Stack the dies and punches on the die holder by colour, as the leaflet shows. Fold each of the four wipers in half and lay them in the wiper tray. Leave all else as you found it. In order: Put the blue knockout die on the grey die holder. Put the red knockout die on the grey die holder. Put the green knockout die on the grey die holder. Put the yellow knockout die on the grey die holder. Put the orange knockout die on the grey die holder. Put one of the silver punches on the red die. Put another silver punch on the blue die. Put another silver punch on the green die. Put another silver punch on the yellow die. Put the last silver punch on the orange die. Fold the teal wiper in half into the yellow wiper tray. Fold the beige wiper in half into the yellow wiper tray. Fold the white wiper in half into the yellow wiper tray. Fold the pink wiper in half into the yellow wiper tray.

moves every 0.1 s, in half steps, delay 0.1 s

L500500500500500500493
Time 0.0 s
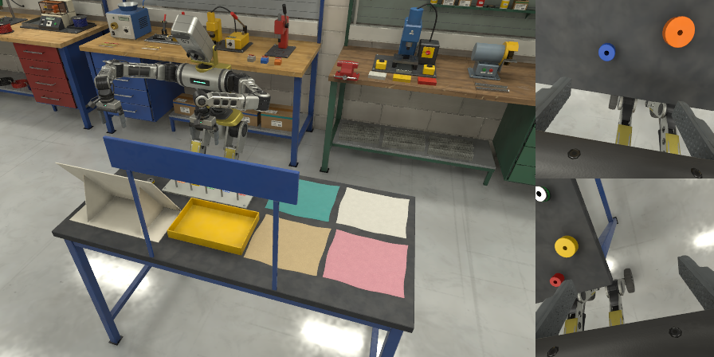C537 R310730659500600500406500535110e298686730 L427736630500600500406500535110e492696656

L501508498500498500500
L505520495500494500487
L510536491500490500500
L515548488500486500484
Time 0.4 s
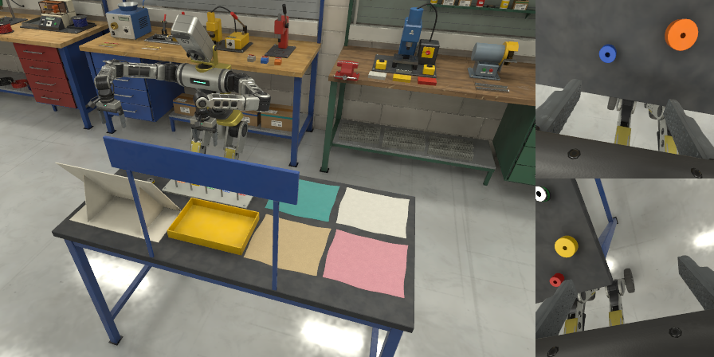C537 R310730659500600500406500535110e298686730 L428740629500600500405500531090e493698657

L519560485500484500500
L521566484500482500487
L519566485500482500500
L519562485500482500493
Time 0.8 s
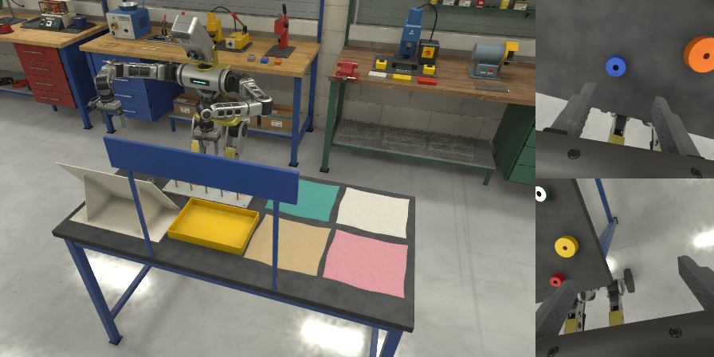C537 R310730659500600500406500535110e298686730 L432753625500600500402500518061e496703658

L515552486500484500500
L512540491498488501500
L507524494498494501500
L501508498500498500500
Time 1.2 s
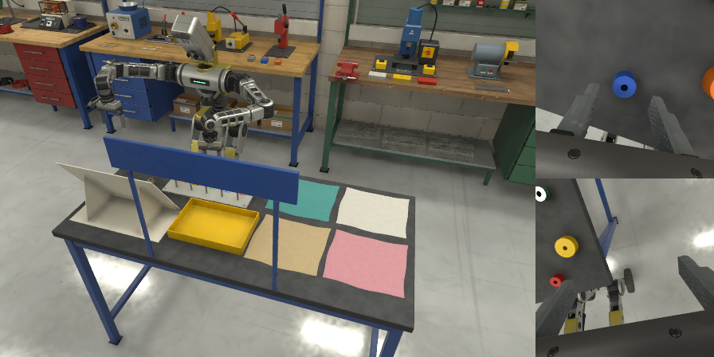C537 R310730659500600500406500535110e298686730 L435762623500600500400500510054e498707658

L500500500
hold
hold
L500504500
L500512500500500500496
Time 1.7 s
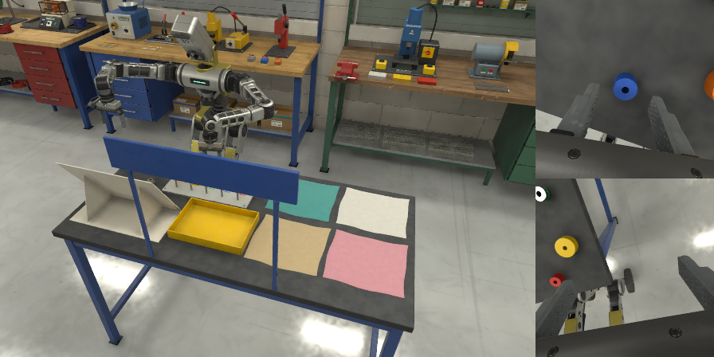C537 R310730659500600500406500535110e298686730 L435762623500600500400500509054e497707658

L500522500
L500528500500500500497
L498532501
L498534501
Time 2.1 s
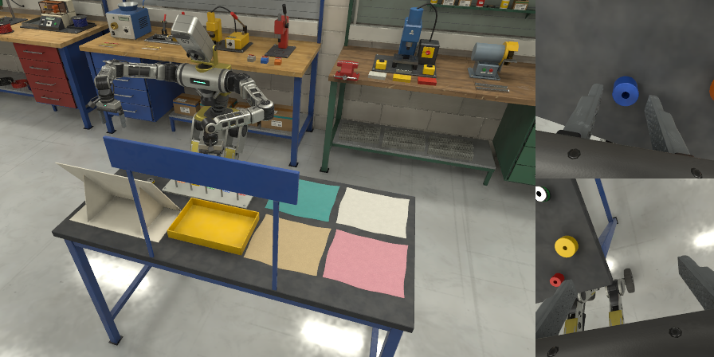C537 R310730659500600500406500535110e298686730 L434767623500600500400500509047e497709658

L500530500
L500522500
L500514500
hold
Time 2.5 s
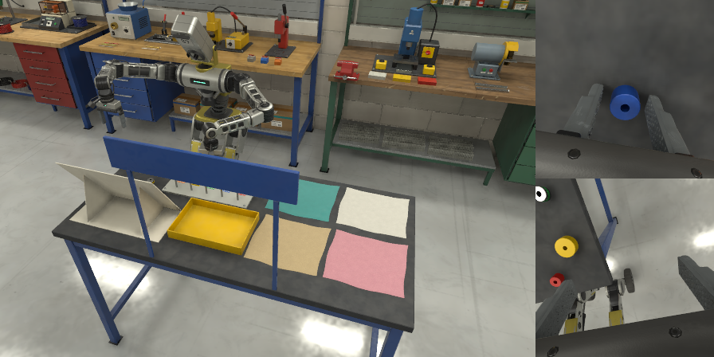C537 R310730659500600500406500535110e298686730 L434773623500600500400500509047e497711658

hold
L500500500500500500473
hold
hold
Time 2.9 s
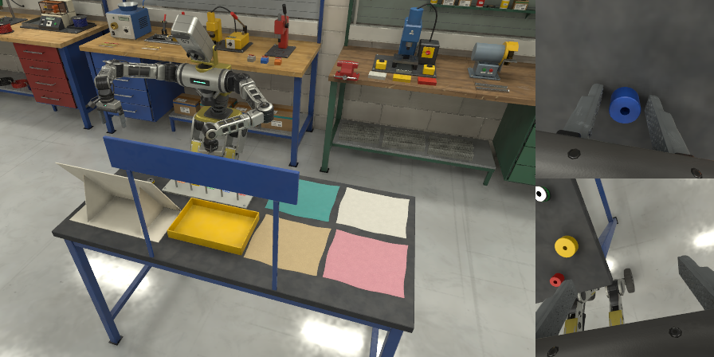C537 R310730659500600500406500535110e298686730 L434773623500600500400500509028e497712658

hold
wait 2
L500482500
L500464500
L500442500
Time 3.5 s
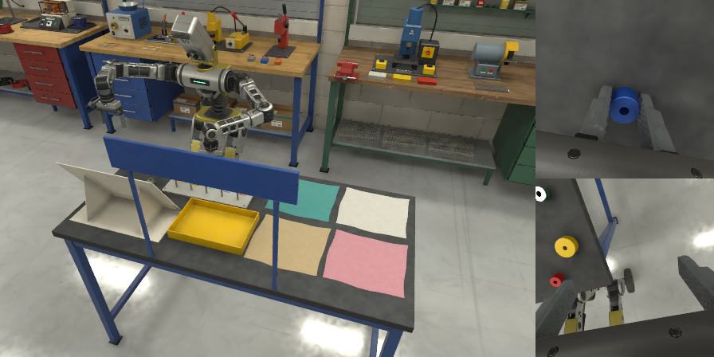C537 R310730659500600500406500535110e298686730 L434771623500600500400500509028e497710658

L503428495
L510422475500496500500
L517428454500494500500
L524442436500492500500
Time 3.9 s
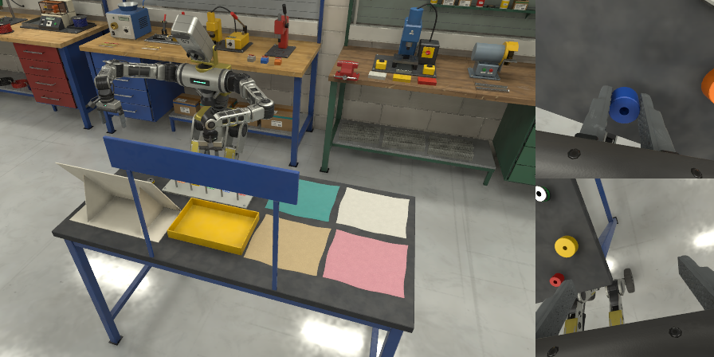C537 R310730659500600500406500535110e298686730 L436754618500600500400500507028e496704658

L528456426500490500500e477472492
L530464426500490500500
L528466433500490500500
L521474447498492499500
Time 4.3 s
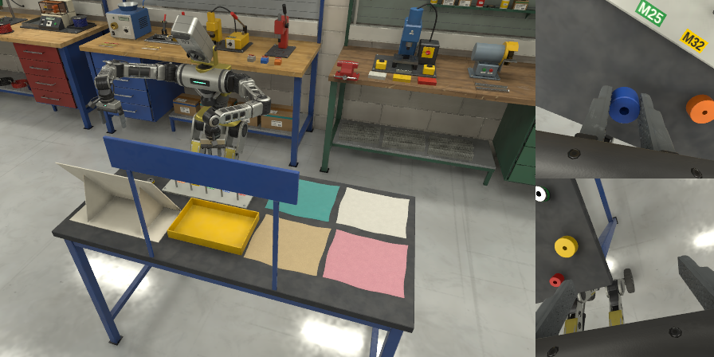C537 R310730659500600500406500535110e298686730 L442747605499600501400499501028e491700656

L515482463498494499500
L507490480
hold
hold
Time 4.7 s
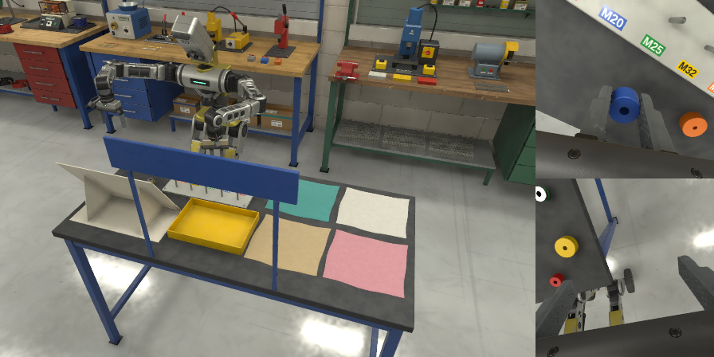C537 R310730659500600500406500535110e298686730 L444743598500600500400500497028e487698655

hold
L502500501
L505500503 B501500498
R497500503 L508500506 B503500496
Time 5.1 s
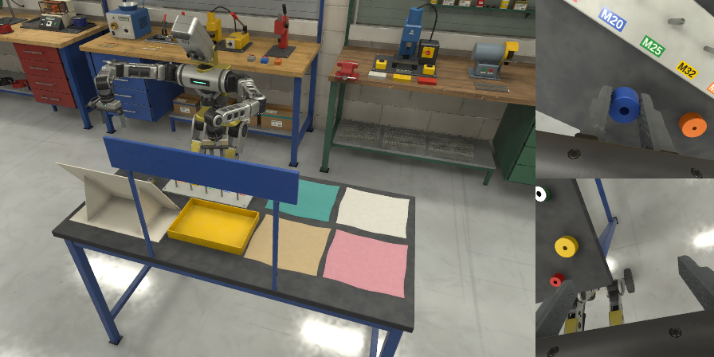C537 R310730659500600500406500535110e298686730 L445743598500600500400500497028e488698655

R495500505500502500500 L509500510500498500500 B505500495
R493500506 L512500513 B506500493
R495500505 L517498516500498500500 B507500491
R494500508500502500500 L520498520500498500500 B509500489
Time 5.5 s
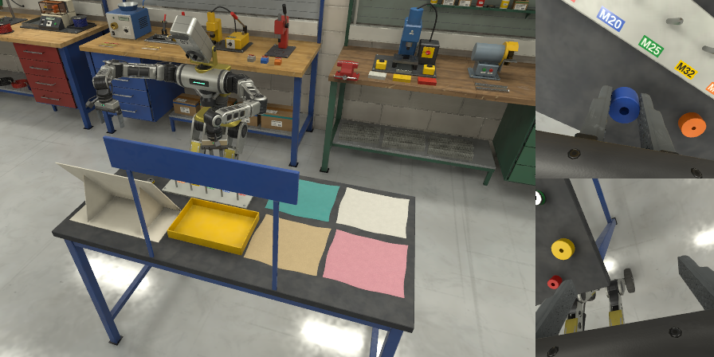C537 R307730660500600500407500538110e296686731 L443743598500600500400500498028e489699652

R493500506 L526498522502496499500 B510500488
R495500505 L531500523502496499500 B511500487
R497500505 L536500526500496500500 B512500486
R497500505500502500500 L539500531500494500500 B513500484
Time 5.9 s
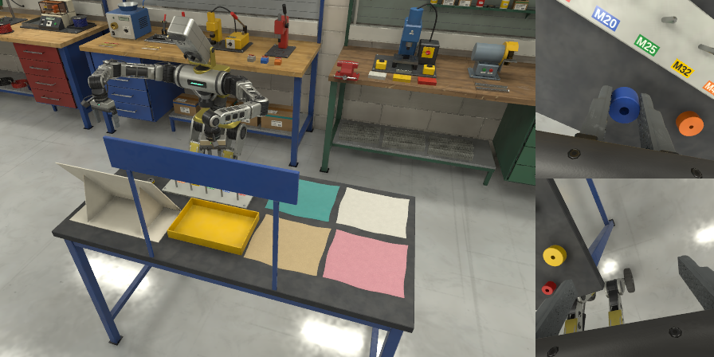C537 R301730662500600500409500542110e293686733 L442743597500600500400500499028e492699648

R495500505 L542500532500494500500 B514499482
R495500505500502500500 L544500534502494499500 B515499482
R495500505 L548498535502494499500 B516500481
L555500535500492500500 B516500480
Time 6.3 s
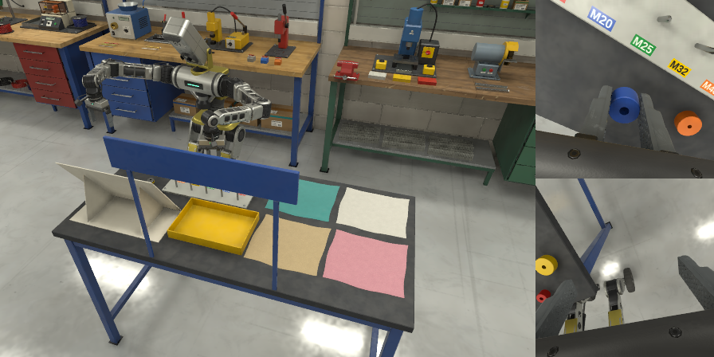C537 R293730663500600500412500548110e289686735 L440743597500600500400500500028e494700644

R501500502 L557500537500492500500 B517500480
R499500502 L556498539502492499500 B517500480
L555500537502492499500 B517500480
L555500537500492500500 B517499479
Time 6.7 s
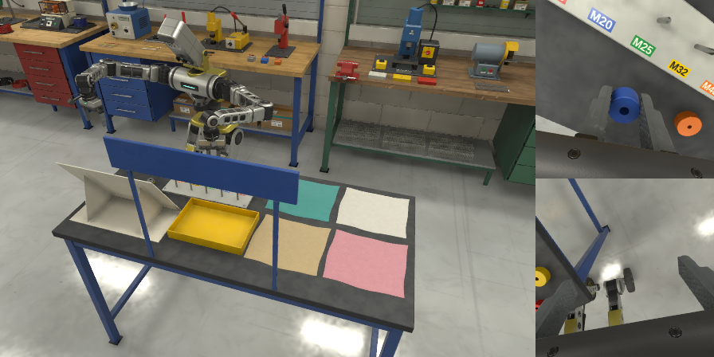C537 R285730665500600500415500553110e285687736 L441743597500600500400500500028e497701640

R499500502 L556498539500492500500 B517499479
R499500502 L556500539502492499500 B516500480
R502500499 L557500537502492499500 B516500481
R503498497 L559500534500492500500 B516500481
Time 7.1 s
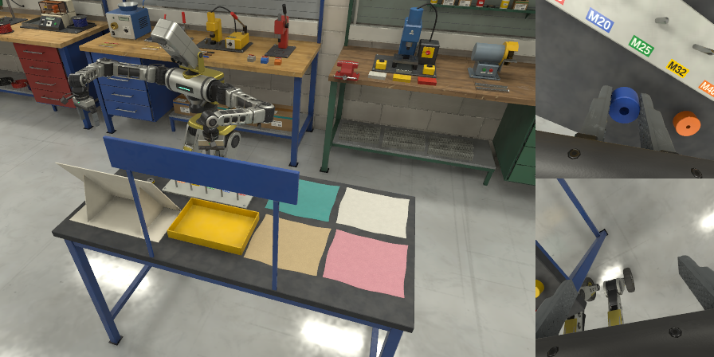C537 R276730667500600500419500558110e281687738 L441743597500600500400500500028e498702638

L553498536500492500500 B515500482
R499500498 L550498534500492500500 B514500483
R503500497 L549500530500492500500 B513500484
R503500495 L544500528500494500500 B512499485
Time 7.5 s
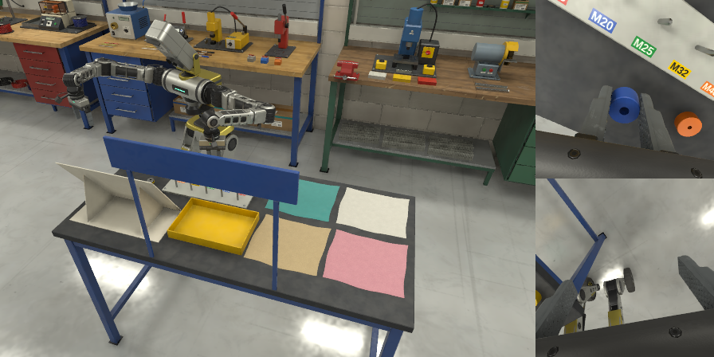C537 R270730668500600500422500562110e278686739 L442743597500600500400500499028e498703639

R501500496500498500500 L540500527502494499500 B511499487
R501500496 L538498525502494499500 B510500489
R504500493 L535498522500494500500 B508500490
R504500493 L531500517500496500500 B507500491
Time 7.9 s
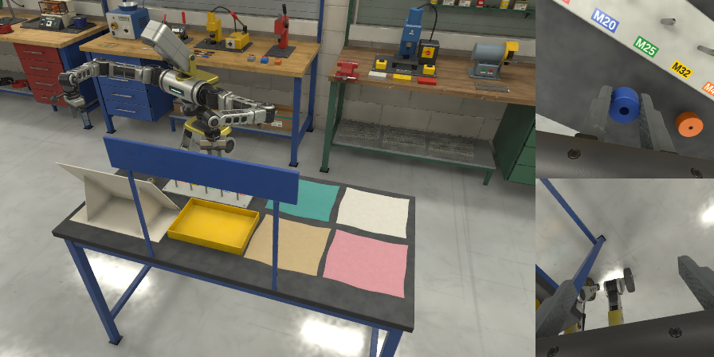C537 R265730668500600500423500564110e276686739 L442743597500600500400500499028e498703640

R503500495500498500500 L525500516500496500500 B505500493
R502500493 L520500511500496500500 B504500495
R504500491500498500500 L517500508 B503500497
R504500493 L512498505500498500500
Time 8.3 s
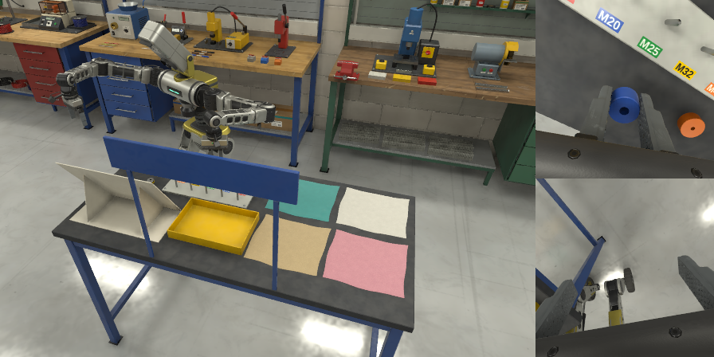C537 R263730668500600500424500565110e276686738 L444743597500600500400500498028e499703642

R502500493500498500500 L509498504
R503500495 L507500502500498500500
R501500496
L500500500
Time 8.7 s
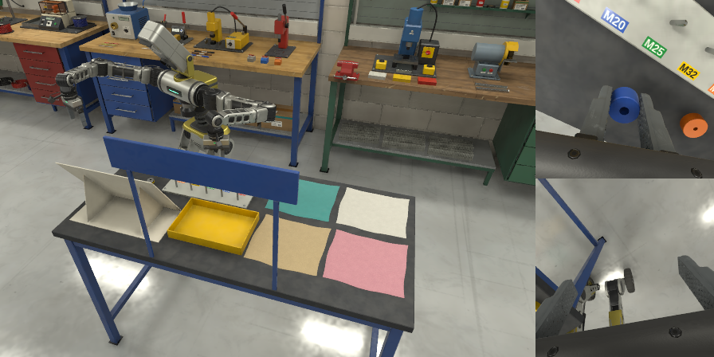C537 R264730666500600500423500564110e276686736 L445743598500600500400500496028e499704643

hold
hold
L502502485
L506504467
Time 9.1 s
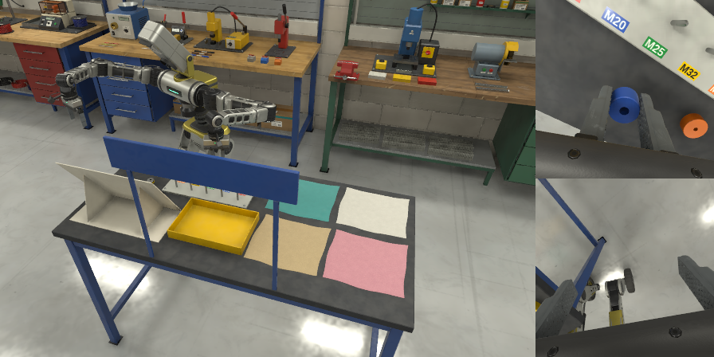C537 R264730666500600500423500564110e276686736 L445743597500600500400500496028e499703643

L509506448
L513508432
L515510422
L515512417
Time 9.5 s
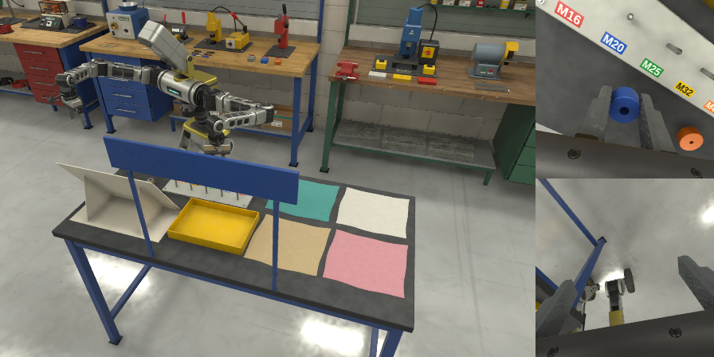C537 R264730666500600500423500564110e276686736 L448745585500600500400500496028e495703636

L515520424
L512528437
L507534463
L501532487
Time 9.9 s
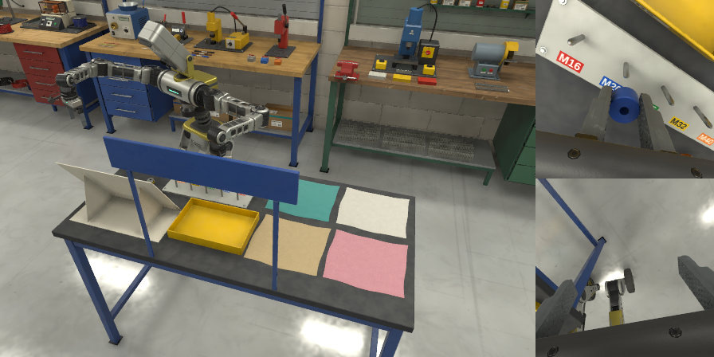C537 R264730666500600500423500564110e276686736 L450750570500600501400500496028e490703630

L500520500
hold
L500500500500502500500
hold
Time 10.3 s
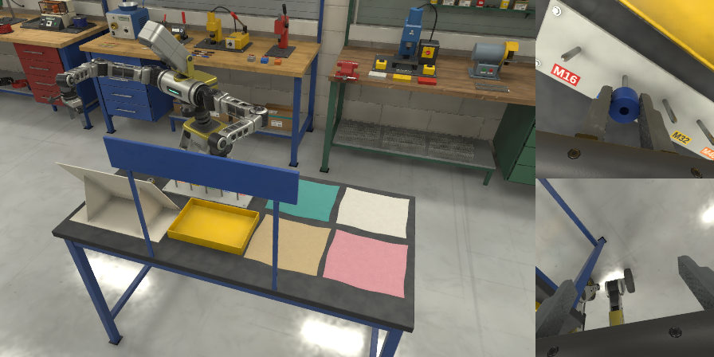C537 R264730666500600500423500564110e276686736 L450754570500600500400500497028e490703630

hold
hold
L500502500
L500504500
L500506500
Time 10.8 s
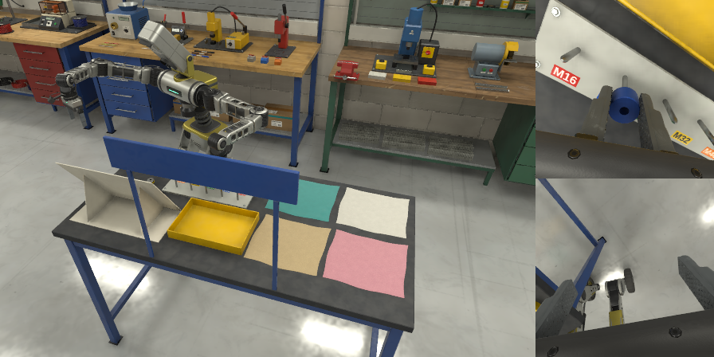C537 R264730666500600500423500564110e276686736 L450754570500600500400500497028e490703630

L500508500
L500512500
L500512500
L500510500
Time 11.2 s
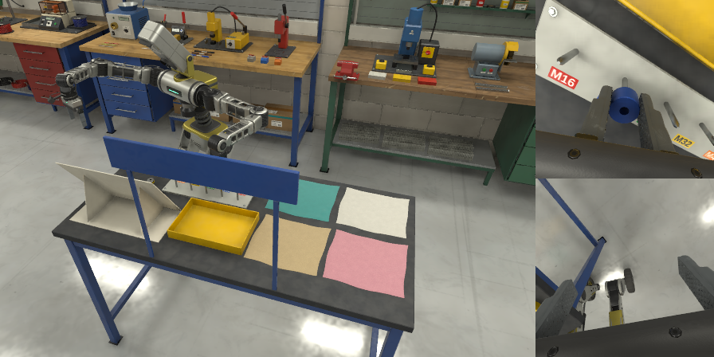C537 R264730666500600500423500564110e276686736 L450757570500600500400500497028e490703630

L500510500
L500512500
L500512500
L500510500
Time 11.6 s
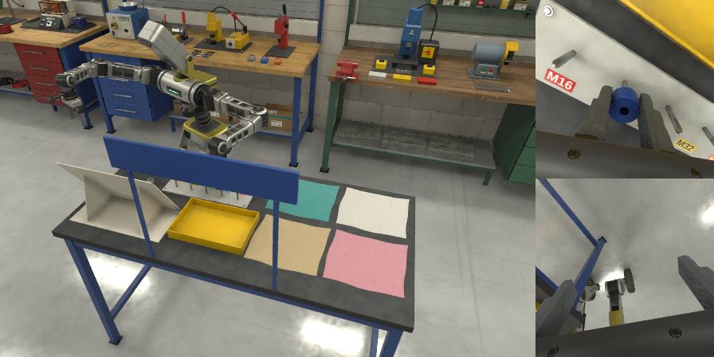C537 R264730666500600500423500564110e276686736 L450759570500600500400500497028e490703630

L500510500
L500512500
L500512500
L500510500
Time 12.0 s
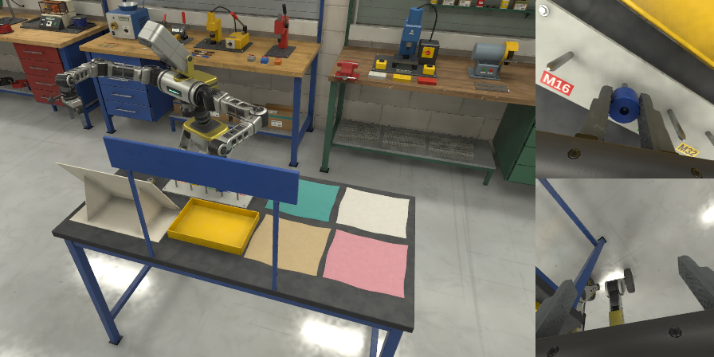C537 R264730666500600500423500564110e276686736 L450762570500600500400500497028e490703630

L500510500
L500512500
L500512500
L500510500
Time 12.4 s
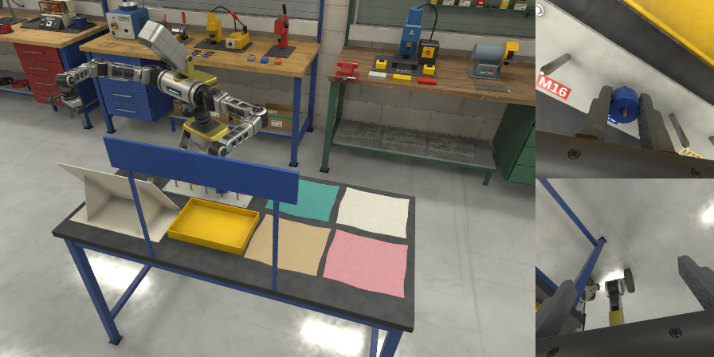C537 R264730666500600500423500564110e276686736 L450764570500600500400500497028e490703630

L500510500
L500510500
L500512500
L500512500
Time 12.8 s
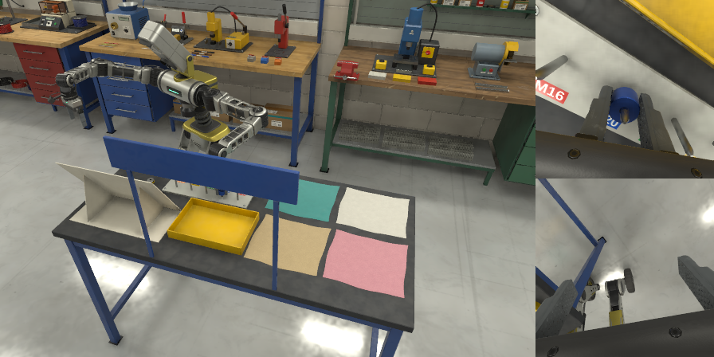C537 R264730666500600500423500564110e276686736 L450767570500600500400500497028e490703629

L500510500
L500510500
L500510500
L500510500
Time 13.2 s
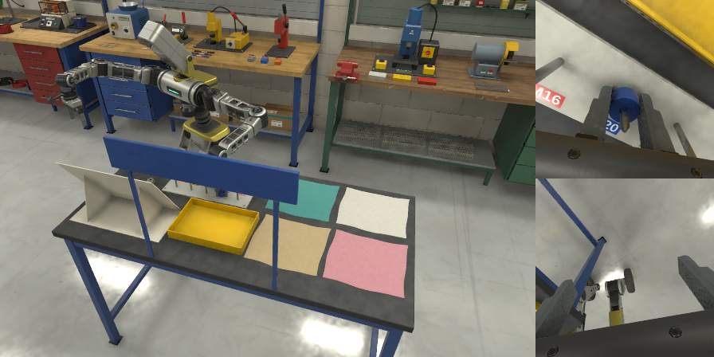C537 R264730666500600500423500564110e276686736 L450769570500600500400500497028e490704629

L500508500
L500504500
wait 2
L500502500500500500514
hold
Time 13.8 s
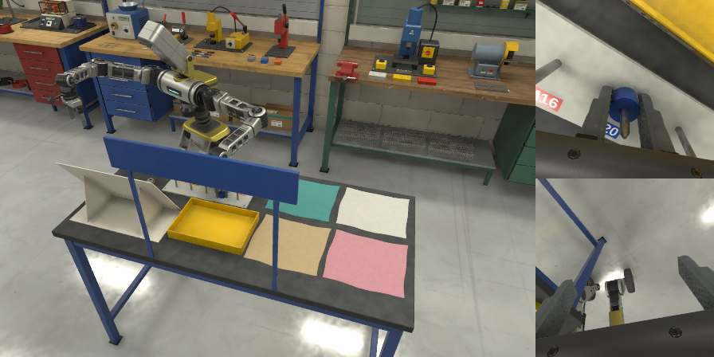C537 R264730666500600500423500564110e276686736 L450770570500600500400500497028e490704629

hold
hold
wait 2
L500484500
L500462500
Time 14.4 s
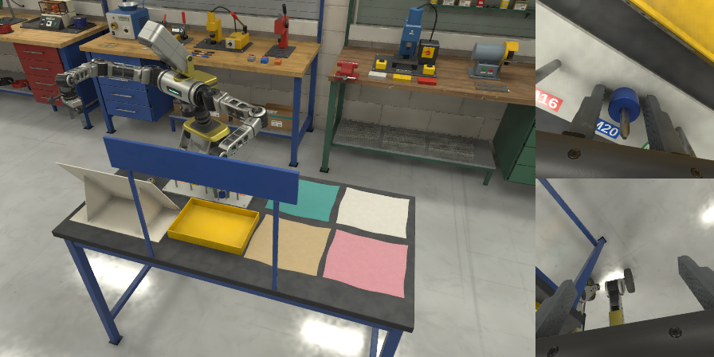C537 R264730666500600500423500564110e276686736 L450770570500600500400500497042e490704629

L500438500
L499422502
L488416511
L474422526
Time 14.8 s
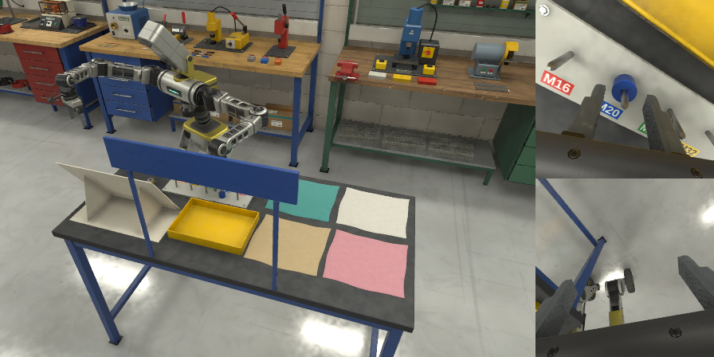C537 R264730666500600500423500564110e276686736 L450756570500600500400500497042e491703630

L452450546
L433482561
L425500569
L424504572
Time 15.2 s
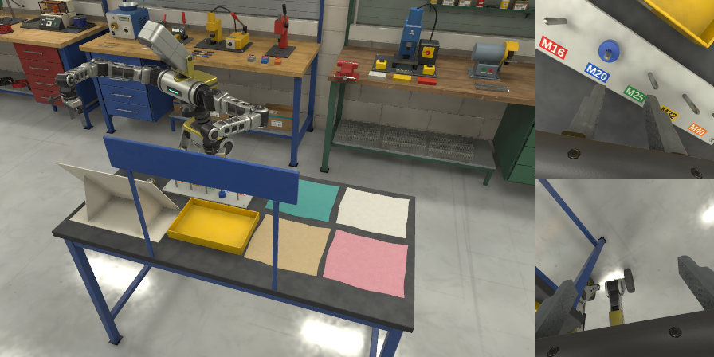C537 R264730666500600500423500564110e276686736 L439747581500600500400500497042e490702630

L424502572
L423502570
L425504569
L425504569
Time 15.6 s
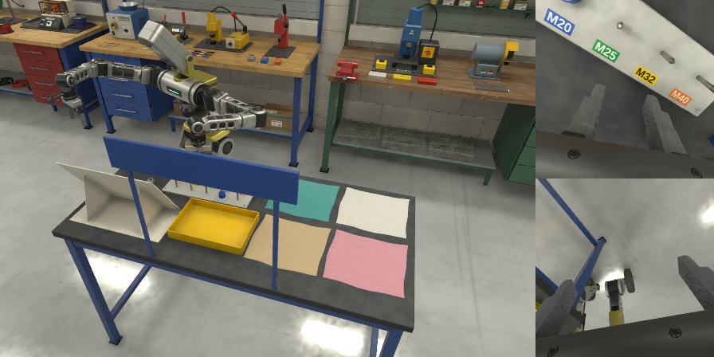C537 R264730666500600500423500564110e276686736 L423748596500600500400500497042e486703625

Re500502500 L424502572e461500461
L424502572501500502503e451498457
L425500569e443498455
L426502571e432498454
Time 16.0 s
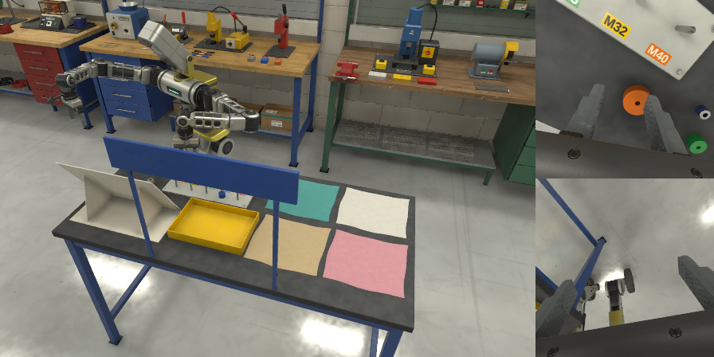C537 R264730666500600500423500564110e276686736 L407748611500600499400500497045e476703616

L425502569e419498451
L425502569e407498454
L425504569e401494460
L426502571
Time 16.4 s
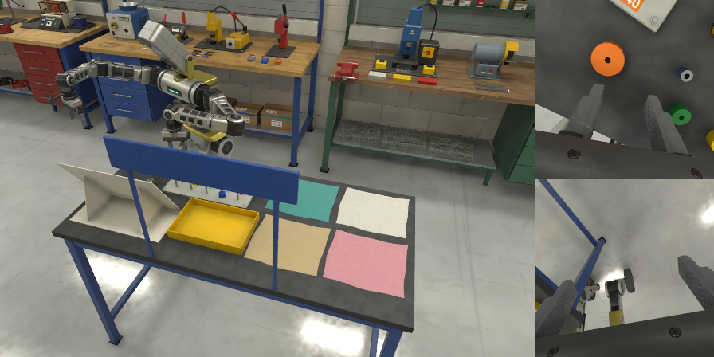C537 R264730666500600500423500564110e276687736 L389749628500600499400500497045e457702606

L426502571
L424500572
L425502569
L425504569
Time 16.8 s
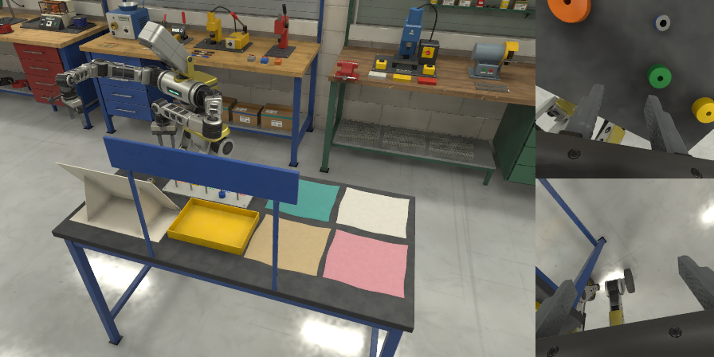C537 R264730666500600500423500564110e276687736 L374749642500600500400500497045e431701602

L425508569
L430516566
L450540546
L474562526
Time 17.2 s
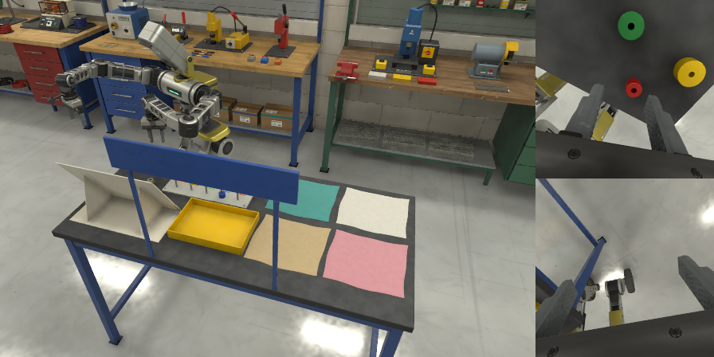C537 R264730666500600500423500564110e276687736 L359752656500600500400500497045e409703606

L490562509
L497548503
L500526500
hold
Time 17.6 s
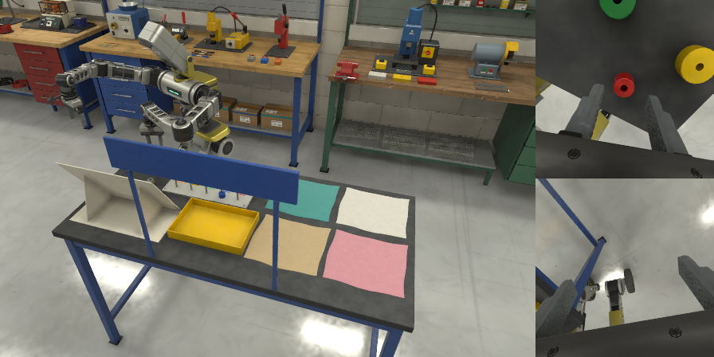C537 R264730666500600500423500564110e276687736 L357763658500600500400500497045e408709607

hold
hold
L500508500
L500520500500500500497
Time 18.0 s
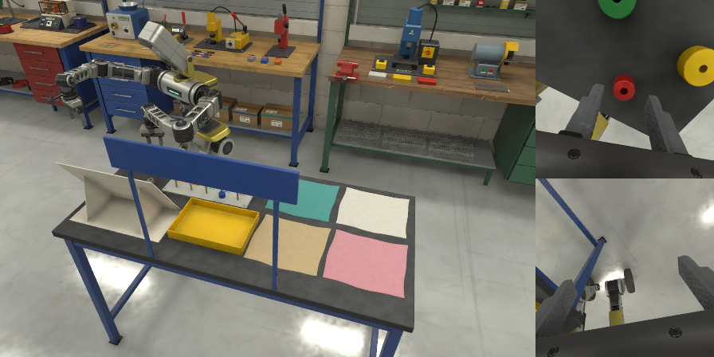C537 R264730666500600500423500564110e276687736 L357764658500600500400500497045e408709607

L501532498
L501536498
L500534500
L500524500
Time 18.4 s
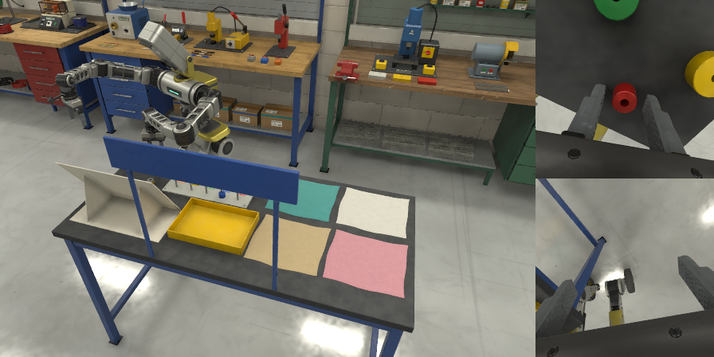C537 R264730666500600500423500564110e276687736 L357771658500600500400500497042e408713607

L500512500
L500504500
hold
hold
L500500500500500500474
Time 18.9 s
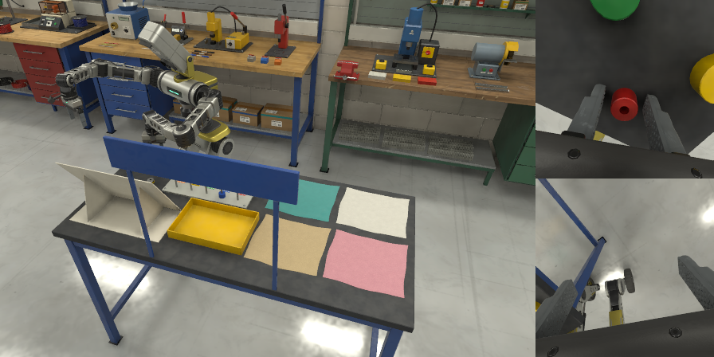C537 R264730666500600500423500564110e276687736 L357773658500600500400500497042e409714607

hold
hold
hold
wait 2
L500482500
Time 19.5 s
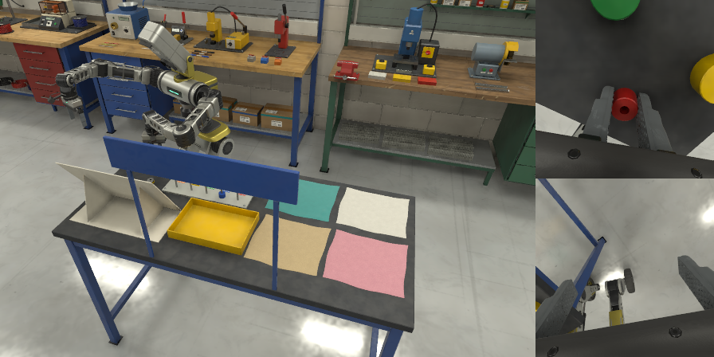C537 R264730666500600500423500564110e276687736 L357773658500600500400500497025e409714607

L500460500
L500436500e496458499
L501420498
L510412491
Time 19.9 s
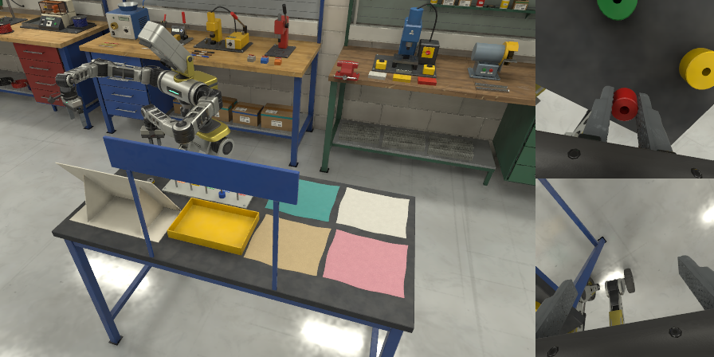C537 R264730666500600500423500564110e276687736 L357761658499600500400499497025e408706606

L522416482
L546442463499498498500
L568474443499496498500
L580492434
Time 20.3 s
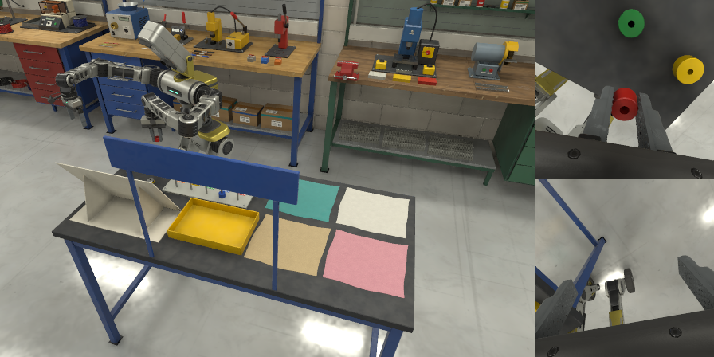C537 R264730666500600500423500564110e276687736 L366748650500600500400500496025e421701603

L582498433500498500500
L580498434500496500500
L580498434
L580498434499498498500e621498528
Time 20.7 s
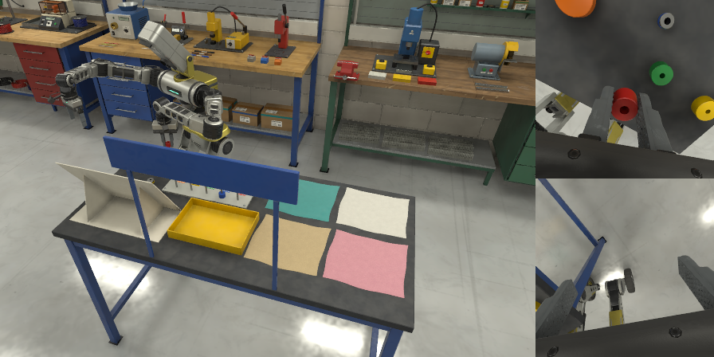C537 R264730666500600500423500564110e276687736 L384748635499600500400499494025e448702604

L580498434499498498500
L578498434499496498500
L580498434
L580498434500496500500
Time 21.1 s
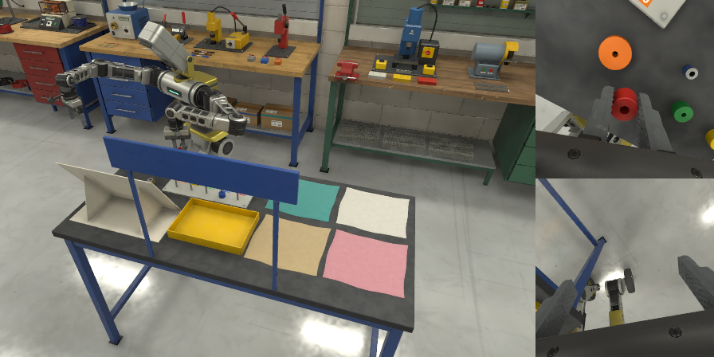C537 R264730666500600500423500564110e276687736 L401747621500600500400500492025e472703614

L580498434
L580498434
L580498434499498498500
L580498434499496498500
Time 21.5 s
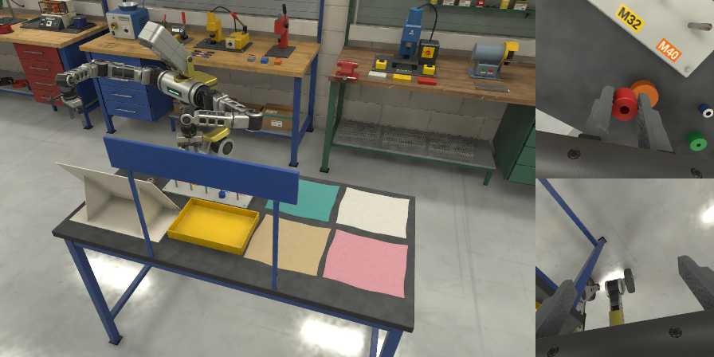C537 R264730666500600500423500564110e276687736 L418747607499600501401500490025e487704626

L580496434498496499500
L580496434
L580498434500498500500
L578498434500496500500
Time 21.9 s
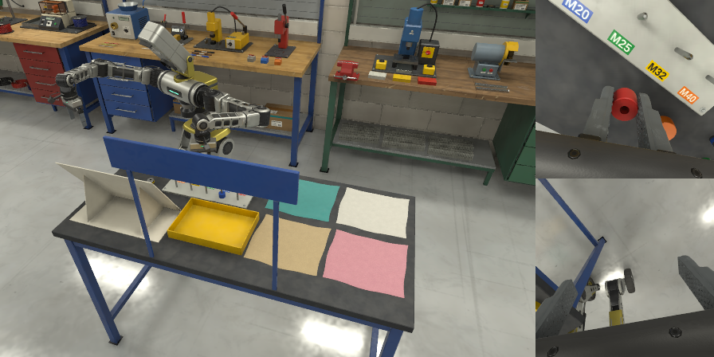C537 R264730666500600500423500564110e276687736 L435746593499600500401499488025e493703634

L577498432
L579498432499498498500
L580498434499496498500
L578498434
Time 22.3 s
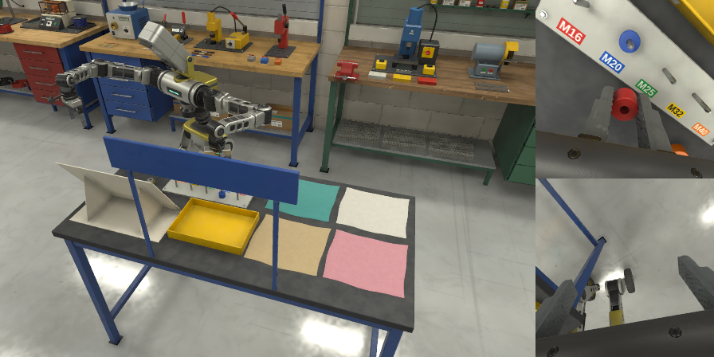C537 R264730666500600500423500564110e276687736 L452746578500600501401500485025e494703635

L578500434498498499500
L569512440498498501500
L555524450
L532534471499498498500
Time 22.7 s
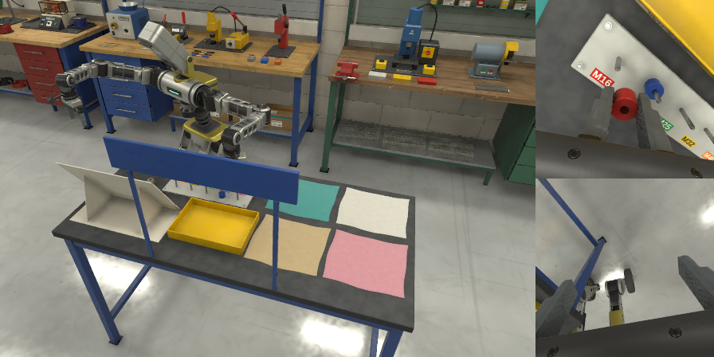C537 R264730666500600500423500564110e276687736 L467749566499600500401499484025e493703633

L510538489
L498524499
L496508501
hold
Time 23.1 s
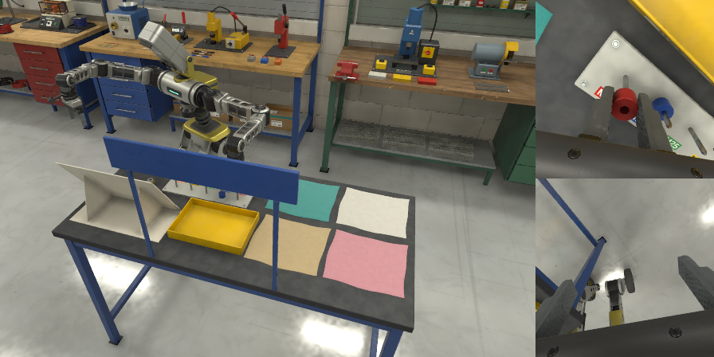C537 R264730666500600500423500564110e276687736 L468754564500600500401500483025e492703632

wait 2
L500502500
L500504500
L500508500
L500510500
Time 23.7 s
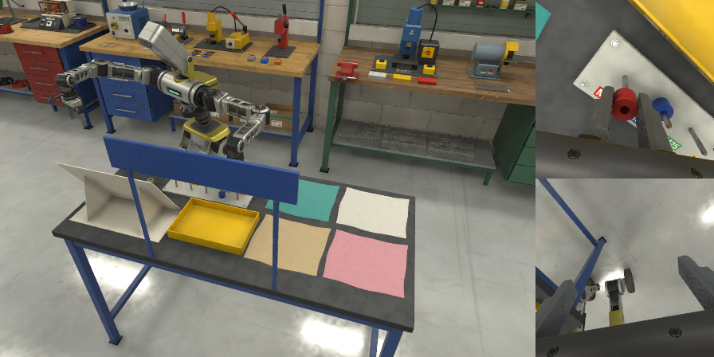C537 R264730666500600500423500564110e276687736 L468754564500600500401500483025e492703632

L500510500
L500510500
L500510500
L500512500
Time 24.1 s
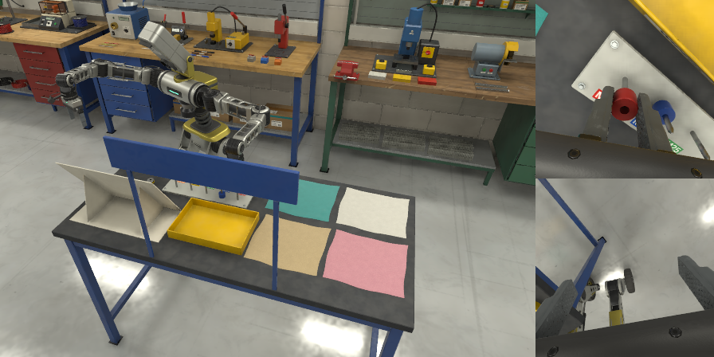C537 R264730666500600500423500564110e276687736 L468757564500600500401500483025e492703632

L500512500
L500512500
L500510500
L500510500
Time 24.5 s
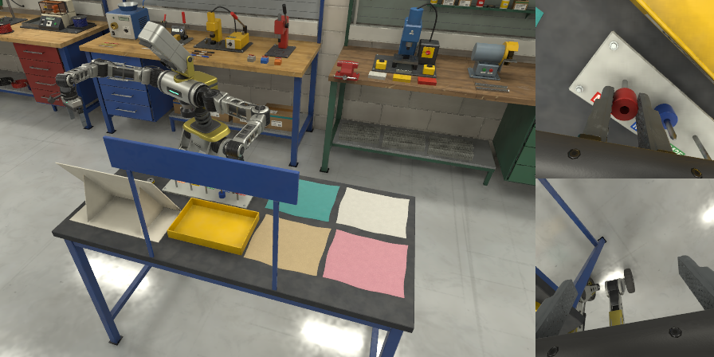C537 R264730666500600500423500564110e276687736 L468759564500600500401500483025e492703632

L500510500
L500512500
L500512500
L500510500
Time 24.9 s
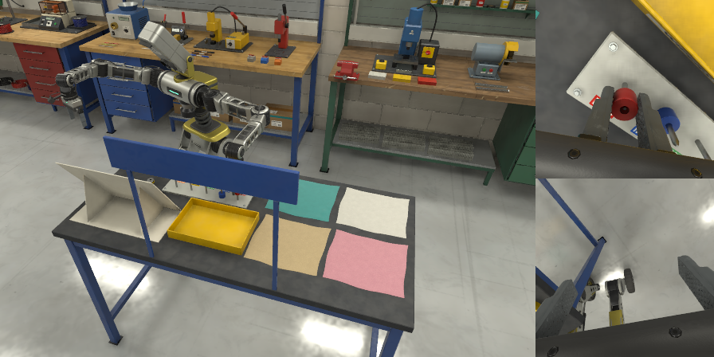C537 R264730666500600500423500564110e276687736 L468762564500600500401500483025e492703632

L500510500
L500512500
L500512500
L500510500
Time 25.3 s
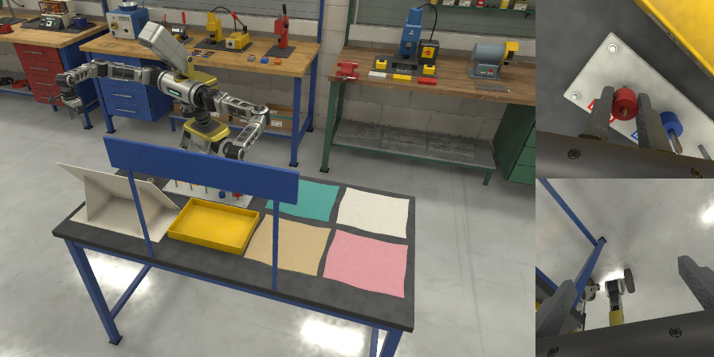C537 R264730666500600500423500564110e276687736 L468764564500600500401500483025e492703632

L500510500
L500510500
L500512500
L500512500
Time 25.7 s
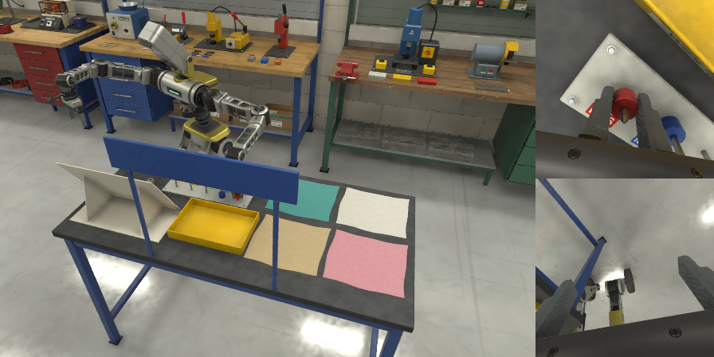C537 R264730666500600500423500564110e276687736 L468767564500600500401500483025e492703632

L500510500
L500510500
L500510500
L500508500
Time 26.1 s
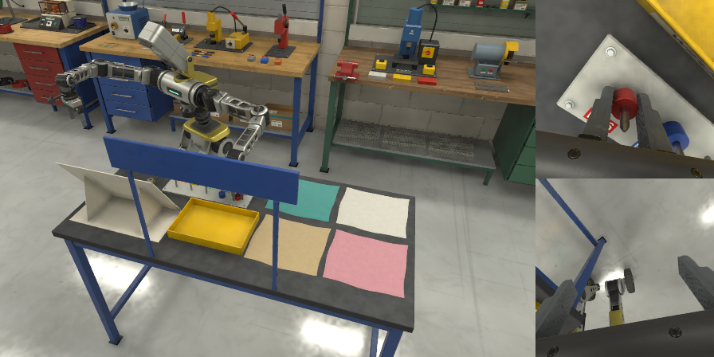C537 R264730666500600500423500564110e276687736 L468769564500600500401500483025e492703632

L500504500
hold
hold
L500500500500500500515
hold
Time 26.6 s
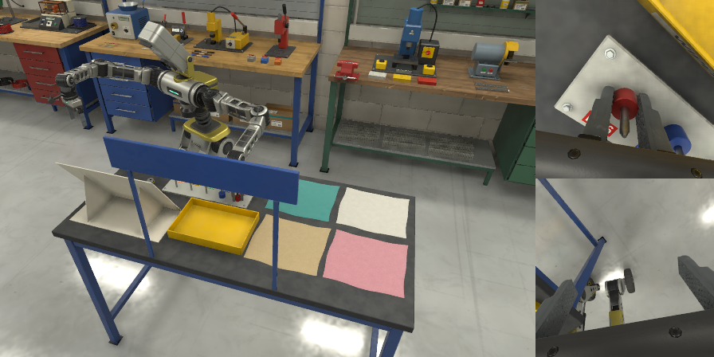C537 R264730666500600500423500564110e276687736 L468770564500600500401500483025e492703632

hold
hold
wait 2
L500484500
L500462500
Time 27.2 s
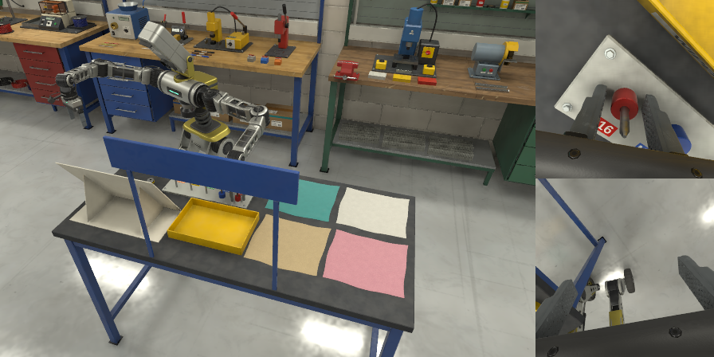C537 R264730666500600500423500564110e276687736 L468770564500600500401500483040e492703632

L500440500
L499424502
L488416509
L472422518
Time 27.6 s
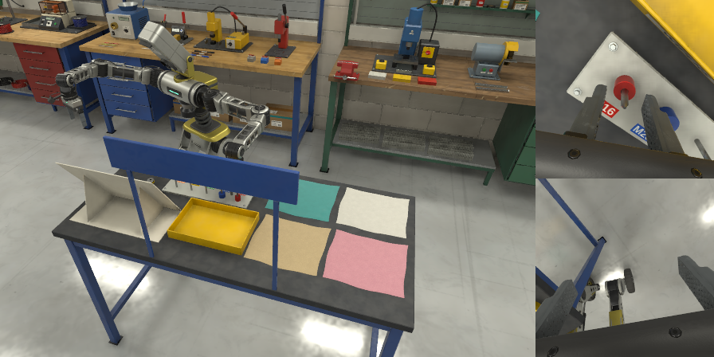C537 R264730666500600500423500564110e276687736 L468756565500600500401500483040e493702633

L449450534500502500500
L428480548500504500503
L420498556
L416502557502504499504
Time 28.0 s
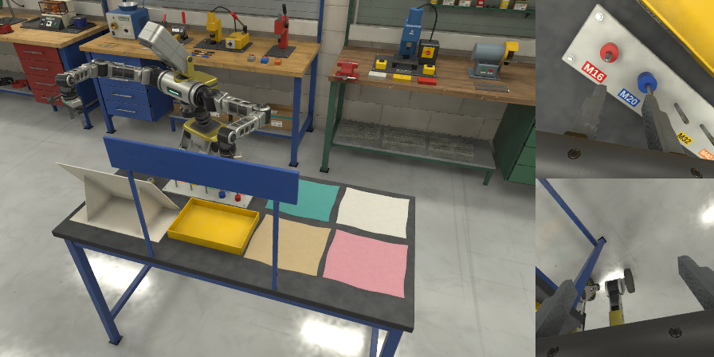C537 R264730666500600500423500564110e276687736 L456747573500600499401500485043e493702634

L416504557
L416504557501504502500
L418502557
L418502557502504501500
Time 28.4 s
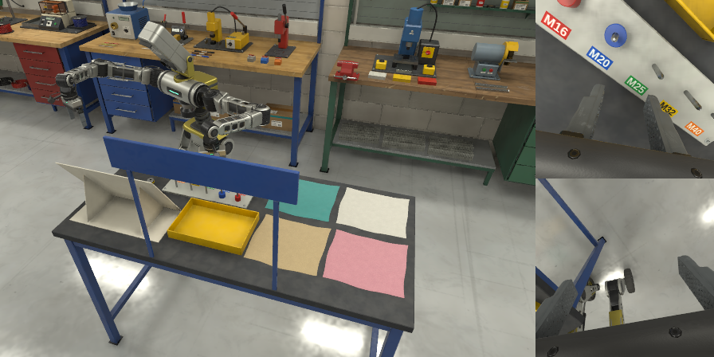C537 R264730666500600500423500564110e276687736 L438748585500600499401500487044e492702632

L416502557502504499503
L416502557
L417502555501502502500
L417504555501504502500
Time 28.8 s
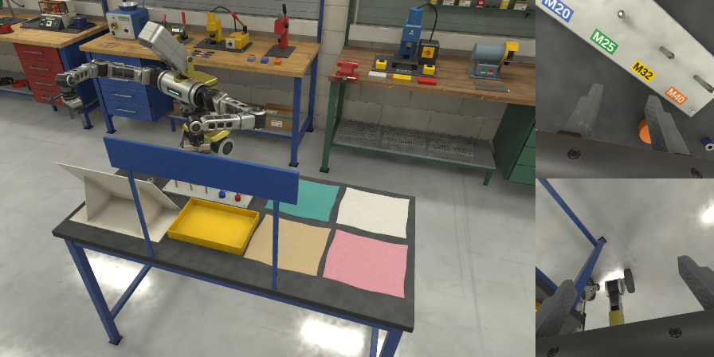C537 R264730666500600500423500564110e276687736 L420748598501600500401501489047e485704624

Re500500500 L418504557e446504452
L418502557500504500500
L418500557500504500503
L418502557
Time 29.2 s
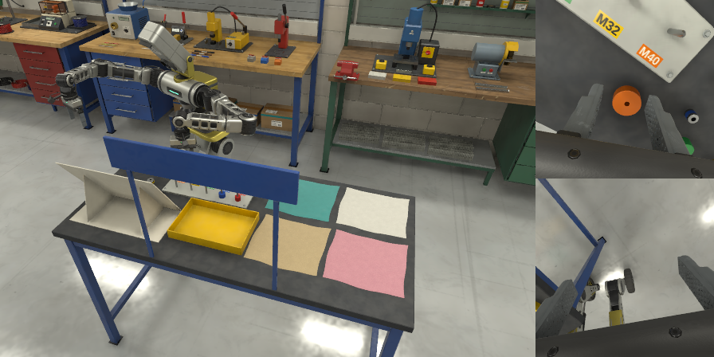C537 R264730666500600500423500564110e276687736 L403748610501600499400500492047e471706613

L417502555501502502500
L416502557501504502500
L416502557
L418502557501504502503e396502476
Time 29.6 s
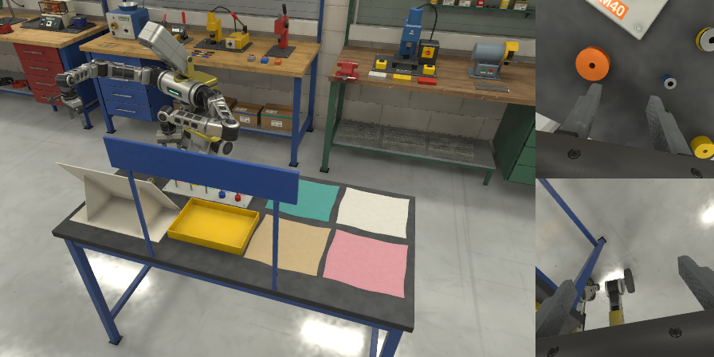C537 R264730666500600500423500564110e276687736 L385749622500600499400500494050e450708605

L420506556e399498485
L423512553502504499500
L440542541
L463574524
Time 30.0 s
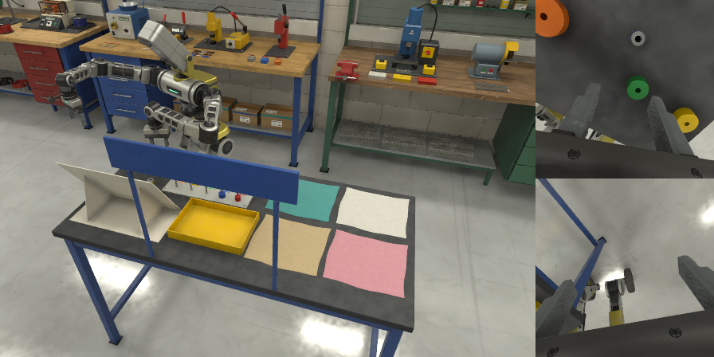C537 R264730666500600500423500564110e276686736 L368751634501600500400501497053e430709603

L484584510
L495580503
L500566500
L500548500
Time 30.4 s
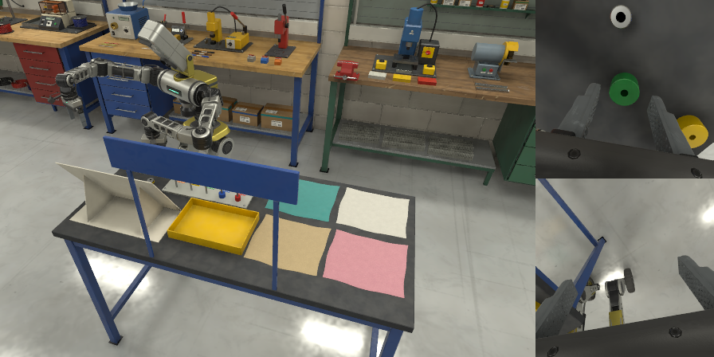C537 R264730666500600500423500564110e276686736 L365768636501600500400501497053e429718604

L502526499
hold
hold
hold
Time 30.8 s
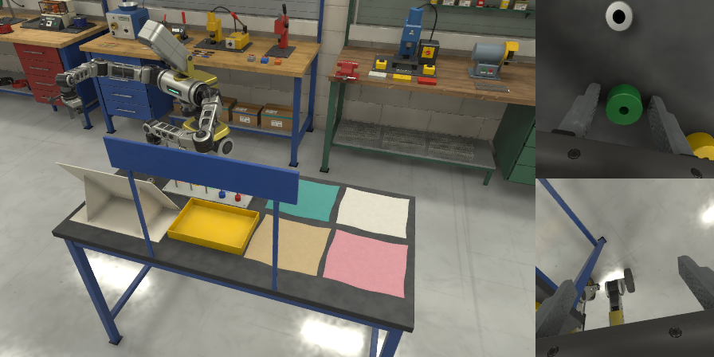C537 R264730666500600500423500564110e276686736 L365773636500600500400500497053e430719604

L500498500500500500472
hold
hold
hold
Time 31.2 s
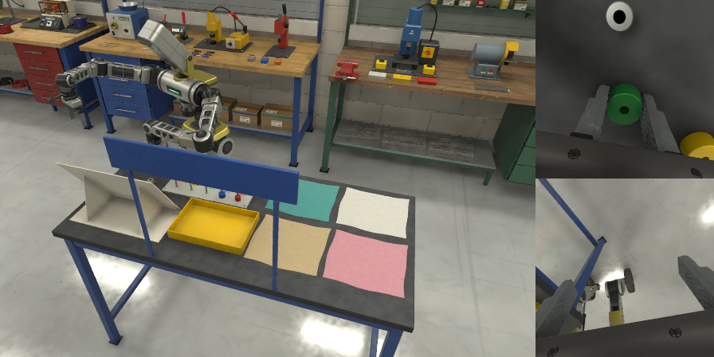C537 R264730666500600500423500564110e276686736 L365773636500600500400500497034e430719604

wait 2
L500482500
L500460500
L500436500
L501418498
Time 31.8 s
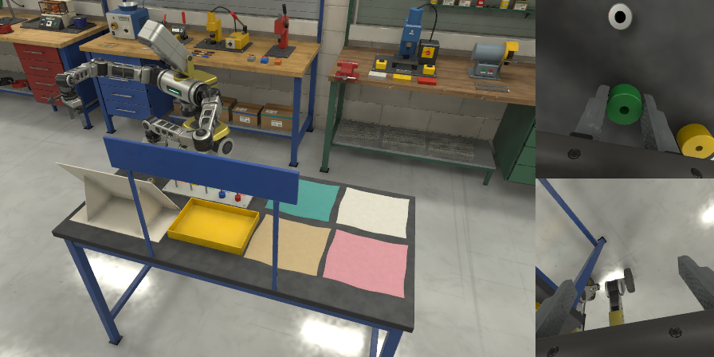C537 R264730666500600500423500564110e276686736 L365765636500600500400500497034e429716603

L510410491
L522414480
L545442459
L567472441
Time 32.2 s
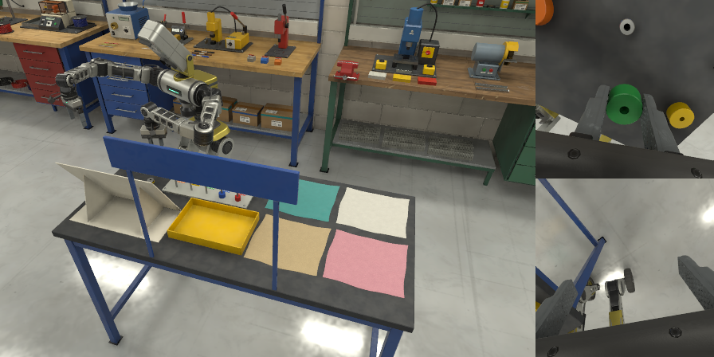C537 R264730666500600500423500564110e276686736 L370749631500600500400500497034e435708603

L579492432500500500500
L579496432
L579498432
L579496430
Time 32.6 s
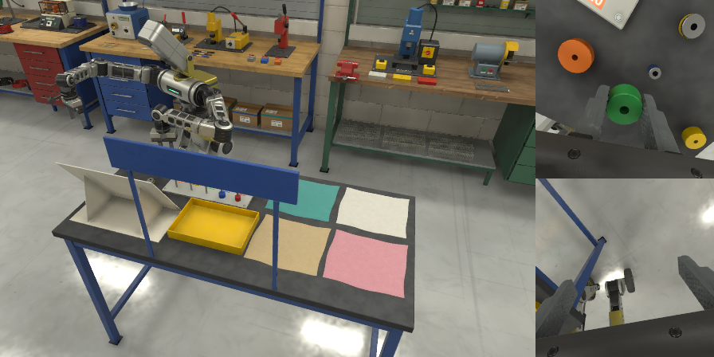C537 R264730666500600500423500564110e276686736 L387747616500600500400500497034e457707607

L579496430
L579496432
L579498432
L579496430
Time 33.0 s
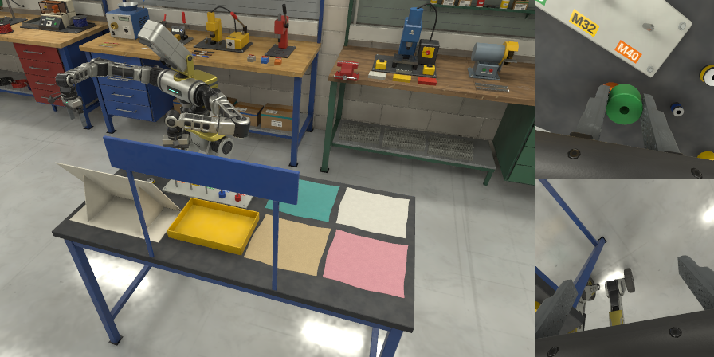C537 R264730666500600500423500564110e276686736 L404747601500600500400500497034e473705615

L577496430
L577496432
L579496432
L577498432
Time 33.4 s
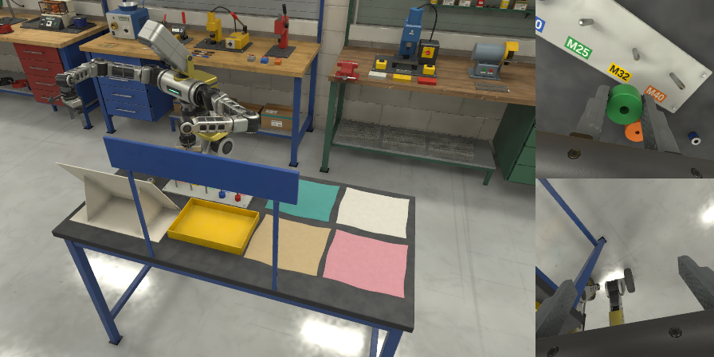C537 R264730666500600500423500564110e276686736 L420746586500600501400500497034e482703621

L569510439
L557522450
L534534470
L512538489
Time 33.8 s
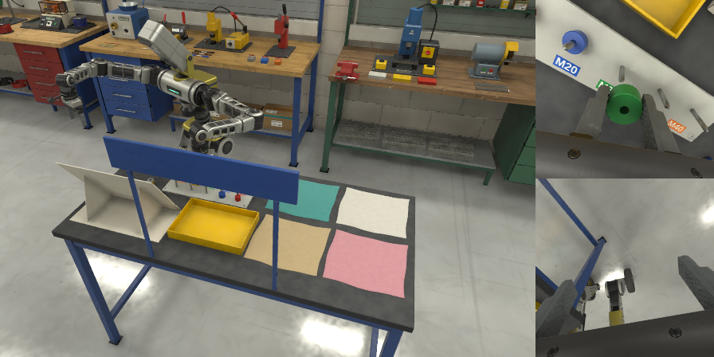C537 R264730666500600500423500564110e276686736 L432751576500600501400500497034e485703624

L499524498
hold
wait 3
L501500502
L500504500
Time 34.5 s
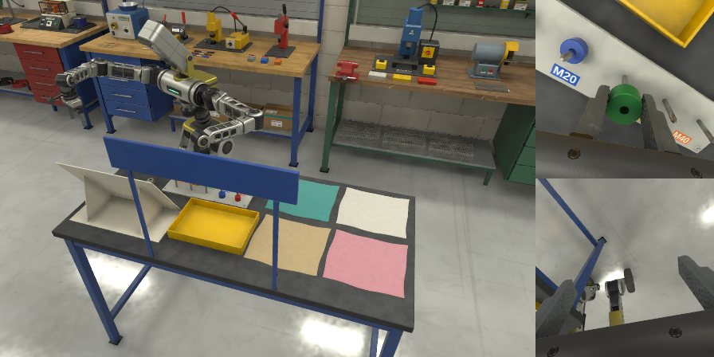C537 R264730666500600500423500564110e276686736 L432754576500600500400500497034e485703624

L500506500
L500508500
L500510500500502500500
L500510500
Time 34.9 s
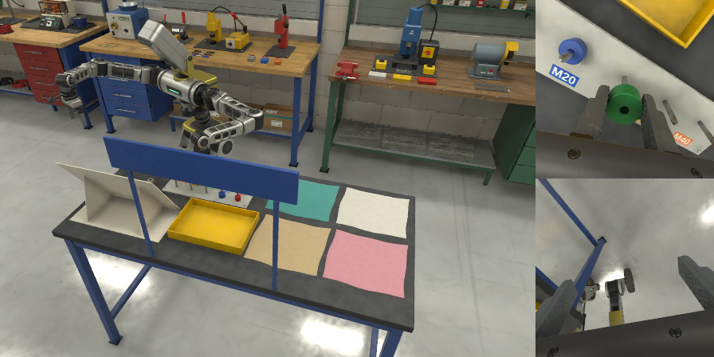C537 R264730666500600500423500564110e276686736 L432755576500600500400500497034e485703624

L500510500
L501512502
L501512502
L500510500
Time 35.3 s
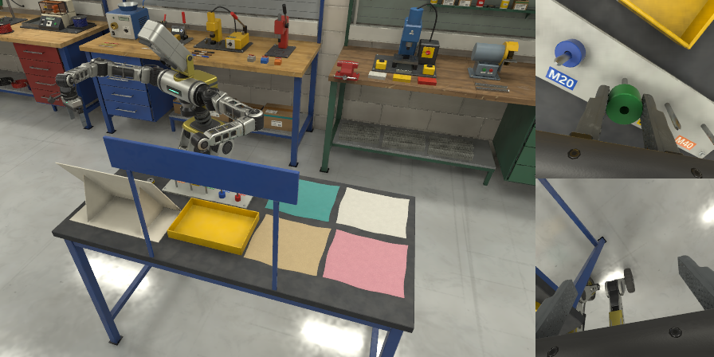C537 R264730666500600500423500564110e276686736 L432758576500600500400500498034e486704624

L500510500
L500510500
L500510500
L500510500
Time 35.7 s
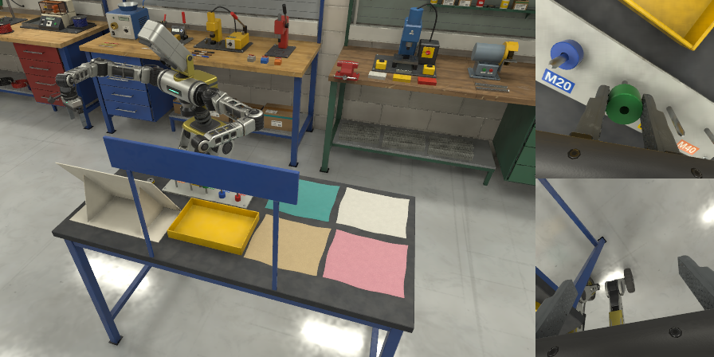C537 R264730666500600500423500564110e276686736 L432760576500600500400500498034e486704624

L500510500
L500510500
L500510500
L500510500
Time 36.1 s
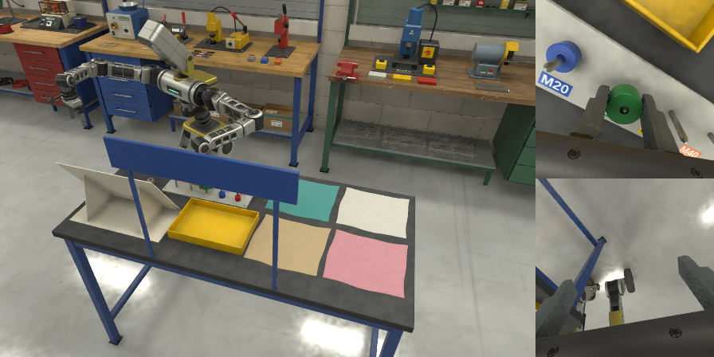C537 R264730666500600500423500564110e276686736 L432763576500600500400500498034e485704624

L500510500
L500510500
L500510500
L500510500
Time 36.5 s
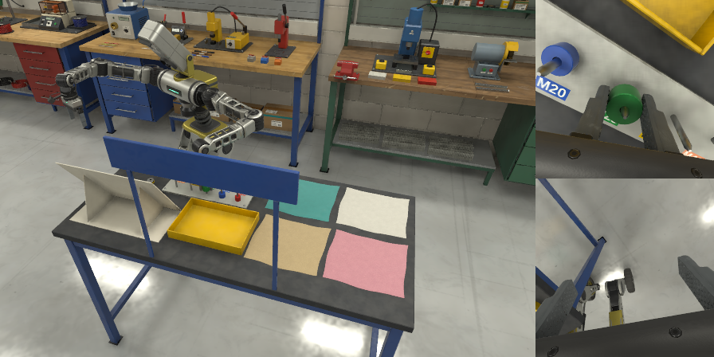C537 R264730666500600500423500564110e276686736 L432765576500600500400500498034e485704624

L498510501
L498512501
L500512500
L500510500
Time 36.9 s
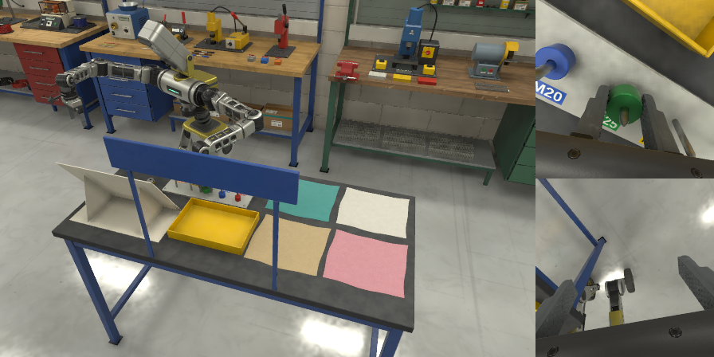C537 R264730666500600500423500564110e276686736 L432768576500600500400500498034e485705624

L500510500
L501508502
L501506502
L500502500
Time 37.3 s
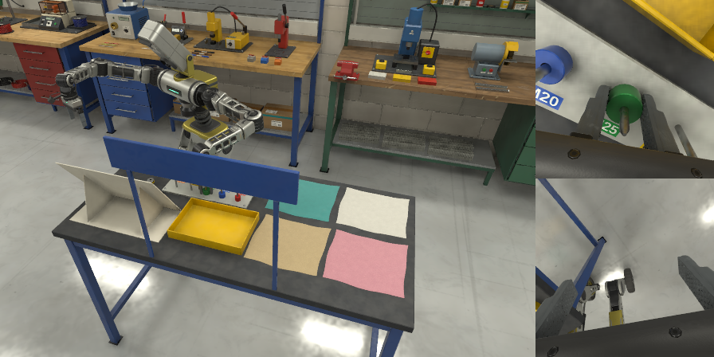C537 R264730666500600500423500564110e276686736 L432770576500600500400500498034e485705624

hold
hold
L500502500500500500516
hold
hold
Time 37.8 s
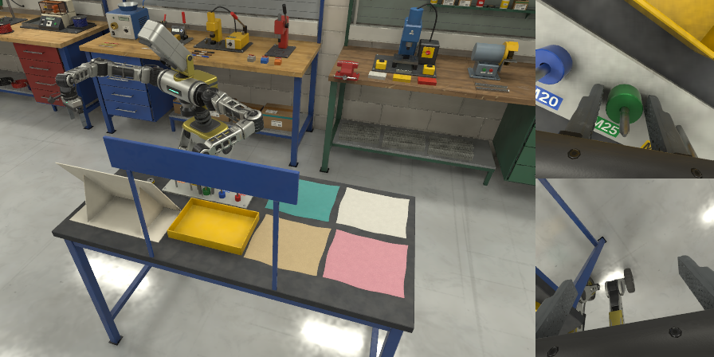C537 R264730666500600500423500564110e276686736 L432770576500600500400500498050e485705624

hold
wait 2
L500482500
L500462500
L500438500
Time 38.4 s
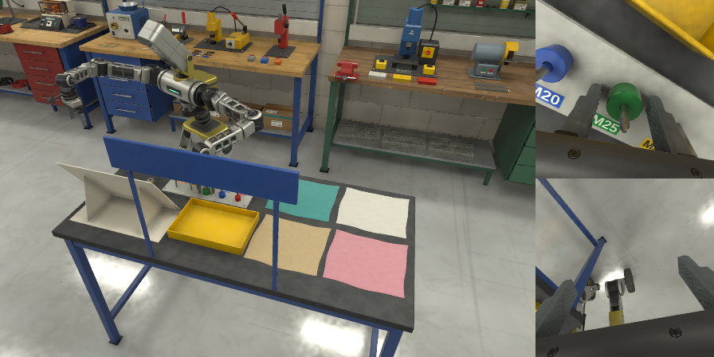C537 R264730666500600500423500564110e276686736 L432766576500600500400500498050e485704624

L498424501
L486418510
L471422522
L449450540
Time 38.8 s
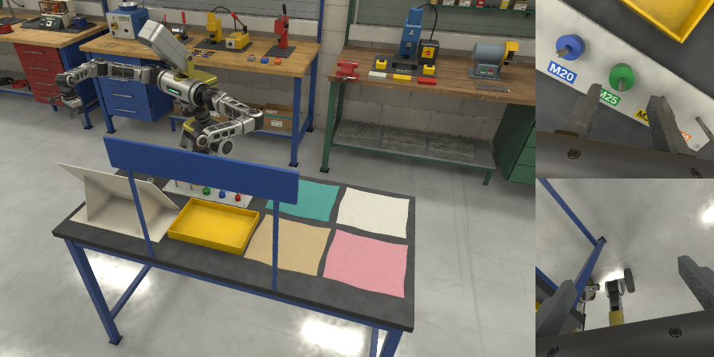C537 R264730666500600500423500564110e276686736 L429750578500600500400500498050e485703624

L429482554500500500503
Re501500502 L418500559e471502475
L417504561
L419502561
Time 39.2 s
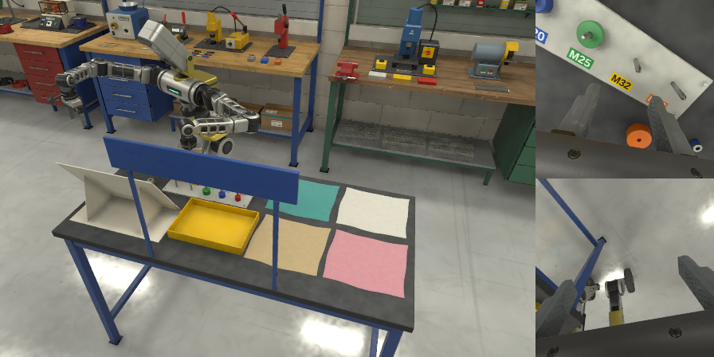C537 R264730666500600500423500564110e276686736 L413747590500600499400500498053e479704618

L419504563
L419502561
L417502561501500502503
L419502561
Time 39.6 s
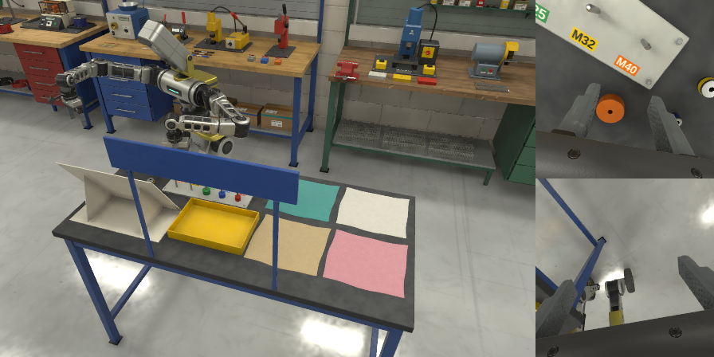C537 R264730666500600500423500564110e276686736 L396748603500600500400500497053e466706610

L419502561500500500504e423502467
L419502561
L419502561
L419502561
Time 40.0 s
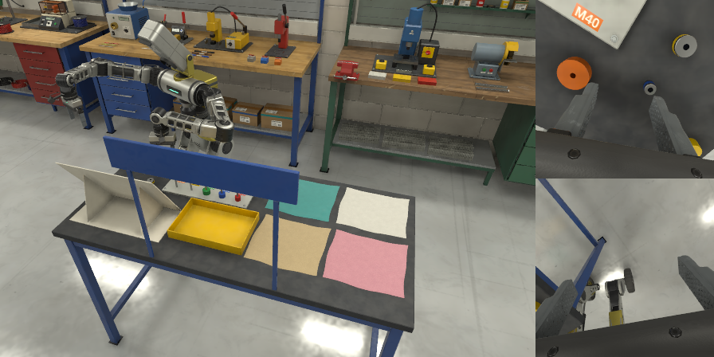C537 R264730666500600500423500564110e276686736 L378748617500600499400500497057e448707604

L419502561
L419502561501500502503
L419502561
L419502561
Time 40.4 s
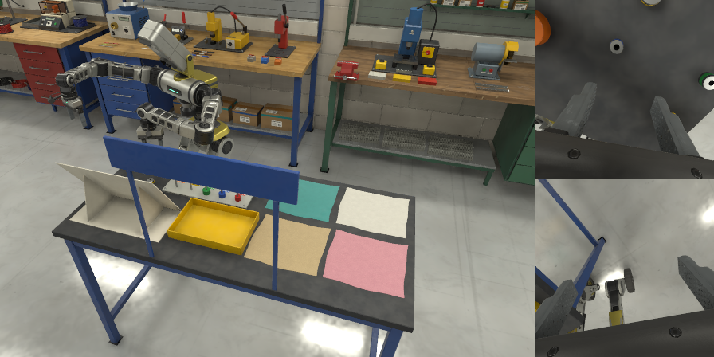C537 R264730666500600500423500564110e276686736 L361749630500600499400500497060e426708603

L419504561
L419504561
L422510558
L441540544
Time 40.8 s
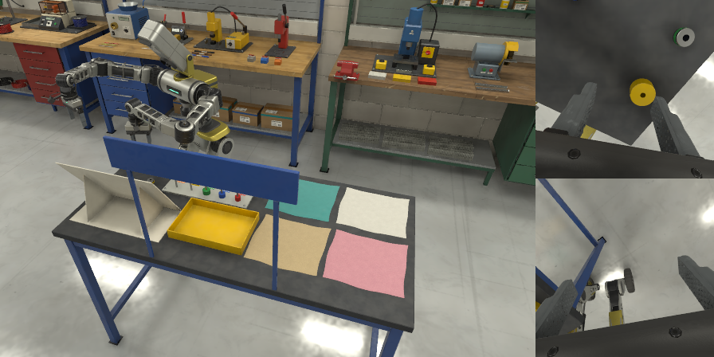C537 R264730666500600500423500564110e276686736 L344750643500600500400500497060e405709608

L462572529
L483586513
L495582503
L500566500
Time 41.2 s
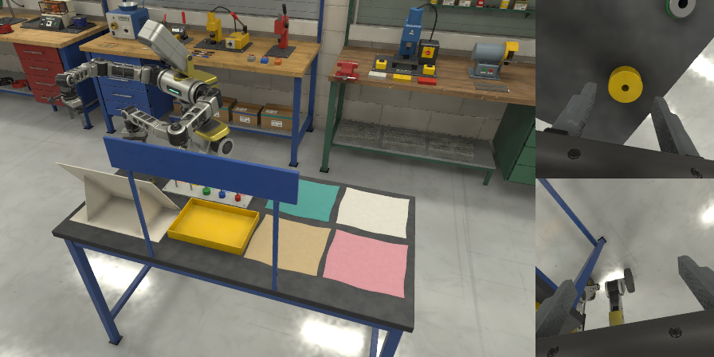C537 R264730666500600500423500564110e276686736 L338766647500600500400500497060e401717611

L501548498
L501526498
hold
hold
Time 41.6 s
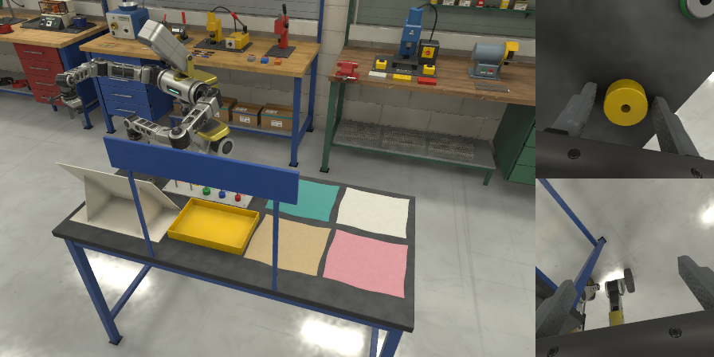C537 R264730666500600500423500564110e276686736 L339773646500600500400500497060e402720611

hold
L500500500500500500474
hold
hold
hold
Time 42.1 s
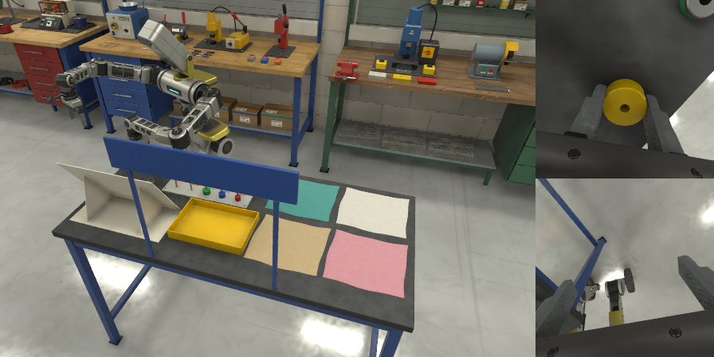C537 R264730666500600500423500564110e276686736 L339773646500600500400500497040e402720611

hold
L500500500500500500493
L500500500500500500504
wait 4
L500482500
L500462500
L500436500
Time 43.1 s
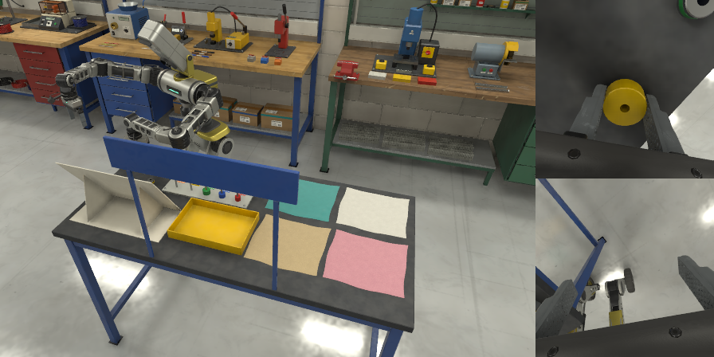C537 R264730666500600500423500564110e276686736 L339769646500600500400500497040e401718611

L502418499
L509408494
L520412482e515450488
L546442461e553444474
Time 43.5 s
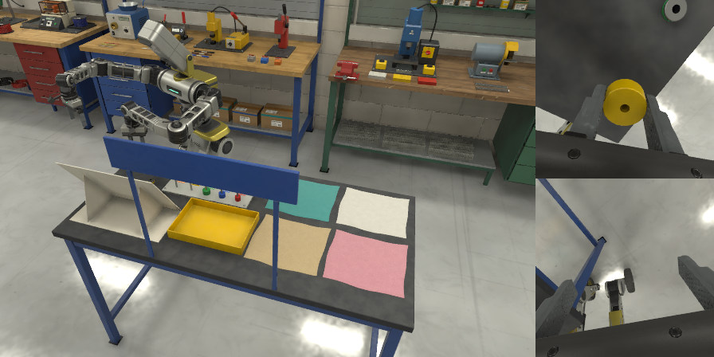C537 R264730666500600500423500564110e276686736 L341751644500600500400500497040e402709609

L568472443e584460467
L578490434
L578494434
L580498434
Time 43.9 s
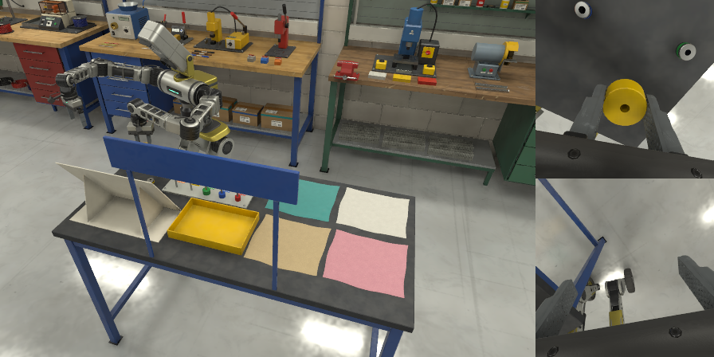C537 R264730666500600500423500564110e276686736 L356748631499600500400499497040e422704603

L580496434
L580496434
L578498434
L577496432
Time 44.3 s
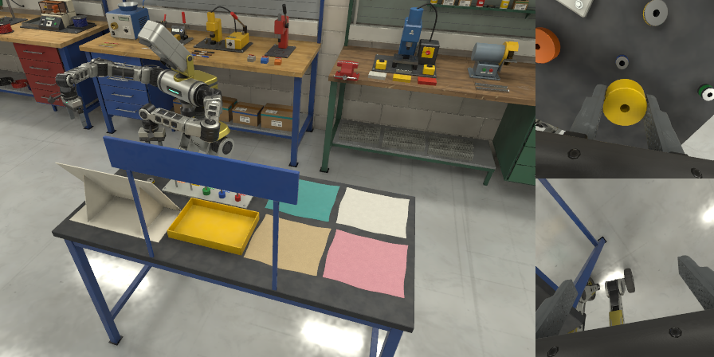C537 R264730666500600500423500564110e276686736 L373747617499600500400499497040e443705603

L579496432
L580496434
L578496434
L578496434e567490528
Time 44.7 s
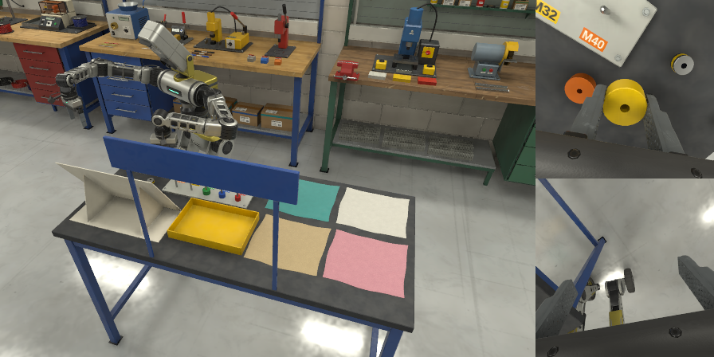C537 R264730666500600500423500564110e276686736 L390747603499600500400499497040e461705608

L580496434
L580496434
L576500435
L567510441
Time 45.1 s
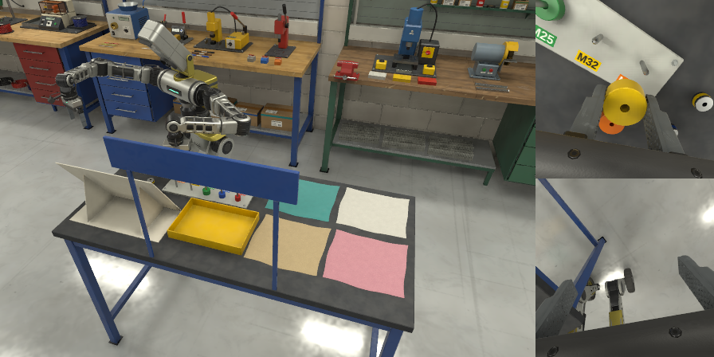C537 R264730666500600500423500564110e276686736 L407746588499600500400499497040e473704614

L558522452
L534534472
L510536491
L500522500
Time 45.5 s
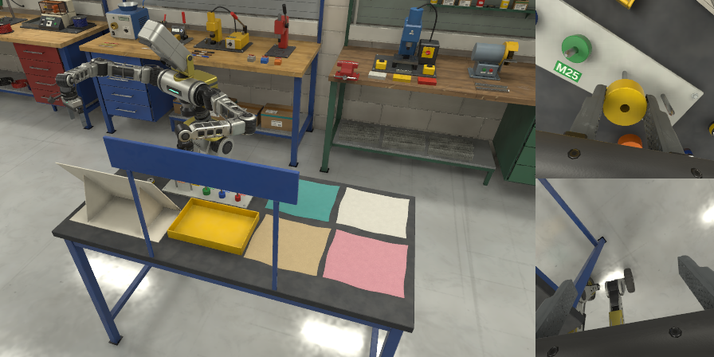C537 R264730666500600500423500564110e276686736 L415753581500600500400500497040e477704617

hold
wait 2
L498500501
L498502501
L500506500502500499500
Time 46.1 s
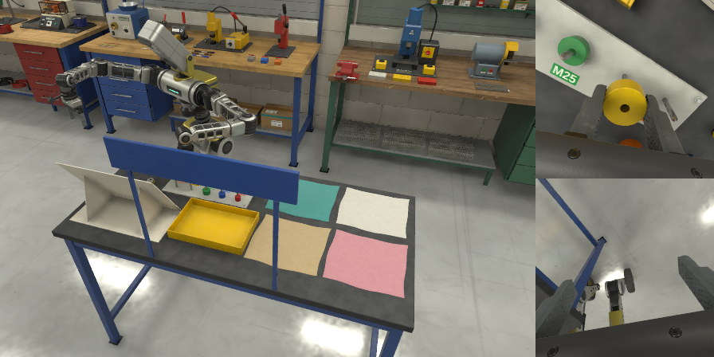C537 R264730666500600500423500564110e276686736 L414754582500600500400500497040e477705617

L501508502
L499510502
L499510502
L500510500
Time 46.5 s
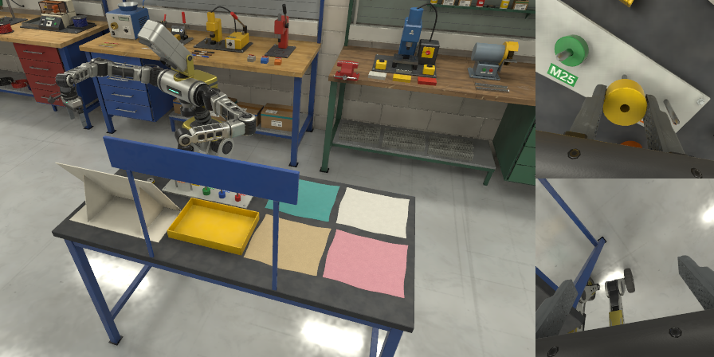C537 R264730666500600500423500564110e276686736 L414756582500600501400500497040e477705617

L500510500
L500510500
L500510500
L500510500
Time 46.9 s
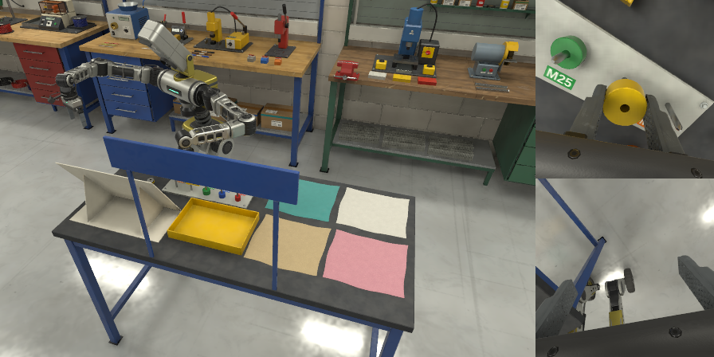C537 R264730666500600500423500564110e276686736 L414759582500600500400500497040e477705617

L500510500
L500510500
L500510500
L500510500
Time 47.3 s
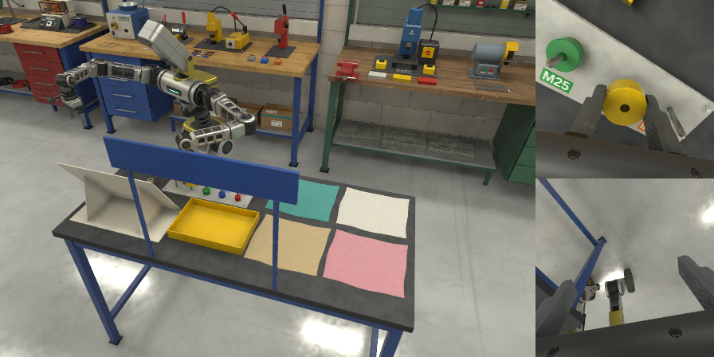C537 R264730666500600500423500564110e276686736 L414762582500600500400500497040e477706617

L500510500
L500510500
L500508500
L500508500
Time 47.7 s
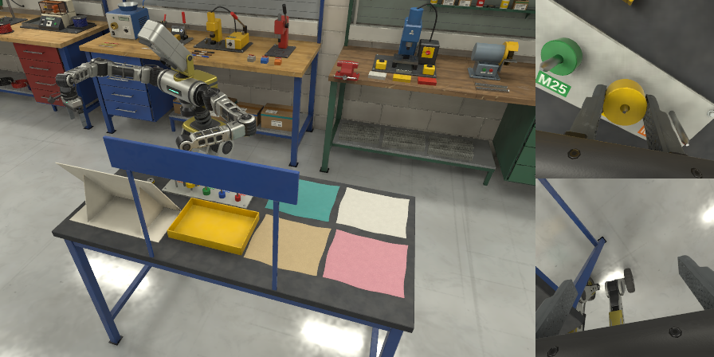C537 R264730666500600500423500564110e276686736 L414764582500600501400500497040e477706617

L501510502
L501510502
L500510500
L500510500
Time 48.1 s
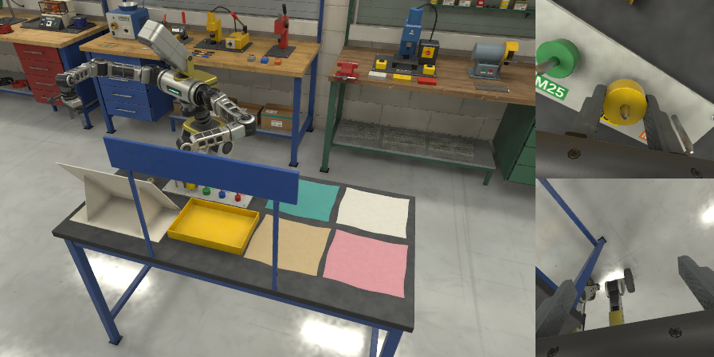C537 R264730666500600500423500564110e276686736 L414766582500600500400500497040e477707617

L500510500
L500510500
L500510500
L500510500
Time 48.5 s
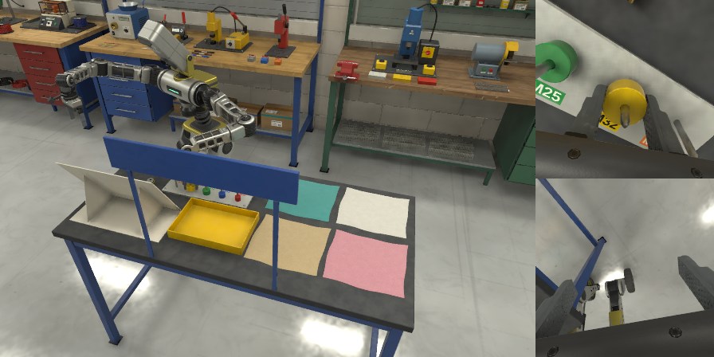C537 R264730666500600500423500564110e276686736 L414769582500600500400500497040e477707617

L500508500
L500504500
L500502500
hold
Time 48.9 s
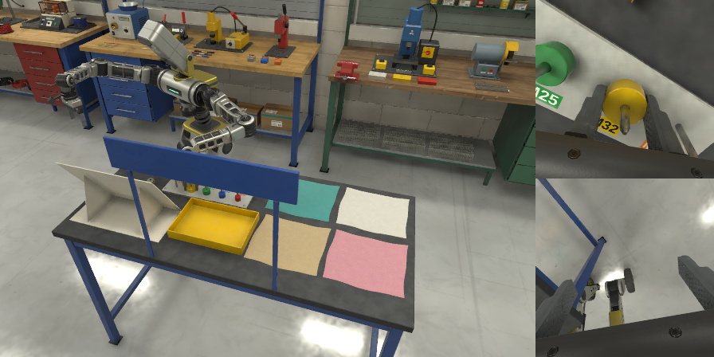C537 R264730666500600500423500564110e276686736 L414770582500600500400500497040e477707617

hold
L500502500500500500515
hold
hold
hold
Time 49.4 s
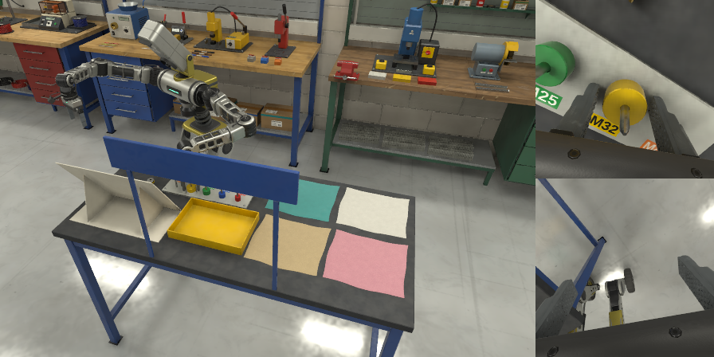C537 R264730666500600500423500564110e276686736 L414770582500600500400500497055e477707617

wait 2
L500482500
L500462500
L500440500
L499426502
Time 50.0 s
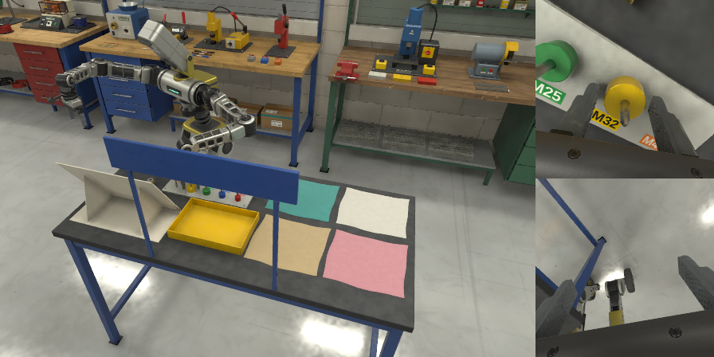C537 R264730666500600500423500564110e276686736 L414765582500600500400500497055e477706617

L494418516
L488422532500500500505
L480452559
L472486582502500499505
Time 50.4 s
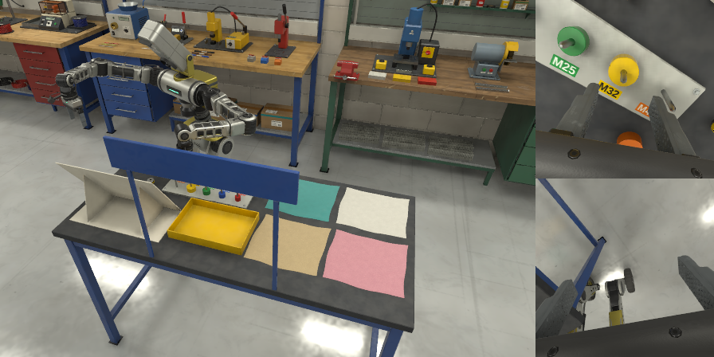C537 R264730666500600500423500564110e276686736 L413748587499600500400499497060e477704617

L469504593
L469506595502500499504e494496493
L469510595e487496489
L468518589500500500500e482500486
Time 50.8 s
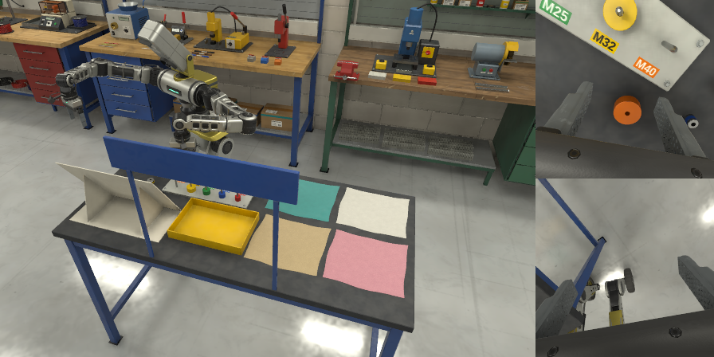C537 R264730666500600500423500564110e276686736 L406749606500600500400500497068e476704617

L476546566
L486572541
L495586520
L498582507
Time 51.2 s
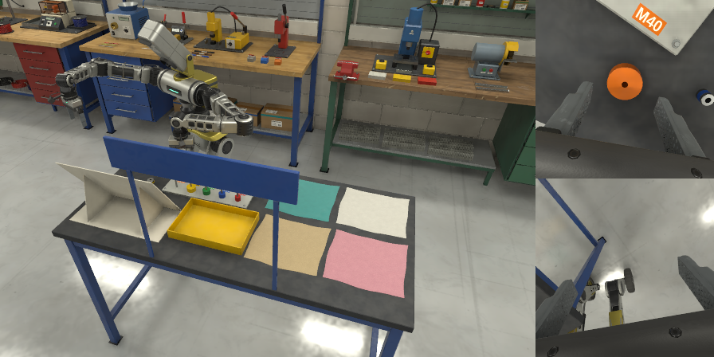C537 R264730666500600500423500564110e276686736 L402760619500600500400500497068e474707615

L500566500
L500546500
L500524500
hold
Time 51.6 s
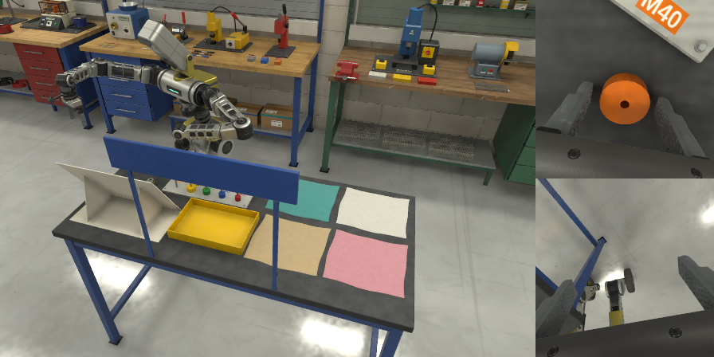C537 R264730666500600500423500564110e276686736 L402773619500600500400500497068e473710615

hold
hold
L500500500500500500472
hold
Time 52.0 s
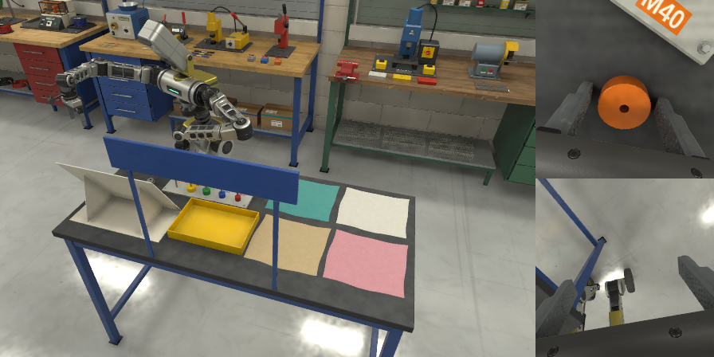C537 R264730666500600500423500564110e276686736 L402773619500600500400500497050e473710615

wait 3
L500500500500500500491
hold
hold
L500484500
L500464500
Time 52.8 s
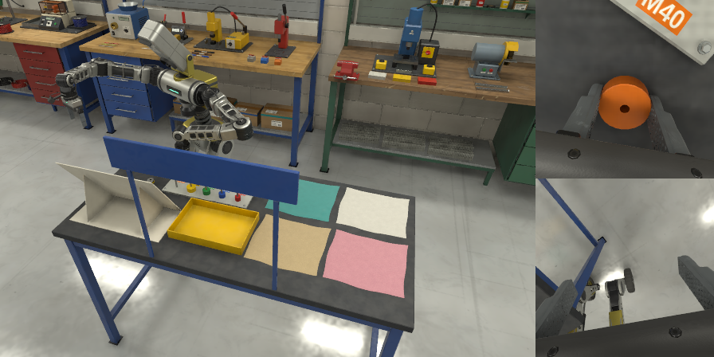C537 R264730666500600500423500564110e276686736 L402772619500600500400500497047e473709615

L500442500
L499424498
L496416486
L494420470
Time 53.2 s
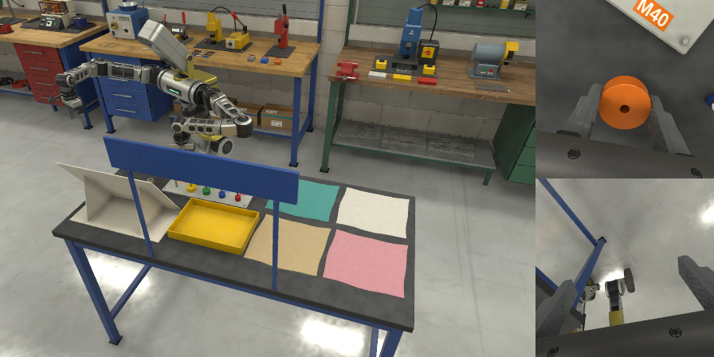C537 R264730666500600500423500564110e276686736 L402757618500600500400500497047e474706615

L489444443
L487470419e482490488
L486488408
L486492408
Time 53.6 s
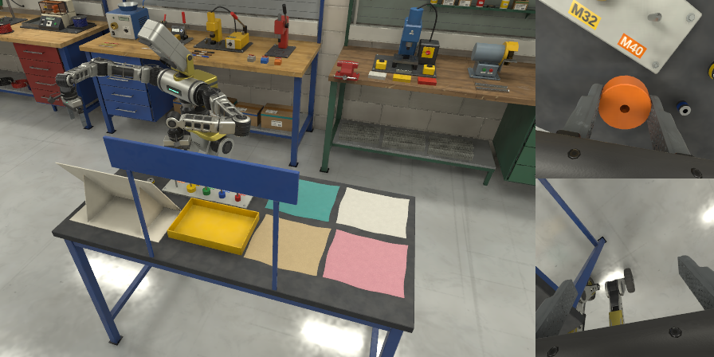C537 R264730666500600500423500564110e276685737 L399749603500600501400500497047e470704612

L486498415
L486506425
L491520451
L496528478
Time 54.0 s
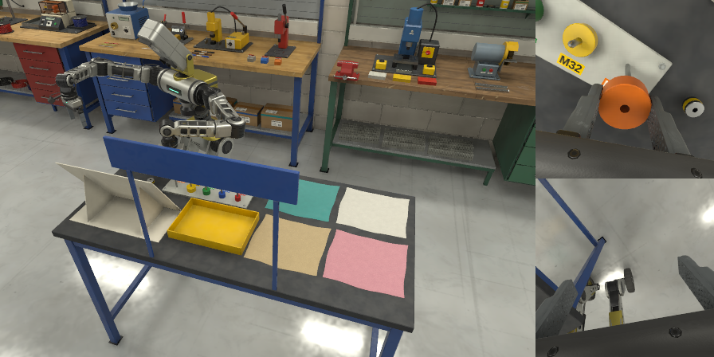C537 R264730666500600500423500564110e276685737 L397751588500600501400500497047e464705610

L499520496
hold
hold
L500498500
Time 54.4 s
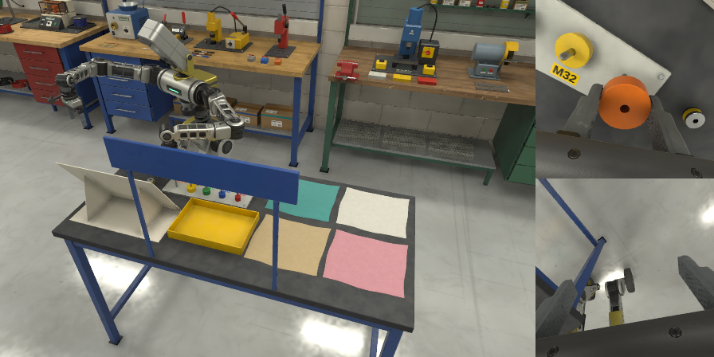C537 R264730666500600500423500564110e276685737 L396754587500600500400500497047e464706610

hold
L500500500
L500502500
L500506500
L501508502
L501510502
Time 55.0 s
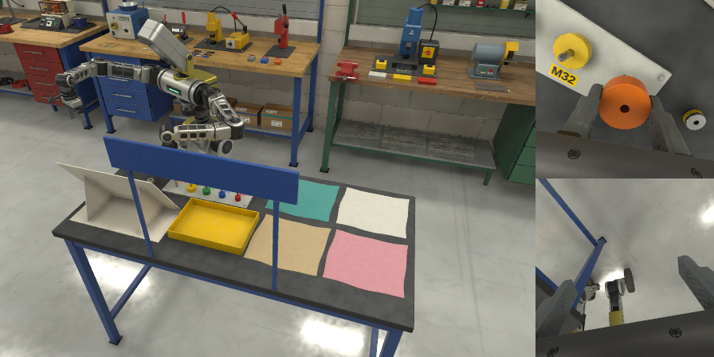C537 R264730666500600500423500564110e276685737 L396755587500600500400500497047e465706610

L500510500
L500510500
L500508500
L500508500
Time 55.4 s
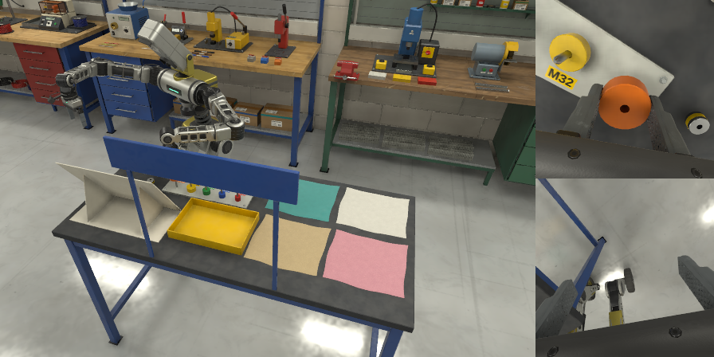C537 R264730666500600500423500564110e276685737 L396758587500600500400500497047e465707610

L500510500
L501510502
L501510502
L500508500
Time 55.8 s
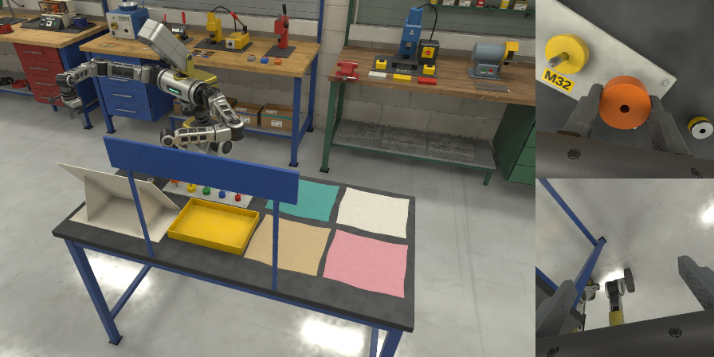C537 R264730666500600500423500564110e276685737 L396760587500600500400500497047e465708610

L500508500
L500510500
L500510500
L500508500
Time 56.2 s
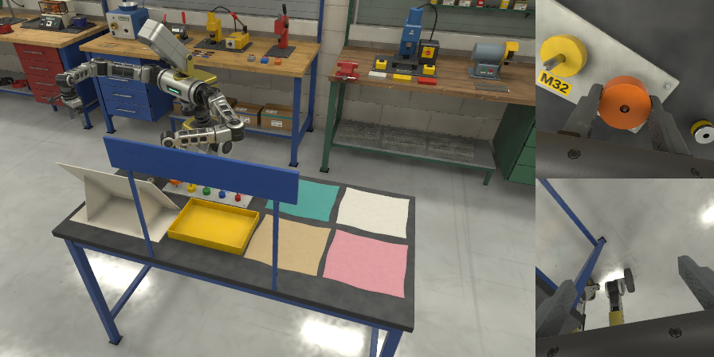C537 R264730666500600500423500564110e276685737 L397763587500600500400500497047e465708610

L498508501
L498510501
L500510500
L500510500
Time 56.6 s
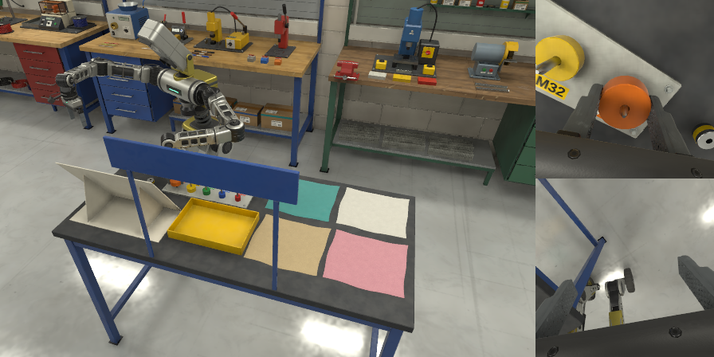C537 R264730666500600500423500564110e276685737 L396765587500600500400500497047e465709610

L500508500
L500508500
L500510500
L501510502
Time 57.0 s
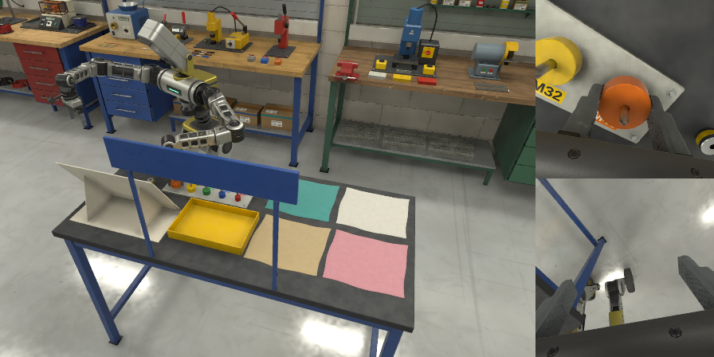C537 R264730666500600500423500564110e276685737 L396768587500600500400500497047e465710610

L501508502
L500508500
L500506500
L500504500
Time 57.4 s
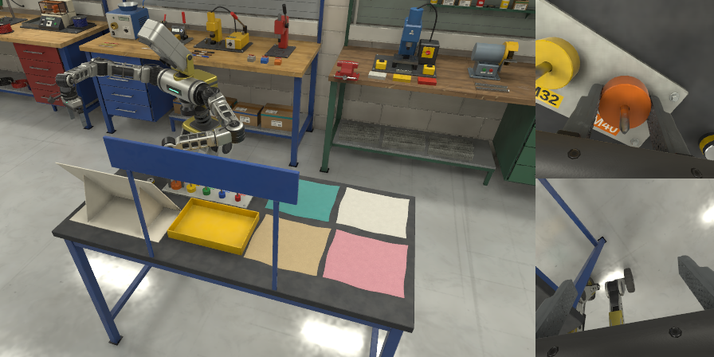C537 R264730666500600500423500564110e276685737 L396770587500600500400500497047e465710610

hold
L500500500
hold
hold
L500502500500500500515
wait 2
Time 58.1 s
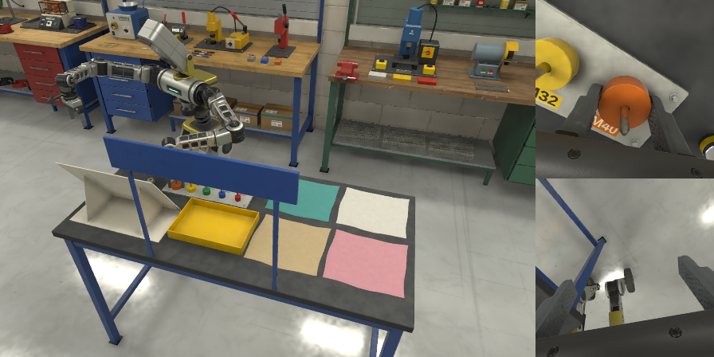C537 R264730666500600500423500564110e276685737 L396770587500600500400500497062e465711610

hold
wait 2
L500482500
L500462500
L500438500
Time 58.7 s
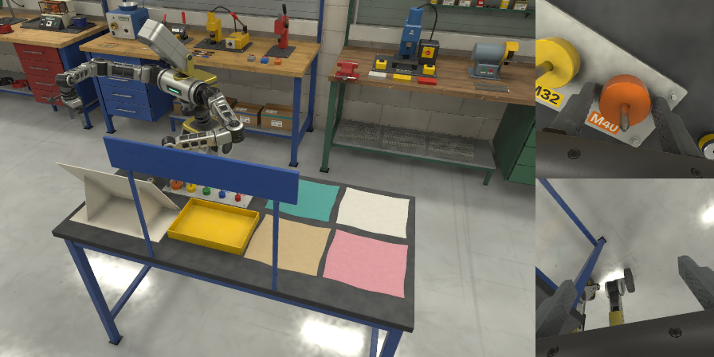C537 R264730666500600500423500564110e276685737 L396766587500600500400500497062e465710610

L496422501500500500497e499474496
L476420502500502500500
L451430503500504500496
L424460503500506500500
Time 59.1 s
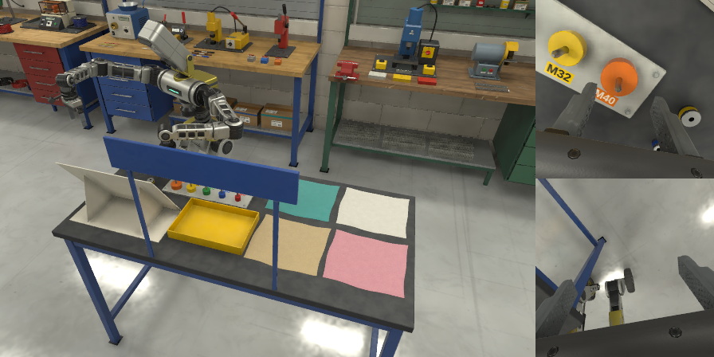C537 R264730666500600500423500564110e276686736 L391750588500600500400500499055e460705608

L406488504500508500496
L398502504500510500500
L396504505500510500496
L396504505500510500500
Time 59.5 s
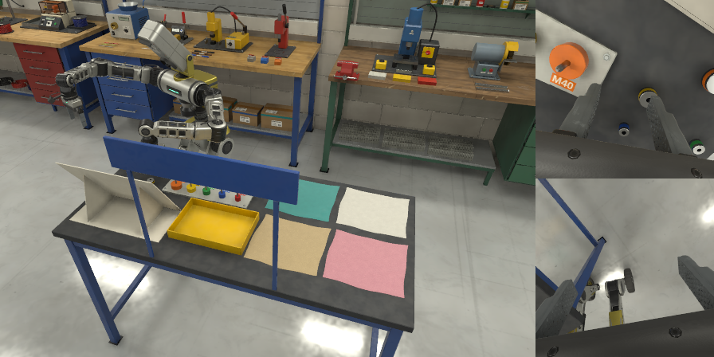C537 R264730666500600500423500564110e276686736 L370749589500600500400500505047e440705603

L396504505500510500496
L398504504499510502500
L398504504499510502496
L398504504500510500500
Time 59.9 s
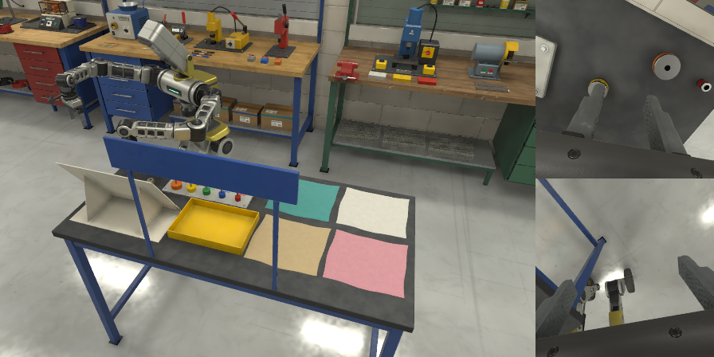C537 R264730666500600500423500564110e276686736 L348750590500600501401500513039e418705604

L396504505498510501495
L395506503499510502500
L402514503499510502500
L428540502
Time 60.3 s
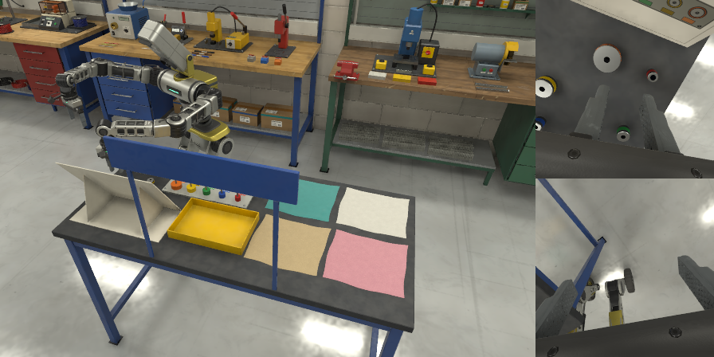C537 R264730666500600500423500564110e276686736 L326751591500600501402500520034e395703613

L459562501
L485564498
L495548497
L499526498500502500500
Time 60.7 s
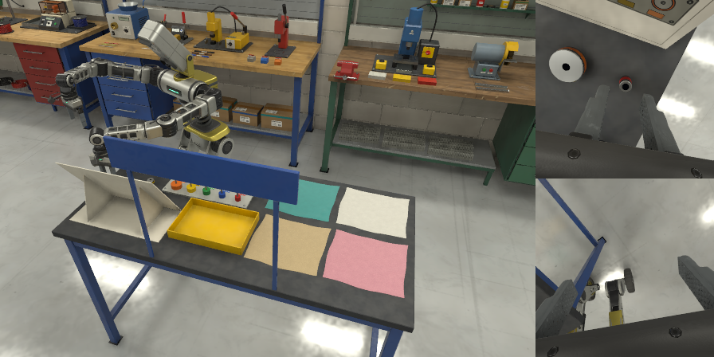C537 R264730666500600500423500564110e276686736 L321763591500600500402500521034e388708617

hold
L500502500
hold
hold
L500508500
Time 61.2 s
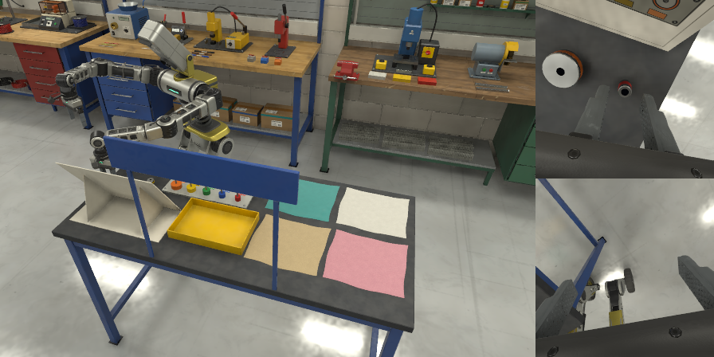C537 R264730666500600500423500564110e276686736 L321764591500600500402500522034e388709618

L502518499500500500497
L502530499
L500536500
L498532501498498501500
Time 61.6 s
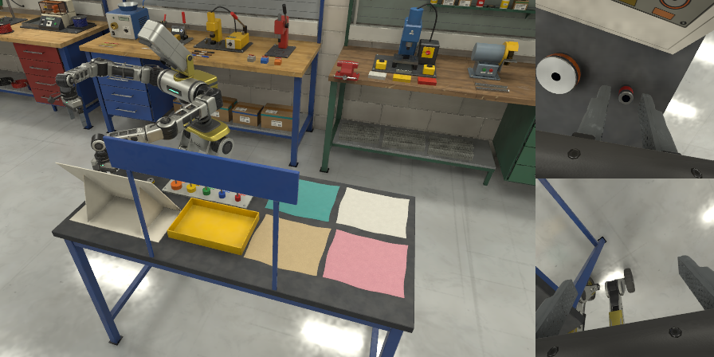C537 R264730666500600500423500564110e276686736 L321770591500600500402500522031e388712618

L500522500
L500510500
L500504500
hold
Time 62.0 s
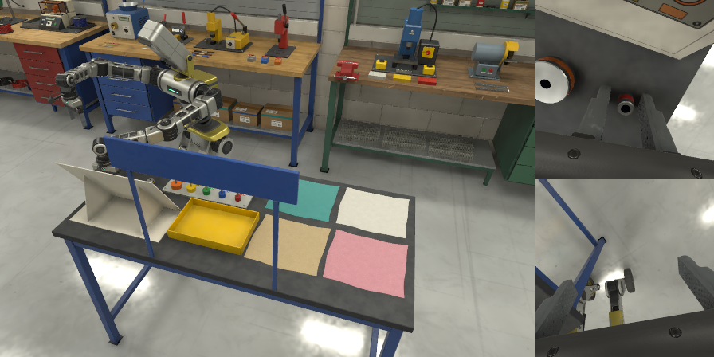C537 R264730666500600500423500564110e276686736 L321773591500600500402500521031e388713618

hold
L500500500500502500477
hold
L500500500500500500500
hold
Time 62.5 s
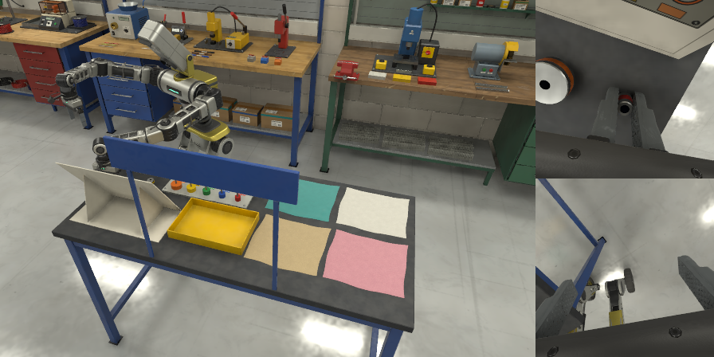C537 R264730666500600500423500564110e276686736 L321773591500600499402500522015e388713618

hold
hold
L500482500
L500462500
L500438500
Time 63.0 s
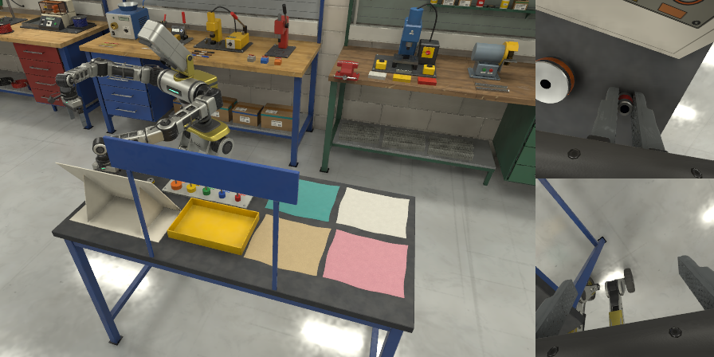C537 R264730666500600500423500564110e276686736 L321771591500600499402500521015e388711618

L502424499
L508412500
L522414496
L553440490502496499500
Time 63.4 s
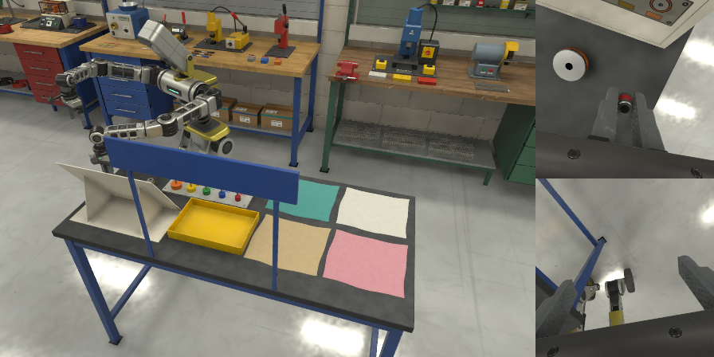C537 R264730666500600500423500564110e276686736 L322754591500600499402500521015e391703615

L583472486502492499500
L599492482500492500500
L601498484502492499500
L599500484502492499500
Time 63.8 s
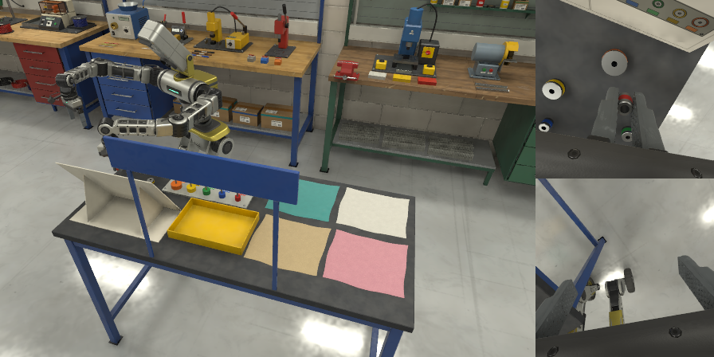C537 R264730666500600500423500564110e276686736 L339748588499600499401499517015e412703605

L599500482502492499500
L601500482501492498500
L601500484501494498500
L599500484500494500500
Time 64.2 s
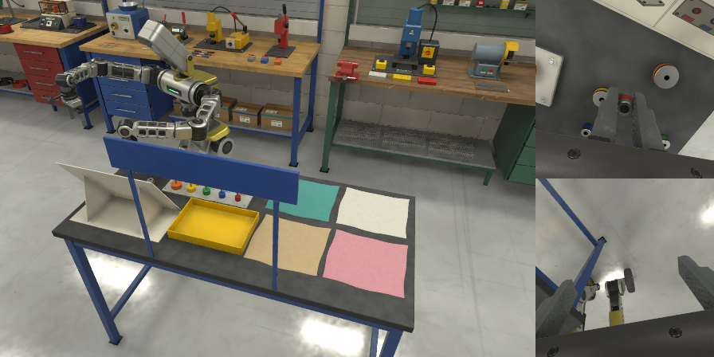C537 R264730666500600500423500564110e276686736 L361748584500600500401500511015e432704602

L599500482500492500500
L599498482500492500500
L599498482502492499500
L599498482501492498500
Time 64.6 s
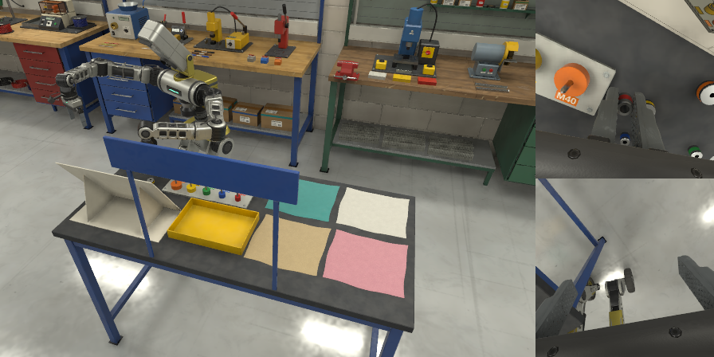C537 R264730666500600500423500564110e276686736 L382747580499600499400499505015e452704605

L599500482499494498500
L599498482500494500500
L599498482500492500500
L599498482500492500500
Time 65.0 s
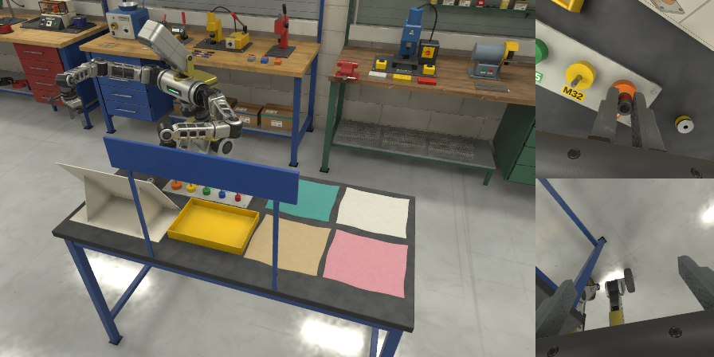C537 R264730666500600500423500564110e276686736 L403747576499600500400499500015e468704611

L599500484500492500500
L599498484501492498500
L599498482501492498500
L599498482500492500500
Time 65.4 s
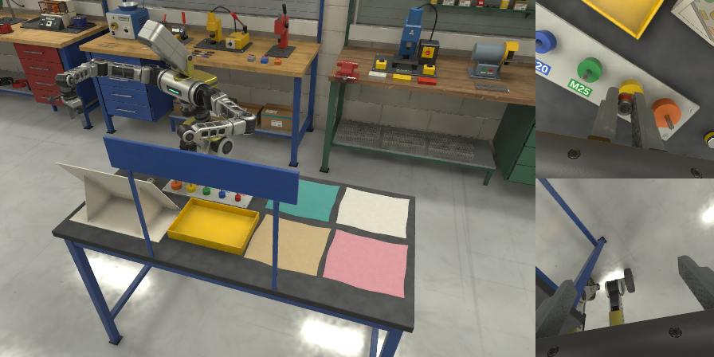C537 R264730666500600500423500564110e276686736 L425747573500600500400500494015e480703620

L599498482500494500500
L599498482500492500500
L599500482499492498500
L599500482499492498500
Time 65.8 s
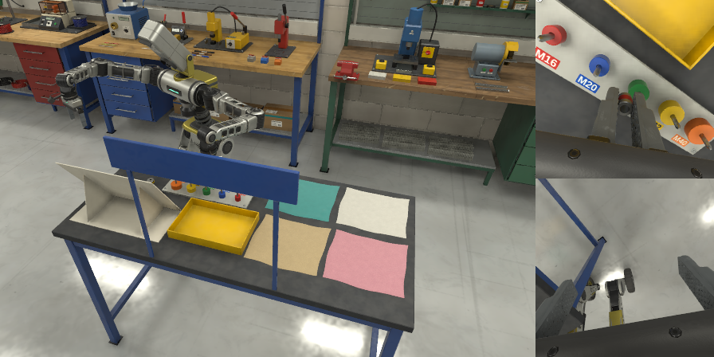C537 R264730666500600500423500564110e276686736 L446746569499600500401499489015e488702628

L597500483500494500500
L585512486500494500500
L569524488499494498500e515502517
L540534494e509504510
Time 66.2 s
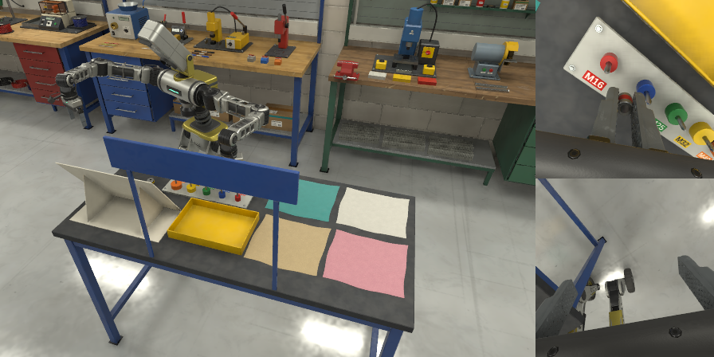C537 R264730666500600500423500564110e276686736 L465748566500600500401500484015e492701632

L514536496e505504505
L500524500
hold
L500502500
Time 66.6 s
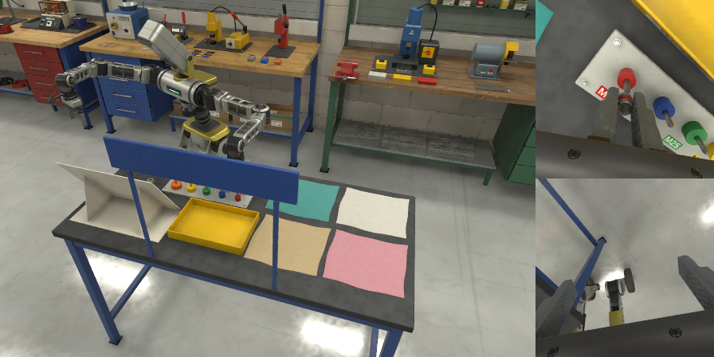C537 R264730666500600500423500564110e276686736 L469754565500600500401500483015e493702633

hold
hold
L498502501
L498504499
L498508499501500502500
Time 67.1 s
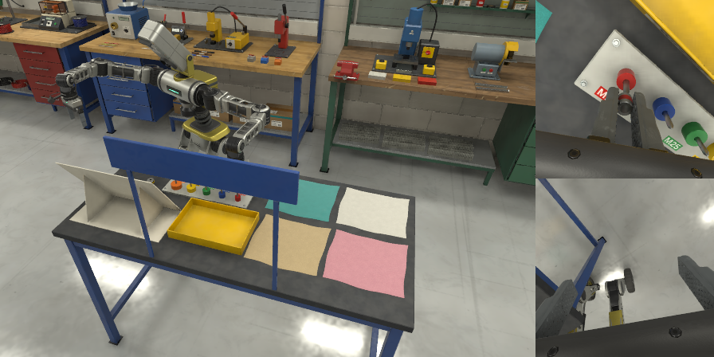C537 R264730666500600500423500564110e276686736 L468755565500600500401500483015e493702633

L499510498
L499510498
L499510498
L500512500
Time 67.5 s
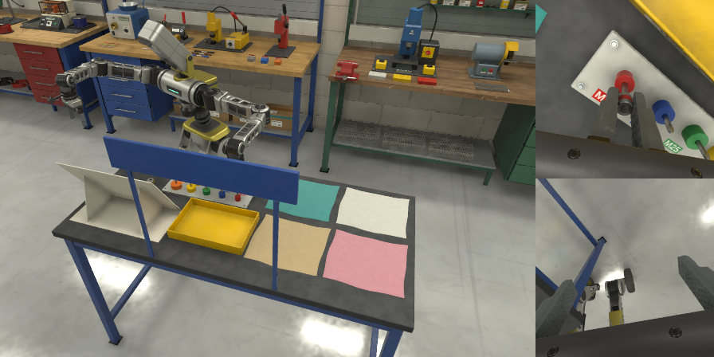C537 R264730666500600500423500564110e276686736 L468757564499600500401499483015e492702632

L500512500
L500512500
L500512500
L500512500
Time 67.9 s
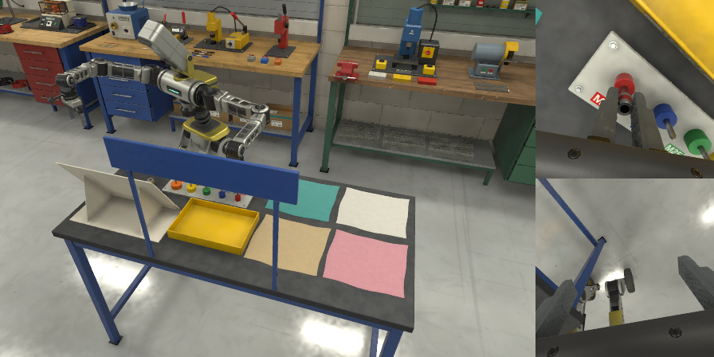C537 R264730666500600500423500564110e276686736 L468759564499600500401500483015e492702632

L500510500
L500510500
L500512500
L500512500
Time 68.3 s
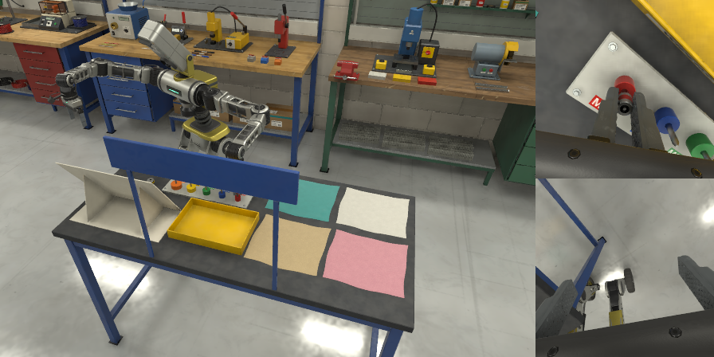C537 R264730666500600500423500564110e276686736 L468762564499600500401499483015e492702632

L500512500
L500512500
L500510500
L500506500
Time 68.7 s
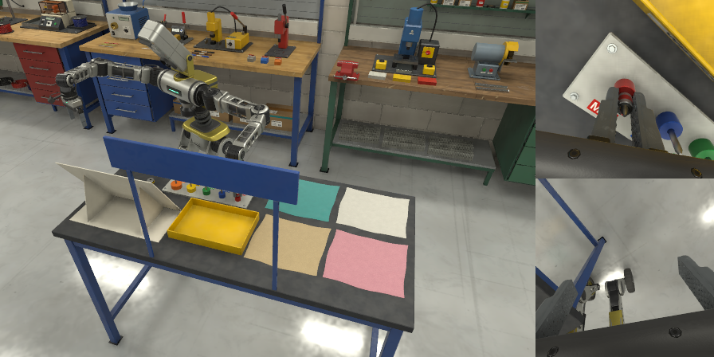C537 R264730666500600500423500564110e276686736 L468764564499600500401500483015e492702632

L500504500
hold
hold
L500502500500500500515
hold
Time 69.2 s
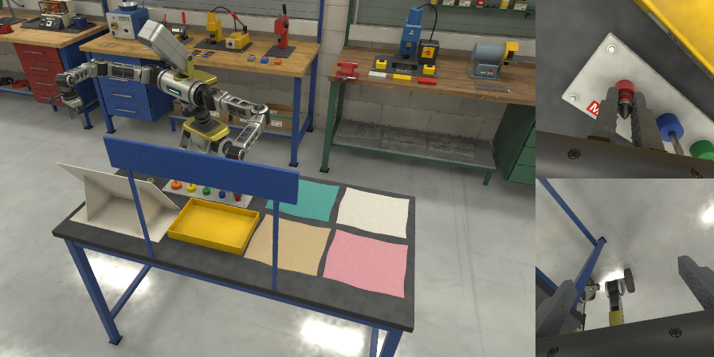C537 R264730666500600500423500564110e276686736 L468765564499600500401500483023e492702632

hold
hold
hold
hold
L500482500
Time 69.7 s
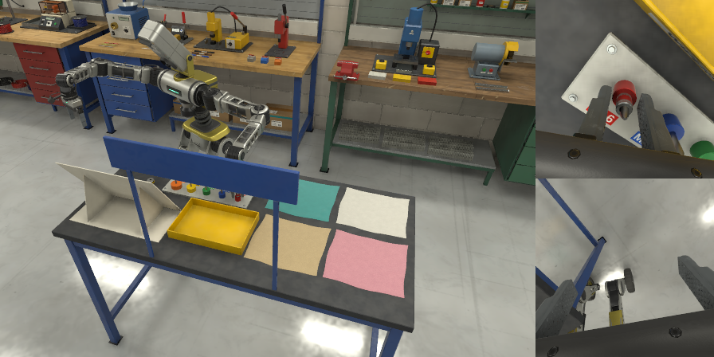C537 R264730666500600500423500564110e276686736 L468765564500600500401500483030e492702632

L500462500
L498440501
L489430505
L464440520500502500500
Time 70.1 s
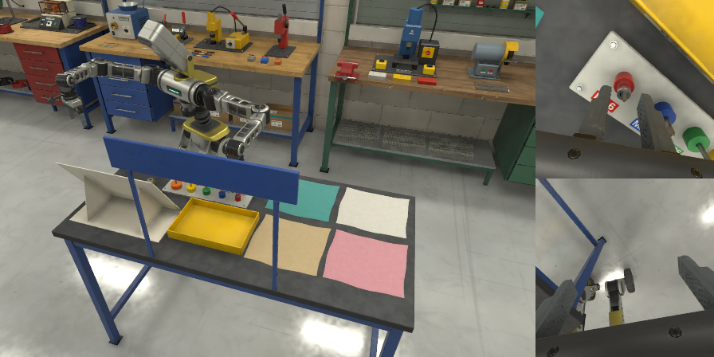C537 R264730666500600500423500564110e276686736 L467754565499600500401499483030e492702633

L437462535500504500500
L419484544500504500500
L413496546500504500503
L411502548
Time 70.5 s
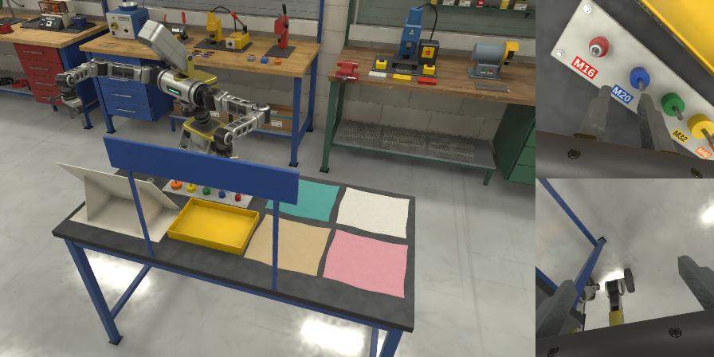C537 R264730666500600500423500564110e276686736 L452748573500600499401500486033e493701633

L411504548502502499500
L411502546501504502500
L413502546501504502500
L413502548501504502500
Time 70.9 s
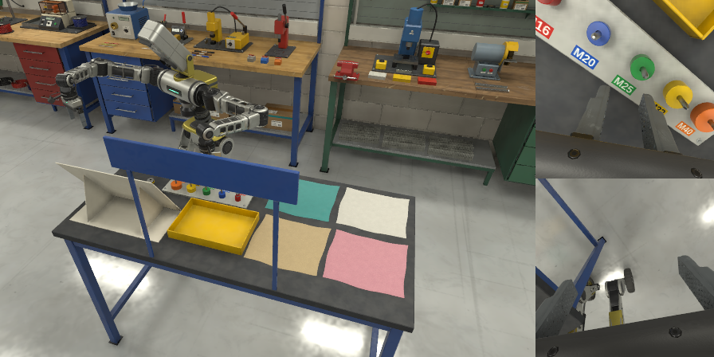C537 R264730666500600500423500564110e276686736 L433749584500600499401499488033e489702628

L411502548502504499500
L411502548502504499500
Re501500502 L413502546501504502503e456502458
L413502546501504502500
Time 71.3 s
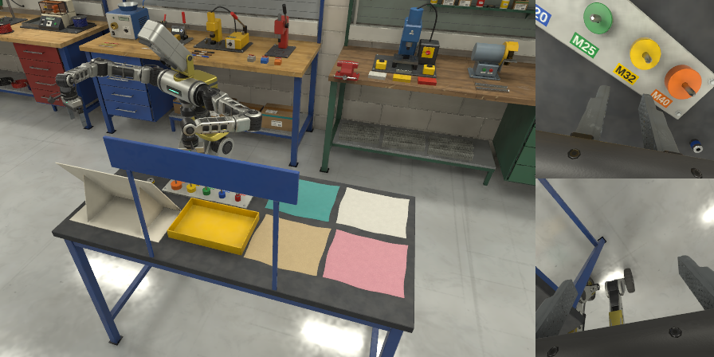C537 R264730666500600500423500564110e276686736 L414750594500600500400500491034e481703620

L413500546500504500500
L411504548500504500500
L413504548
L413502548501504502500
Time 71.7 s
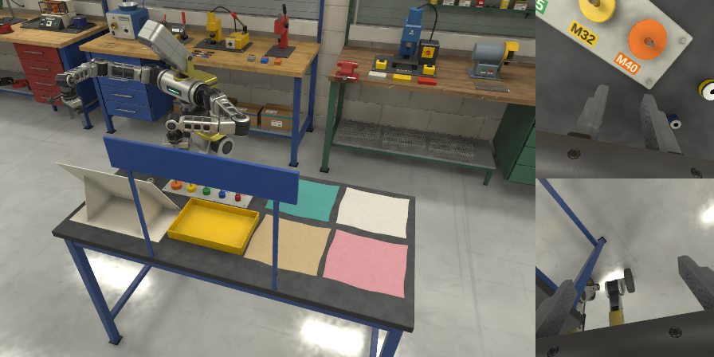C537 R264730666500600500423500564110e276686736 L395750604500600499400500493036e467704611

L413502546
L411502546500504500500
L415510545500504500500e413502475
L433536536e430508485
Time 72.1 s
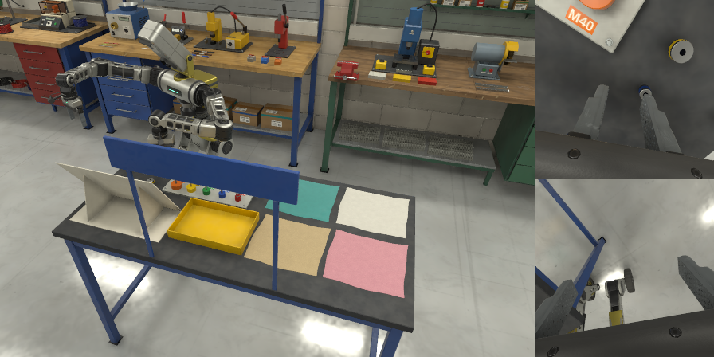C537 R264730666500600500423500564110e276686736 L376751614500600500400500496036e447705604

L457566524501502502500
L478580512
L492578502
L500566500
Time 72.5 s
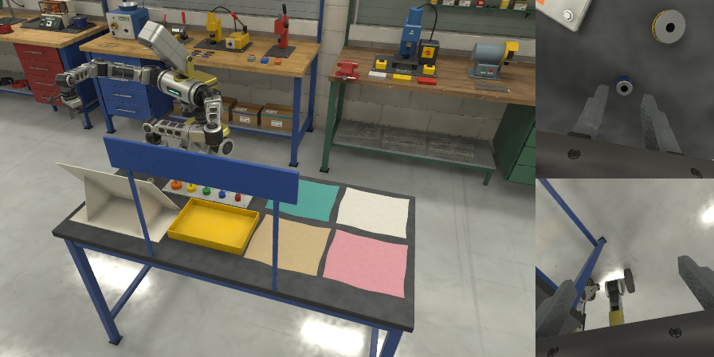C537 R264730666500600500423500564110e276686736 L370766617500600500400500497036e441711603

L500548500
L500524500
hold
L500500500
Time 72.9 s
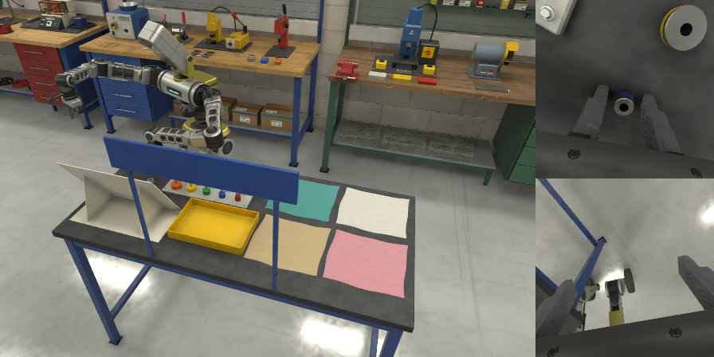C537 R264730666500600500423500564110e276686736 L370773617499600500400499497036e442714604

L500500500
L500500500500500500474
hold
hold
hold
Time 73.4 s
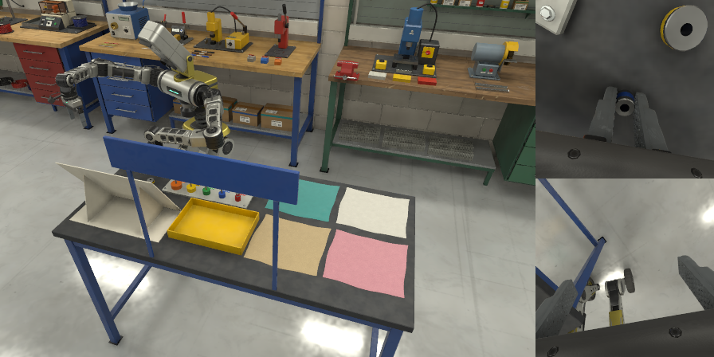C537 R264730666500600500423500564110e276686736 L370773617499600500400499497019e442714604

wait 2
L500484500
L500464500
L500440500
L502424499
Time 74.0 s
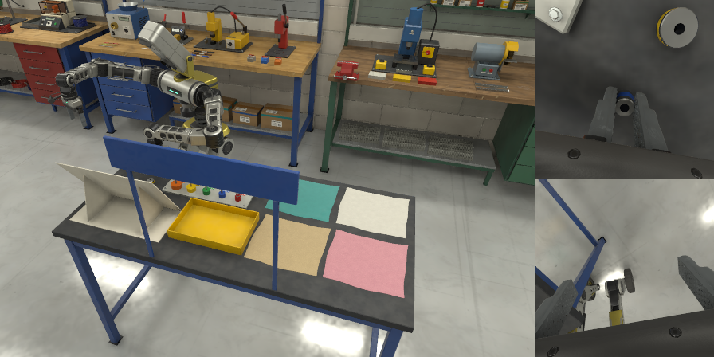C537 R264730666500600500423500564110e276686736 L370766617499600500400499497019e442711603

L507414496
L518414489
L543438474
L568468461e570480515
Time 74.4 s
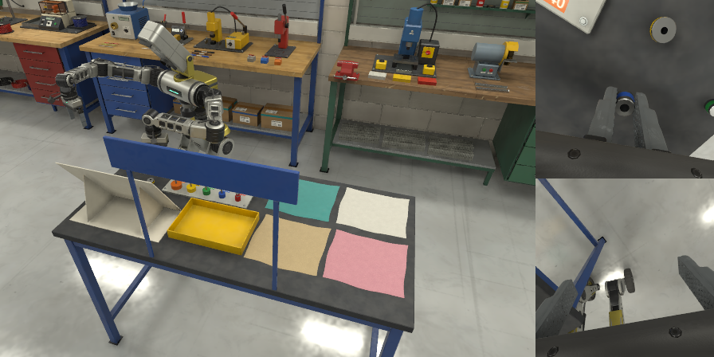C537 R264730666500600500423500564110e276686736 L375749615499600499400499497019e446705604

L583488453
L584496451
L584500451
L584498449
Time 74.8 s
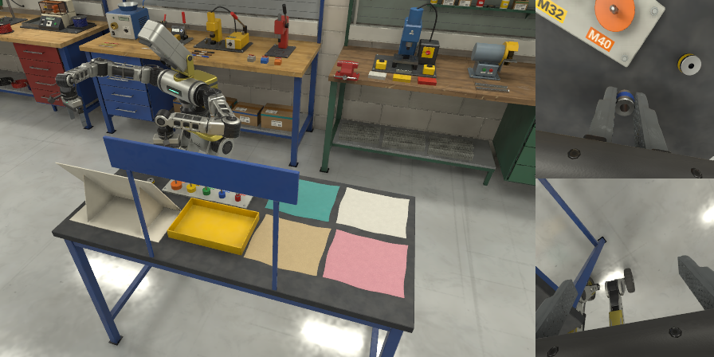C537 R264730666500600500423500564110e276686736 L393747604499600500400499497019e464704610

L584498449
L584498451
L584498451
L584496451
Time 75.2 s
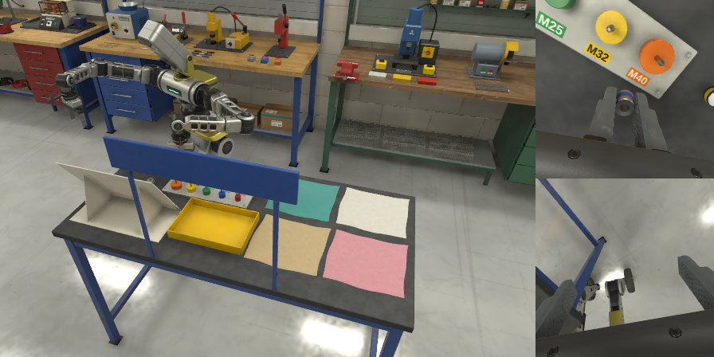C537 R264730666500600500423500564110e276686736 L411747593499600500400499497019e478703618

L584496449
L584498449
L584500451
L584498451
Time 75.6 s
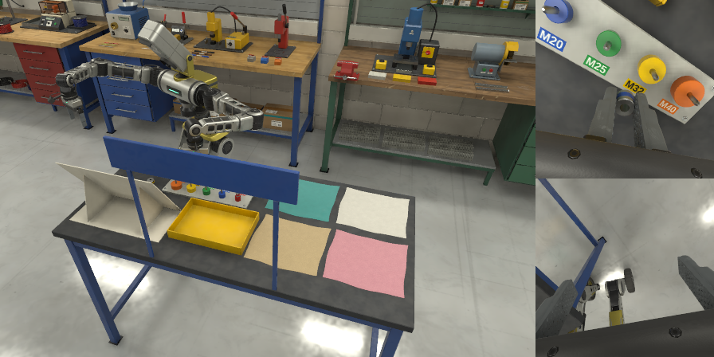C537 R264730666500600500423500564110e276686736 L429747583499600500400499497019e487702625

L584496451
L582500451
L573512456
L559526464
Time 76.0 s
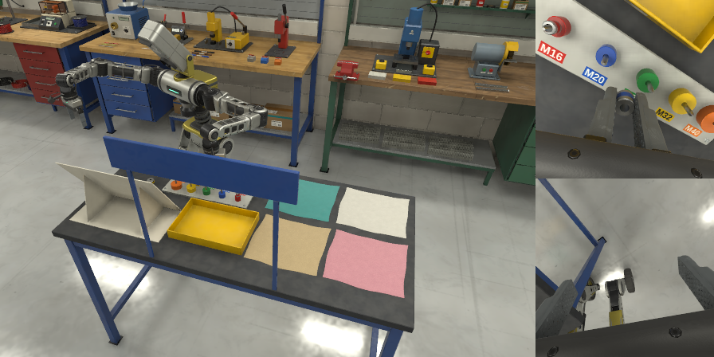C537 R264730666500600500423500564110e276686736 L446747572499600500400499497019e490702629

L532536481
L511536495
L500522500
hold
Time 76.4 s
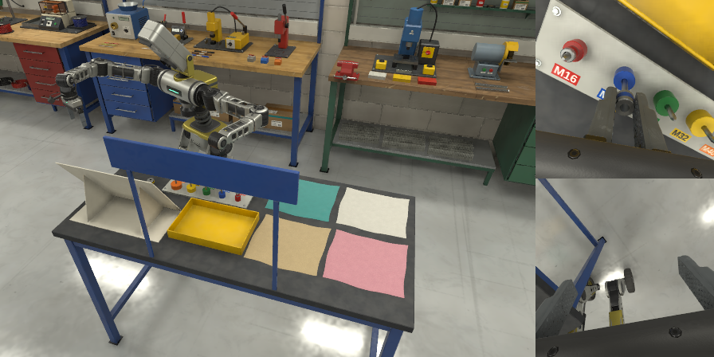C537 R264730666500600500423500564110e276686736 L450754570499600500400499497019e491702630

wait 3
L500500500
L500502500
L500504500
L500508500499500498500
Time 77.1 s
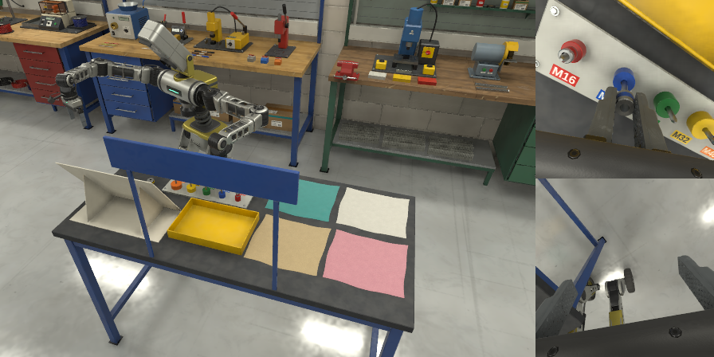C537 R264730666500600500423500564110e276686736 L450754570499600500400499497019e491702630

L501510502
L501512502
L500512500
L500512500
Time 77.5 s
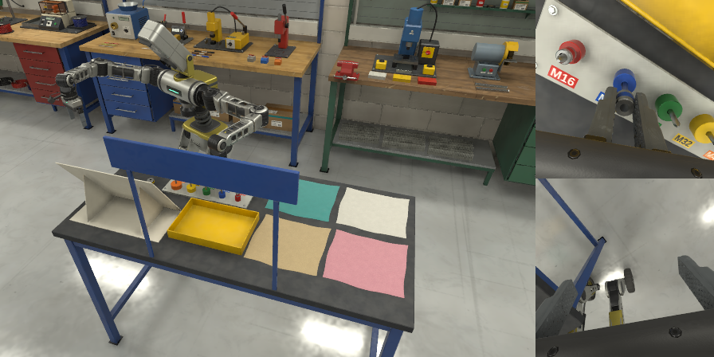C537 R264730666500600500423500564110e276686736 L450757570500600499400500497019e491702630

L500510500
L500510500
L500512500
L500512500
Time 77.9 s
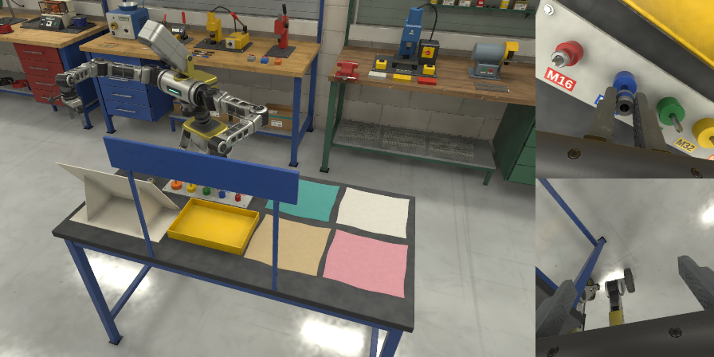C537 R264730666500600500423500564110e276686736 L450759570500600500400500497019e491702630

L500510500
L500510500
L500512500
L500512500
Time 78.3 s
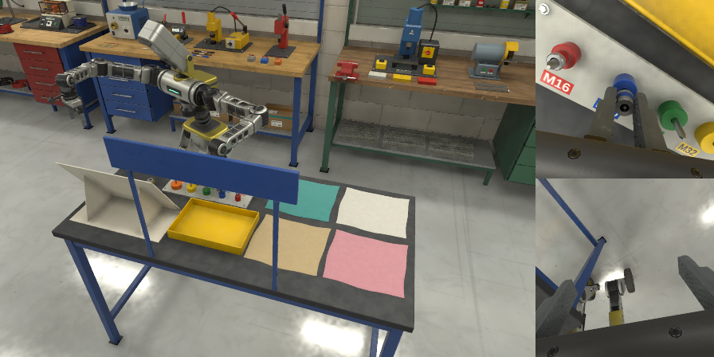C537 R264730666500600500423500564110e276686736 L450762570500600499400500497019e491702630

L500512500
L500510500
L500508500
L500506500
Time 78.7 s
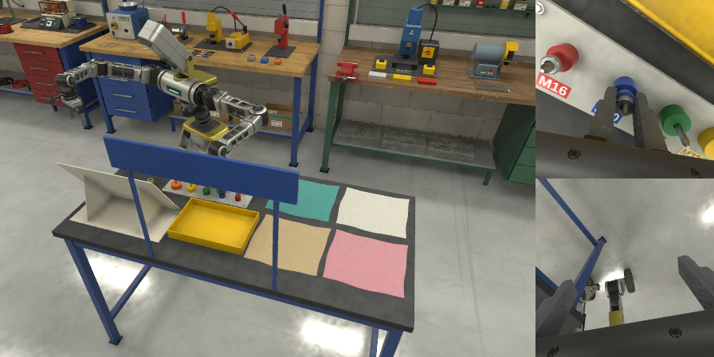C537 R264730666500600500423500564110e276686736 L450764570500600500400500497019e490702630

L500504500
L500502500
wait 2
L500502500500500500515
hold
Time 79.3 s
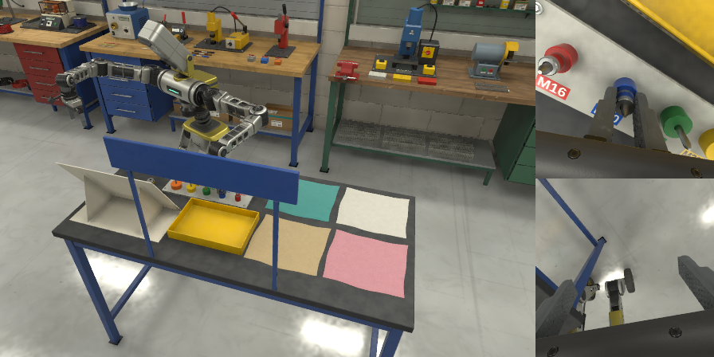C537 R264730666500600500423500564110e276686736 L450764570500600499400500497027e490702630

hold
hold
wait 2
L500482500
L500460500
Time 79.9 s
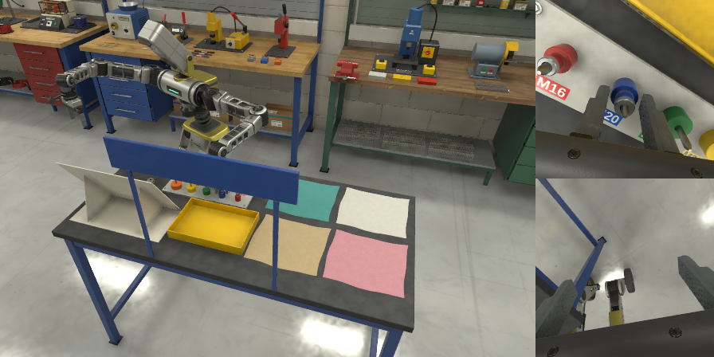C537 R264730666500600500423500564110e276686736 L450763570500600499400500497034e490702630

L494438502
L485428506
L456444520
L424468532502500499503
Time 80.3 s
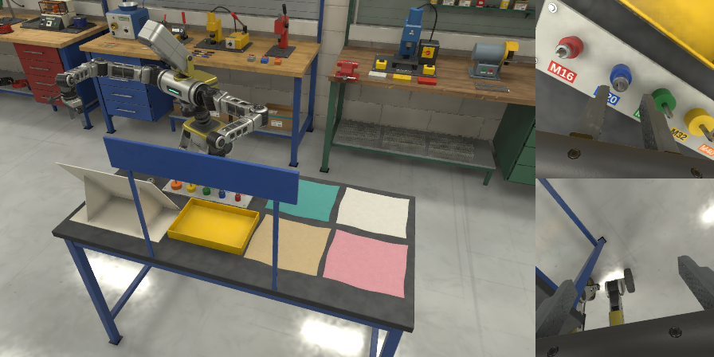C537 R264730666500600500423500564110e276686736 L446750572500600499400500497034e490702629

L407488539
L403498540
L404502542
Re501500502 L404504542e461502463
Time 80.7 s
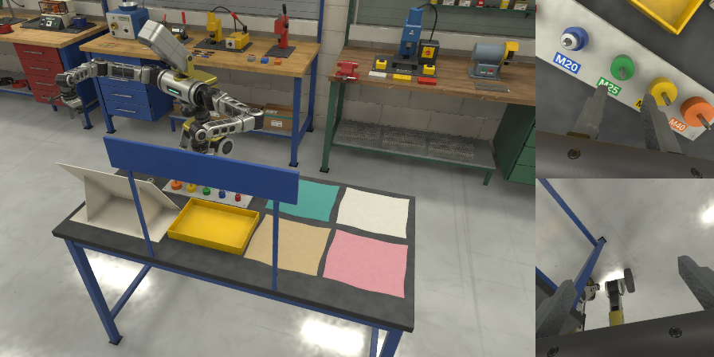C537 R264730666500600500423500564110e276686736 L426749581500600500400500497037e484703622

L405504540e454498460
L403500540
L404504542
L404502542500500500503
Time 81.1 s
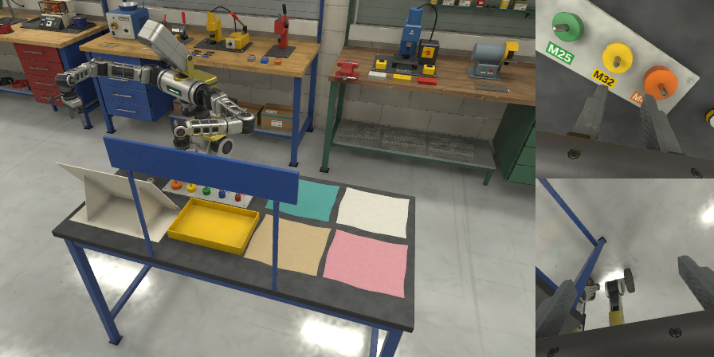C537 R264730666500600500423500564110e276686736 L405749590501600500400501497037e472704614

L403502540
L403502540
L405502540501500502500e422500469
L405502541e417500474
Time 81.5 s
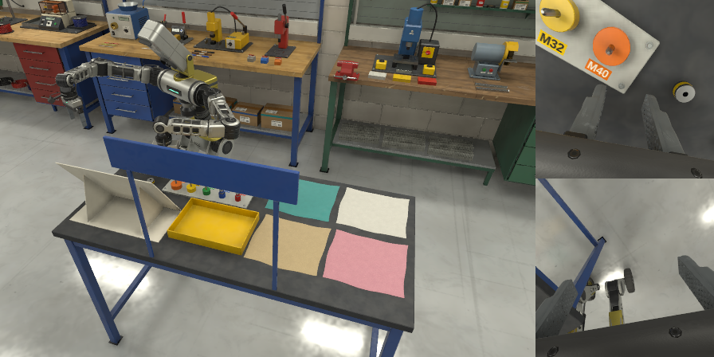C537 R264730666500600500423500564110e276686736 L384750598501600500400501497040e455705606

L404502542e409498478
L404504542
L403502540
L403502540501500502503
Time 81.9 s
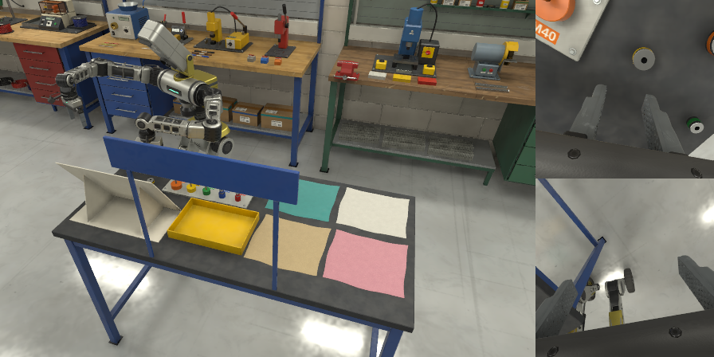C537 R264730666500600500423500564110e276686736 L364750607501600500400501497040e435705602

L404502542
L405502541
L405502540
L407508539
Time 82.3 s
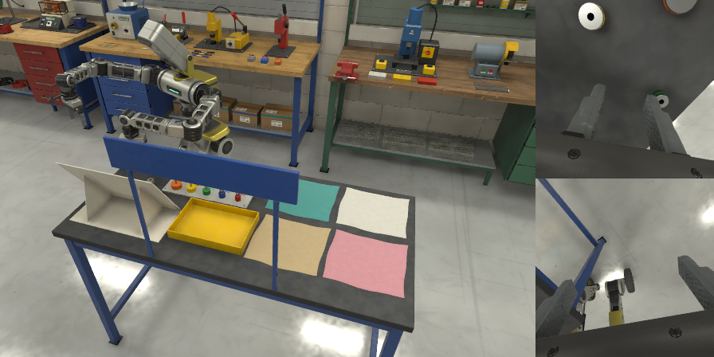C537 R264730666500600500423500564110e276686736 L341751617500600500400500497043e414705605

L424534532
L446562523
L472580512
L491584504
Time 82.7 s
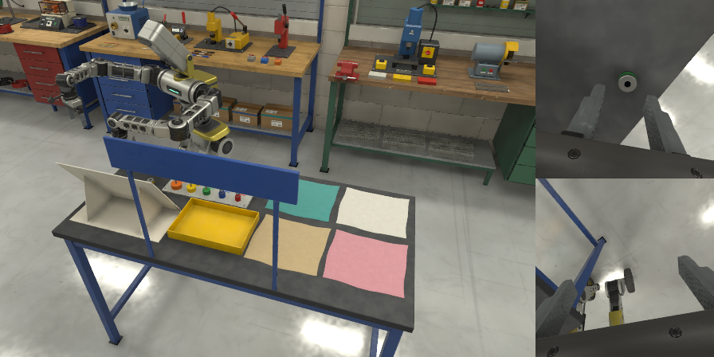C537 R264730666500600500423500564110e276686736 L331762621500600500400500497043e402710609

L500570500
L501550498
L501526498
hold
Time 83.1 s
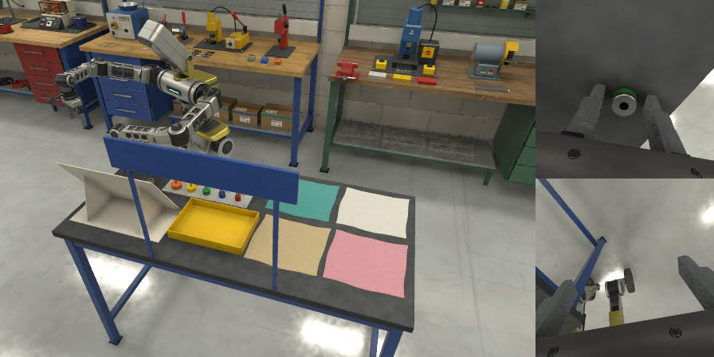C537 R264730666500600500423500564110e276686736 L331773621500600500400500497043e402715610

L500500500
hold
L500500500500500500472
hold
hold
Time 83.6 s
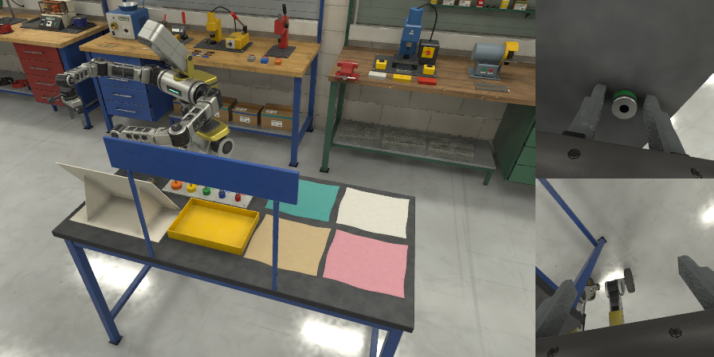C537 R264730666500600500423500564110e276686736 L331773621500600500400500497023e402715610

hold
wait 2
L500482500
L500462500
L500438500
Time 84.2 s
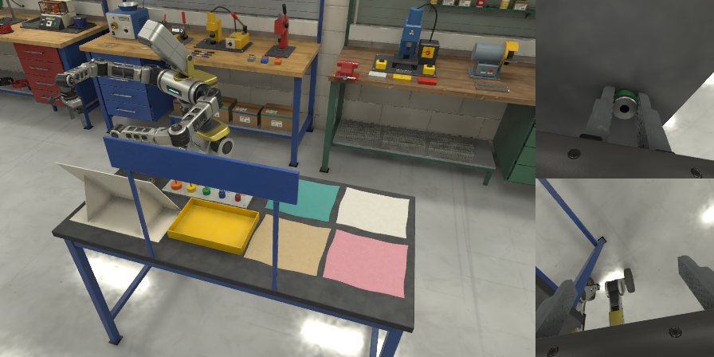C537 R264730666500600500423500564110e276686736 L331771621500600500400500497023e402713610

L502422499
L511408495
L526412489
L554440476
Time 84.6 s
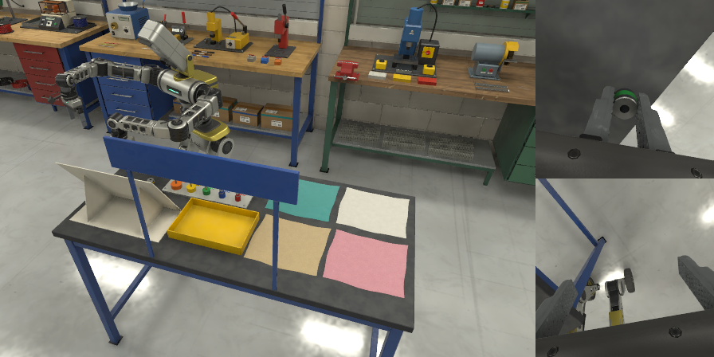C537 R264730666500600500423500564110e276686736 L332754621499600500400499497023e404705608

L580474465
L595492459
L596498458
L595498459499500498500
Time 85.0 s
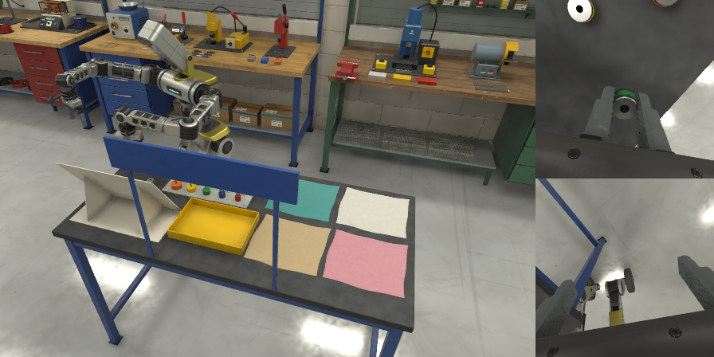C537 R264730666500600500423500564110e276686736 L349748613499600500400499497023e423704603

L595498459
L595496459
L594498457
L594498457
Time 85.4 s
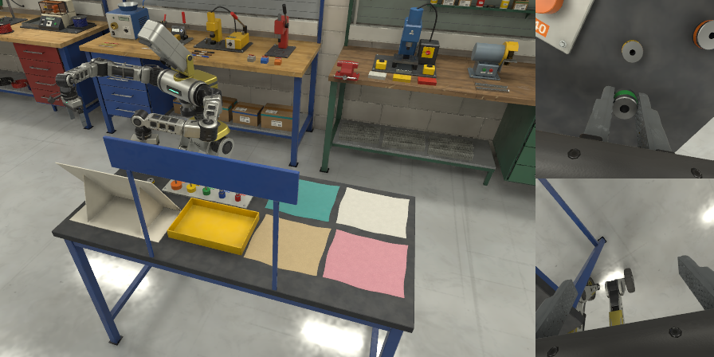C537 R264730666500600500423500564110e276686736 L370747604500600500400500497023e444704603

L595498459
L595496459
L595496459
L594498457
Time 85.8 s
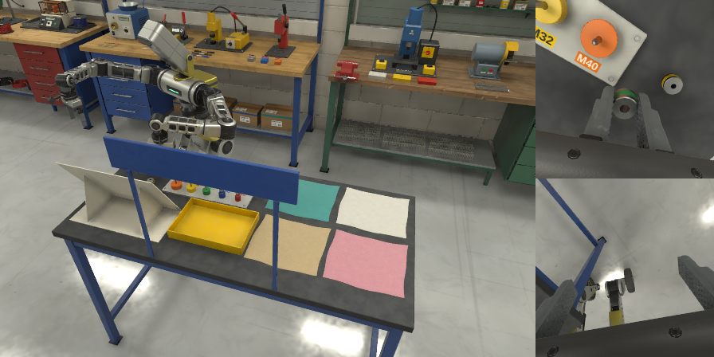C537 R264730666500600500423500564110e276686736 L390747595500600500400500497023e462704609

L594498457
L596498458
L595496459
L595496459
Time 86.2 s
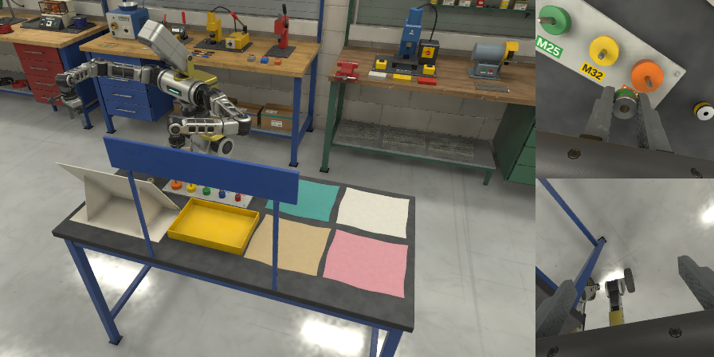C537 R264730666500600500423500564110e276686736 L411747586500600500400500497023e477704617

L593500459
L583512464
L569524470
L541534481
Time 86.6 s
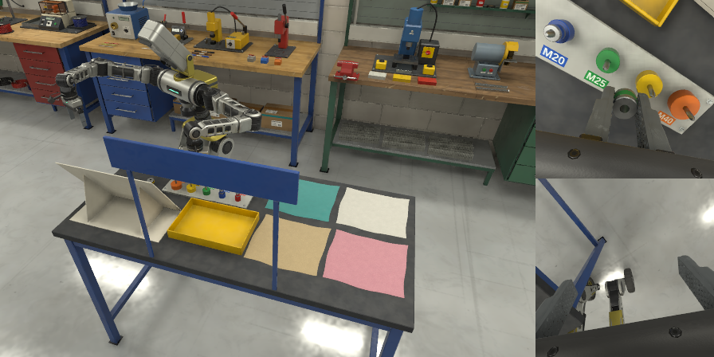C537 R264730666500600500423500564110e276686736 L429748577500600500400500497023e485703624

L515536494
L500524500
hold
L500500500
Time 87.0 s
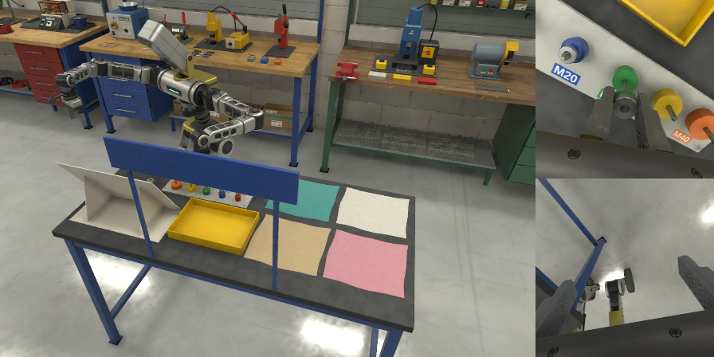C537 R264730666500600500423500564110e276686736 L432754576500600500400500497023e486703625

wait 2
L500502500
L500504500
L500508500
L499510498
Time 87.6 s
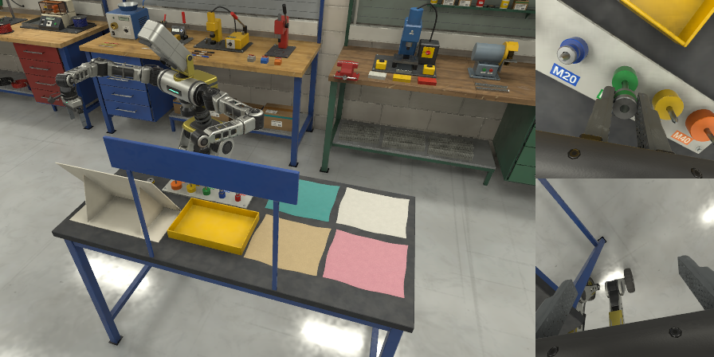C537 R264730666500600500423500564110e276686736 L432754576500600500400500497023e486703625

L498512499
L498512501
L501510502
L502510499
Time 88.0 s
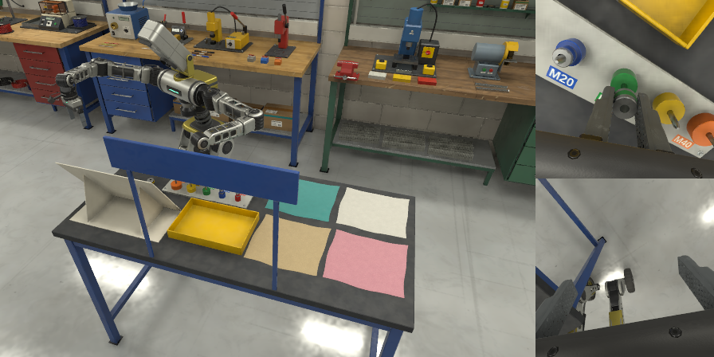C537 R264730666500600500423500564110e276686736 L432757576500600500400500497023e486703624

L500510500
L500512500
L500512500
L500510500
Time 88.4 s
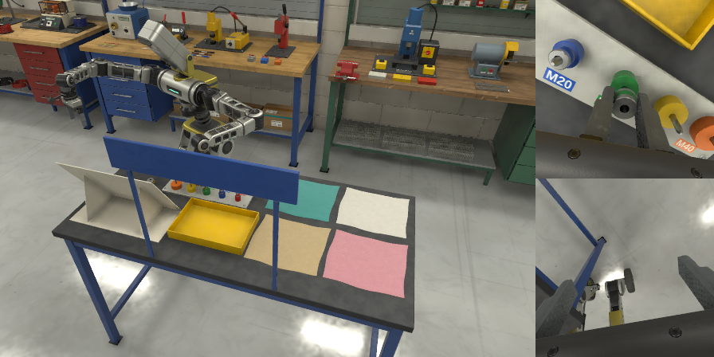C537 R264730666500600500423500564110e276686736 L432760576500600500400500497023e486703625

L500510500
L500512500
L500512500
L500510500
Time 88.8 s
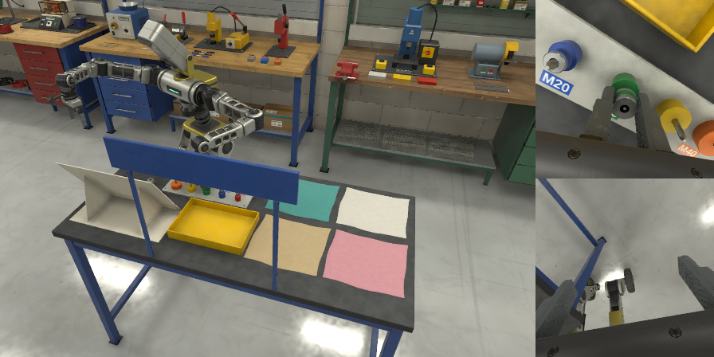C537 R264730666500600500423500564110e276686736 L432762576500600500400500497023e486704624

L500510500
L500510500
L500508500
L500506500
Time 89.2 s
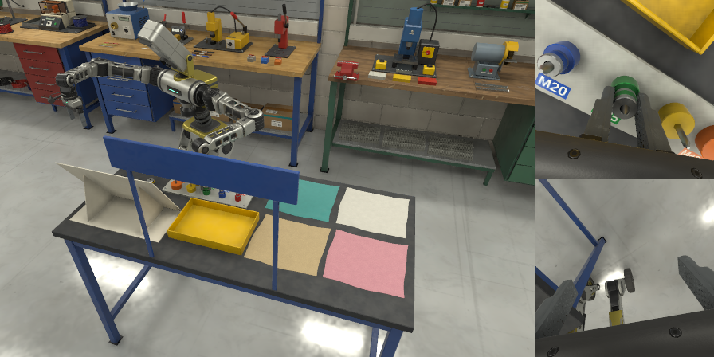C537 R264730666500600500423500564110e276686736 L432764576500600500400500497023e485704624

hold
hold
L500502500502502499515
hold
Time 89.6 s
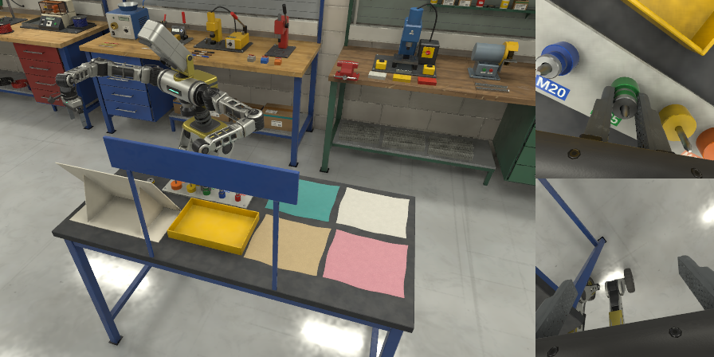C537 R264730666500600500423500564110e276686736 L432765576500600500400500497028e485704624

L500500500500500500500
hold
hold
hold
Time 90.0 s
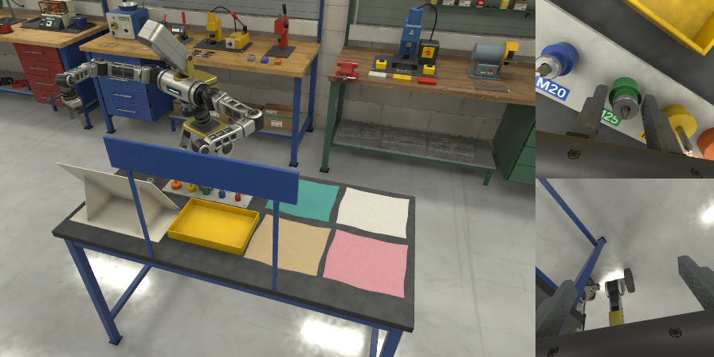C537 R264730666500600500423500564110e276686736 L432765576500600500400500497038e485704624

L500482500
L498462501
L496440501
L486428504
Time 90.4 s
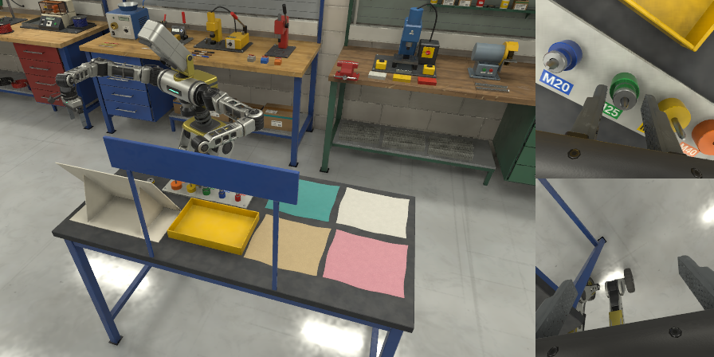C537 R264730666500600500423500564110e276686736 L432755576500600500400500497038e485703624

L456442514
L426466524500500500503
Re501500502 L407486531e454500460
L403498532e446498458
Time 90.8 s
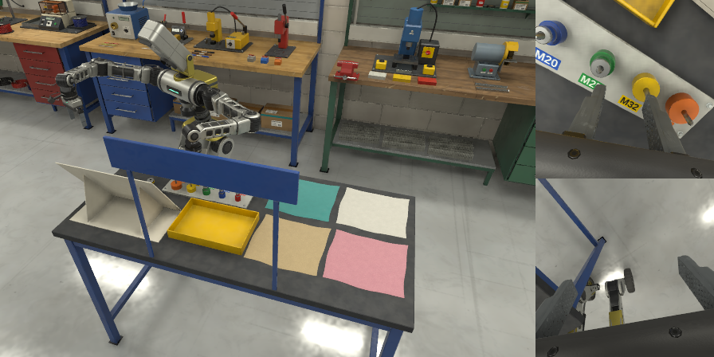C537 R264730666500600500423500564110e276686736 L418749580500600500400500497041e479704618

L400502530e439500456
L401506532502500499504
L401504532
L403504532
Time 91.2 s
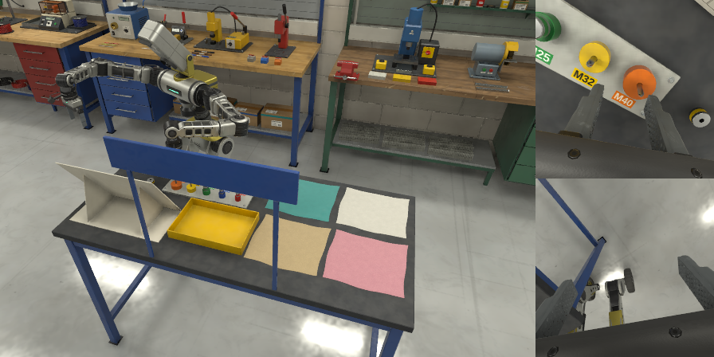C537 R264730666500600500423500564110e276686736 L397749587501600501400501497045e465704610

L403504532
L401504532501500502504
L400504530
L404510529e413500484
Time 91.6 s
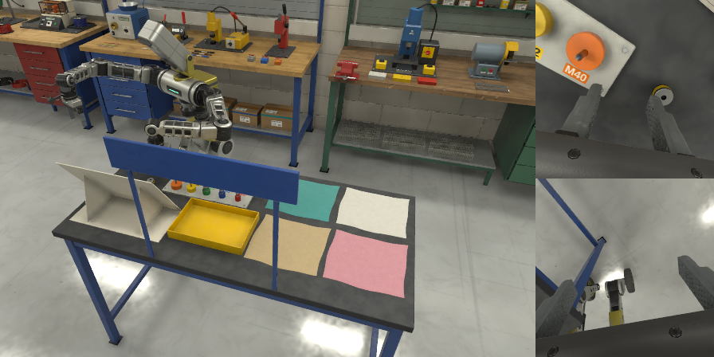C537 R264730666500600500423500564110e276686736 L376750594500600501400500497049e447705604

L424536524
L447564518
L473582509
L490584503
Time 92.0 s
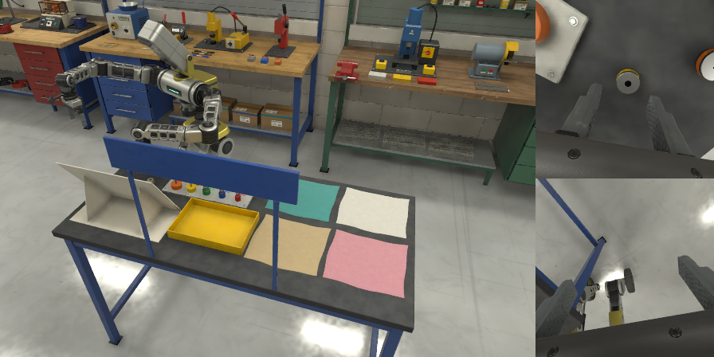C537 R264730666500600500423500564110e276686736 L364762598500600501400500497049e435710603

L500568500
L502548501
L500526500
hold
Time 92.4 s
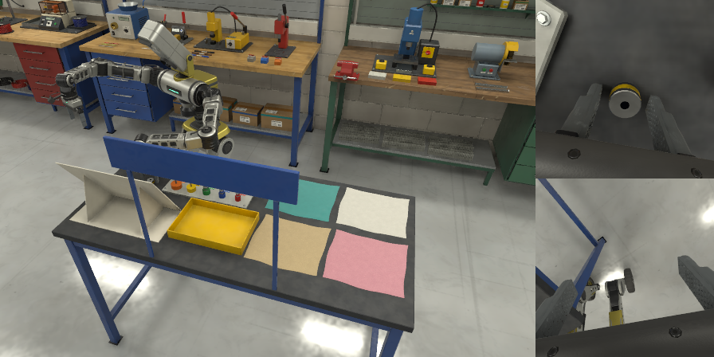C537 R264730666500600500423500564110e276686736 L364773598500600501400500497049e435714603

hold
hold
L502500499500500500473
hold
L500500500
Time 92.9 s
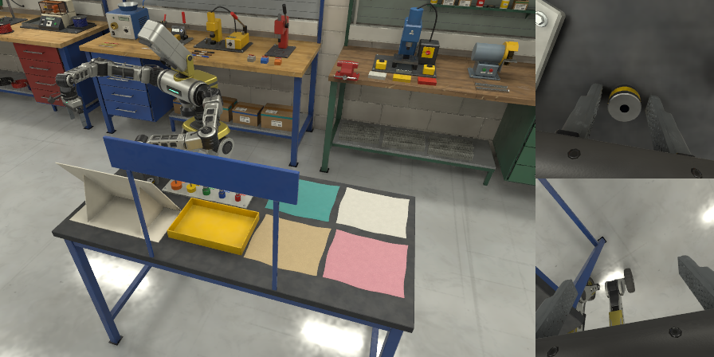C537 R264730666500600500423500564110e276686736 L364773598500600501400500497031e436714603

hold
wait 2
L500482500
L500462500
L500440500
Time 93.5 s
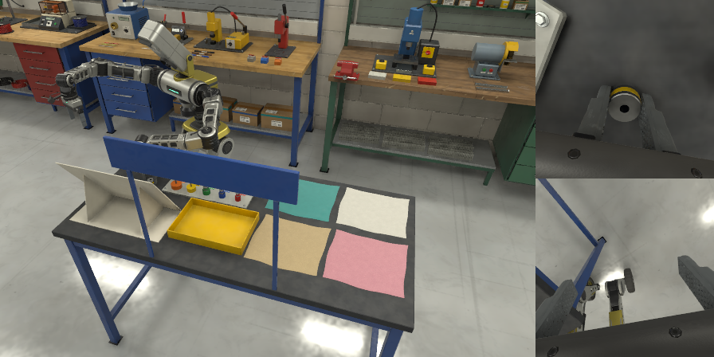C537 R264730666500600500423500564110e276686736 L364771598500600501400500497031e436713603

L502424499
L511414495
L525418491
L554444484
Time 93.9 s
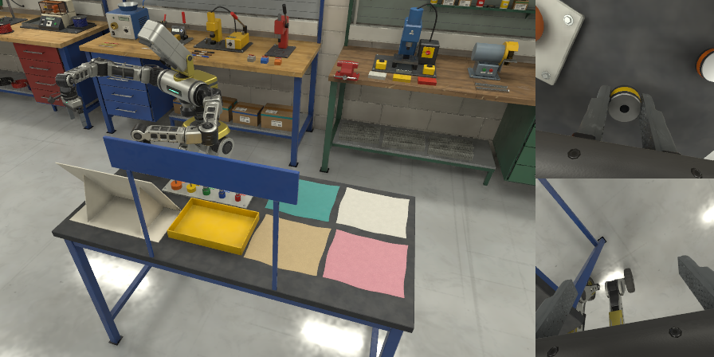C537 R264730666500600500423500564110e276686736 L365755597500600501400500497031e438706603

L578472475
L591488470
L593494469
L594496471
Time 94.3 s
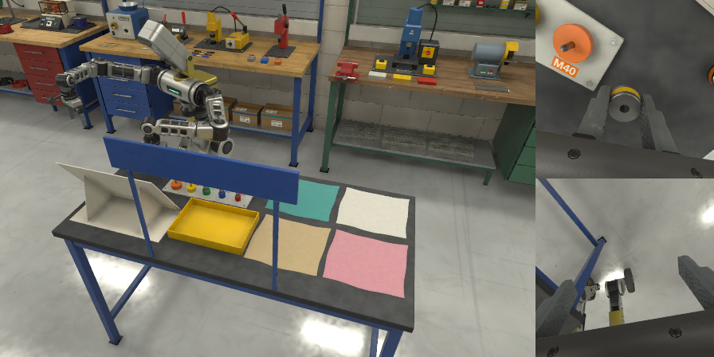C537 R264730666500600500423500564110e276686736 L382749592500600501400500497031e454705606

L594496471
L593494469
L591496470
L584504472
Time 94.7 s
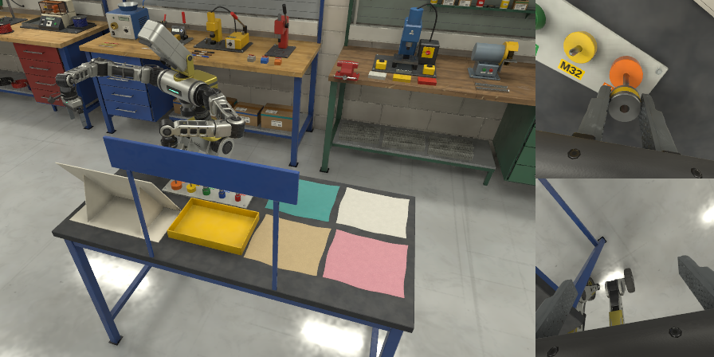C537 R264730666500600500423500564110e276686736 L402748585500600501400500497031e470704612

L572514477
L544526486
L517532495
L502522499
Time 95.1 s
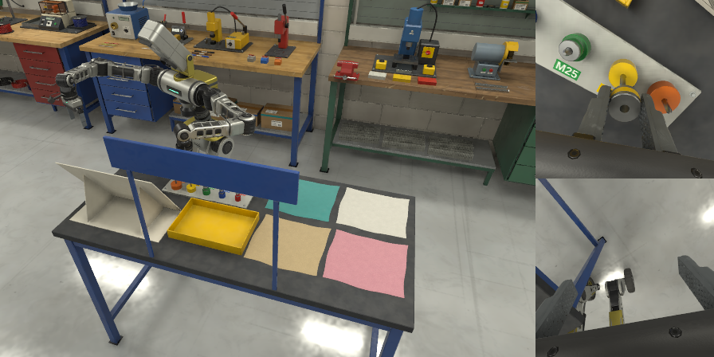C537 R264730666500600500423500564110e276686736 L415752581500600501400500497031e477705617

hold
hold
hold
L500500500
L500502500498500501500
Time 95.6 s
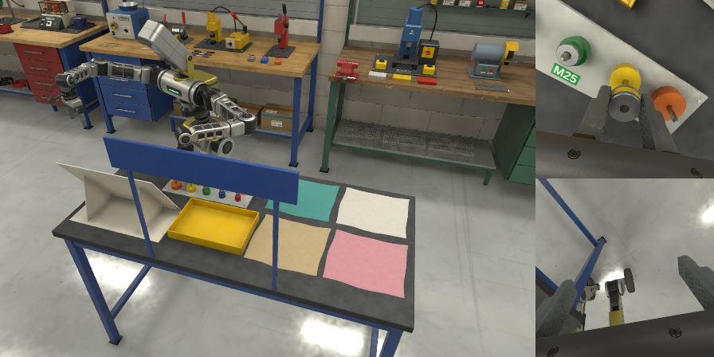C537 R264730666500600500423500564110e276686736 L415754581500600501400500497031e477705617

L500506500
L498510501
L498510501
L498510501
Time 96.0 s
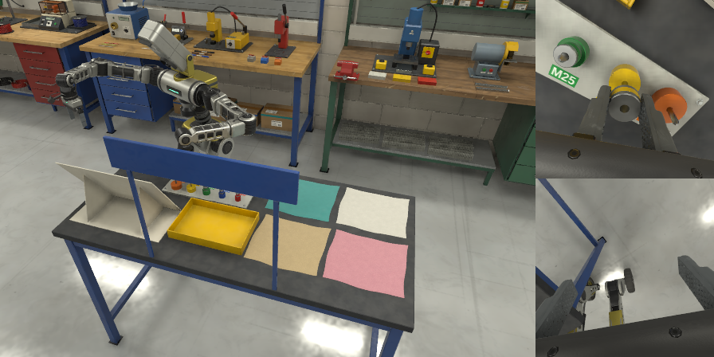C537 R264730666500600500423500564110e276686736 L414756581500600500400500497031e477705617

L500510500
L500512500
L500512500
L500510500
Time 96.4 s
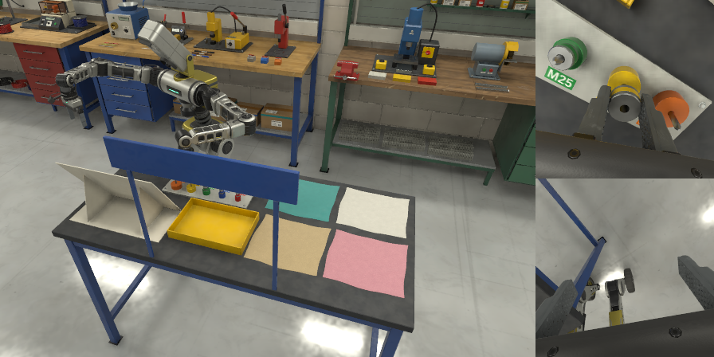C537 R264730666500600500423500564110e276686736 L414758581500600500400500497031e477705617

L500510500
L500510500
L500510500
L500510500
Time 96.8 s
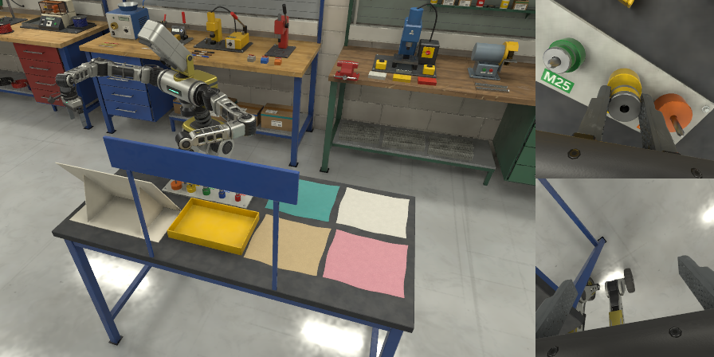C537 R264730666500600500423500564110e276686736 L414760581500600500400500497031e477706617

L500512500
L500512500
L500510500
L500510500
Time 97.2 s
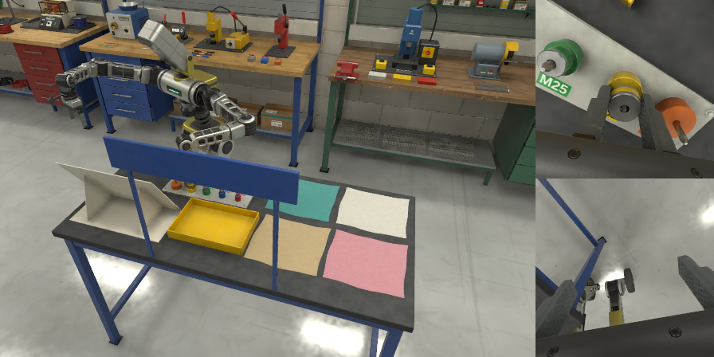C537 R264730666500600500423500564110e276686736 L414763581500600500400500497031e477706617

L500508500
L500508500
hold
hold
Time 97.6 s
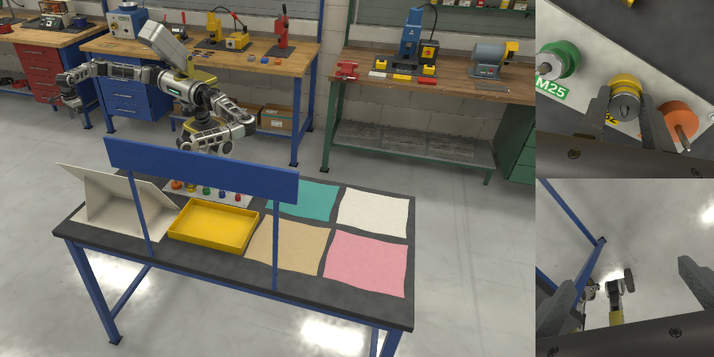C537 R264730666500600500423500564110e276686736 L414765581500600500400500497031e477706617

hold
L500500500500500500514
hold
hold
hold
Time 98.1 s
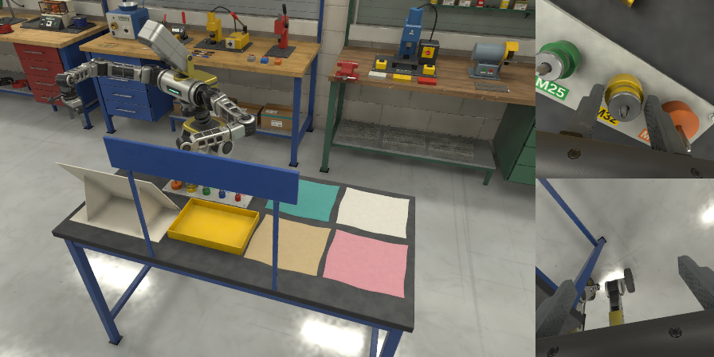C537 R264730666500600500423500564110e276686736 L414765581500600500400500497045e477706617

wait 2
L500484500
L500464500
L498442501
L490430501e492484492
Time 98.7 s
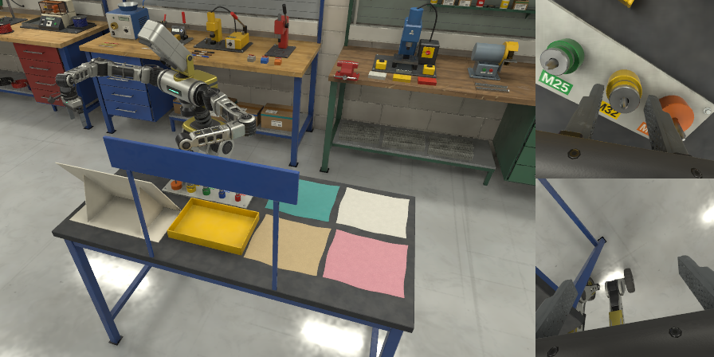C537 R264730666500600500423500564110e276686736 L414758581500600500400500497045e477705617

L459442502500502500500e469488477
L431462504500504500504e447496464
L410484505499506498500e431500458
L404496505499508498504
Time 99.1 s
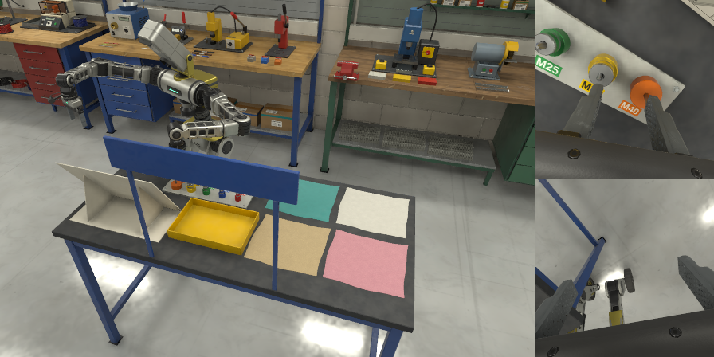C537 R264730666500600500424500564110e276686736 L401749582500600500400500500049e467704611

L402502503500506500500
L404506505501506502500
L404506505500506500500
L404504505498506501503
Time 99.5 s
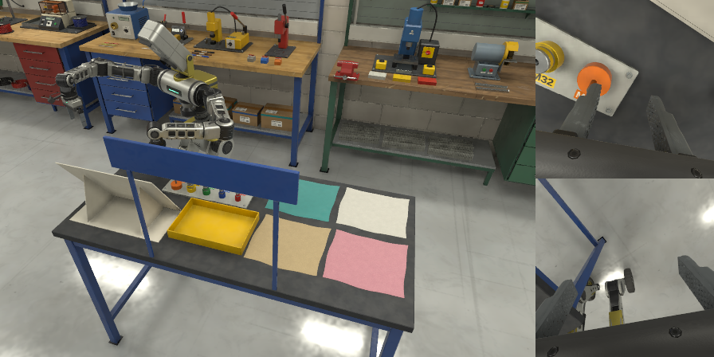C537 R264730666500600500423500564110e276686736 L381749583501600500400501505051e449705604

L402502503498508501500
L402502503501508502500
L402504505501506502500
L404504505498506501504
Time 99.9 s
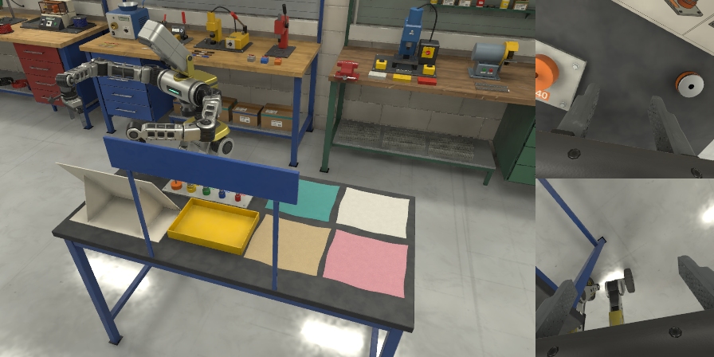C537 R264730666500600500423500564110e276686736 L360750584500600500400500510054e428705602

L404504505498506501500
L408512504498506501500
L428540502
L453568502501504502500
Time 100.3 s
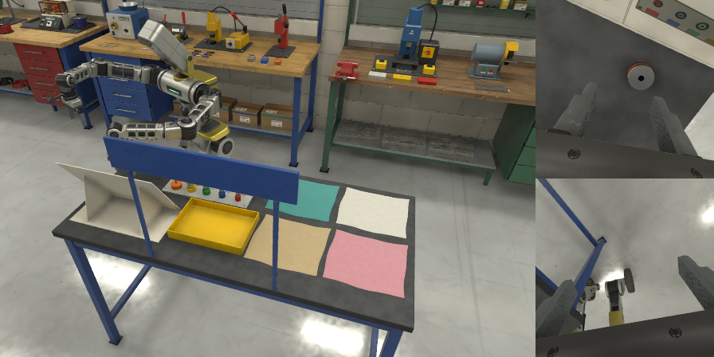C537 R264730666500600500423500564110e276686736 L341754585501600499401501514058e409705606

L479582499501502502500
L496580499
L500564500
L500546500
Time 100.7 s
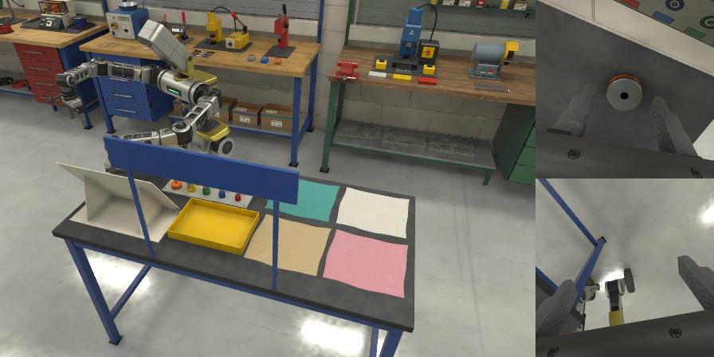C537 R264730666500600500423500564110e276686736 L338770585500600500401500514058e406713608

L500524500
hold
hold
L499500498500500500472
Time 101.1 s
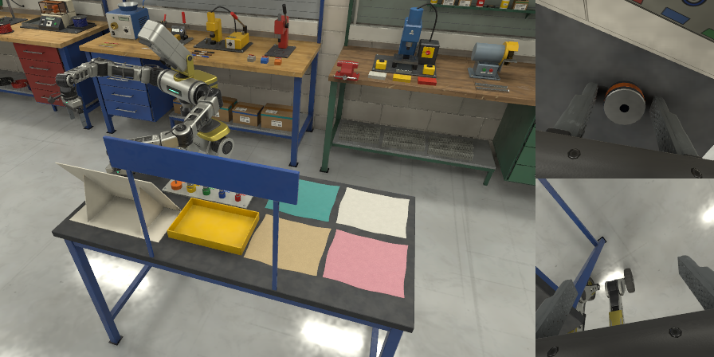C537 R264730666500600500423500564110e276686736 L338773585500600500401500515058e407714608

hold
hold
hold
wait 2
L501482502
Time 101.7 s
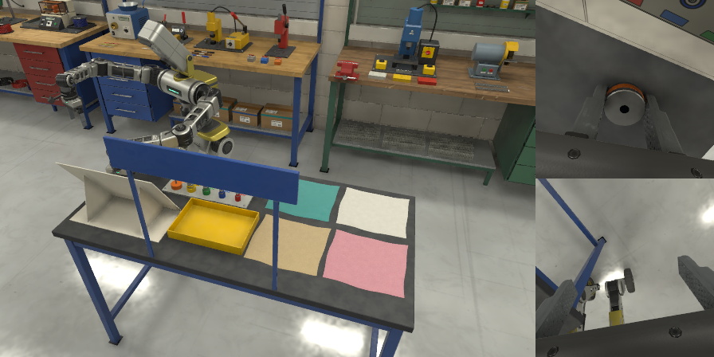C537 R264730666500600500423500564110e276686736 L338773585500600500401500515039e406714608

L501460502
L500434500
L502418499
L517412502
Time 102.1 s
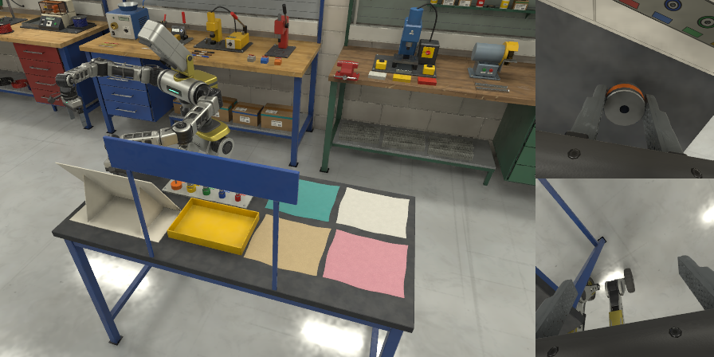C537 R264730666500600500423500564110e276686736 L338761585500600499401500515039e407709607

L538418502
L568446501
L592474503
L604492504
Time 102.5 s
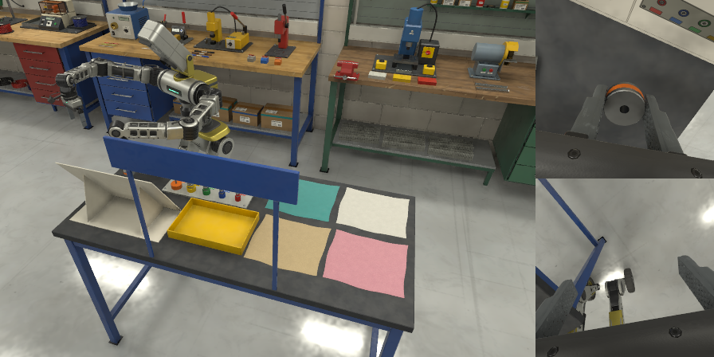C537 R264730666500600500423500564110e276686736 L351749585500600499401500515039e421704603

L605496505
L605496505
L604496504
L606496503
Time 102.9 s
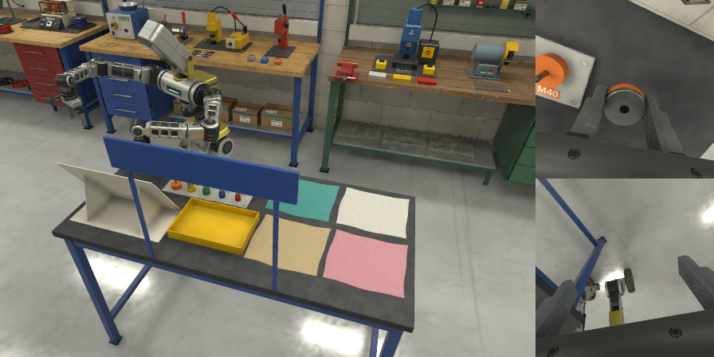C537 R264730666500600500423500564110e276686736 L374748586500600499401500514039e443705603

L604498504
L596504504
L582512503
L550526501
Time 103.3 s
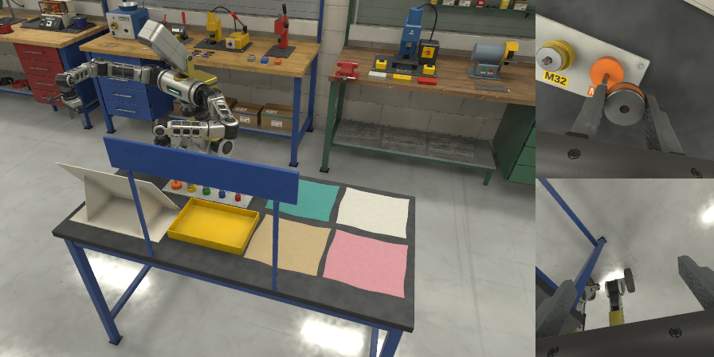C537 R264730666500600500423500564110e276686736 L394749587500600499401500515039e462705609

L519534501
L502524501
L500508500
hold
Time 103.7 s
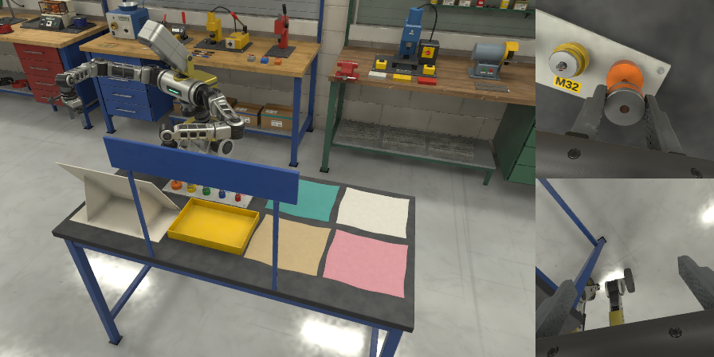C537 R264730666500600500423500564110e276686736 L396754587500600500401500515039e465706610

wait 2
L500500500
L500504500
L500508500
L500508500
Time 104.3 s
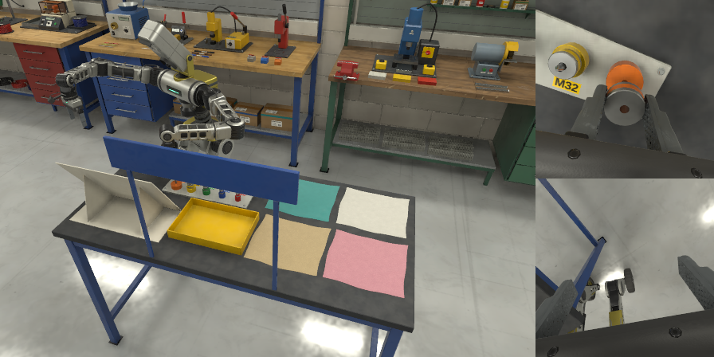C537 R264730666500600500423500564110e276686736 L396755587500600500401500515039e465706610

L500510500
L500510500
L500510500
L500510500
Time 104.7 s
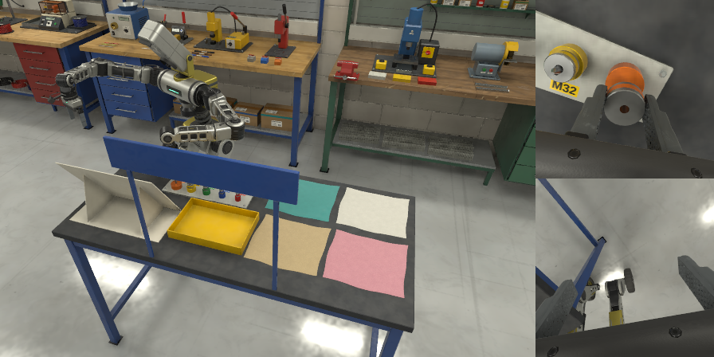C537 R264730666500600500423500564110e276686736 L396757587500600500401500515039e465707610

L500510500e500498500
L500510500e498494499
L500510500
L500510500
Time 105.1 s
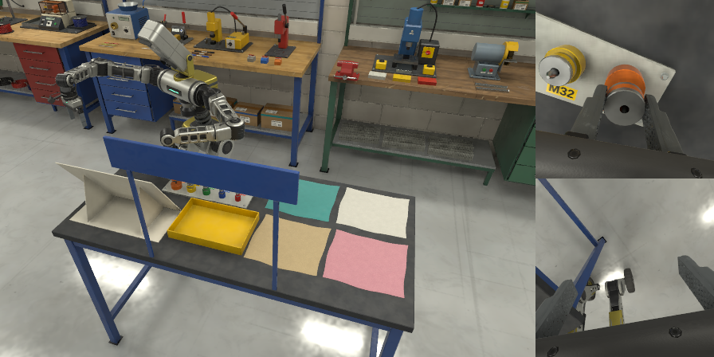C537 R264730666500600500423500564110e276686736 L396760587500600500401500515039e465707610

L502510499
L500510500
L500510500
L500510500
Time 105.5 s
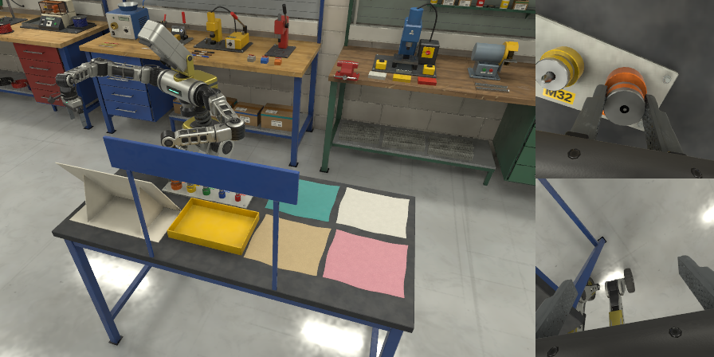C537 R264730666500600500423500564110e276686736 L397762587500600500401500514039e465707610

L500510500
L500510500
L500508500
L500506500
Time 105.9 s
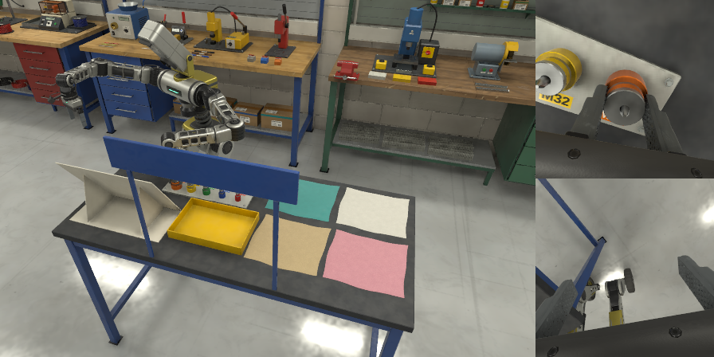C537 R264730666500600500423500564110e276686736 L397764587500600500401500514039e465708610

hold
hold
L500500500500500500513
hold
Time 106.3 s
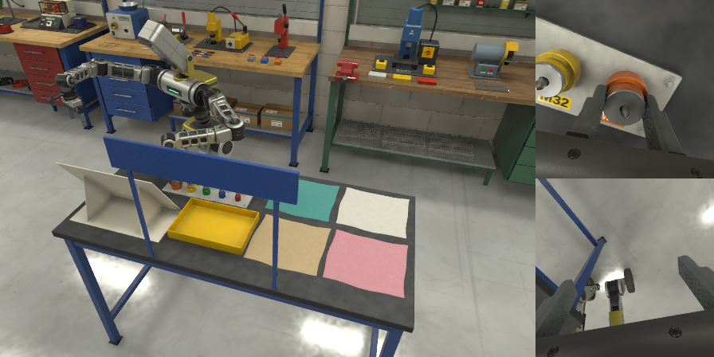C537 R264730666500600500423500564110e276686736 L397765587500600500401500515052e465708610

hold
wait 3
R512500499500506500500 L501492502
R524502496500514500493 L501482502
R538504494500522500500 L500468500
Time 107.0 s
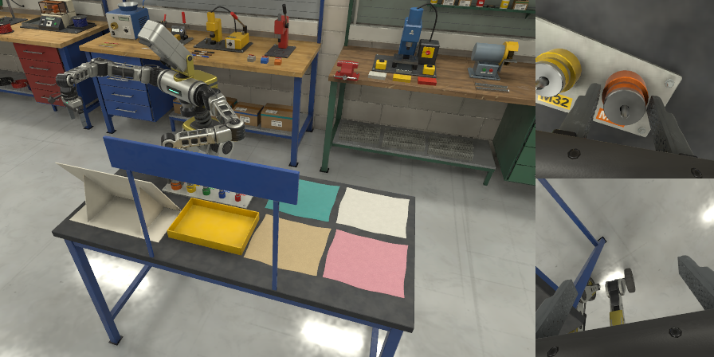C537 R265730666500600500425500567109e276686736 L397764587500600500401500515052e465707610

R550506493500528500494 L499460498
R558506491500532500500 L500454500
R563506490500534500494 L500452500
R565506489500536500500 L499454504
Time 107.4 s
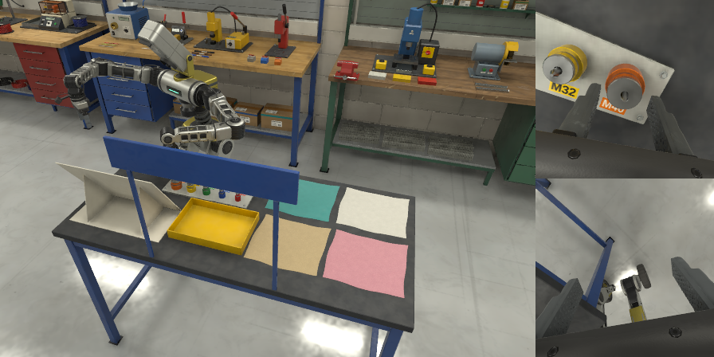C537 R276731664500600500441500581091e276685735 L397755587500600500401500515052e465705610

R563506490499538498496 L496458509
R564506491499536498500 L496466516502490499500
R564506491500536500495 L495474520500478500500
R563506490500536500500 L494482524500470500500
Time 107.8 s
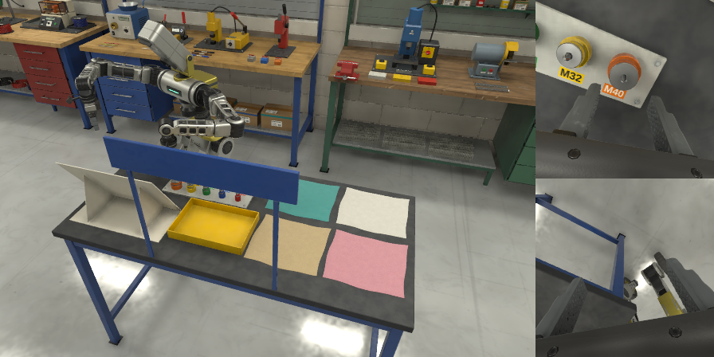C537 R290733662500600500465500594082e277684732 L396746589500600500400500509052e464704609

R563506490500536500496 L493486527500466500500
R563506490500538500500e510484477 L491488529500466500500
R565506489499538498495e514480474 L492490531500466500500
R566506491499536498500e513486472 L492492533502466499500
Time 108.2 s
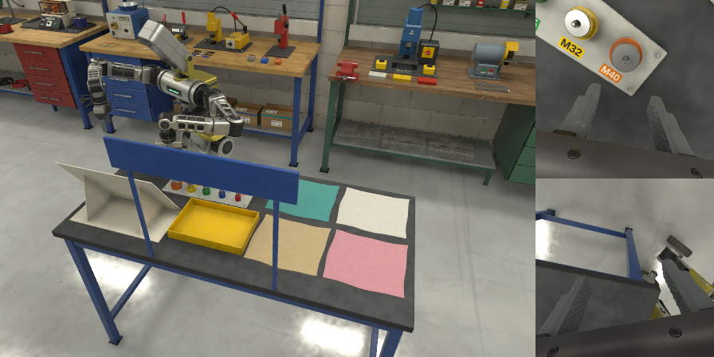C537 R304734660499600500492500600073e279681727 L394744595500600499401500485052e464703609

R564508491500536500496 L492492533502466499500
R563508490500536500500 L490492534500466500500
R563506490500536500495 L492492533500466500500
R563506490499536498500 L492490531500466500500
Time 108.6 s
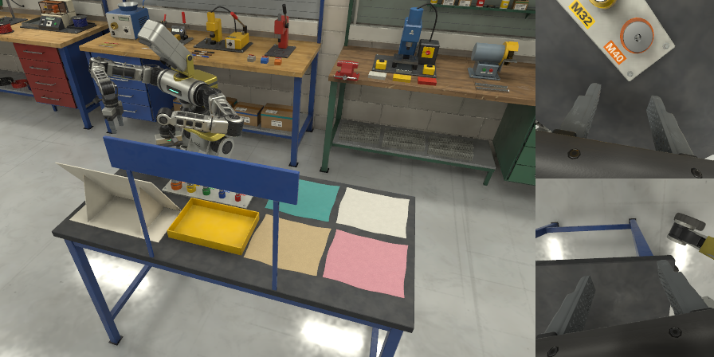C537 R318736658500600500519500598064e283679719 L393742602500600500408500460052e463702609

R566506491499538498496 L492490531500466500500
R566506491500538500500 L490492534500466500500
R563506490500536500496 L492492533500468500503
R560506491500534500500 L494492531502470499500
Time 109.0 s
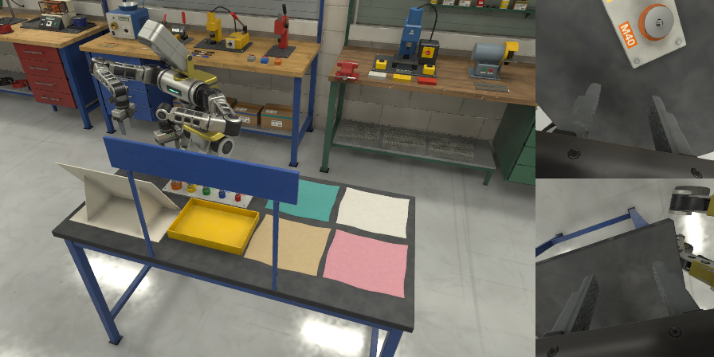C537 R332737656500600500545500589056e288677711 L391740609500600500421500439052e460701608

R552506493500530500500e529484470 L493492527502472499500
R542504493500524500500 L493494522500476500500e493490498
R530504494499518498500 L496496516500484500500
R516502498 L498498509501492502500
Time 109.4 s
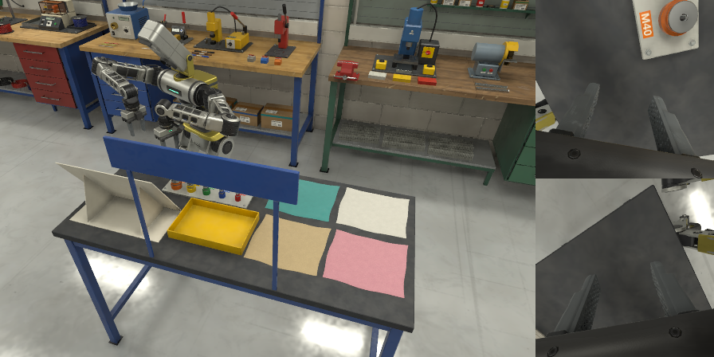C537 R342738654500600501562500578056e293674706 L390738615501600500434500425055e459700607

L499500502
R500500500500500500500
R500500500
hold
hold
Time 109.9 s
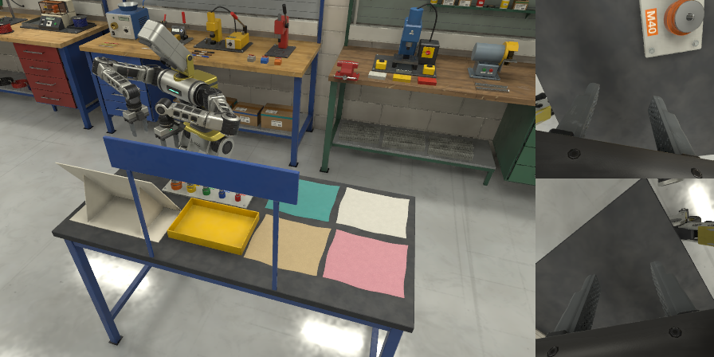C537 R343738654500600500564500577056e294674705 L389738615500600500436500423055e459700607

B500500503
B499500508
B499500514
B498500520
B498500526
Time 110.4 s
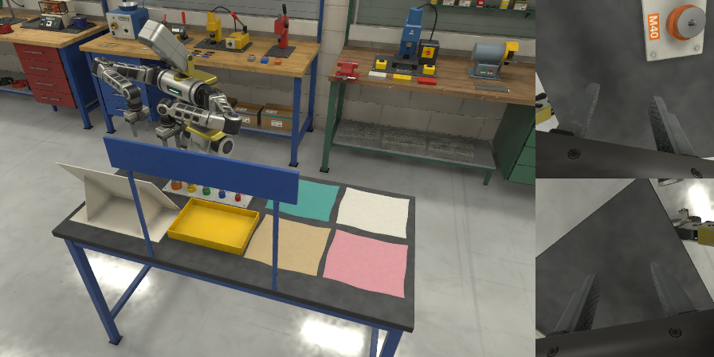C537 R345738652500600500562500579056e295674702 L393738615500600500438500422055e464700610

B497500532
R502500499 L502500499 B497500537
B497500542
B496500547
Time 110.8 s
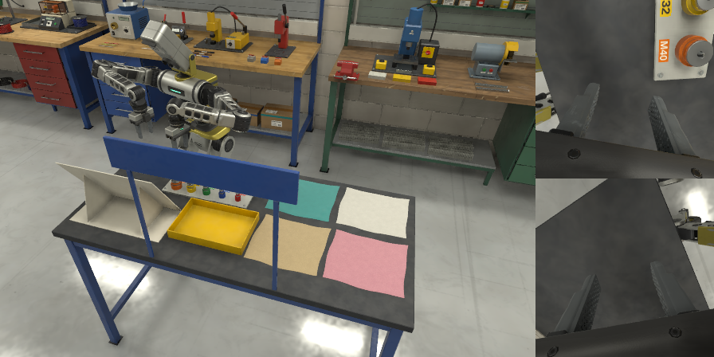C537 R353738648500600500554500584056e298674692 L404738616500600500446500416055e476700619

B495500552
B495499557
L501500502 B495499562
B495500566
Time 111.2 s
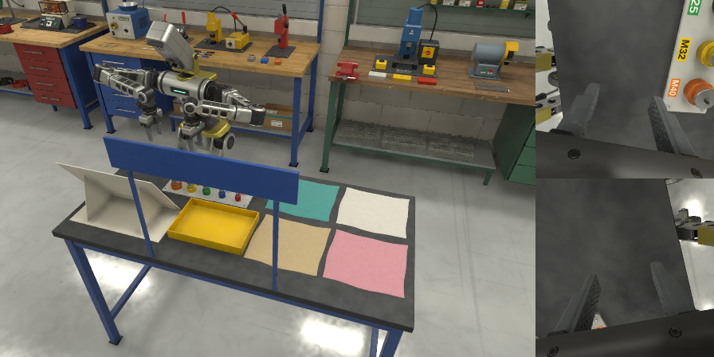C537 R367738644500600500539500592056e306674677 L422738620500600500460500408055e494700635

B495500569
R502500499 L502500499 B494500572
B494499576
B493499579
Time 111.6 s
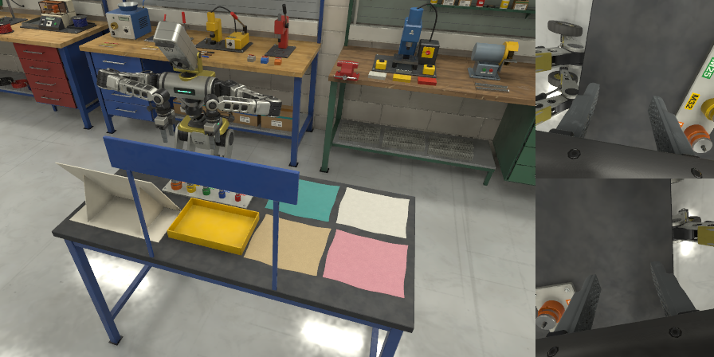C537 R385738641500600500519499598056e319674660 L444738630500600500480500402055e512700660

B493499581
B493500583
B493500585
B493500586
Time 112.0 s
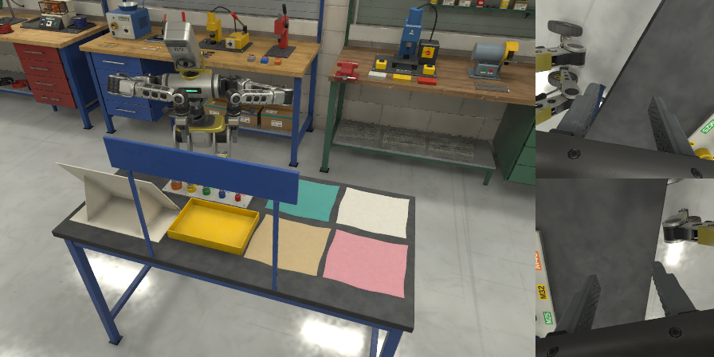C537 R407738643500600501495499600056e339674645 L467738646500600500505500400055e525700692

L501500502 B493499586
B493499587
B493499587
B493500586
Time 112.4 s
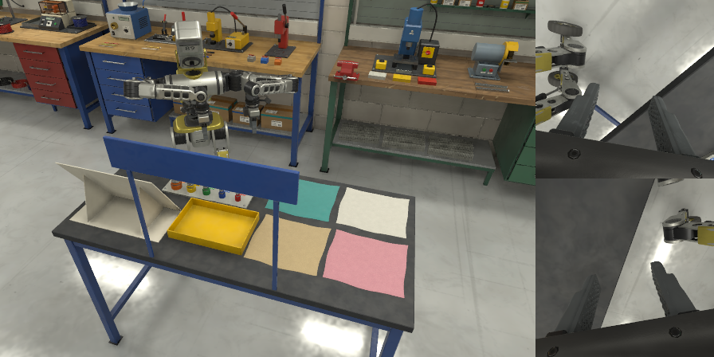C537 R429738650500600501469499595056e362674635 L486738669500600500530500405055e530700729

L500500500502498499500 B493500585
B493499585
B493499583
B493499581
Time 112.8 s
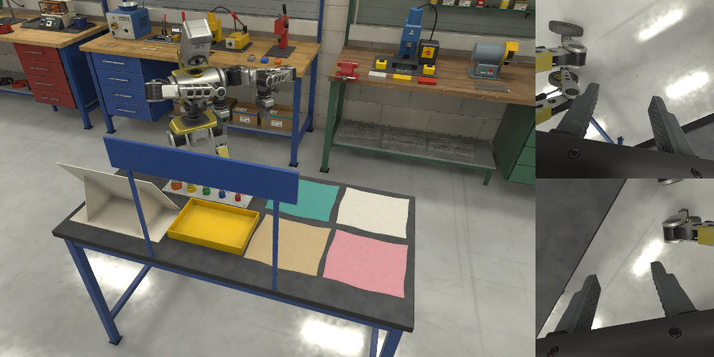C537 R448738663500600500446499584056e386674632 L498738696500600501554501416055e526700764

B494500578
B494500576
B494500573
B494499569
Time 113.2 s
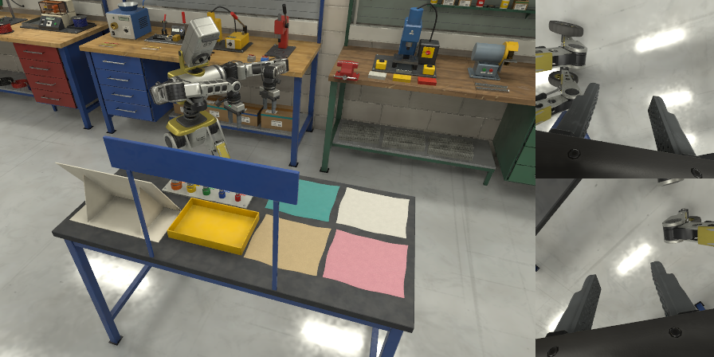C537 R462738679500600500428499570056e409674634 L503738722499600501572501431055e514700794

B495499565
L499500498 B495500561
B496500557
B496500552
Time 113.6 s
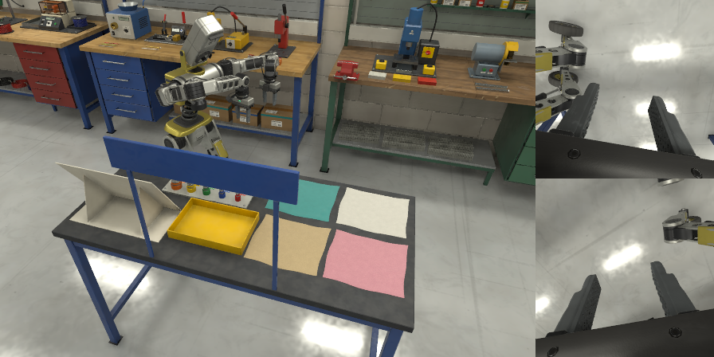C537 R470738693500600500416500555056e426674639 L502738744499600500584501446055e500700816

B496500547
B496500542
B497500537
R499500498 B498500531
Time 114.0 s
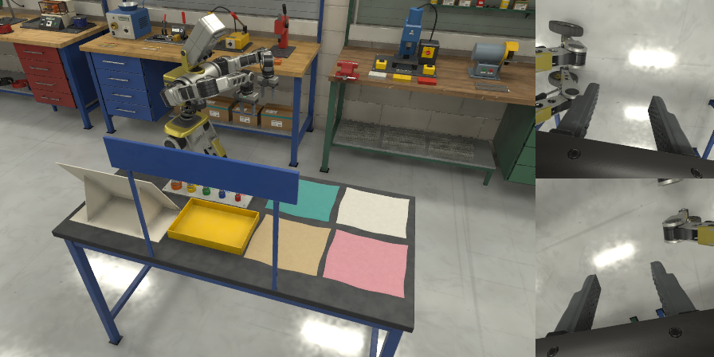C537 R474738705500600500410500543056e438674644 L499738759499600500591501458055e488700830

L501500498 B498500525
L501500498500502500500 B498500519
B499500514
B499500508
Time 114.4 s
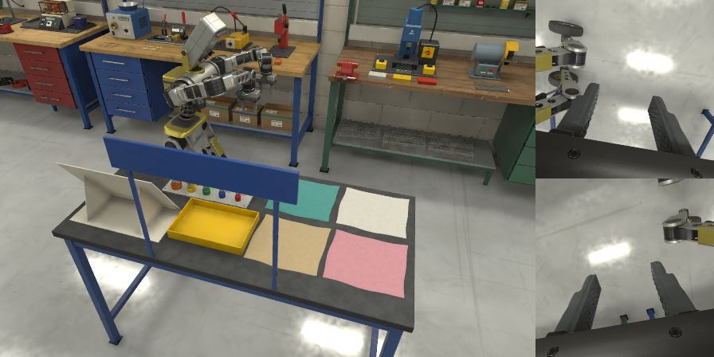C537 R475738711500600500407500536056e443674647 L497738767499600500593501463055e482700836

hold
hold
hold
hold
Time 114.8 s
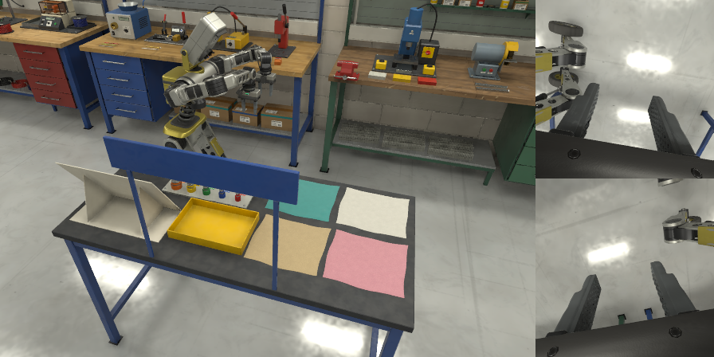C537 R476738711500600500406500535056e443674648 L497738768499600500593501464055e482700836

B501500500
B505500500
B512500500
B521500499
B528500499
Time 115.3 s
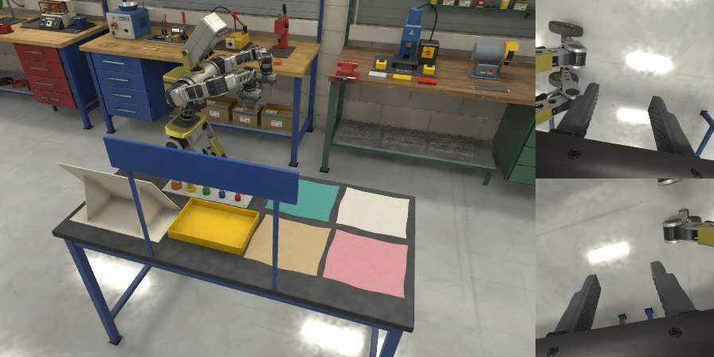C537 R478738710500600500406500535056e447674646 L500738767499600500593501464055e486700834

B535500498
B541500498
B548500498
B553500498
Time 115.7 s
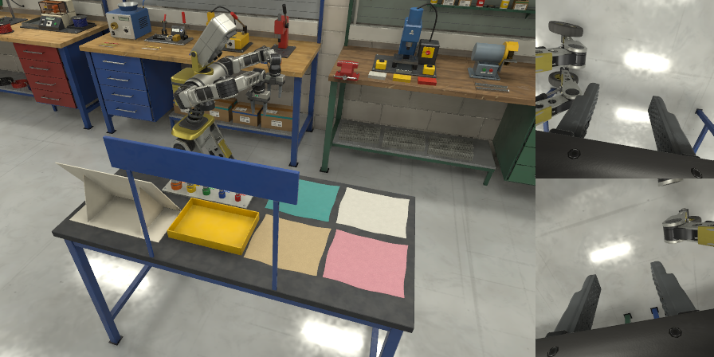C537 R493738704500600500407500536056e463674640 L515738760499600500593501464055e503700828

B558500498
B562500497
B566500497
B569500497
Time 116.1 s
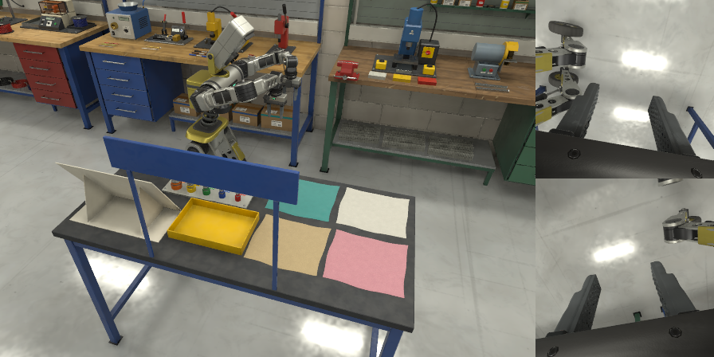C537 R517738694500600500407500537056e487674630 L539738750499600500593501463055e528700817

B571499497
B572499497
B572500497
B572500497
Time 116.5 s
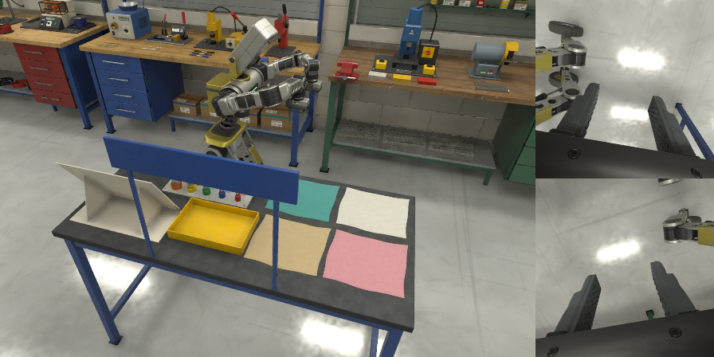C537 R545738682500600500407500537056e514674618 L567738738499600500593501462055e557700805

B572500497
B570500497
B567500497
B564500497
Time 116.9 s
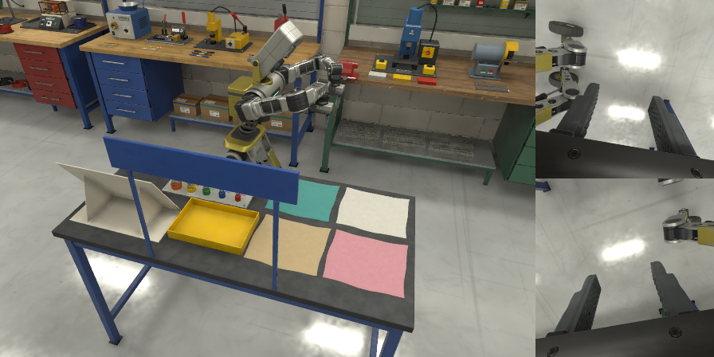C537 R573738670500600500408499538056e541674606 L596738725499600500592501461055e586700793

B560500498
B555500498
B549500498
B543500498
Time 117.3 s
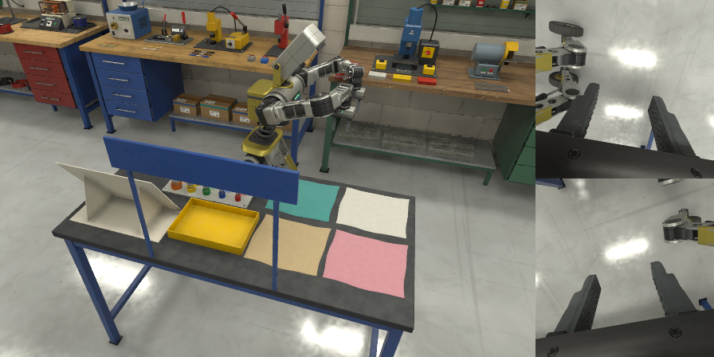C537 R596738659500600500408499539056e563674596 L619738715499600500592501461055e609700783

B537500498
B531500499
B524500499
B516500499
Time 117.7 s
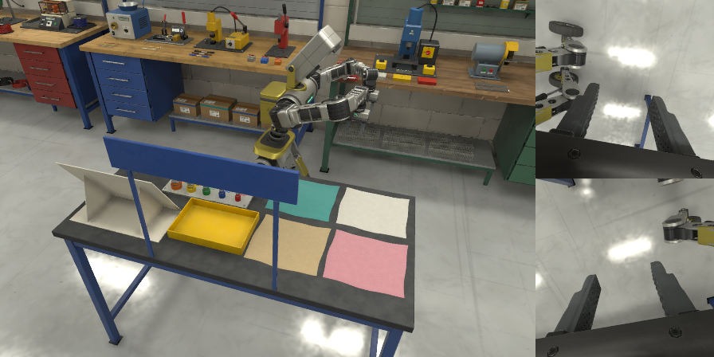C537 R610738653500600500408499539056e575674590 L633738708499600500592501460055e622700777

B508500500
B503500499
B501500494
B501500487
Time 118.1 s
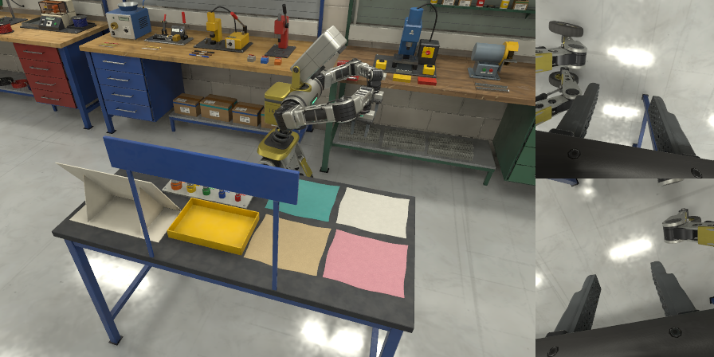C537 R613738652500600500408500540056e577674589 L636738707499600500592501460055e625700775

B502500479
B504500472
L499500498 B505499466
R499500498 B506499460
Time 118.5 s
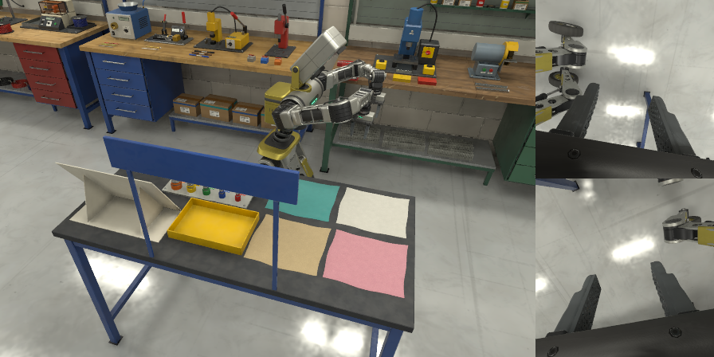C537 R611738646500600500411500546056e570674585 L638738699499600500589501454055e633700767

B506500454
B506500448
L502500499 B507500442
B508500437
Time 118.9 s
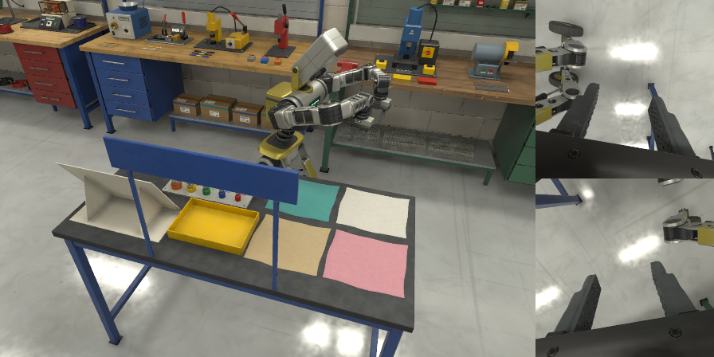C537 R607738633500600500419500558056e557674579 L642738682499600500581501442055e647700749

B509499433
B509499429
B509499425
R499500498 B509500421
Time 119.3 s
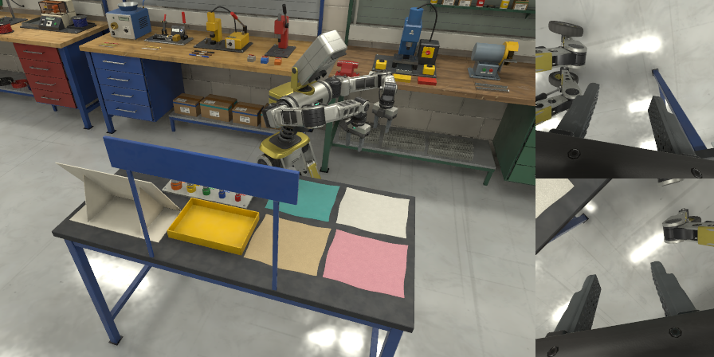C537 R598738617500600500432500573056e537674574 L642738658499600501567501426055e661700722

B510499419
B510499417
B511499415
B511499414
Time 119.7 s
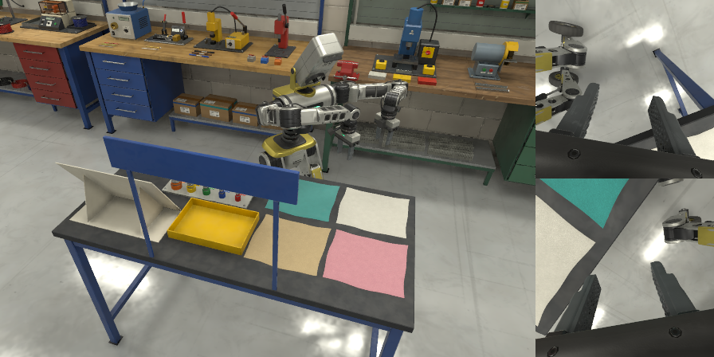C537 R583738600500600501452500588056e514674574 L636738629500600501548501412055e670700686

B511499414
B510499415
L498500501 B510500416
B510500417
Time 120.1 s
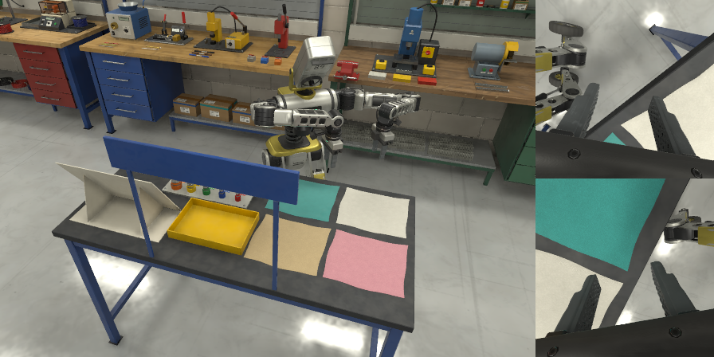C537 R564738588500600501476500597056e490674580 L622738602500600501524501403055e670700649

B510499419
B510499421
B509499424
B509500428
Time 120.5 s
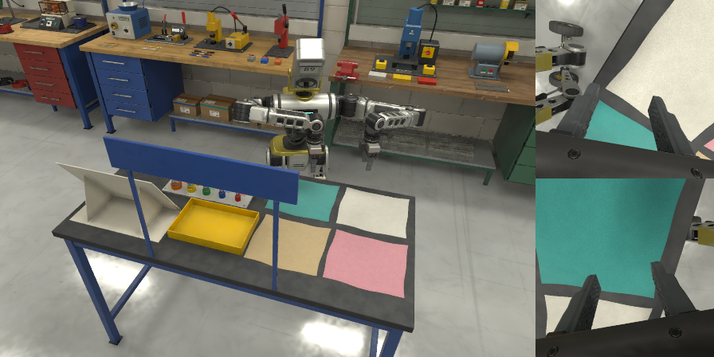C537 R543738581500600500500500600056e470674590 L603738581500600501500501400055e661700615

B509500433
B508500437
B507499442
R501500502 B506499448
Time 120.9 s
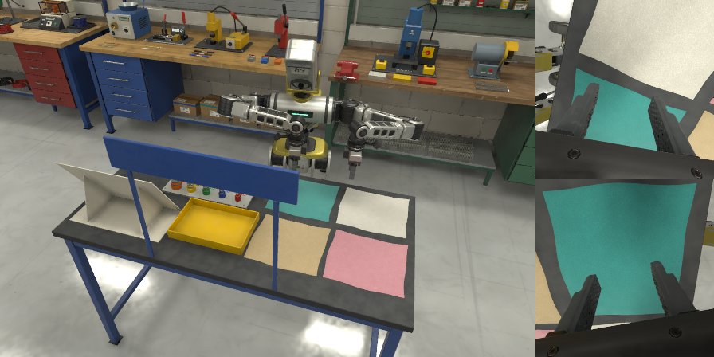C537 R526738578500600500520499598056e456674602 L585738567500600501480501402055e648700590

B506500454
R502500499 L502500499 B505500459
B504500466
B503500473
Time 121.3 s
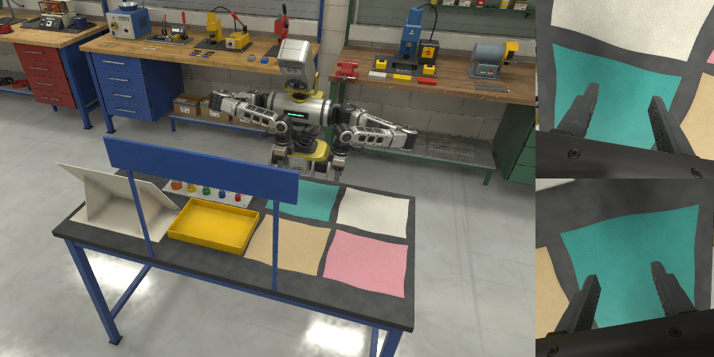C537 R514738579500600500533500595056e449674611 L571738560500600501467501406055e638700575

B503500479
L502500499 B502500486
R502500499 L502500501 B501500493
L502500501
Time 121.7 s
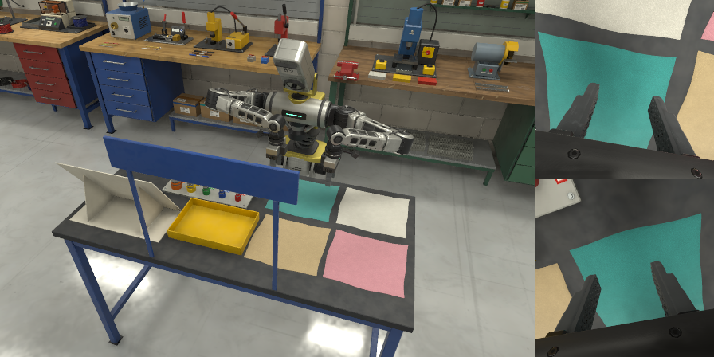C537 R509738580500600500538499593056e446674614 L565738557500600501462501408055e633700570

hold
hold
hold
R501510502 L501510504
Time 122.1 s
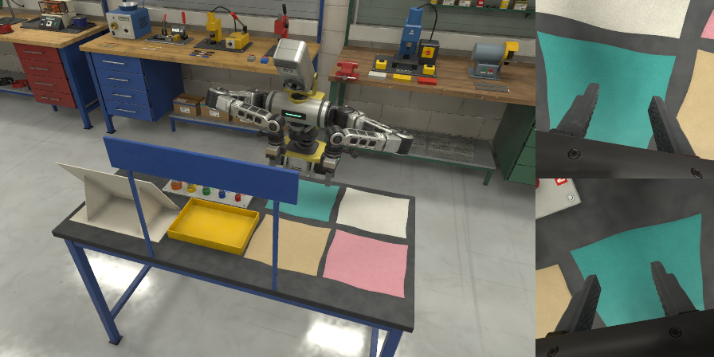C537 R509738580500600500538500593056e446674614 L565738557500600501462501408055e634700571

R503522503500498500500 L504520507500498500500
R503534505500496500500 L507534511500496500500
R506542507500496500500 L508542514500496500500
R506550509500496500500 L508550516500496500500
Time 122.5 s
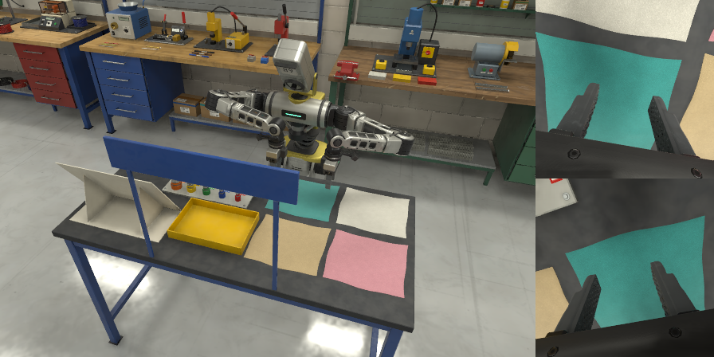C537 R510745581500600500536500593056e447677613 L566745559500600501464501407055e636702572

R506554509500496500500 L509554518500496500500
R506556509500496500500 L509556518500494500500
R506556509500494500500 L510556516498494501500
R504556507 L508556514
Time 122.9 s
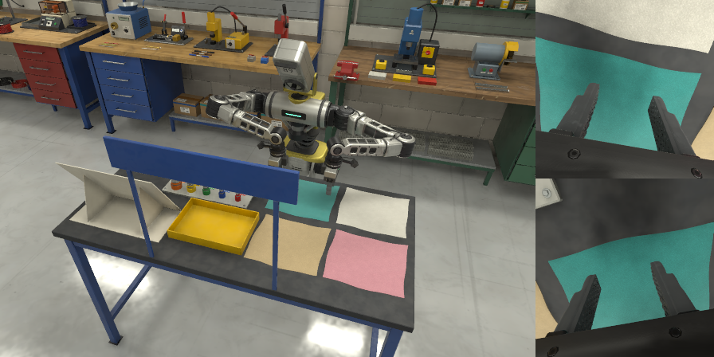C537 R511757583500600501532499595056e447683610 L568757563500600500467500405055e639706575

R503556505 L505558511500498500500
R502556501 L503554505
R500550500 L502550501
R500538500 L500538500
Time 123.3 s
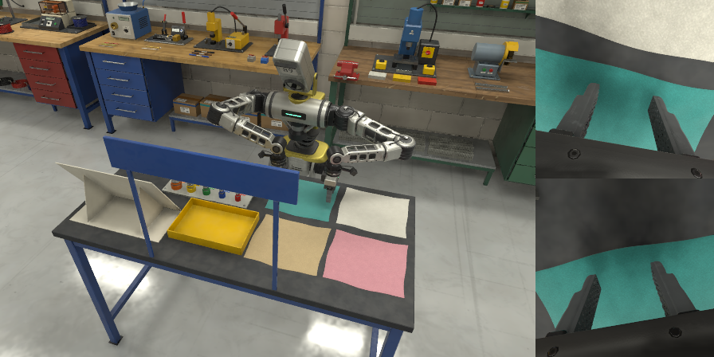C537 R512769583500600501532499595056e449689607 L569769565500600500468500405055e640710576

R500528500e505510495 L500528500
R500514500e505502497 L500514500
Re502498499
hold
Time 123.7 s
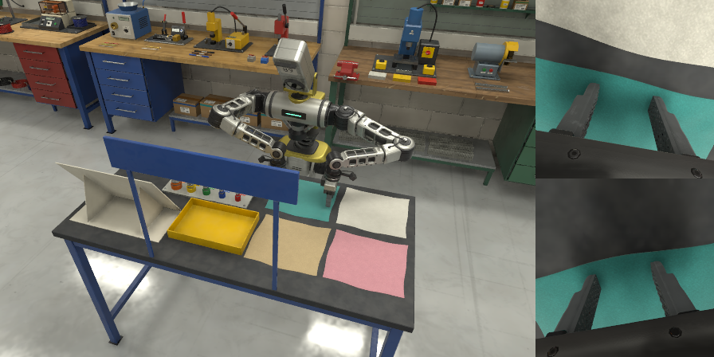C537 R512772583500600500532500595056e449690607 L569772565500600500468500405055e640711576

R500500500
L500500500
R500502500 L500502500
R500504500 L500504500
R500506500 L500506500
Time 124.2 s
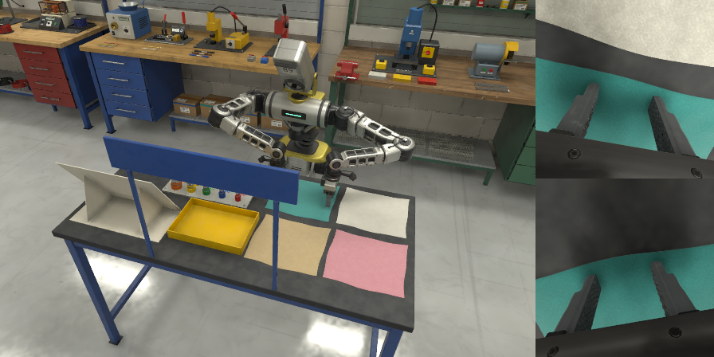C537 R512773583500600500532500595056e449690607 L569773565500600500468500405055e640711576

R500506500 L500506500
R500506500500498500497 L500506500500500500497
hold
R500506500500500500500
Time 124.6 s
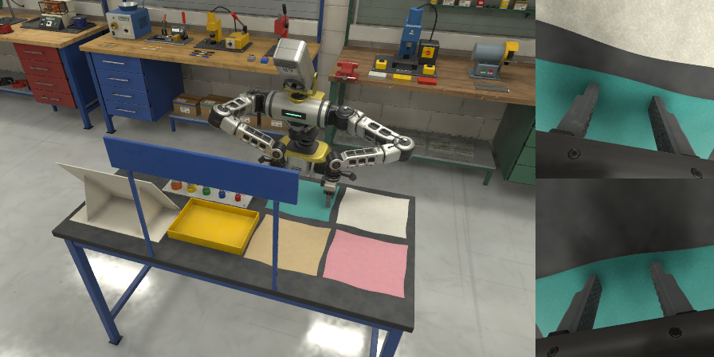C537 R512773583500600500531500595053e449690607 L569773565500600500468500405052e640711576

hold
hold
R500506500500500500495 L500504500500500500496
hold
R500506500500500500494 L500506500501500502494
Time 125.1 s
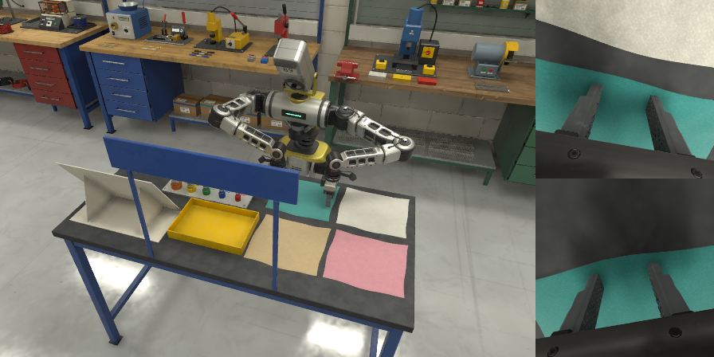C537 R512773583500600500532500595049e449690607 L569773565500600500468500405049e640711576

hold
R500504500500500500494 L500504500500500500494
hold
R499506498500500500494 L499506498500500500494
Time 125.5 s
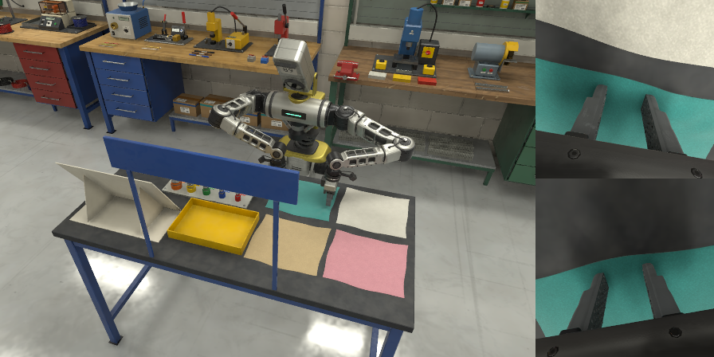C537 R512773584500600500532500595039e450690607 L569773565500600500468500405039e640711576

hold
R499506498500500500494 L499506498500500500494
hold
R500504500500500500494 L499504498500500500494
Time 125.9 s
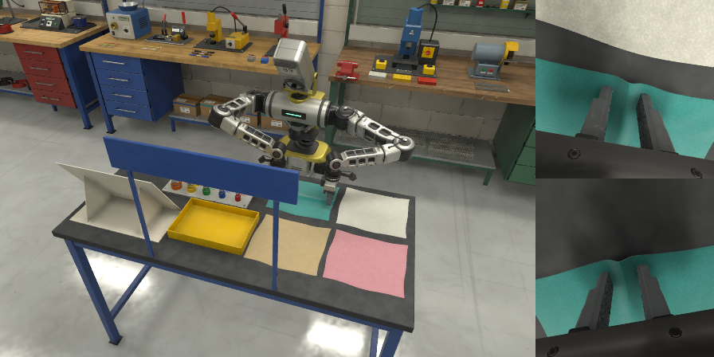C537 R512773583500600500532500595028e450690606 L569773565500600500468500405028e640711576

hold
R499506498500500500495 L500506500501500502495
hold
R499506498500500500494 L500506500502500499494
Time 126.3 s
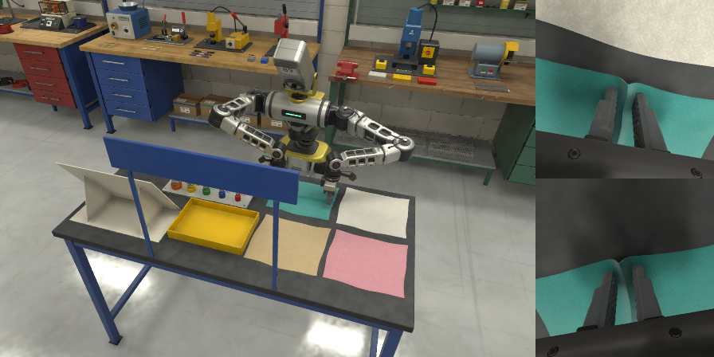C537 R512773583500600500532500595018e450690606 L569773565500600500468500405018e640711577

hold
R498506501500500500493 L500506500500500500493
R498506501500500500493 L500506500500500500494
R500506500500500500495 L500506500500500500495
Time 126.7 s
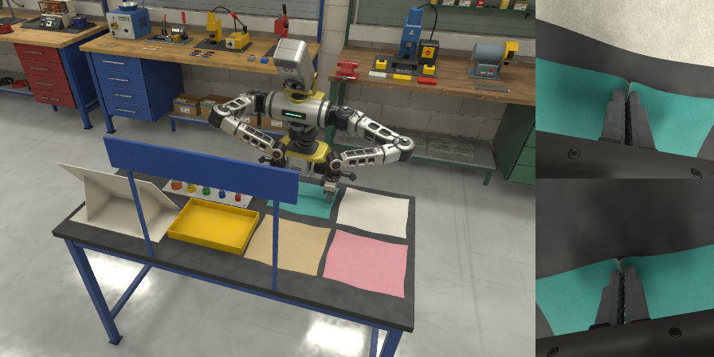C537 R512773583500600500532500595003e450690606 L569773565500600500468500405003e640711576

hold
hold
R498504501
hold
R500506500
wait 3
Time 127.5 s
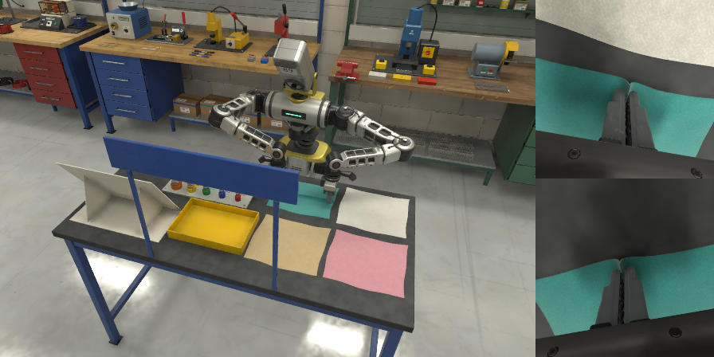C537 R512773583500600500532500595002e450690606 L569773565500600500468500405002e640711576

hold
R498496501 L502496499
R498486501 L502486499
R500472500 L500472500
R500460500 L501460502
R500454500 L502454499
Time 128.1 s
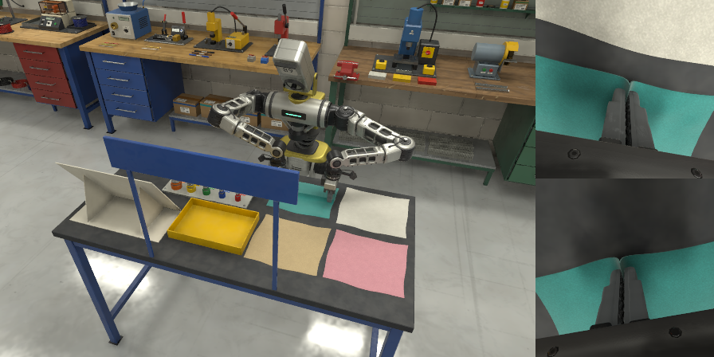C537 R512769583500600500532500595002e449688608 L569769565500600500468500405002e640709577

R500452500 L500450500
R498450501 L500450500
R498450501502500499500 L500450500
R499448498 L499450498
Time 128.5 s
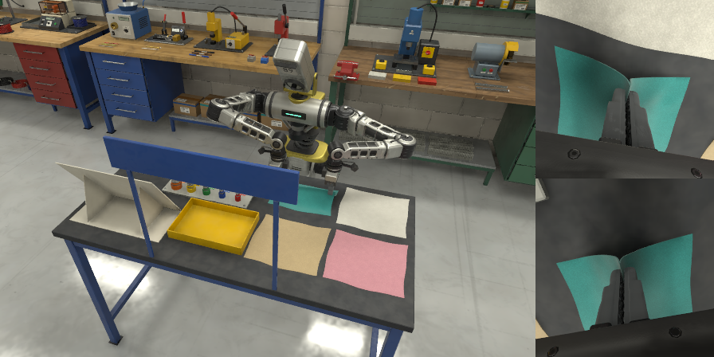C537 R512758583500600500532500595002e447682610 L569758565500600500468500405002e640706576

R499448498 L499450498502498499500
R499450498 L501450498
R497450497 L499450496
R496450493 L498450492
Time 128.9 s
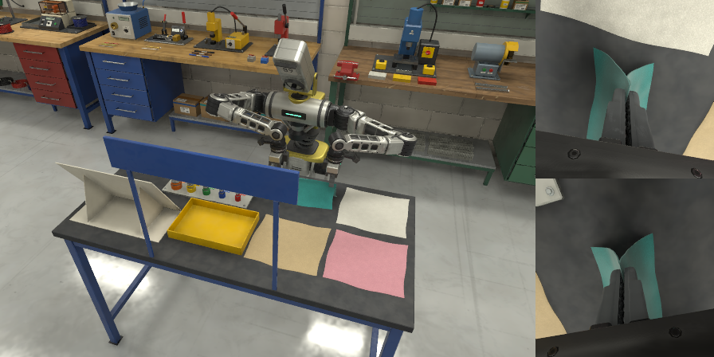C537 R512747583500600500532500595002e447678612 L569747564500600501469500405002e639704575

R495452489 L497450488
R495452487 L496452486
R494454485e503478510 L494454485
R494456485e504478509 L493456483
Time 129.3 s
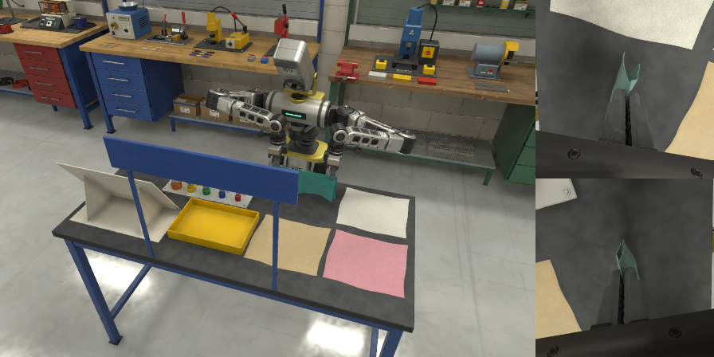C537 R511736581500600500532500595002e447673614 L568736562500600501469501405002e636701573

R494460485 L494460485e485478490
R495468489 L497470488e488482493
R496478493 L498478492
hold
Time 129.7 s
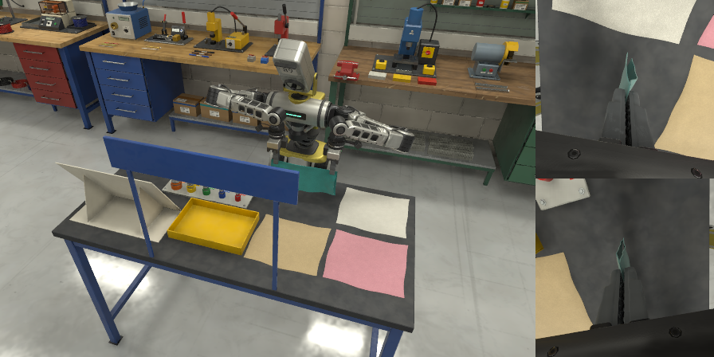C537 R510729578500600501532499595002e448671615 L567729559500600501469501405002e634698571

hold
R500500500 L500500500
hold
hold
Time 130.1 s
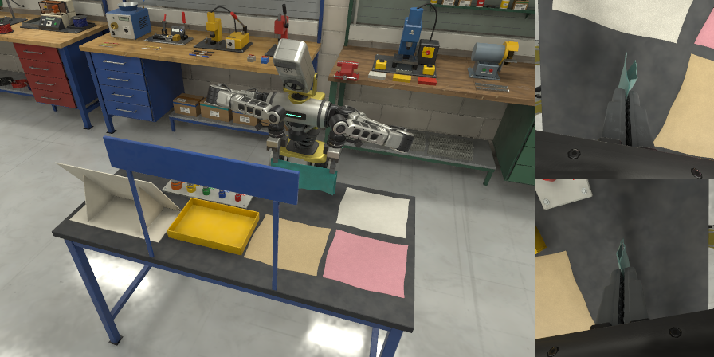C537 R510728578500600501532499595002e448671615 L567728559500600501469501405002e633697571

hold
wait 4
B501500500
B503500499
B505500498
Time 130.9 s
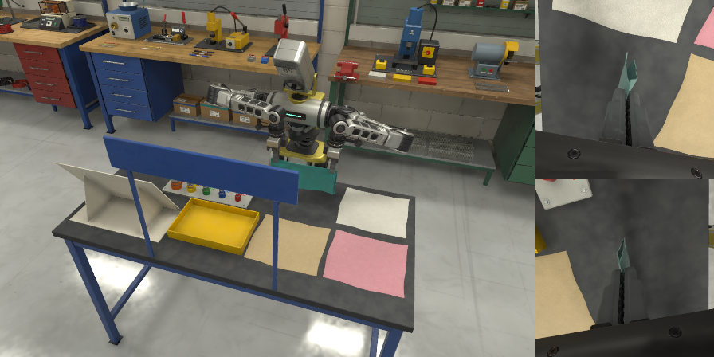C537 R509728577500600500532500595002e448671615 L566728558500600501469501405002e633697570

B506500497
B507500497
B508500497
B509500497
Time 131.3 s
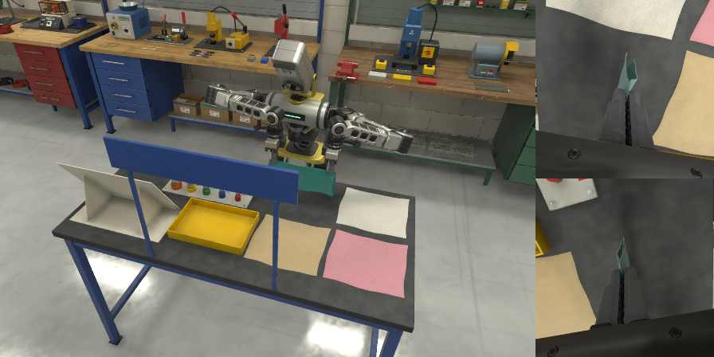C537 R507728575500600500533500595002e446671613 L564728555500600501468501405002e631697567

B510500496
B511500496
B511500496
B510500496
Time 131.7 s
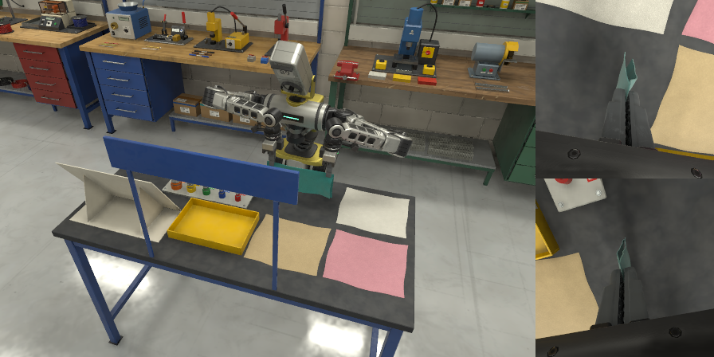C537 R505728571500600500534499594002e444671610 L561728551500600501467501406002e628697561

B509500496
B509500496
B508500497
B507500497
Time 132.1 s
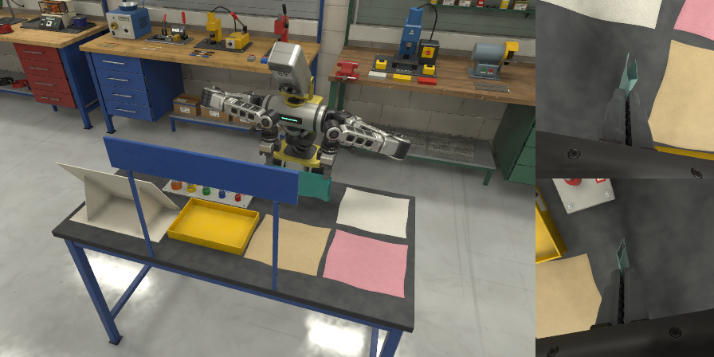C537 R502728568500600500535499594002e442671607 L559728547500600501466501406002e626697557

B505500498
B504500498
hold
hold
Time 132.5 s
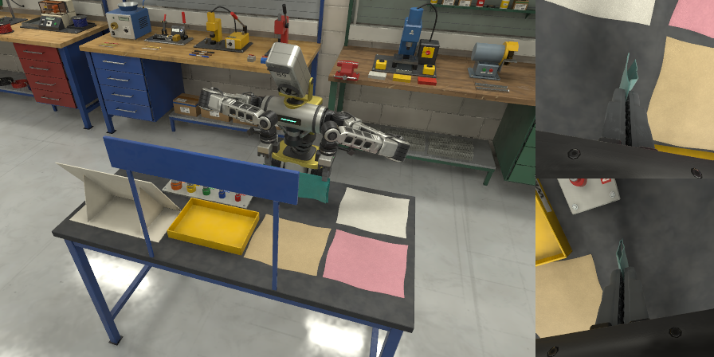C537 R501728566500600500535499594002e441671606 L557728545500600501466501406002e625697555

hold
hold
hold
hold
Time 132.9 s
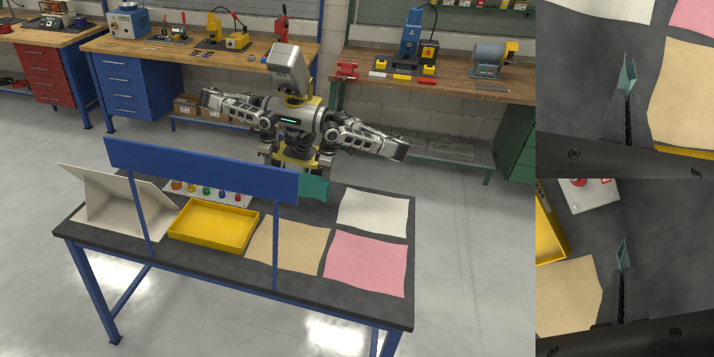C537 R501728566500600500535500594002e441671606 L557728546500600501466501406002e625697555

hold
hold
hold
R500500500
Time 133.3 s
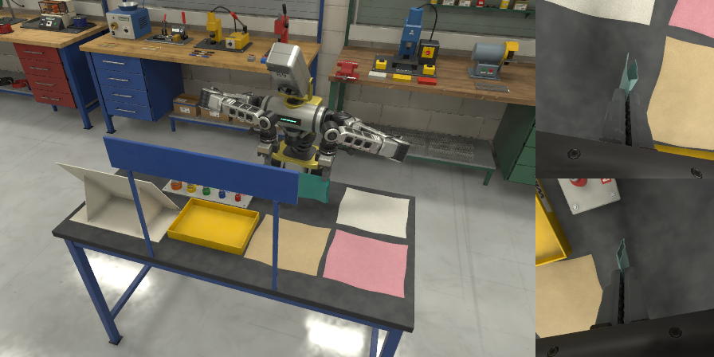C537 R501728566500600500535500594002e441671606 L557728546500600501466501406002e625697555

hold
hold
hold
hold
hold
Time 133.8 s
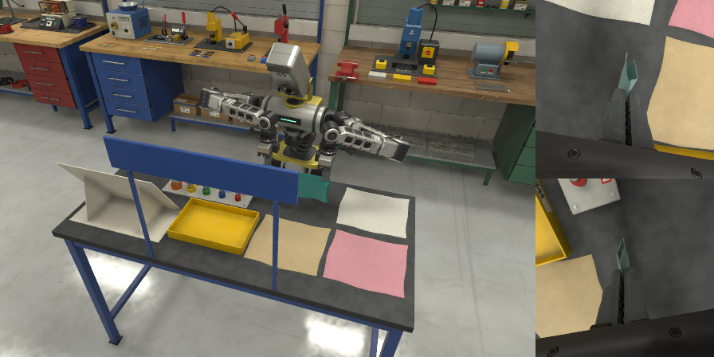C537 R501728566500600500535500594002e441671606 L557728546500600501466501406002e625697555

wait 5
R488500495 L490500494
R476500488498500501500 L477500490498500501500
R462502481496500501500 L462502483496500501500e473488482
R452502475494498502500 L453502477494498502500e466482480
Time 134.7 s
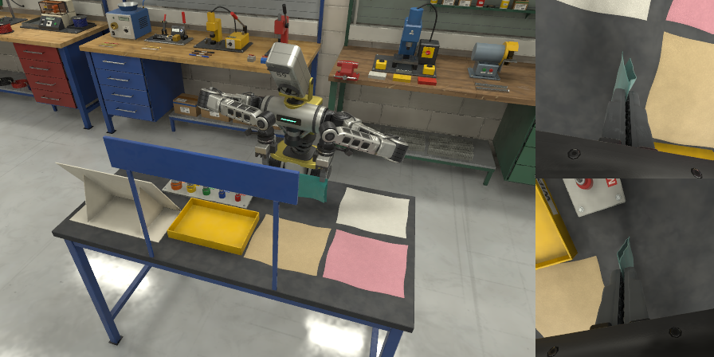C537 R497728564500600499535501594002e439671607 L553728543500600500466499406002e621696552

R445502471494498502500 L445502473492498502500e457484476
R440502468495500503500 L440502470492500502500
R439502466493500504500 L440502468494500502500
R438502469493498504500 L440502470495498503500
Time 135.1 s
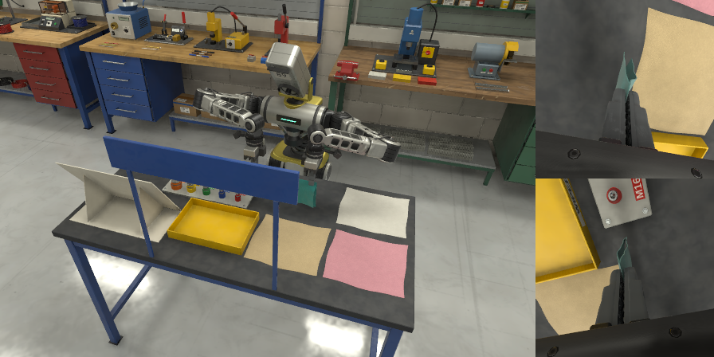C537 R484728558498600495534506594002e433673611 L541728537499600495466495406002e610694547

R438502469492498502500 L440502470493498504500
R438502469494498502500 L440502470492500502500
R437502467495500503500 L439502471492500502500
R437502467493500504500 L438502469492498502500
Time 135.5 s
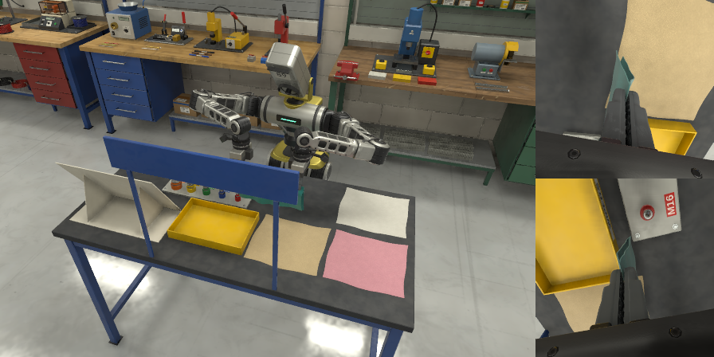C537 R471729551497599490533510594002e429676613 L528729531497600491467490406002e599693543

R440502468492498502500 L440502468492498502500
R439502466492498502500 L440502470492500502500
R437500467494500502500 L439502471493500504500
R438500469495500503500 L439502471493498504500
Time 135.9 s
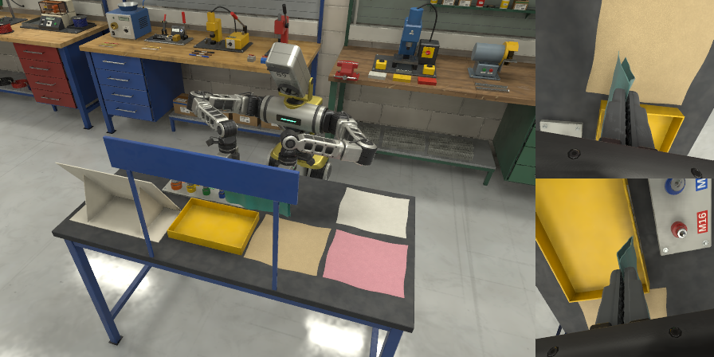C537 R458729544496599485532515593002e426679615 L514729524495599486468485406002e586693541

R438502469493498504500 L440500470492498502500
R437502467493498504500 L440500470492500502500
R439502466492500502500 L439500471492500502500
R439502466492500502500 L440502470493498504500
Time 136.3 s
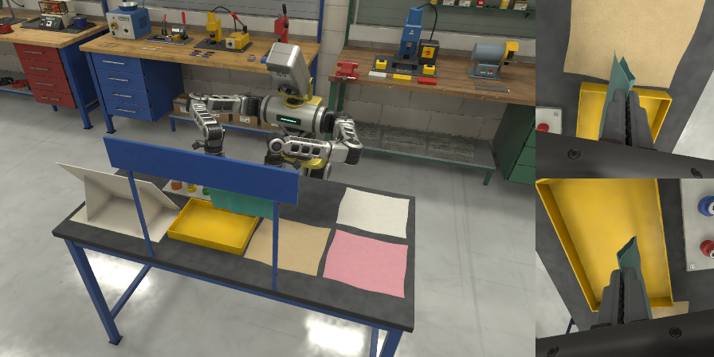C537 R444729537494598481531520593002e425681615 L501729518494598481469480407002e574692541

R438502469492498502500e499504498 L440502468493498504500
R440500468492498502500 L440502470492500502500
R440500468495498503500 L439500471492500502500
R437502467495500503500 L439500471492498502500
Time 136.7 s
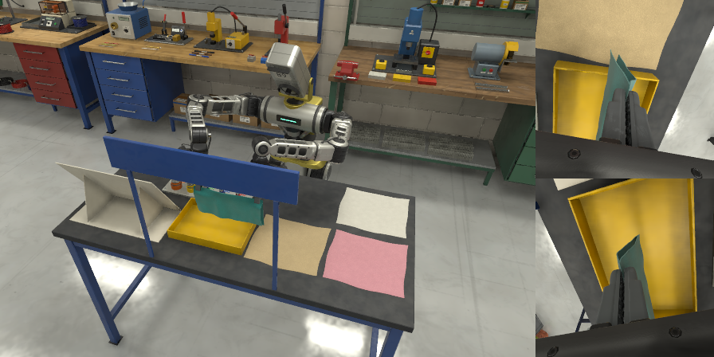C537 R431730530493597476529525592002e425683614 L488730512493597477470475408002e560691544

R437502467493500504500 L440502468493498504500
R439504466492498502500 L440504468493500504500
R443512465490498503500 L444512467492500502500
R451524463491500504500 L450524466490500503500
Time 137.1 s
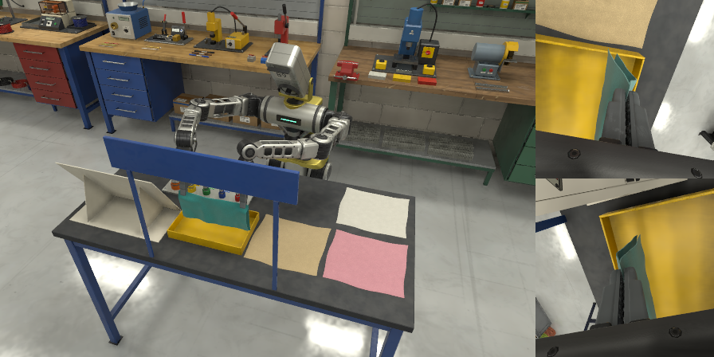C537 R418731523492595471528530591002e428686610 L476731505491596472472471409002e545691551

R466534465491500504500 L466536465488500503500
R482540470491500504500 L481542468488500503500
R490536476492500502500 L490538476493500504500
R493528483494500502500 L493528483495500503500
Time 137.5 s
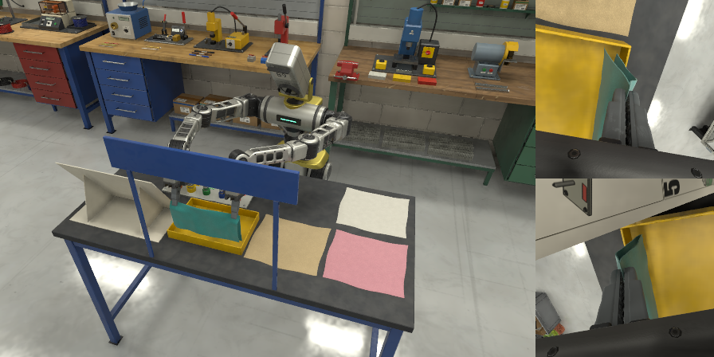C537 R413739516489593466527536589002e430692606 L470739499490593466472464411002e538695554

R498514492 L497514490
R499504498
hold
hold
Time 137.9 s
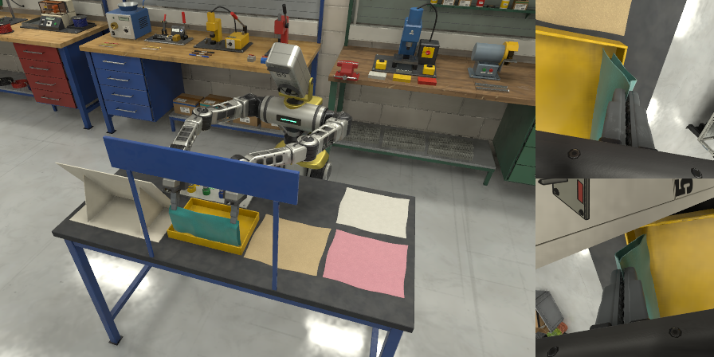C537 R413741515489593464527537589002e430693606 L470741498489593464473463411002e538697554

hold
hold
hold
hold
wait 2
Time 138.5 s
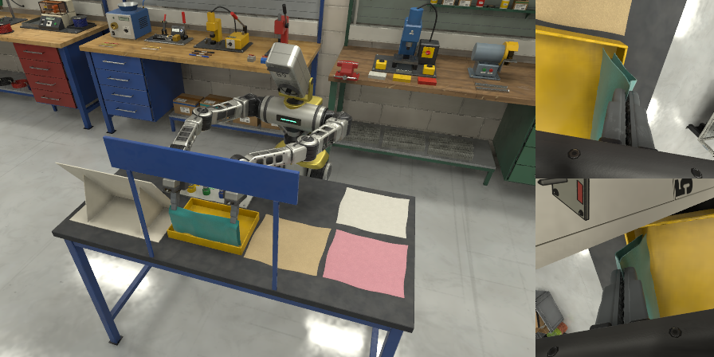C537 R413741515489593465527537589002e430693606 L470741498489593465473463411002e538697554

hold
R500500500
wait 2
R500504500 L500506500
R502510499 L502512499
R502518501 L502518501
R503522503 L505520503
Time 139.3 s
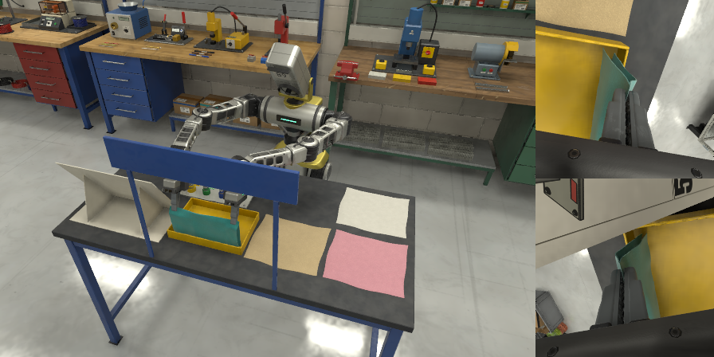C537 R413743515489593465527537589002e430694606 L470743498489593465473463411002e539698554

R504522509 L504520509
R507518517 L507520517
R508516523 L508516523
R509512525 L509514525
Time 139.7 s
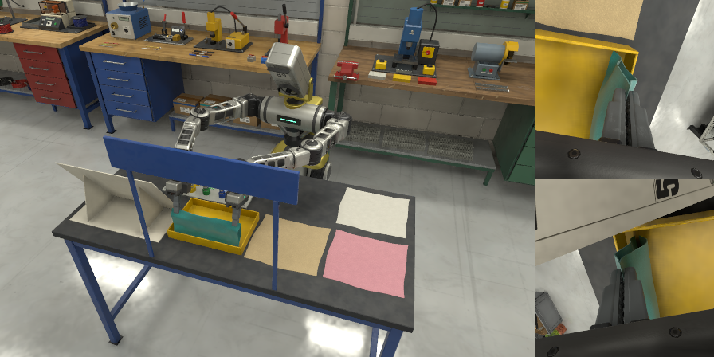C537 R414747519489593465527537589002e426694610 L472747501489593464473462411002e544699550

R509512525 L509514525
R506516523 L509516525
R506518523 L506518523
R506520521 L508520521
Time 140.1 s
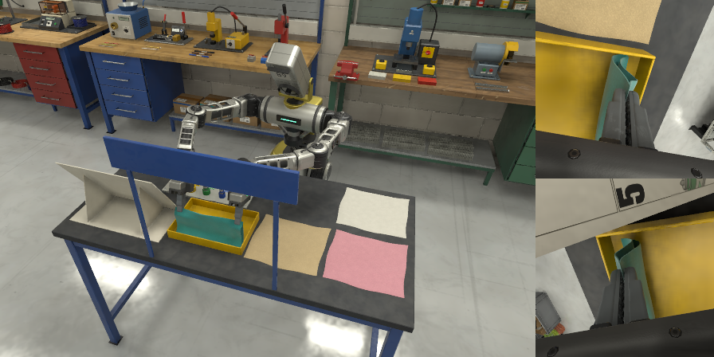C537 R416750524489593465527537589002e421695615 L473750506489593464473463411002e548701548

R507520519 L507520519502500499500
R507520519 L507520519
R506520521502500499500 L505520519
R506522521 L506520521
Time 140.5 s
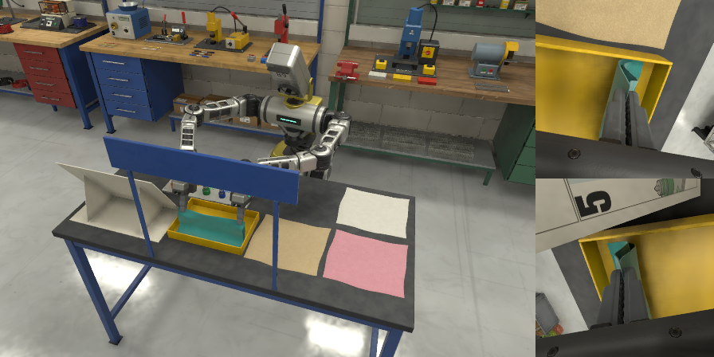C537 R417754528489593465527537589002e419696619 L475755510489593465473463411002e551703546

R505522519 L505522519502500499500
R505522519 L505522519
R506520521502500499500 L506520521
R508520521 L508520521
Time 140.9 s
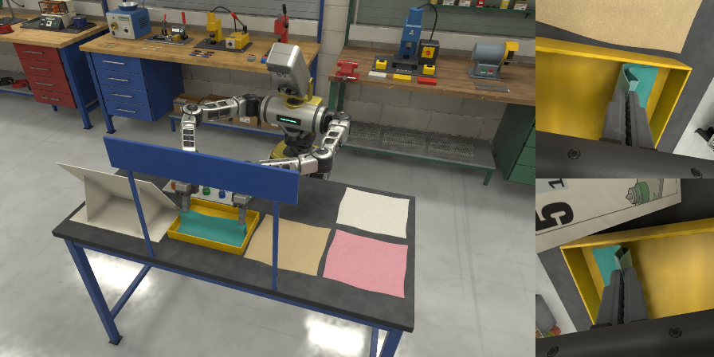C537 R419759532489593466527536589002e416697622 L476759515489593466473464411002e553705546

R507520519 L507522519501500498500
R505522519 L505522519
R505522519502500499500e493498514 L506520521
R506520521 L507520519
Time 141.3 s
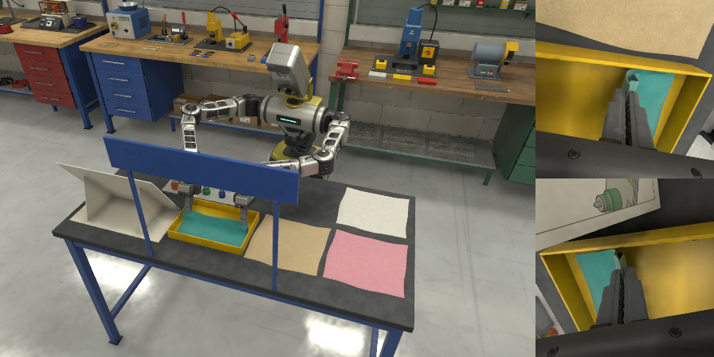C537 R420764537489594466528535589002e415698625 L477764519490594466472465411002e554707545

R507518519 L507520519
R505522519 L505520519502500499500
R505520519 L505520519
R507516517501500498500 L507518517
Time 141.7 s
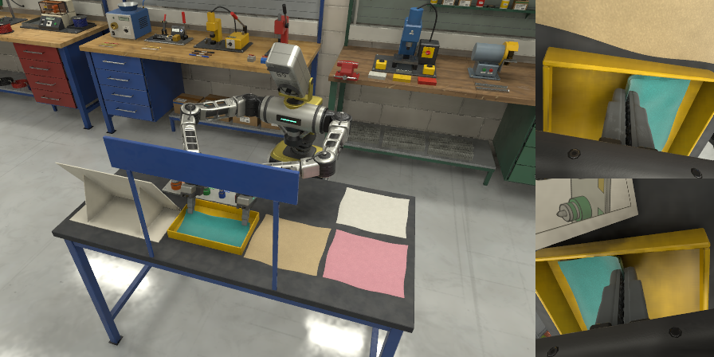C537 R421768541489594467528535590002e413699627 L478768523490594467472466410002e556709545

R504514514 L505514513
R503510510 L502510508
R501506504
L501502502
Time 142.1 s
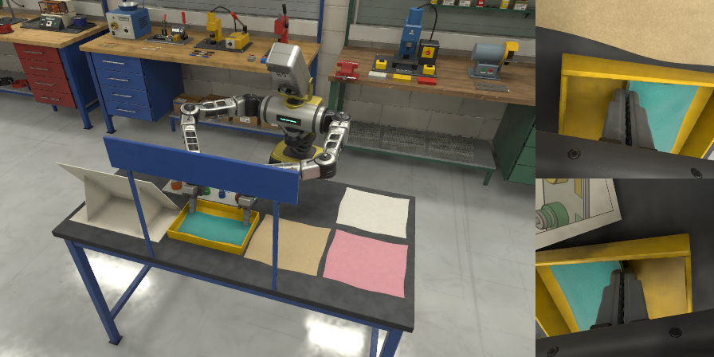C537 R422770543490594467528534590002e412699629 L479770525490594467472466410002e556710545

L501500502
hold
R500500500501500502518 L500500500500500500518
hold
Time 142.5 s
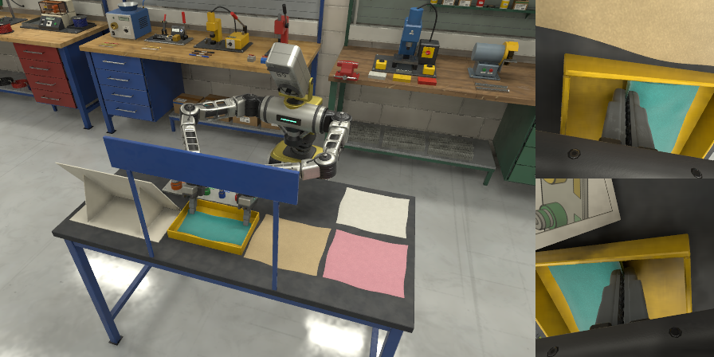C537 R422770543490594468528534590019e413699629 L479770525490594467472466410019e556710545

hold
hold
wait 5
R502492508 L502492508
R504482515 L504480515
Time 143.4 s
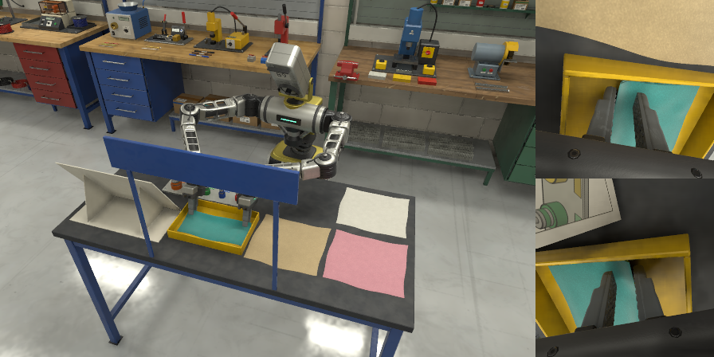C537 R422770543490594468528534590020e412699629 L479770526490594467472466410020e556710545

R505466519501500498500 L505464517504500499500
R505452517506500498503 L506454515506500498503
R509444512508500498500 L509444510508500498500
R516442504510500497505 L513442503510500497505
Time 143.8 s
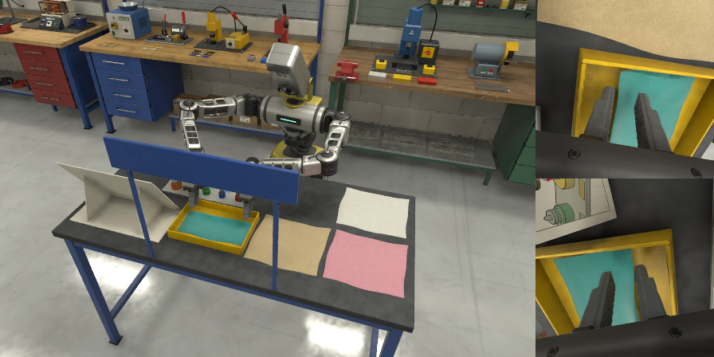C537 R423760547491595470528531591023e411695632 L481761529491595471472469409023e558705544

R527450493511504495500 L523450486512502497500
R541464483511506495504 L536464470511506495504
R549476475511508495500 L543478460511508495500
R551484472512508497504 L545484457509510496504
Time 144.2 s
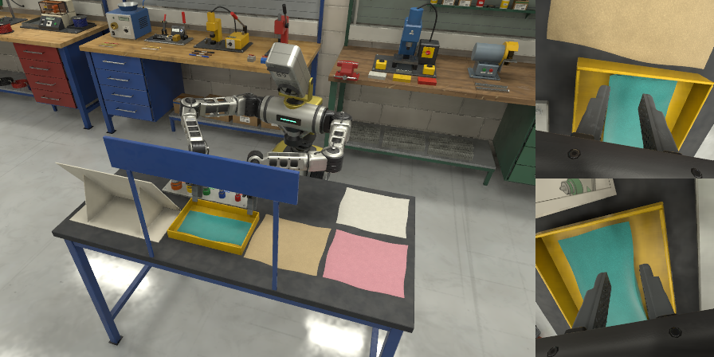C537 R431752544493597478532523592032e416691625 L488752524493597479468478408032e563701542

R553486472509508496500e536486447 L546486455509508496500
R553486472509508496504e538488449 L546486455509508496504
R551486472509510496500e539490452 L544486455509508496500
R552488470509508496504 L544488455509508496504
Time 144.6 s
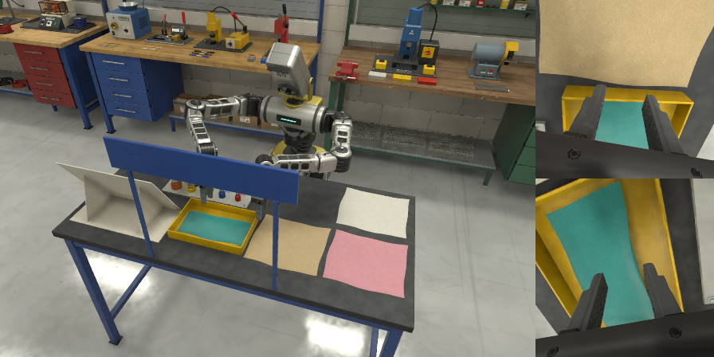C537 R442749538495599486539515591040e424689614 L497749514495599486461485409040e569700541

R552486470508508498500 L546488455509508496500
R553486472510508497504 L547486457509508496504
R553486472509508496500 L546486455509508496500
R553488472509508496504 L545486457509508496504
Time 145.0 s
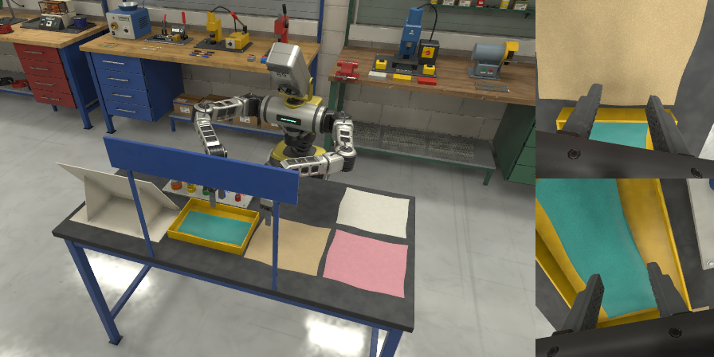C537 R454746531497600493545507589048e434688604 L507746505497600493455493411048e573699541

R549488473507508496500 L541486458509508496500
R543490476507506496500 L538488463507506496500
R534492481505506497500 L530492471506506498500
R525494485504504499500 L522494480504504499500
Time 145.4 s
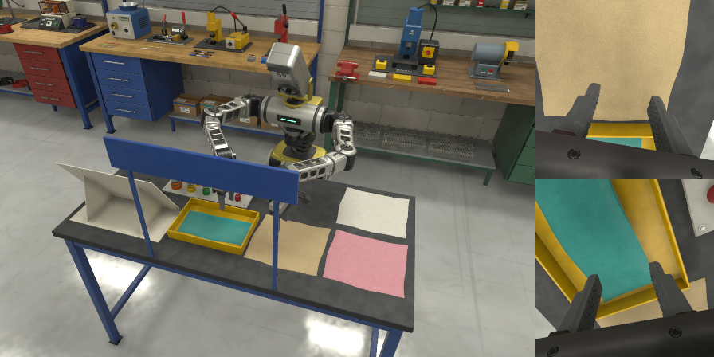C537 R463744526500600499549501587052e445689597 L515744497499600499451499413052e572698541

R513496493 L512496489
hold
hold
B500500501
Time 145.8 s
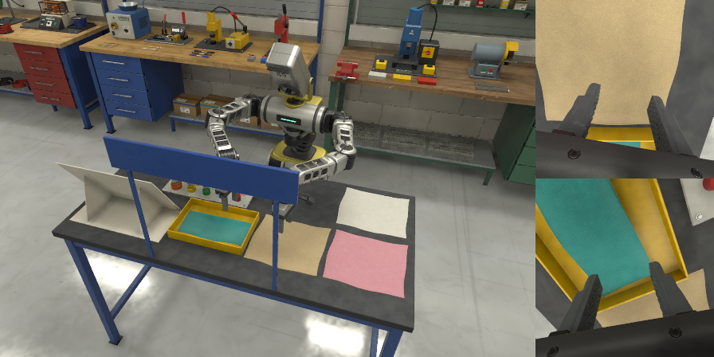C537 R465743525500600500550500587052e447689595 L516743495500600500450500413052e572697541

B500500511
B500500528
R504498499 L504500499 B500500546
B500500555
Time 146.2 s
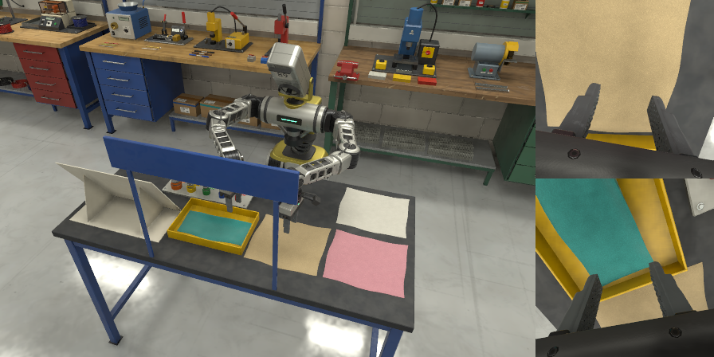C537 R474743520500600500543500590052e451689589 L528743494500600500457500410052e580697544

R504500499 B500500555
B500500546
B500500530
R496500501
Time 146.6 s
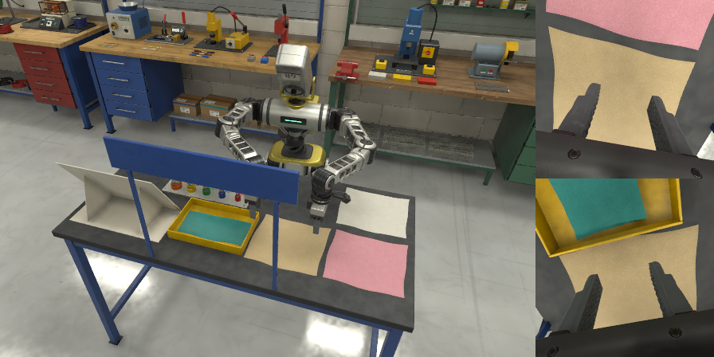C537 R493743513500600500531500595052e461689578 L550743495499600500469500405052e594697551

L496500501
hold
hold
hold
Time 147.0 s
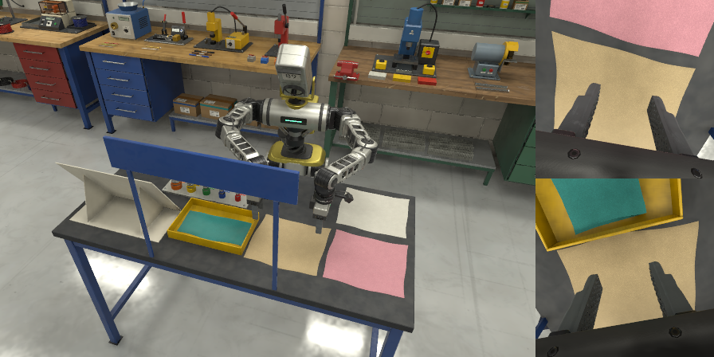C537 R492743513500600500531500595052e460689578 L549743495500600500469500405052e594697551

R500510500 L500510500
R500522500 L500522500
R502538499 L504538499
R504546499 L503546497
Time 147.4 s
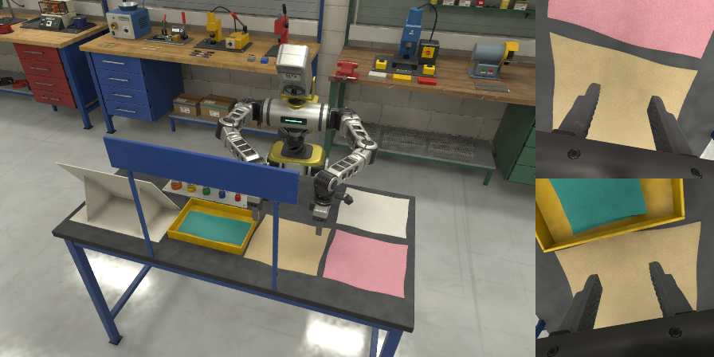C537 R493748513500600500531500595052e460691578 L549748495500600500469500405052e595699551

R504554499 L503554497
R504558499 L504558499
R502560499 L504560499
R502560499 L502558499
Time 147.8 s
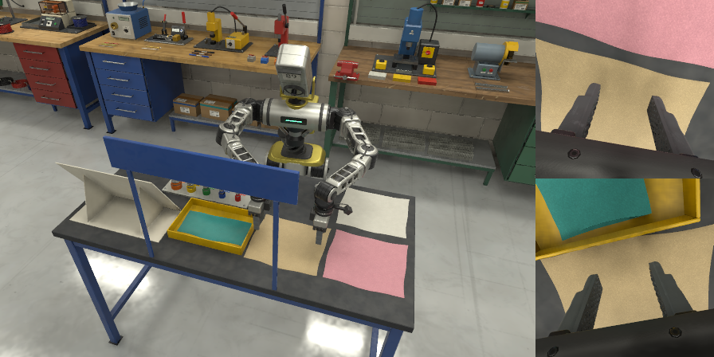C537 R493760513500600500531500595052e460697577 L550760495500600500469500405052e595705551

R502556499 L500556500
R501550502 L500550500
R500540500 L500540500
R500528500 L500528500
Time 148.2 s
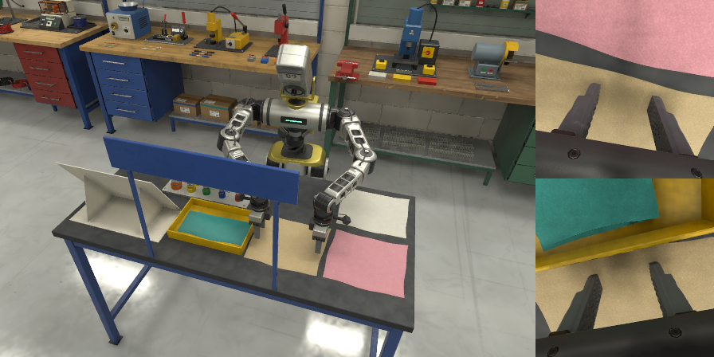C537 R493770513500600500531500595052e461703576 L550770495500600500469500405052e595710551

R500514500 L500514500
hold
L500500500
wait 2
R500502500 L500504500
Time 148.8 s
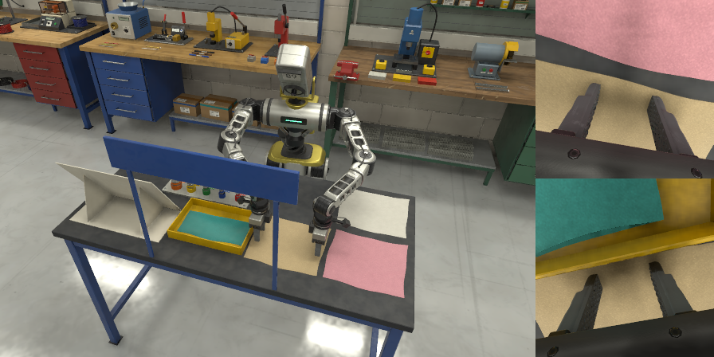C537 R493772513500600500531500595052e461704576 L550772495500600500469500405052e595711551

R500504500 L500508500
R500506500 L500510500
L500510500
hold
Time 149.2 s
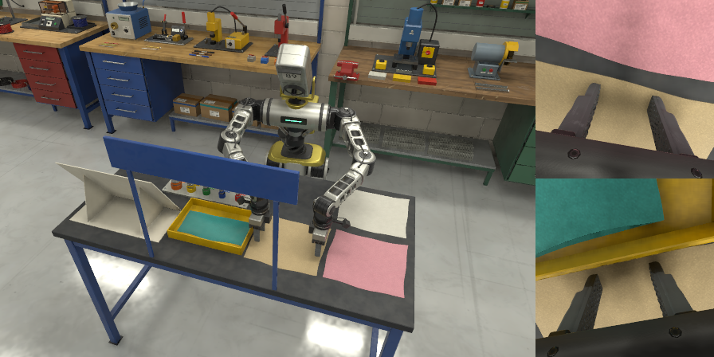C537 R493773513500600500531500595052e461704576 L550773495500600500469500405053e594712551

R500506500
hold
hold
hold
R500506500502500499496 L500510500500500500496
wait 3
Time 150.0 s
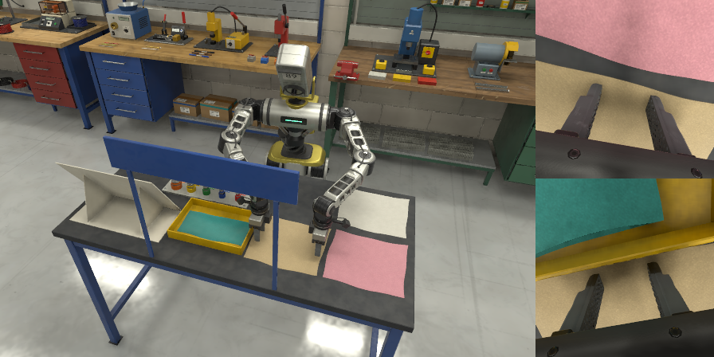C537 R493773513500600500531500595049e462704576 L550773495500600500469500405049e594712551

R500506500500500500494 L500508500500500500494
hold
R499506498500502500494 L499510498500500500494
hold
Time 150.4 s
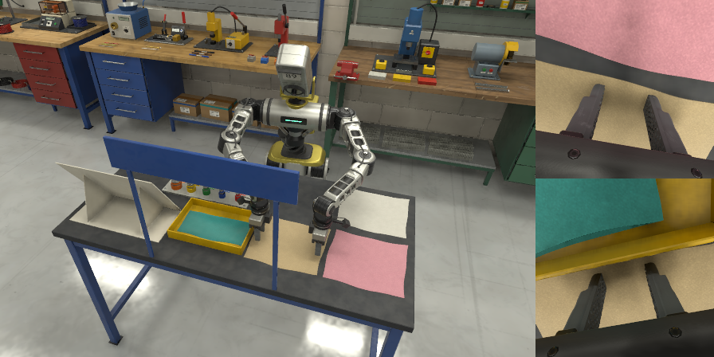C537 R493773513500600500531500595038e462704576 L550773495500600500469500405039e594712551

R499506498500500500495 L500510500500502500494
hold
R499506498500500500494 L499510498500500500494
hold
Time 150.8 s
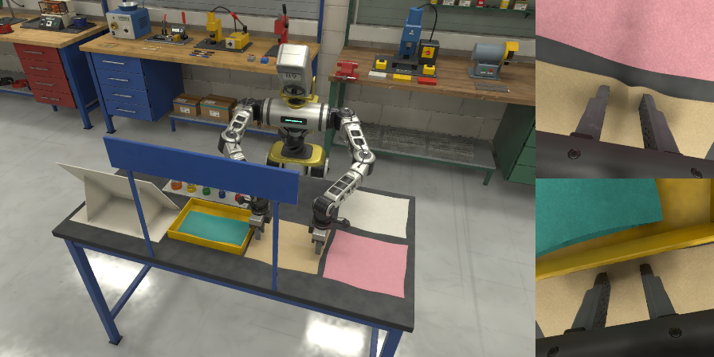C537 R493773513500600500531500595028e462704576 L550773495500600500469500405029e594712551

R499508498500500500494 L501508498500500500494
hold
R499506498500500500494 L500510500500500500494
hold
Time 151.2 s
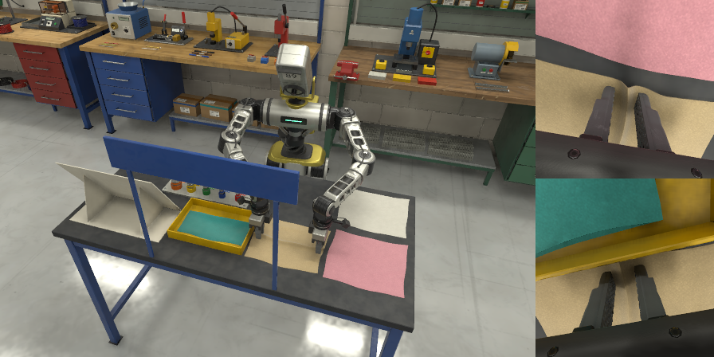C537 R493773513500600500531500595018e462704576 L550773495500600500469500405018e594712551

R499506498500500500495 L500510500500500500494
hold
R499506498500500500493 L501510498502500499494
R499506498500500500493 L501510498502500499494
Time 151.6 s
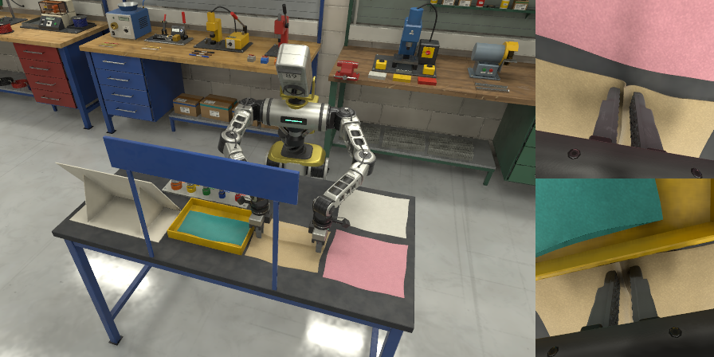C537 R493773513500600500531500595003e462704576 L550773495500600500469500405005e594712551

R499506498500500500495 L502508499
L502508499500500500495
hold
hold
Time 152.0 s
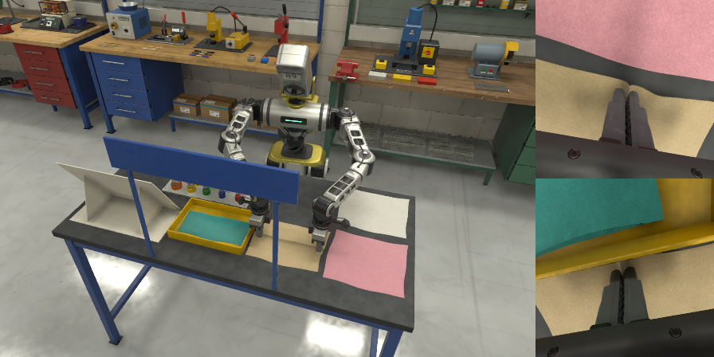C537 R493773513500600500531500595002e462704576 L550773494500600500469500405002e594712551

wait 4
R500508500
hold
hold
R500498500 L502500499
R500490500 L502492499
R499474498 L500476500
R498462501 L501462502
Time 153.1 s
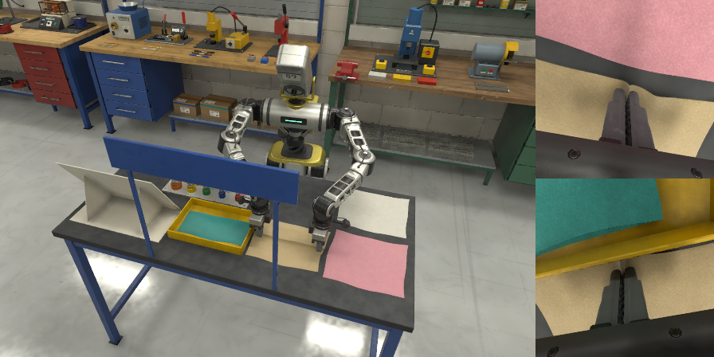C537 R493772513500600500531500595002e461703576 L550772494500600500469500405002e594710551

R498456501 L501456502
R498454501 L500454500
R500452500 L500452500
R500452500 L500452500
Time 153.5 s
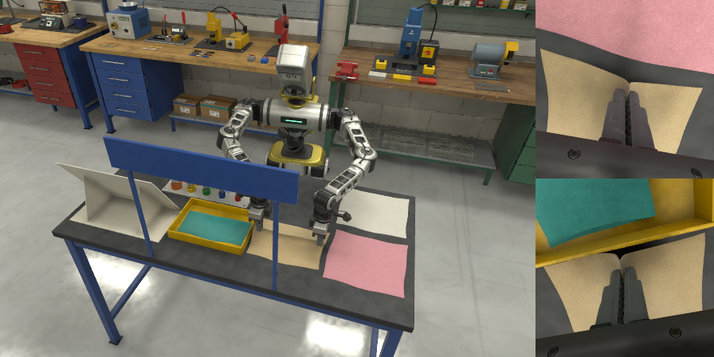C537 R493762513500600500531500595002e460698577 L550762495500600500469500405002e595706551

R500454500 L502454499
R498454499 L501454498
R498452499 L500452500
R500454500 L500452500
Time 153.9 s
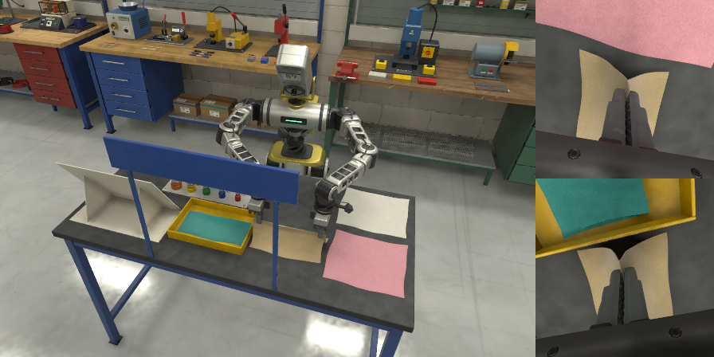C537 R493752513500600500531500595002e460693577 L550752494500600500469500405002e595701551

R500454500 L500454500
R500454500 L500454500
R498452501 L500452500
R498454501 L500454500
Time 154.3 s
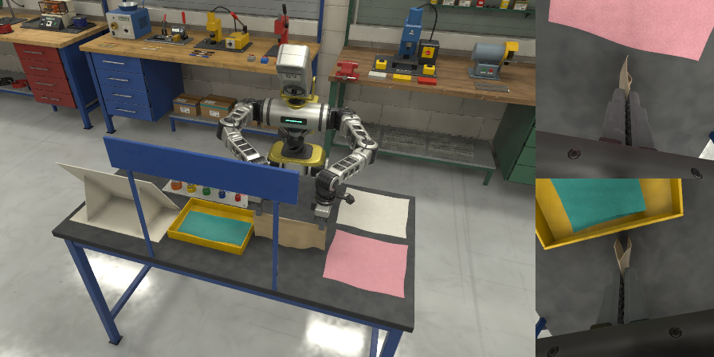C537 R493742513500600500531500595002e461688578 L550742495500600500469500405002e594696551

R498456499 L500456500
R500460500 L502462499
R500468500 L502468499
R500478500 L500478500
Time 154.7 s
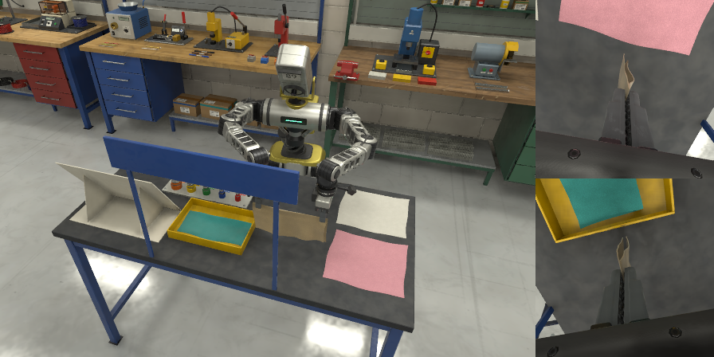C537 R493732513500600500531500595002e463685578 L550733495500600500469500405002e592692552

hold
L500498500
R500500500
hold
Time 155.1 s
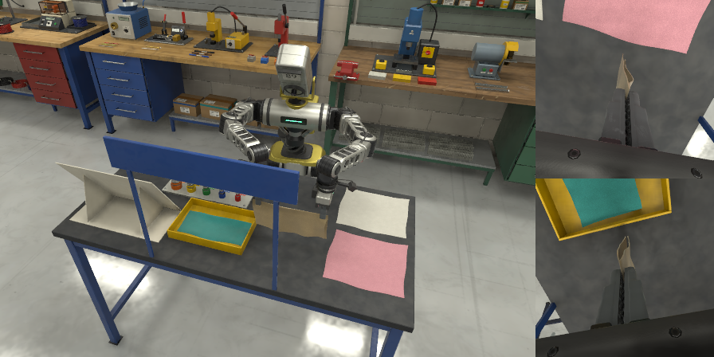C537 R493730513500600500531500595002e464684578 L550731495500600500469500405002e592691552

hold
hold
hold
B500500497
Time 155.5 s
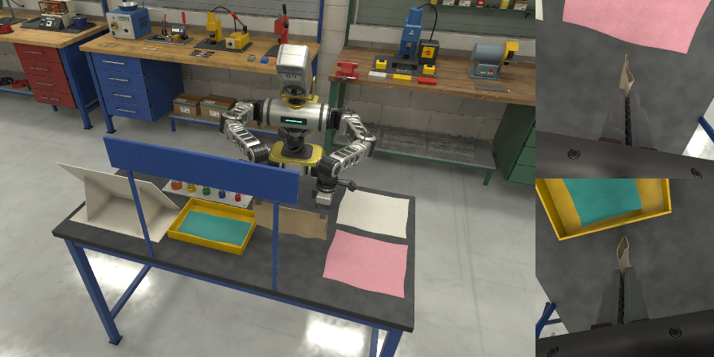C537 R493730513500600500531500595002e464684578 L550731495500600500469500405002e592691552

B500500484
B500500466
R494500502 L496500499 B500500451
B500500445
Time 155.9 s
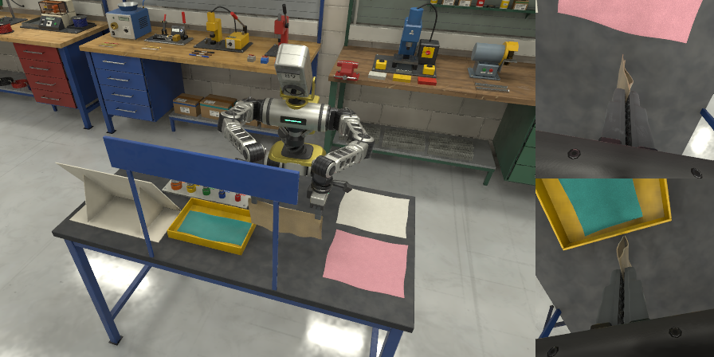C537 R484730516500600500537500593002e458684585 L540731494500600500463500407002e583691547

B500500449
B500500461
B500500479
R502500499
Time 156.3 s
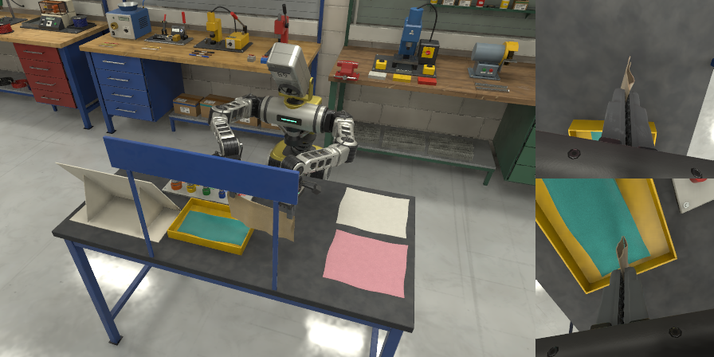C537 R466730525500600500549500587002e450684595 L518731495500600500451500413002e570691542

R503500497 L504500499
hold
hold
hold
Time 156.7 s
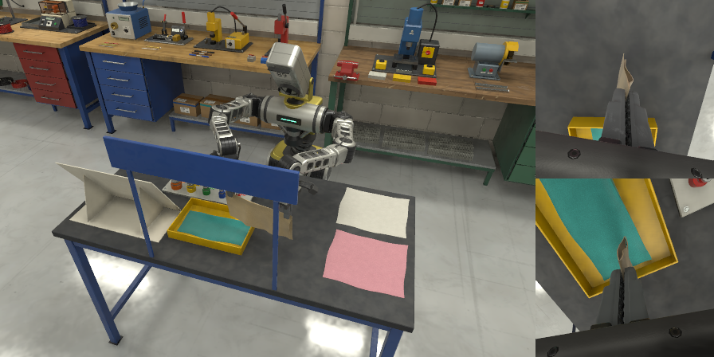C537 R466730524500600500549500587002e451684594 L519731495500600500451500413002e571691542

R500500500
hold
hold
hold
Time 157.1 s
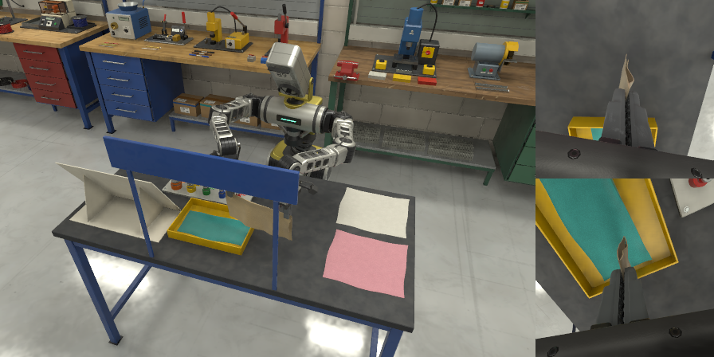C537 R466730524500600500550500587002e451684594 L519731495500600500450500413002e570691542

hold
hold
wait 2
R489500499498498501500 L490500503498498501500
R475500498496498501500 L478500504496498501500
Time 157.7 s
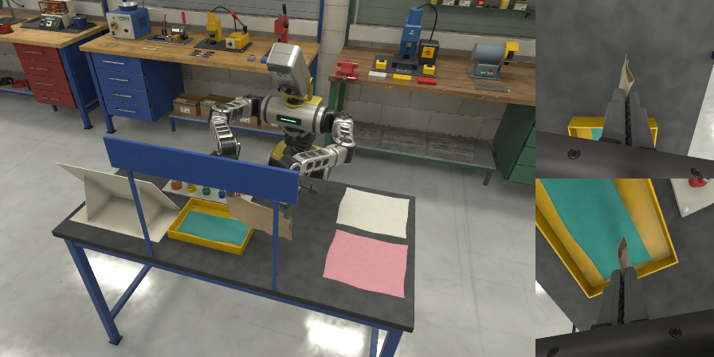C537 R466730524500600500549500587002e451684594 L518731495500600500451500413002e570691542

R460500498495496503500 L465500507492496502500
R450500499493494504500 L454500508491494504500
R441500497489492505500 L447500510491492504500
R435502496489492505500 L443500511489492505500
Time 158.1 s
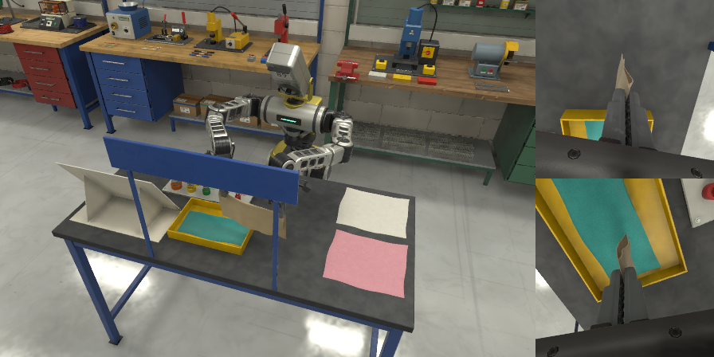C537 R457730524498600495546505589002e444684598 L510731496498600495454494411002e566691543

R435502496489492505500 L441500513489492505500
R435500496489492505500 L441500513489492505500
R435500496489492505500 L443500511489492505500
R435500496488492503500 L441500511489492505500
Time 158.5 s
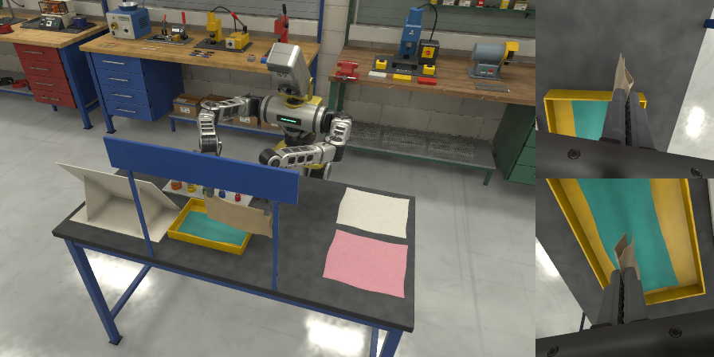C537 R443731523495599487540514591002e437684602 L498731499495599487460486409002e559691545

R437502496488492503500 L441500511489492505500
R435500496489492505500 L441500511489492505500
R435500496489492505500 L443500511489492505500
R436502494489492505500 L443500511489492505500
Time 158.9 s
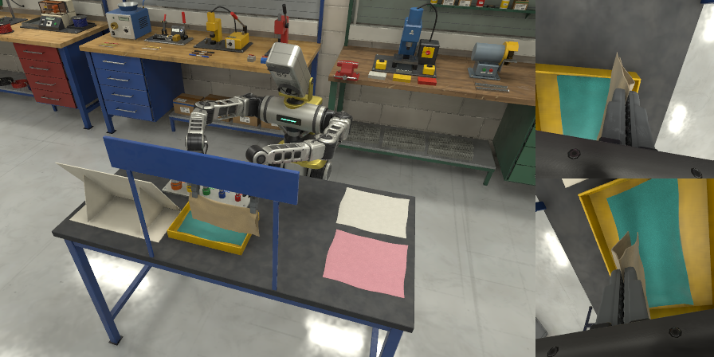C537 R429731522493597478534523591002e431686606 L485731502493597479466478409002e550690549

R438510492489492505500 L444508507487492505500
R443518488487494505500 L449518501487494505500
R459530484487496505500 L464530491487496505500
R476538479489498505500 L479538483489498505500
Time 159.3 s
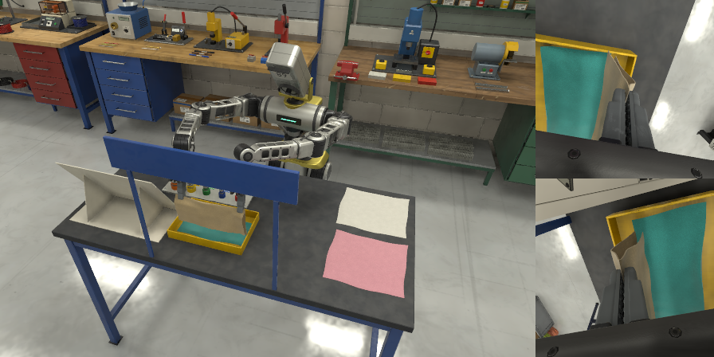C537 R417733520491595469528532590002e428689609 L474733503491595470472468409002e542692552

R491536480493500504500 L491536482490500503500
R496526485494500502500 L496526486494500502500
R498512494496500501500 L498512492
L499504498
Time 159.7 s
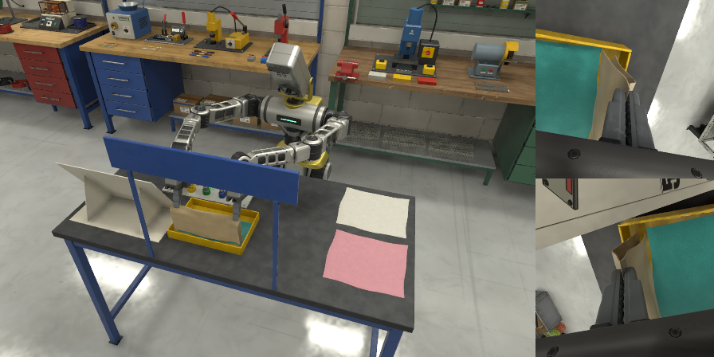C537 R415740517489593464527537589002e427692608 L472740499489593464473463411002e542695552

R500500500
hold
hold
hold
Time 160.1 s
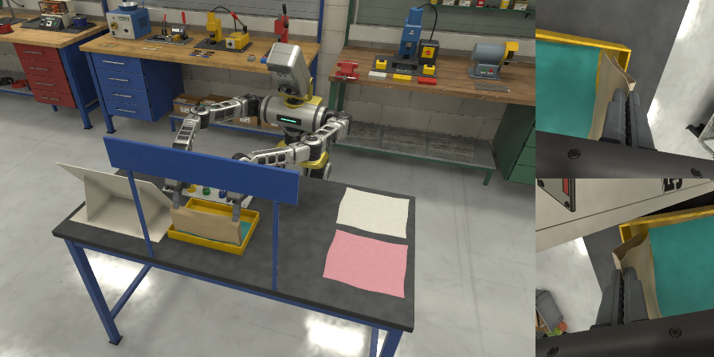C537 R415740517489593464527537589002e427692608 L472740499489593464473463411002e542695552

hold
hold
hold
hold
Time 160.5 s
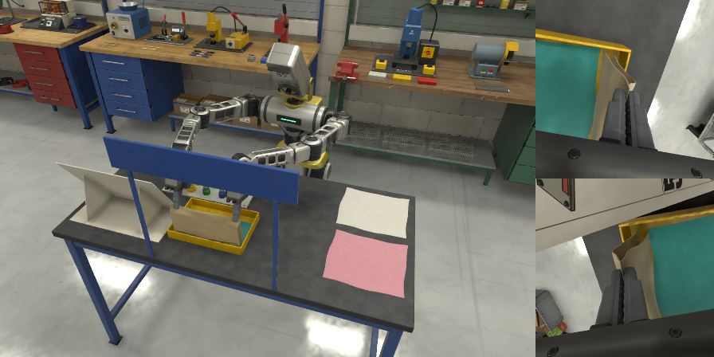C537 R415740517489593464527537589002e427693608 L472740499489593464473463411002e542695552

hold
hold
hold
hold
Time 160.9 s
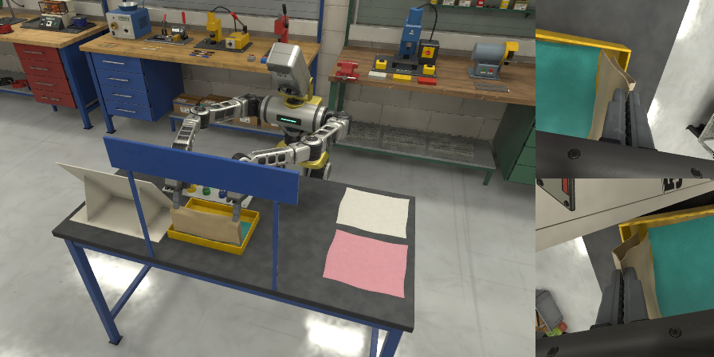C537 R415740517489593464527537589002e427692608 L472740499489593464473463411002e542695552

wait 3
R501504502 L501504502
R501510504 L503510503
R502516506 L503516505
R504520509 L504520509
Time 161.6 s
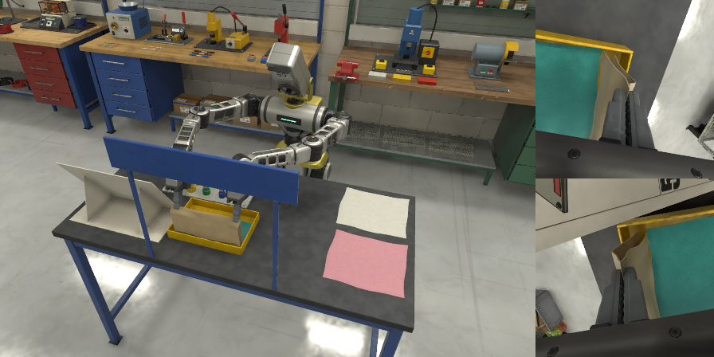C537 R415742517489593464527537589002e426693609 L472742500489593464473463411002e543696551

R504520515 L506520515
R506516521 L507516519
R506514523 L506514523
R506514523 L508514523
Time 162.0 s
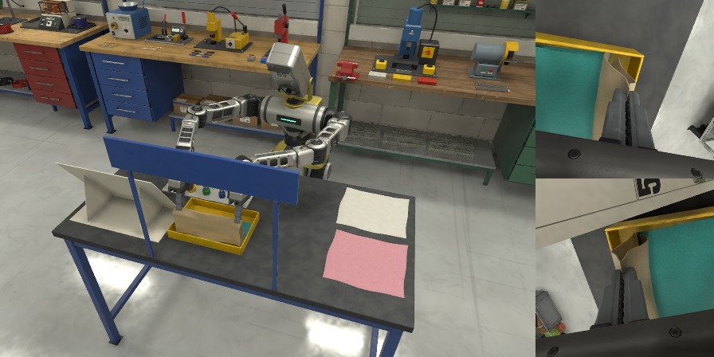C537 R416746521489593464527538589002e423694613 L474746504489593464473463411002e547698549

R506514523 L508516523
R508516523 L508516523
R508518523 L508518523
R506520521 L508520521
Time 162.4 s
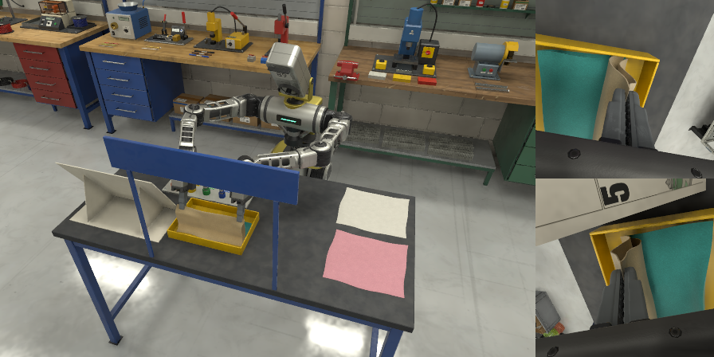C537 R418749526489593464527538589002e419695618 L475749509489593464473463411002e551699547

R505520519502500499500 L505520519502500499500
R505520519 L505520519
R507520519 L505520519
R505520519e491496515 L505520519
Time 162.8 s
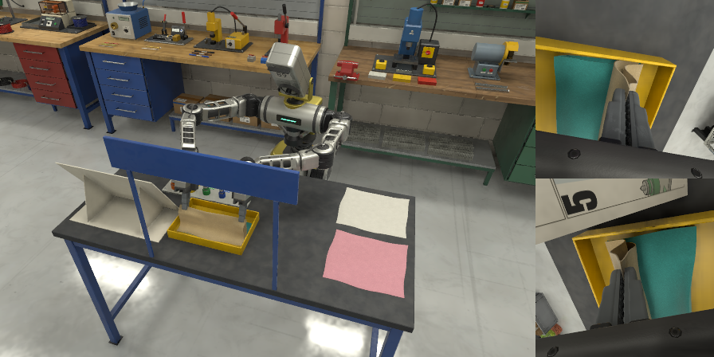C537 R419754530489593465527537589002e417696621 L476754513489593465473463411002e553701546

R505522519502500499500e492498517 L507520519
R507520519 L507522519502500499500
R508520521 L507522519
R505520519 L506520521
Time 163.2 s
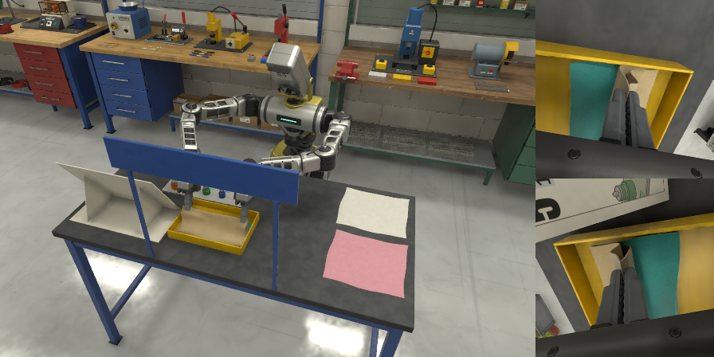C537 R420758535489593466527536589002e415696624 L478758517489593466473464411002e555703545

R505520519502500499500 L506520521
R505520519 L505520519
R506520521 L507520519502500499500
R506522521 L507520519
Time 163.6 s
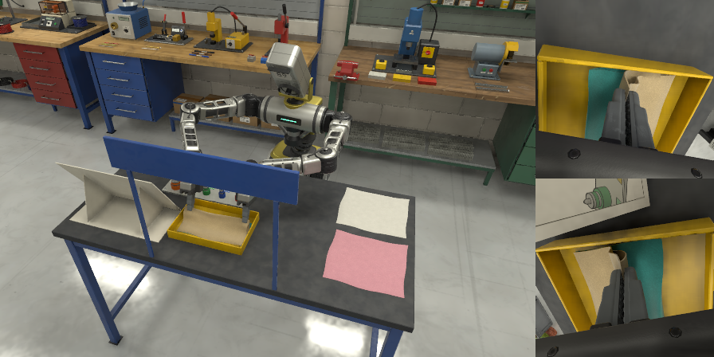C537 R422762539489594466527535590002e413697627 L479763521489594466473465410002e557704545

R505522519 L505520519
R507520519502500499500 L505520519
R505518517 L507520517
R504516515 L506518515502500499500
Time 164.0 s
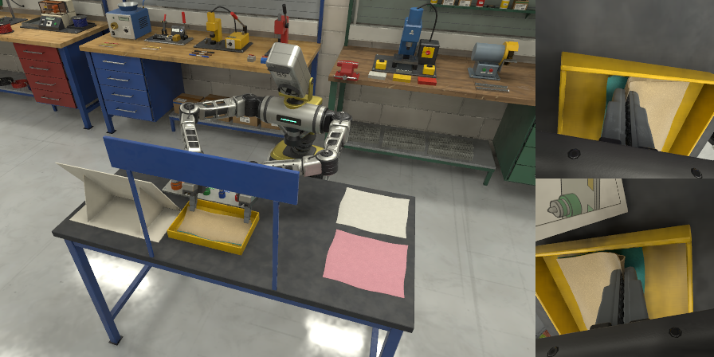C537 R423767543490594467527534590002e412699629 L480767525490594467473465410002e558706544

R504514514 L504514514
R503510510 L503508510
R502506506 L502504506
R501502502
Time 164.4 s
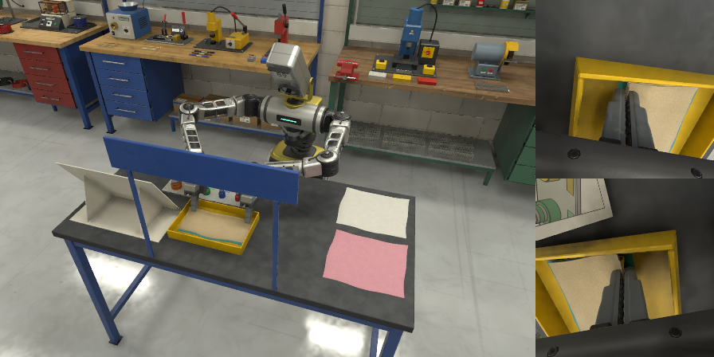C537 R424769545490594467527534590002e411700631 L481769528490594467473466410002e558707544

hold
hold
R500500500500500500518 L499500498500500500518
hold
L500500500
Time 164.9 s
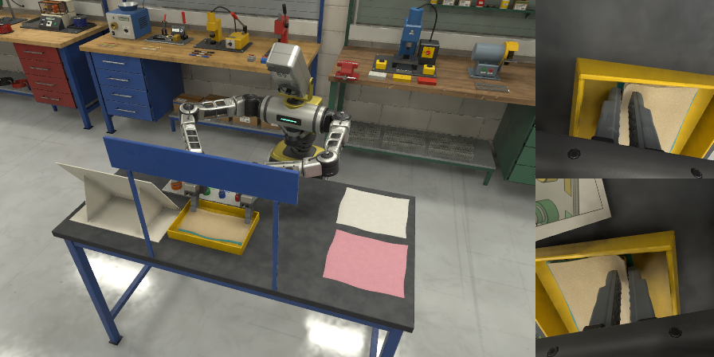C537 R424769545490594467527534590020e411700631 L481769527490594467473466410020e558707544

hold
hold
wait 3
R502490508 L503490510
R504478515 L505478517
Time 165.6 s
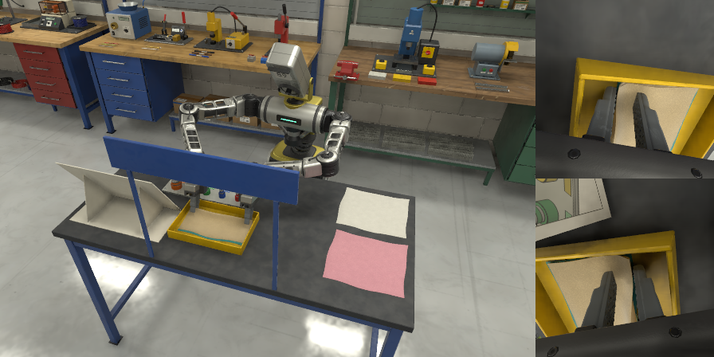C537 R424769546490594467527534590020e411699631 L481768528490594468473466410020e558707544

R505460519504500499500 L505462519501500498500
R507448517508500498504 L506448515505500497504
R516440512509502496500 L513440509510502497500
R529440509509504496507 L524440498512504497507
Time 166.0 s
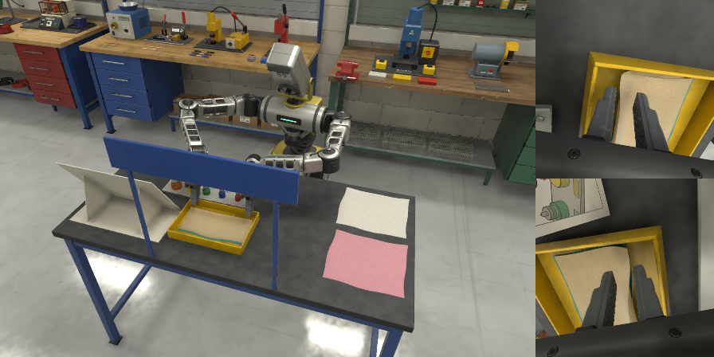C537 R425758549491595471528530591020e410695634 L483758531491595471472470409020e560702544

R549456499509508496500e514470476 L537456484509508496500
R564474493509514496510 L547474473507514496510
R572486489507516496500 L553488467507516496500
R574490489505514497500 L555490465505514495500
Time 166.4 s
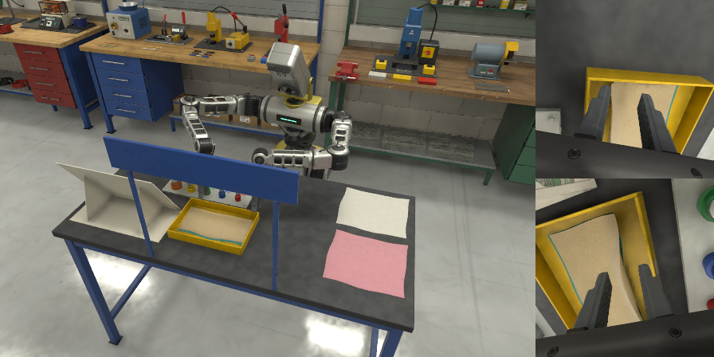C537 R438751548492597478537524590030e414690627 L492751526491597478463476410030e569699542

R572492489505514497500 L555490465505514495500
R574492491505514497505 L557492464505514497505
R574492489505516497500 L557494464507514496500
R574490489505516497500 L557492464505516497500
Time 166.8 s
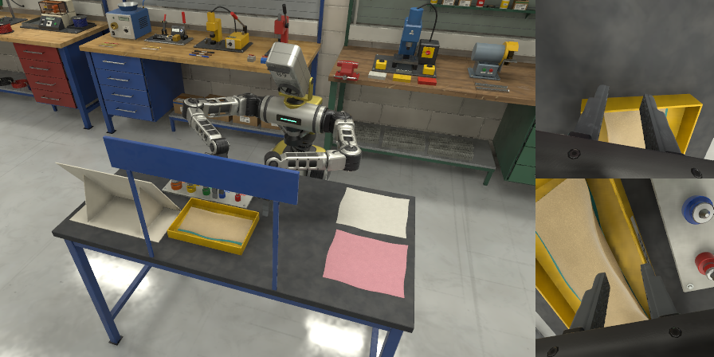C537 R454750546492598482547519586035e421688617 L504750519492598482453481414035e580698541

R574492489505514495500 L555492465505516495500
R574492491505514495505e543484458 L555490465505514495505
R572492491505514497500e545486459 L555490465505514497500
R574490489505514497503 L557492464505514497500
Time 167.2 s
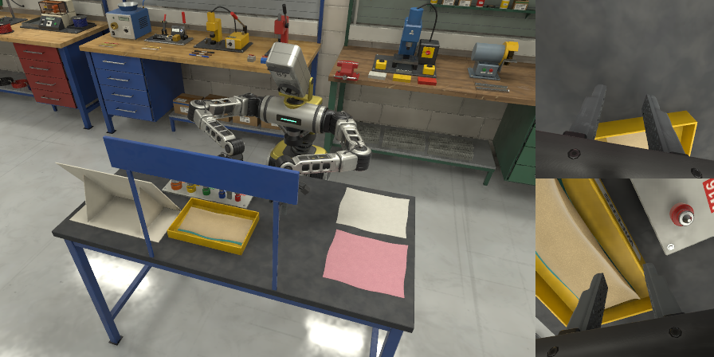C537 R469748544493599487557515581040e429686608 L516747511493599487443485419040e588698541

R574492489505514495500 L557492466505514497500
R574492489505514495500 L557492464505514497505
R574492489505514497500 L557492464505514495500
R574492491505514497505 L557492464505514495503
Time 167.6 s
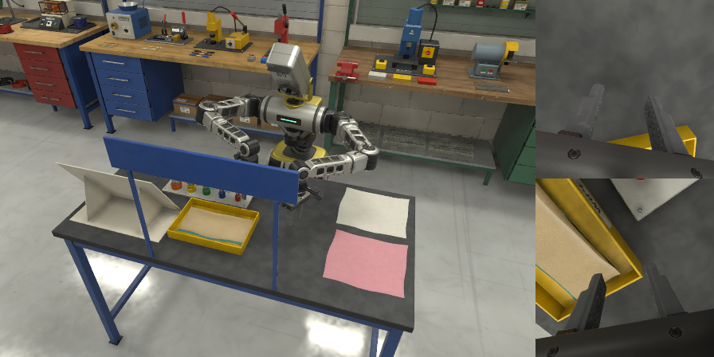C537 R485746542495600492566509575043e440685600 L528746504495600491434490425045e595698542

R574492491505516497500 L555490465505516497500
R574490491505516497500 L557490464505516497500
R574490489505514497500 L555490465505514497500
R574492489505514495505 L555492465505514495504
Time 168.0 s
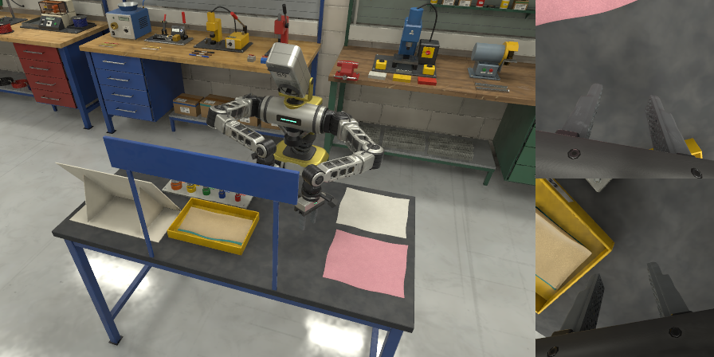C537 R501744539497600496574505567048e453685593 L540744496497600496426495433048e598698543

R570494490505514495500 L553492467505514495500
R562494492503512497500 L548494471505512497500
R548494494501510498500 L537494476503508497500
R534494495501506498500 L525496483501506498500
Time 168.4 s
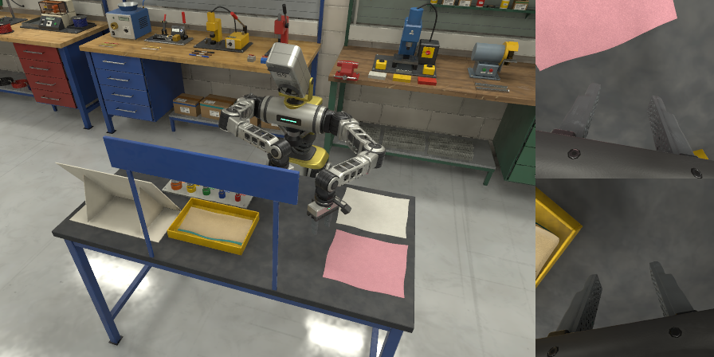C537 R515742538499600499580501560053e464686590 L551742490499600500420499440052e599697543

R518498497 L513498493
R506500498 L505500497500502500500
R500500500500500500500
hold
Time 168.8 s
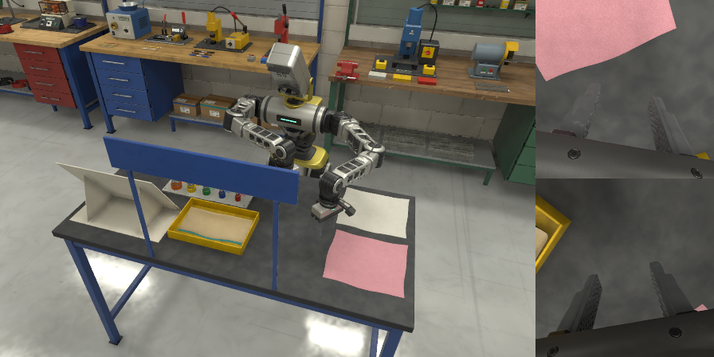C537 R517742537500600500581500559053e467686589 L552742489500600500419500441052e599697543

B500500501
B499500507
B497500518
B495500532
R504500499 L502498501 B494500545
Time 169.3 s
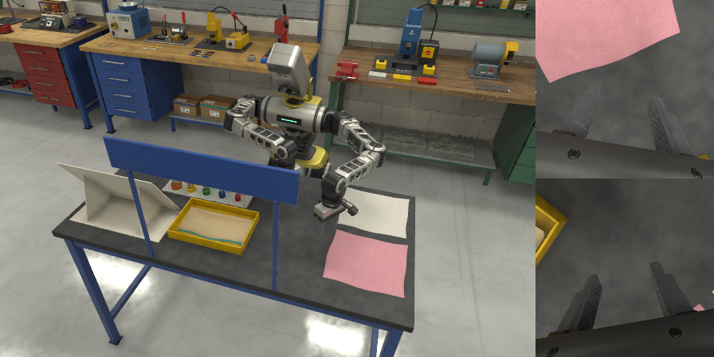C537 R521742537500600500579500562053e470686587 L558742490500600500421500438052e605697547

L504500501 B493500555
B491499563
B490499570
L501498502 B489499575
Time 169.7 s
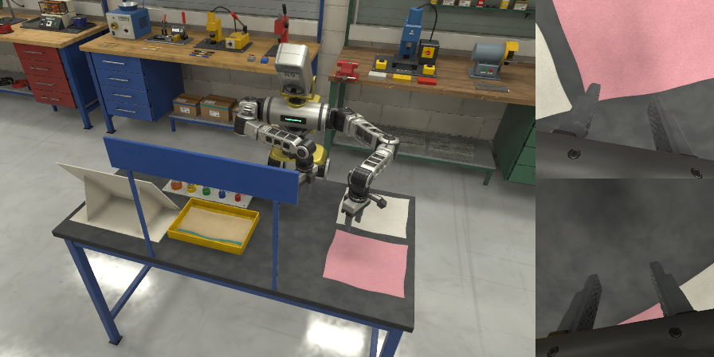C537 R542742540500600500567500574053e484686579 L586742499500600500433500426052e624697565

B489499576
B489499575
B490500572
R500500500 B491500567
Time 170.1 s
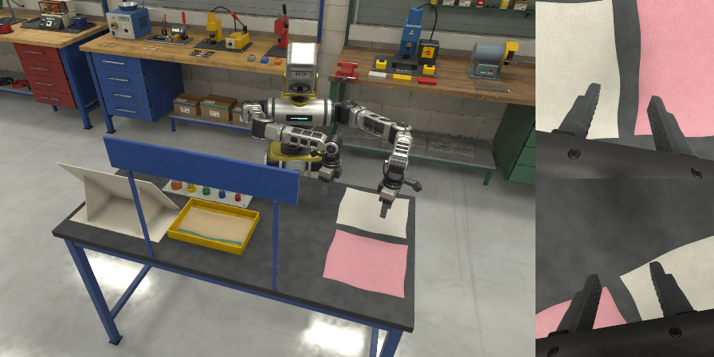C537 R568742548500600500548500588053e502686574 L620742519500600500451500413052e642697592

B492500559
B493499549
L498500499 B495499538
R498500499 B497500525
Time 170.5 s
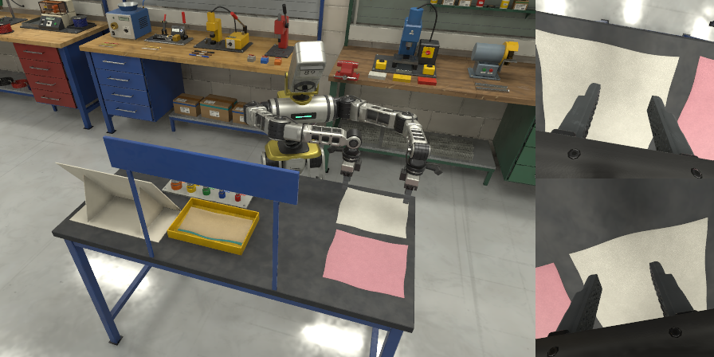C537 R585742558500600500533500594053e515686573 L642742539499600500466499406052e650697611

R498500499 B498500511
R498500499 L497500497
hold
hold
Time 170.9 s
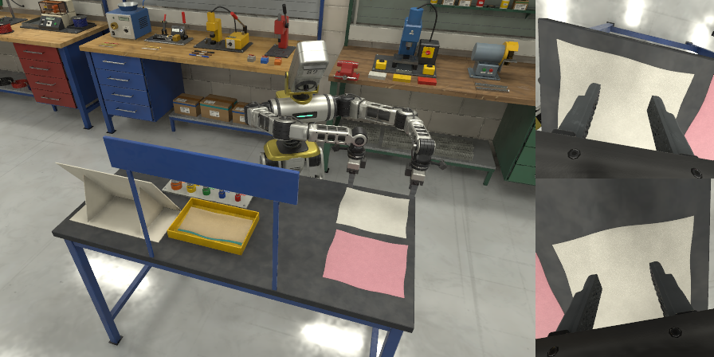C537 R588742561500600500530500595053e516686573 L645742542500600500469500405052e650697613

hold
hold
L500500500
hold
hold
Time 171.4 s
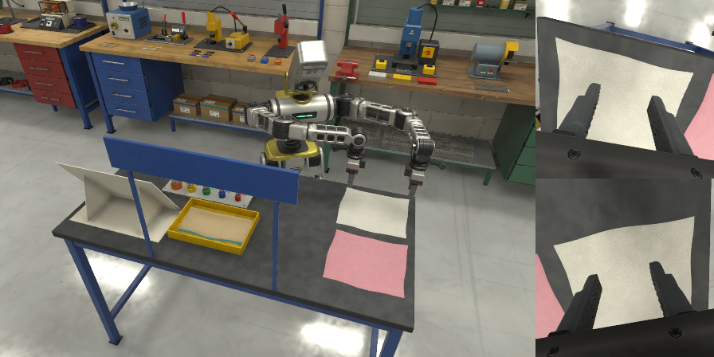C537 R588742560500600500530500595053e516686573 L645742542500600500469500405052e650697613

R500510500 L500510500
R498524501 L498524499
R498538499 L498538499
R497548497 L496548499
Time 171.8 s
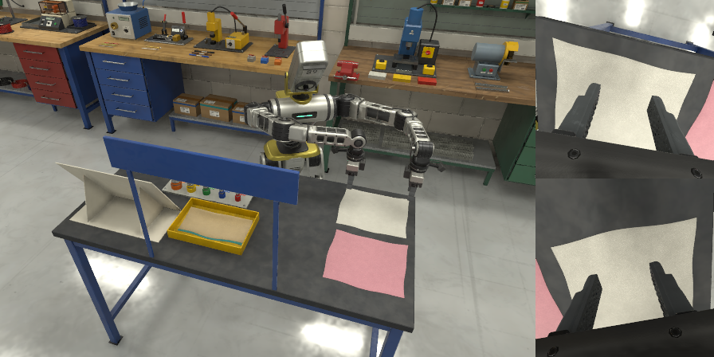C537 R587747560500600500530500595053e516688572 L644746542500600500469500405052e651699613

R496556499 L496556499
R496560499500502500500 L496562499
R498562499 L498564499
R498562499 L498562499
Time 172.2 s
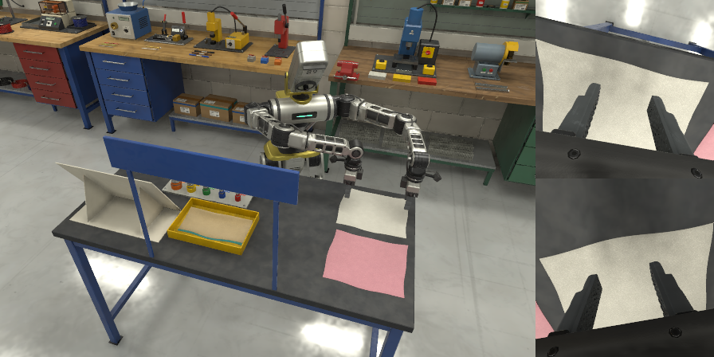C537 R587759560500600500531500595053e516695571 L644759542500600500469500405052e651704613

R498558501 L498558499
R500552500 L498552499
R500540500 L500540500
R500528500 L500528500
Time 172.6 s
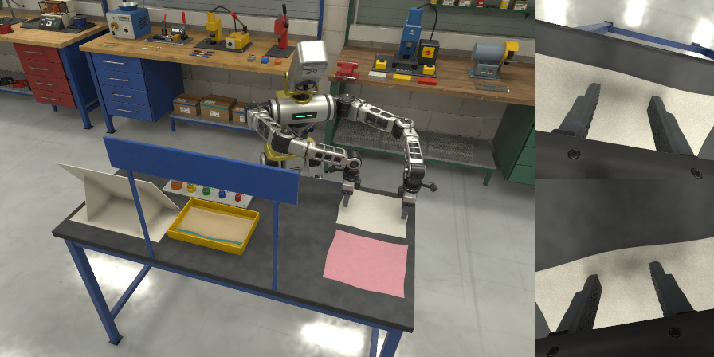C537 R586770560500600500531500595053e517700571 L643770541500600500469500405052e650709613

R500516500 L500516500
hold
R500500500
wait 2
R500502500 L500502500
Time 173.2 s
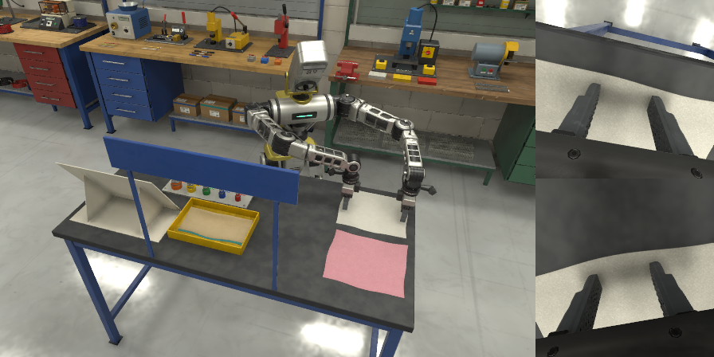C537 R586772560500600500531500595053e517702571 L643772541500600500469500405052e650710613

R500504500 L500504500
R500506500 L500506500
R500506500 L500506500
R500508500 L500508500
hold
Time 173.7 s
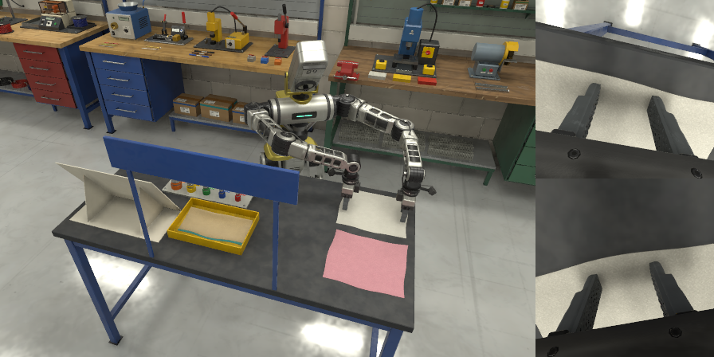C537 R586773560500600500531500595053e517702571 L643773541500600500469500405052e650710613

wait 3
R500506500500500500495 L500508500500500500496
hold
hold
L500506500
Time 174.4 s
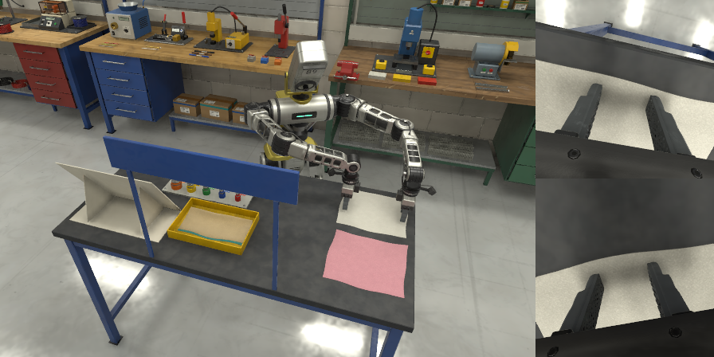C537 R586773560500600500531500595049e517702571 L643773541500600500469500405049e650710613

R499508498500500500494 L500506500501500502494
hold
R499506498501500502494 L500506500500500500494
hold
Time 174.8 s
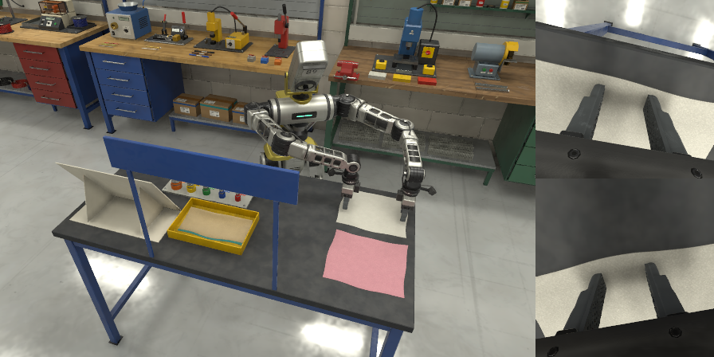C537 R586773560500600500531500595038e517702571 L643773541500600500469500405038e650710613

R500506500500500500494 L502508499500502500494
hold
R499508498500500500495 L500508500500500500495
hold
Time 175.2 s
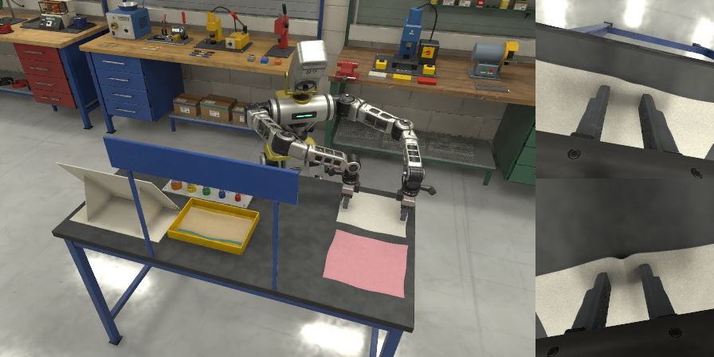C537 R586773560500600500531500595029e517702571 L643773541500600500469500405029e650710613

R500508500500500500494 L500506500502500499494
hold
R499506498500500500494 L502508499501500502494
hold
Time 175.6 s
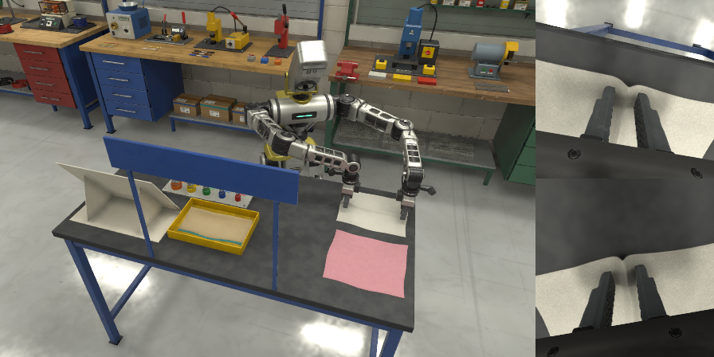C537 R586773560500600500531500595018e517702571 L643773541500600500469500405018e650710613

R499508498500500500494 L502508501502500499495
hold
R499508498500500500494 L502508501502500499493
R500508500501500502494 L502508501500500500493
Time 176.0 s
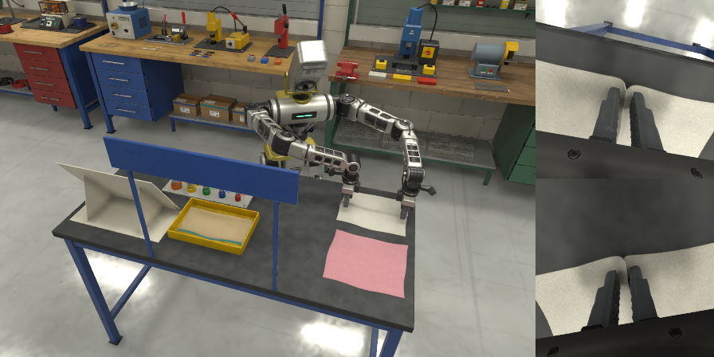C537 R587773560501600500531500595005e517702571 L643773541500600500469500405003e650710612

L502508501500500500495
hold
hold
L502510501
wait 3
R499508498500500500495
hold
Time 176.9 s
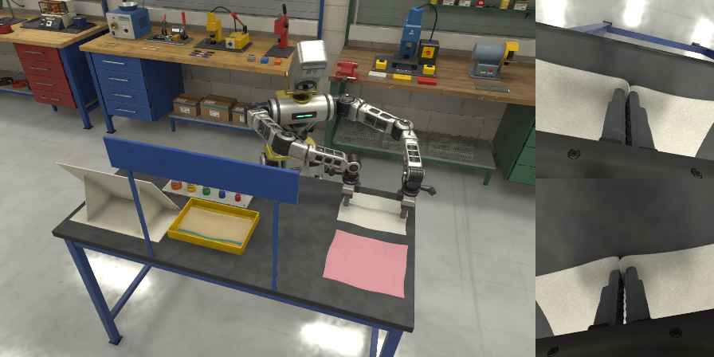C537 R587773560500600500531500595005e517702571 L643773541500600499469499405002e650710613

hold
hold
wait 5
R498498499 L502500501
R498488499 L502490501
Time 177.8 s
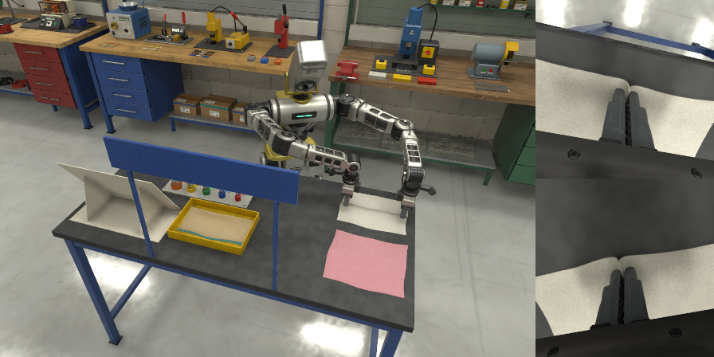C537 R586773560500600500531500595002e517702571 L643773541500600500469500405002e650710613

R499474498 L502476501
R500462500 L500462500
R499456498 L500456500
R499454498 L500454500
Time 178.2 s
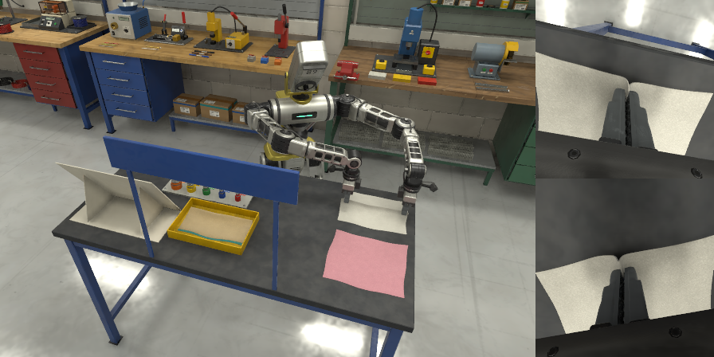C537 R586766560500600500531500595002e516698570 L643766541500600500469500405002e651707613

R500452500 L500452500
R498454501 L500452500
R500452500 L500452500
R500452500 L500452500502500499500
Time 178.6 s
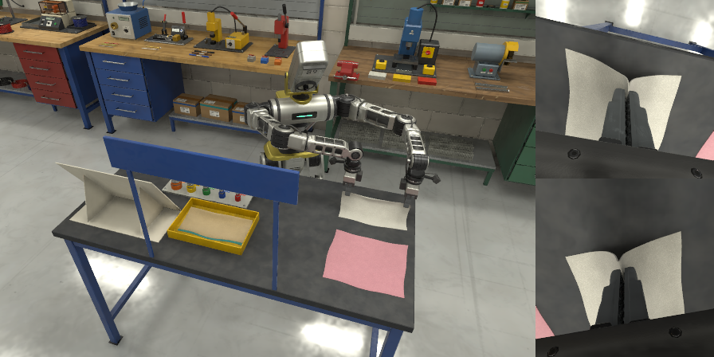C537 R586755560500600500531500595002e515693571 L643756541500600500469500405002e651703613

R500452500 L502452499
R499454498 L501452498
R499454498 L499452498
R500452500 L500452500
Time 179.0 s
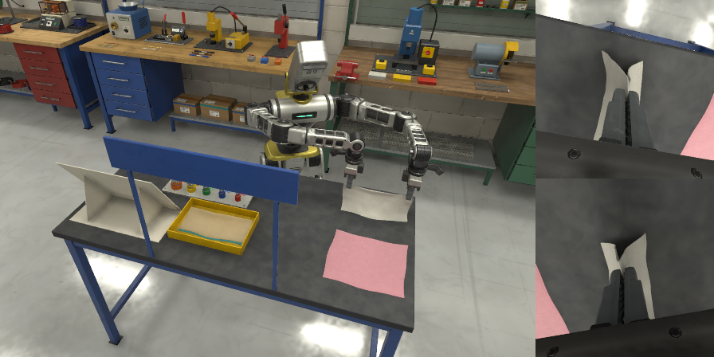C537 R586745560500600500531500595002e515688572 L643745541500600500469500405002e650699612

R500452500 L501454502
R500452500 L500454500
R500456500 L500456500
R498460501 L499460498
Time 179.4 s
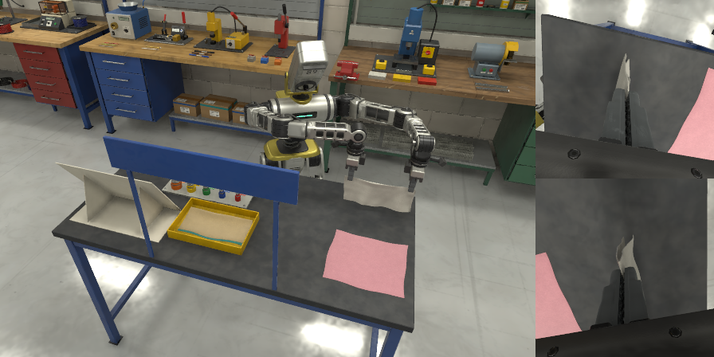C537 R586735559500600500531500595002e516683573 L643735541500600501469500405002e649694612

R500470500 L502468499
R500478500 L502478499
L500490500
R500496500 L500496500
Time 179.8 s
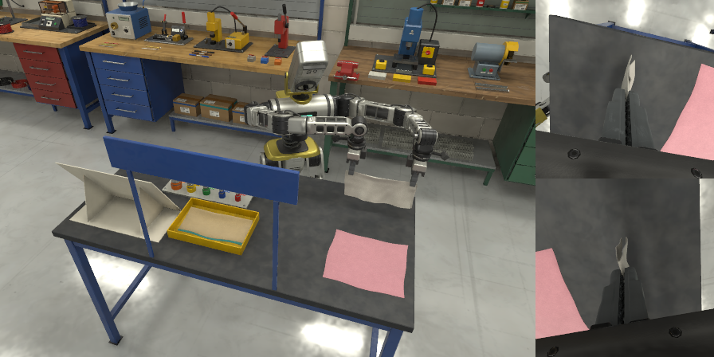C537 R586730560500600500531500595002e516681574 L644730541500600501469501405002e648692611

hold
hold
hold
hold
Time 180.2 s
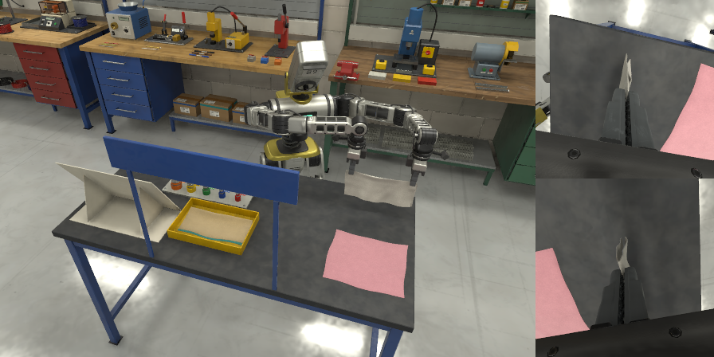C537 R586730560500600500531500595002e516681574 L644730541500600501469501405002e648692611

hold
hold
B500500497
B502500489
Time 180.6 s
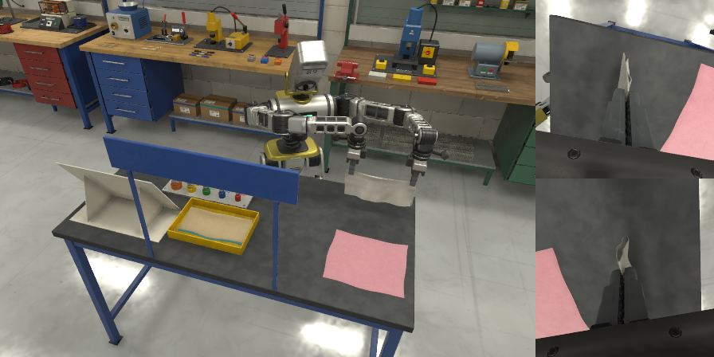C537 R586730559500600500531500595002e516681574 L643730541500600501469500405002e647692611

B503500476
R498502499 L499502496 B505500462
R496500499 L497500497 B507500450
B508499441
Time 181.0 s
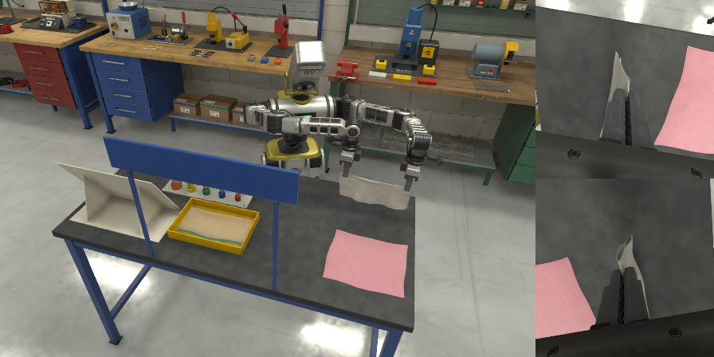C537 R576730553500600500541500591002e507681575 L631730529500600501459500409002e642692597

R498500499 L498500499499500498500 B509499433
B510499427
B510500424
L499500498 B510500424
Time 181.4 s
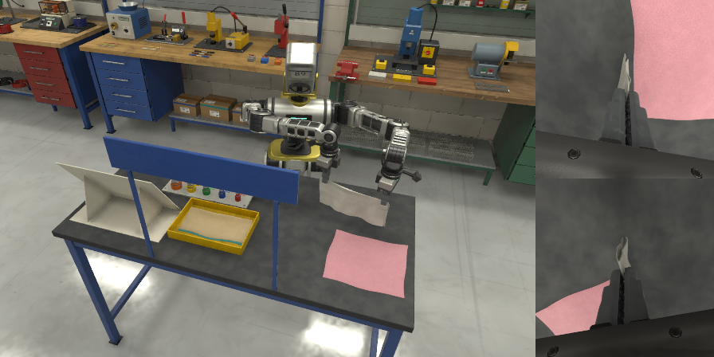C537 R552730543500600500559500581002e489681579 L600730508501600501441501419002e626692573

B510499426
B509499430
B508499437
L502500501 B507500447
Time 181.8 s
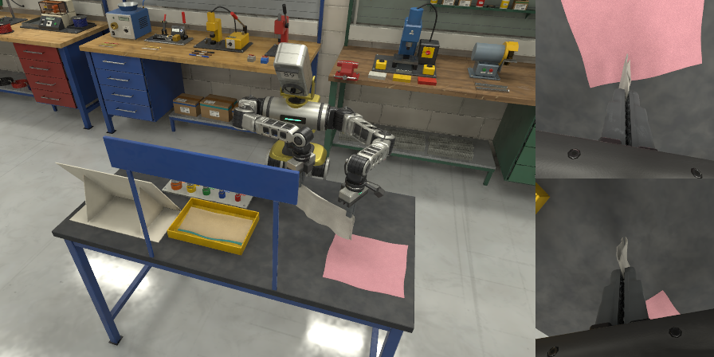C537 R527730539500600500575500566002e473681587 L567730494501600500425501434002e605692552

B506500459
R502500499 L504500499 B504500471
B502500484
R502500501 L504500501
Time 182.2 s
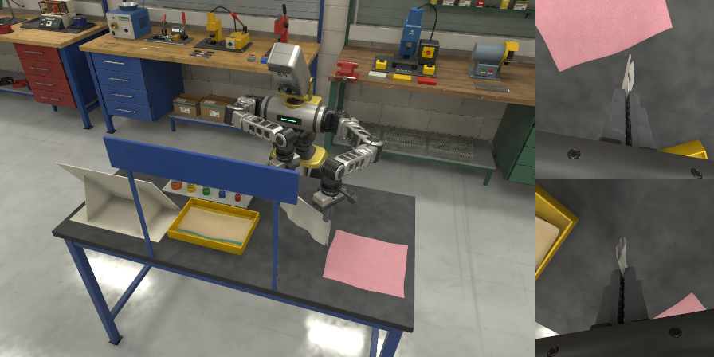C537 R516730538500600500581500559002e467681591 L552730490501600500419501441002e595692544

hold
hold
hold
hold
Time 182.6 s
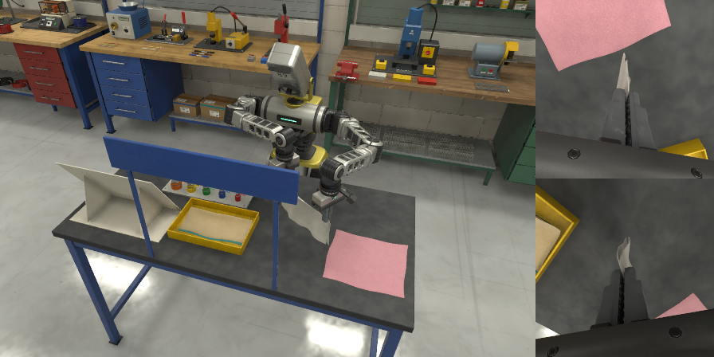C537 R516730538500600500581500559002e467681591 L552730490501600500419501441002e596692544

R500500500
hold
hold
hold
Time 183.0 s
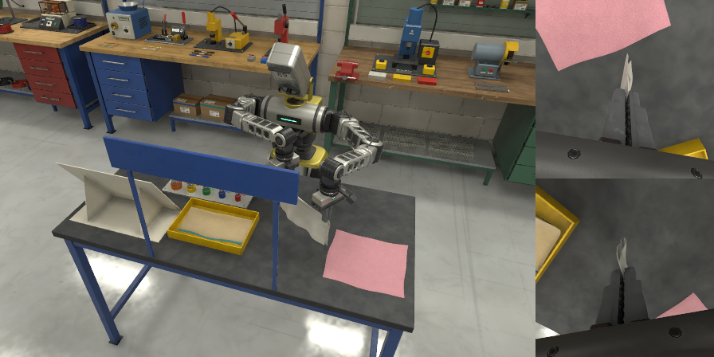C537 R516730538500600500581500559002e467681591 L552730490501600500419501441002e596692544

hold
hold
hold
hold
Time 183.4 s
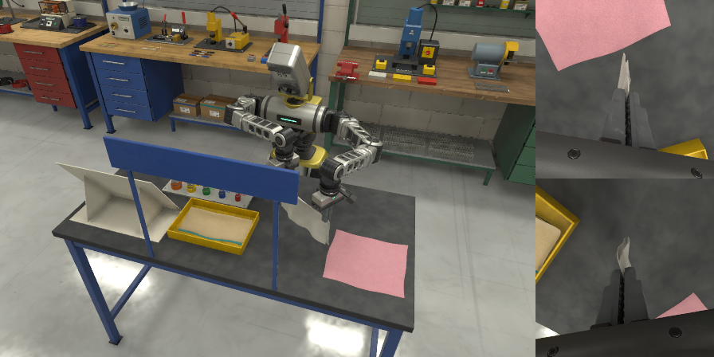C537 R516730538500600500581500559002e467681591 L552730490501600500419501441002e596692544

hold
hold
hold
hold
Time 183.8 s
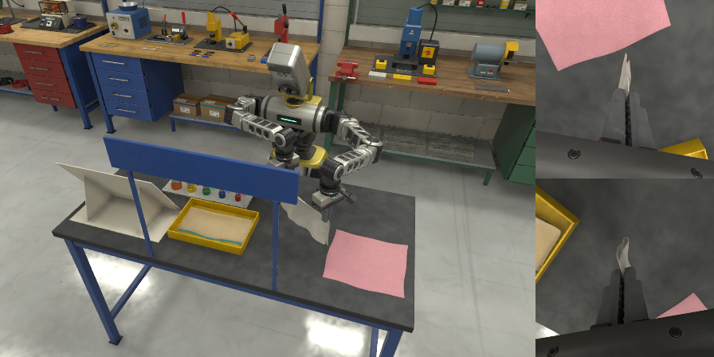C537 R516730538500600500581500559002e467681591 L552730490501600500419501441002e596692544

hold
hold
hold
hold
hold
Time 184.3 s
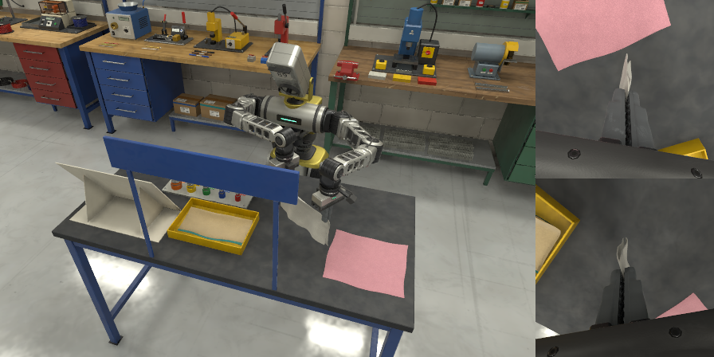C537 R516730538500600500581500559002e467681591 L552730490501600500419501441002e596692544

R487500499501498502500 L490500503498498501500
R472500497499496502500 L480500503499496502500
R453500496497492503500 L466500505499492502500
R440500493497490503500 L456500507497490503500
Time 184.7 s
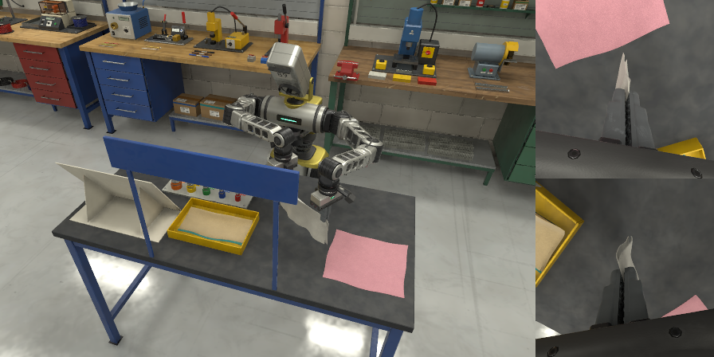C537 R513730538499600499579501561002e464680592 L549730490499600500421499439002e594692544

R431502491497488505500 L451500509495488505500
R427502490495486505500 L447500510495488505500
R425502491495486505500 L444500508495486505500
R423500491495486505500 L444500508495486505500
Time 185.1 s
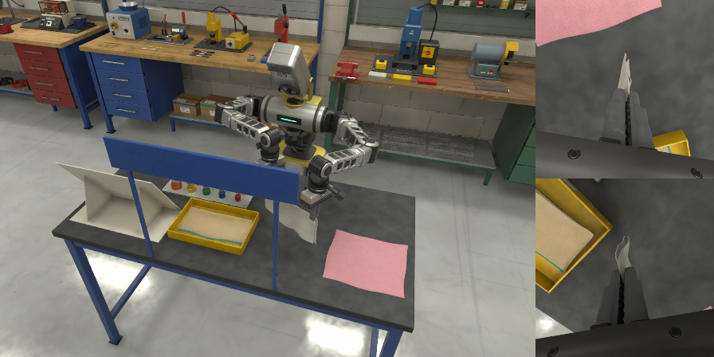C537 R498730536496600496573506568002e454681595 L539730492497600496427495432002e590692543

R425500491495486505500 L445500510495488505500
R427500488495488505500 L445500510495488505500
R425502489495488505500 L443500511495486505500
R425500489495486503500 L442500509495486505500
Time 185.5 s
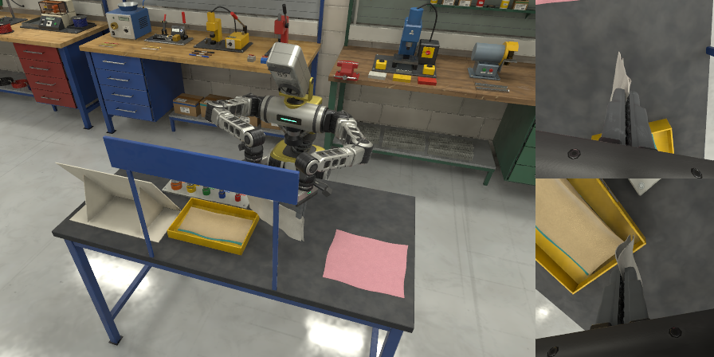C537 R482730534493599492566511575002e445681599 L527730494493599492434490425002e584692543

R425500489495486503500 L443500511495486505500
R425500489495486505500 L443500511493486504500
R427500488495486505500 L443500511493488504500
R427500488495488503500 L443500511495488503500
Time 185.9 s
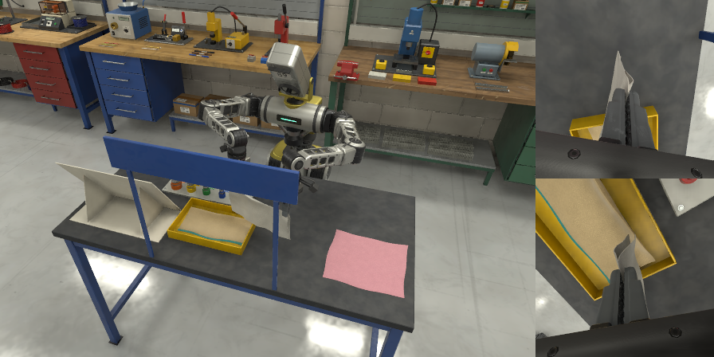C537 R465730531491599488557515581002e437682603 L514730497491599487443485420002e576692543

R424500487493488504500 L441500511495486503500
R426500486493486504500 L441500511493486504500
R426500486493486504500 L441500511493486504500
R426500486495486503500 L441500511493486504500
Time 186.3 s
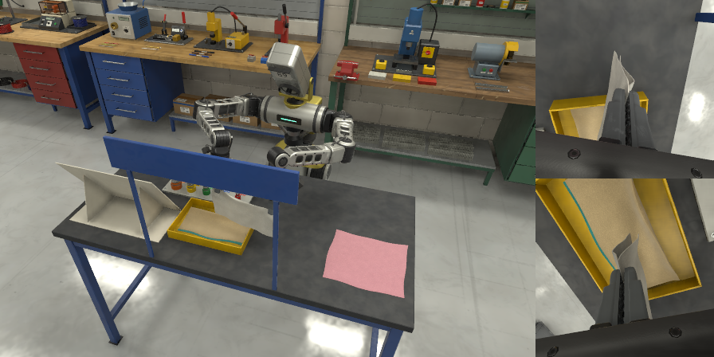C537 R449730529490598482548521585002e432684607 L502730499490598482451480415002e567691544

R426500486495486503500 L439500512495486503500
R426500486493486504500 L439500512495486503500
R426500486493486504500 L437500512493486504500
R428500486493486504500 L437500512492486502500
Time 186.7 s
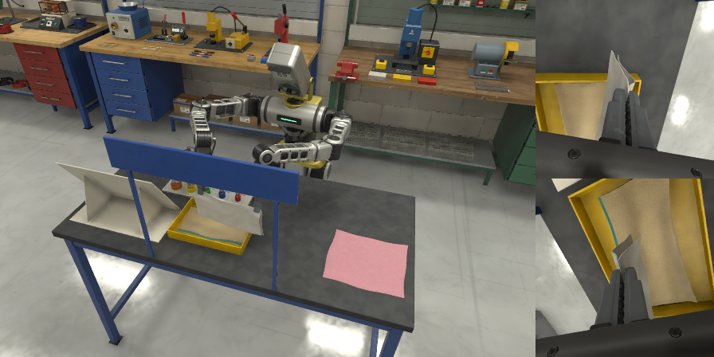C537 R434730526490597477539526589002e428686610 L488730502490597477461475411002e555690548

R428502484492486502500 L439504510492486502500
R431508483492486502500 L442508507491486504500
R447524479491490504500 L456524497489490505500
R465538476489494505500 L470538487489494505500
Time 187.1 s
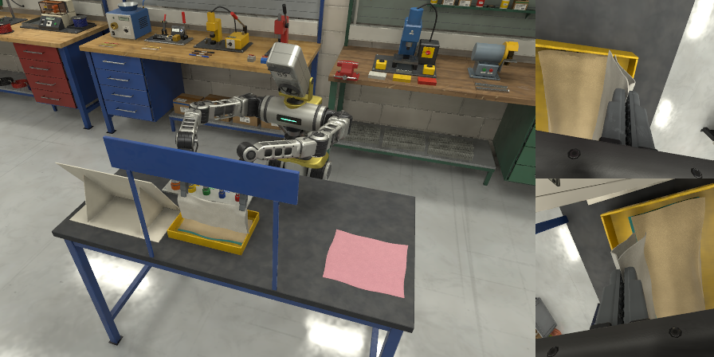C537 R419732522491595470529531591002e427690610 L476731504490595470471469410002e544691553

R480538478489498505500 L483538484490498503500
R490530486492500502500 L491528488492500502500
R498514492 L498516492
hold
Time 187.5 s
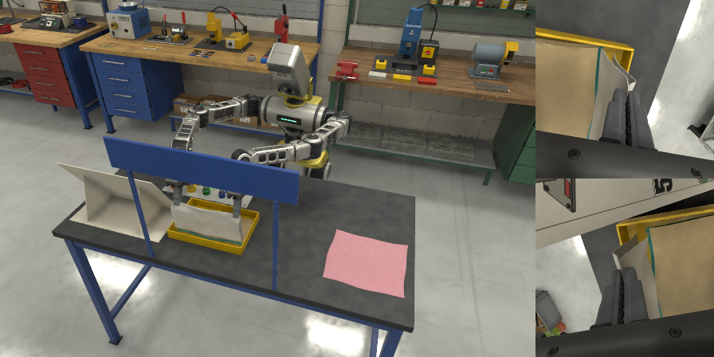C537 R415739519489593464527537589002e426693610 L472739501489593464473463411002e542695554

R502500499
hold
hold
hold
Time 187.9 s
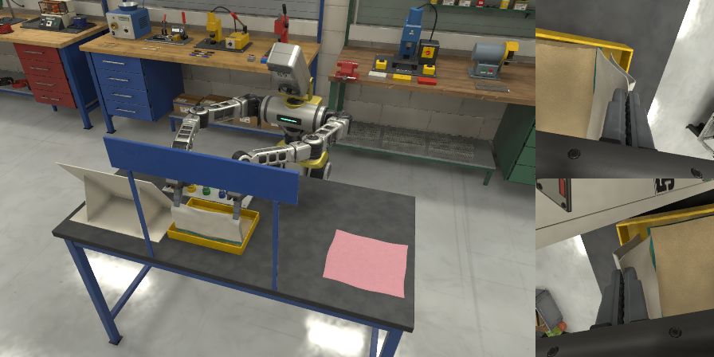C537 R415739518489593464527537589002e426693610 L472739501489593464473463411002e542695553

hold
hold
hold
hold
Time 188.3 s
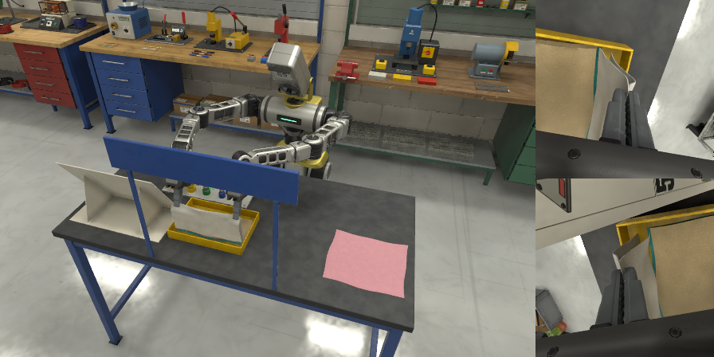C537 R415739518489593464527537589002e426693610 L472739501489593464473463411002e542695553

hold
hold
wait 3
R498504501 L500506500
R498510501 L499510502
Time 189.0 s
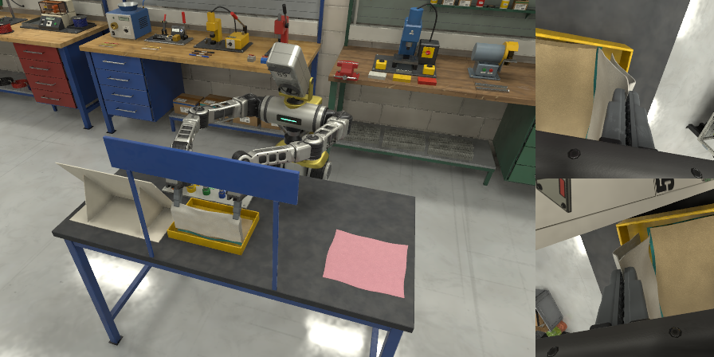C537 R415739518489593464527537589002e426694610 L472739501489593464473463411002e542695553

R499518504 L499516504
R502520508 L502520508
R504518514 L504520514
R505516519 L505518519
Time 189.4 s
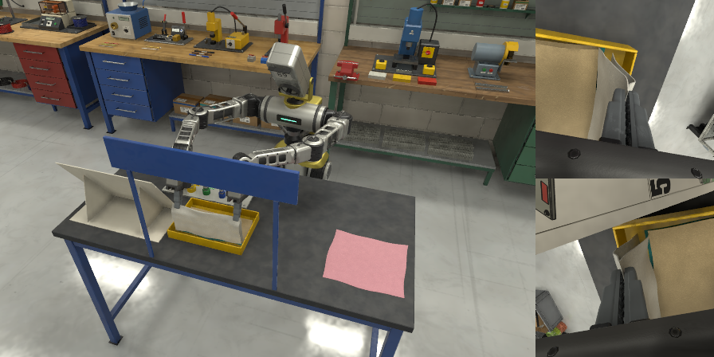C537 R415743519489593464527537589002e424695612 L473743502489593464473463411002e544697552

R506516523 L508514523
R509516525 L509514525
R509516525 L508516523
R506518523e484496525 L506518521
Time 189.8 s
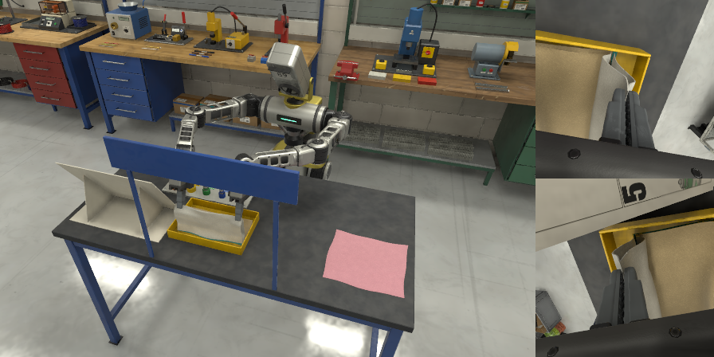C537 R417746524489593464527537589002e420696617 L474746507489593464473462411002e549698549

R506520521 L506520521
R507518519 L508520521
R507520519 L507522519
R505522519 L505522517
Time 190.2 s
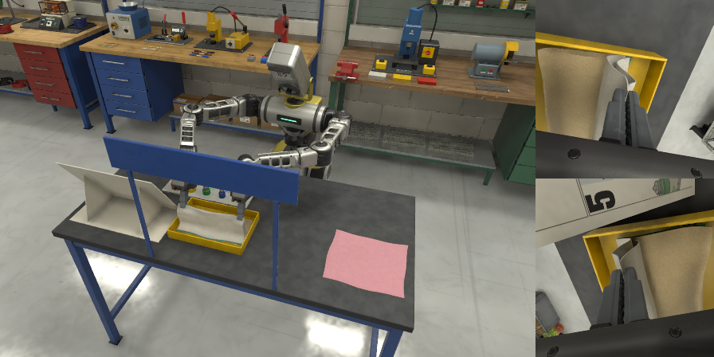C537 R418750529489593464527537589002e417696621 L476750511489593464473462411002e552699548

R505522517 L505520517
R507522519 L507520519
R505520519 L507522519
R505520519 L505522519
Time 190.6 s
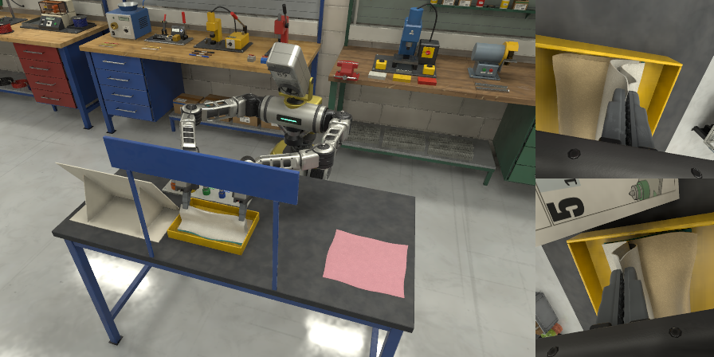C537 R420755533489593464527537589002e415698624 L477755516489593464473462411002e554701547

R505522517 L505520519
R505522517 L507520517
R505520519 L507522517
R505520519 L505522519
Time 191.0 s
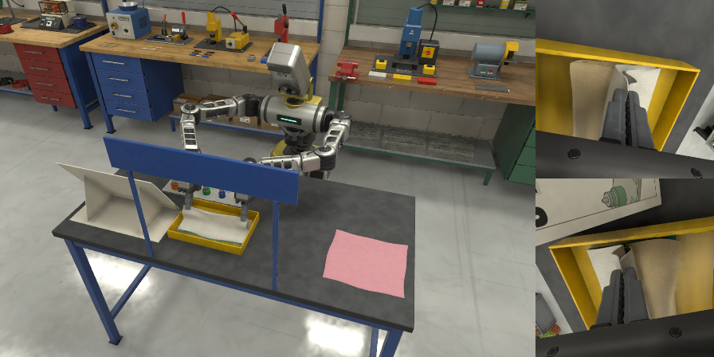C537 R420759537489593464527537589002e413699627 L478759519489593464473462411002e556703546

R507522519 L505522519
R505522519 L507520519
R505520519 L508520521
R506518521 L506518521
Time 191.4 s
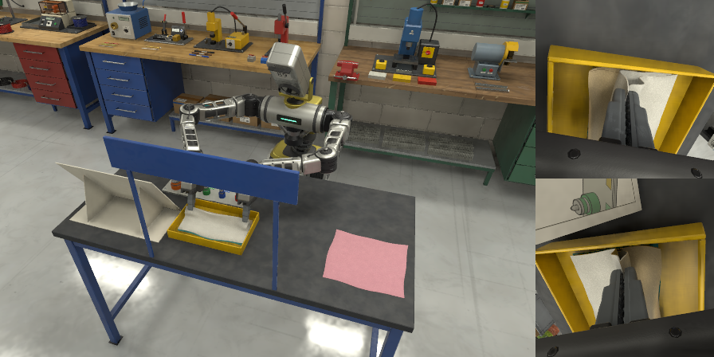C537 R422764541489593464527537589002e412701630 L479764524489593464473462411002e557705546

R508516521 L506516521
R507512519 L505512519
R504508515 L506508515
R503506512 L505506511
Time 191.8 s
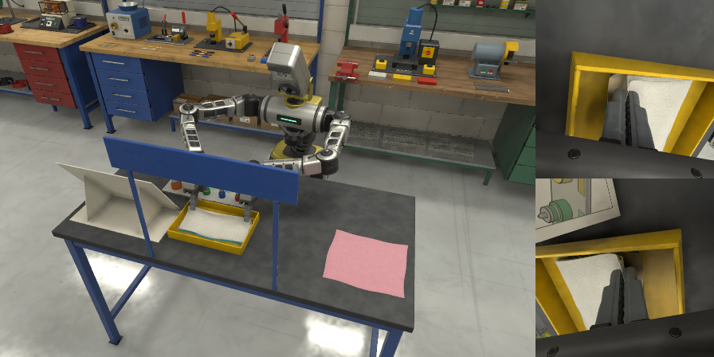C537 R423767545489593464527537589002e410702633 L480767528489593464473463411002e558706546

R502504508 L502504506
hold
hold
hold
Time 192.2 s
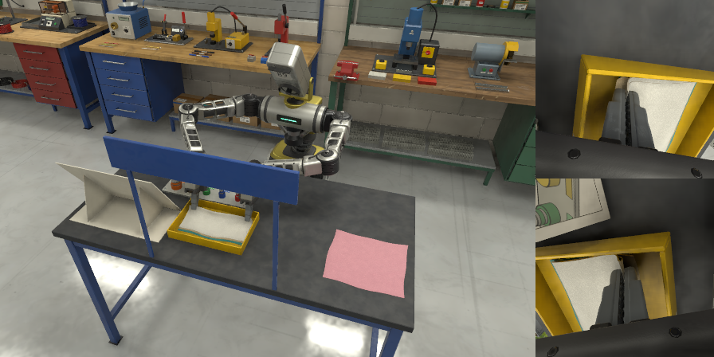C537 R423768546489593464527537589002e410702634 L481767529489593464473463411002e558707546

R499500498500500500514 L500500500500500500514
hold
hold
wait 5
R502494508 L502494508
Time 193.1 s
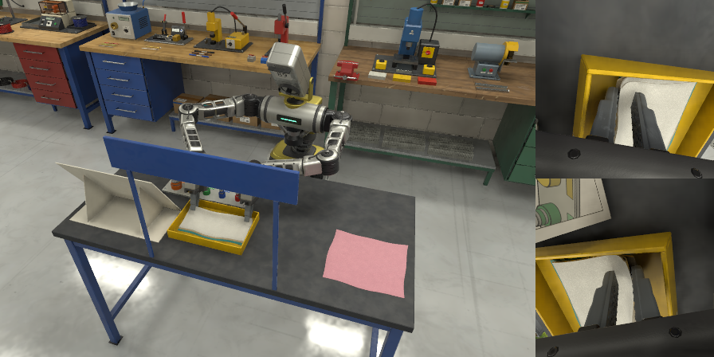C537 R423768546489593464527537589016e410702634 L481767529489593464473463411016e558707546

R504486515 L504486515
R505474517502500499500 L507474517502500499500
R506464515504500499500 L506464515506500498500
R508456508508500498500 L506456509508500498500
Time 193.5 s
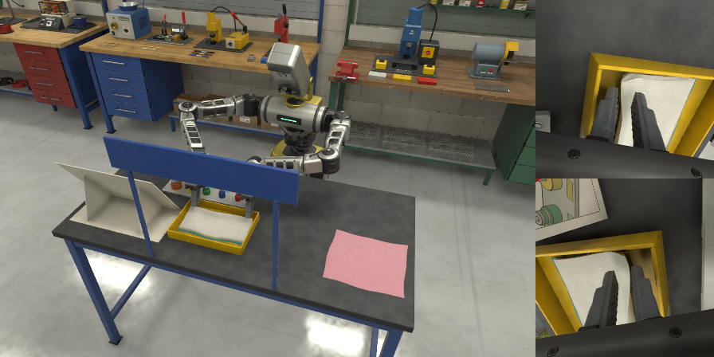C537 R424763549490593466527536589016e409700636 L482762532489593466473464411016e559704545

R511454501510500497500 L511454501510500497500
R522462490512500497500 L524462490512500497500
R536474480510500497500 L536474478509500496500
R542486472508500498500 L542486472507500496500
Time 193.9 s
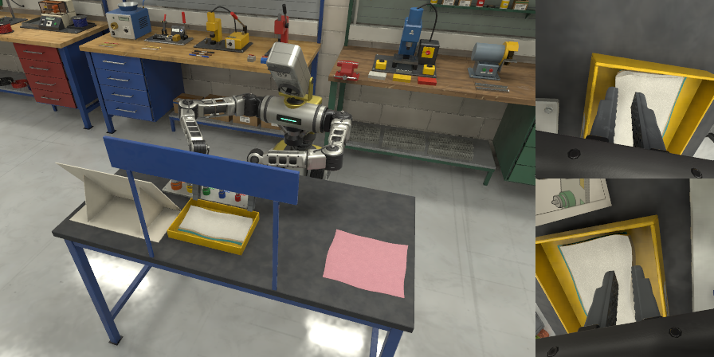C537 R429755548492596472528529592016e411696631 L487754530491596473472471408016e563700544

R544492472508500498500e526486450 L542492472508500498500
R544494470508500498500 L544494470508500498500
R546494469506500498500 L546496469506500498500
R546496471505500497500 L546496469506500498500
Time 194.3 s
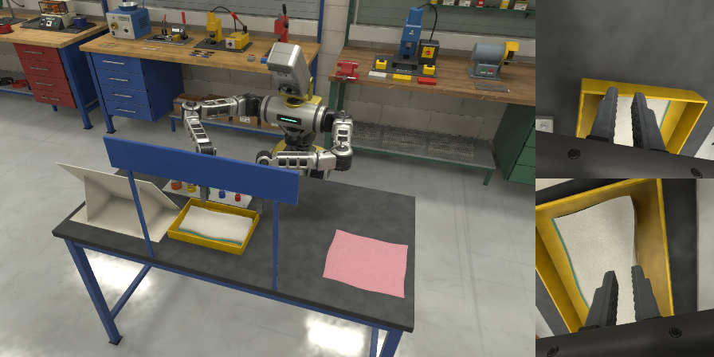C537 R439753541493597477528524593016e417694621 L496753524493597477471476407016e572700543

R544496472506500498500 L544494472508500498500
R540496473506500498500 L540494473507500496500
R537494476506500498500 L537496476505500497500
R530496482504500499500 L530496480504500499500
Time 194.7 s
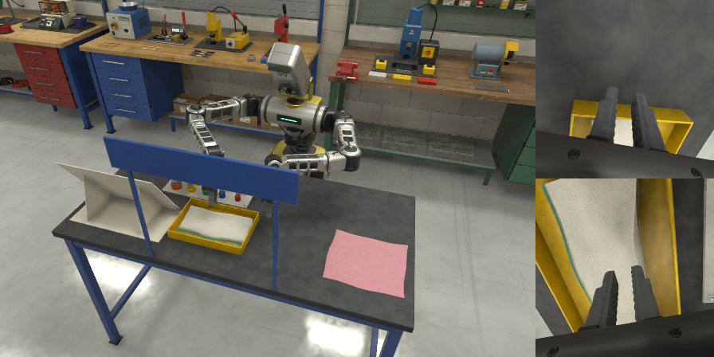C537 R447752536494598482529519594016e424694612 L505752518495598482471482406016e579700542

R521496486502500499500 L523498486
R511498493 L511500493
R503500497
hold
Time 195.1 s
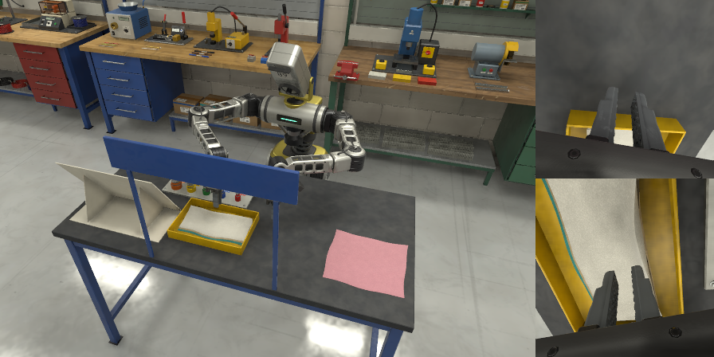C537 R450751534495598483529518594016e426693610 L508751516494598483471482406016e581700542

L500500500
R502500499502500499504 L501498498502500499504
R509496494504504499500 L507494488504502499500
R517490487503506497509 L514490476503506497510
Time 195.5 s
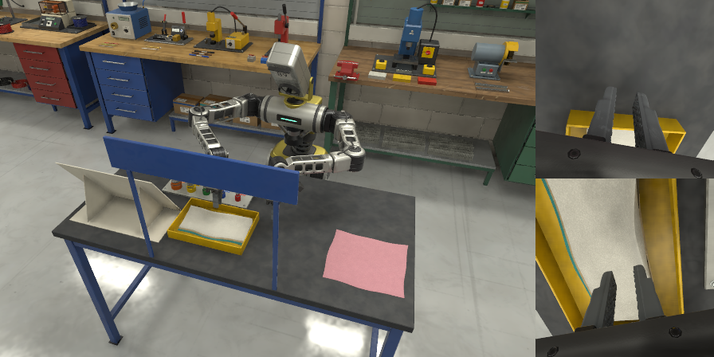C537 R451751533495599484530516594020e427693609 L508751515495599485470484406020e581700542

R531484477505510497500 L523486461505510497500
R540480473509512496511 L530482449509512496511
R550478468511514495500 L536478439511514495500
R550476464512516497509 L537476435511516495509
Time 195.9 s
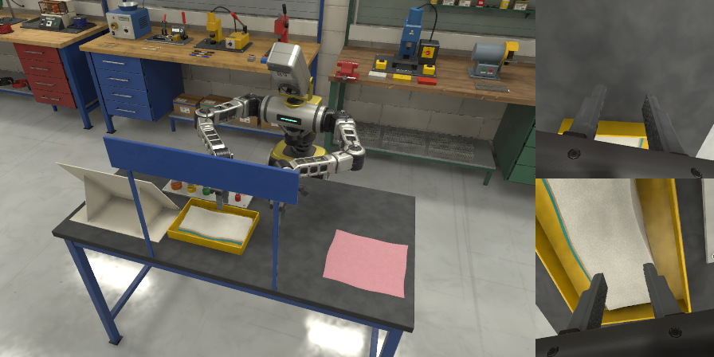C537 R459747528497600491538510592041e437692601 L514747505497600491462491408041e580698542

R549476466512516497500 L537476436511516495500
R546480469511514495504 L535478443511514495504
R535484476507510496500 L526482456507512496500
R525488483505508497500 L519488468504508499500
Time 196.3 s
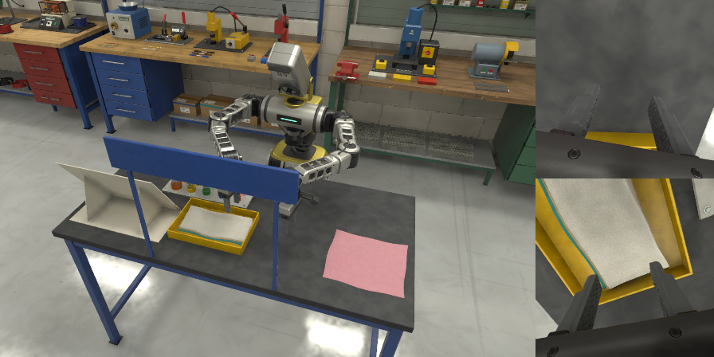C537 R469743521500600499547501588054e453692592 L521743493499600499452499412054e574696543

R513494493502504499500 L510494483502504499500
R505498497
L500500500499500498500
hold
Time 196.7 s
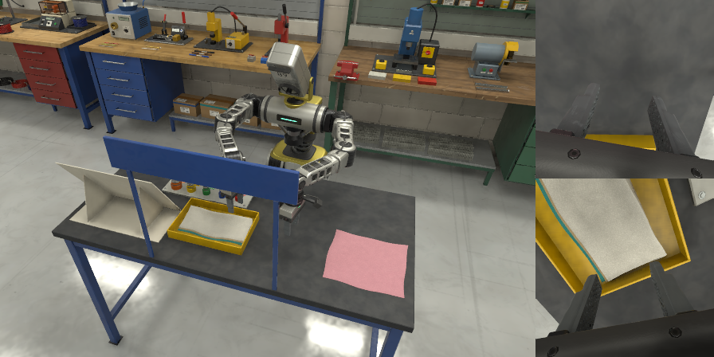C537 R470742520500600500549500587054e457692591 L523742491500600500451500413054e572696543

hold
B499500504
B498500510
L500500500 B496500517
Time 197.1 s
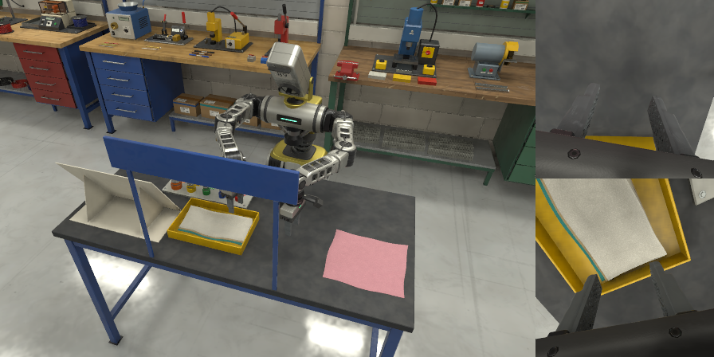C537 R472742520500600500548500588054e457692590 L525742491500600500452500412054e573696544

B495500524
L502500499 B494500531
R502500499 B493500537
B491500544
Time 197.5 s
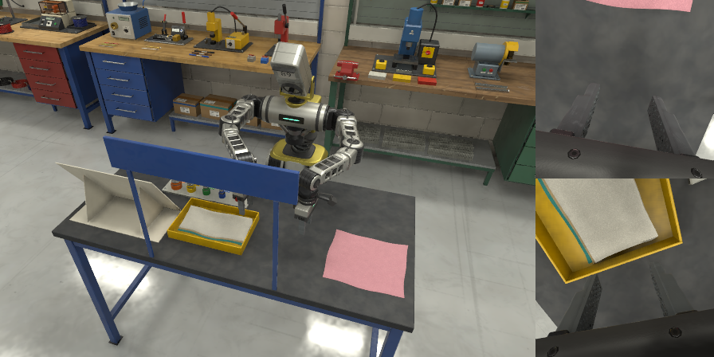C537 R485742517500600500540500592054e464692586 L540742493500600500460500408054e583696550

B489499550
B488499555
L501500502 B488499560
R502500499 B487499566
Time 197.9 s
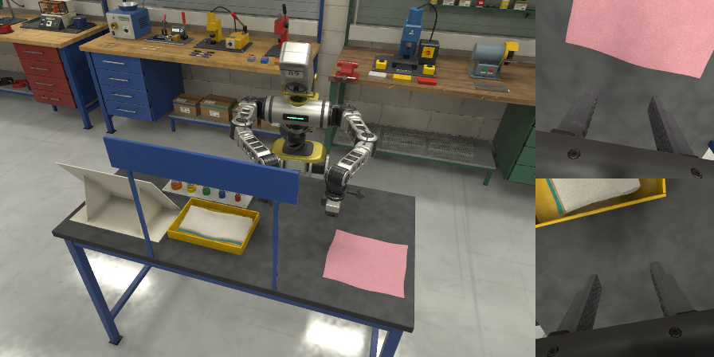C537 R509742515500600500525500597054e477692580 L567742500500600500475500403054e601696563

B486499570
R502500501 B485499574
B484499577
L502500499 B483499580
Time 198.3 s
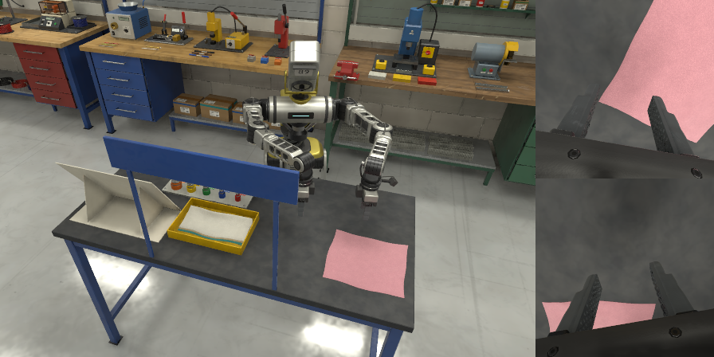C537 R541742519500600500503500600054e496692575 L601742517500600500497500400054e620696586

B483499582
B483499584
B483499585
B482498586
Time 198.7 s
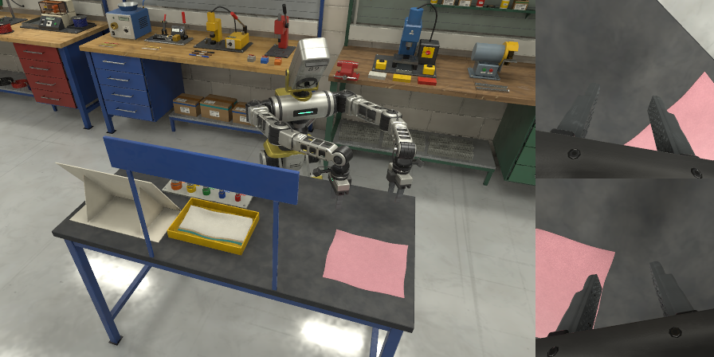C537 R576742531500600500478500598054e518692575 L634742544500600500522500402054e636696616

B482498586
B482499585
B483499584
B484499582
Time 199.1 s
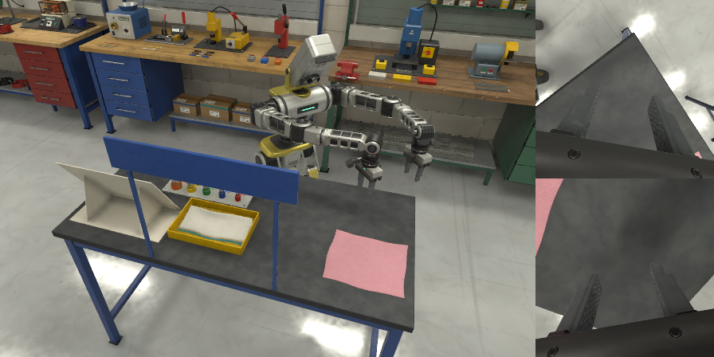C537 R607742553500600500454500589054e540692580 L660742580500600500546500411054e643696650

B484499579
B484499576
B485499573
B486499569
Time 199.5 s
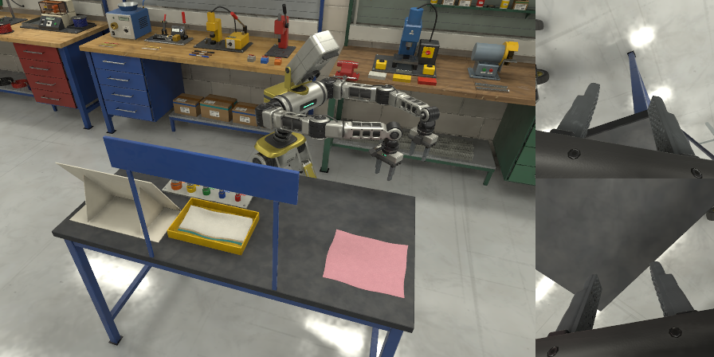C537 R629742578500600500435500576054e558692589 L674742617500600500565500424054e642696681

B487499564
B488499559
L498500499 B489499554
R499500498 B490500549
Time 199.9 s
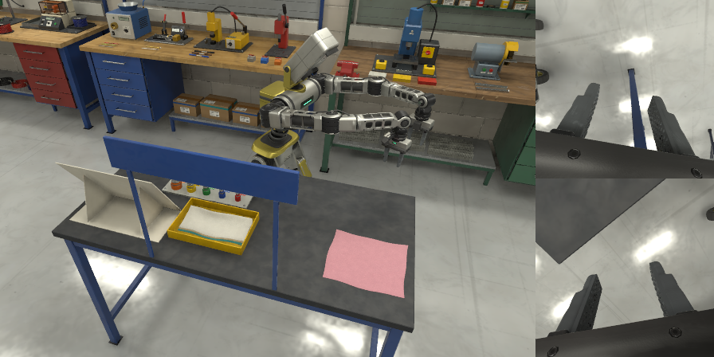C537 R642742601500600500422500563054e570692599 L680742647500600500577500437054e637696704

B491500542
B493500535
R499500498 L499500498 B494500529
B495500523
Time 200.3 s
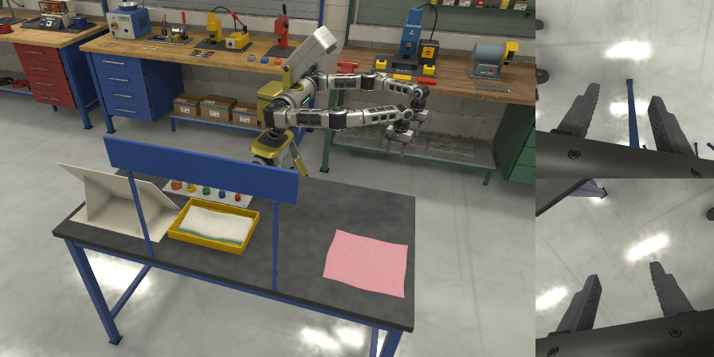C537 R648742616500600500416500554054e576692606 L680742666500600500584500446054e631696718

B497500515
R499500498 L499498498 B499500508
L501500496 B502500502
B510500500
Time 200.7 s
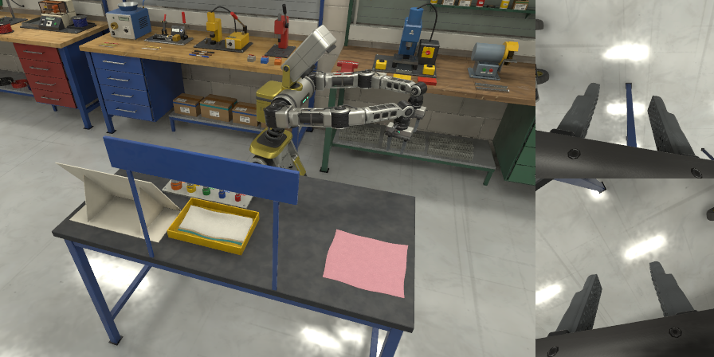C537 R649742620500600500414500552054e578692608 L680742671500600500586500448054e630696721

B522500500
B535500500
B545500500
B553500500
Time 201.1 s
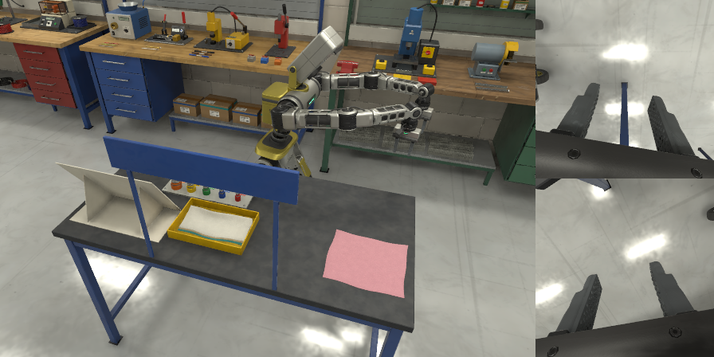C537 R661742614500600500414500552054e590692602 L692742665500600500585500448054e642696715

B559500500
B564500500
B567500500
B567500500
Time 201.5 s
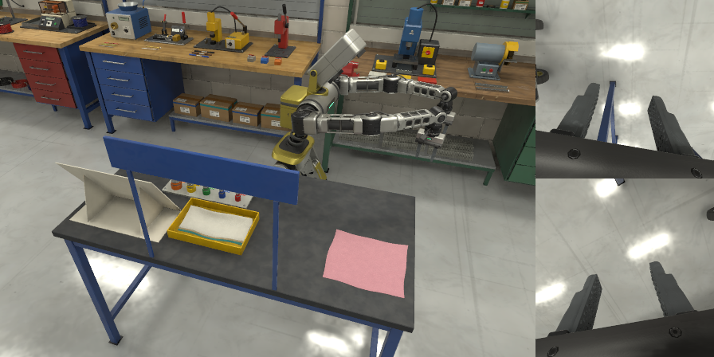C537 R686742602500600500414500552054e615692591 L717742653500600500586500448054e666696704

B564500500
B560500500
B554500500
B546500500
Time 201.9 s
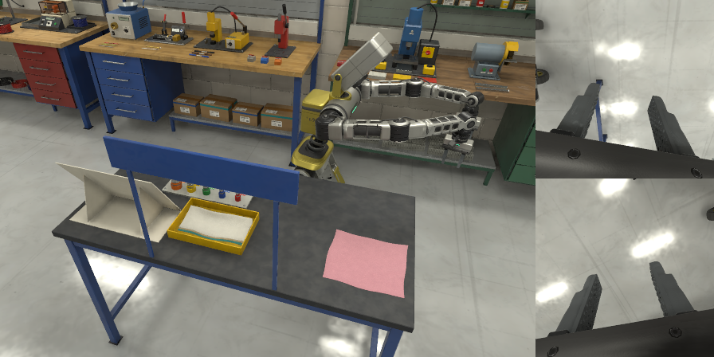C537 R710742591500600500414500552054e638692579 L741742642500600500586500448054e690696693

B536500500
B525500500
B513500500
B504500497
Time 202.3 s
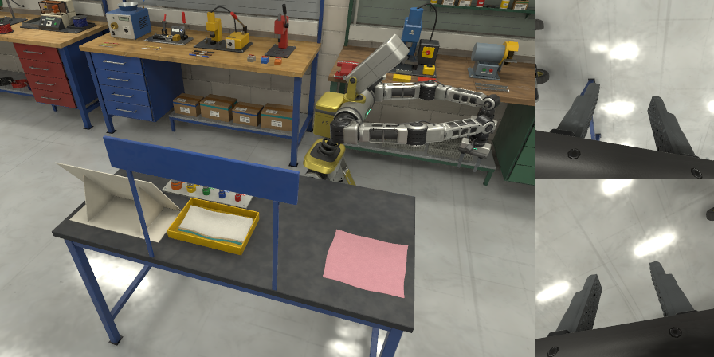C537 R720742586500600500414500552054e649692574 L751742637499600500586501448054e700696688

B501500491
B502500482
B504499472
R499502496 B507499462
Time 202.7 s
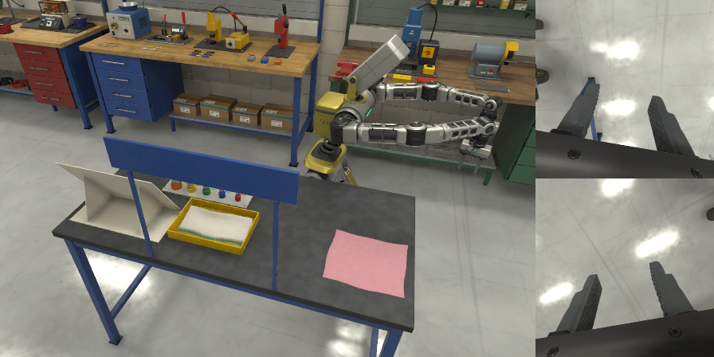C537 R717742579500600500417500556054e645692571 L751742629500600500583500444054e702696682

R497500497 L499500496 B508500453
B509500445
B510500438
R499500498 B512499432
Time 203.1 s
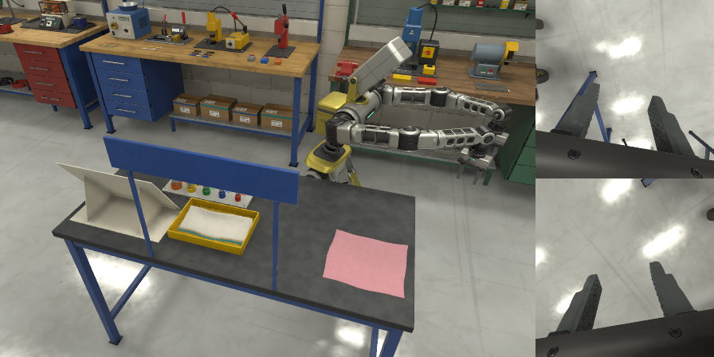C537 R706742558500600500427500568054e634692561 L748742602500600500573500432054e708696662

R499500498 L499500498 B512499427
B512499423
B513499420
R498500501 B513499419
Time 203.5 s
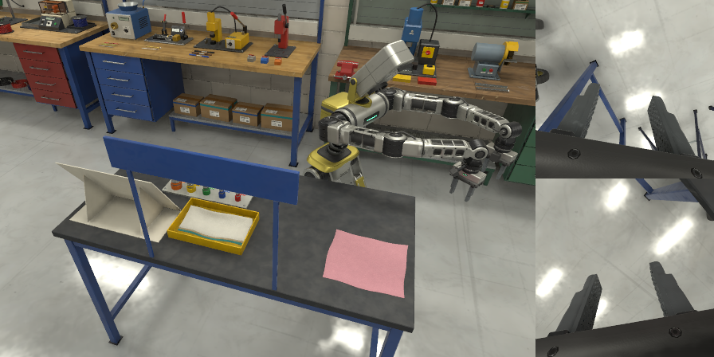C537 R686742532500600500444500583054e616692551 L736742565500600500556500417054e711696632

B513499418
B513499419
B513499421
L500500500 B512499424
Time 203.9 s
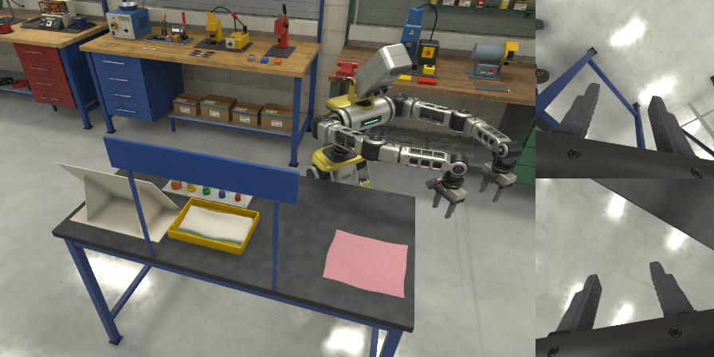C537 R658742510500600500466500594054e595692545 L715742530500600500534500406054e707696601

B511499429
B510500434
B510500441
B509500448
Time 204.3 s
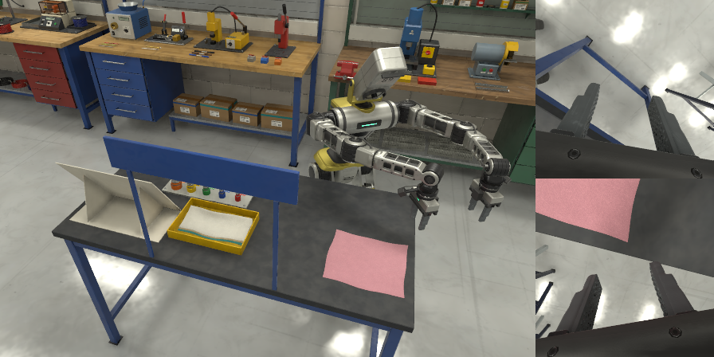C537 R632742497500600500485500599054e577692544 L691742506500600500514500401054e698696577

R502500499 B507499457
L502500501 B505500466
B504500475
R502500501 B503500484
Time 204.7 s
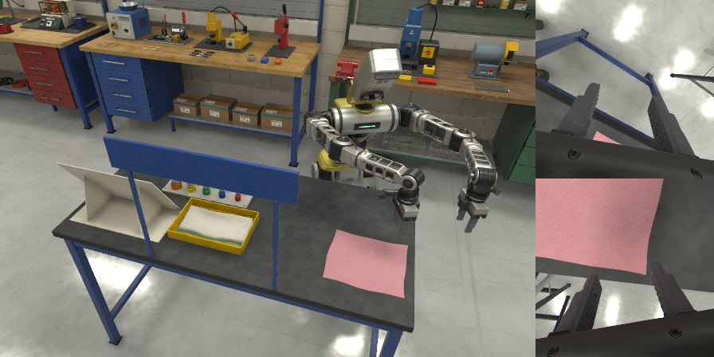C537 R617742493500600500496500600054e568692545 L677742495500600500504500400054e691696565

R504500501 L502500501
B500500499
B500500499
B500500496
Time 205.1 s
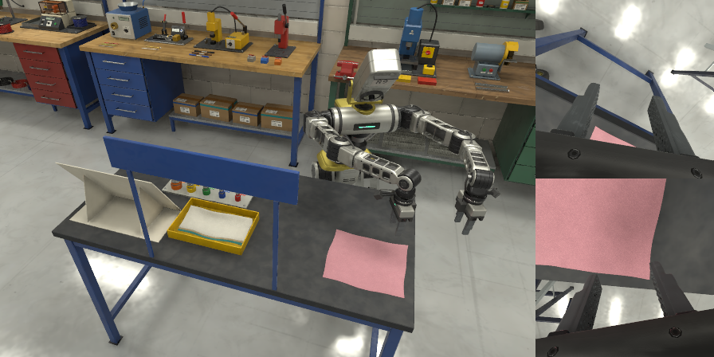C537 R616742492500600500497500600054e567692546 L676742494500600500503500400054e691696564

R498500499 B501500494
B501500493
B502500491
B502500490
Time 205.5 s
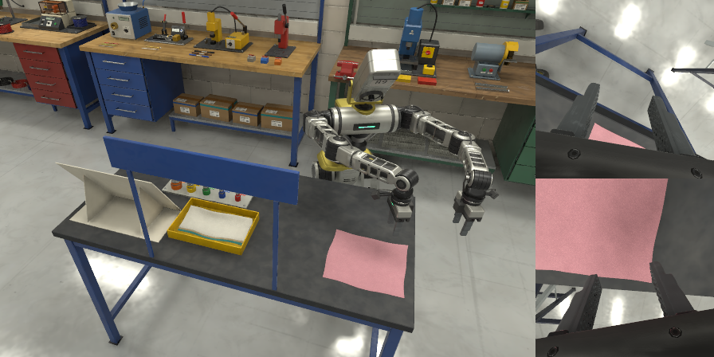C537 R613742492500600500499500600054e565692546 L673742492500600500500500400054e689696561

B502500489
B502500488
B502500487
B502500486
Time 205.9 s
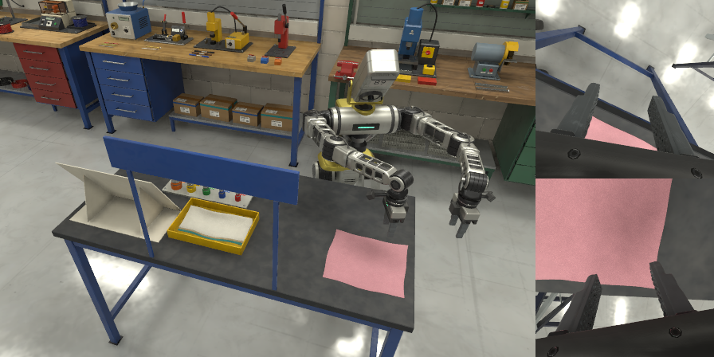C537 R608742490500600500503500600054e562692547 L668742489500600500497500400054e687696558

B502500485
B503500484
B503500483
B503500482
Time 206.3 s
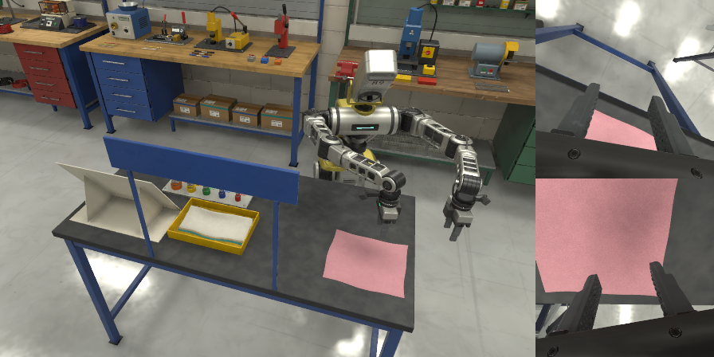C537 R601742489500600500508500600054e558692548 L661742485500600500492500400054e683696553

B503500482
B503500482
B503500482
B502500482
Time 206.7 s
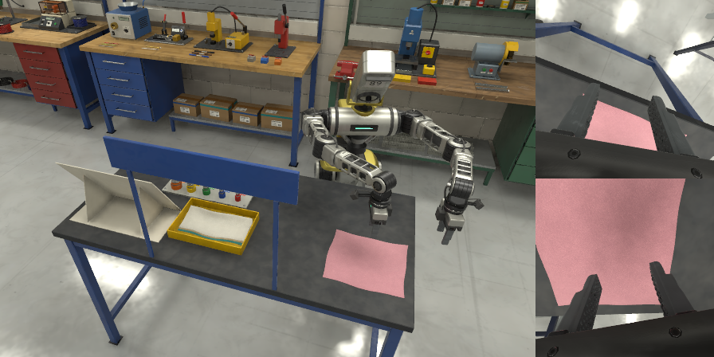C537 R593742488500600500513500599054e554692549 L652742481500600500487500401054e678696547

B502500483
B503500483
B503500483
B503500483
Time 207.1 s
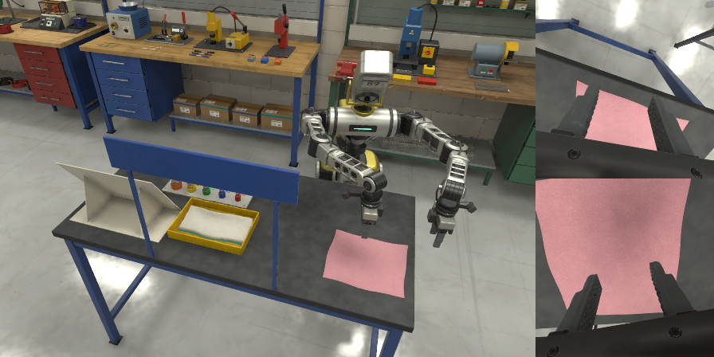C537 R585742488500600500518500598054e549692551 L644742477500600500482500402054e674696542

B503500484
B502500485
B502500486
B502500487
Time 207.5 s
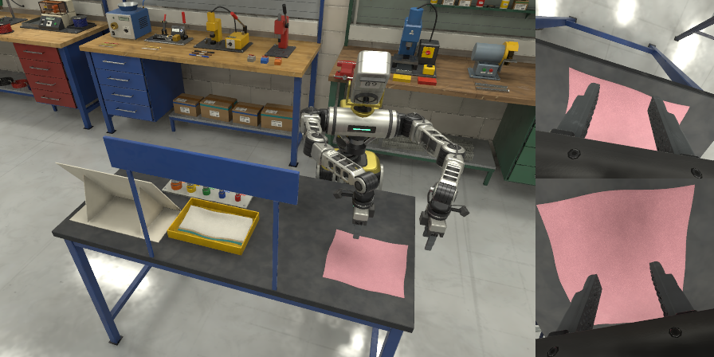C537 R579742488500600500523500597054e545692552 L637742475500600500477500403054e669696538

B502500489
B502500490
B502500491
B501500492
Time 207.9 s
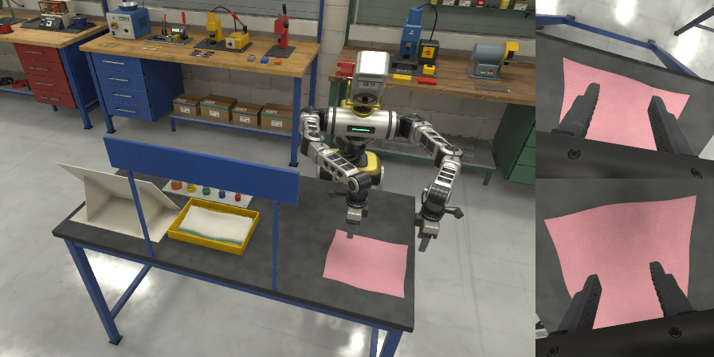C537 R574742488500600500526500597054e543692553 L632742473500600500474500403054e666696536

B501500493
B501500495
B500500497
hold
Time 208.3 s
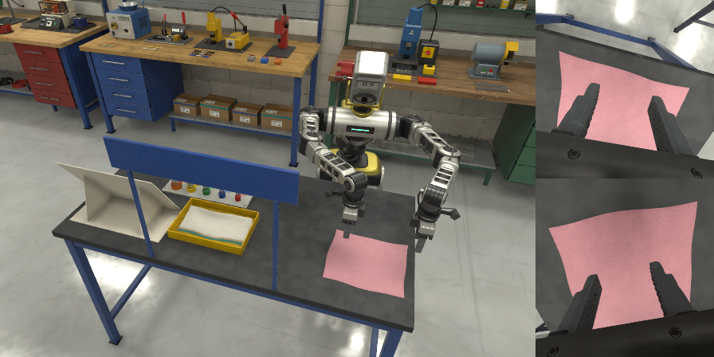C537 R572742488500600500527500596054e542692554 L629742472500600500473500404054e665696534

hold
hold
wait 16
R496510501 L496510499
R490522503500502500500 L490522501500502500500
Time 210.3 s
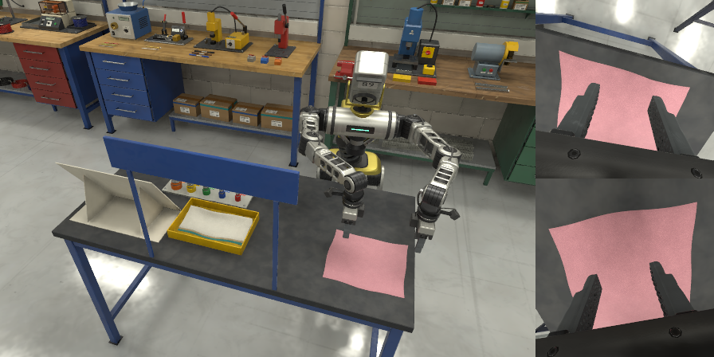C537 R572742489500600500527500596054e541692554 L629742472500600500473500404054e665696534

R485538504 L485538500
R483546505500502500500 L481546499500502500500
R479554506500504500500 L477554500500502500500
R479558506500504500500 L475560498500504500500
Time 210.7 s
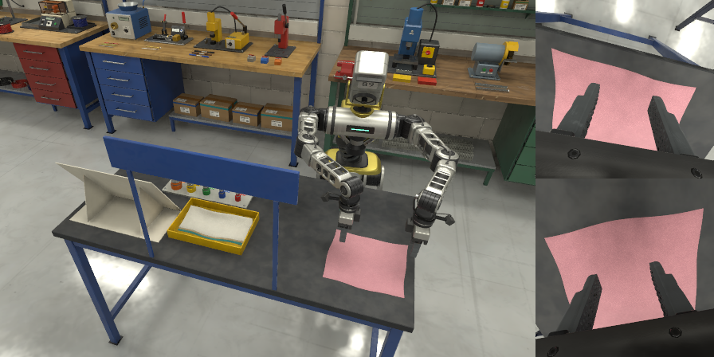C537 R569751490500600500529500596054e536697554 L626750472500600500471500404054e662700534

R481562505500504500500 L479562499
R485562504 L485562500498502501500
R490560503 L492560500498502501500
R497554503 L496554499
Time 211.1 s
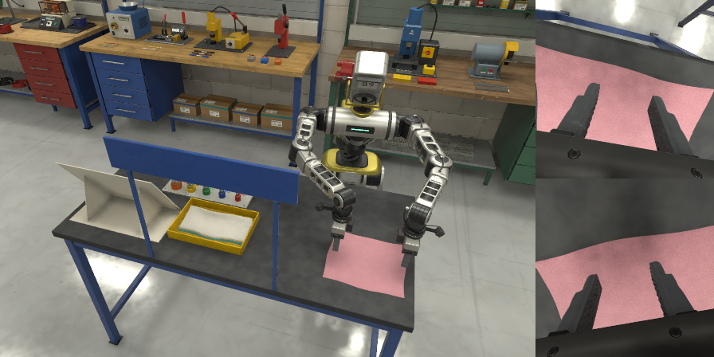C537 R565764491500600500531500595054e532703555 L622764472500600500469500405054e659707534

R500544500 L498542499
R500530500 L500532500
R500514500
R500506500 L500506500
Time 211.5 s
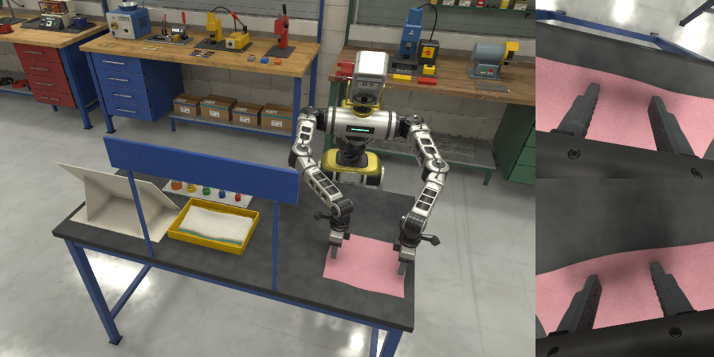C537 R565772491500600500531500595054e533707555 L622772472500600500469500405054e658710534

hold
hold
hold
R500500500 L500502500
R500502500 L500504500
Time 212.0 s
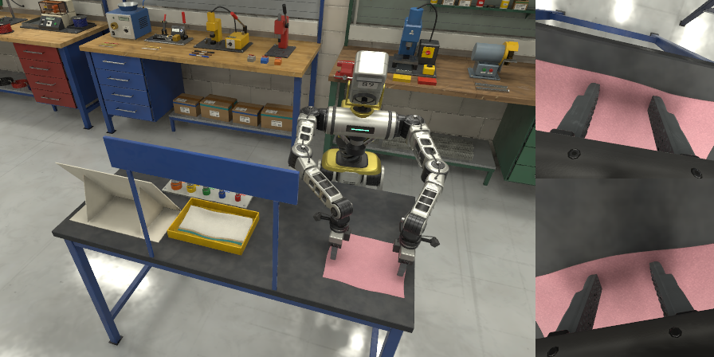C537 R565772491500600500531500595054e533707555 L622773472500600500469500405054e658711534

R500504500 L500506500
R500504500 L500506500
R500504500
R500506500 L500508500
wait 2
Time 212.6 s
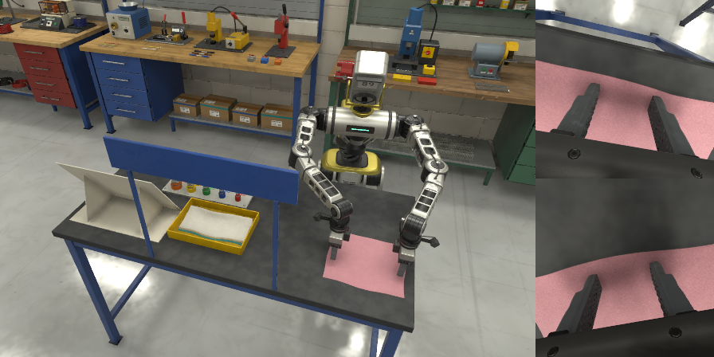C537 R565773491500600500531500595054e533707555 L622773472500600500469500405054e658711534

hold
R500506500500500500495 L500506500500500500494
hold
hold
L500508500
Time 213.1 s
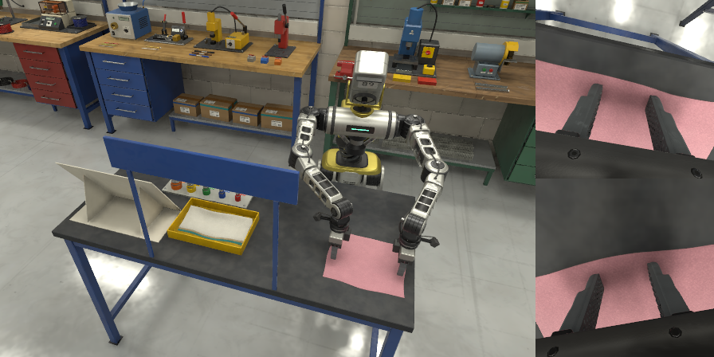C537 R565773491500600500531500595049e533707555 L622773472500600500469500405048e658711534

R499506498500500500494 L500508500500500500495
R499508498
R499508498500500500494 L499506498500500500494
L499508498
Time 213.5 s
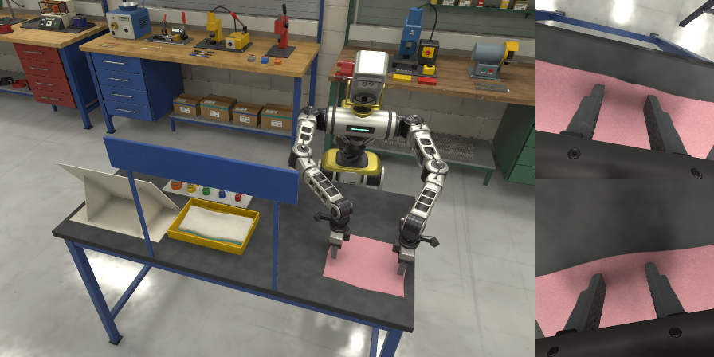C537 R565773491500600500531500595038e533707555 L622773472500600500469500405039e658711534

R499506498500500500494 L499508498500500500494
hold
R499508498500500500495 L500508500501500502494
hold
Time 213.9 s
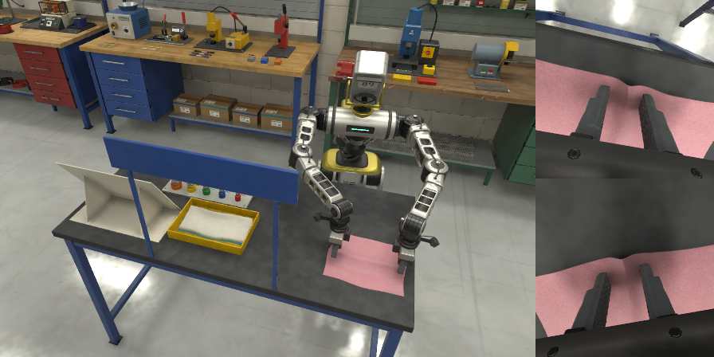C537 R565773491500600500531500595029e533707555 L622773472500600500469500405028e658711534

R499506498500500500494 L499508498500500500494
hold
R500508500500500500494 L499508498500500500495
hold
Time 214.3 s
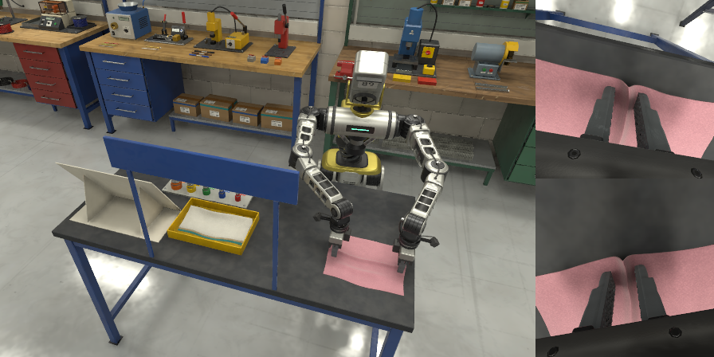C537 R565773491500600500531500595018e533707555 L622773472500600500469500405019e658711534

R499508498500500500494 L501508498500500500494
hold
R499506498500502500494 L500508500500500500493
R499506498500502500494 L500508500500500500493
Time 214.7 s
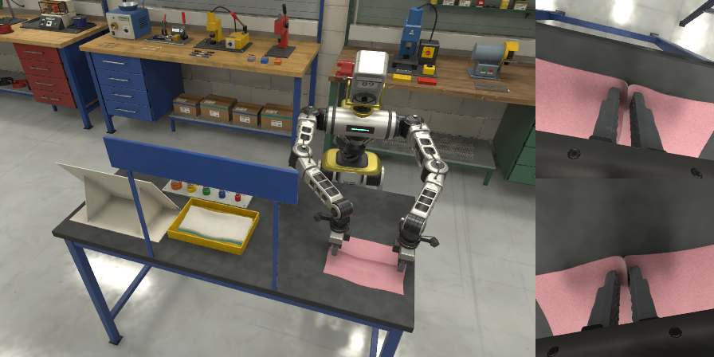C537 R565773491500600500531500595005e533707555 L622773472500600499469499405004e658711534

R498508499500500500500
hold
R499506498
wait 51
R498498499 L502500499
R498488499 L502490499
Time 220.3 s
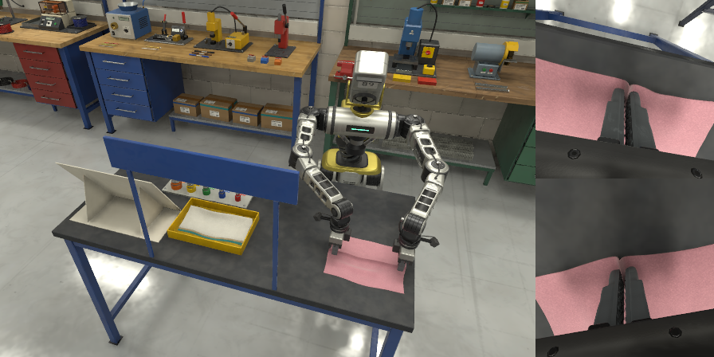C537 R565773491500600500531500595003e533707555 L622773472500600499469499405003e658711534

R499472498500500500495 L502476499502500499495
R500462500 L500462500
R500456500 L500456500
R498454499 L500454500
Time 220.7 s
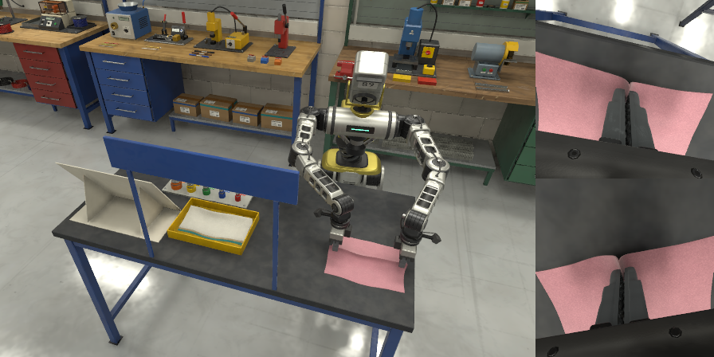C537 R565765491500600500531500595002e532703555 L622766472500600500469500405002e659707534

R500452500 L500452500
R500452500 L500452500
R500452500 L499452498
R498452501 L499452498
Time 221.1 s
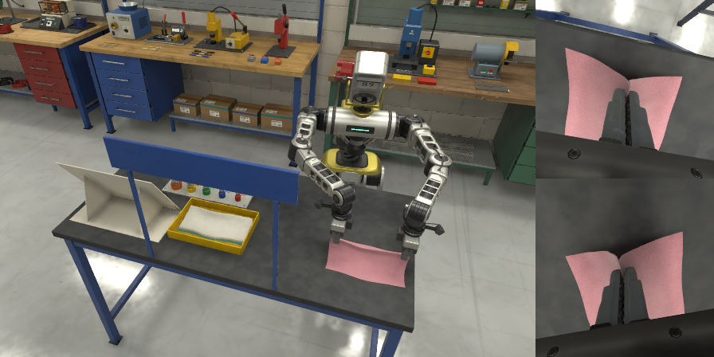C537 R565755491500600500531500595002e532698555 L622755472500600500469500405002e659702534

R498452501500500500500 L500452500
R500452500 L500452500
R500452500 L502454499
R500454500 L501452498
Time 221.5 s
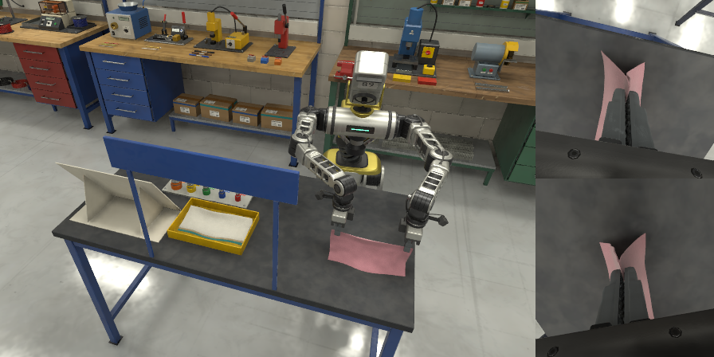C537 R565745491500600500531500595002e533693555 L622745472500600500469500405002e657697534

R498454501 L500452500
R498454501500500500500 L500452500
R500454500 L502456499502500499500
R500460500 L501460498
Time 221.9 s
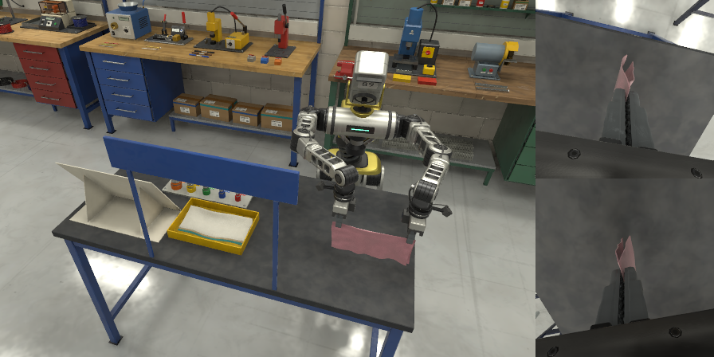C537 R564735491500600500531500595002e534688556 L622735472500600501469501405002e654692535

R500468500 L499470498
R498478501 L500478500
R500490500
L500496500
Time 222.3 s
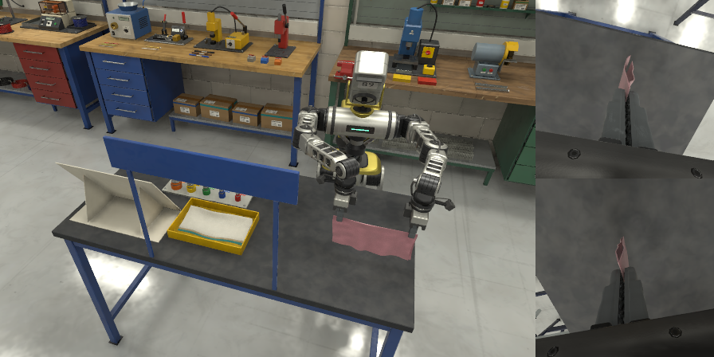C537 R564730491500600500531500595002e536686556 L622730472500600501469501405002e651689535

hold
hold
hold
hold
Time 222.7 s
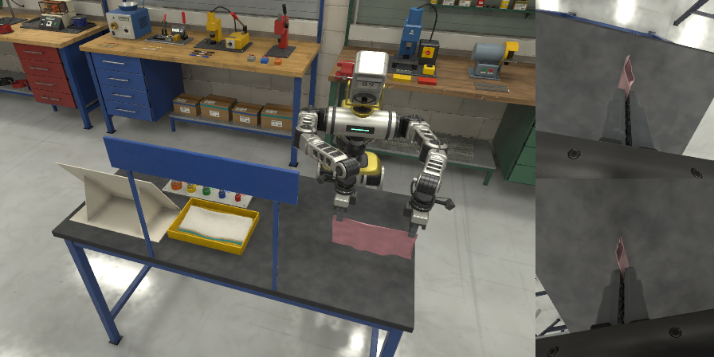C537 R564730491500600500531500595002e536686556 L622730472500600501469501405002e651689535

hold
hold
hold
hold
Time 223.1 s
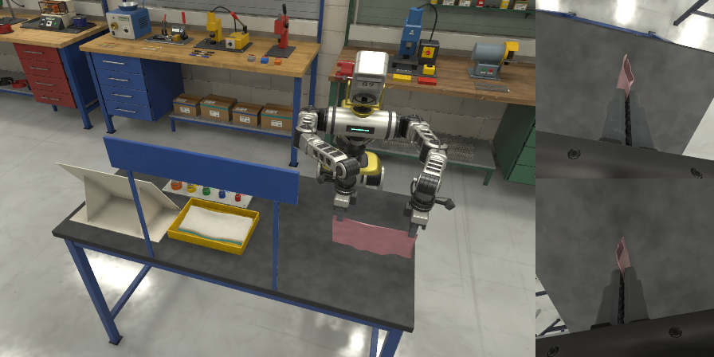C537 R564730491500600500531500595002e536686556 L622730472500600501469501405002e651689535

hold
hold
hold
hold
hold
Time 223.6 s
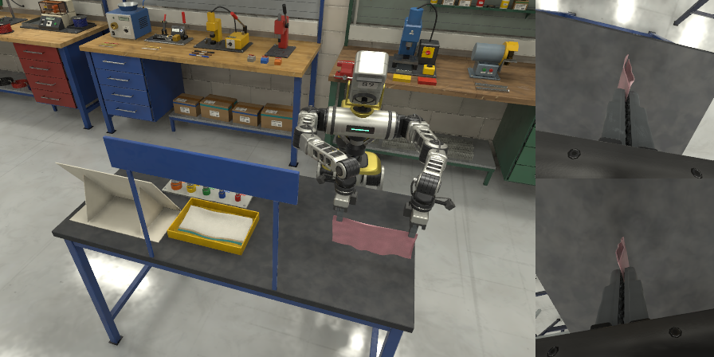C537 R564730491500600500531500595002e536686556 L622730472500600501469501405002e651689535

B499500503
B498500510
R500498500 L502500499 B497500518
B496500526
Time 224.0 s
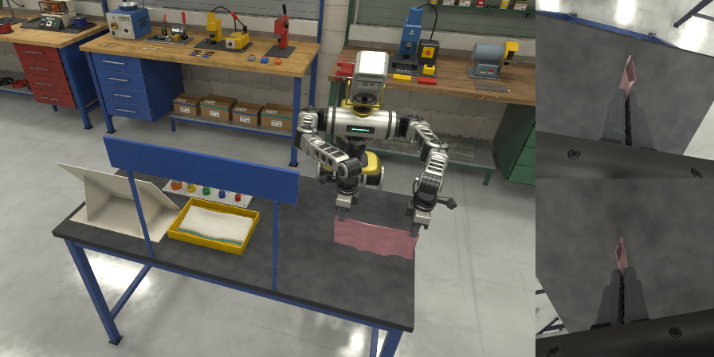C537 R568730490500600500529500596002e538686555 L626730473500600501471501404002e654689537

L504500499 B495500534
R502500501 B494500541
B493500547
B491499554
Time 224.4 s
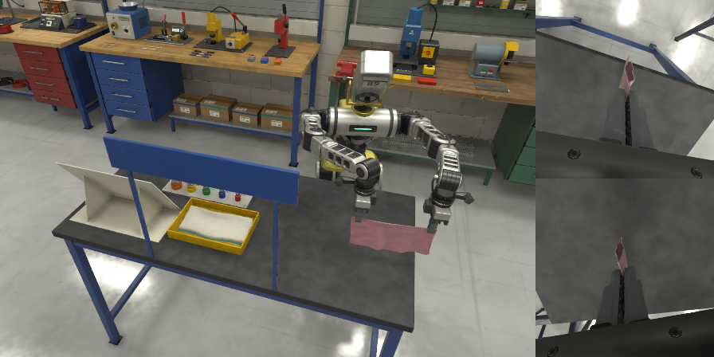C537 R586729489500600500517500599002e548686550 L645730479500600501483501401002e665689546

R500500500 B490499560
L502500501 B490499565
L502500501 B489500570
R500500500500498500500 B488499574
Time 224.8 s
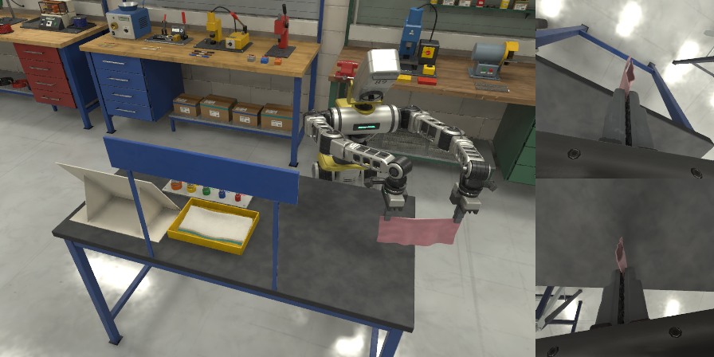C537 R613730493500600500498500600002e565686545 L674730494500600501502501400002e681689564

B487499578
B487499581
R500500500 B487499583
R502500499 L502500501500498500500 B487499584
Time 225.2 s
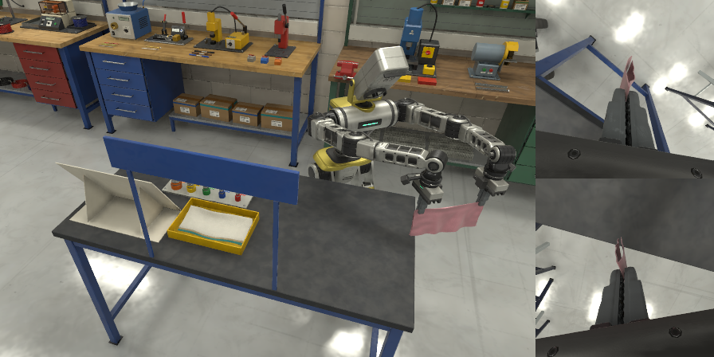C537 R646730504500600500474500596002e587686544 L705730520499600501526501403002e695689589

B487499584
B487499584
B487499584
B487499582
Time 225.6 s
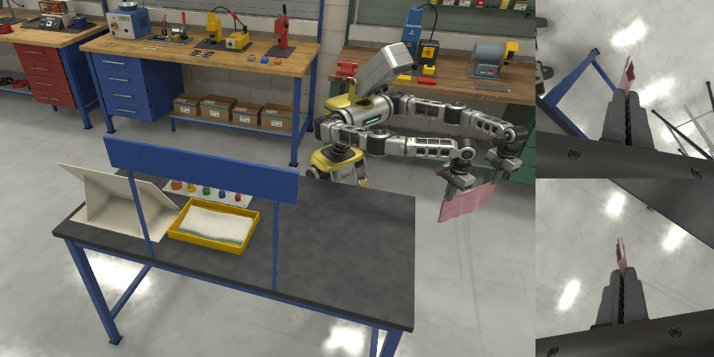C537 R677730524500600500450500587002e610686548 L729730554499600501550501413002e703689619

B487499580
B488499577
B489499573
B489499568
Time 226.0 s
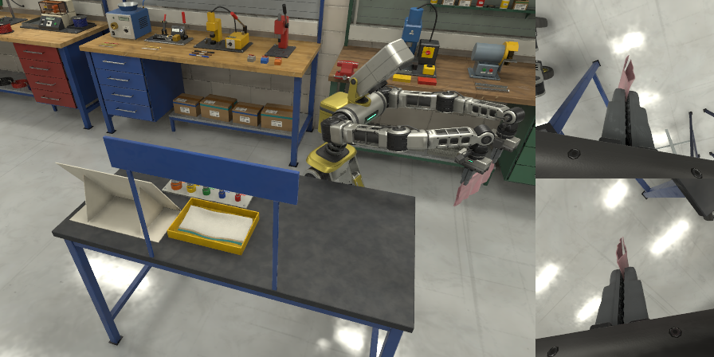C537 R700729549500600500432500573002e629686556 L744730590499600500568501427002e703689647

B490500563
R498500499 B491500558
L499500498 B492500552
B493499545
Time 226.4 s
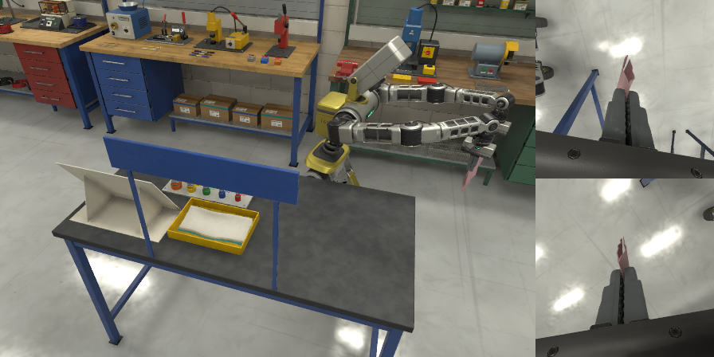C537 R713730571500600500420500560002e642686565 L749730619499600500580501440002e699689668

B494499538
R499500498 B495500530
R499500498 B496500523
B497500515
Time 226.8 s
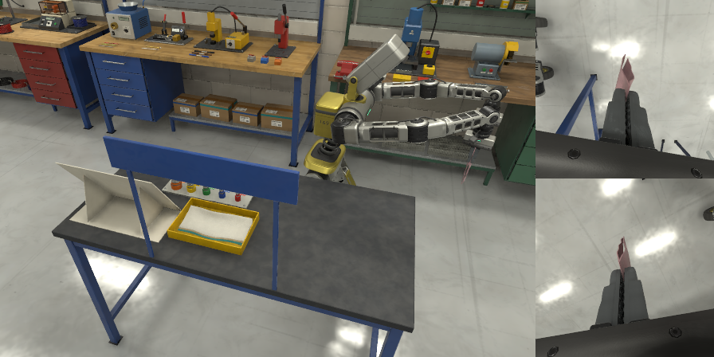C537 R718730583500600500415500552002e648686571 L750730635499600500585501448002e695689679

R499500496 L499500496 B499500508
R499500496500502500500 B496500502
R499500498 B488500500
B475500499
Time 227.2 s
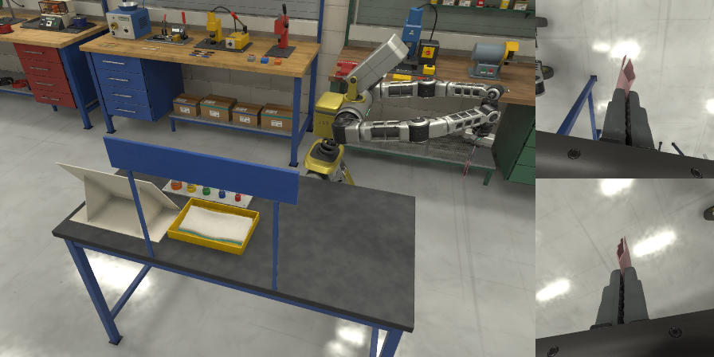C537 R717730585500600501414500552002e646686572 L748730637498600500586502449002e692689681

B463500500
B453500500
B446500500
B440500500
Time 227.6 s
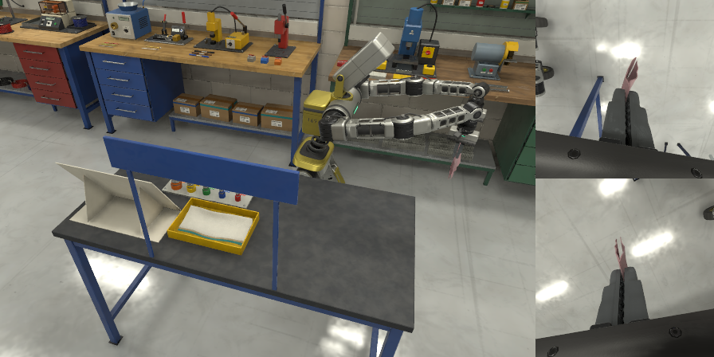C537 R699730593500600500414500552002e629686579 L730730644499600500586501449002e675689688

B436500500
B434500500
B434500499
B437500499
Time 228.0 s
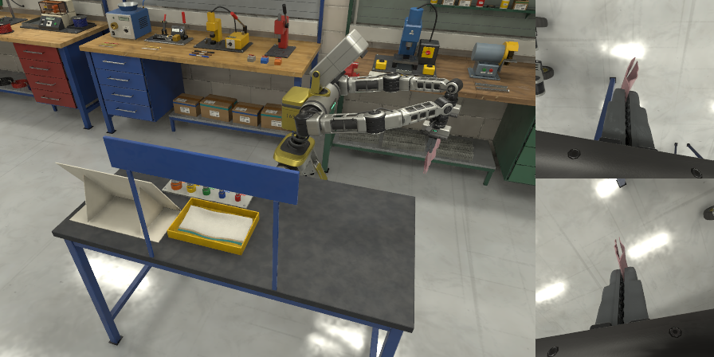C537 R673729604500600500414500552002e603686590 L704730655499600500586501449002e649689699

B442500500
B448500500
B457500500
B467500500
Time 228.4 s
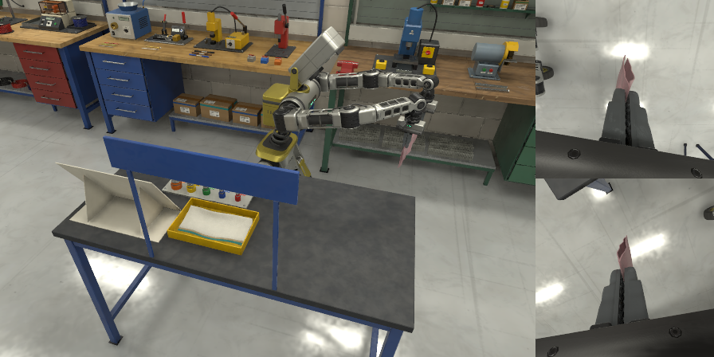C537 R652729612500600500414500552002e582686599 L683730664499600500586501449002e628689707

B479500500
B490500500
B499500497
B502500492
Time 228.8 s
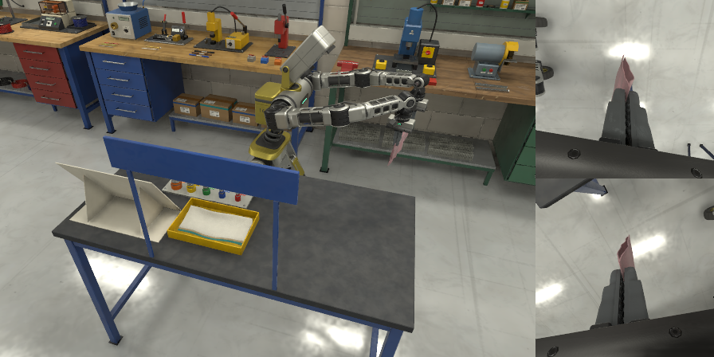C537 R647729614500600500415500552002e577686601 L678730666499600500586501449002e623689709

B503500485
B504500478
B505500470
L501500498500502500500 B507500464
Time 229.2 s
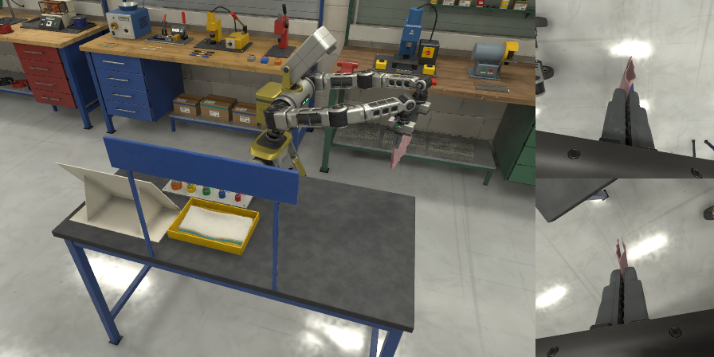C537 R644729606500600500418500557002e573686597 L678730655499600500583501444002e626689702

R499500496 B508500458
B509500452
B510499446
L499500498 B511499441
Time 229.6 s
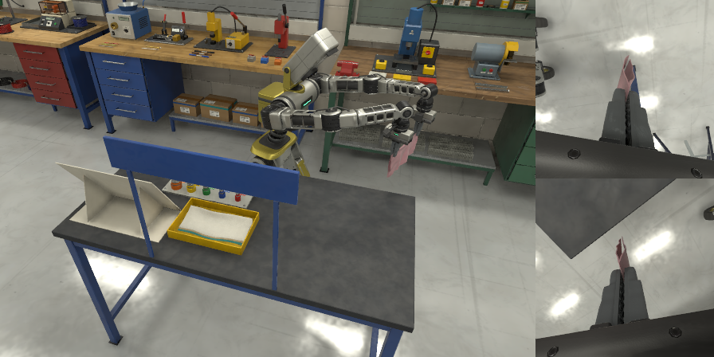C537 R635729587500600500427500568002e563686589 L676730631499600500573501432002e631689685

R498500499 B512499436
B513499431
B514499427
B515499423
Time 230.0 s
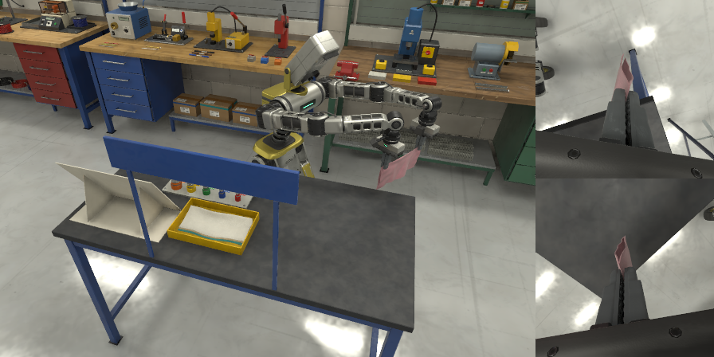C537 R617729563500600500442500581002e548686579 L667730598499600501558501419002e633689659

B515499421
B516499418
B516499417
R498500499 B516499415
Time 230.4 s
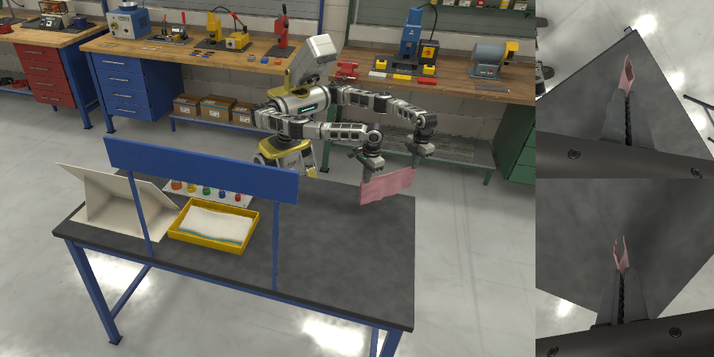C537 R591729540500600500463500593002e527686572 L647730562499600501537501407002e629689630

B516499414
B516499414
B516499415
B516498416
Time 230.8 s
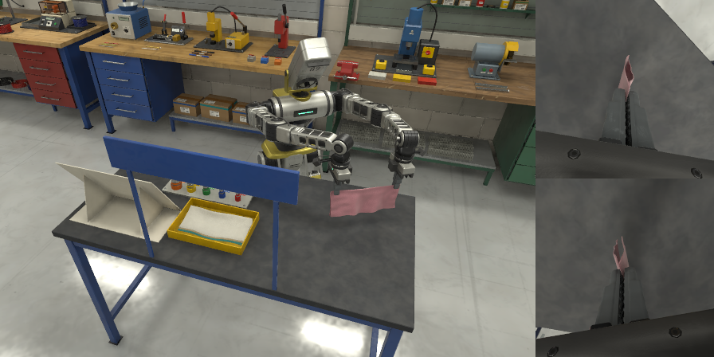C537 R558729523501600500488500599002e504686570 L618730530499600501512501401002e618689600

B516498417
B516499420
R500500500 B515500423
B514499426
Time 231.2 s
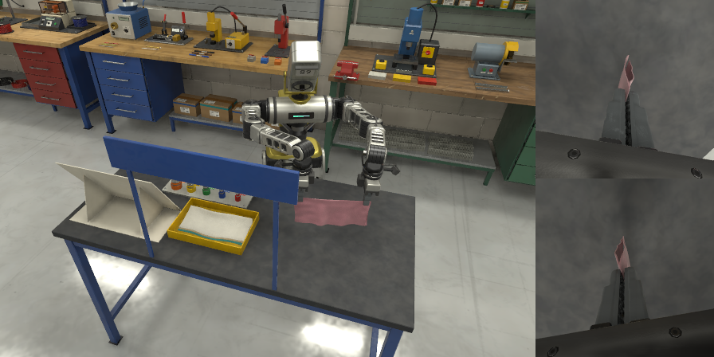C537 R523729515501600500512500599002e483686574 L583730508500600501488501401002e600689576

B514499429
B513499433
B512499438
B510499444
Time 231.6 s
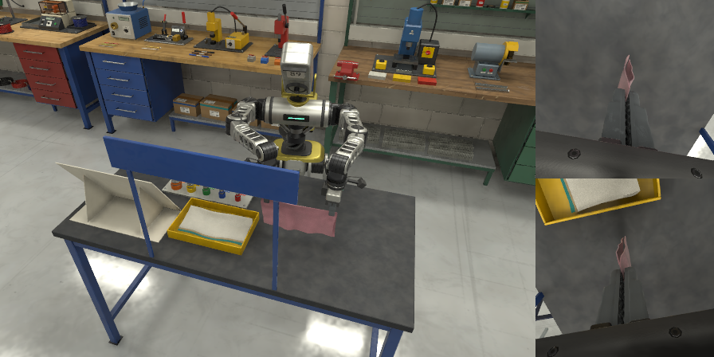C537 R494730516501600500532500595002e466686581 L551730496500600501468501405002e581689559

B509500450
B509500455
R502500499 L504500499 B508500461
B506500468
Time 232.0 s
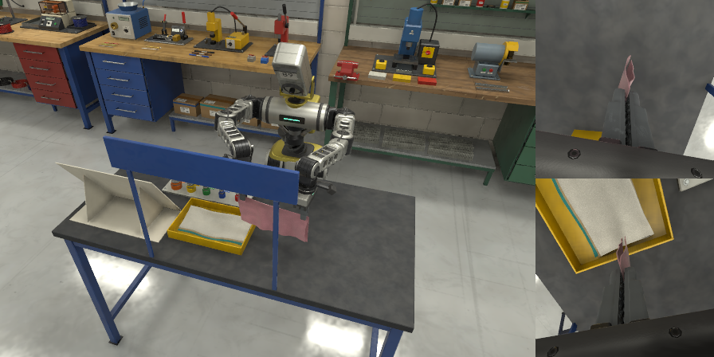C537 R475730519501600500545500589002e456686588 L528730492500600501455501411002e567689550

B505500475
R502498501 B504500481
L502500499 B502500488
R502500499 L504500499
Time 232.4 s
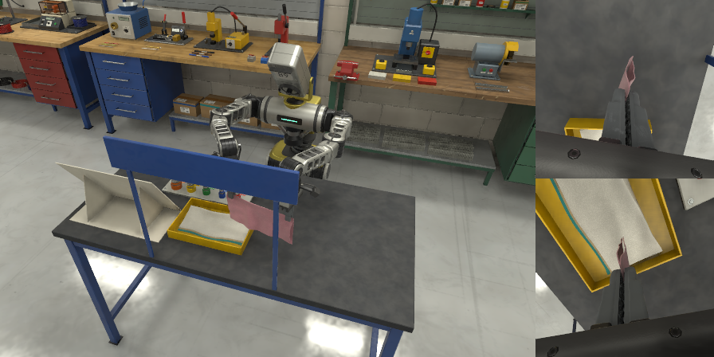C537 R466730521501600500550500587002e452686591 L518730491500600501450501413002e561689547

hold
hold
hold
hold
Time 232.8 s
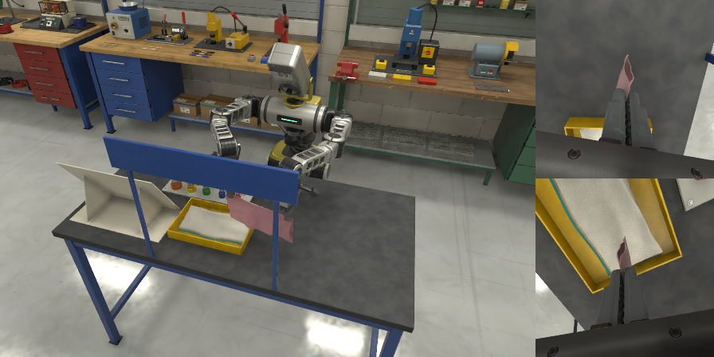C537 R467729521500600500550500587002e452686591 L519730491500600501450501413002e561689547

hold
R500500500
L500500500
hold
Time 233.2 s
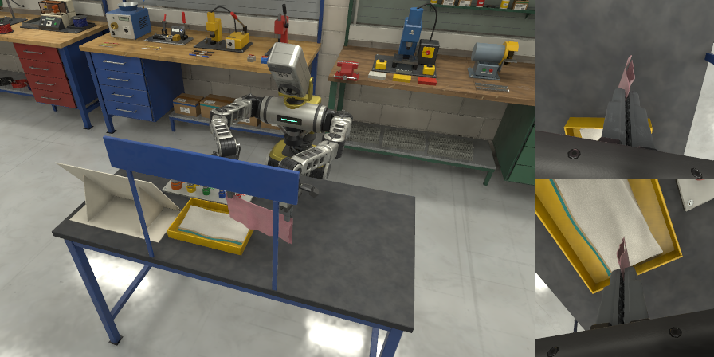C537 R467729521500600500550500587002e452686591 L519730491500600501450501413002e561689547

hold
hold
R488500501498498501500 L488500503498498501500
R473500501497496503500 L477500508497496503500
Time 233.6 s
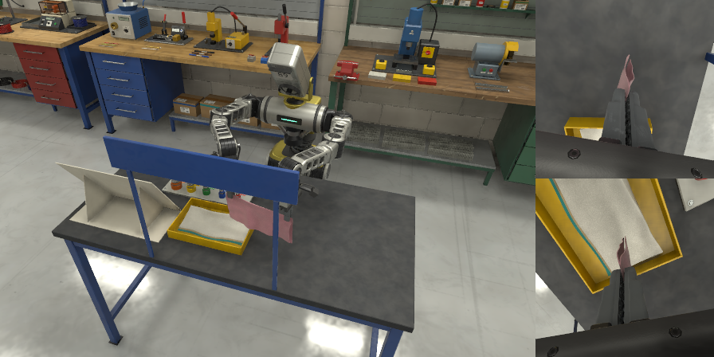C537 R466730521500600499549500587002e451686591 L518730491500600501451501413002e561689547

R455500502493496504500 L462500514493496504500
R445500504491494504500 L452500515491494504500
R435500505489492505500 L442500517489492505500
R431502504489492507500 L437498521487492505500
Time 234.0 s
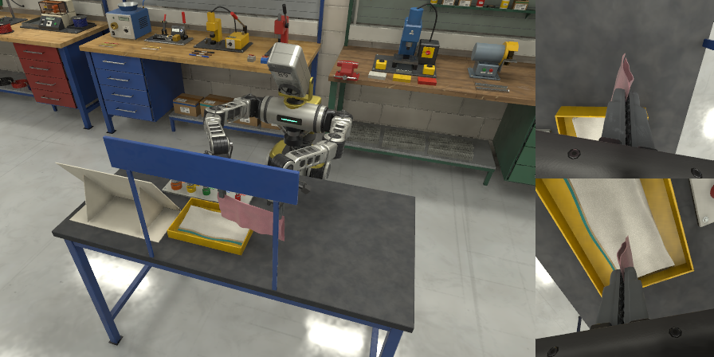C537 R453730522497600492545509589002e443686596 L506730495496600493455492411002e560689547

R430502502489492507500 L437498521487492505500
R430500502489492505500 L437500521487490505500
R429500504489490505500 L435500521487490505500
R429500504487490505500 L435500521487492505500
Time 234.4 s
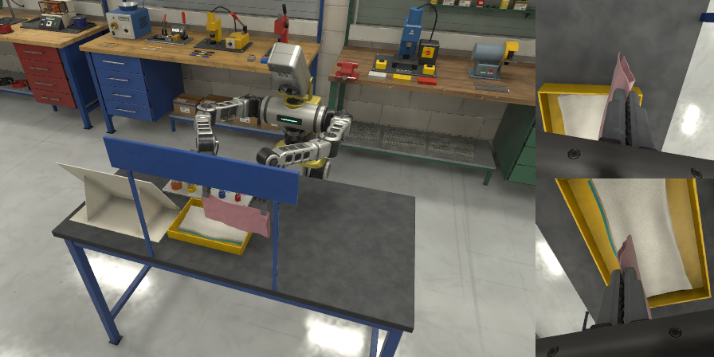C537 R440730523494599485539517591002e434686602 L495730499494599484461483409002e556689549

R430500502487490505500 L437498521489492505500
R430500502487492505500 L437500521489490505500
R430502502486490504500 L437502519487490505500
R432508499486490504500 L440508516485490506500
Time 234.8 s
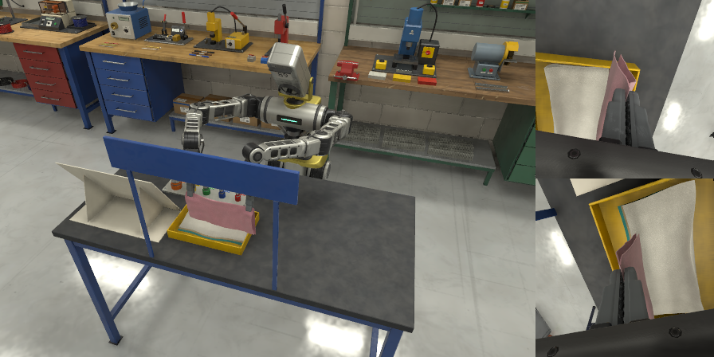C537 R425730523492596475532527591002e426688608 L481730503492597476468474409002e547689553

R446520491487494505500 L452520504485494506500
R465534484487498505500 L465534493486498504500
R481536484489498505500 L482536486490498503500
R493528487492500502500 L493528487492500502500
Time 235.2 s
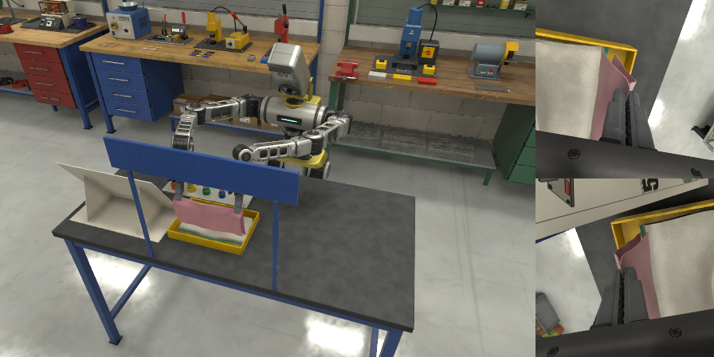C537 R416736521489593466528536589002e422692611 L473736503490594466472465411002e542692555

R498514492496500501500 L498514492
hold
hold
hold
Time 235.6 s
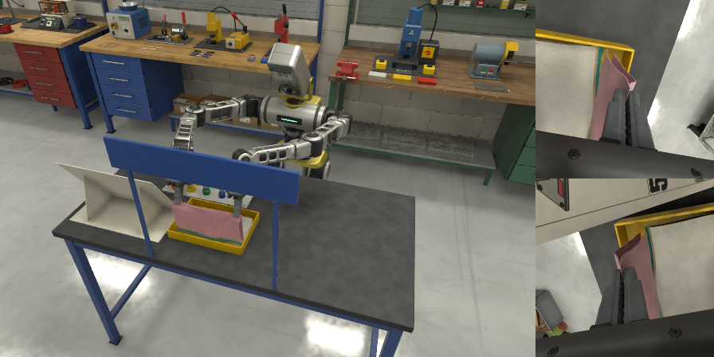C537 R416738520489593464527537589002e422693611 L473738502489593465472463411002e543693555

hold
R500500500
hold
L500500500498500501500
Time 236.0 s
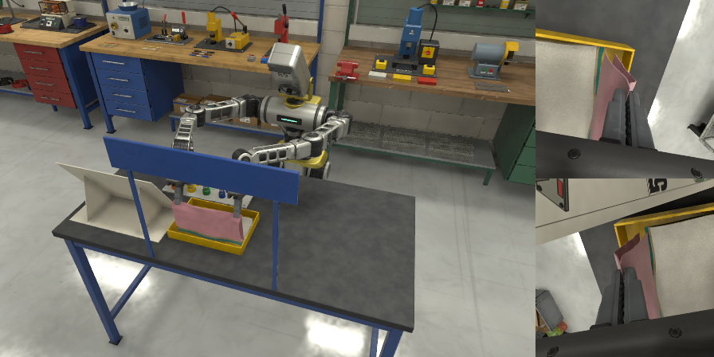C537 R416738520489593464527537589002e422693611 L473738502489593465472463411002e543693555

hold
hold
hold
hold
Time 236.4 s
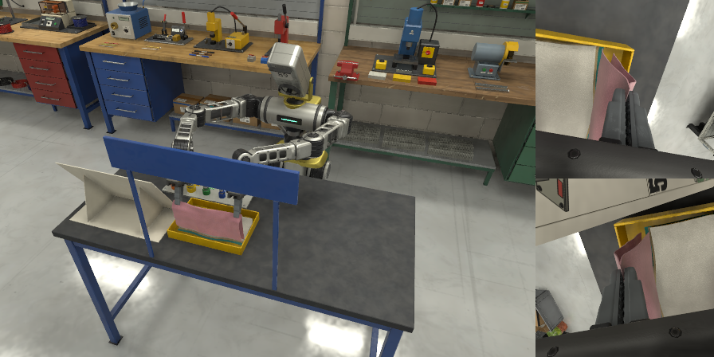C537 R416738520489593464527537589002e422693611 L473738502489593464472462412002e543693554

hold
hold
hold
hold
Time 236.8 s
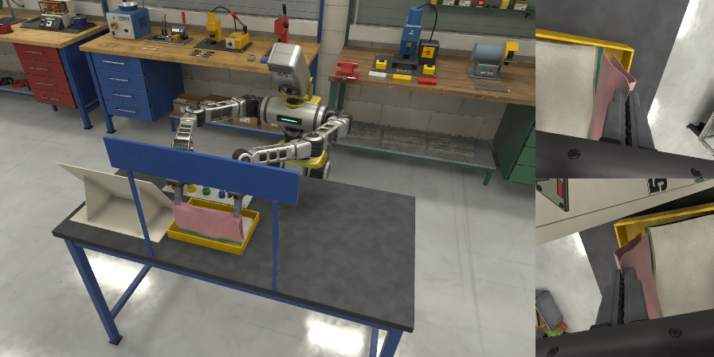C537 R416738520489593464527537589002e422693611 L473738502489593464472462412002e543693554

hold
R500504500 L500504500
R499510502 L501510502
R500518506 L502518506
R503520510 L503520510
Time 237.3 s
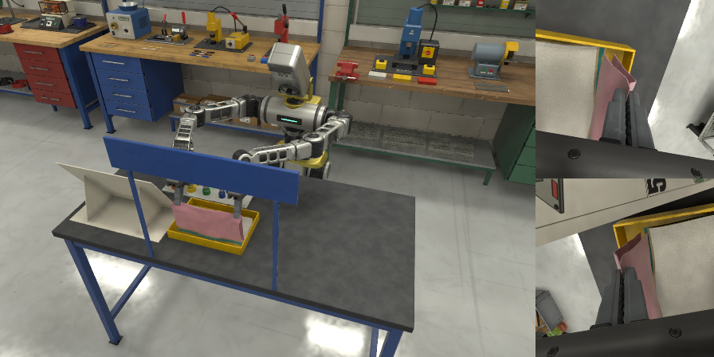C537 R416740520489593464527537589002e421694612 L473740503489593464472462412002e544694554

R504518515 L504520514
R505516519 L505516519
R506516523 L506514523
R506516523 L508514523
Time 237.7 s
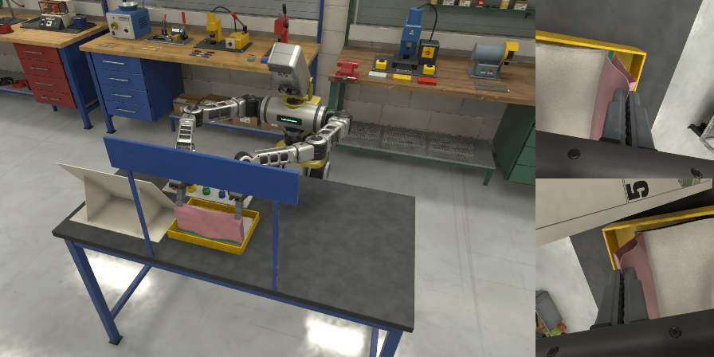C537 R417744524489593464527537589002e418695616 L474743506489593464472462412002e548695551

R508516523 L508516523
R508518523 L508518521
R506520521 L506520521
R505520517 L505522519
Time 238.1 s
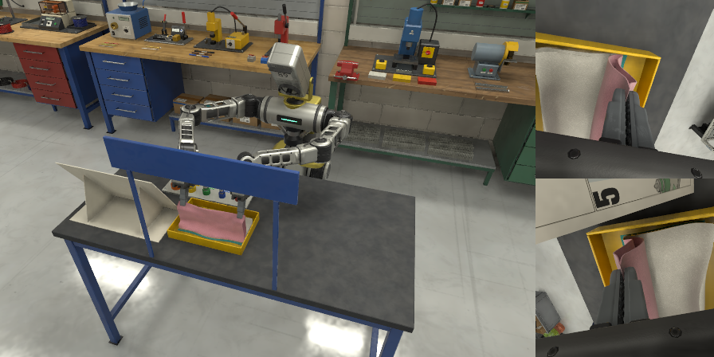C537 R418747529489593464527537589002e415696620 L475747511489593464472462412002e551696550

R505520517 L507522519
R507522517 L507522517
R505522517 L505520517
R505522517 L505520517
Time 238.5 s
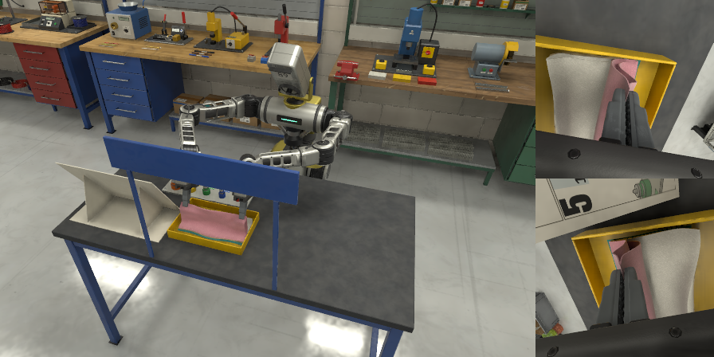C537 R419752533489593464527537589002e413698623 L477752515489593464472462412002e554698548

R505522519 L505522517
R505522519 L505522519
R505520517 L505522519
R507520517 L507522517
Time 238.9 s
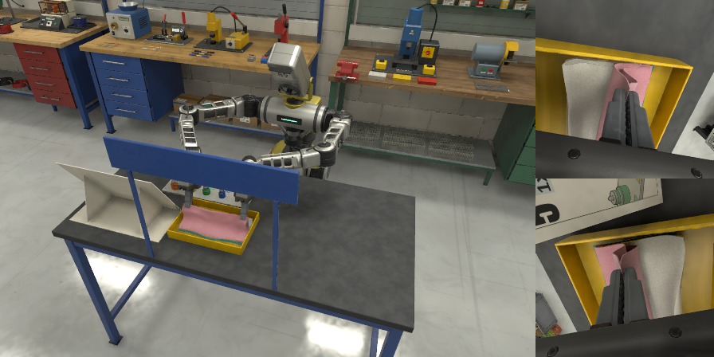C537 R421757537489593464527537589002e412700626 L478756519489593464472462412002e555700548

R507522517e493502514 L507522517
R505522517e495500512 L507520517
R505522519 L505520517
R505520519 L505522519
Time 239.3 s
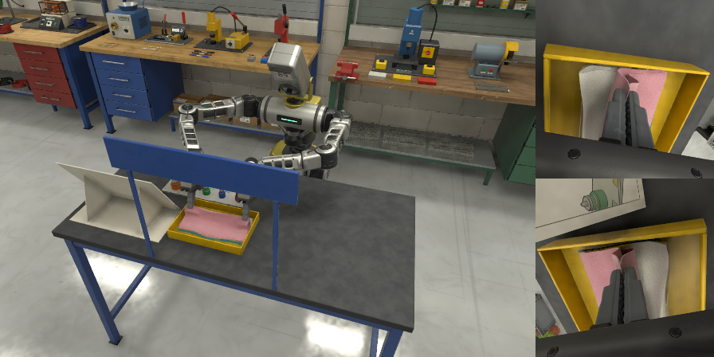C537 R422761540489593464527537589002e410700629 L479761522489593464472462412002e557702547

R507518519 L505520519
R508518521 L508518521
R506516521 L508514521
R505512519 L507512519
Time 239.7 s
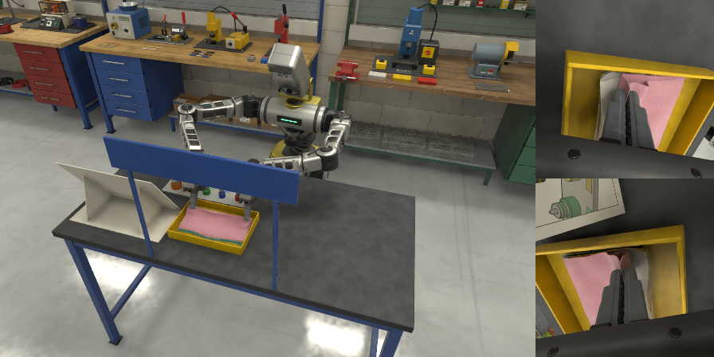C537 R423765545489593464527537589002e409702632 L480765527489593464472462412002e558703547

R504508515 L506508515
R503506512 L503506512
hold
L501502502
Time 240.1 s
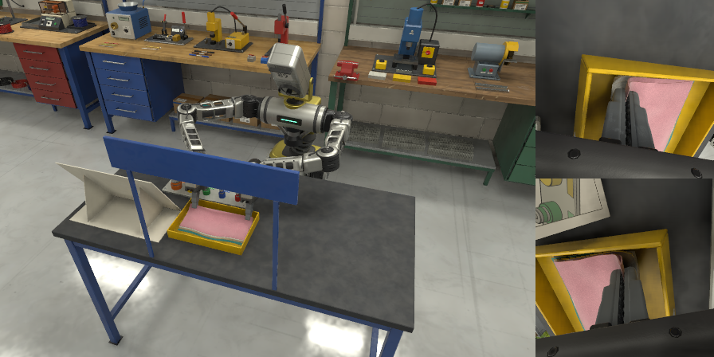C537 R424766547489593464527537589002e408702634 L481766529489593464472462412002e558704546

hold
R500500500
R500500500500500500514 L500500500500500500514
hold
hold
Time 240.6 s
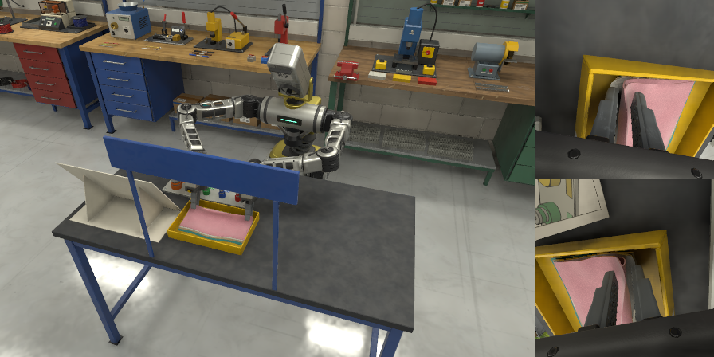C537 R424766547489593464527537589016e408702634 L481766529489593464472462412016e558704546

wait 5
R503492510 L503492510
R505482517 L505482517
R505464517504500499500 L507464517504500499500
R507454513508500498500 L507452513510500497503
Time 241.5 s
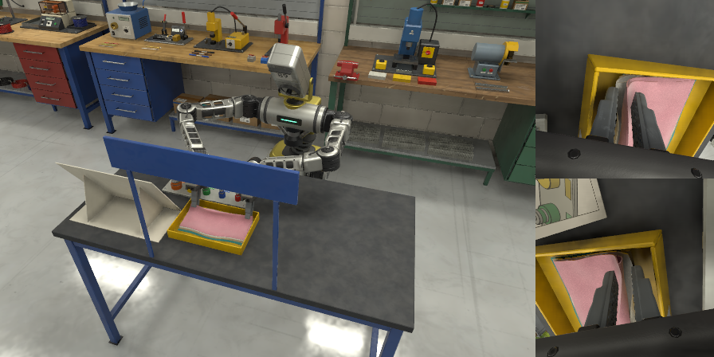C537 R425764550489593465528537589016e408701637 L482764532489593464472463412016e559702546

R513452501510500497500 L520448507514498496500
R519460493510500497500 L535450505514500496507
R525474483508500498500 L550462503514500496500
R525488479506500498500 L565476502513500495506
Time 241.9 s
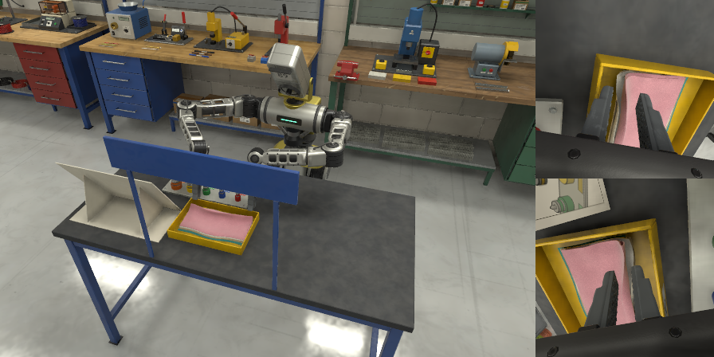C537 R428754550491595471528531591016e409697633 L487753533491596473471471409027e566697545

R529496476506500498500 L568482501513500495500
R529498478 L568484501512500497507
R531500477504500499500 L568482501512500497500
R531500475503500497500 L568482501511500495506
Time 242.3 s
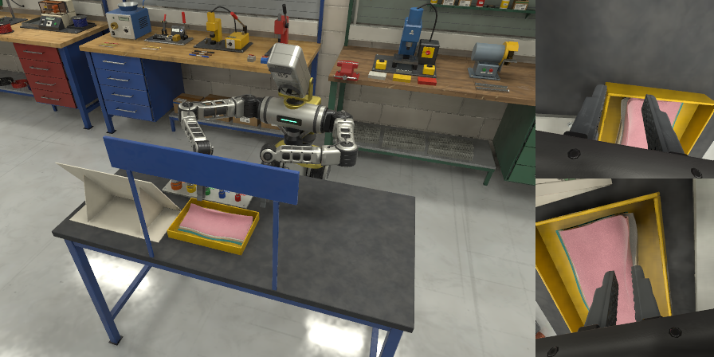C537 R434753545492596474528527592016e413697625 L502749534494598481471480406040e579696543

R531498475503500497500 L568482499513500495500
R529498476504500499500e520488468 L568484501514500496506
R529498476504500499500e522488467 L568484501514500496500
R531498475504500499500e522498467 L568482501511500495506
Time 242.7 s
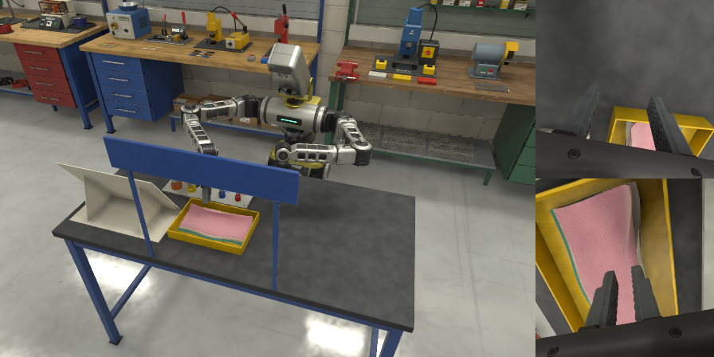C537 R440753539493597477529524593016e417695618 L517745534496599490470490405052e592695544

R527500478e521502470 L564484500511500495500
R524500479502500499500 L556484500510500497500
R519500485502500499500 L546488500508498498500
R515500488502500499500 L533492500505500497500
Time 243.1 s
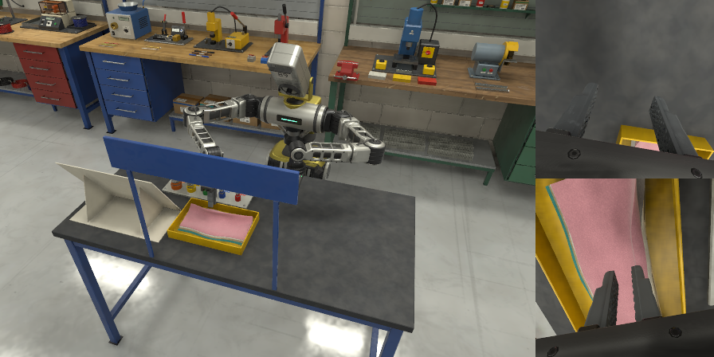C537 R446753535494598479529522593016e421695612 L530742534499600498470497405058e602694546

L516496500503500497500
L504498501502500499503
hold
hold
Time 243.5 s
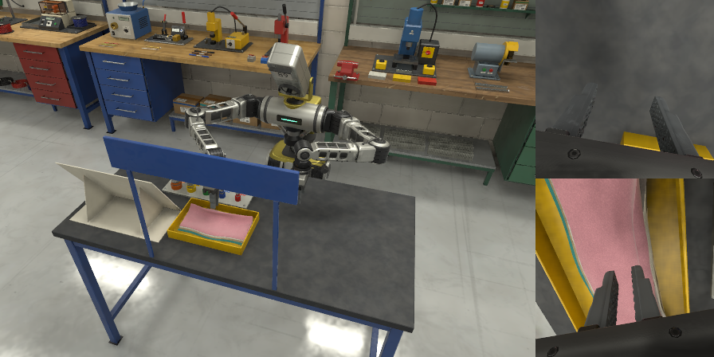C537 R447753534494598480529521593016e422695611 L533741534500600500470500405061e604694546

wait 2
R502500499
R501502498502500499500
R500504494504500499500
R502506491506500498500
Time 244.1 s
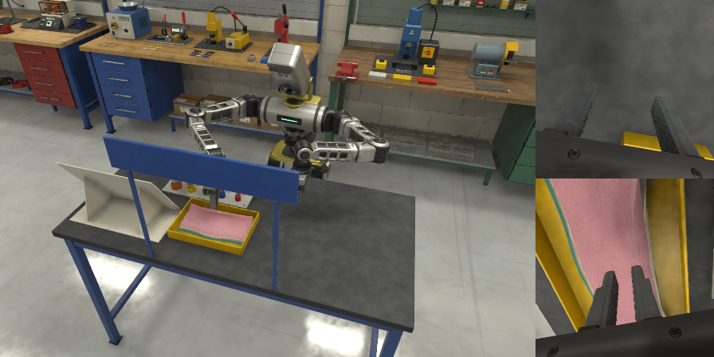C537 R447753533494598481529520594016e423695610 L533741534500600500470500405061e603694546

R504508491506500498500
R502508493506500498500
R502506493
R502506491504500499500
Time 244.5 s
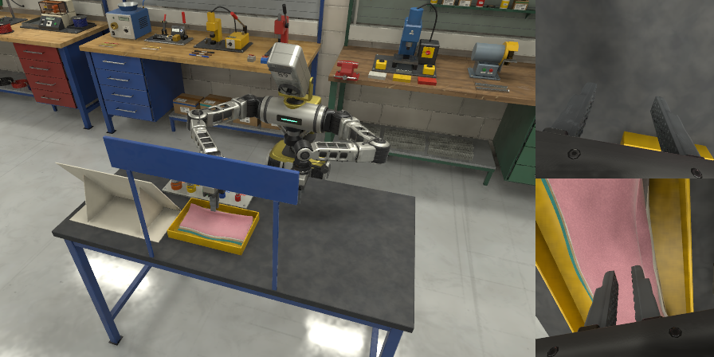C537 R448755531495599485529516594016e425696607 L533741534500600500470500405061e603694546

R502506491506500498500
R502508491
R502508491504500499500
R502506491506500498500
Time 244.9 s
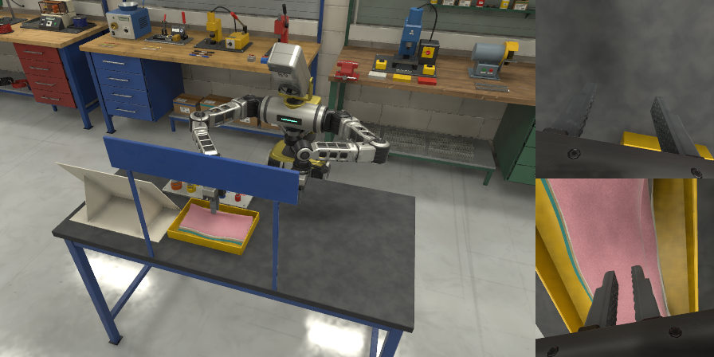C537 R448757529496599489529512595016e428697604 L533741534500600500470500405061e603694546

R502506491506500498500
R502506491504500499500
R502506493503500497500
R502506493505500497500
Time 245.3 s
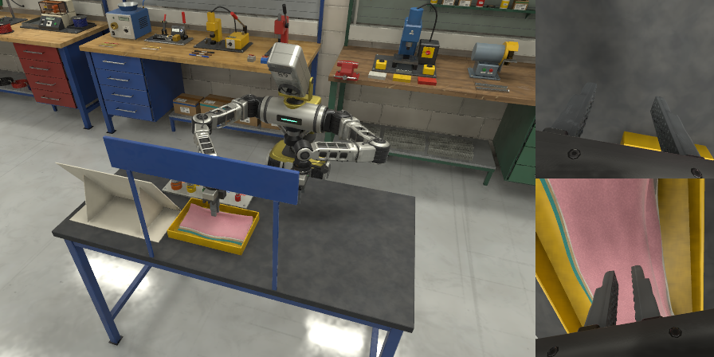C537 R449758528498600492530508595016e431699601 L533741534500600500470500405061e603694546

R502508493506500498500
R502508491504500501500
R500508492504500499500
R502506491506500498500
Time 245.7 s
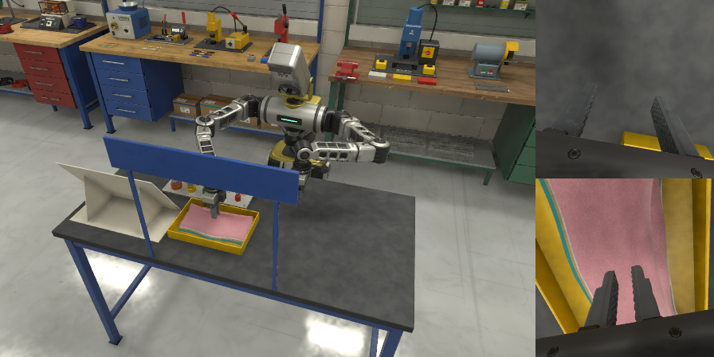C537 R449759526499600496530504595016e435700599 L533741534500600500470500405061e603694546

R502506493
R503508495504500499500
R501510496
R501512496502500499500
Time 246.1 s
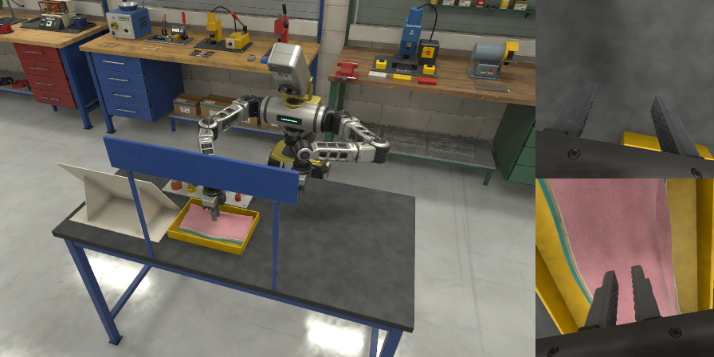C537 R449761525500600499530501595016e438701596 L533741534500600500470500405061e603694546

R501512498502500499500
R500512500
R500510500
R501510502
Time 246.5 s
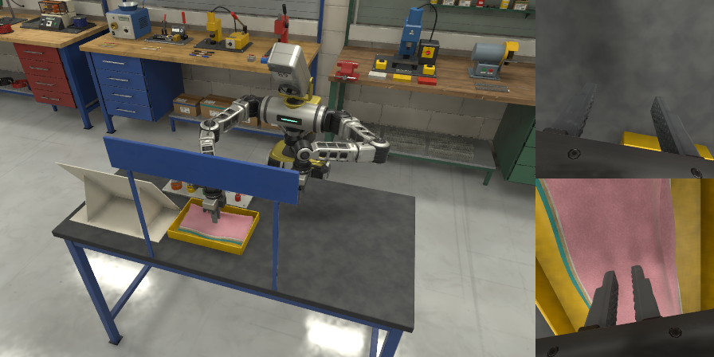C537 R450764525500600500530500595016e439703596 L533741534500600500470500405061e603694546

R502510506
R502510508
R502506508
R503502510
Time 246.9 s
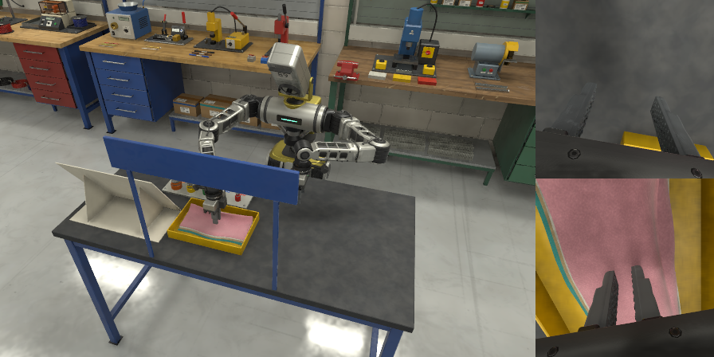C537 R450765526500600500530500595016e438703596 L533741534500600500470500405061e603694546

R503498512
R503498512
R503498512
R503498510
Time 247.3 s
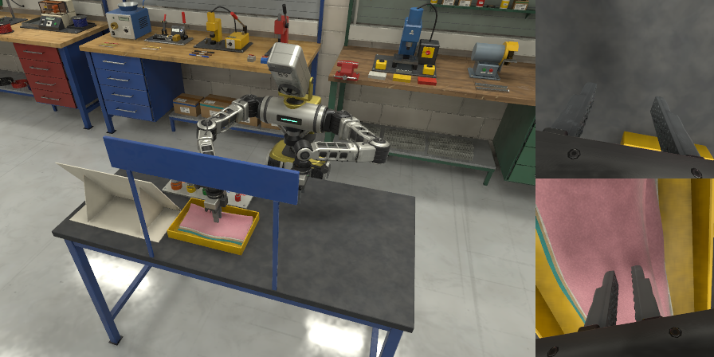C537 R451765528500600500530500595016e435703598 L533741534500600500470500405061e603694546

R504498509
R505498511
R503496512
R503494510
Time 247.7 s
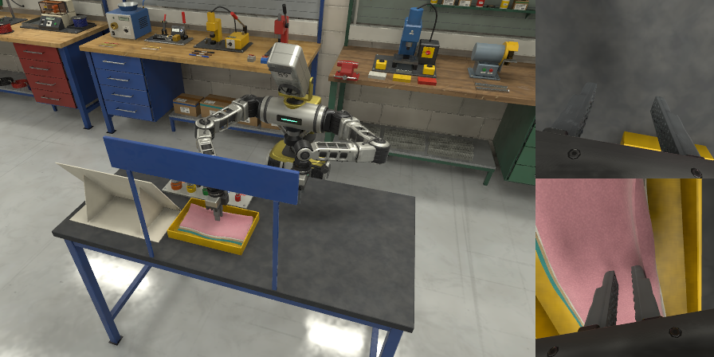C537 R451765531500600500530500595016e433702600 L533741534500600500470500405061e603694546

R503494510
R503496510
R503496510
R503498512
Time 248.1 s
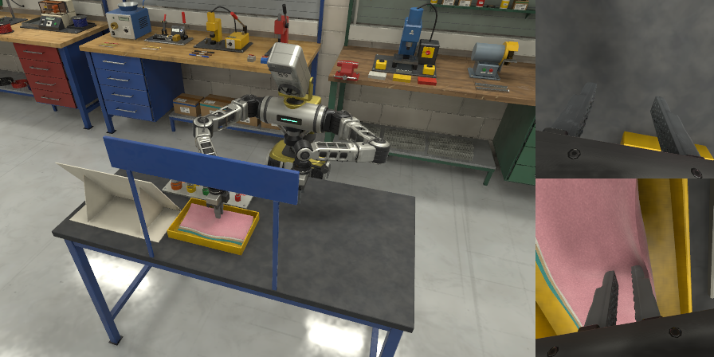C537 R452764533500600500530500595016e431701601 L533741534500600500470500405061e603694546

R503500512
R503500512
R504502509
R504504509
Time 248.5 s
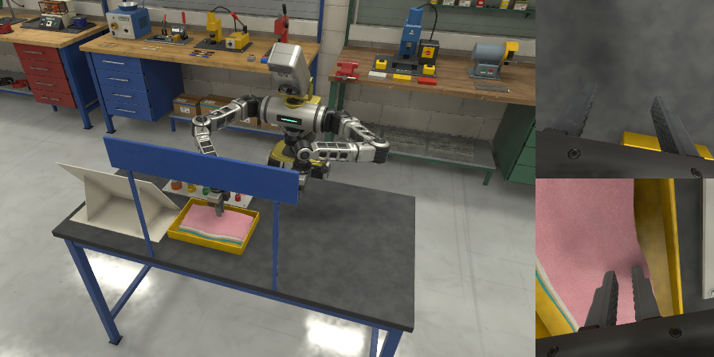C537 R453764535500600500530500595016e429701603 L533741534500600500470500405061e603694546

R503506510
R503508510
R503508510
R503508510
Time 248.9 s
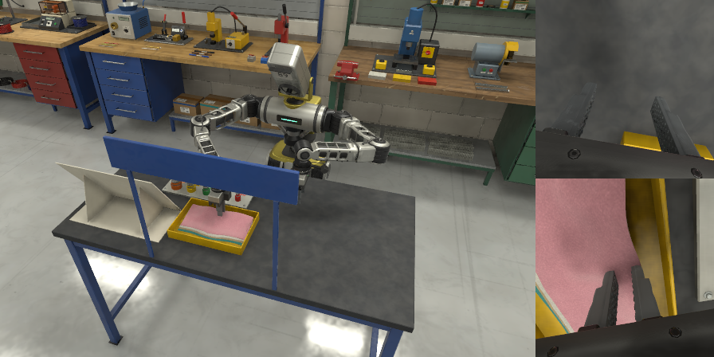C537 R454765537500600500530500595016e428702604 L533741534500600500470500405061e603694546

R503508510
R503508510
R502506508
R502506508
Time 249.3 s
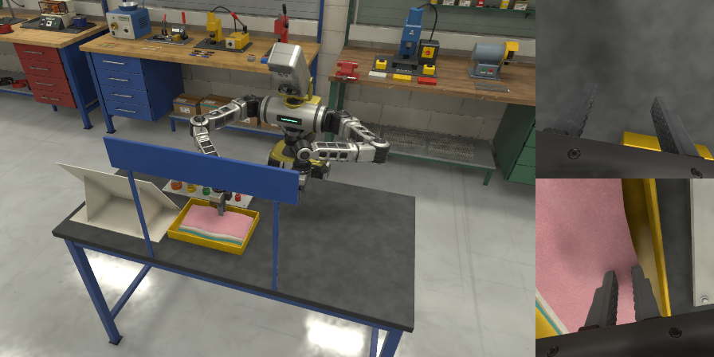C537 R454767539500600500530500595016e427702605 L533741534500600500470500405061e603694546

R502506506
R501504504
hold
hold
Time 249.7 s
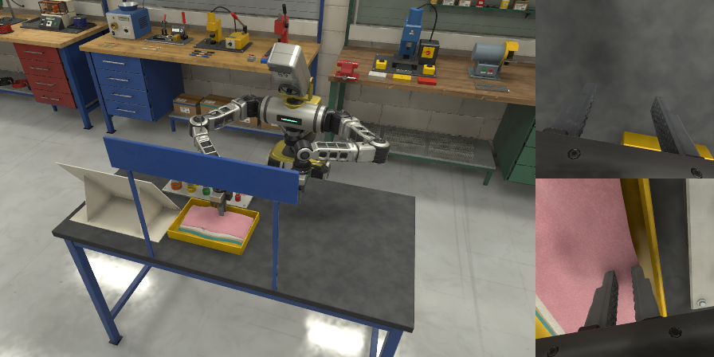C537 R454767540500600500530500595016e426702606 L533741534500600500470500405061e603694546

R500486500
R500470500500500500503
R500450500
R500440500500500500505
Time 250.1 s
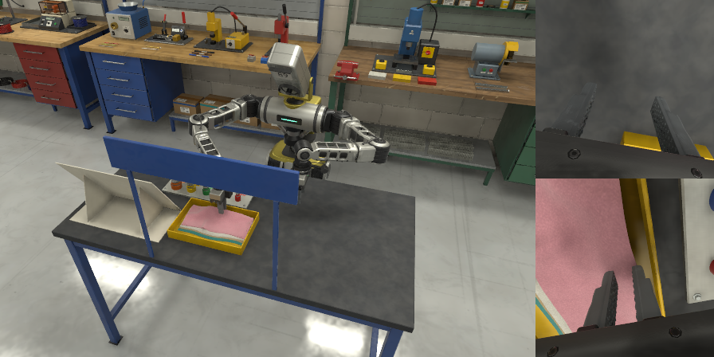C537 R454762540500600500530500595019e426700606 L533741534500600500470500405061e603694546

R500428500
R500424506500500500508
R493430522
R486444541500500500509
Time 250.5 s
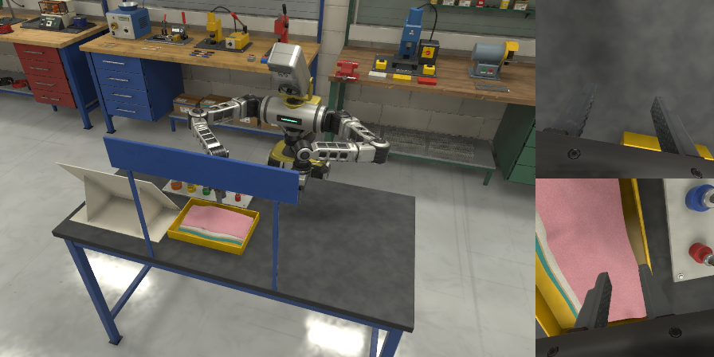C537 R454746542500600500530500595031e425693608 L533741534500600500470500405061e603694546

R478462559e463476549 L500500500
R475476569502500499510e459480558
R474484575502500499500e459492563
R474486575502500499509e461498564
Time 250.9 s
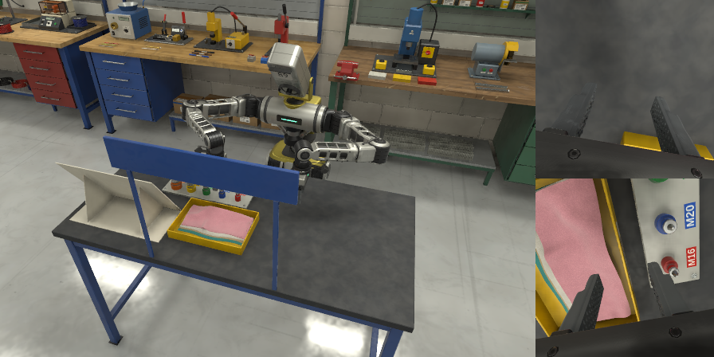C537 R449740556500600500530500596050e416689620 L533741534500600500470500405061e604694546

R476484575
R476484575500500500510
R476486573
R476486573502500499507
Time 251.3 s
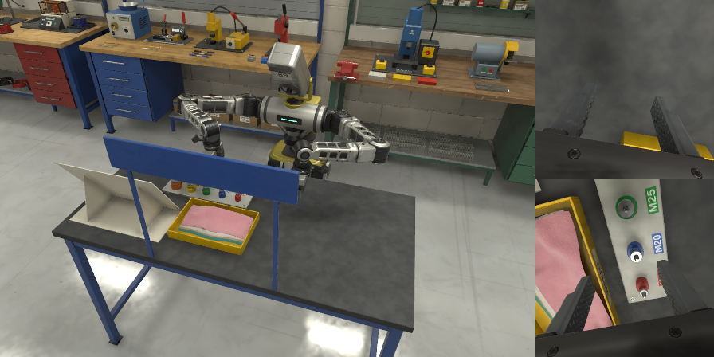C537 R444737572500600499530501596069e409689635 L533741534500600500470500405061e604694546

R477486568502500499500
R479486561502500499504
R482490550
R488494534
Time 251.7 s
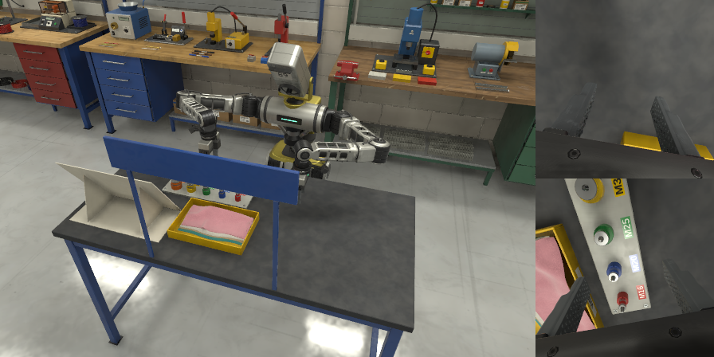C537 R439734585500600500530500595080e406691648 L533741534500600500470500405061e604694546

R494496518
hold
R500500500500500500500
hold
R499500502500500500503
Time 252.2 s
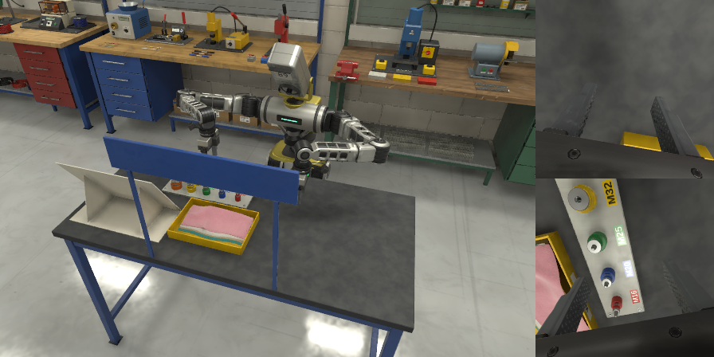C537 R439733587500600500530500596080e406691650 L533741534500600500470500405061e604694546

R491500515
R485502529
R477504547
R469504562500500500506
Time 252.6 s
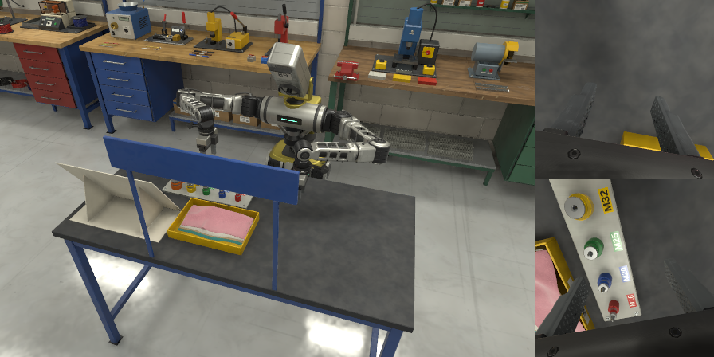C537 R436734593500600500530500596083e405693657 L533741534500600500470500405061e604694546

R464502574
R461502579500500500503
R459504581
R460506583500500500504
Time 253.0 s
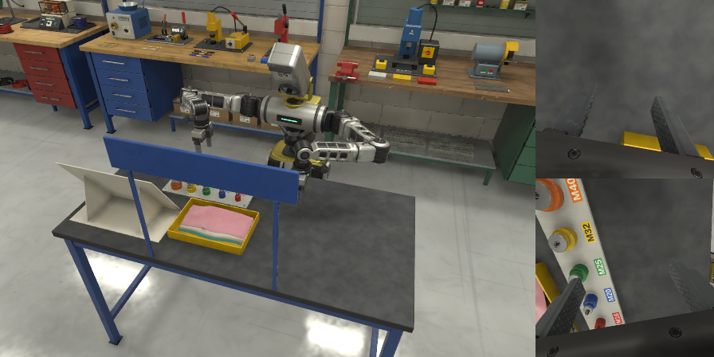C537 R427734610500600499530501596092e406699676 L533741534500600500470500405061e604694546

R460504583
R459504581502500501503
R462504576e534536567
R466504569e534530559
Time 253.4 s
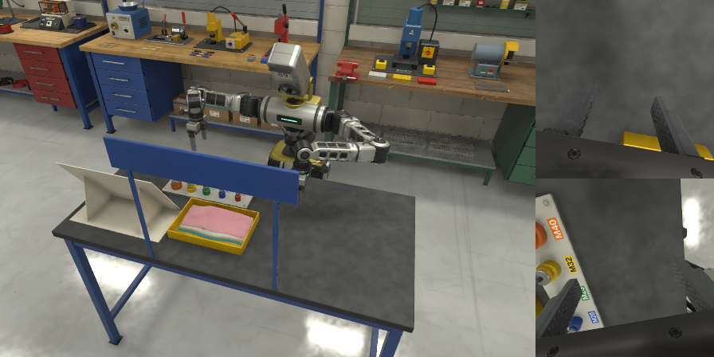C537 R419735627500600500530500596099e413706694 L533741534500600500470500405061e604694546

R473504553e529520548
R481502538e524502535
R491500521
R498500507500500500500
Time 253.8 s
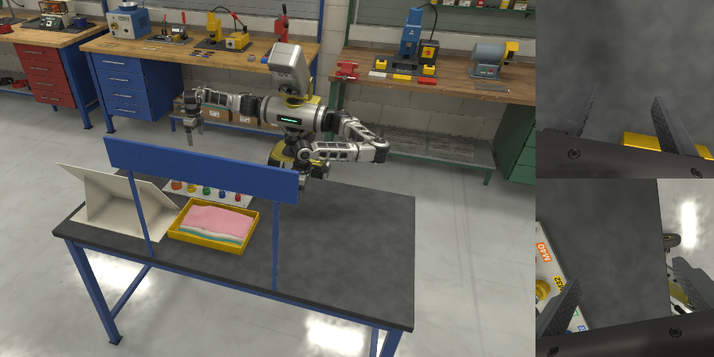C537 R415736636500600500530500596099e418709702 L533741534499600500470500405061e604694546

hold
hold
hold
hold
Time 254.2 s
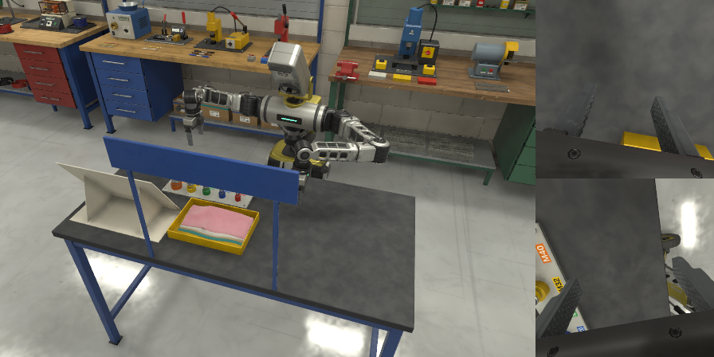C537 R415736636500600500529500596099e419709702 L533741534500600500470500405061e604694546

hold
hold
hold
hold
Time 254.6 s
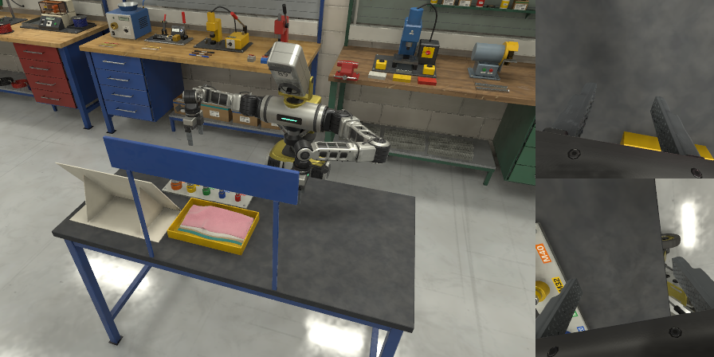C537 R415736636500600500530500596099e419709702 L533741534500600500470500405061e604694546

done
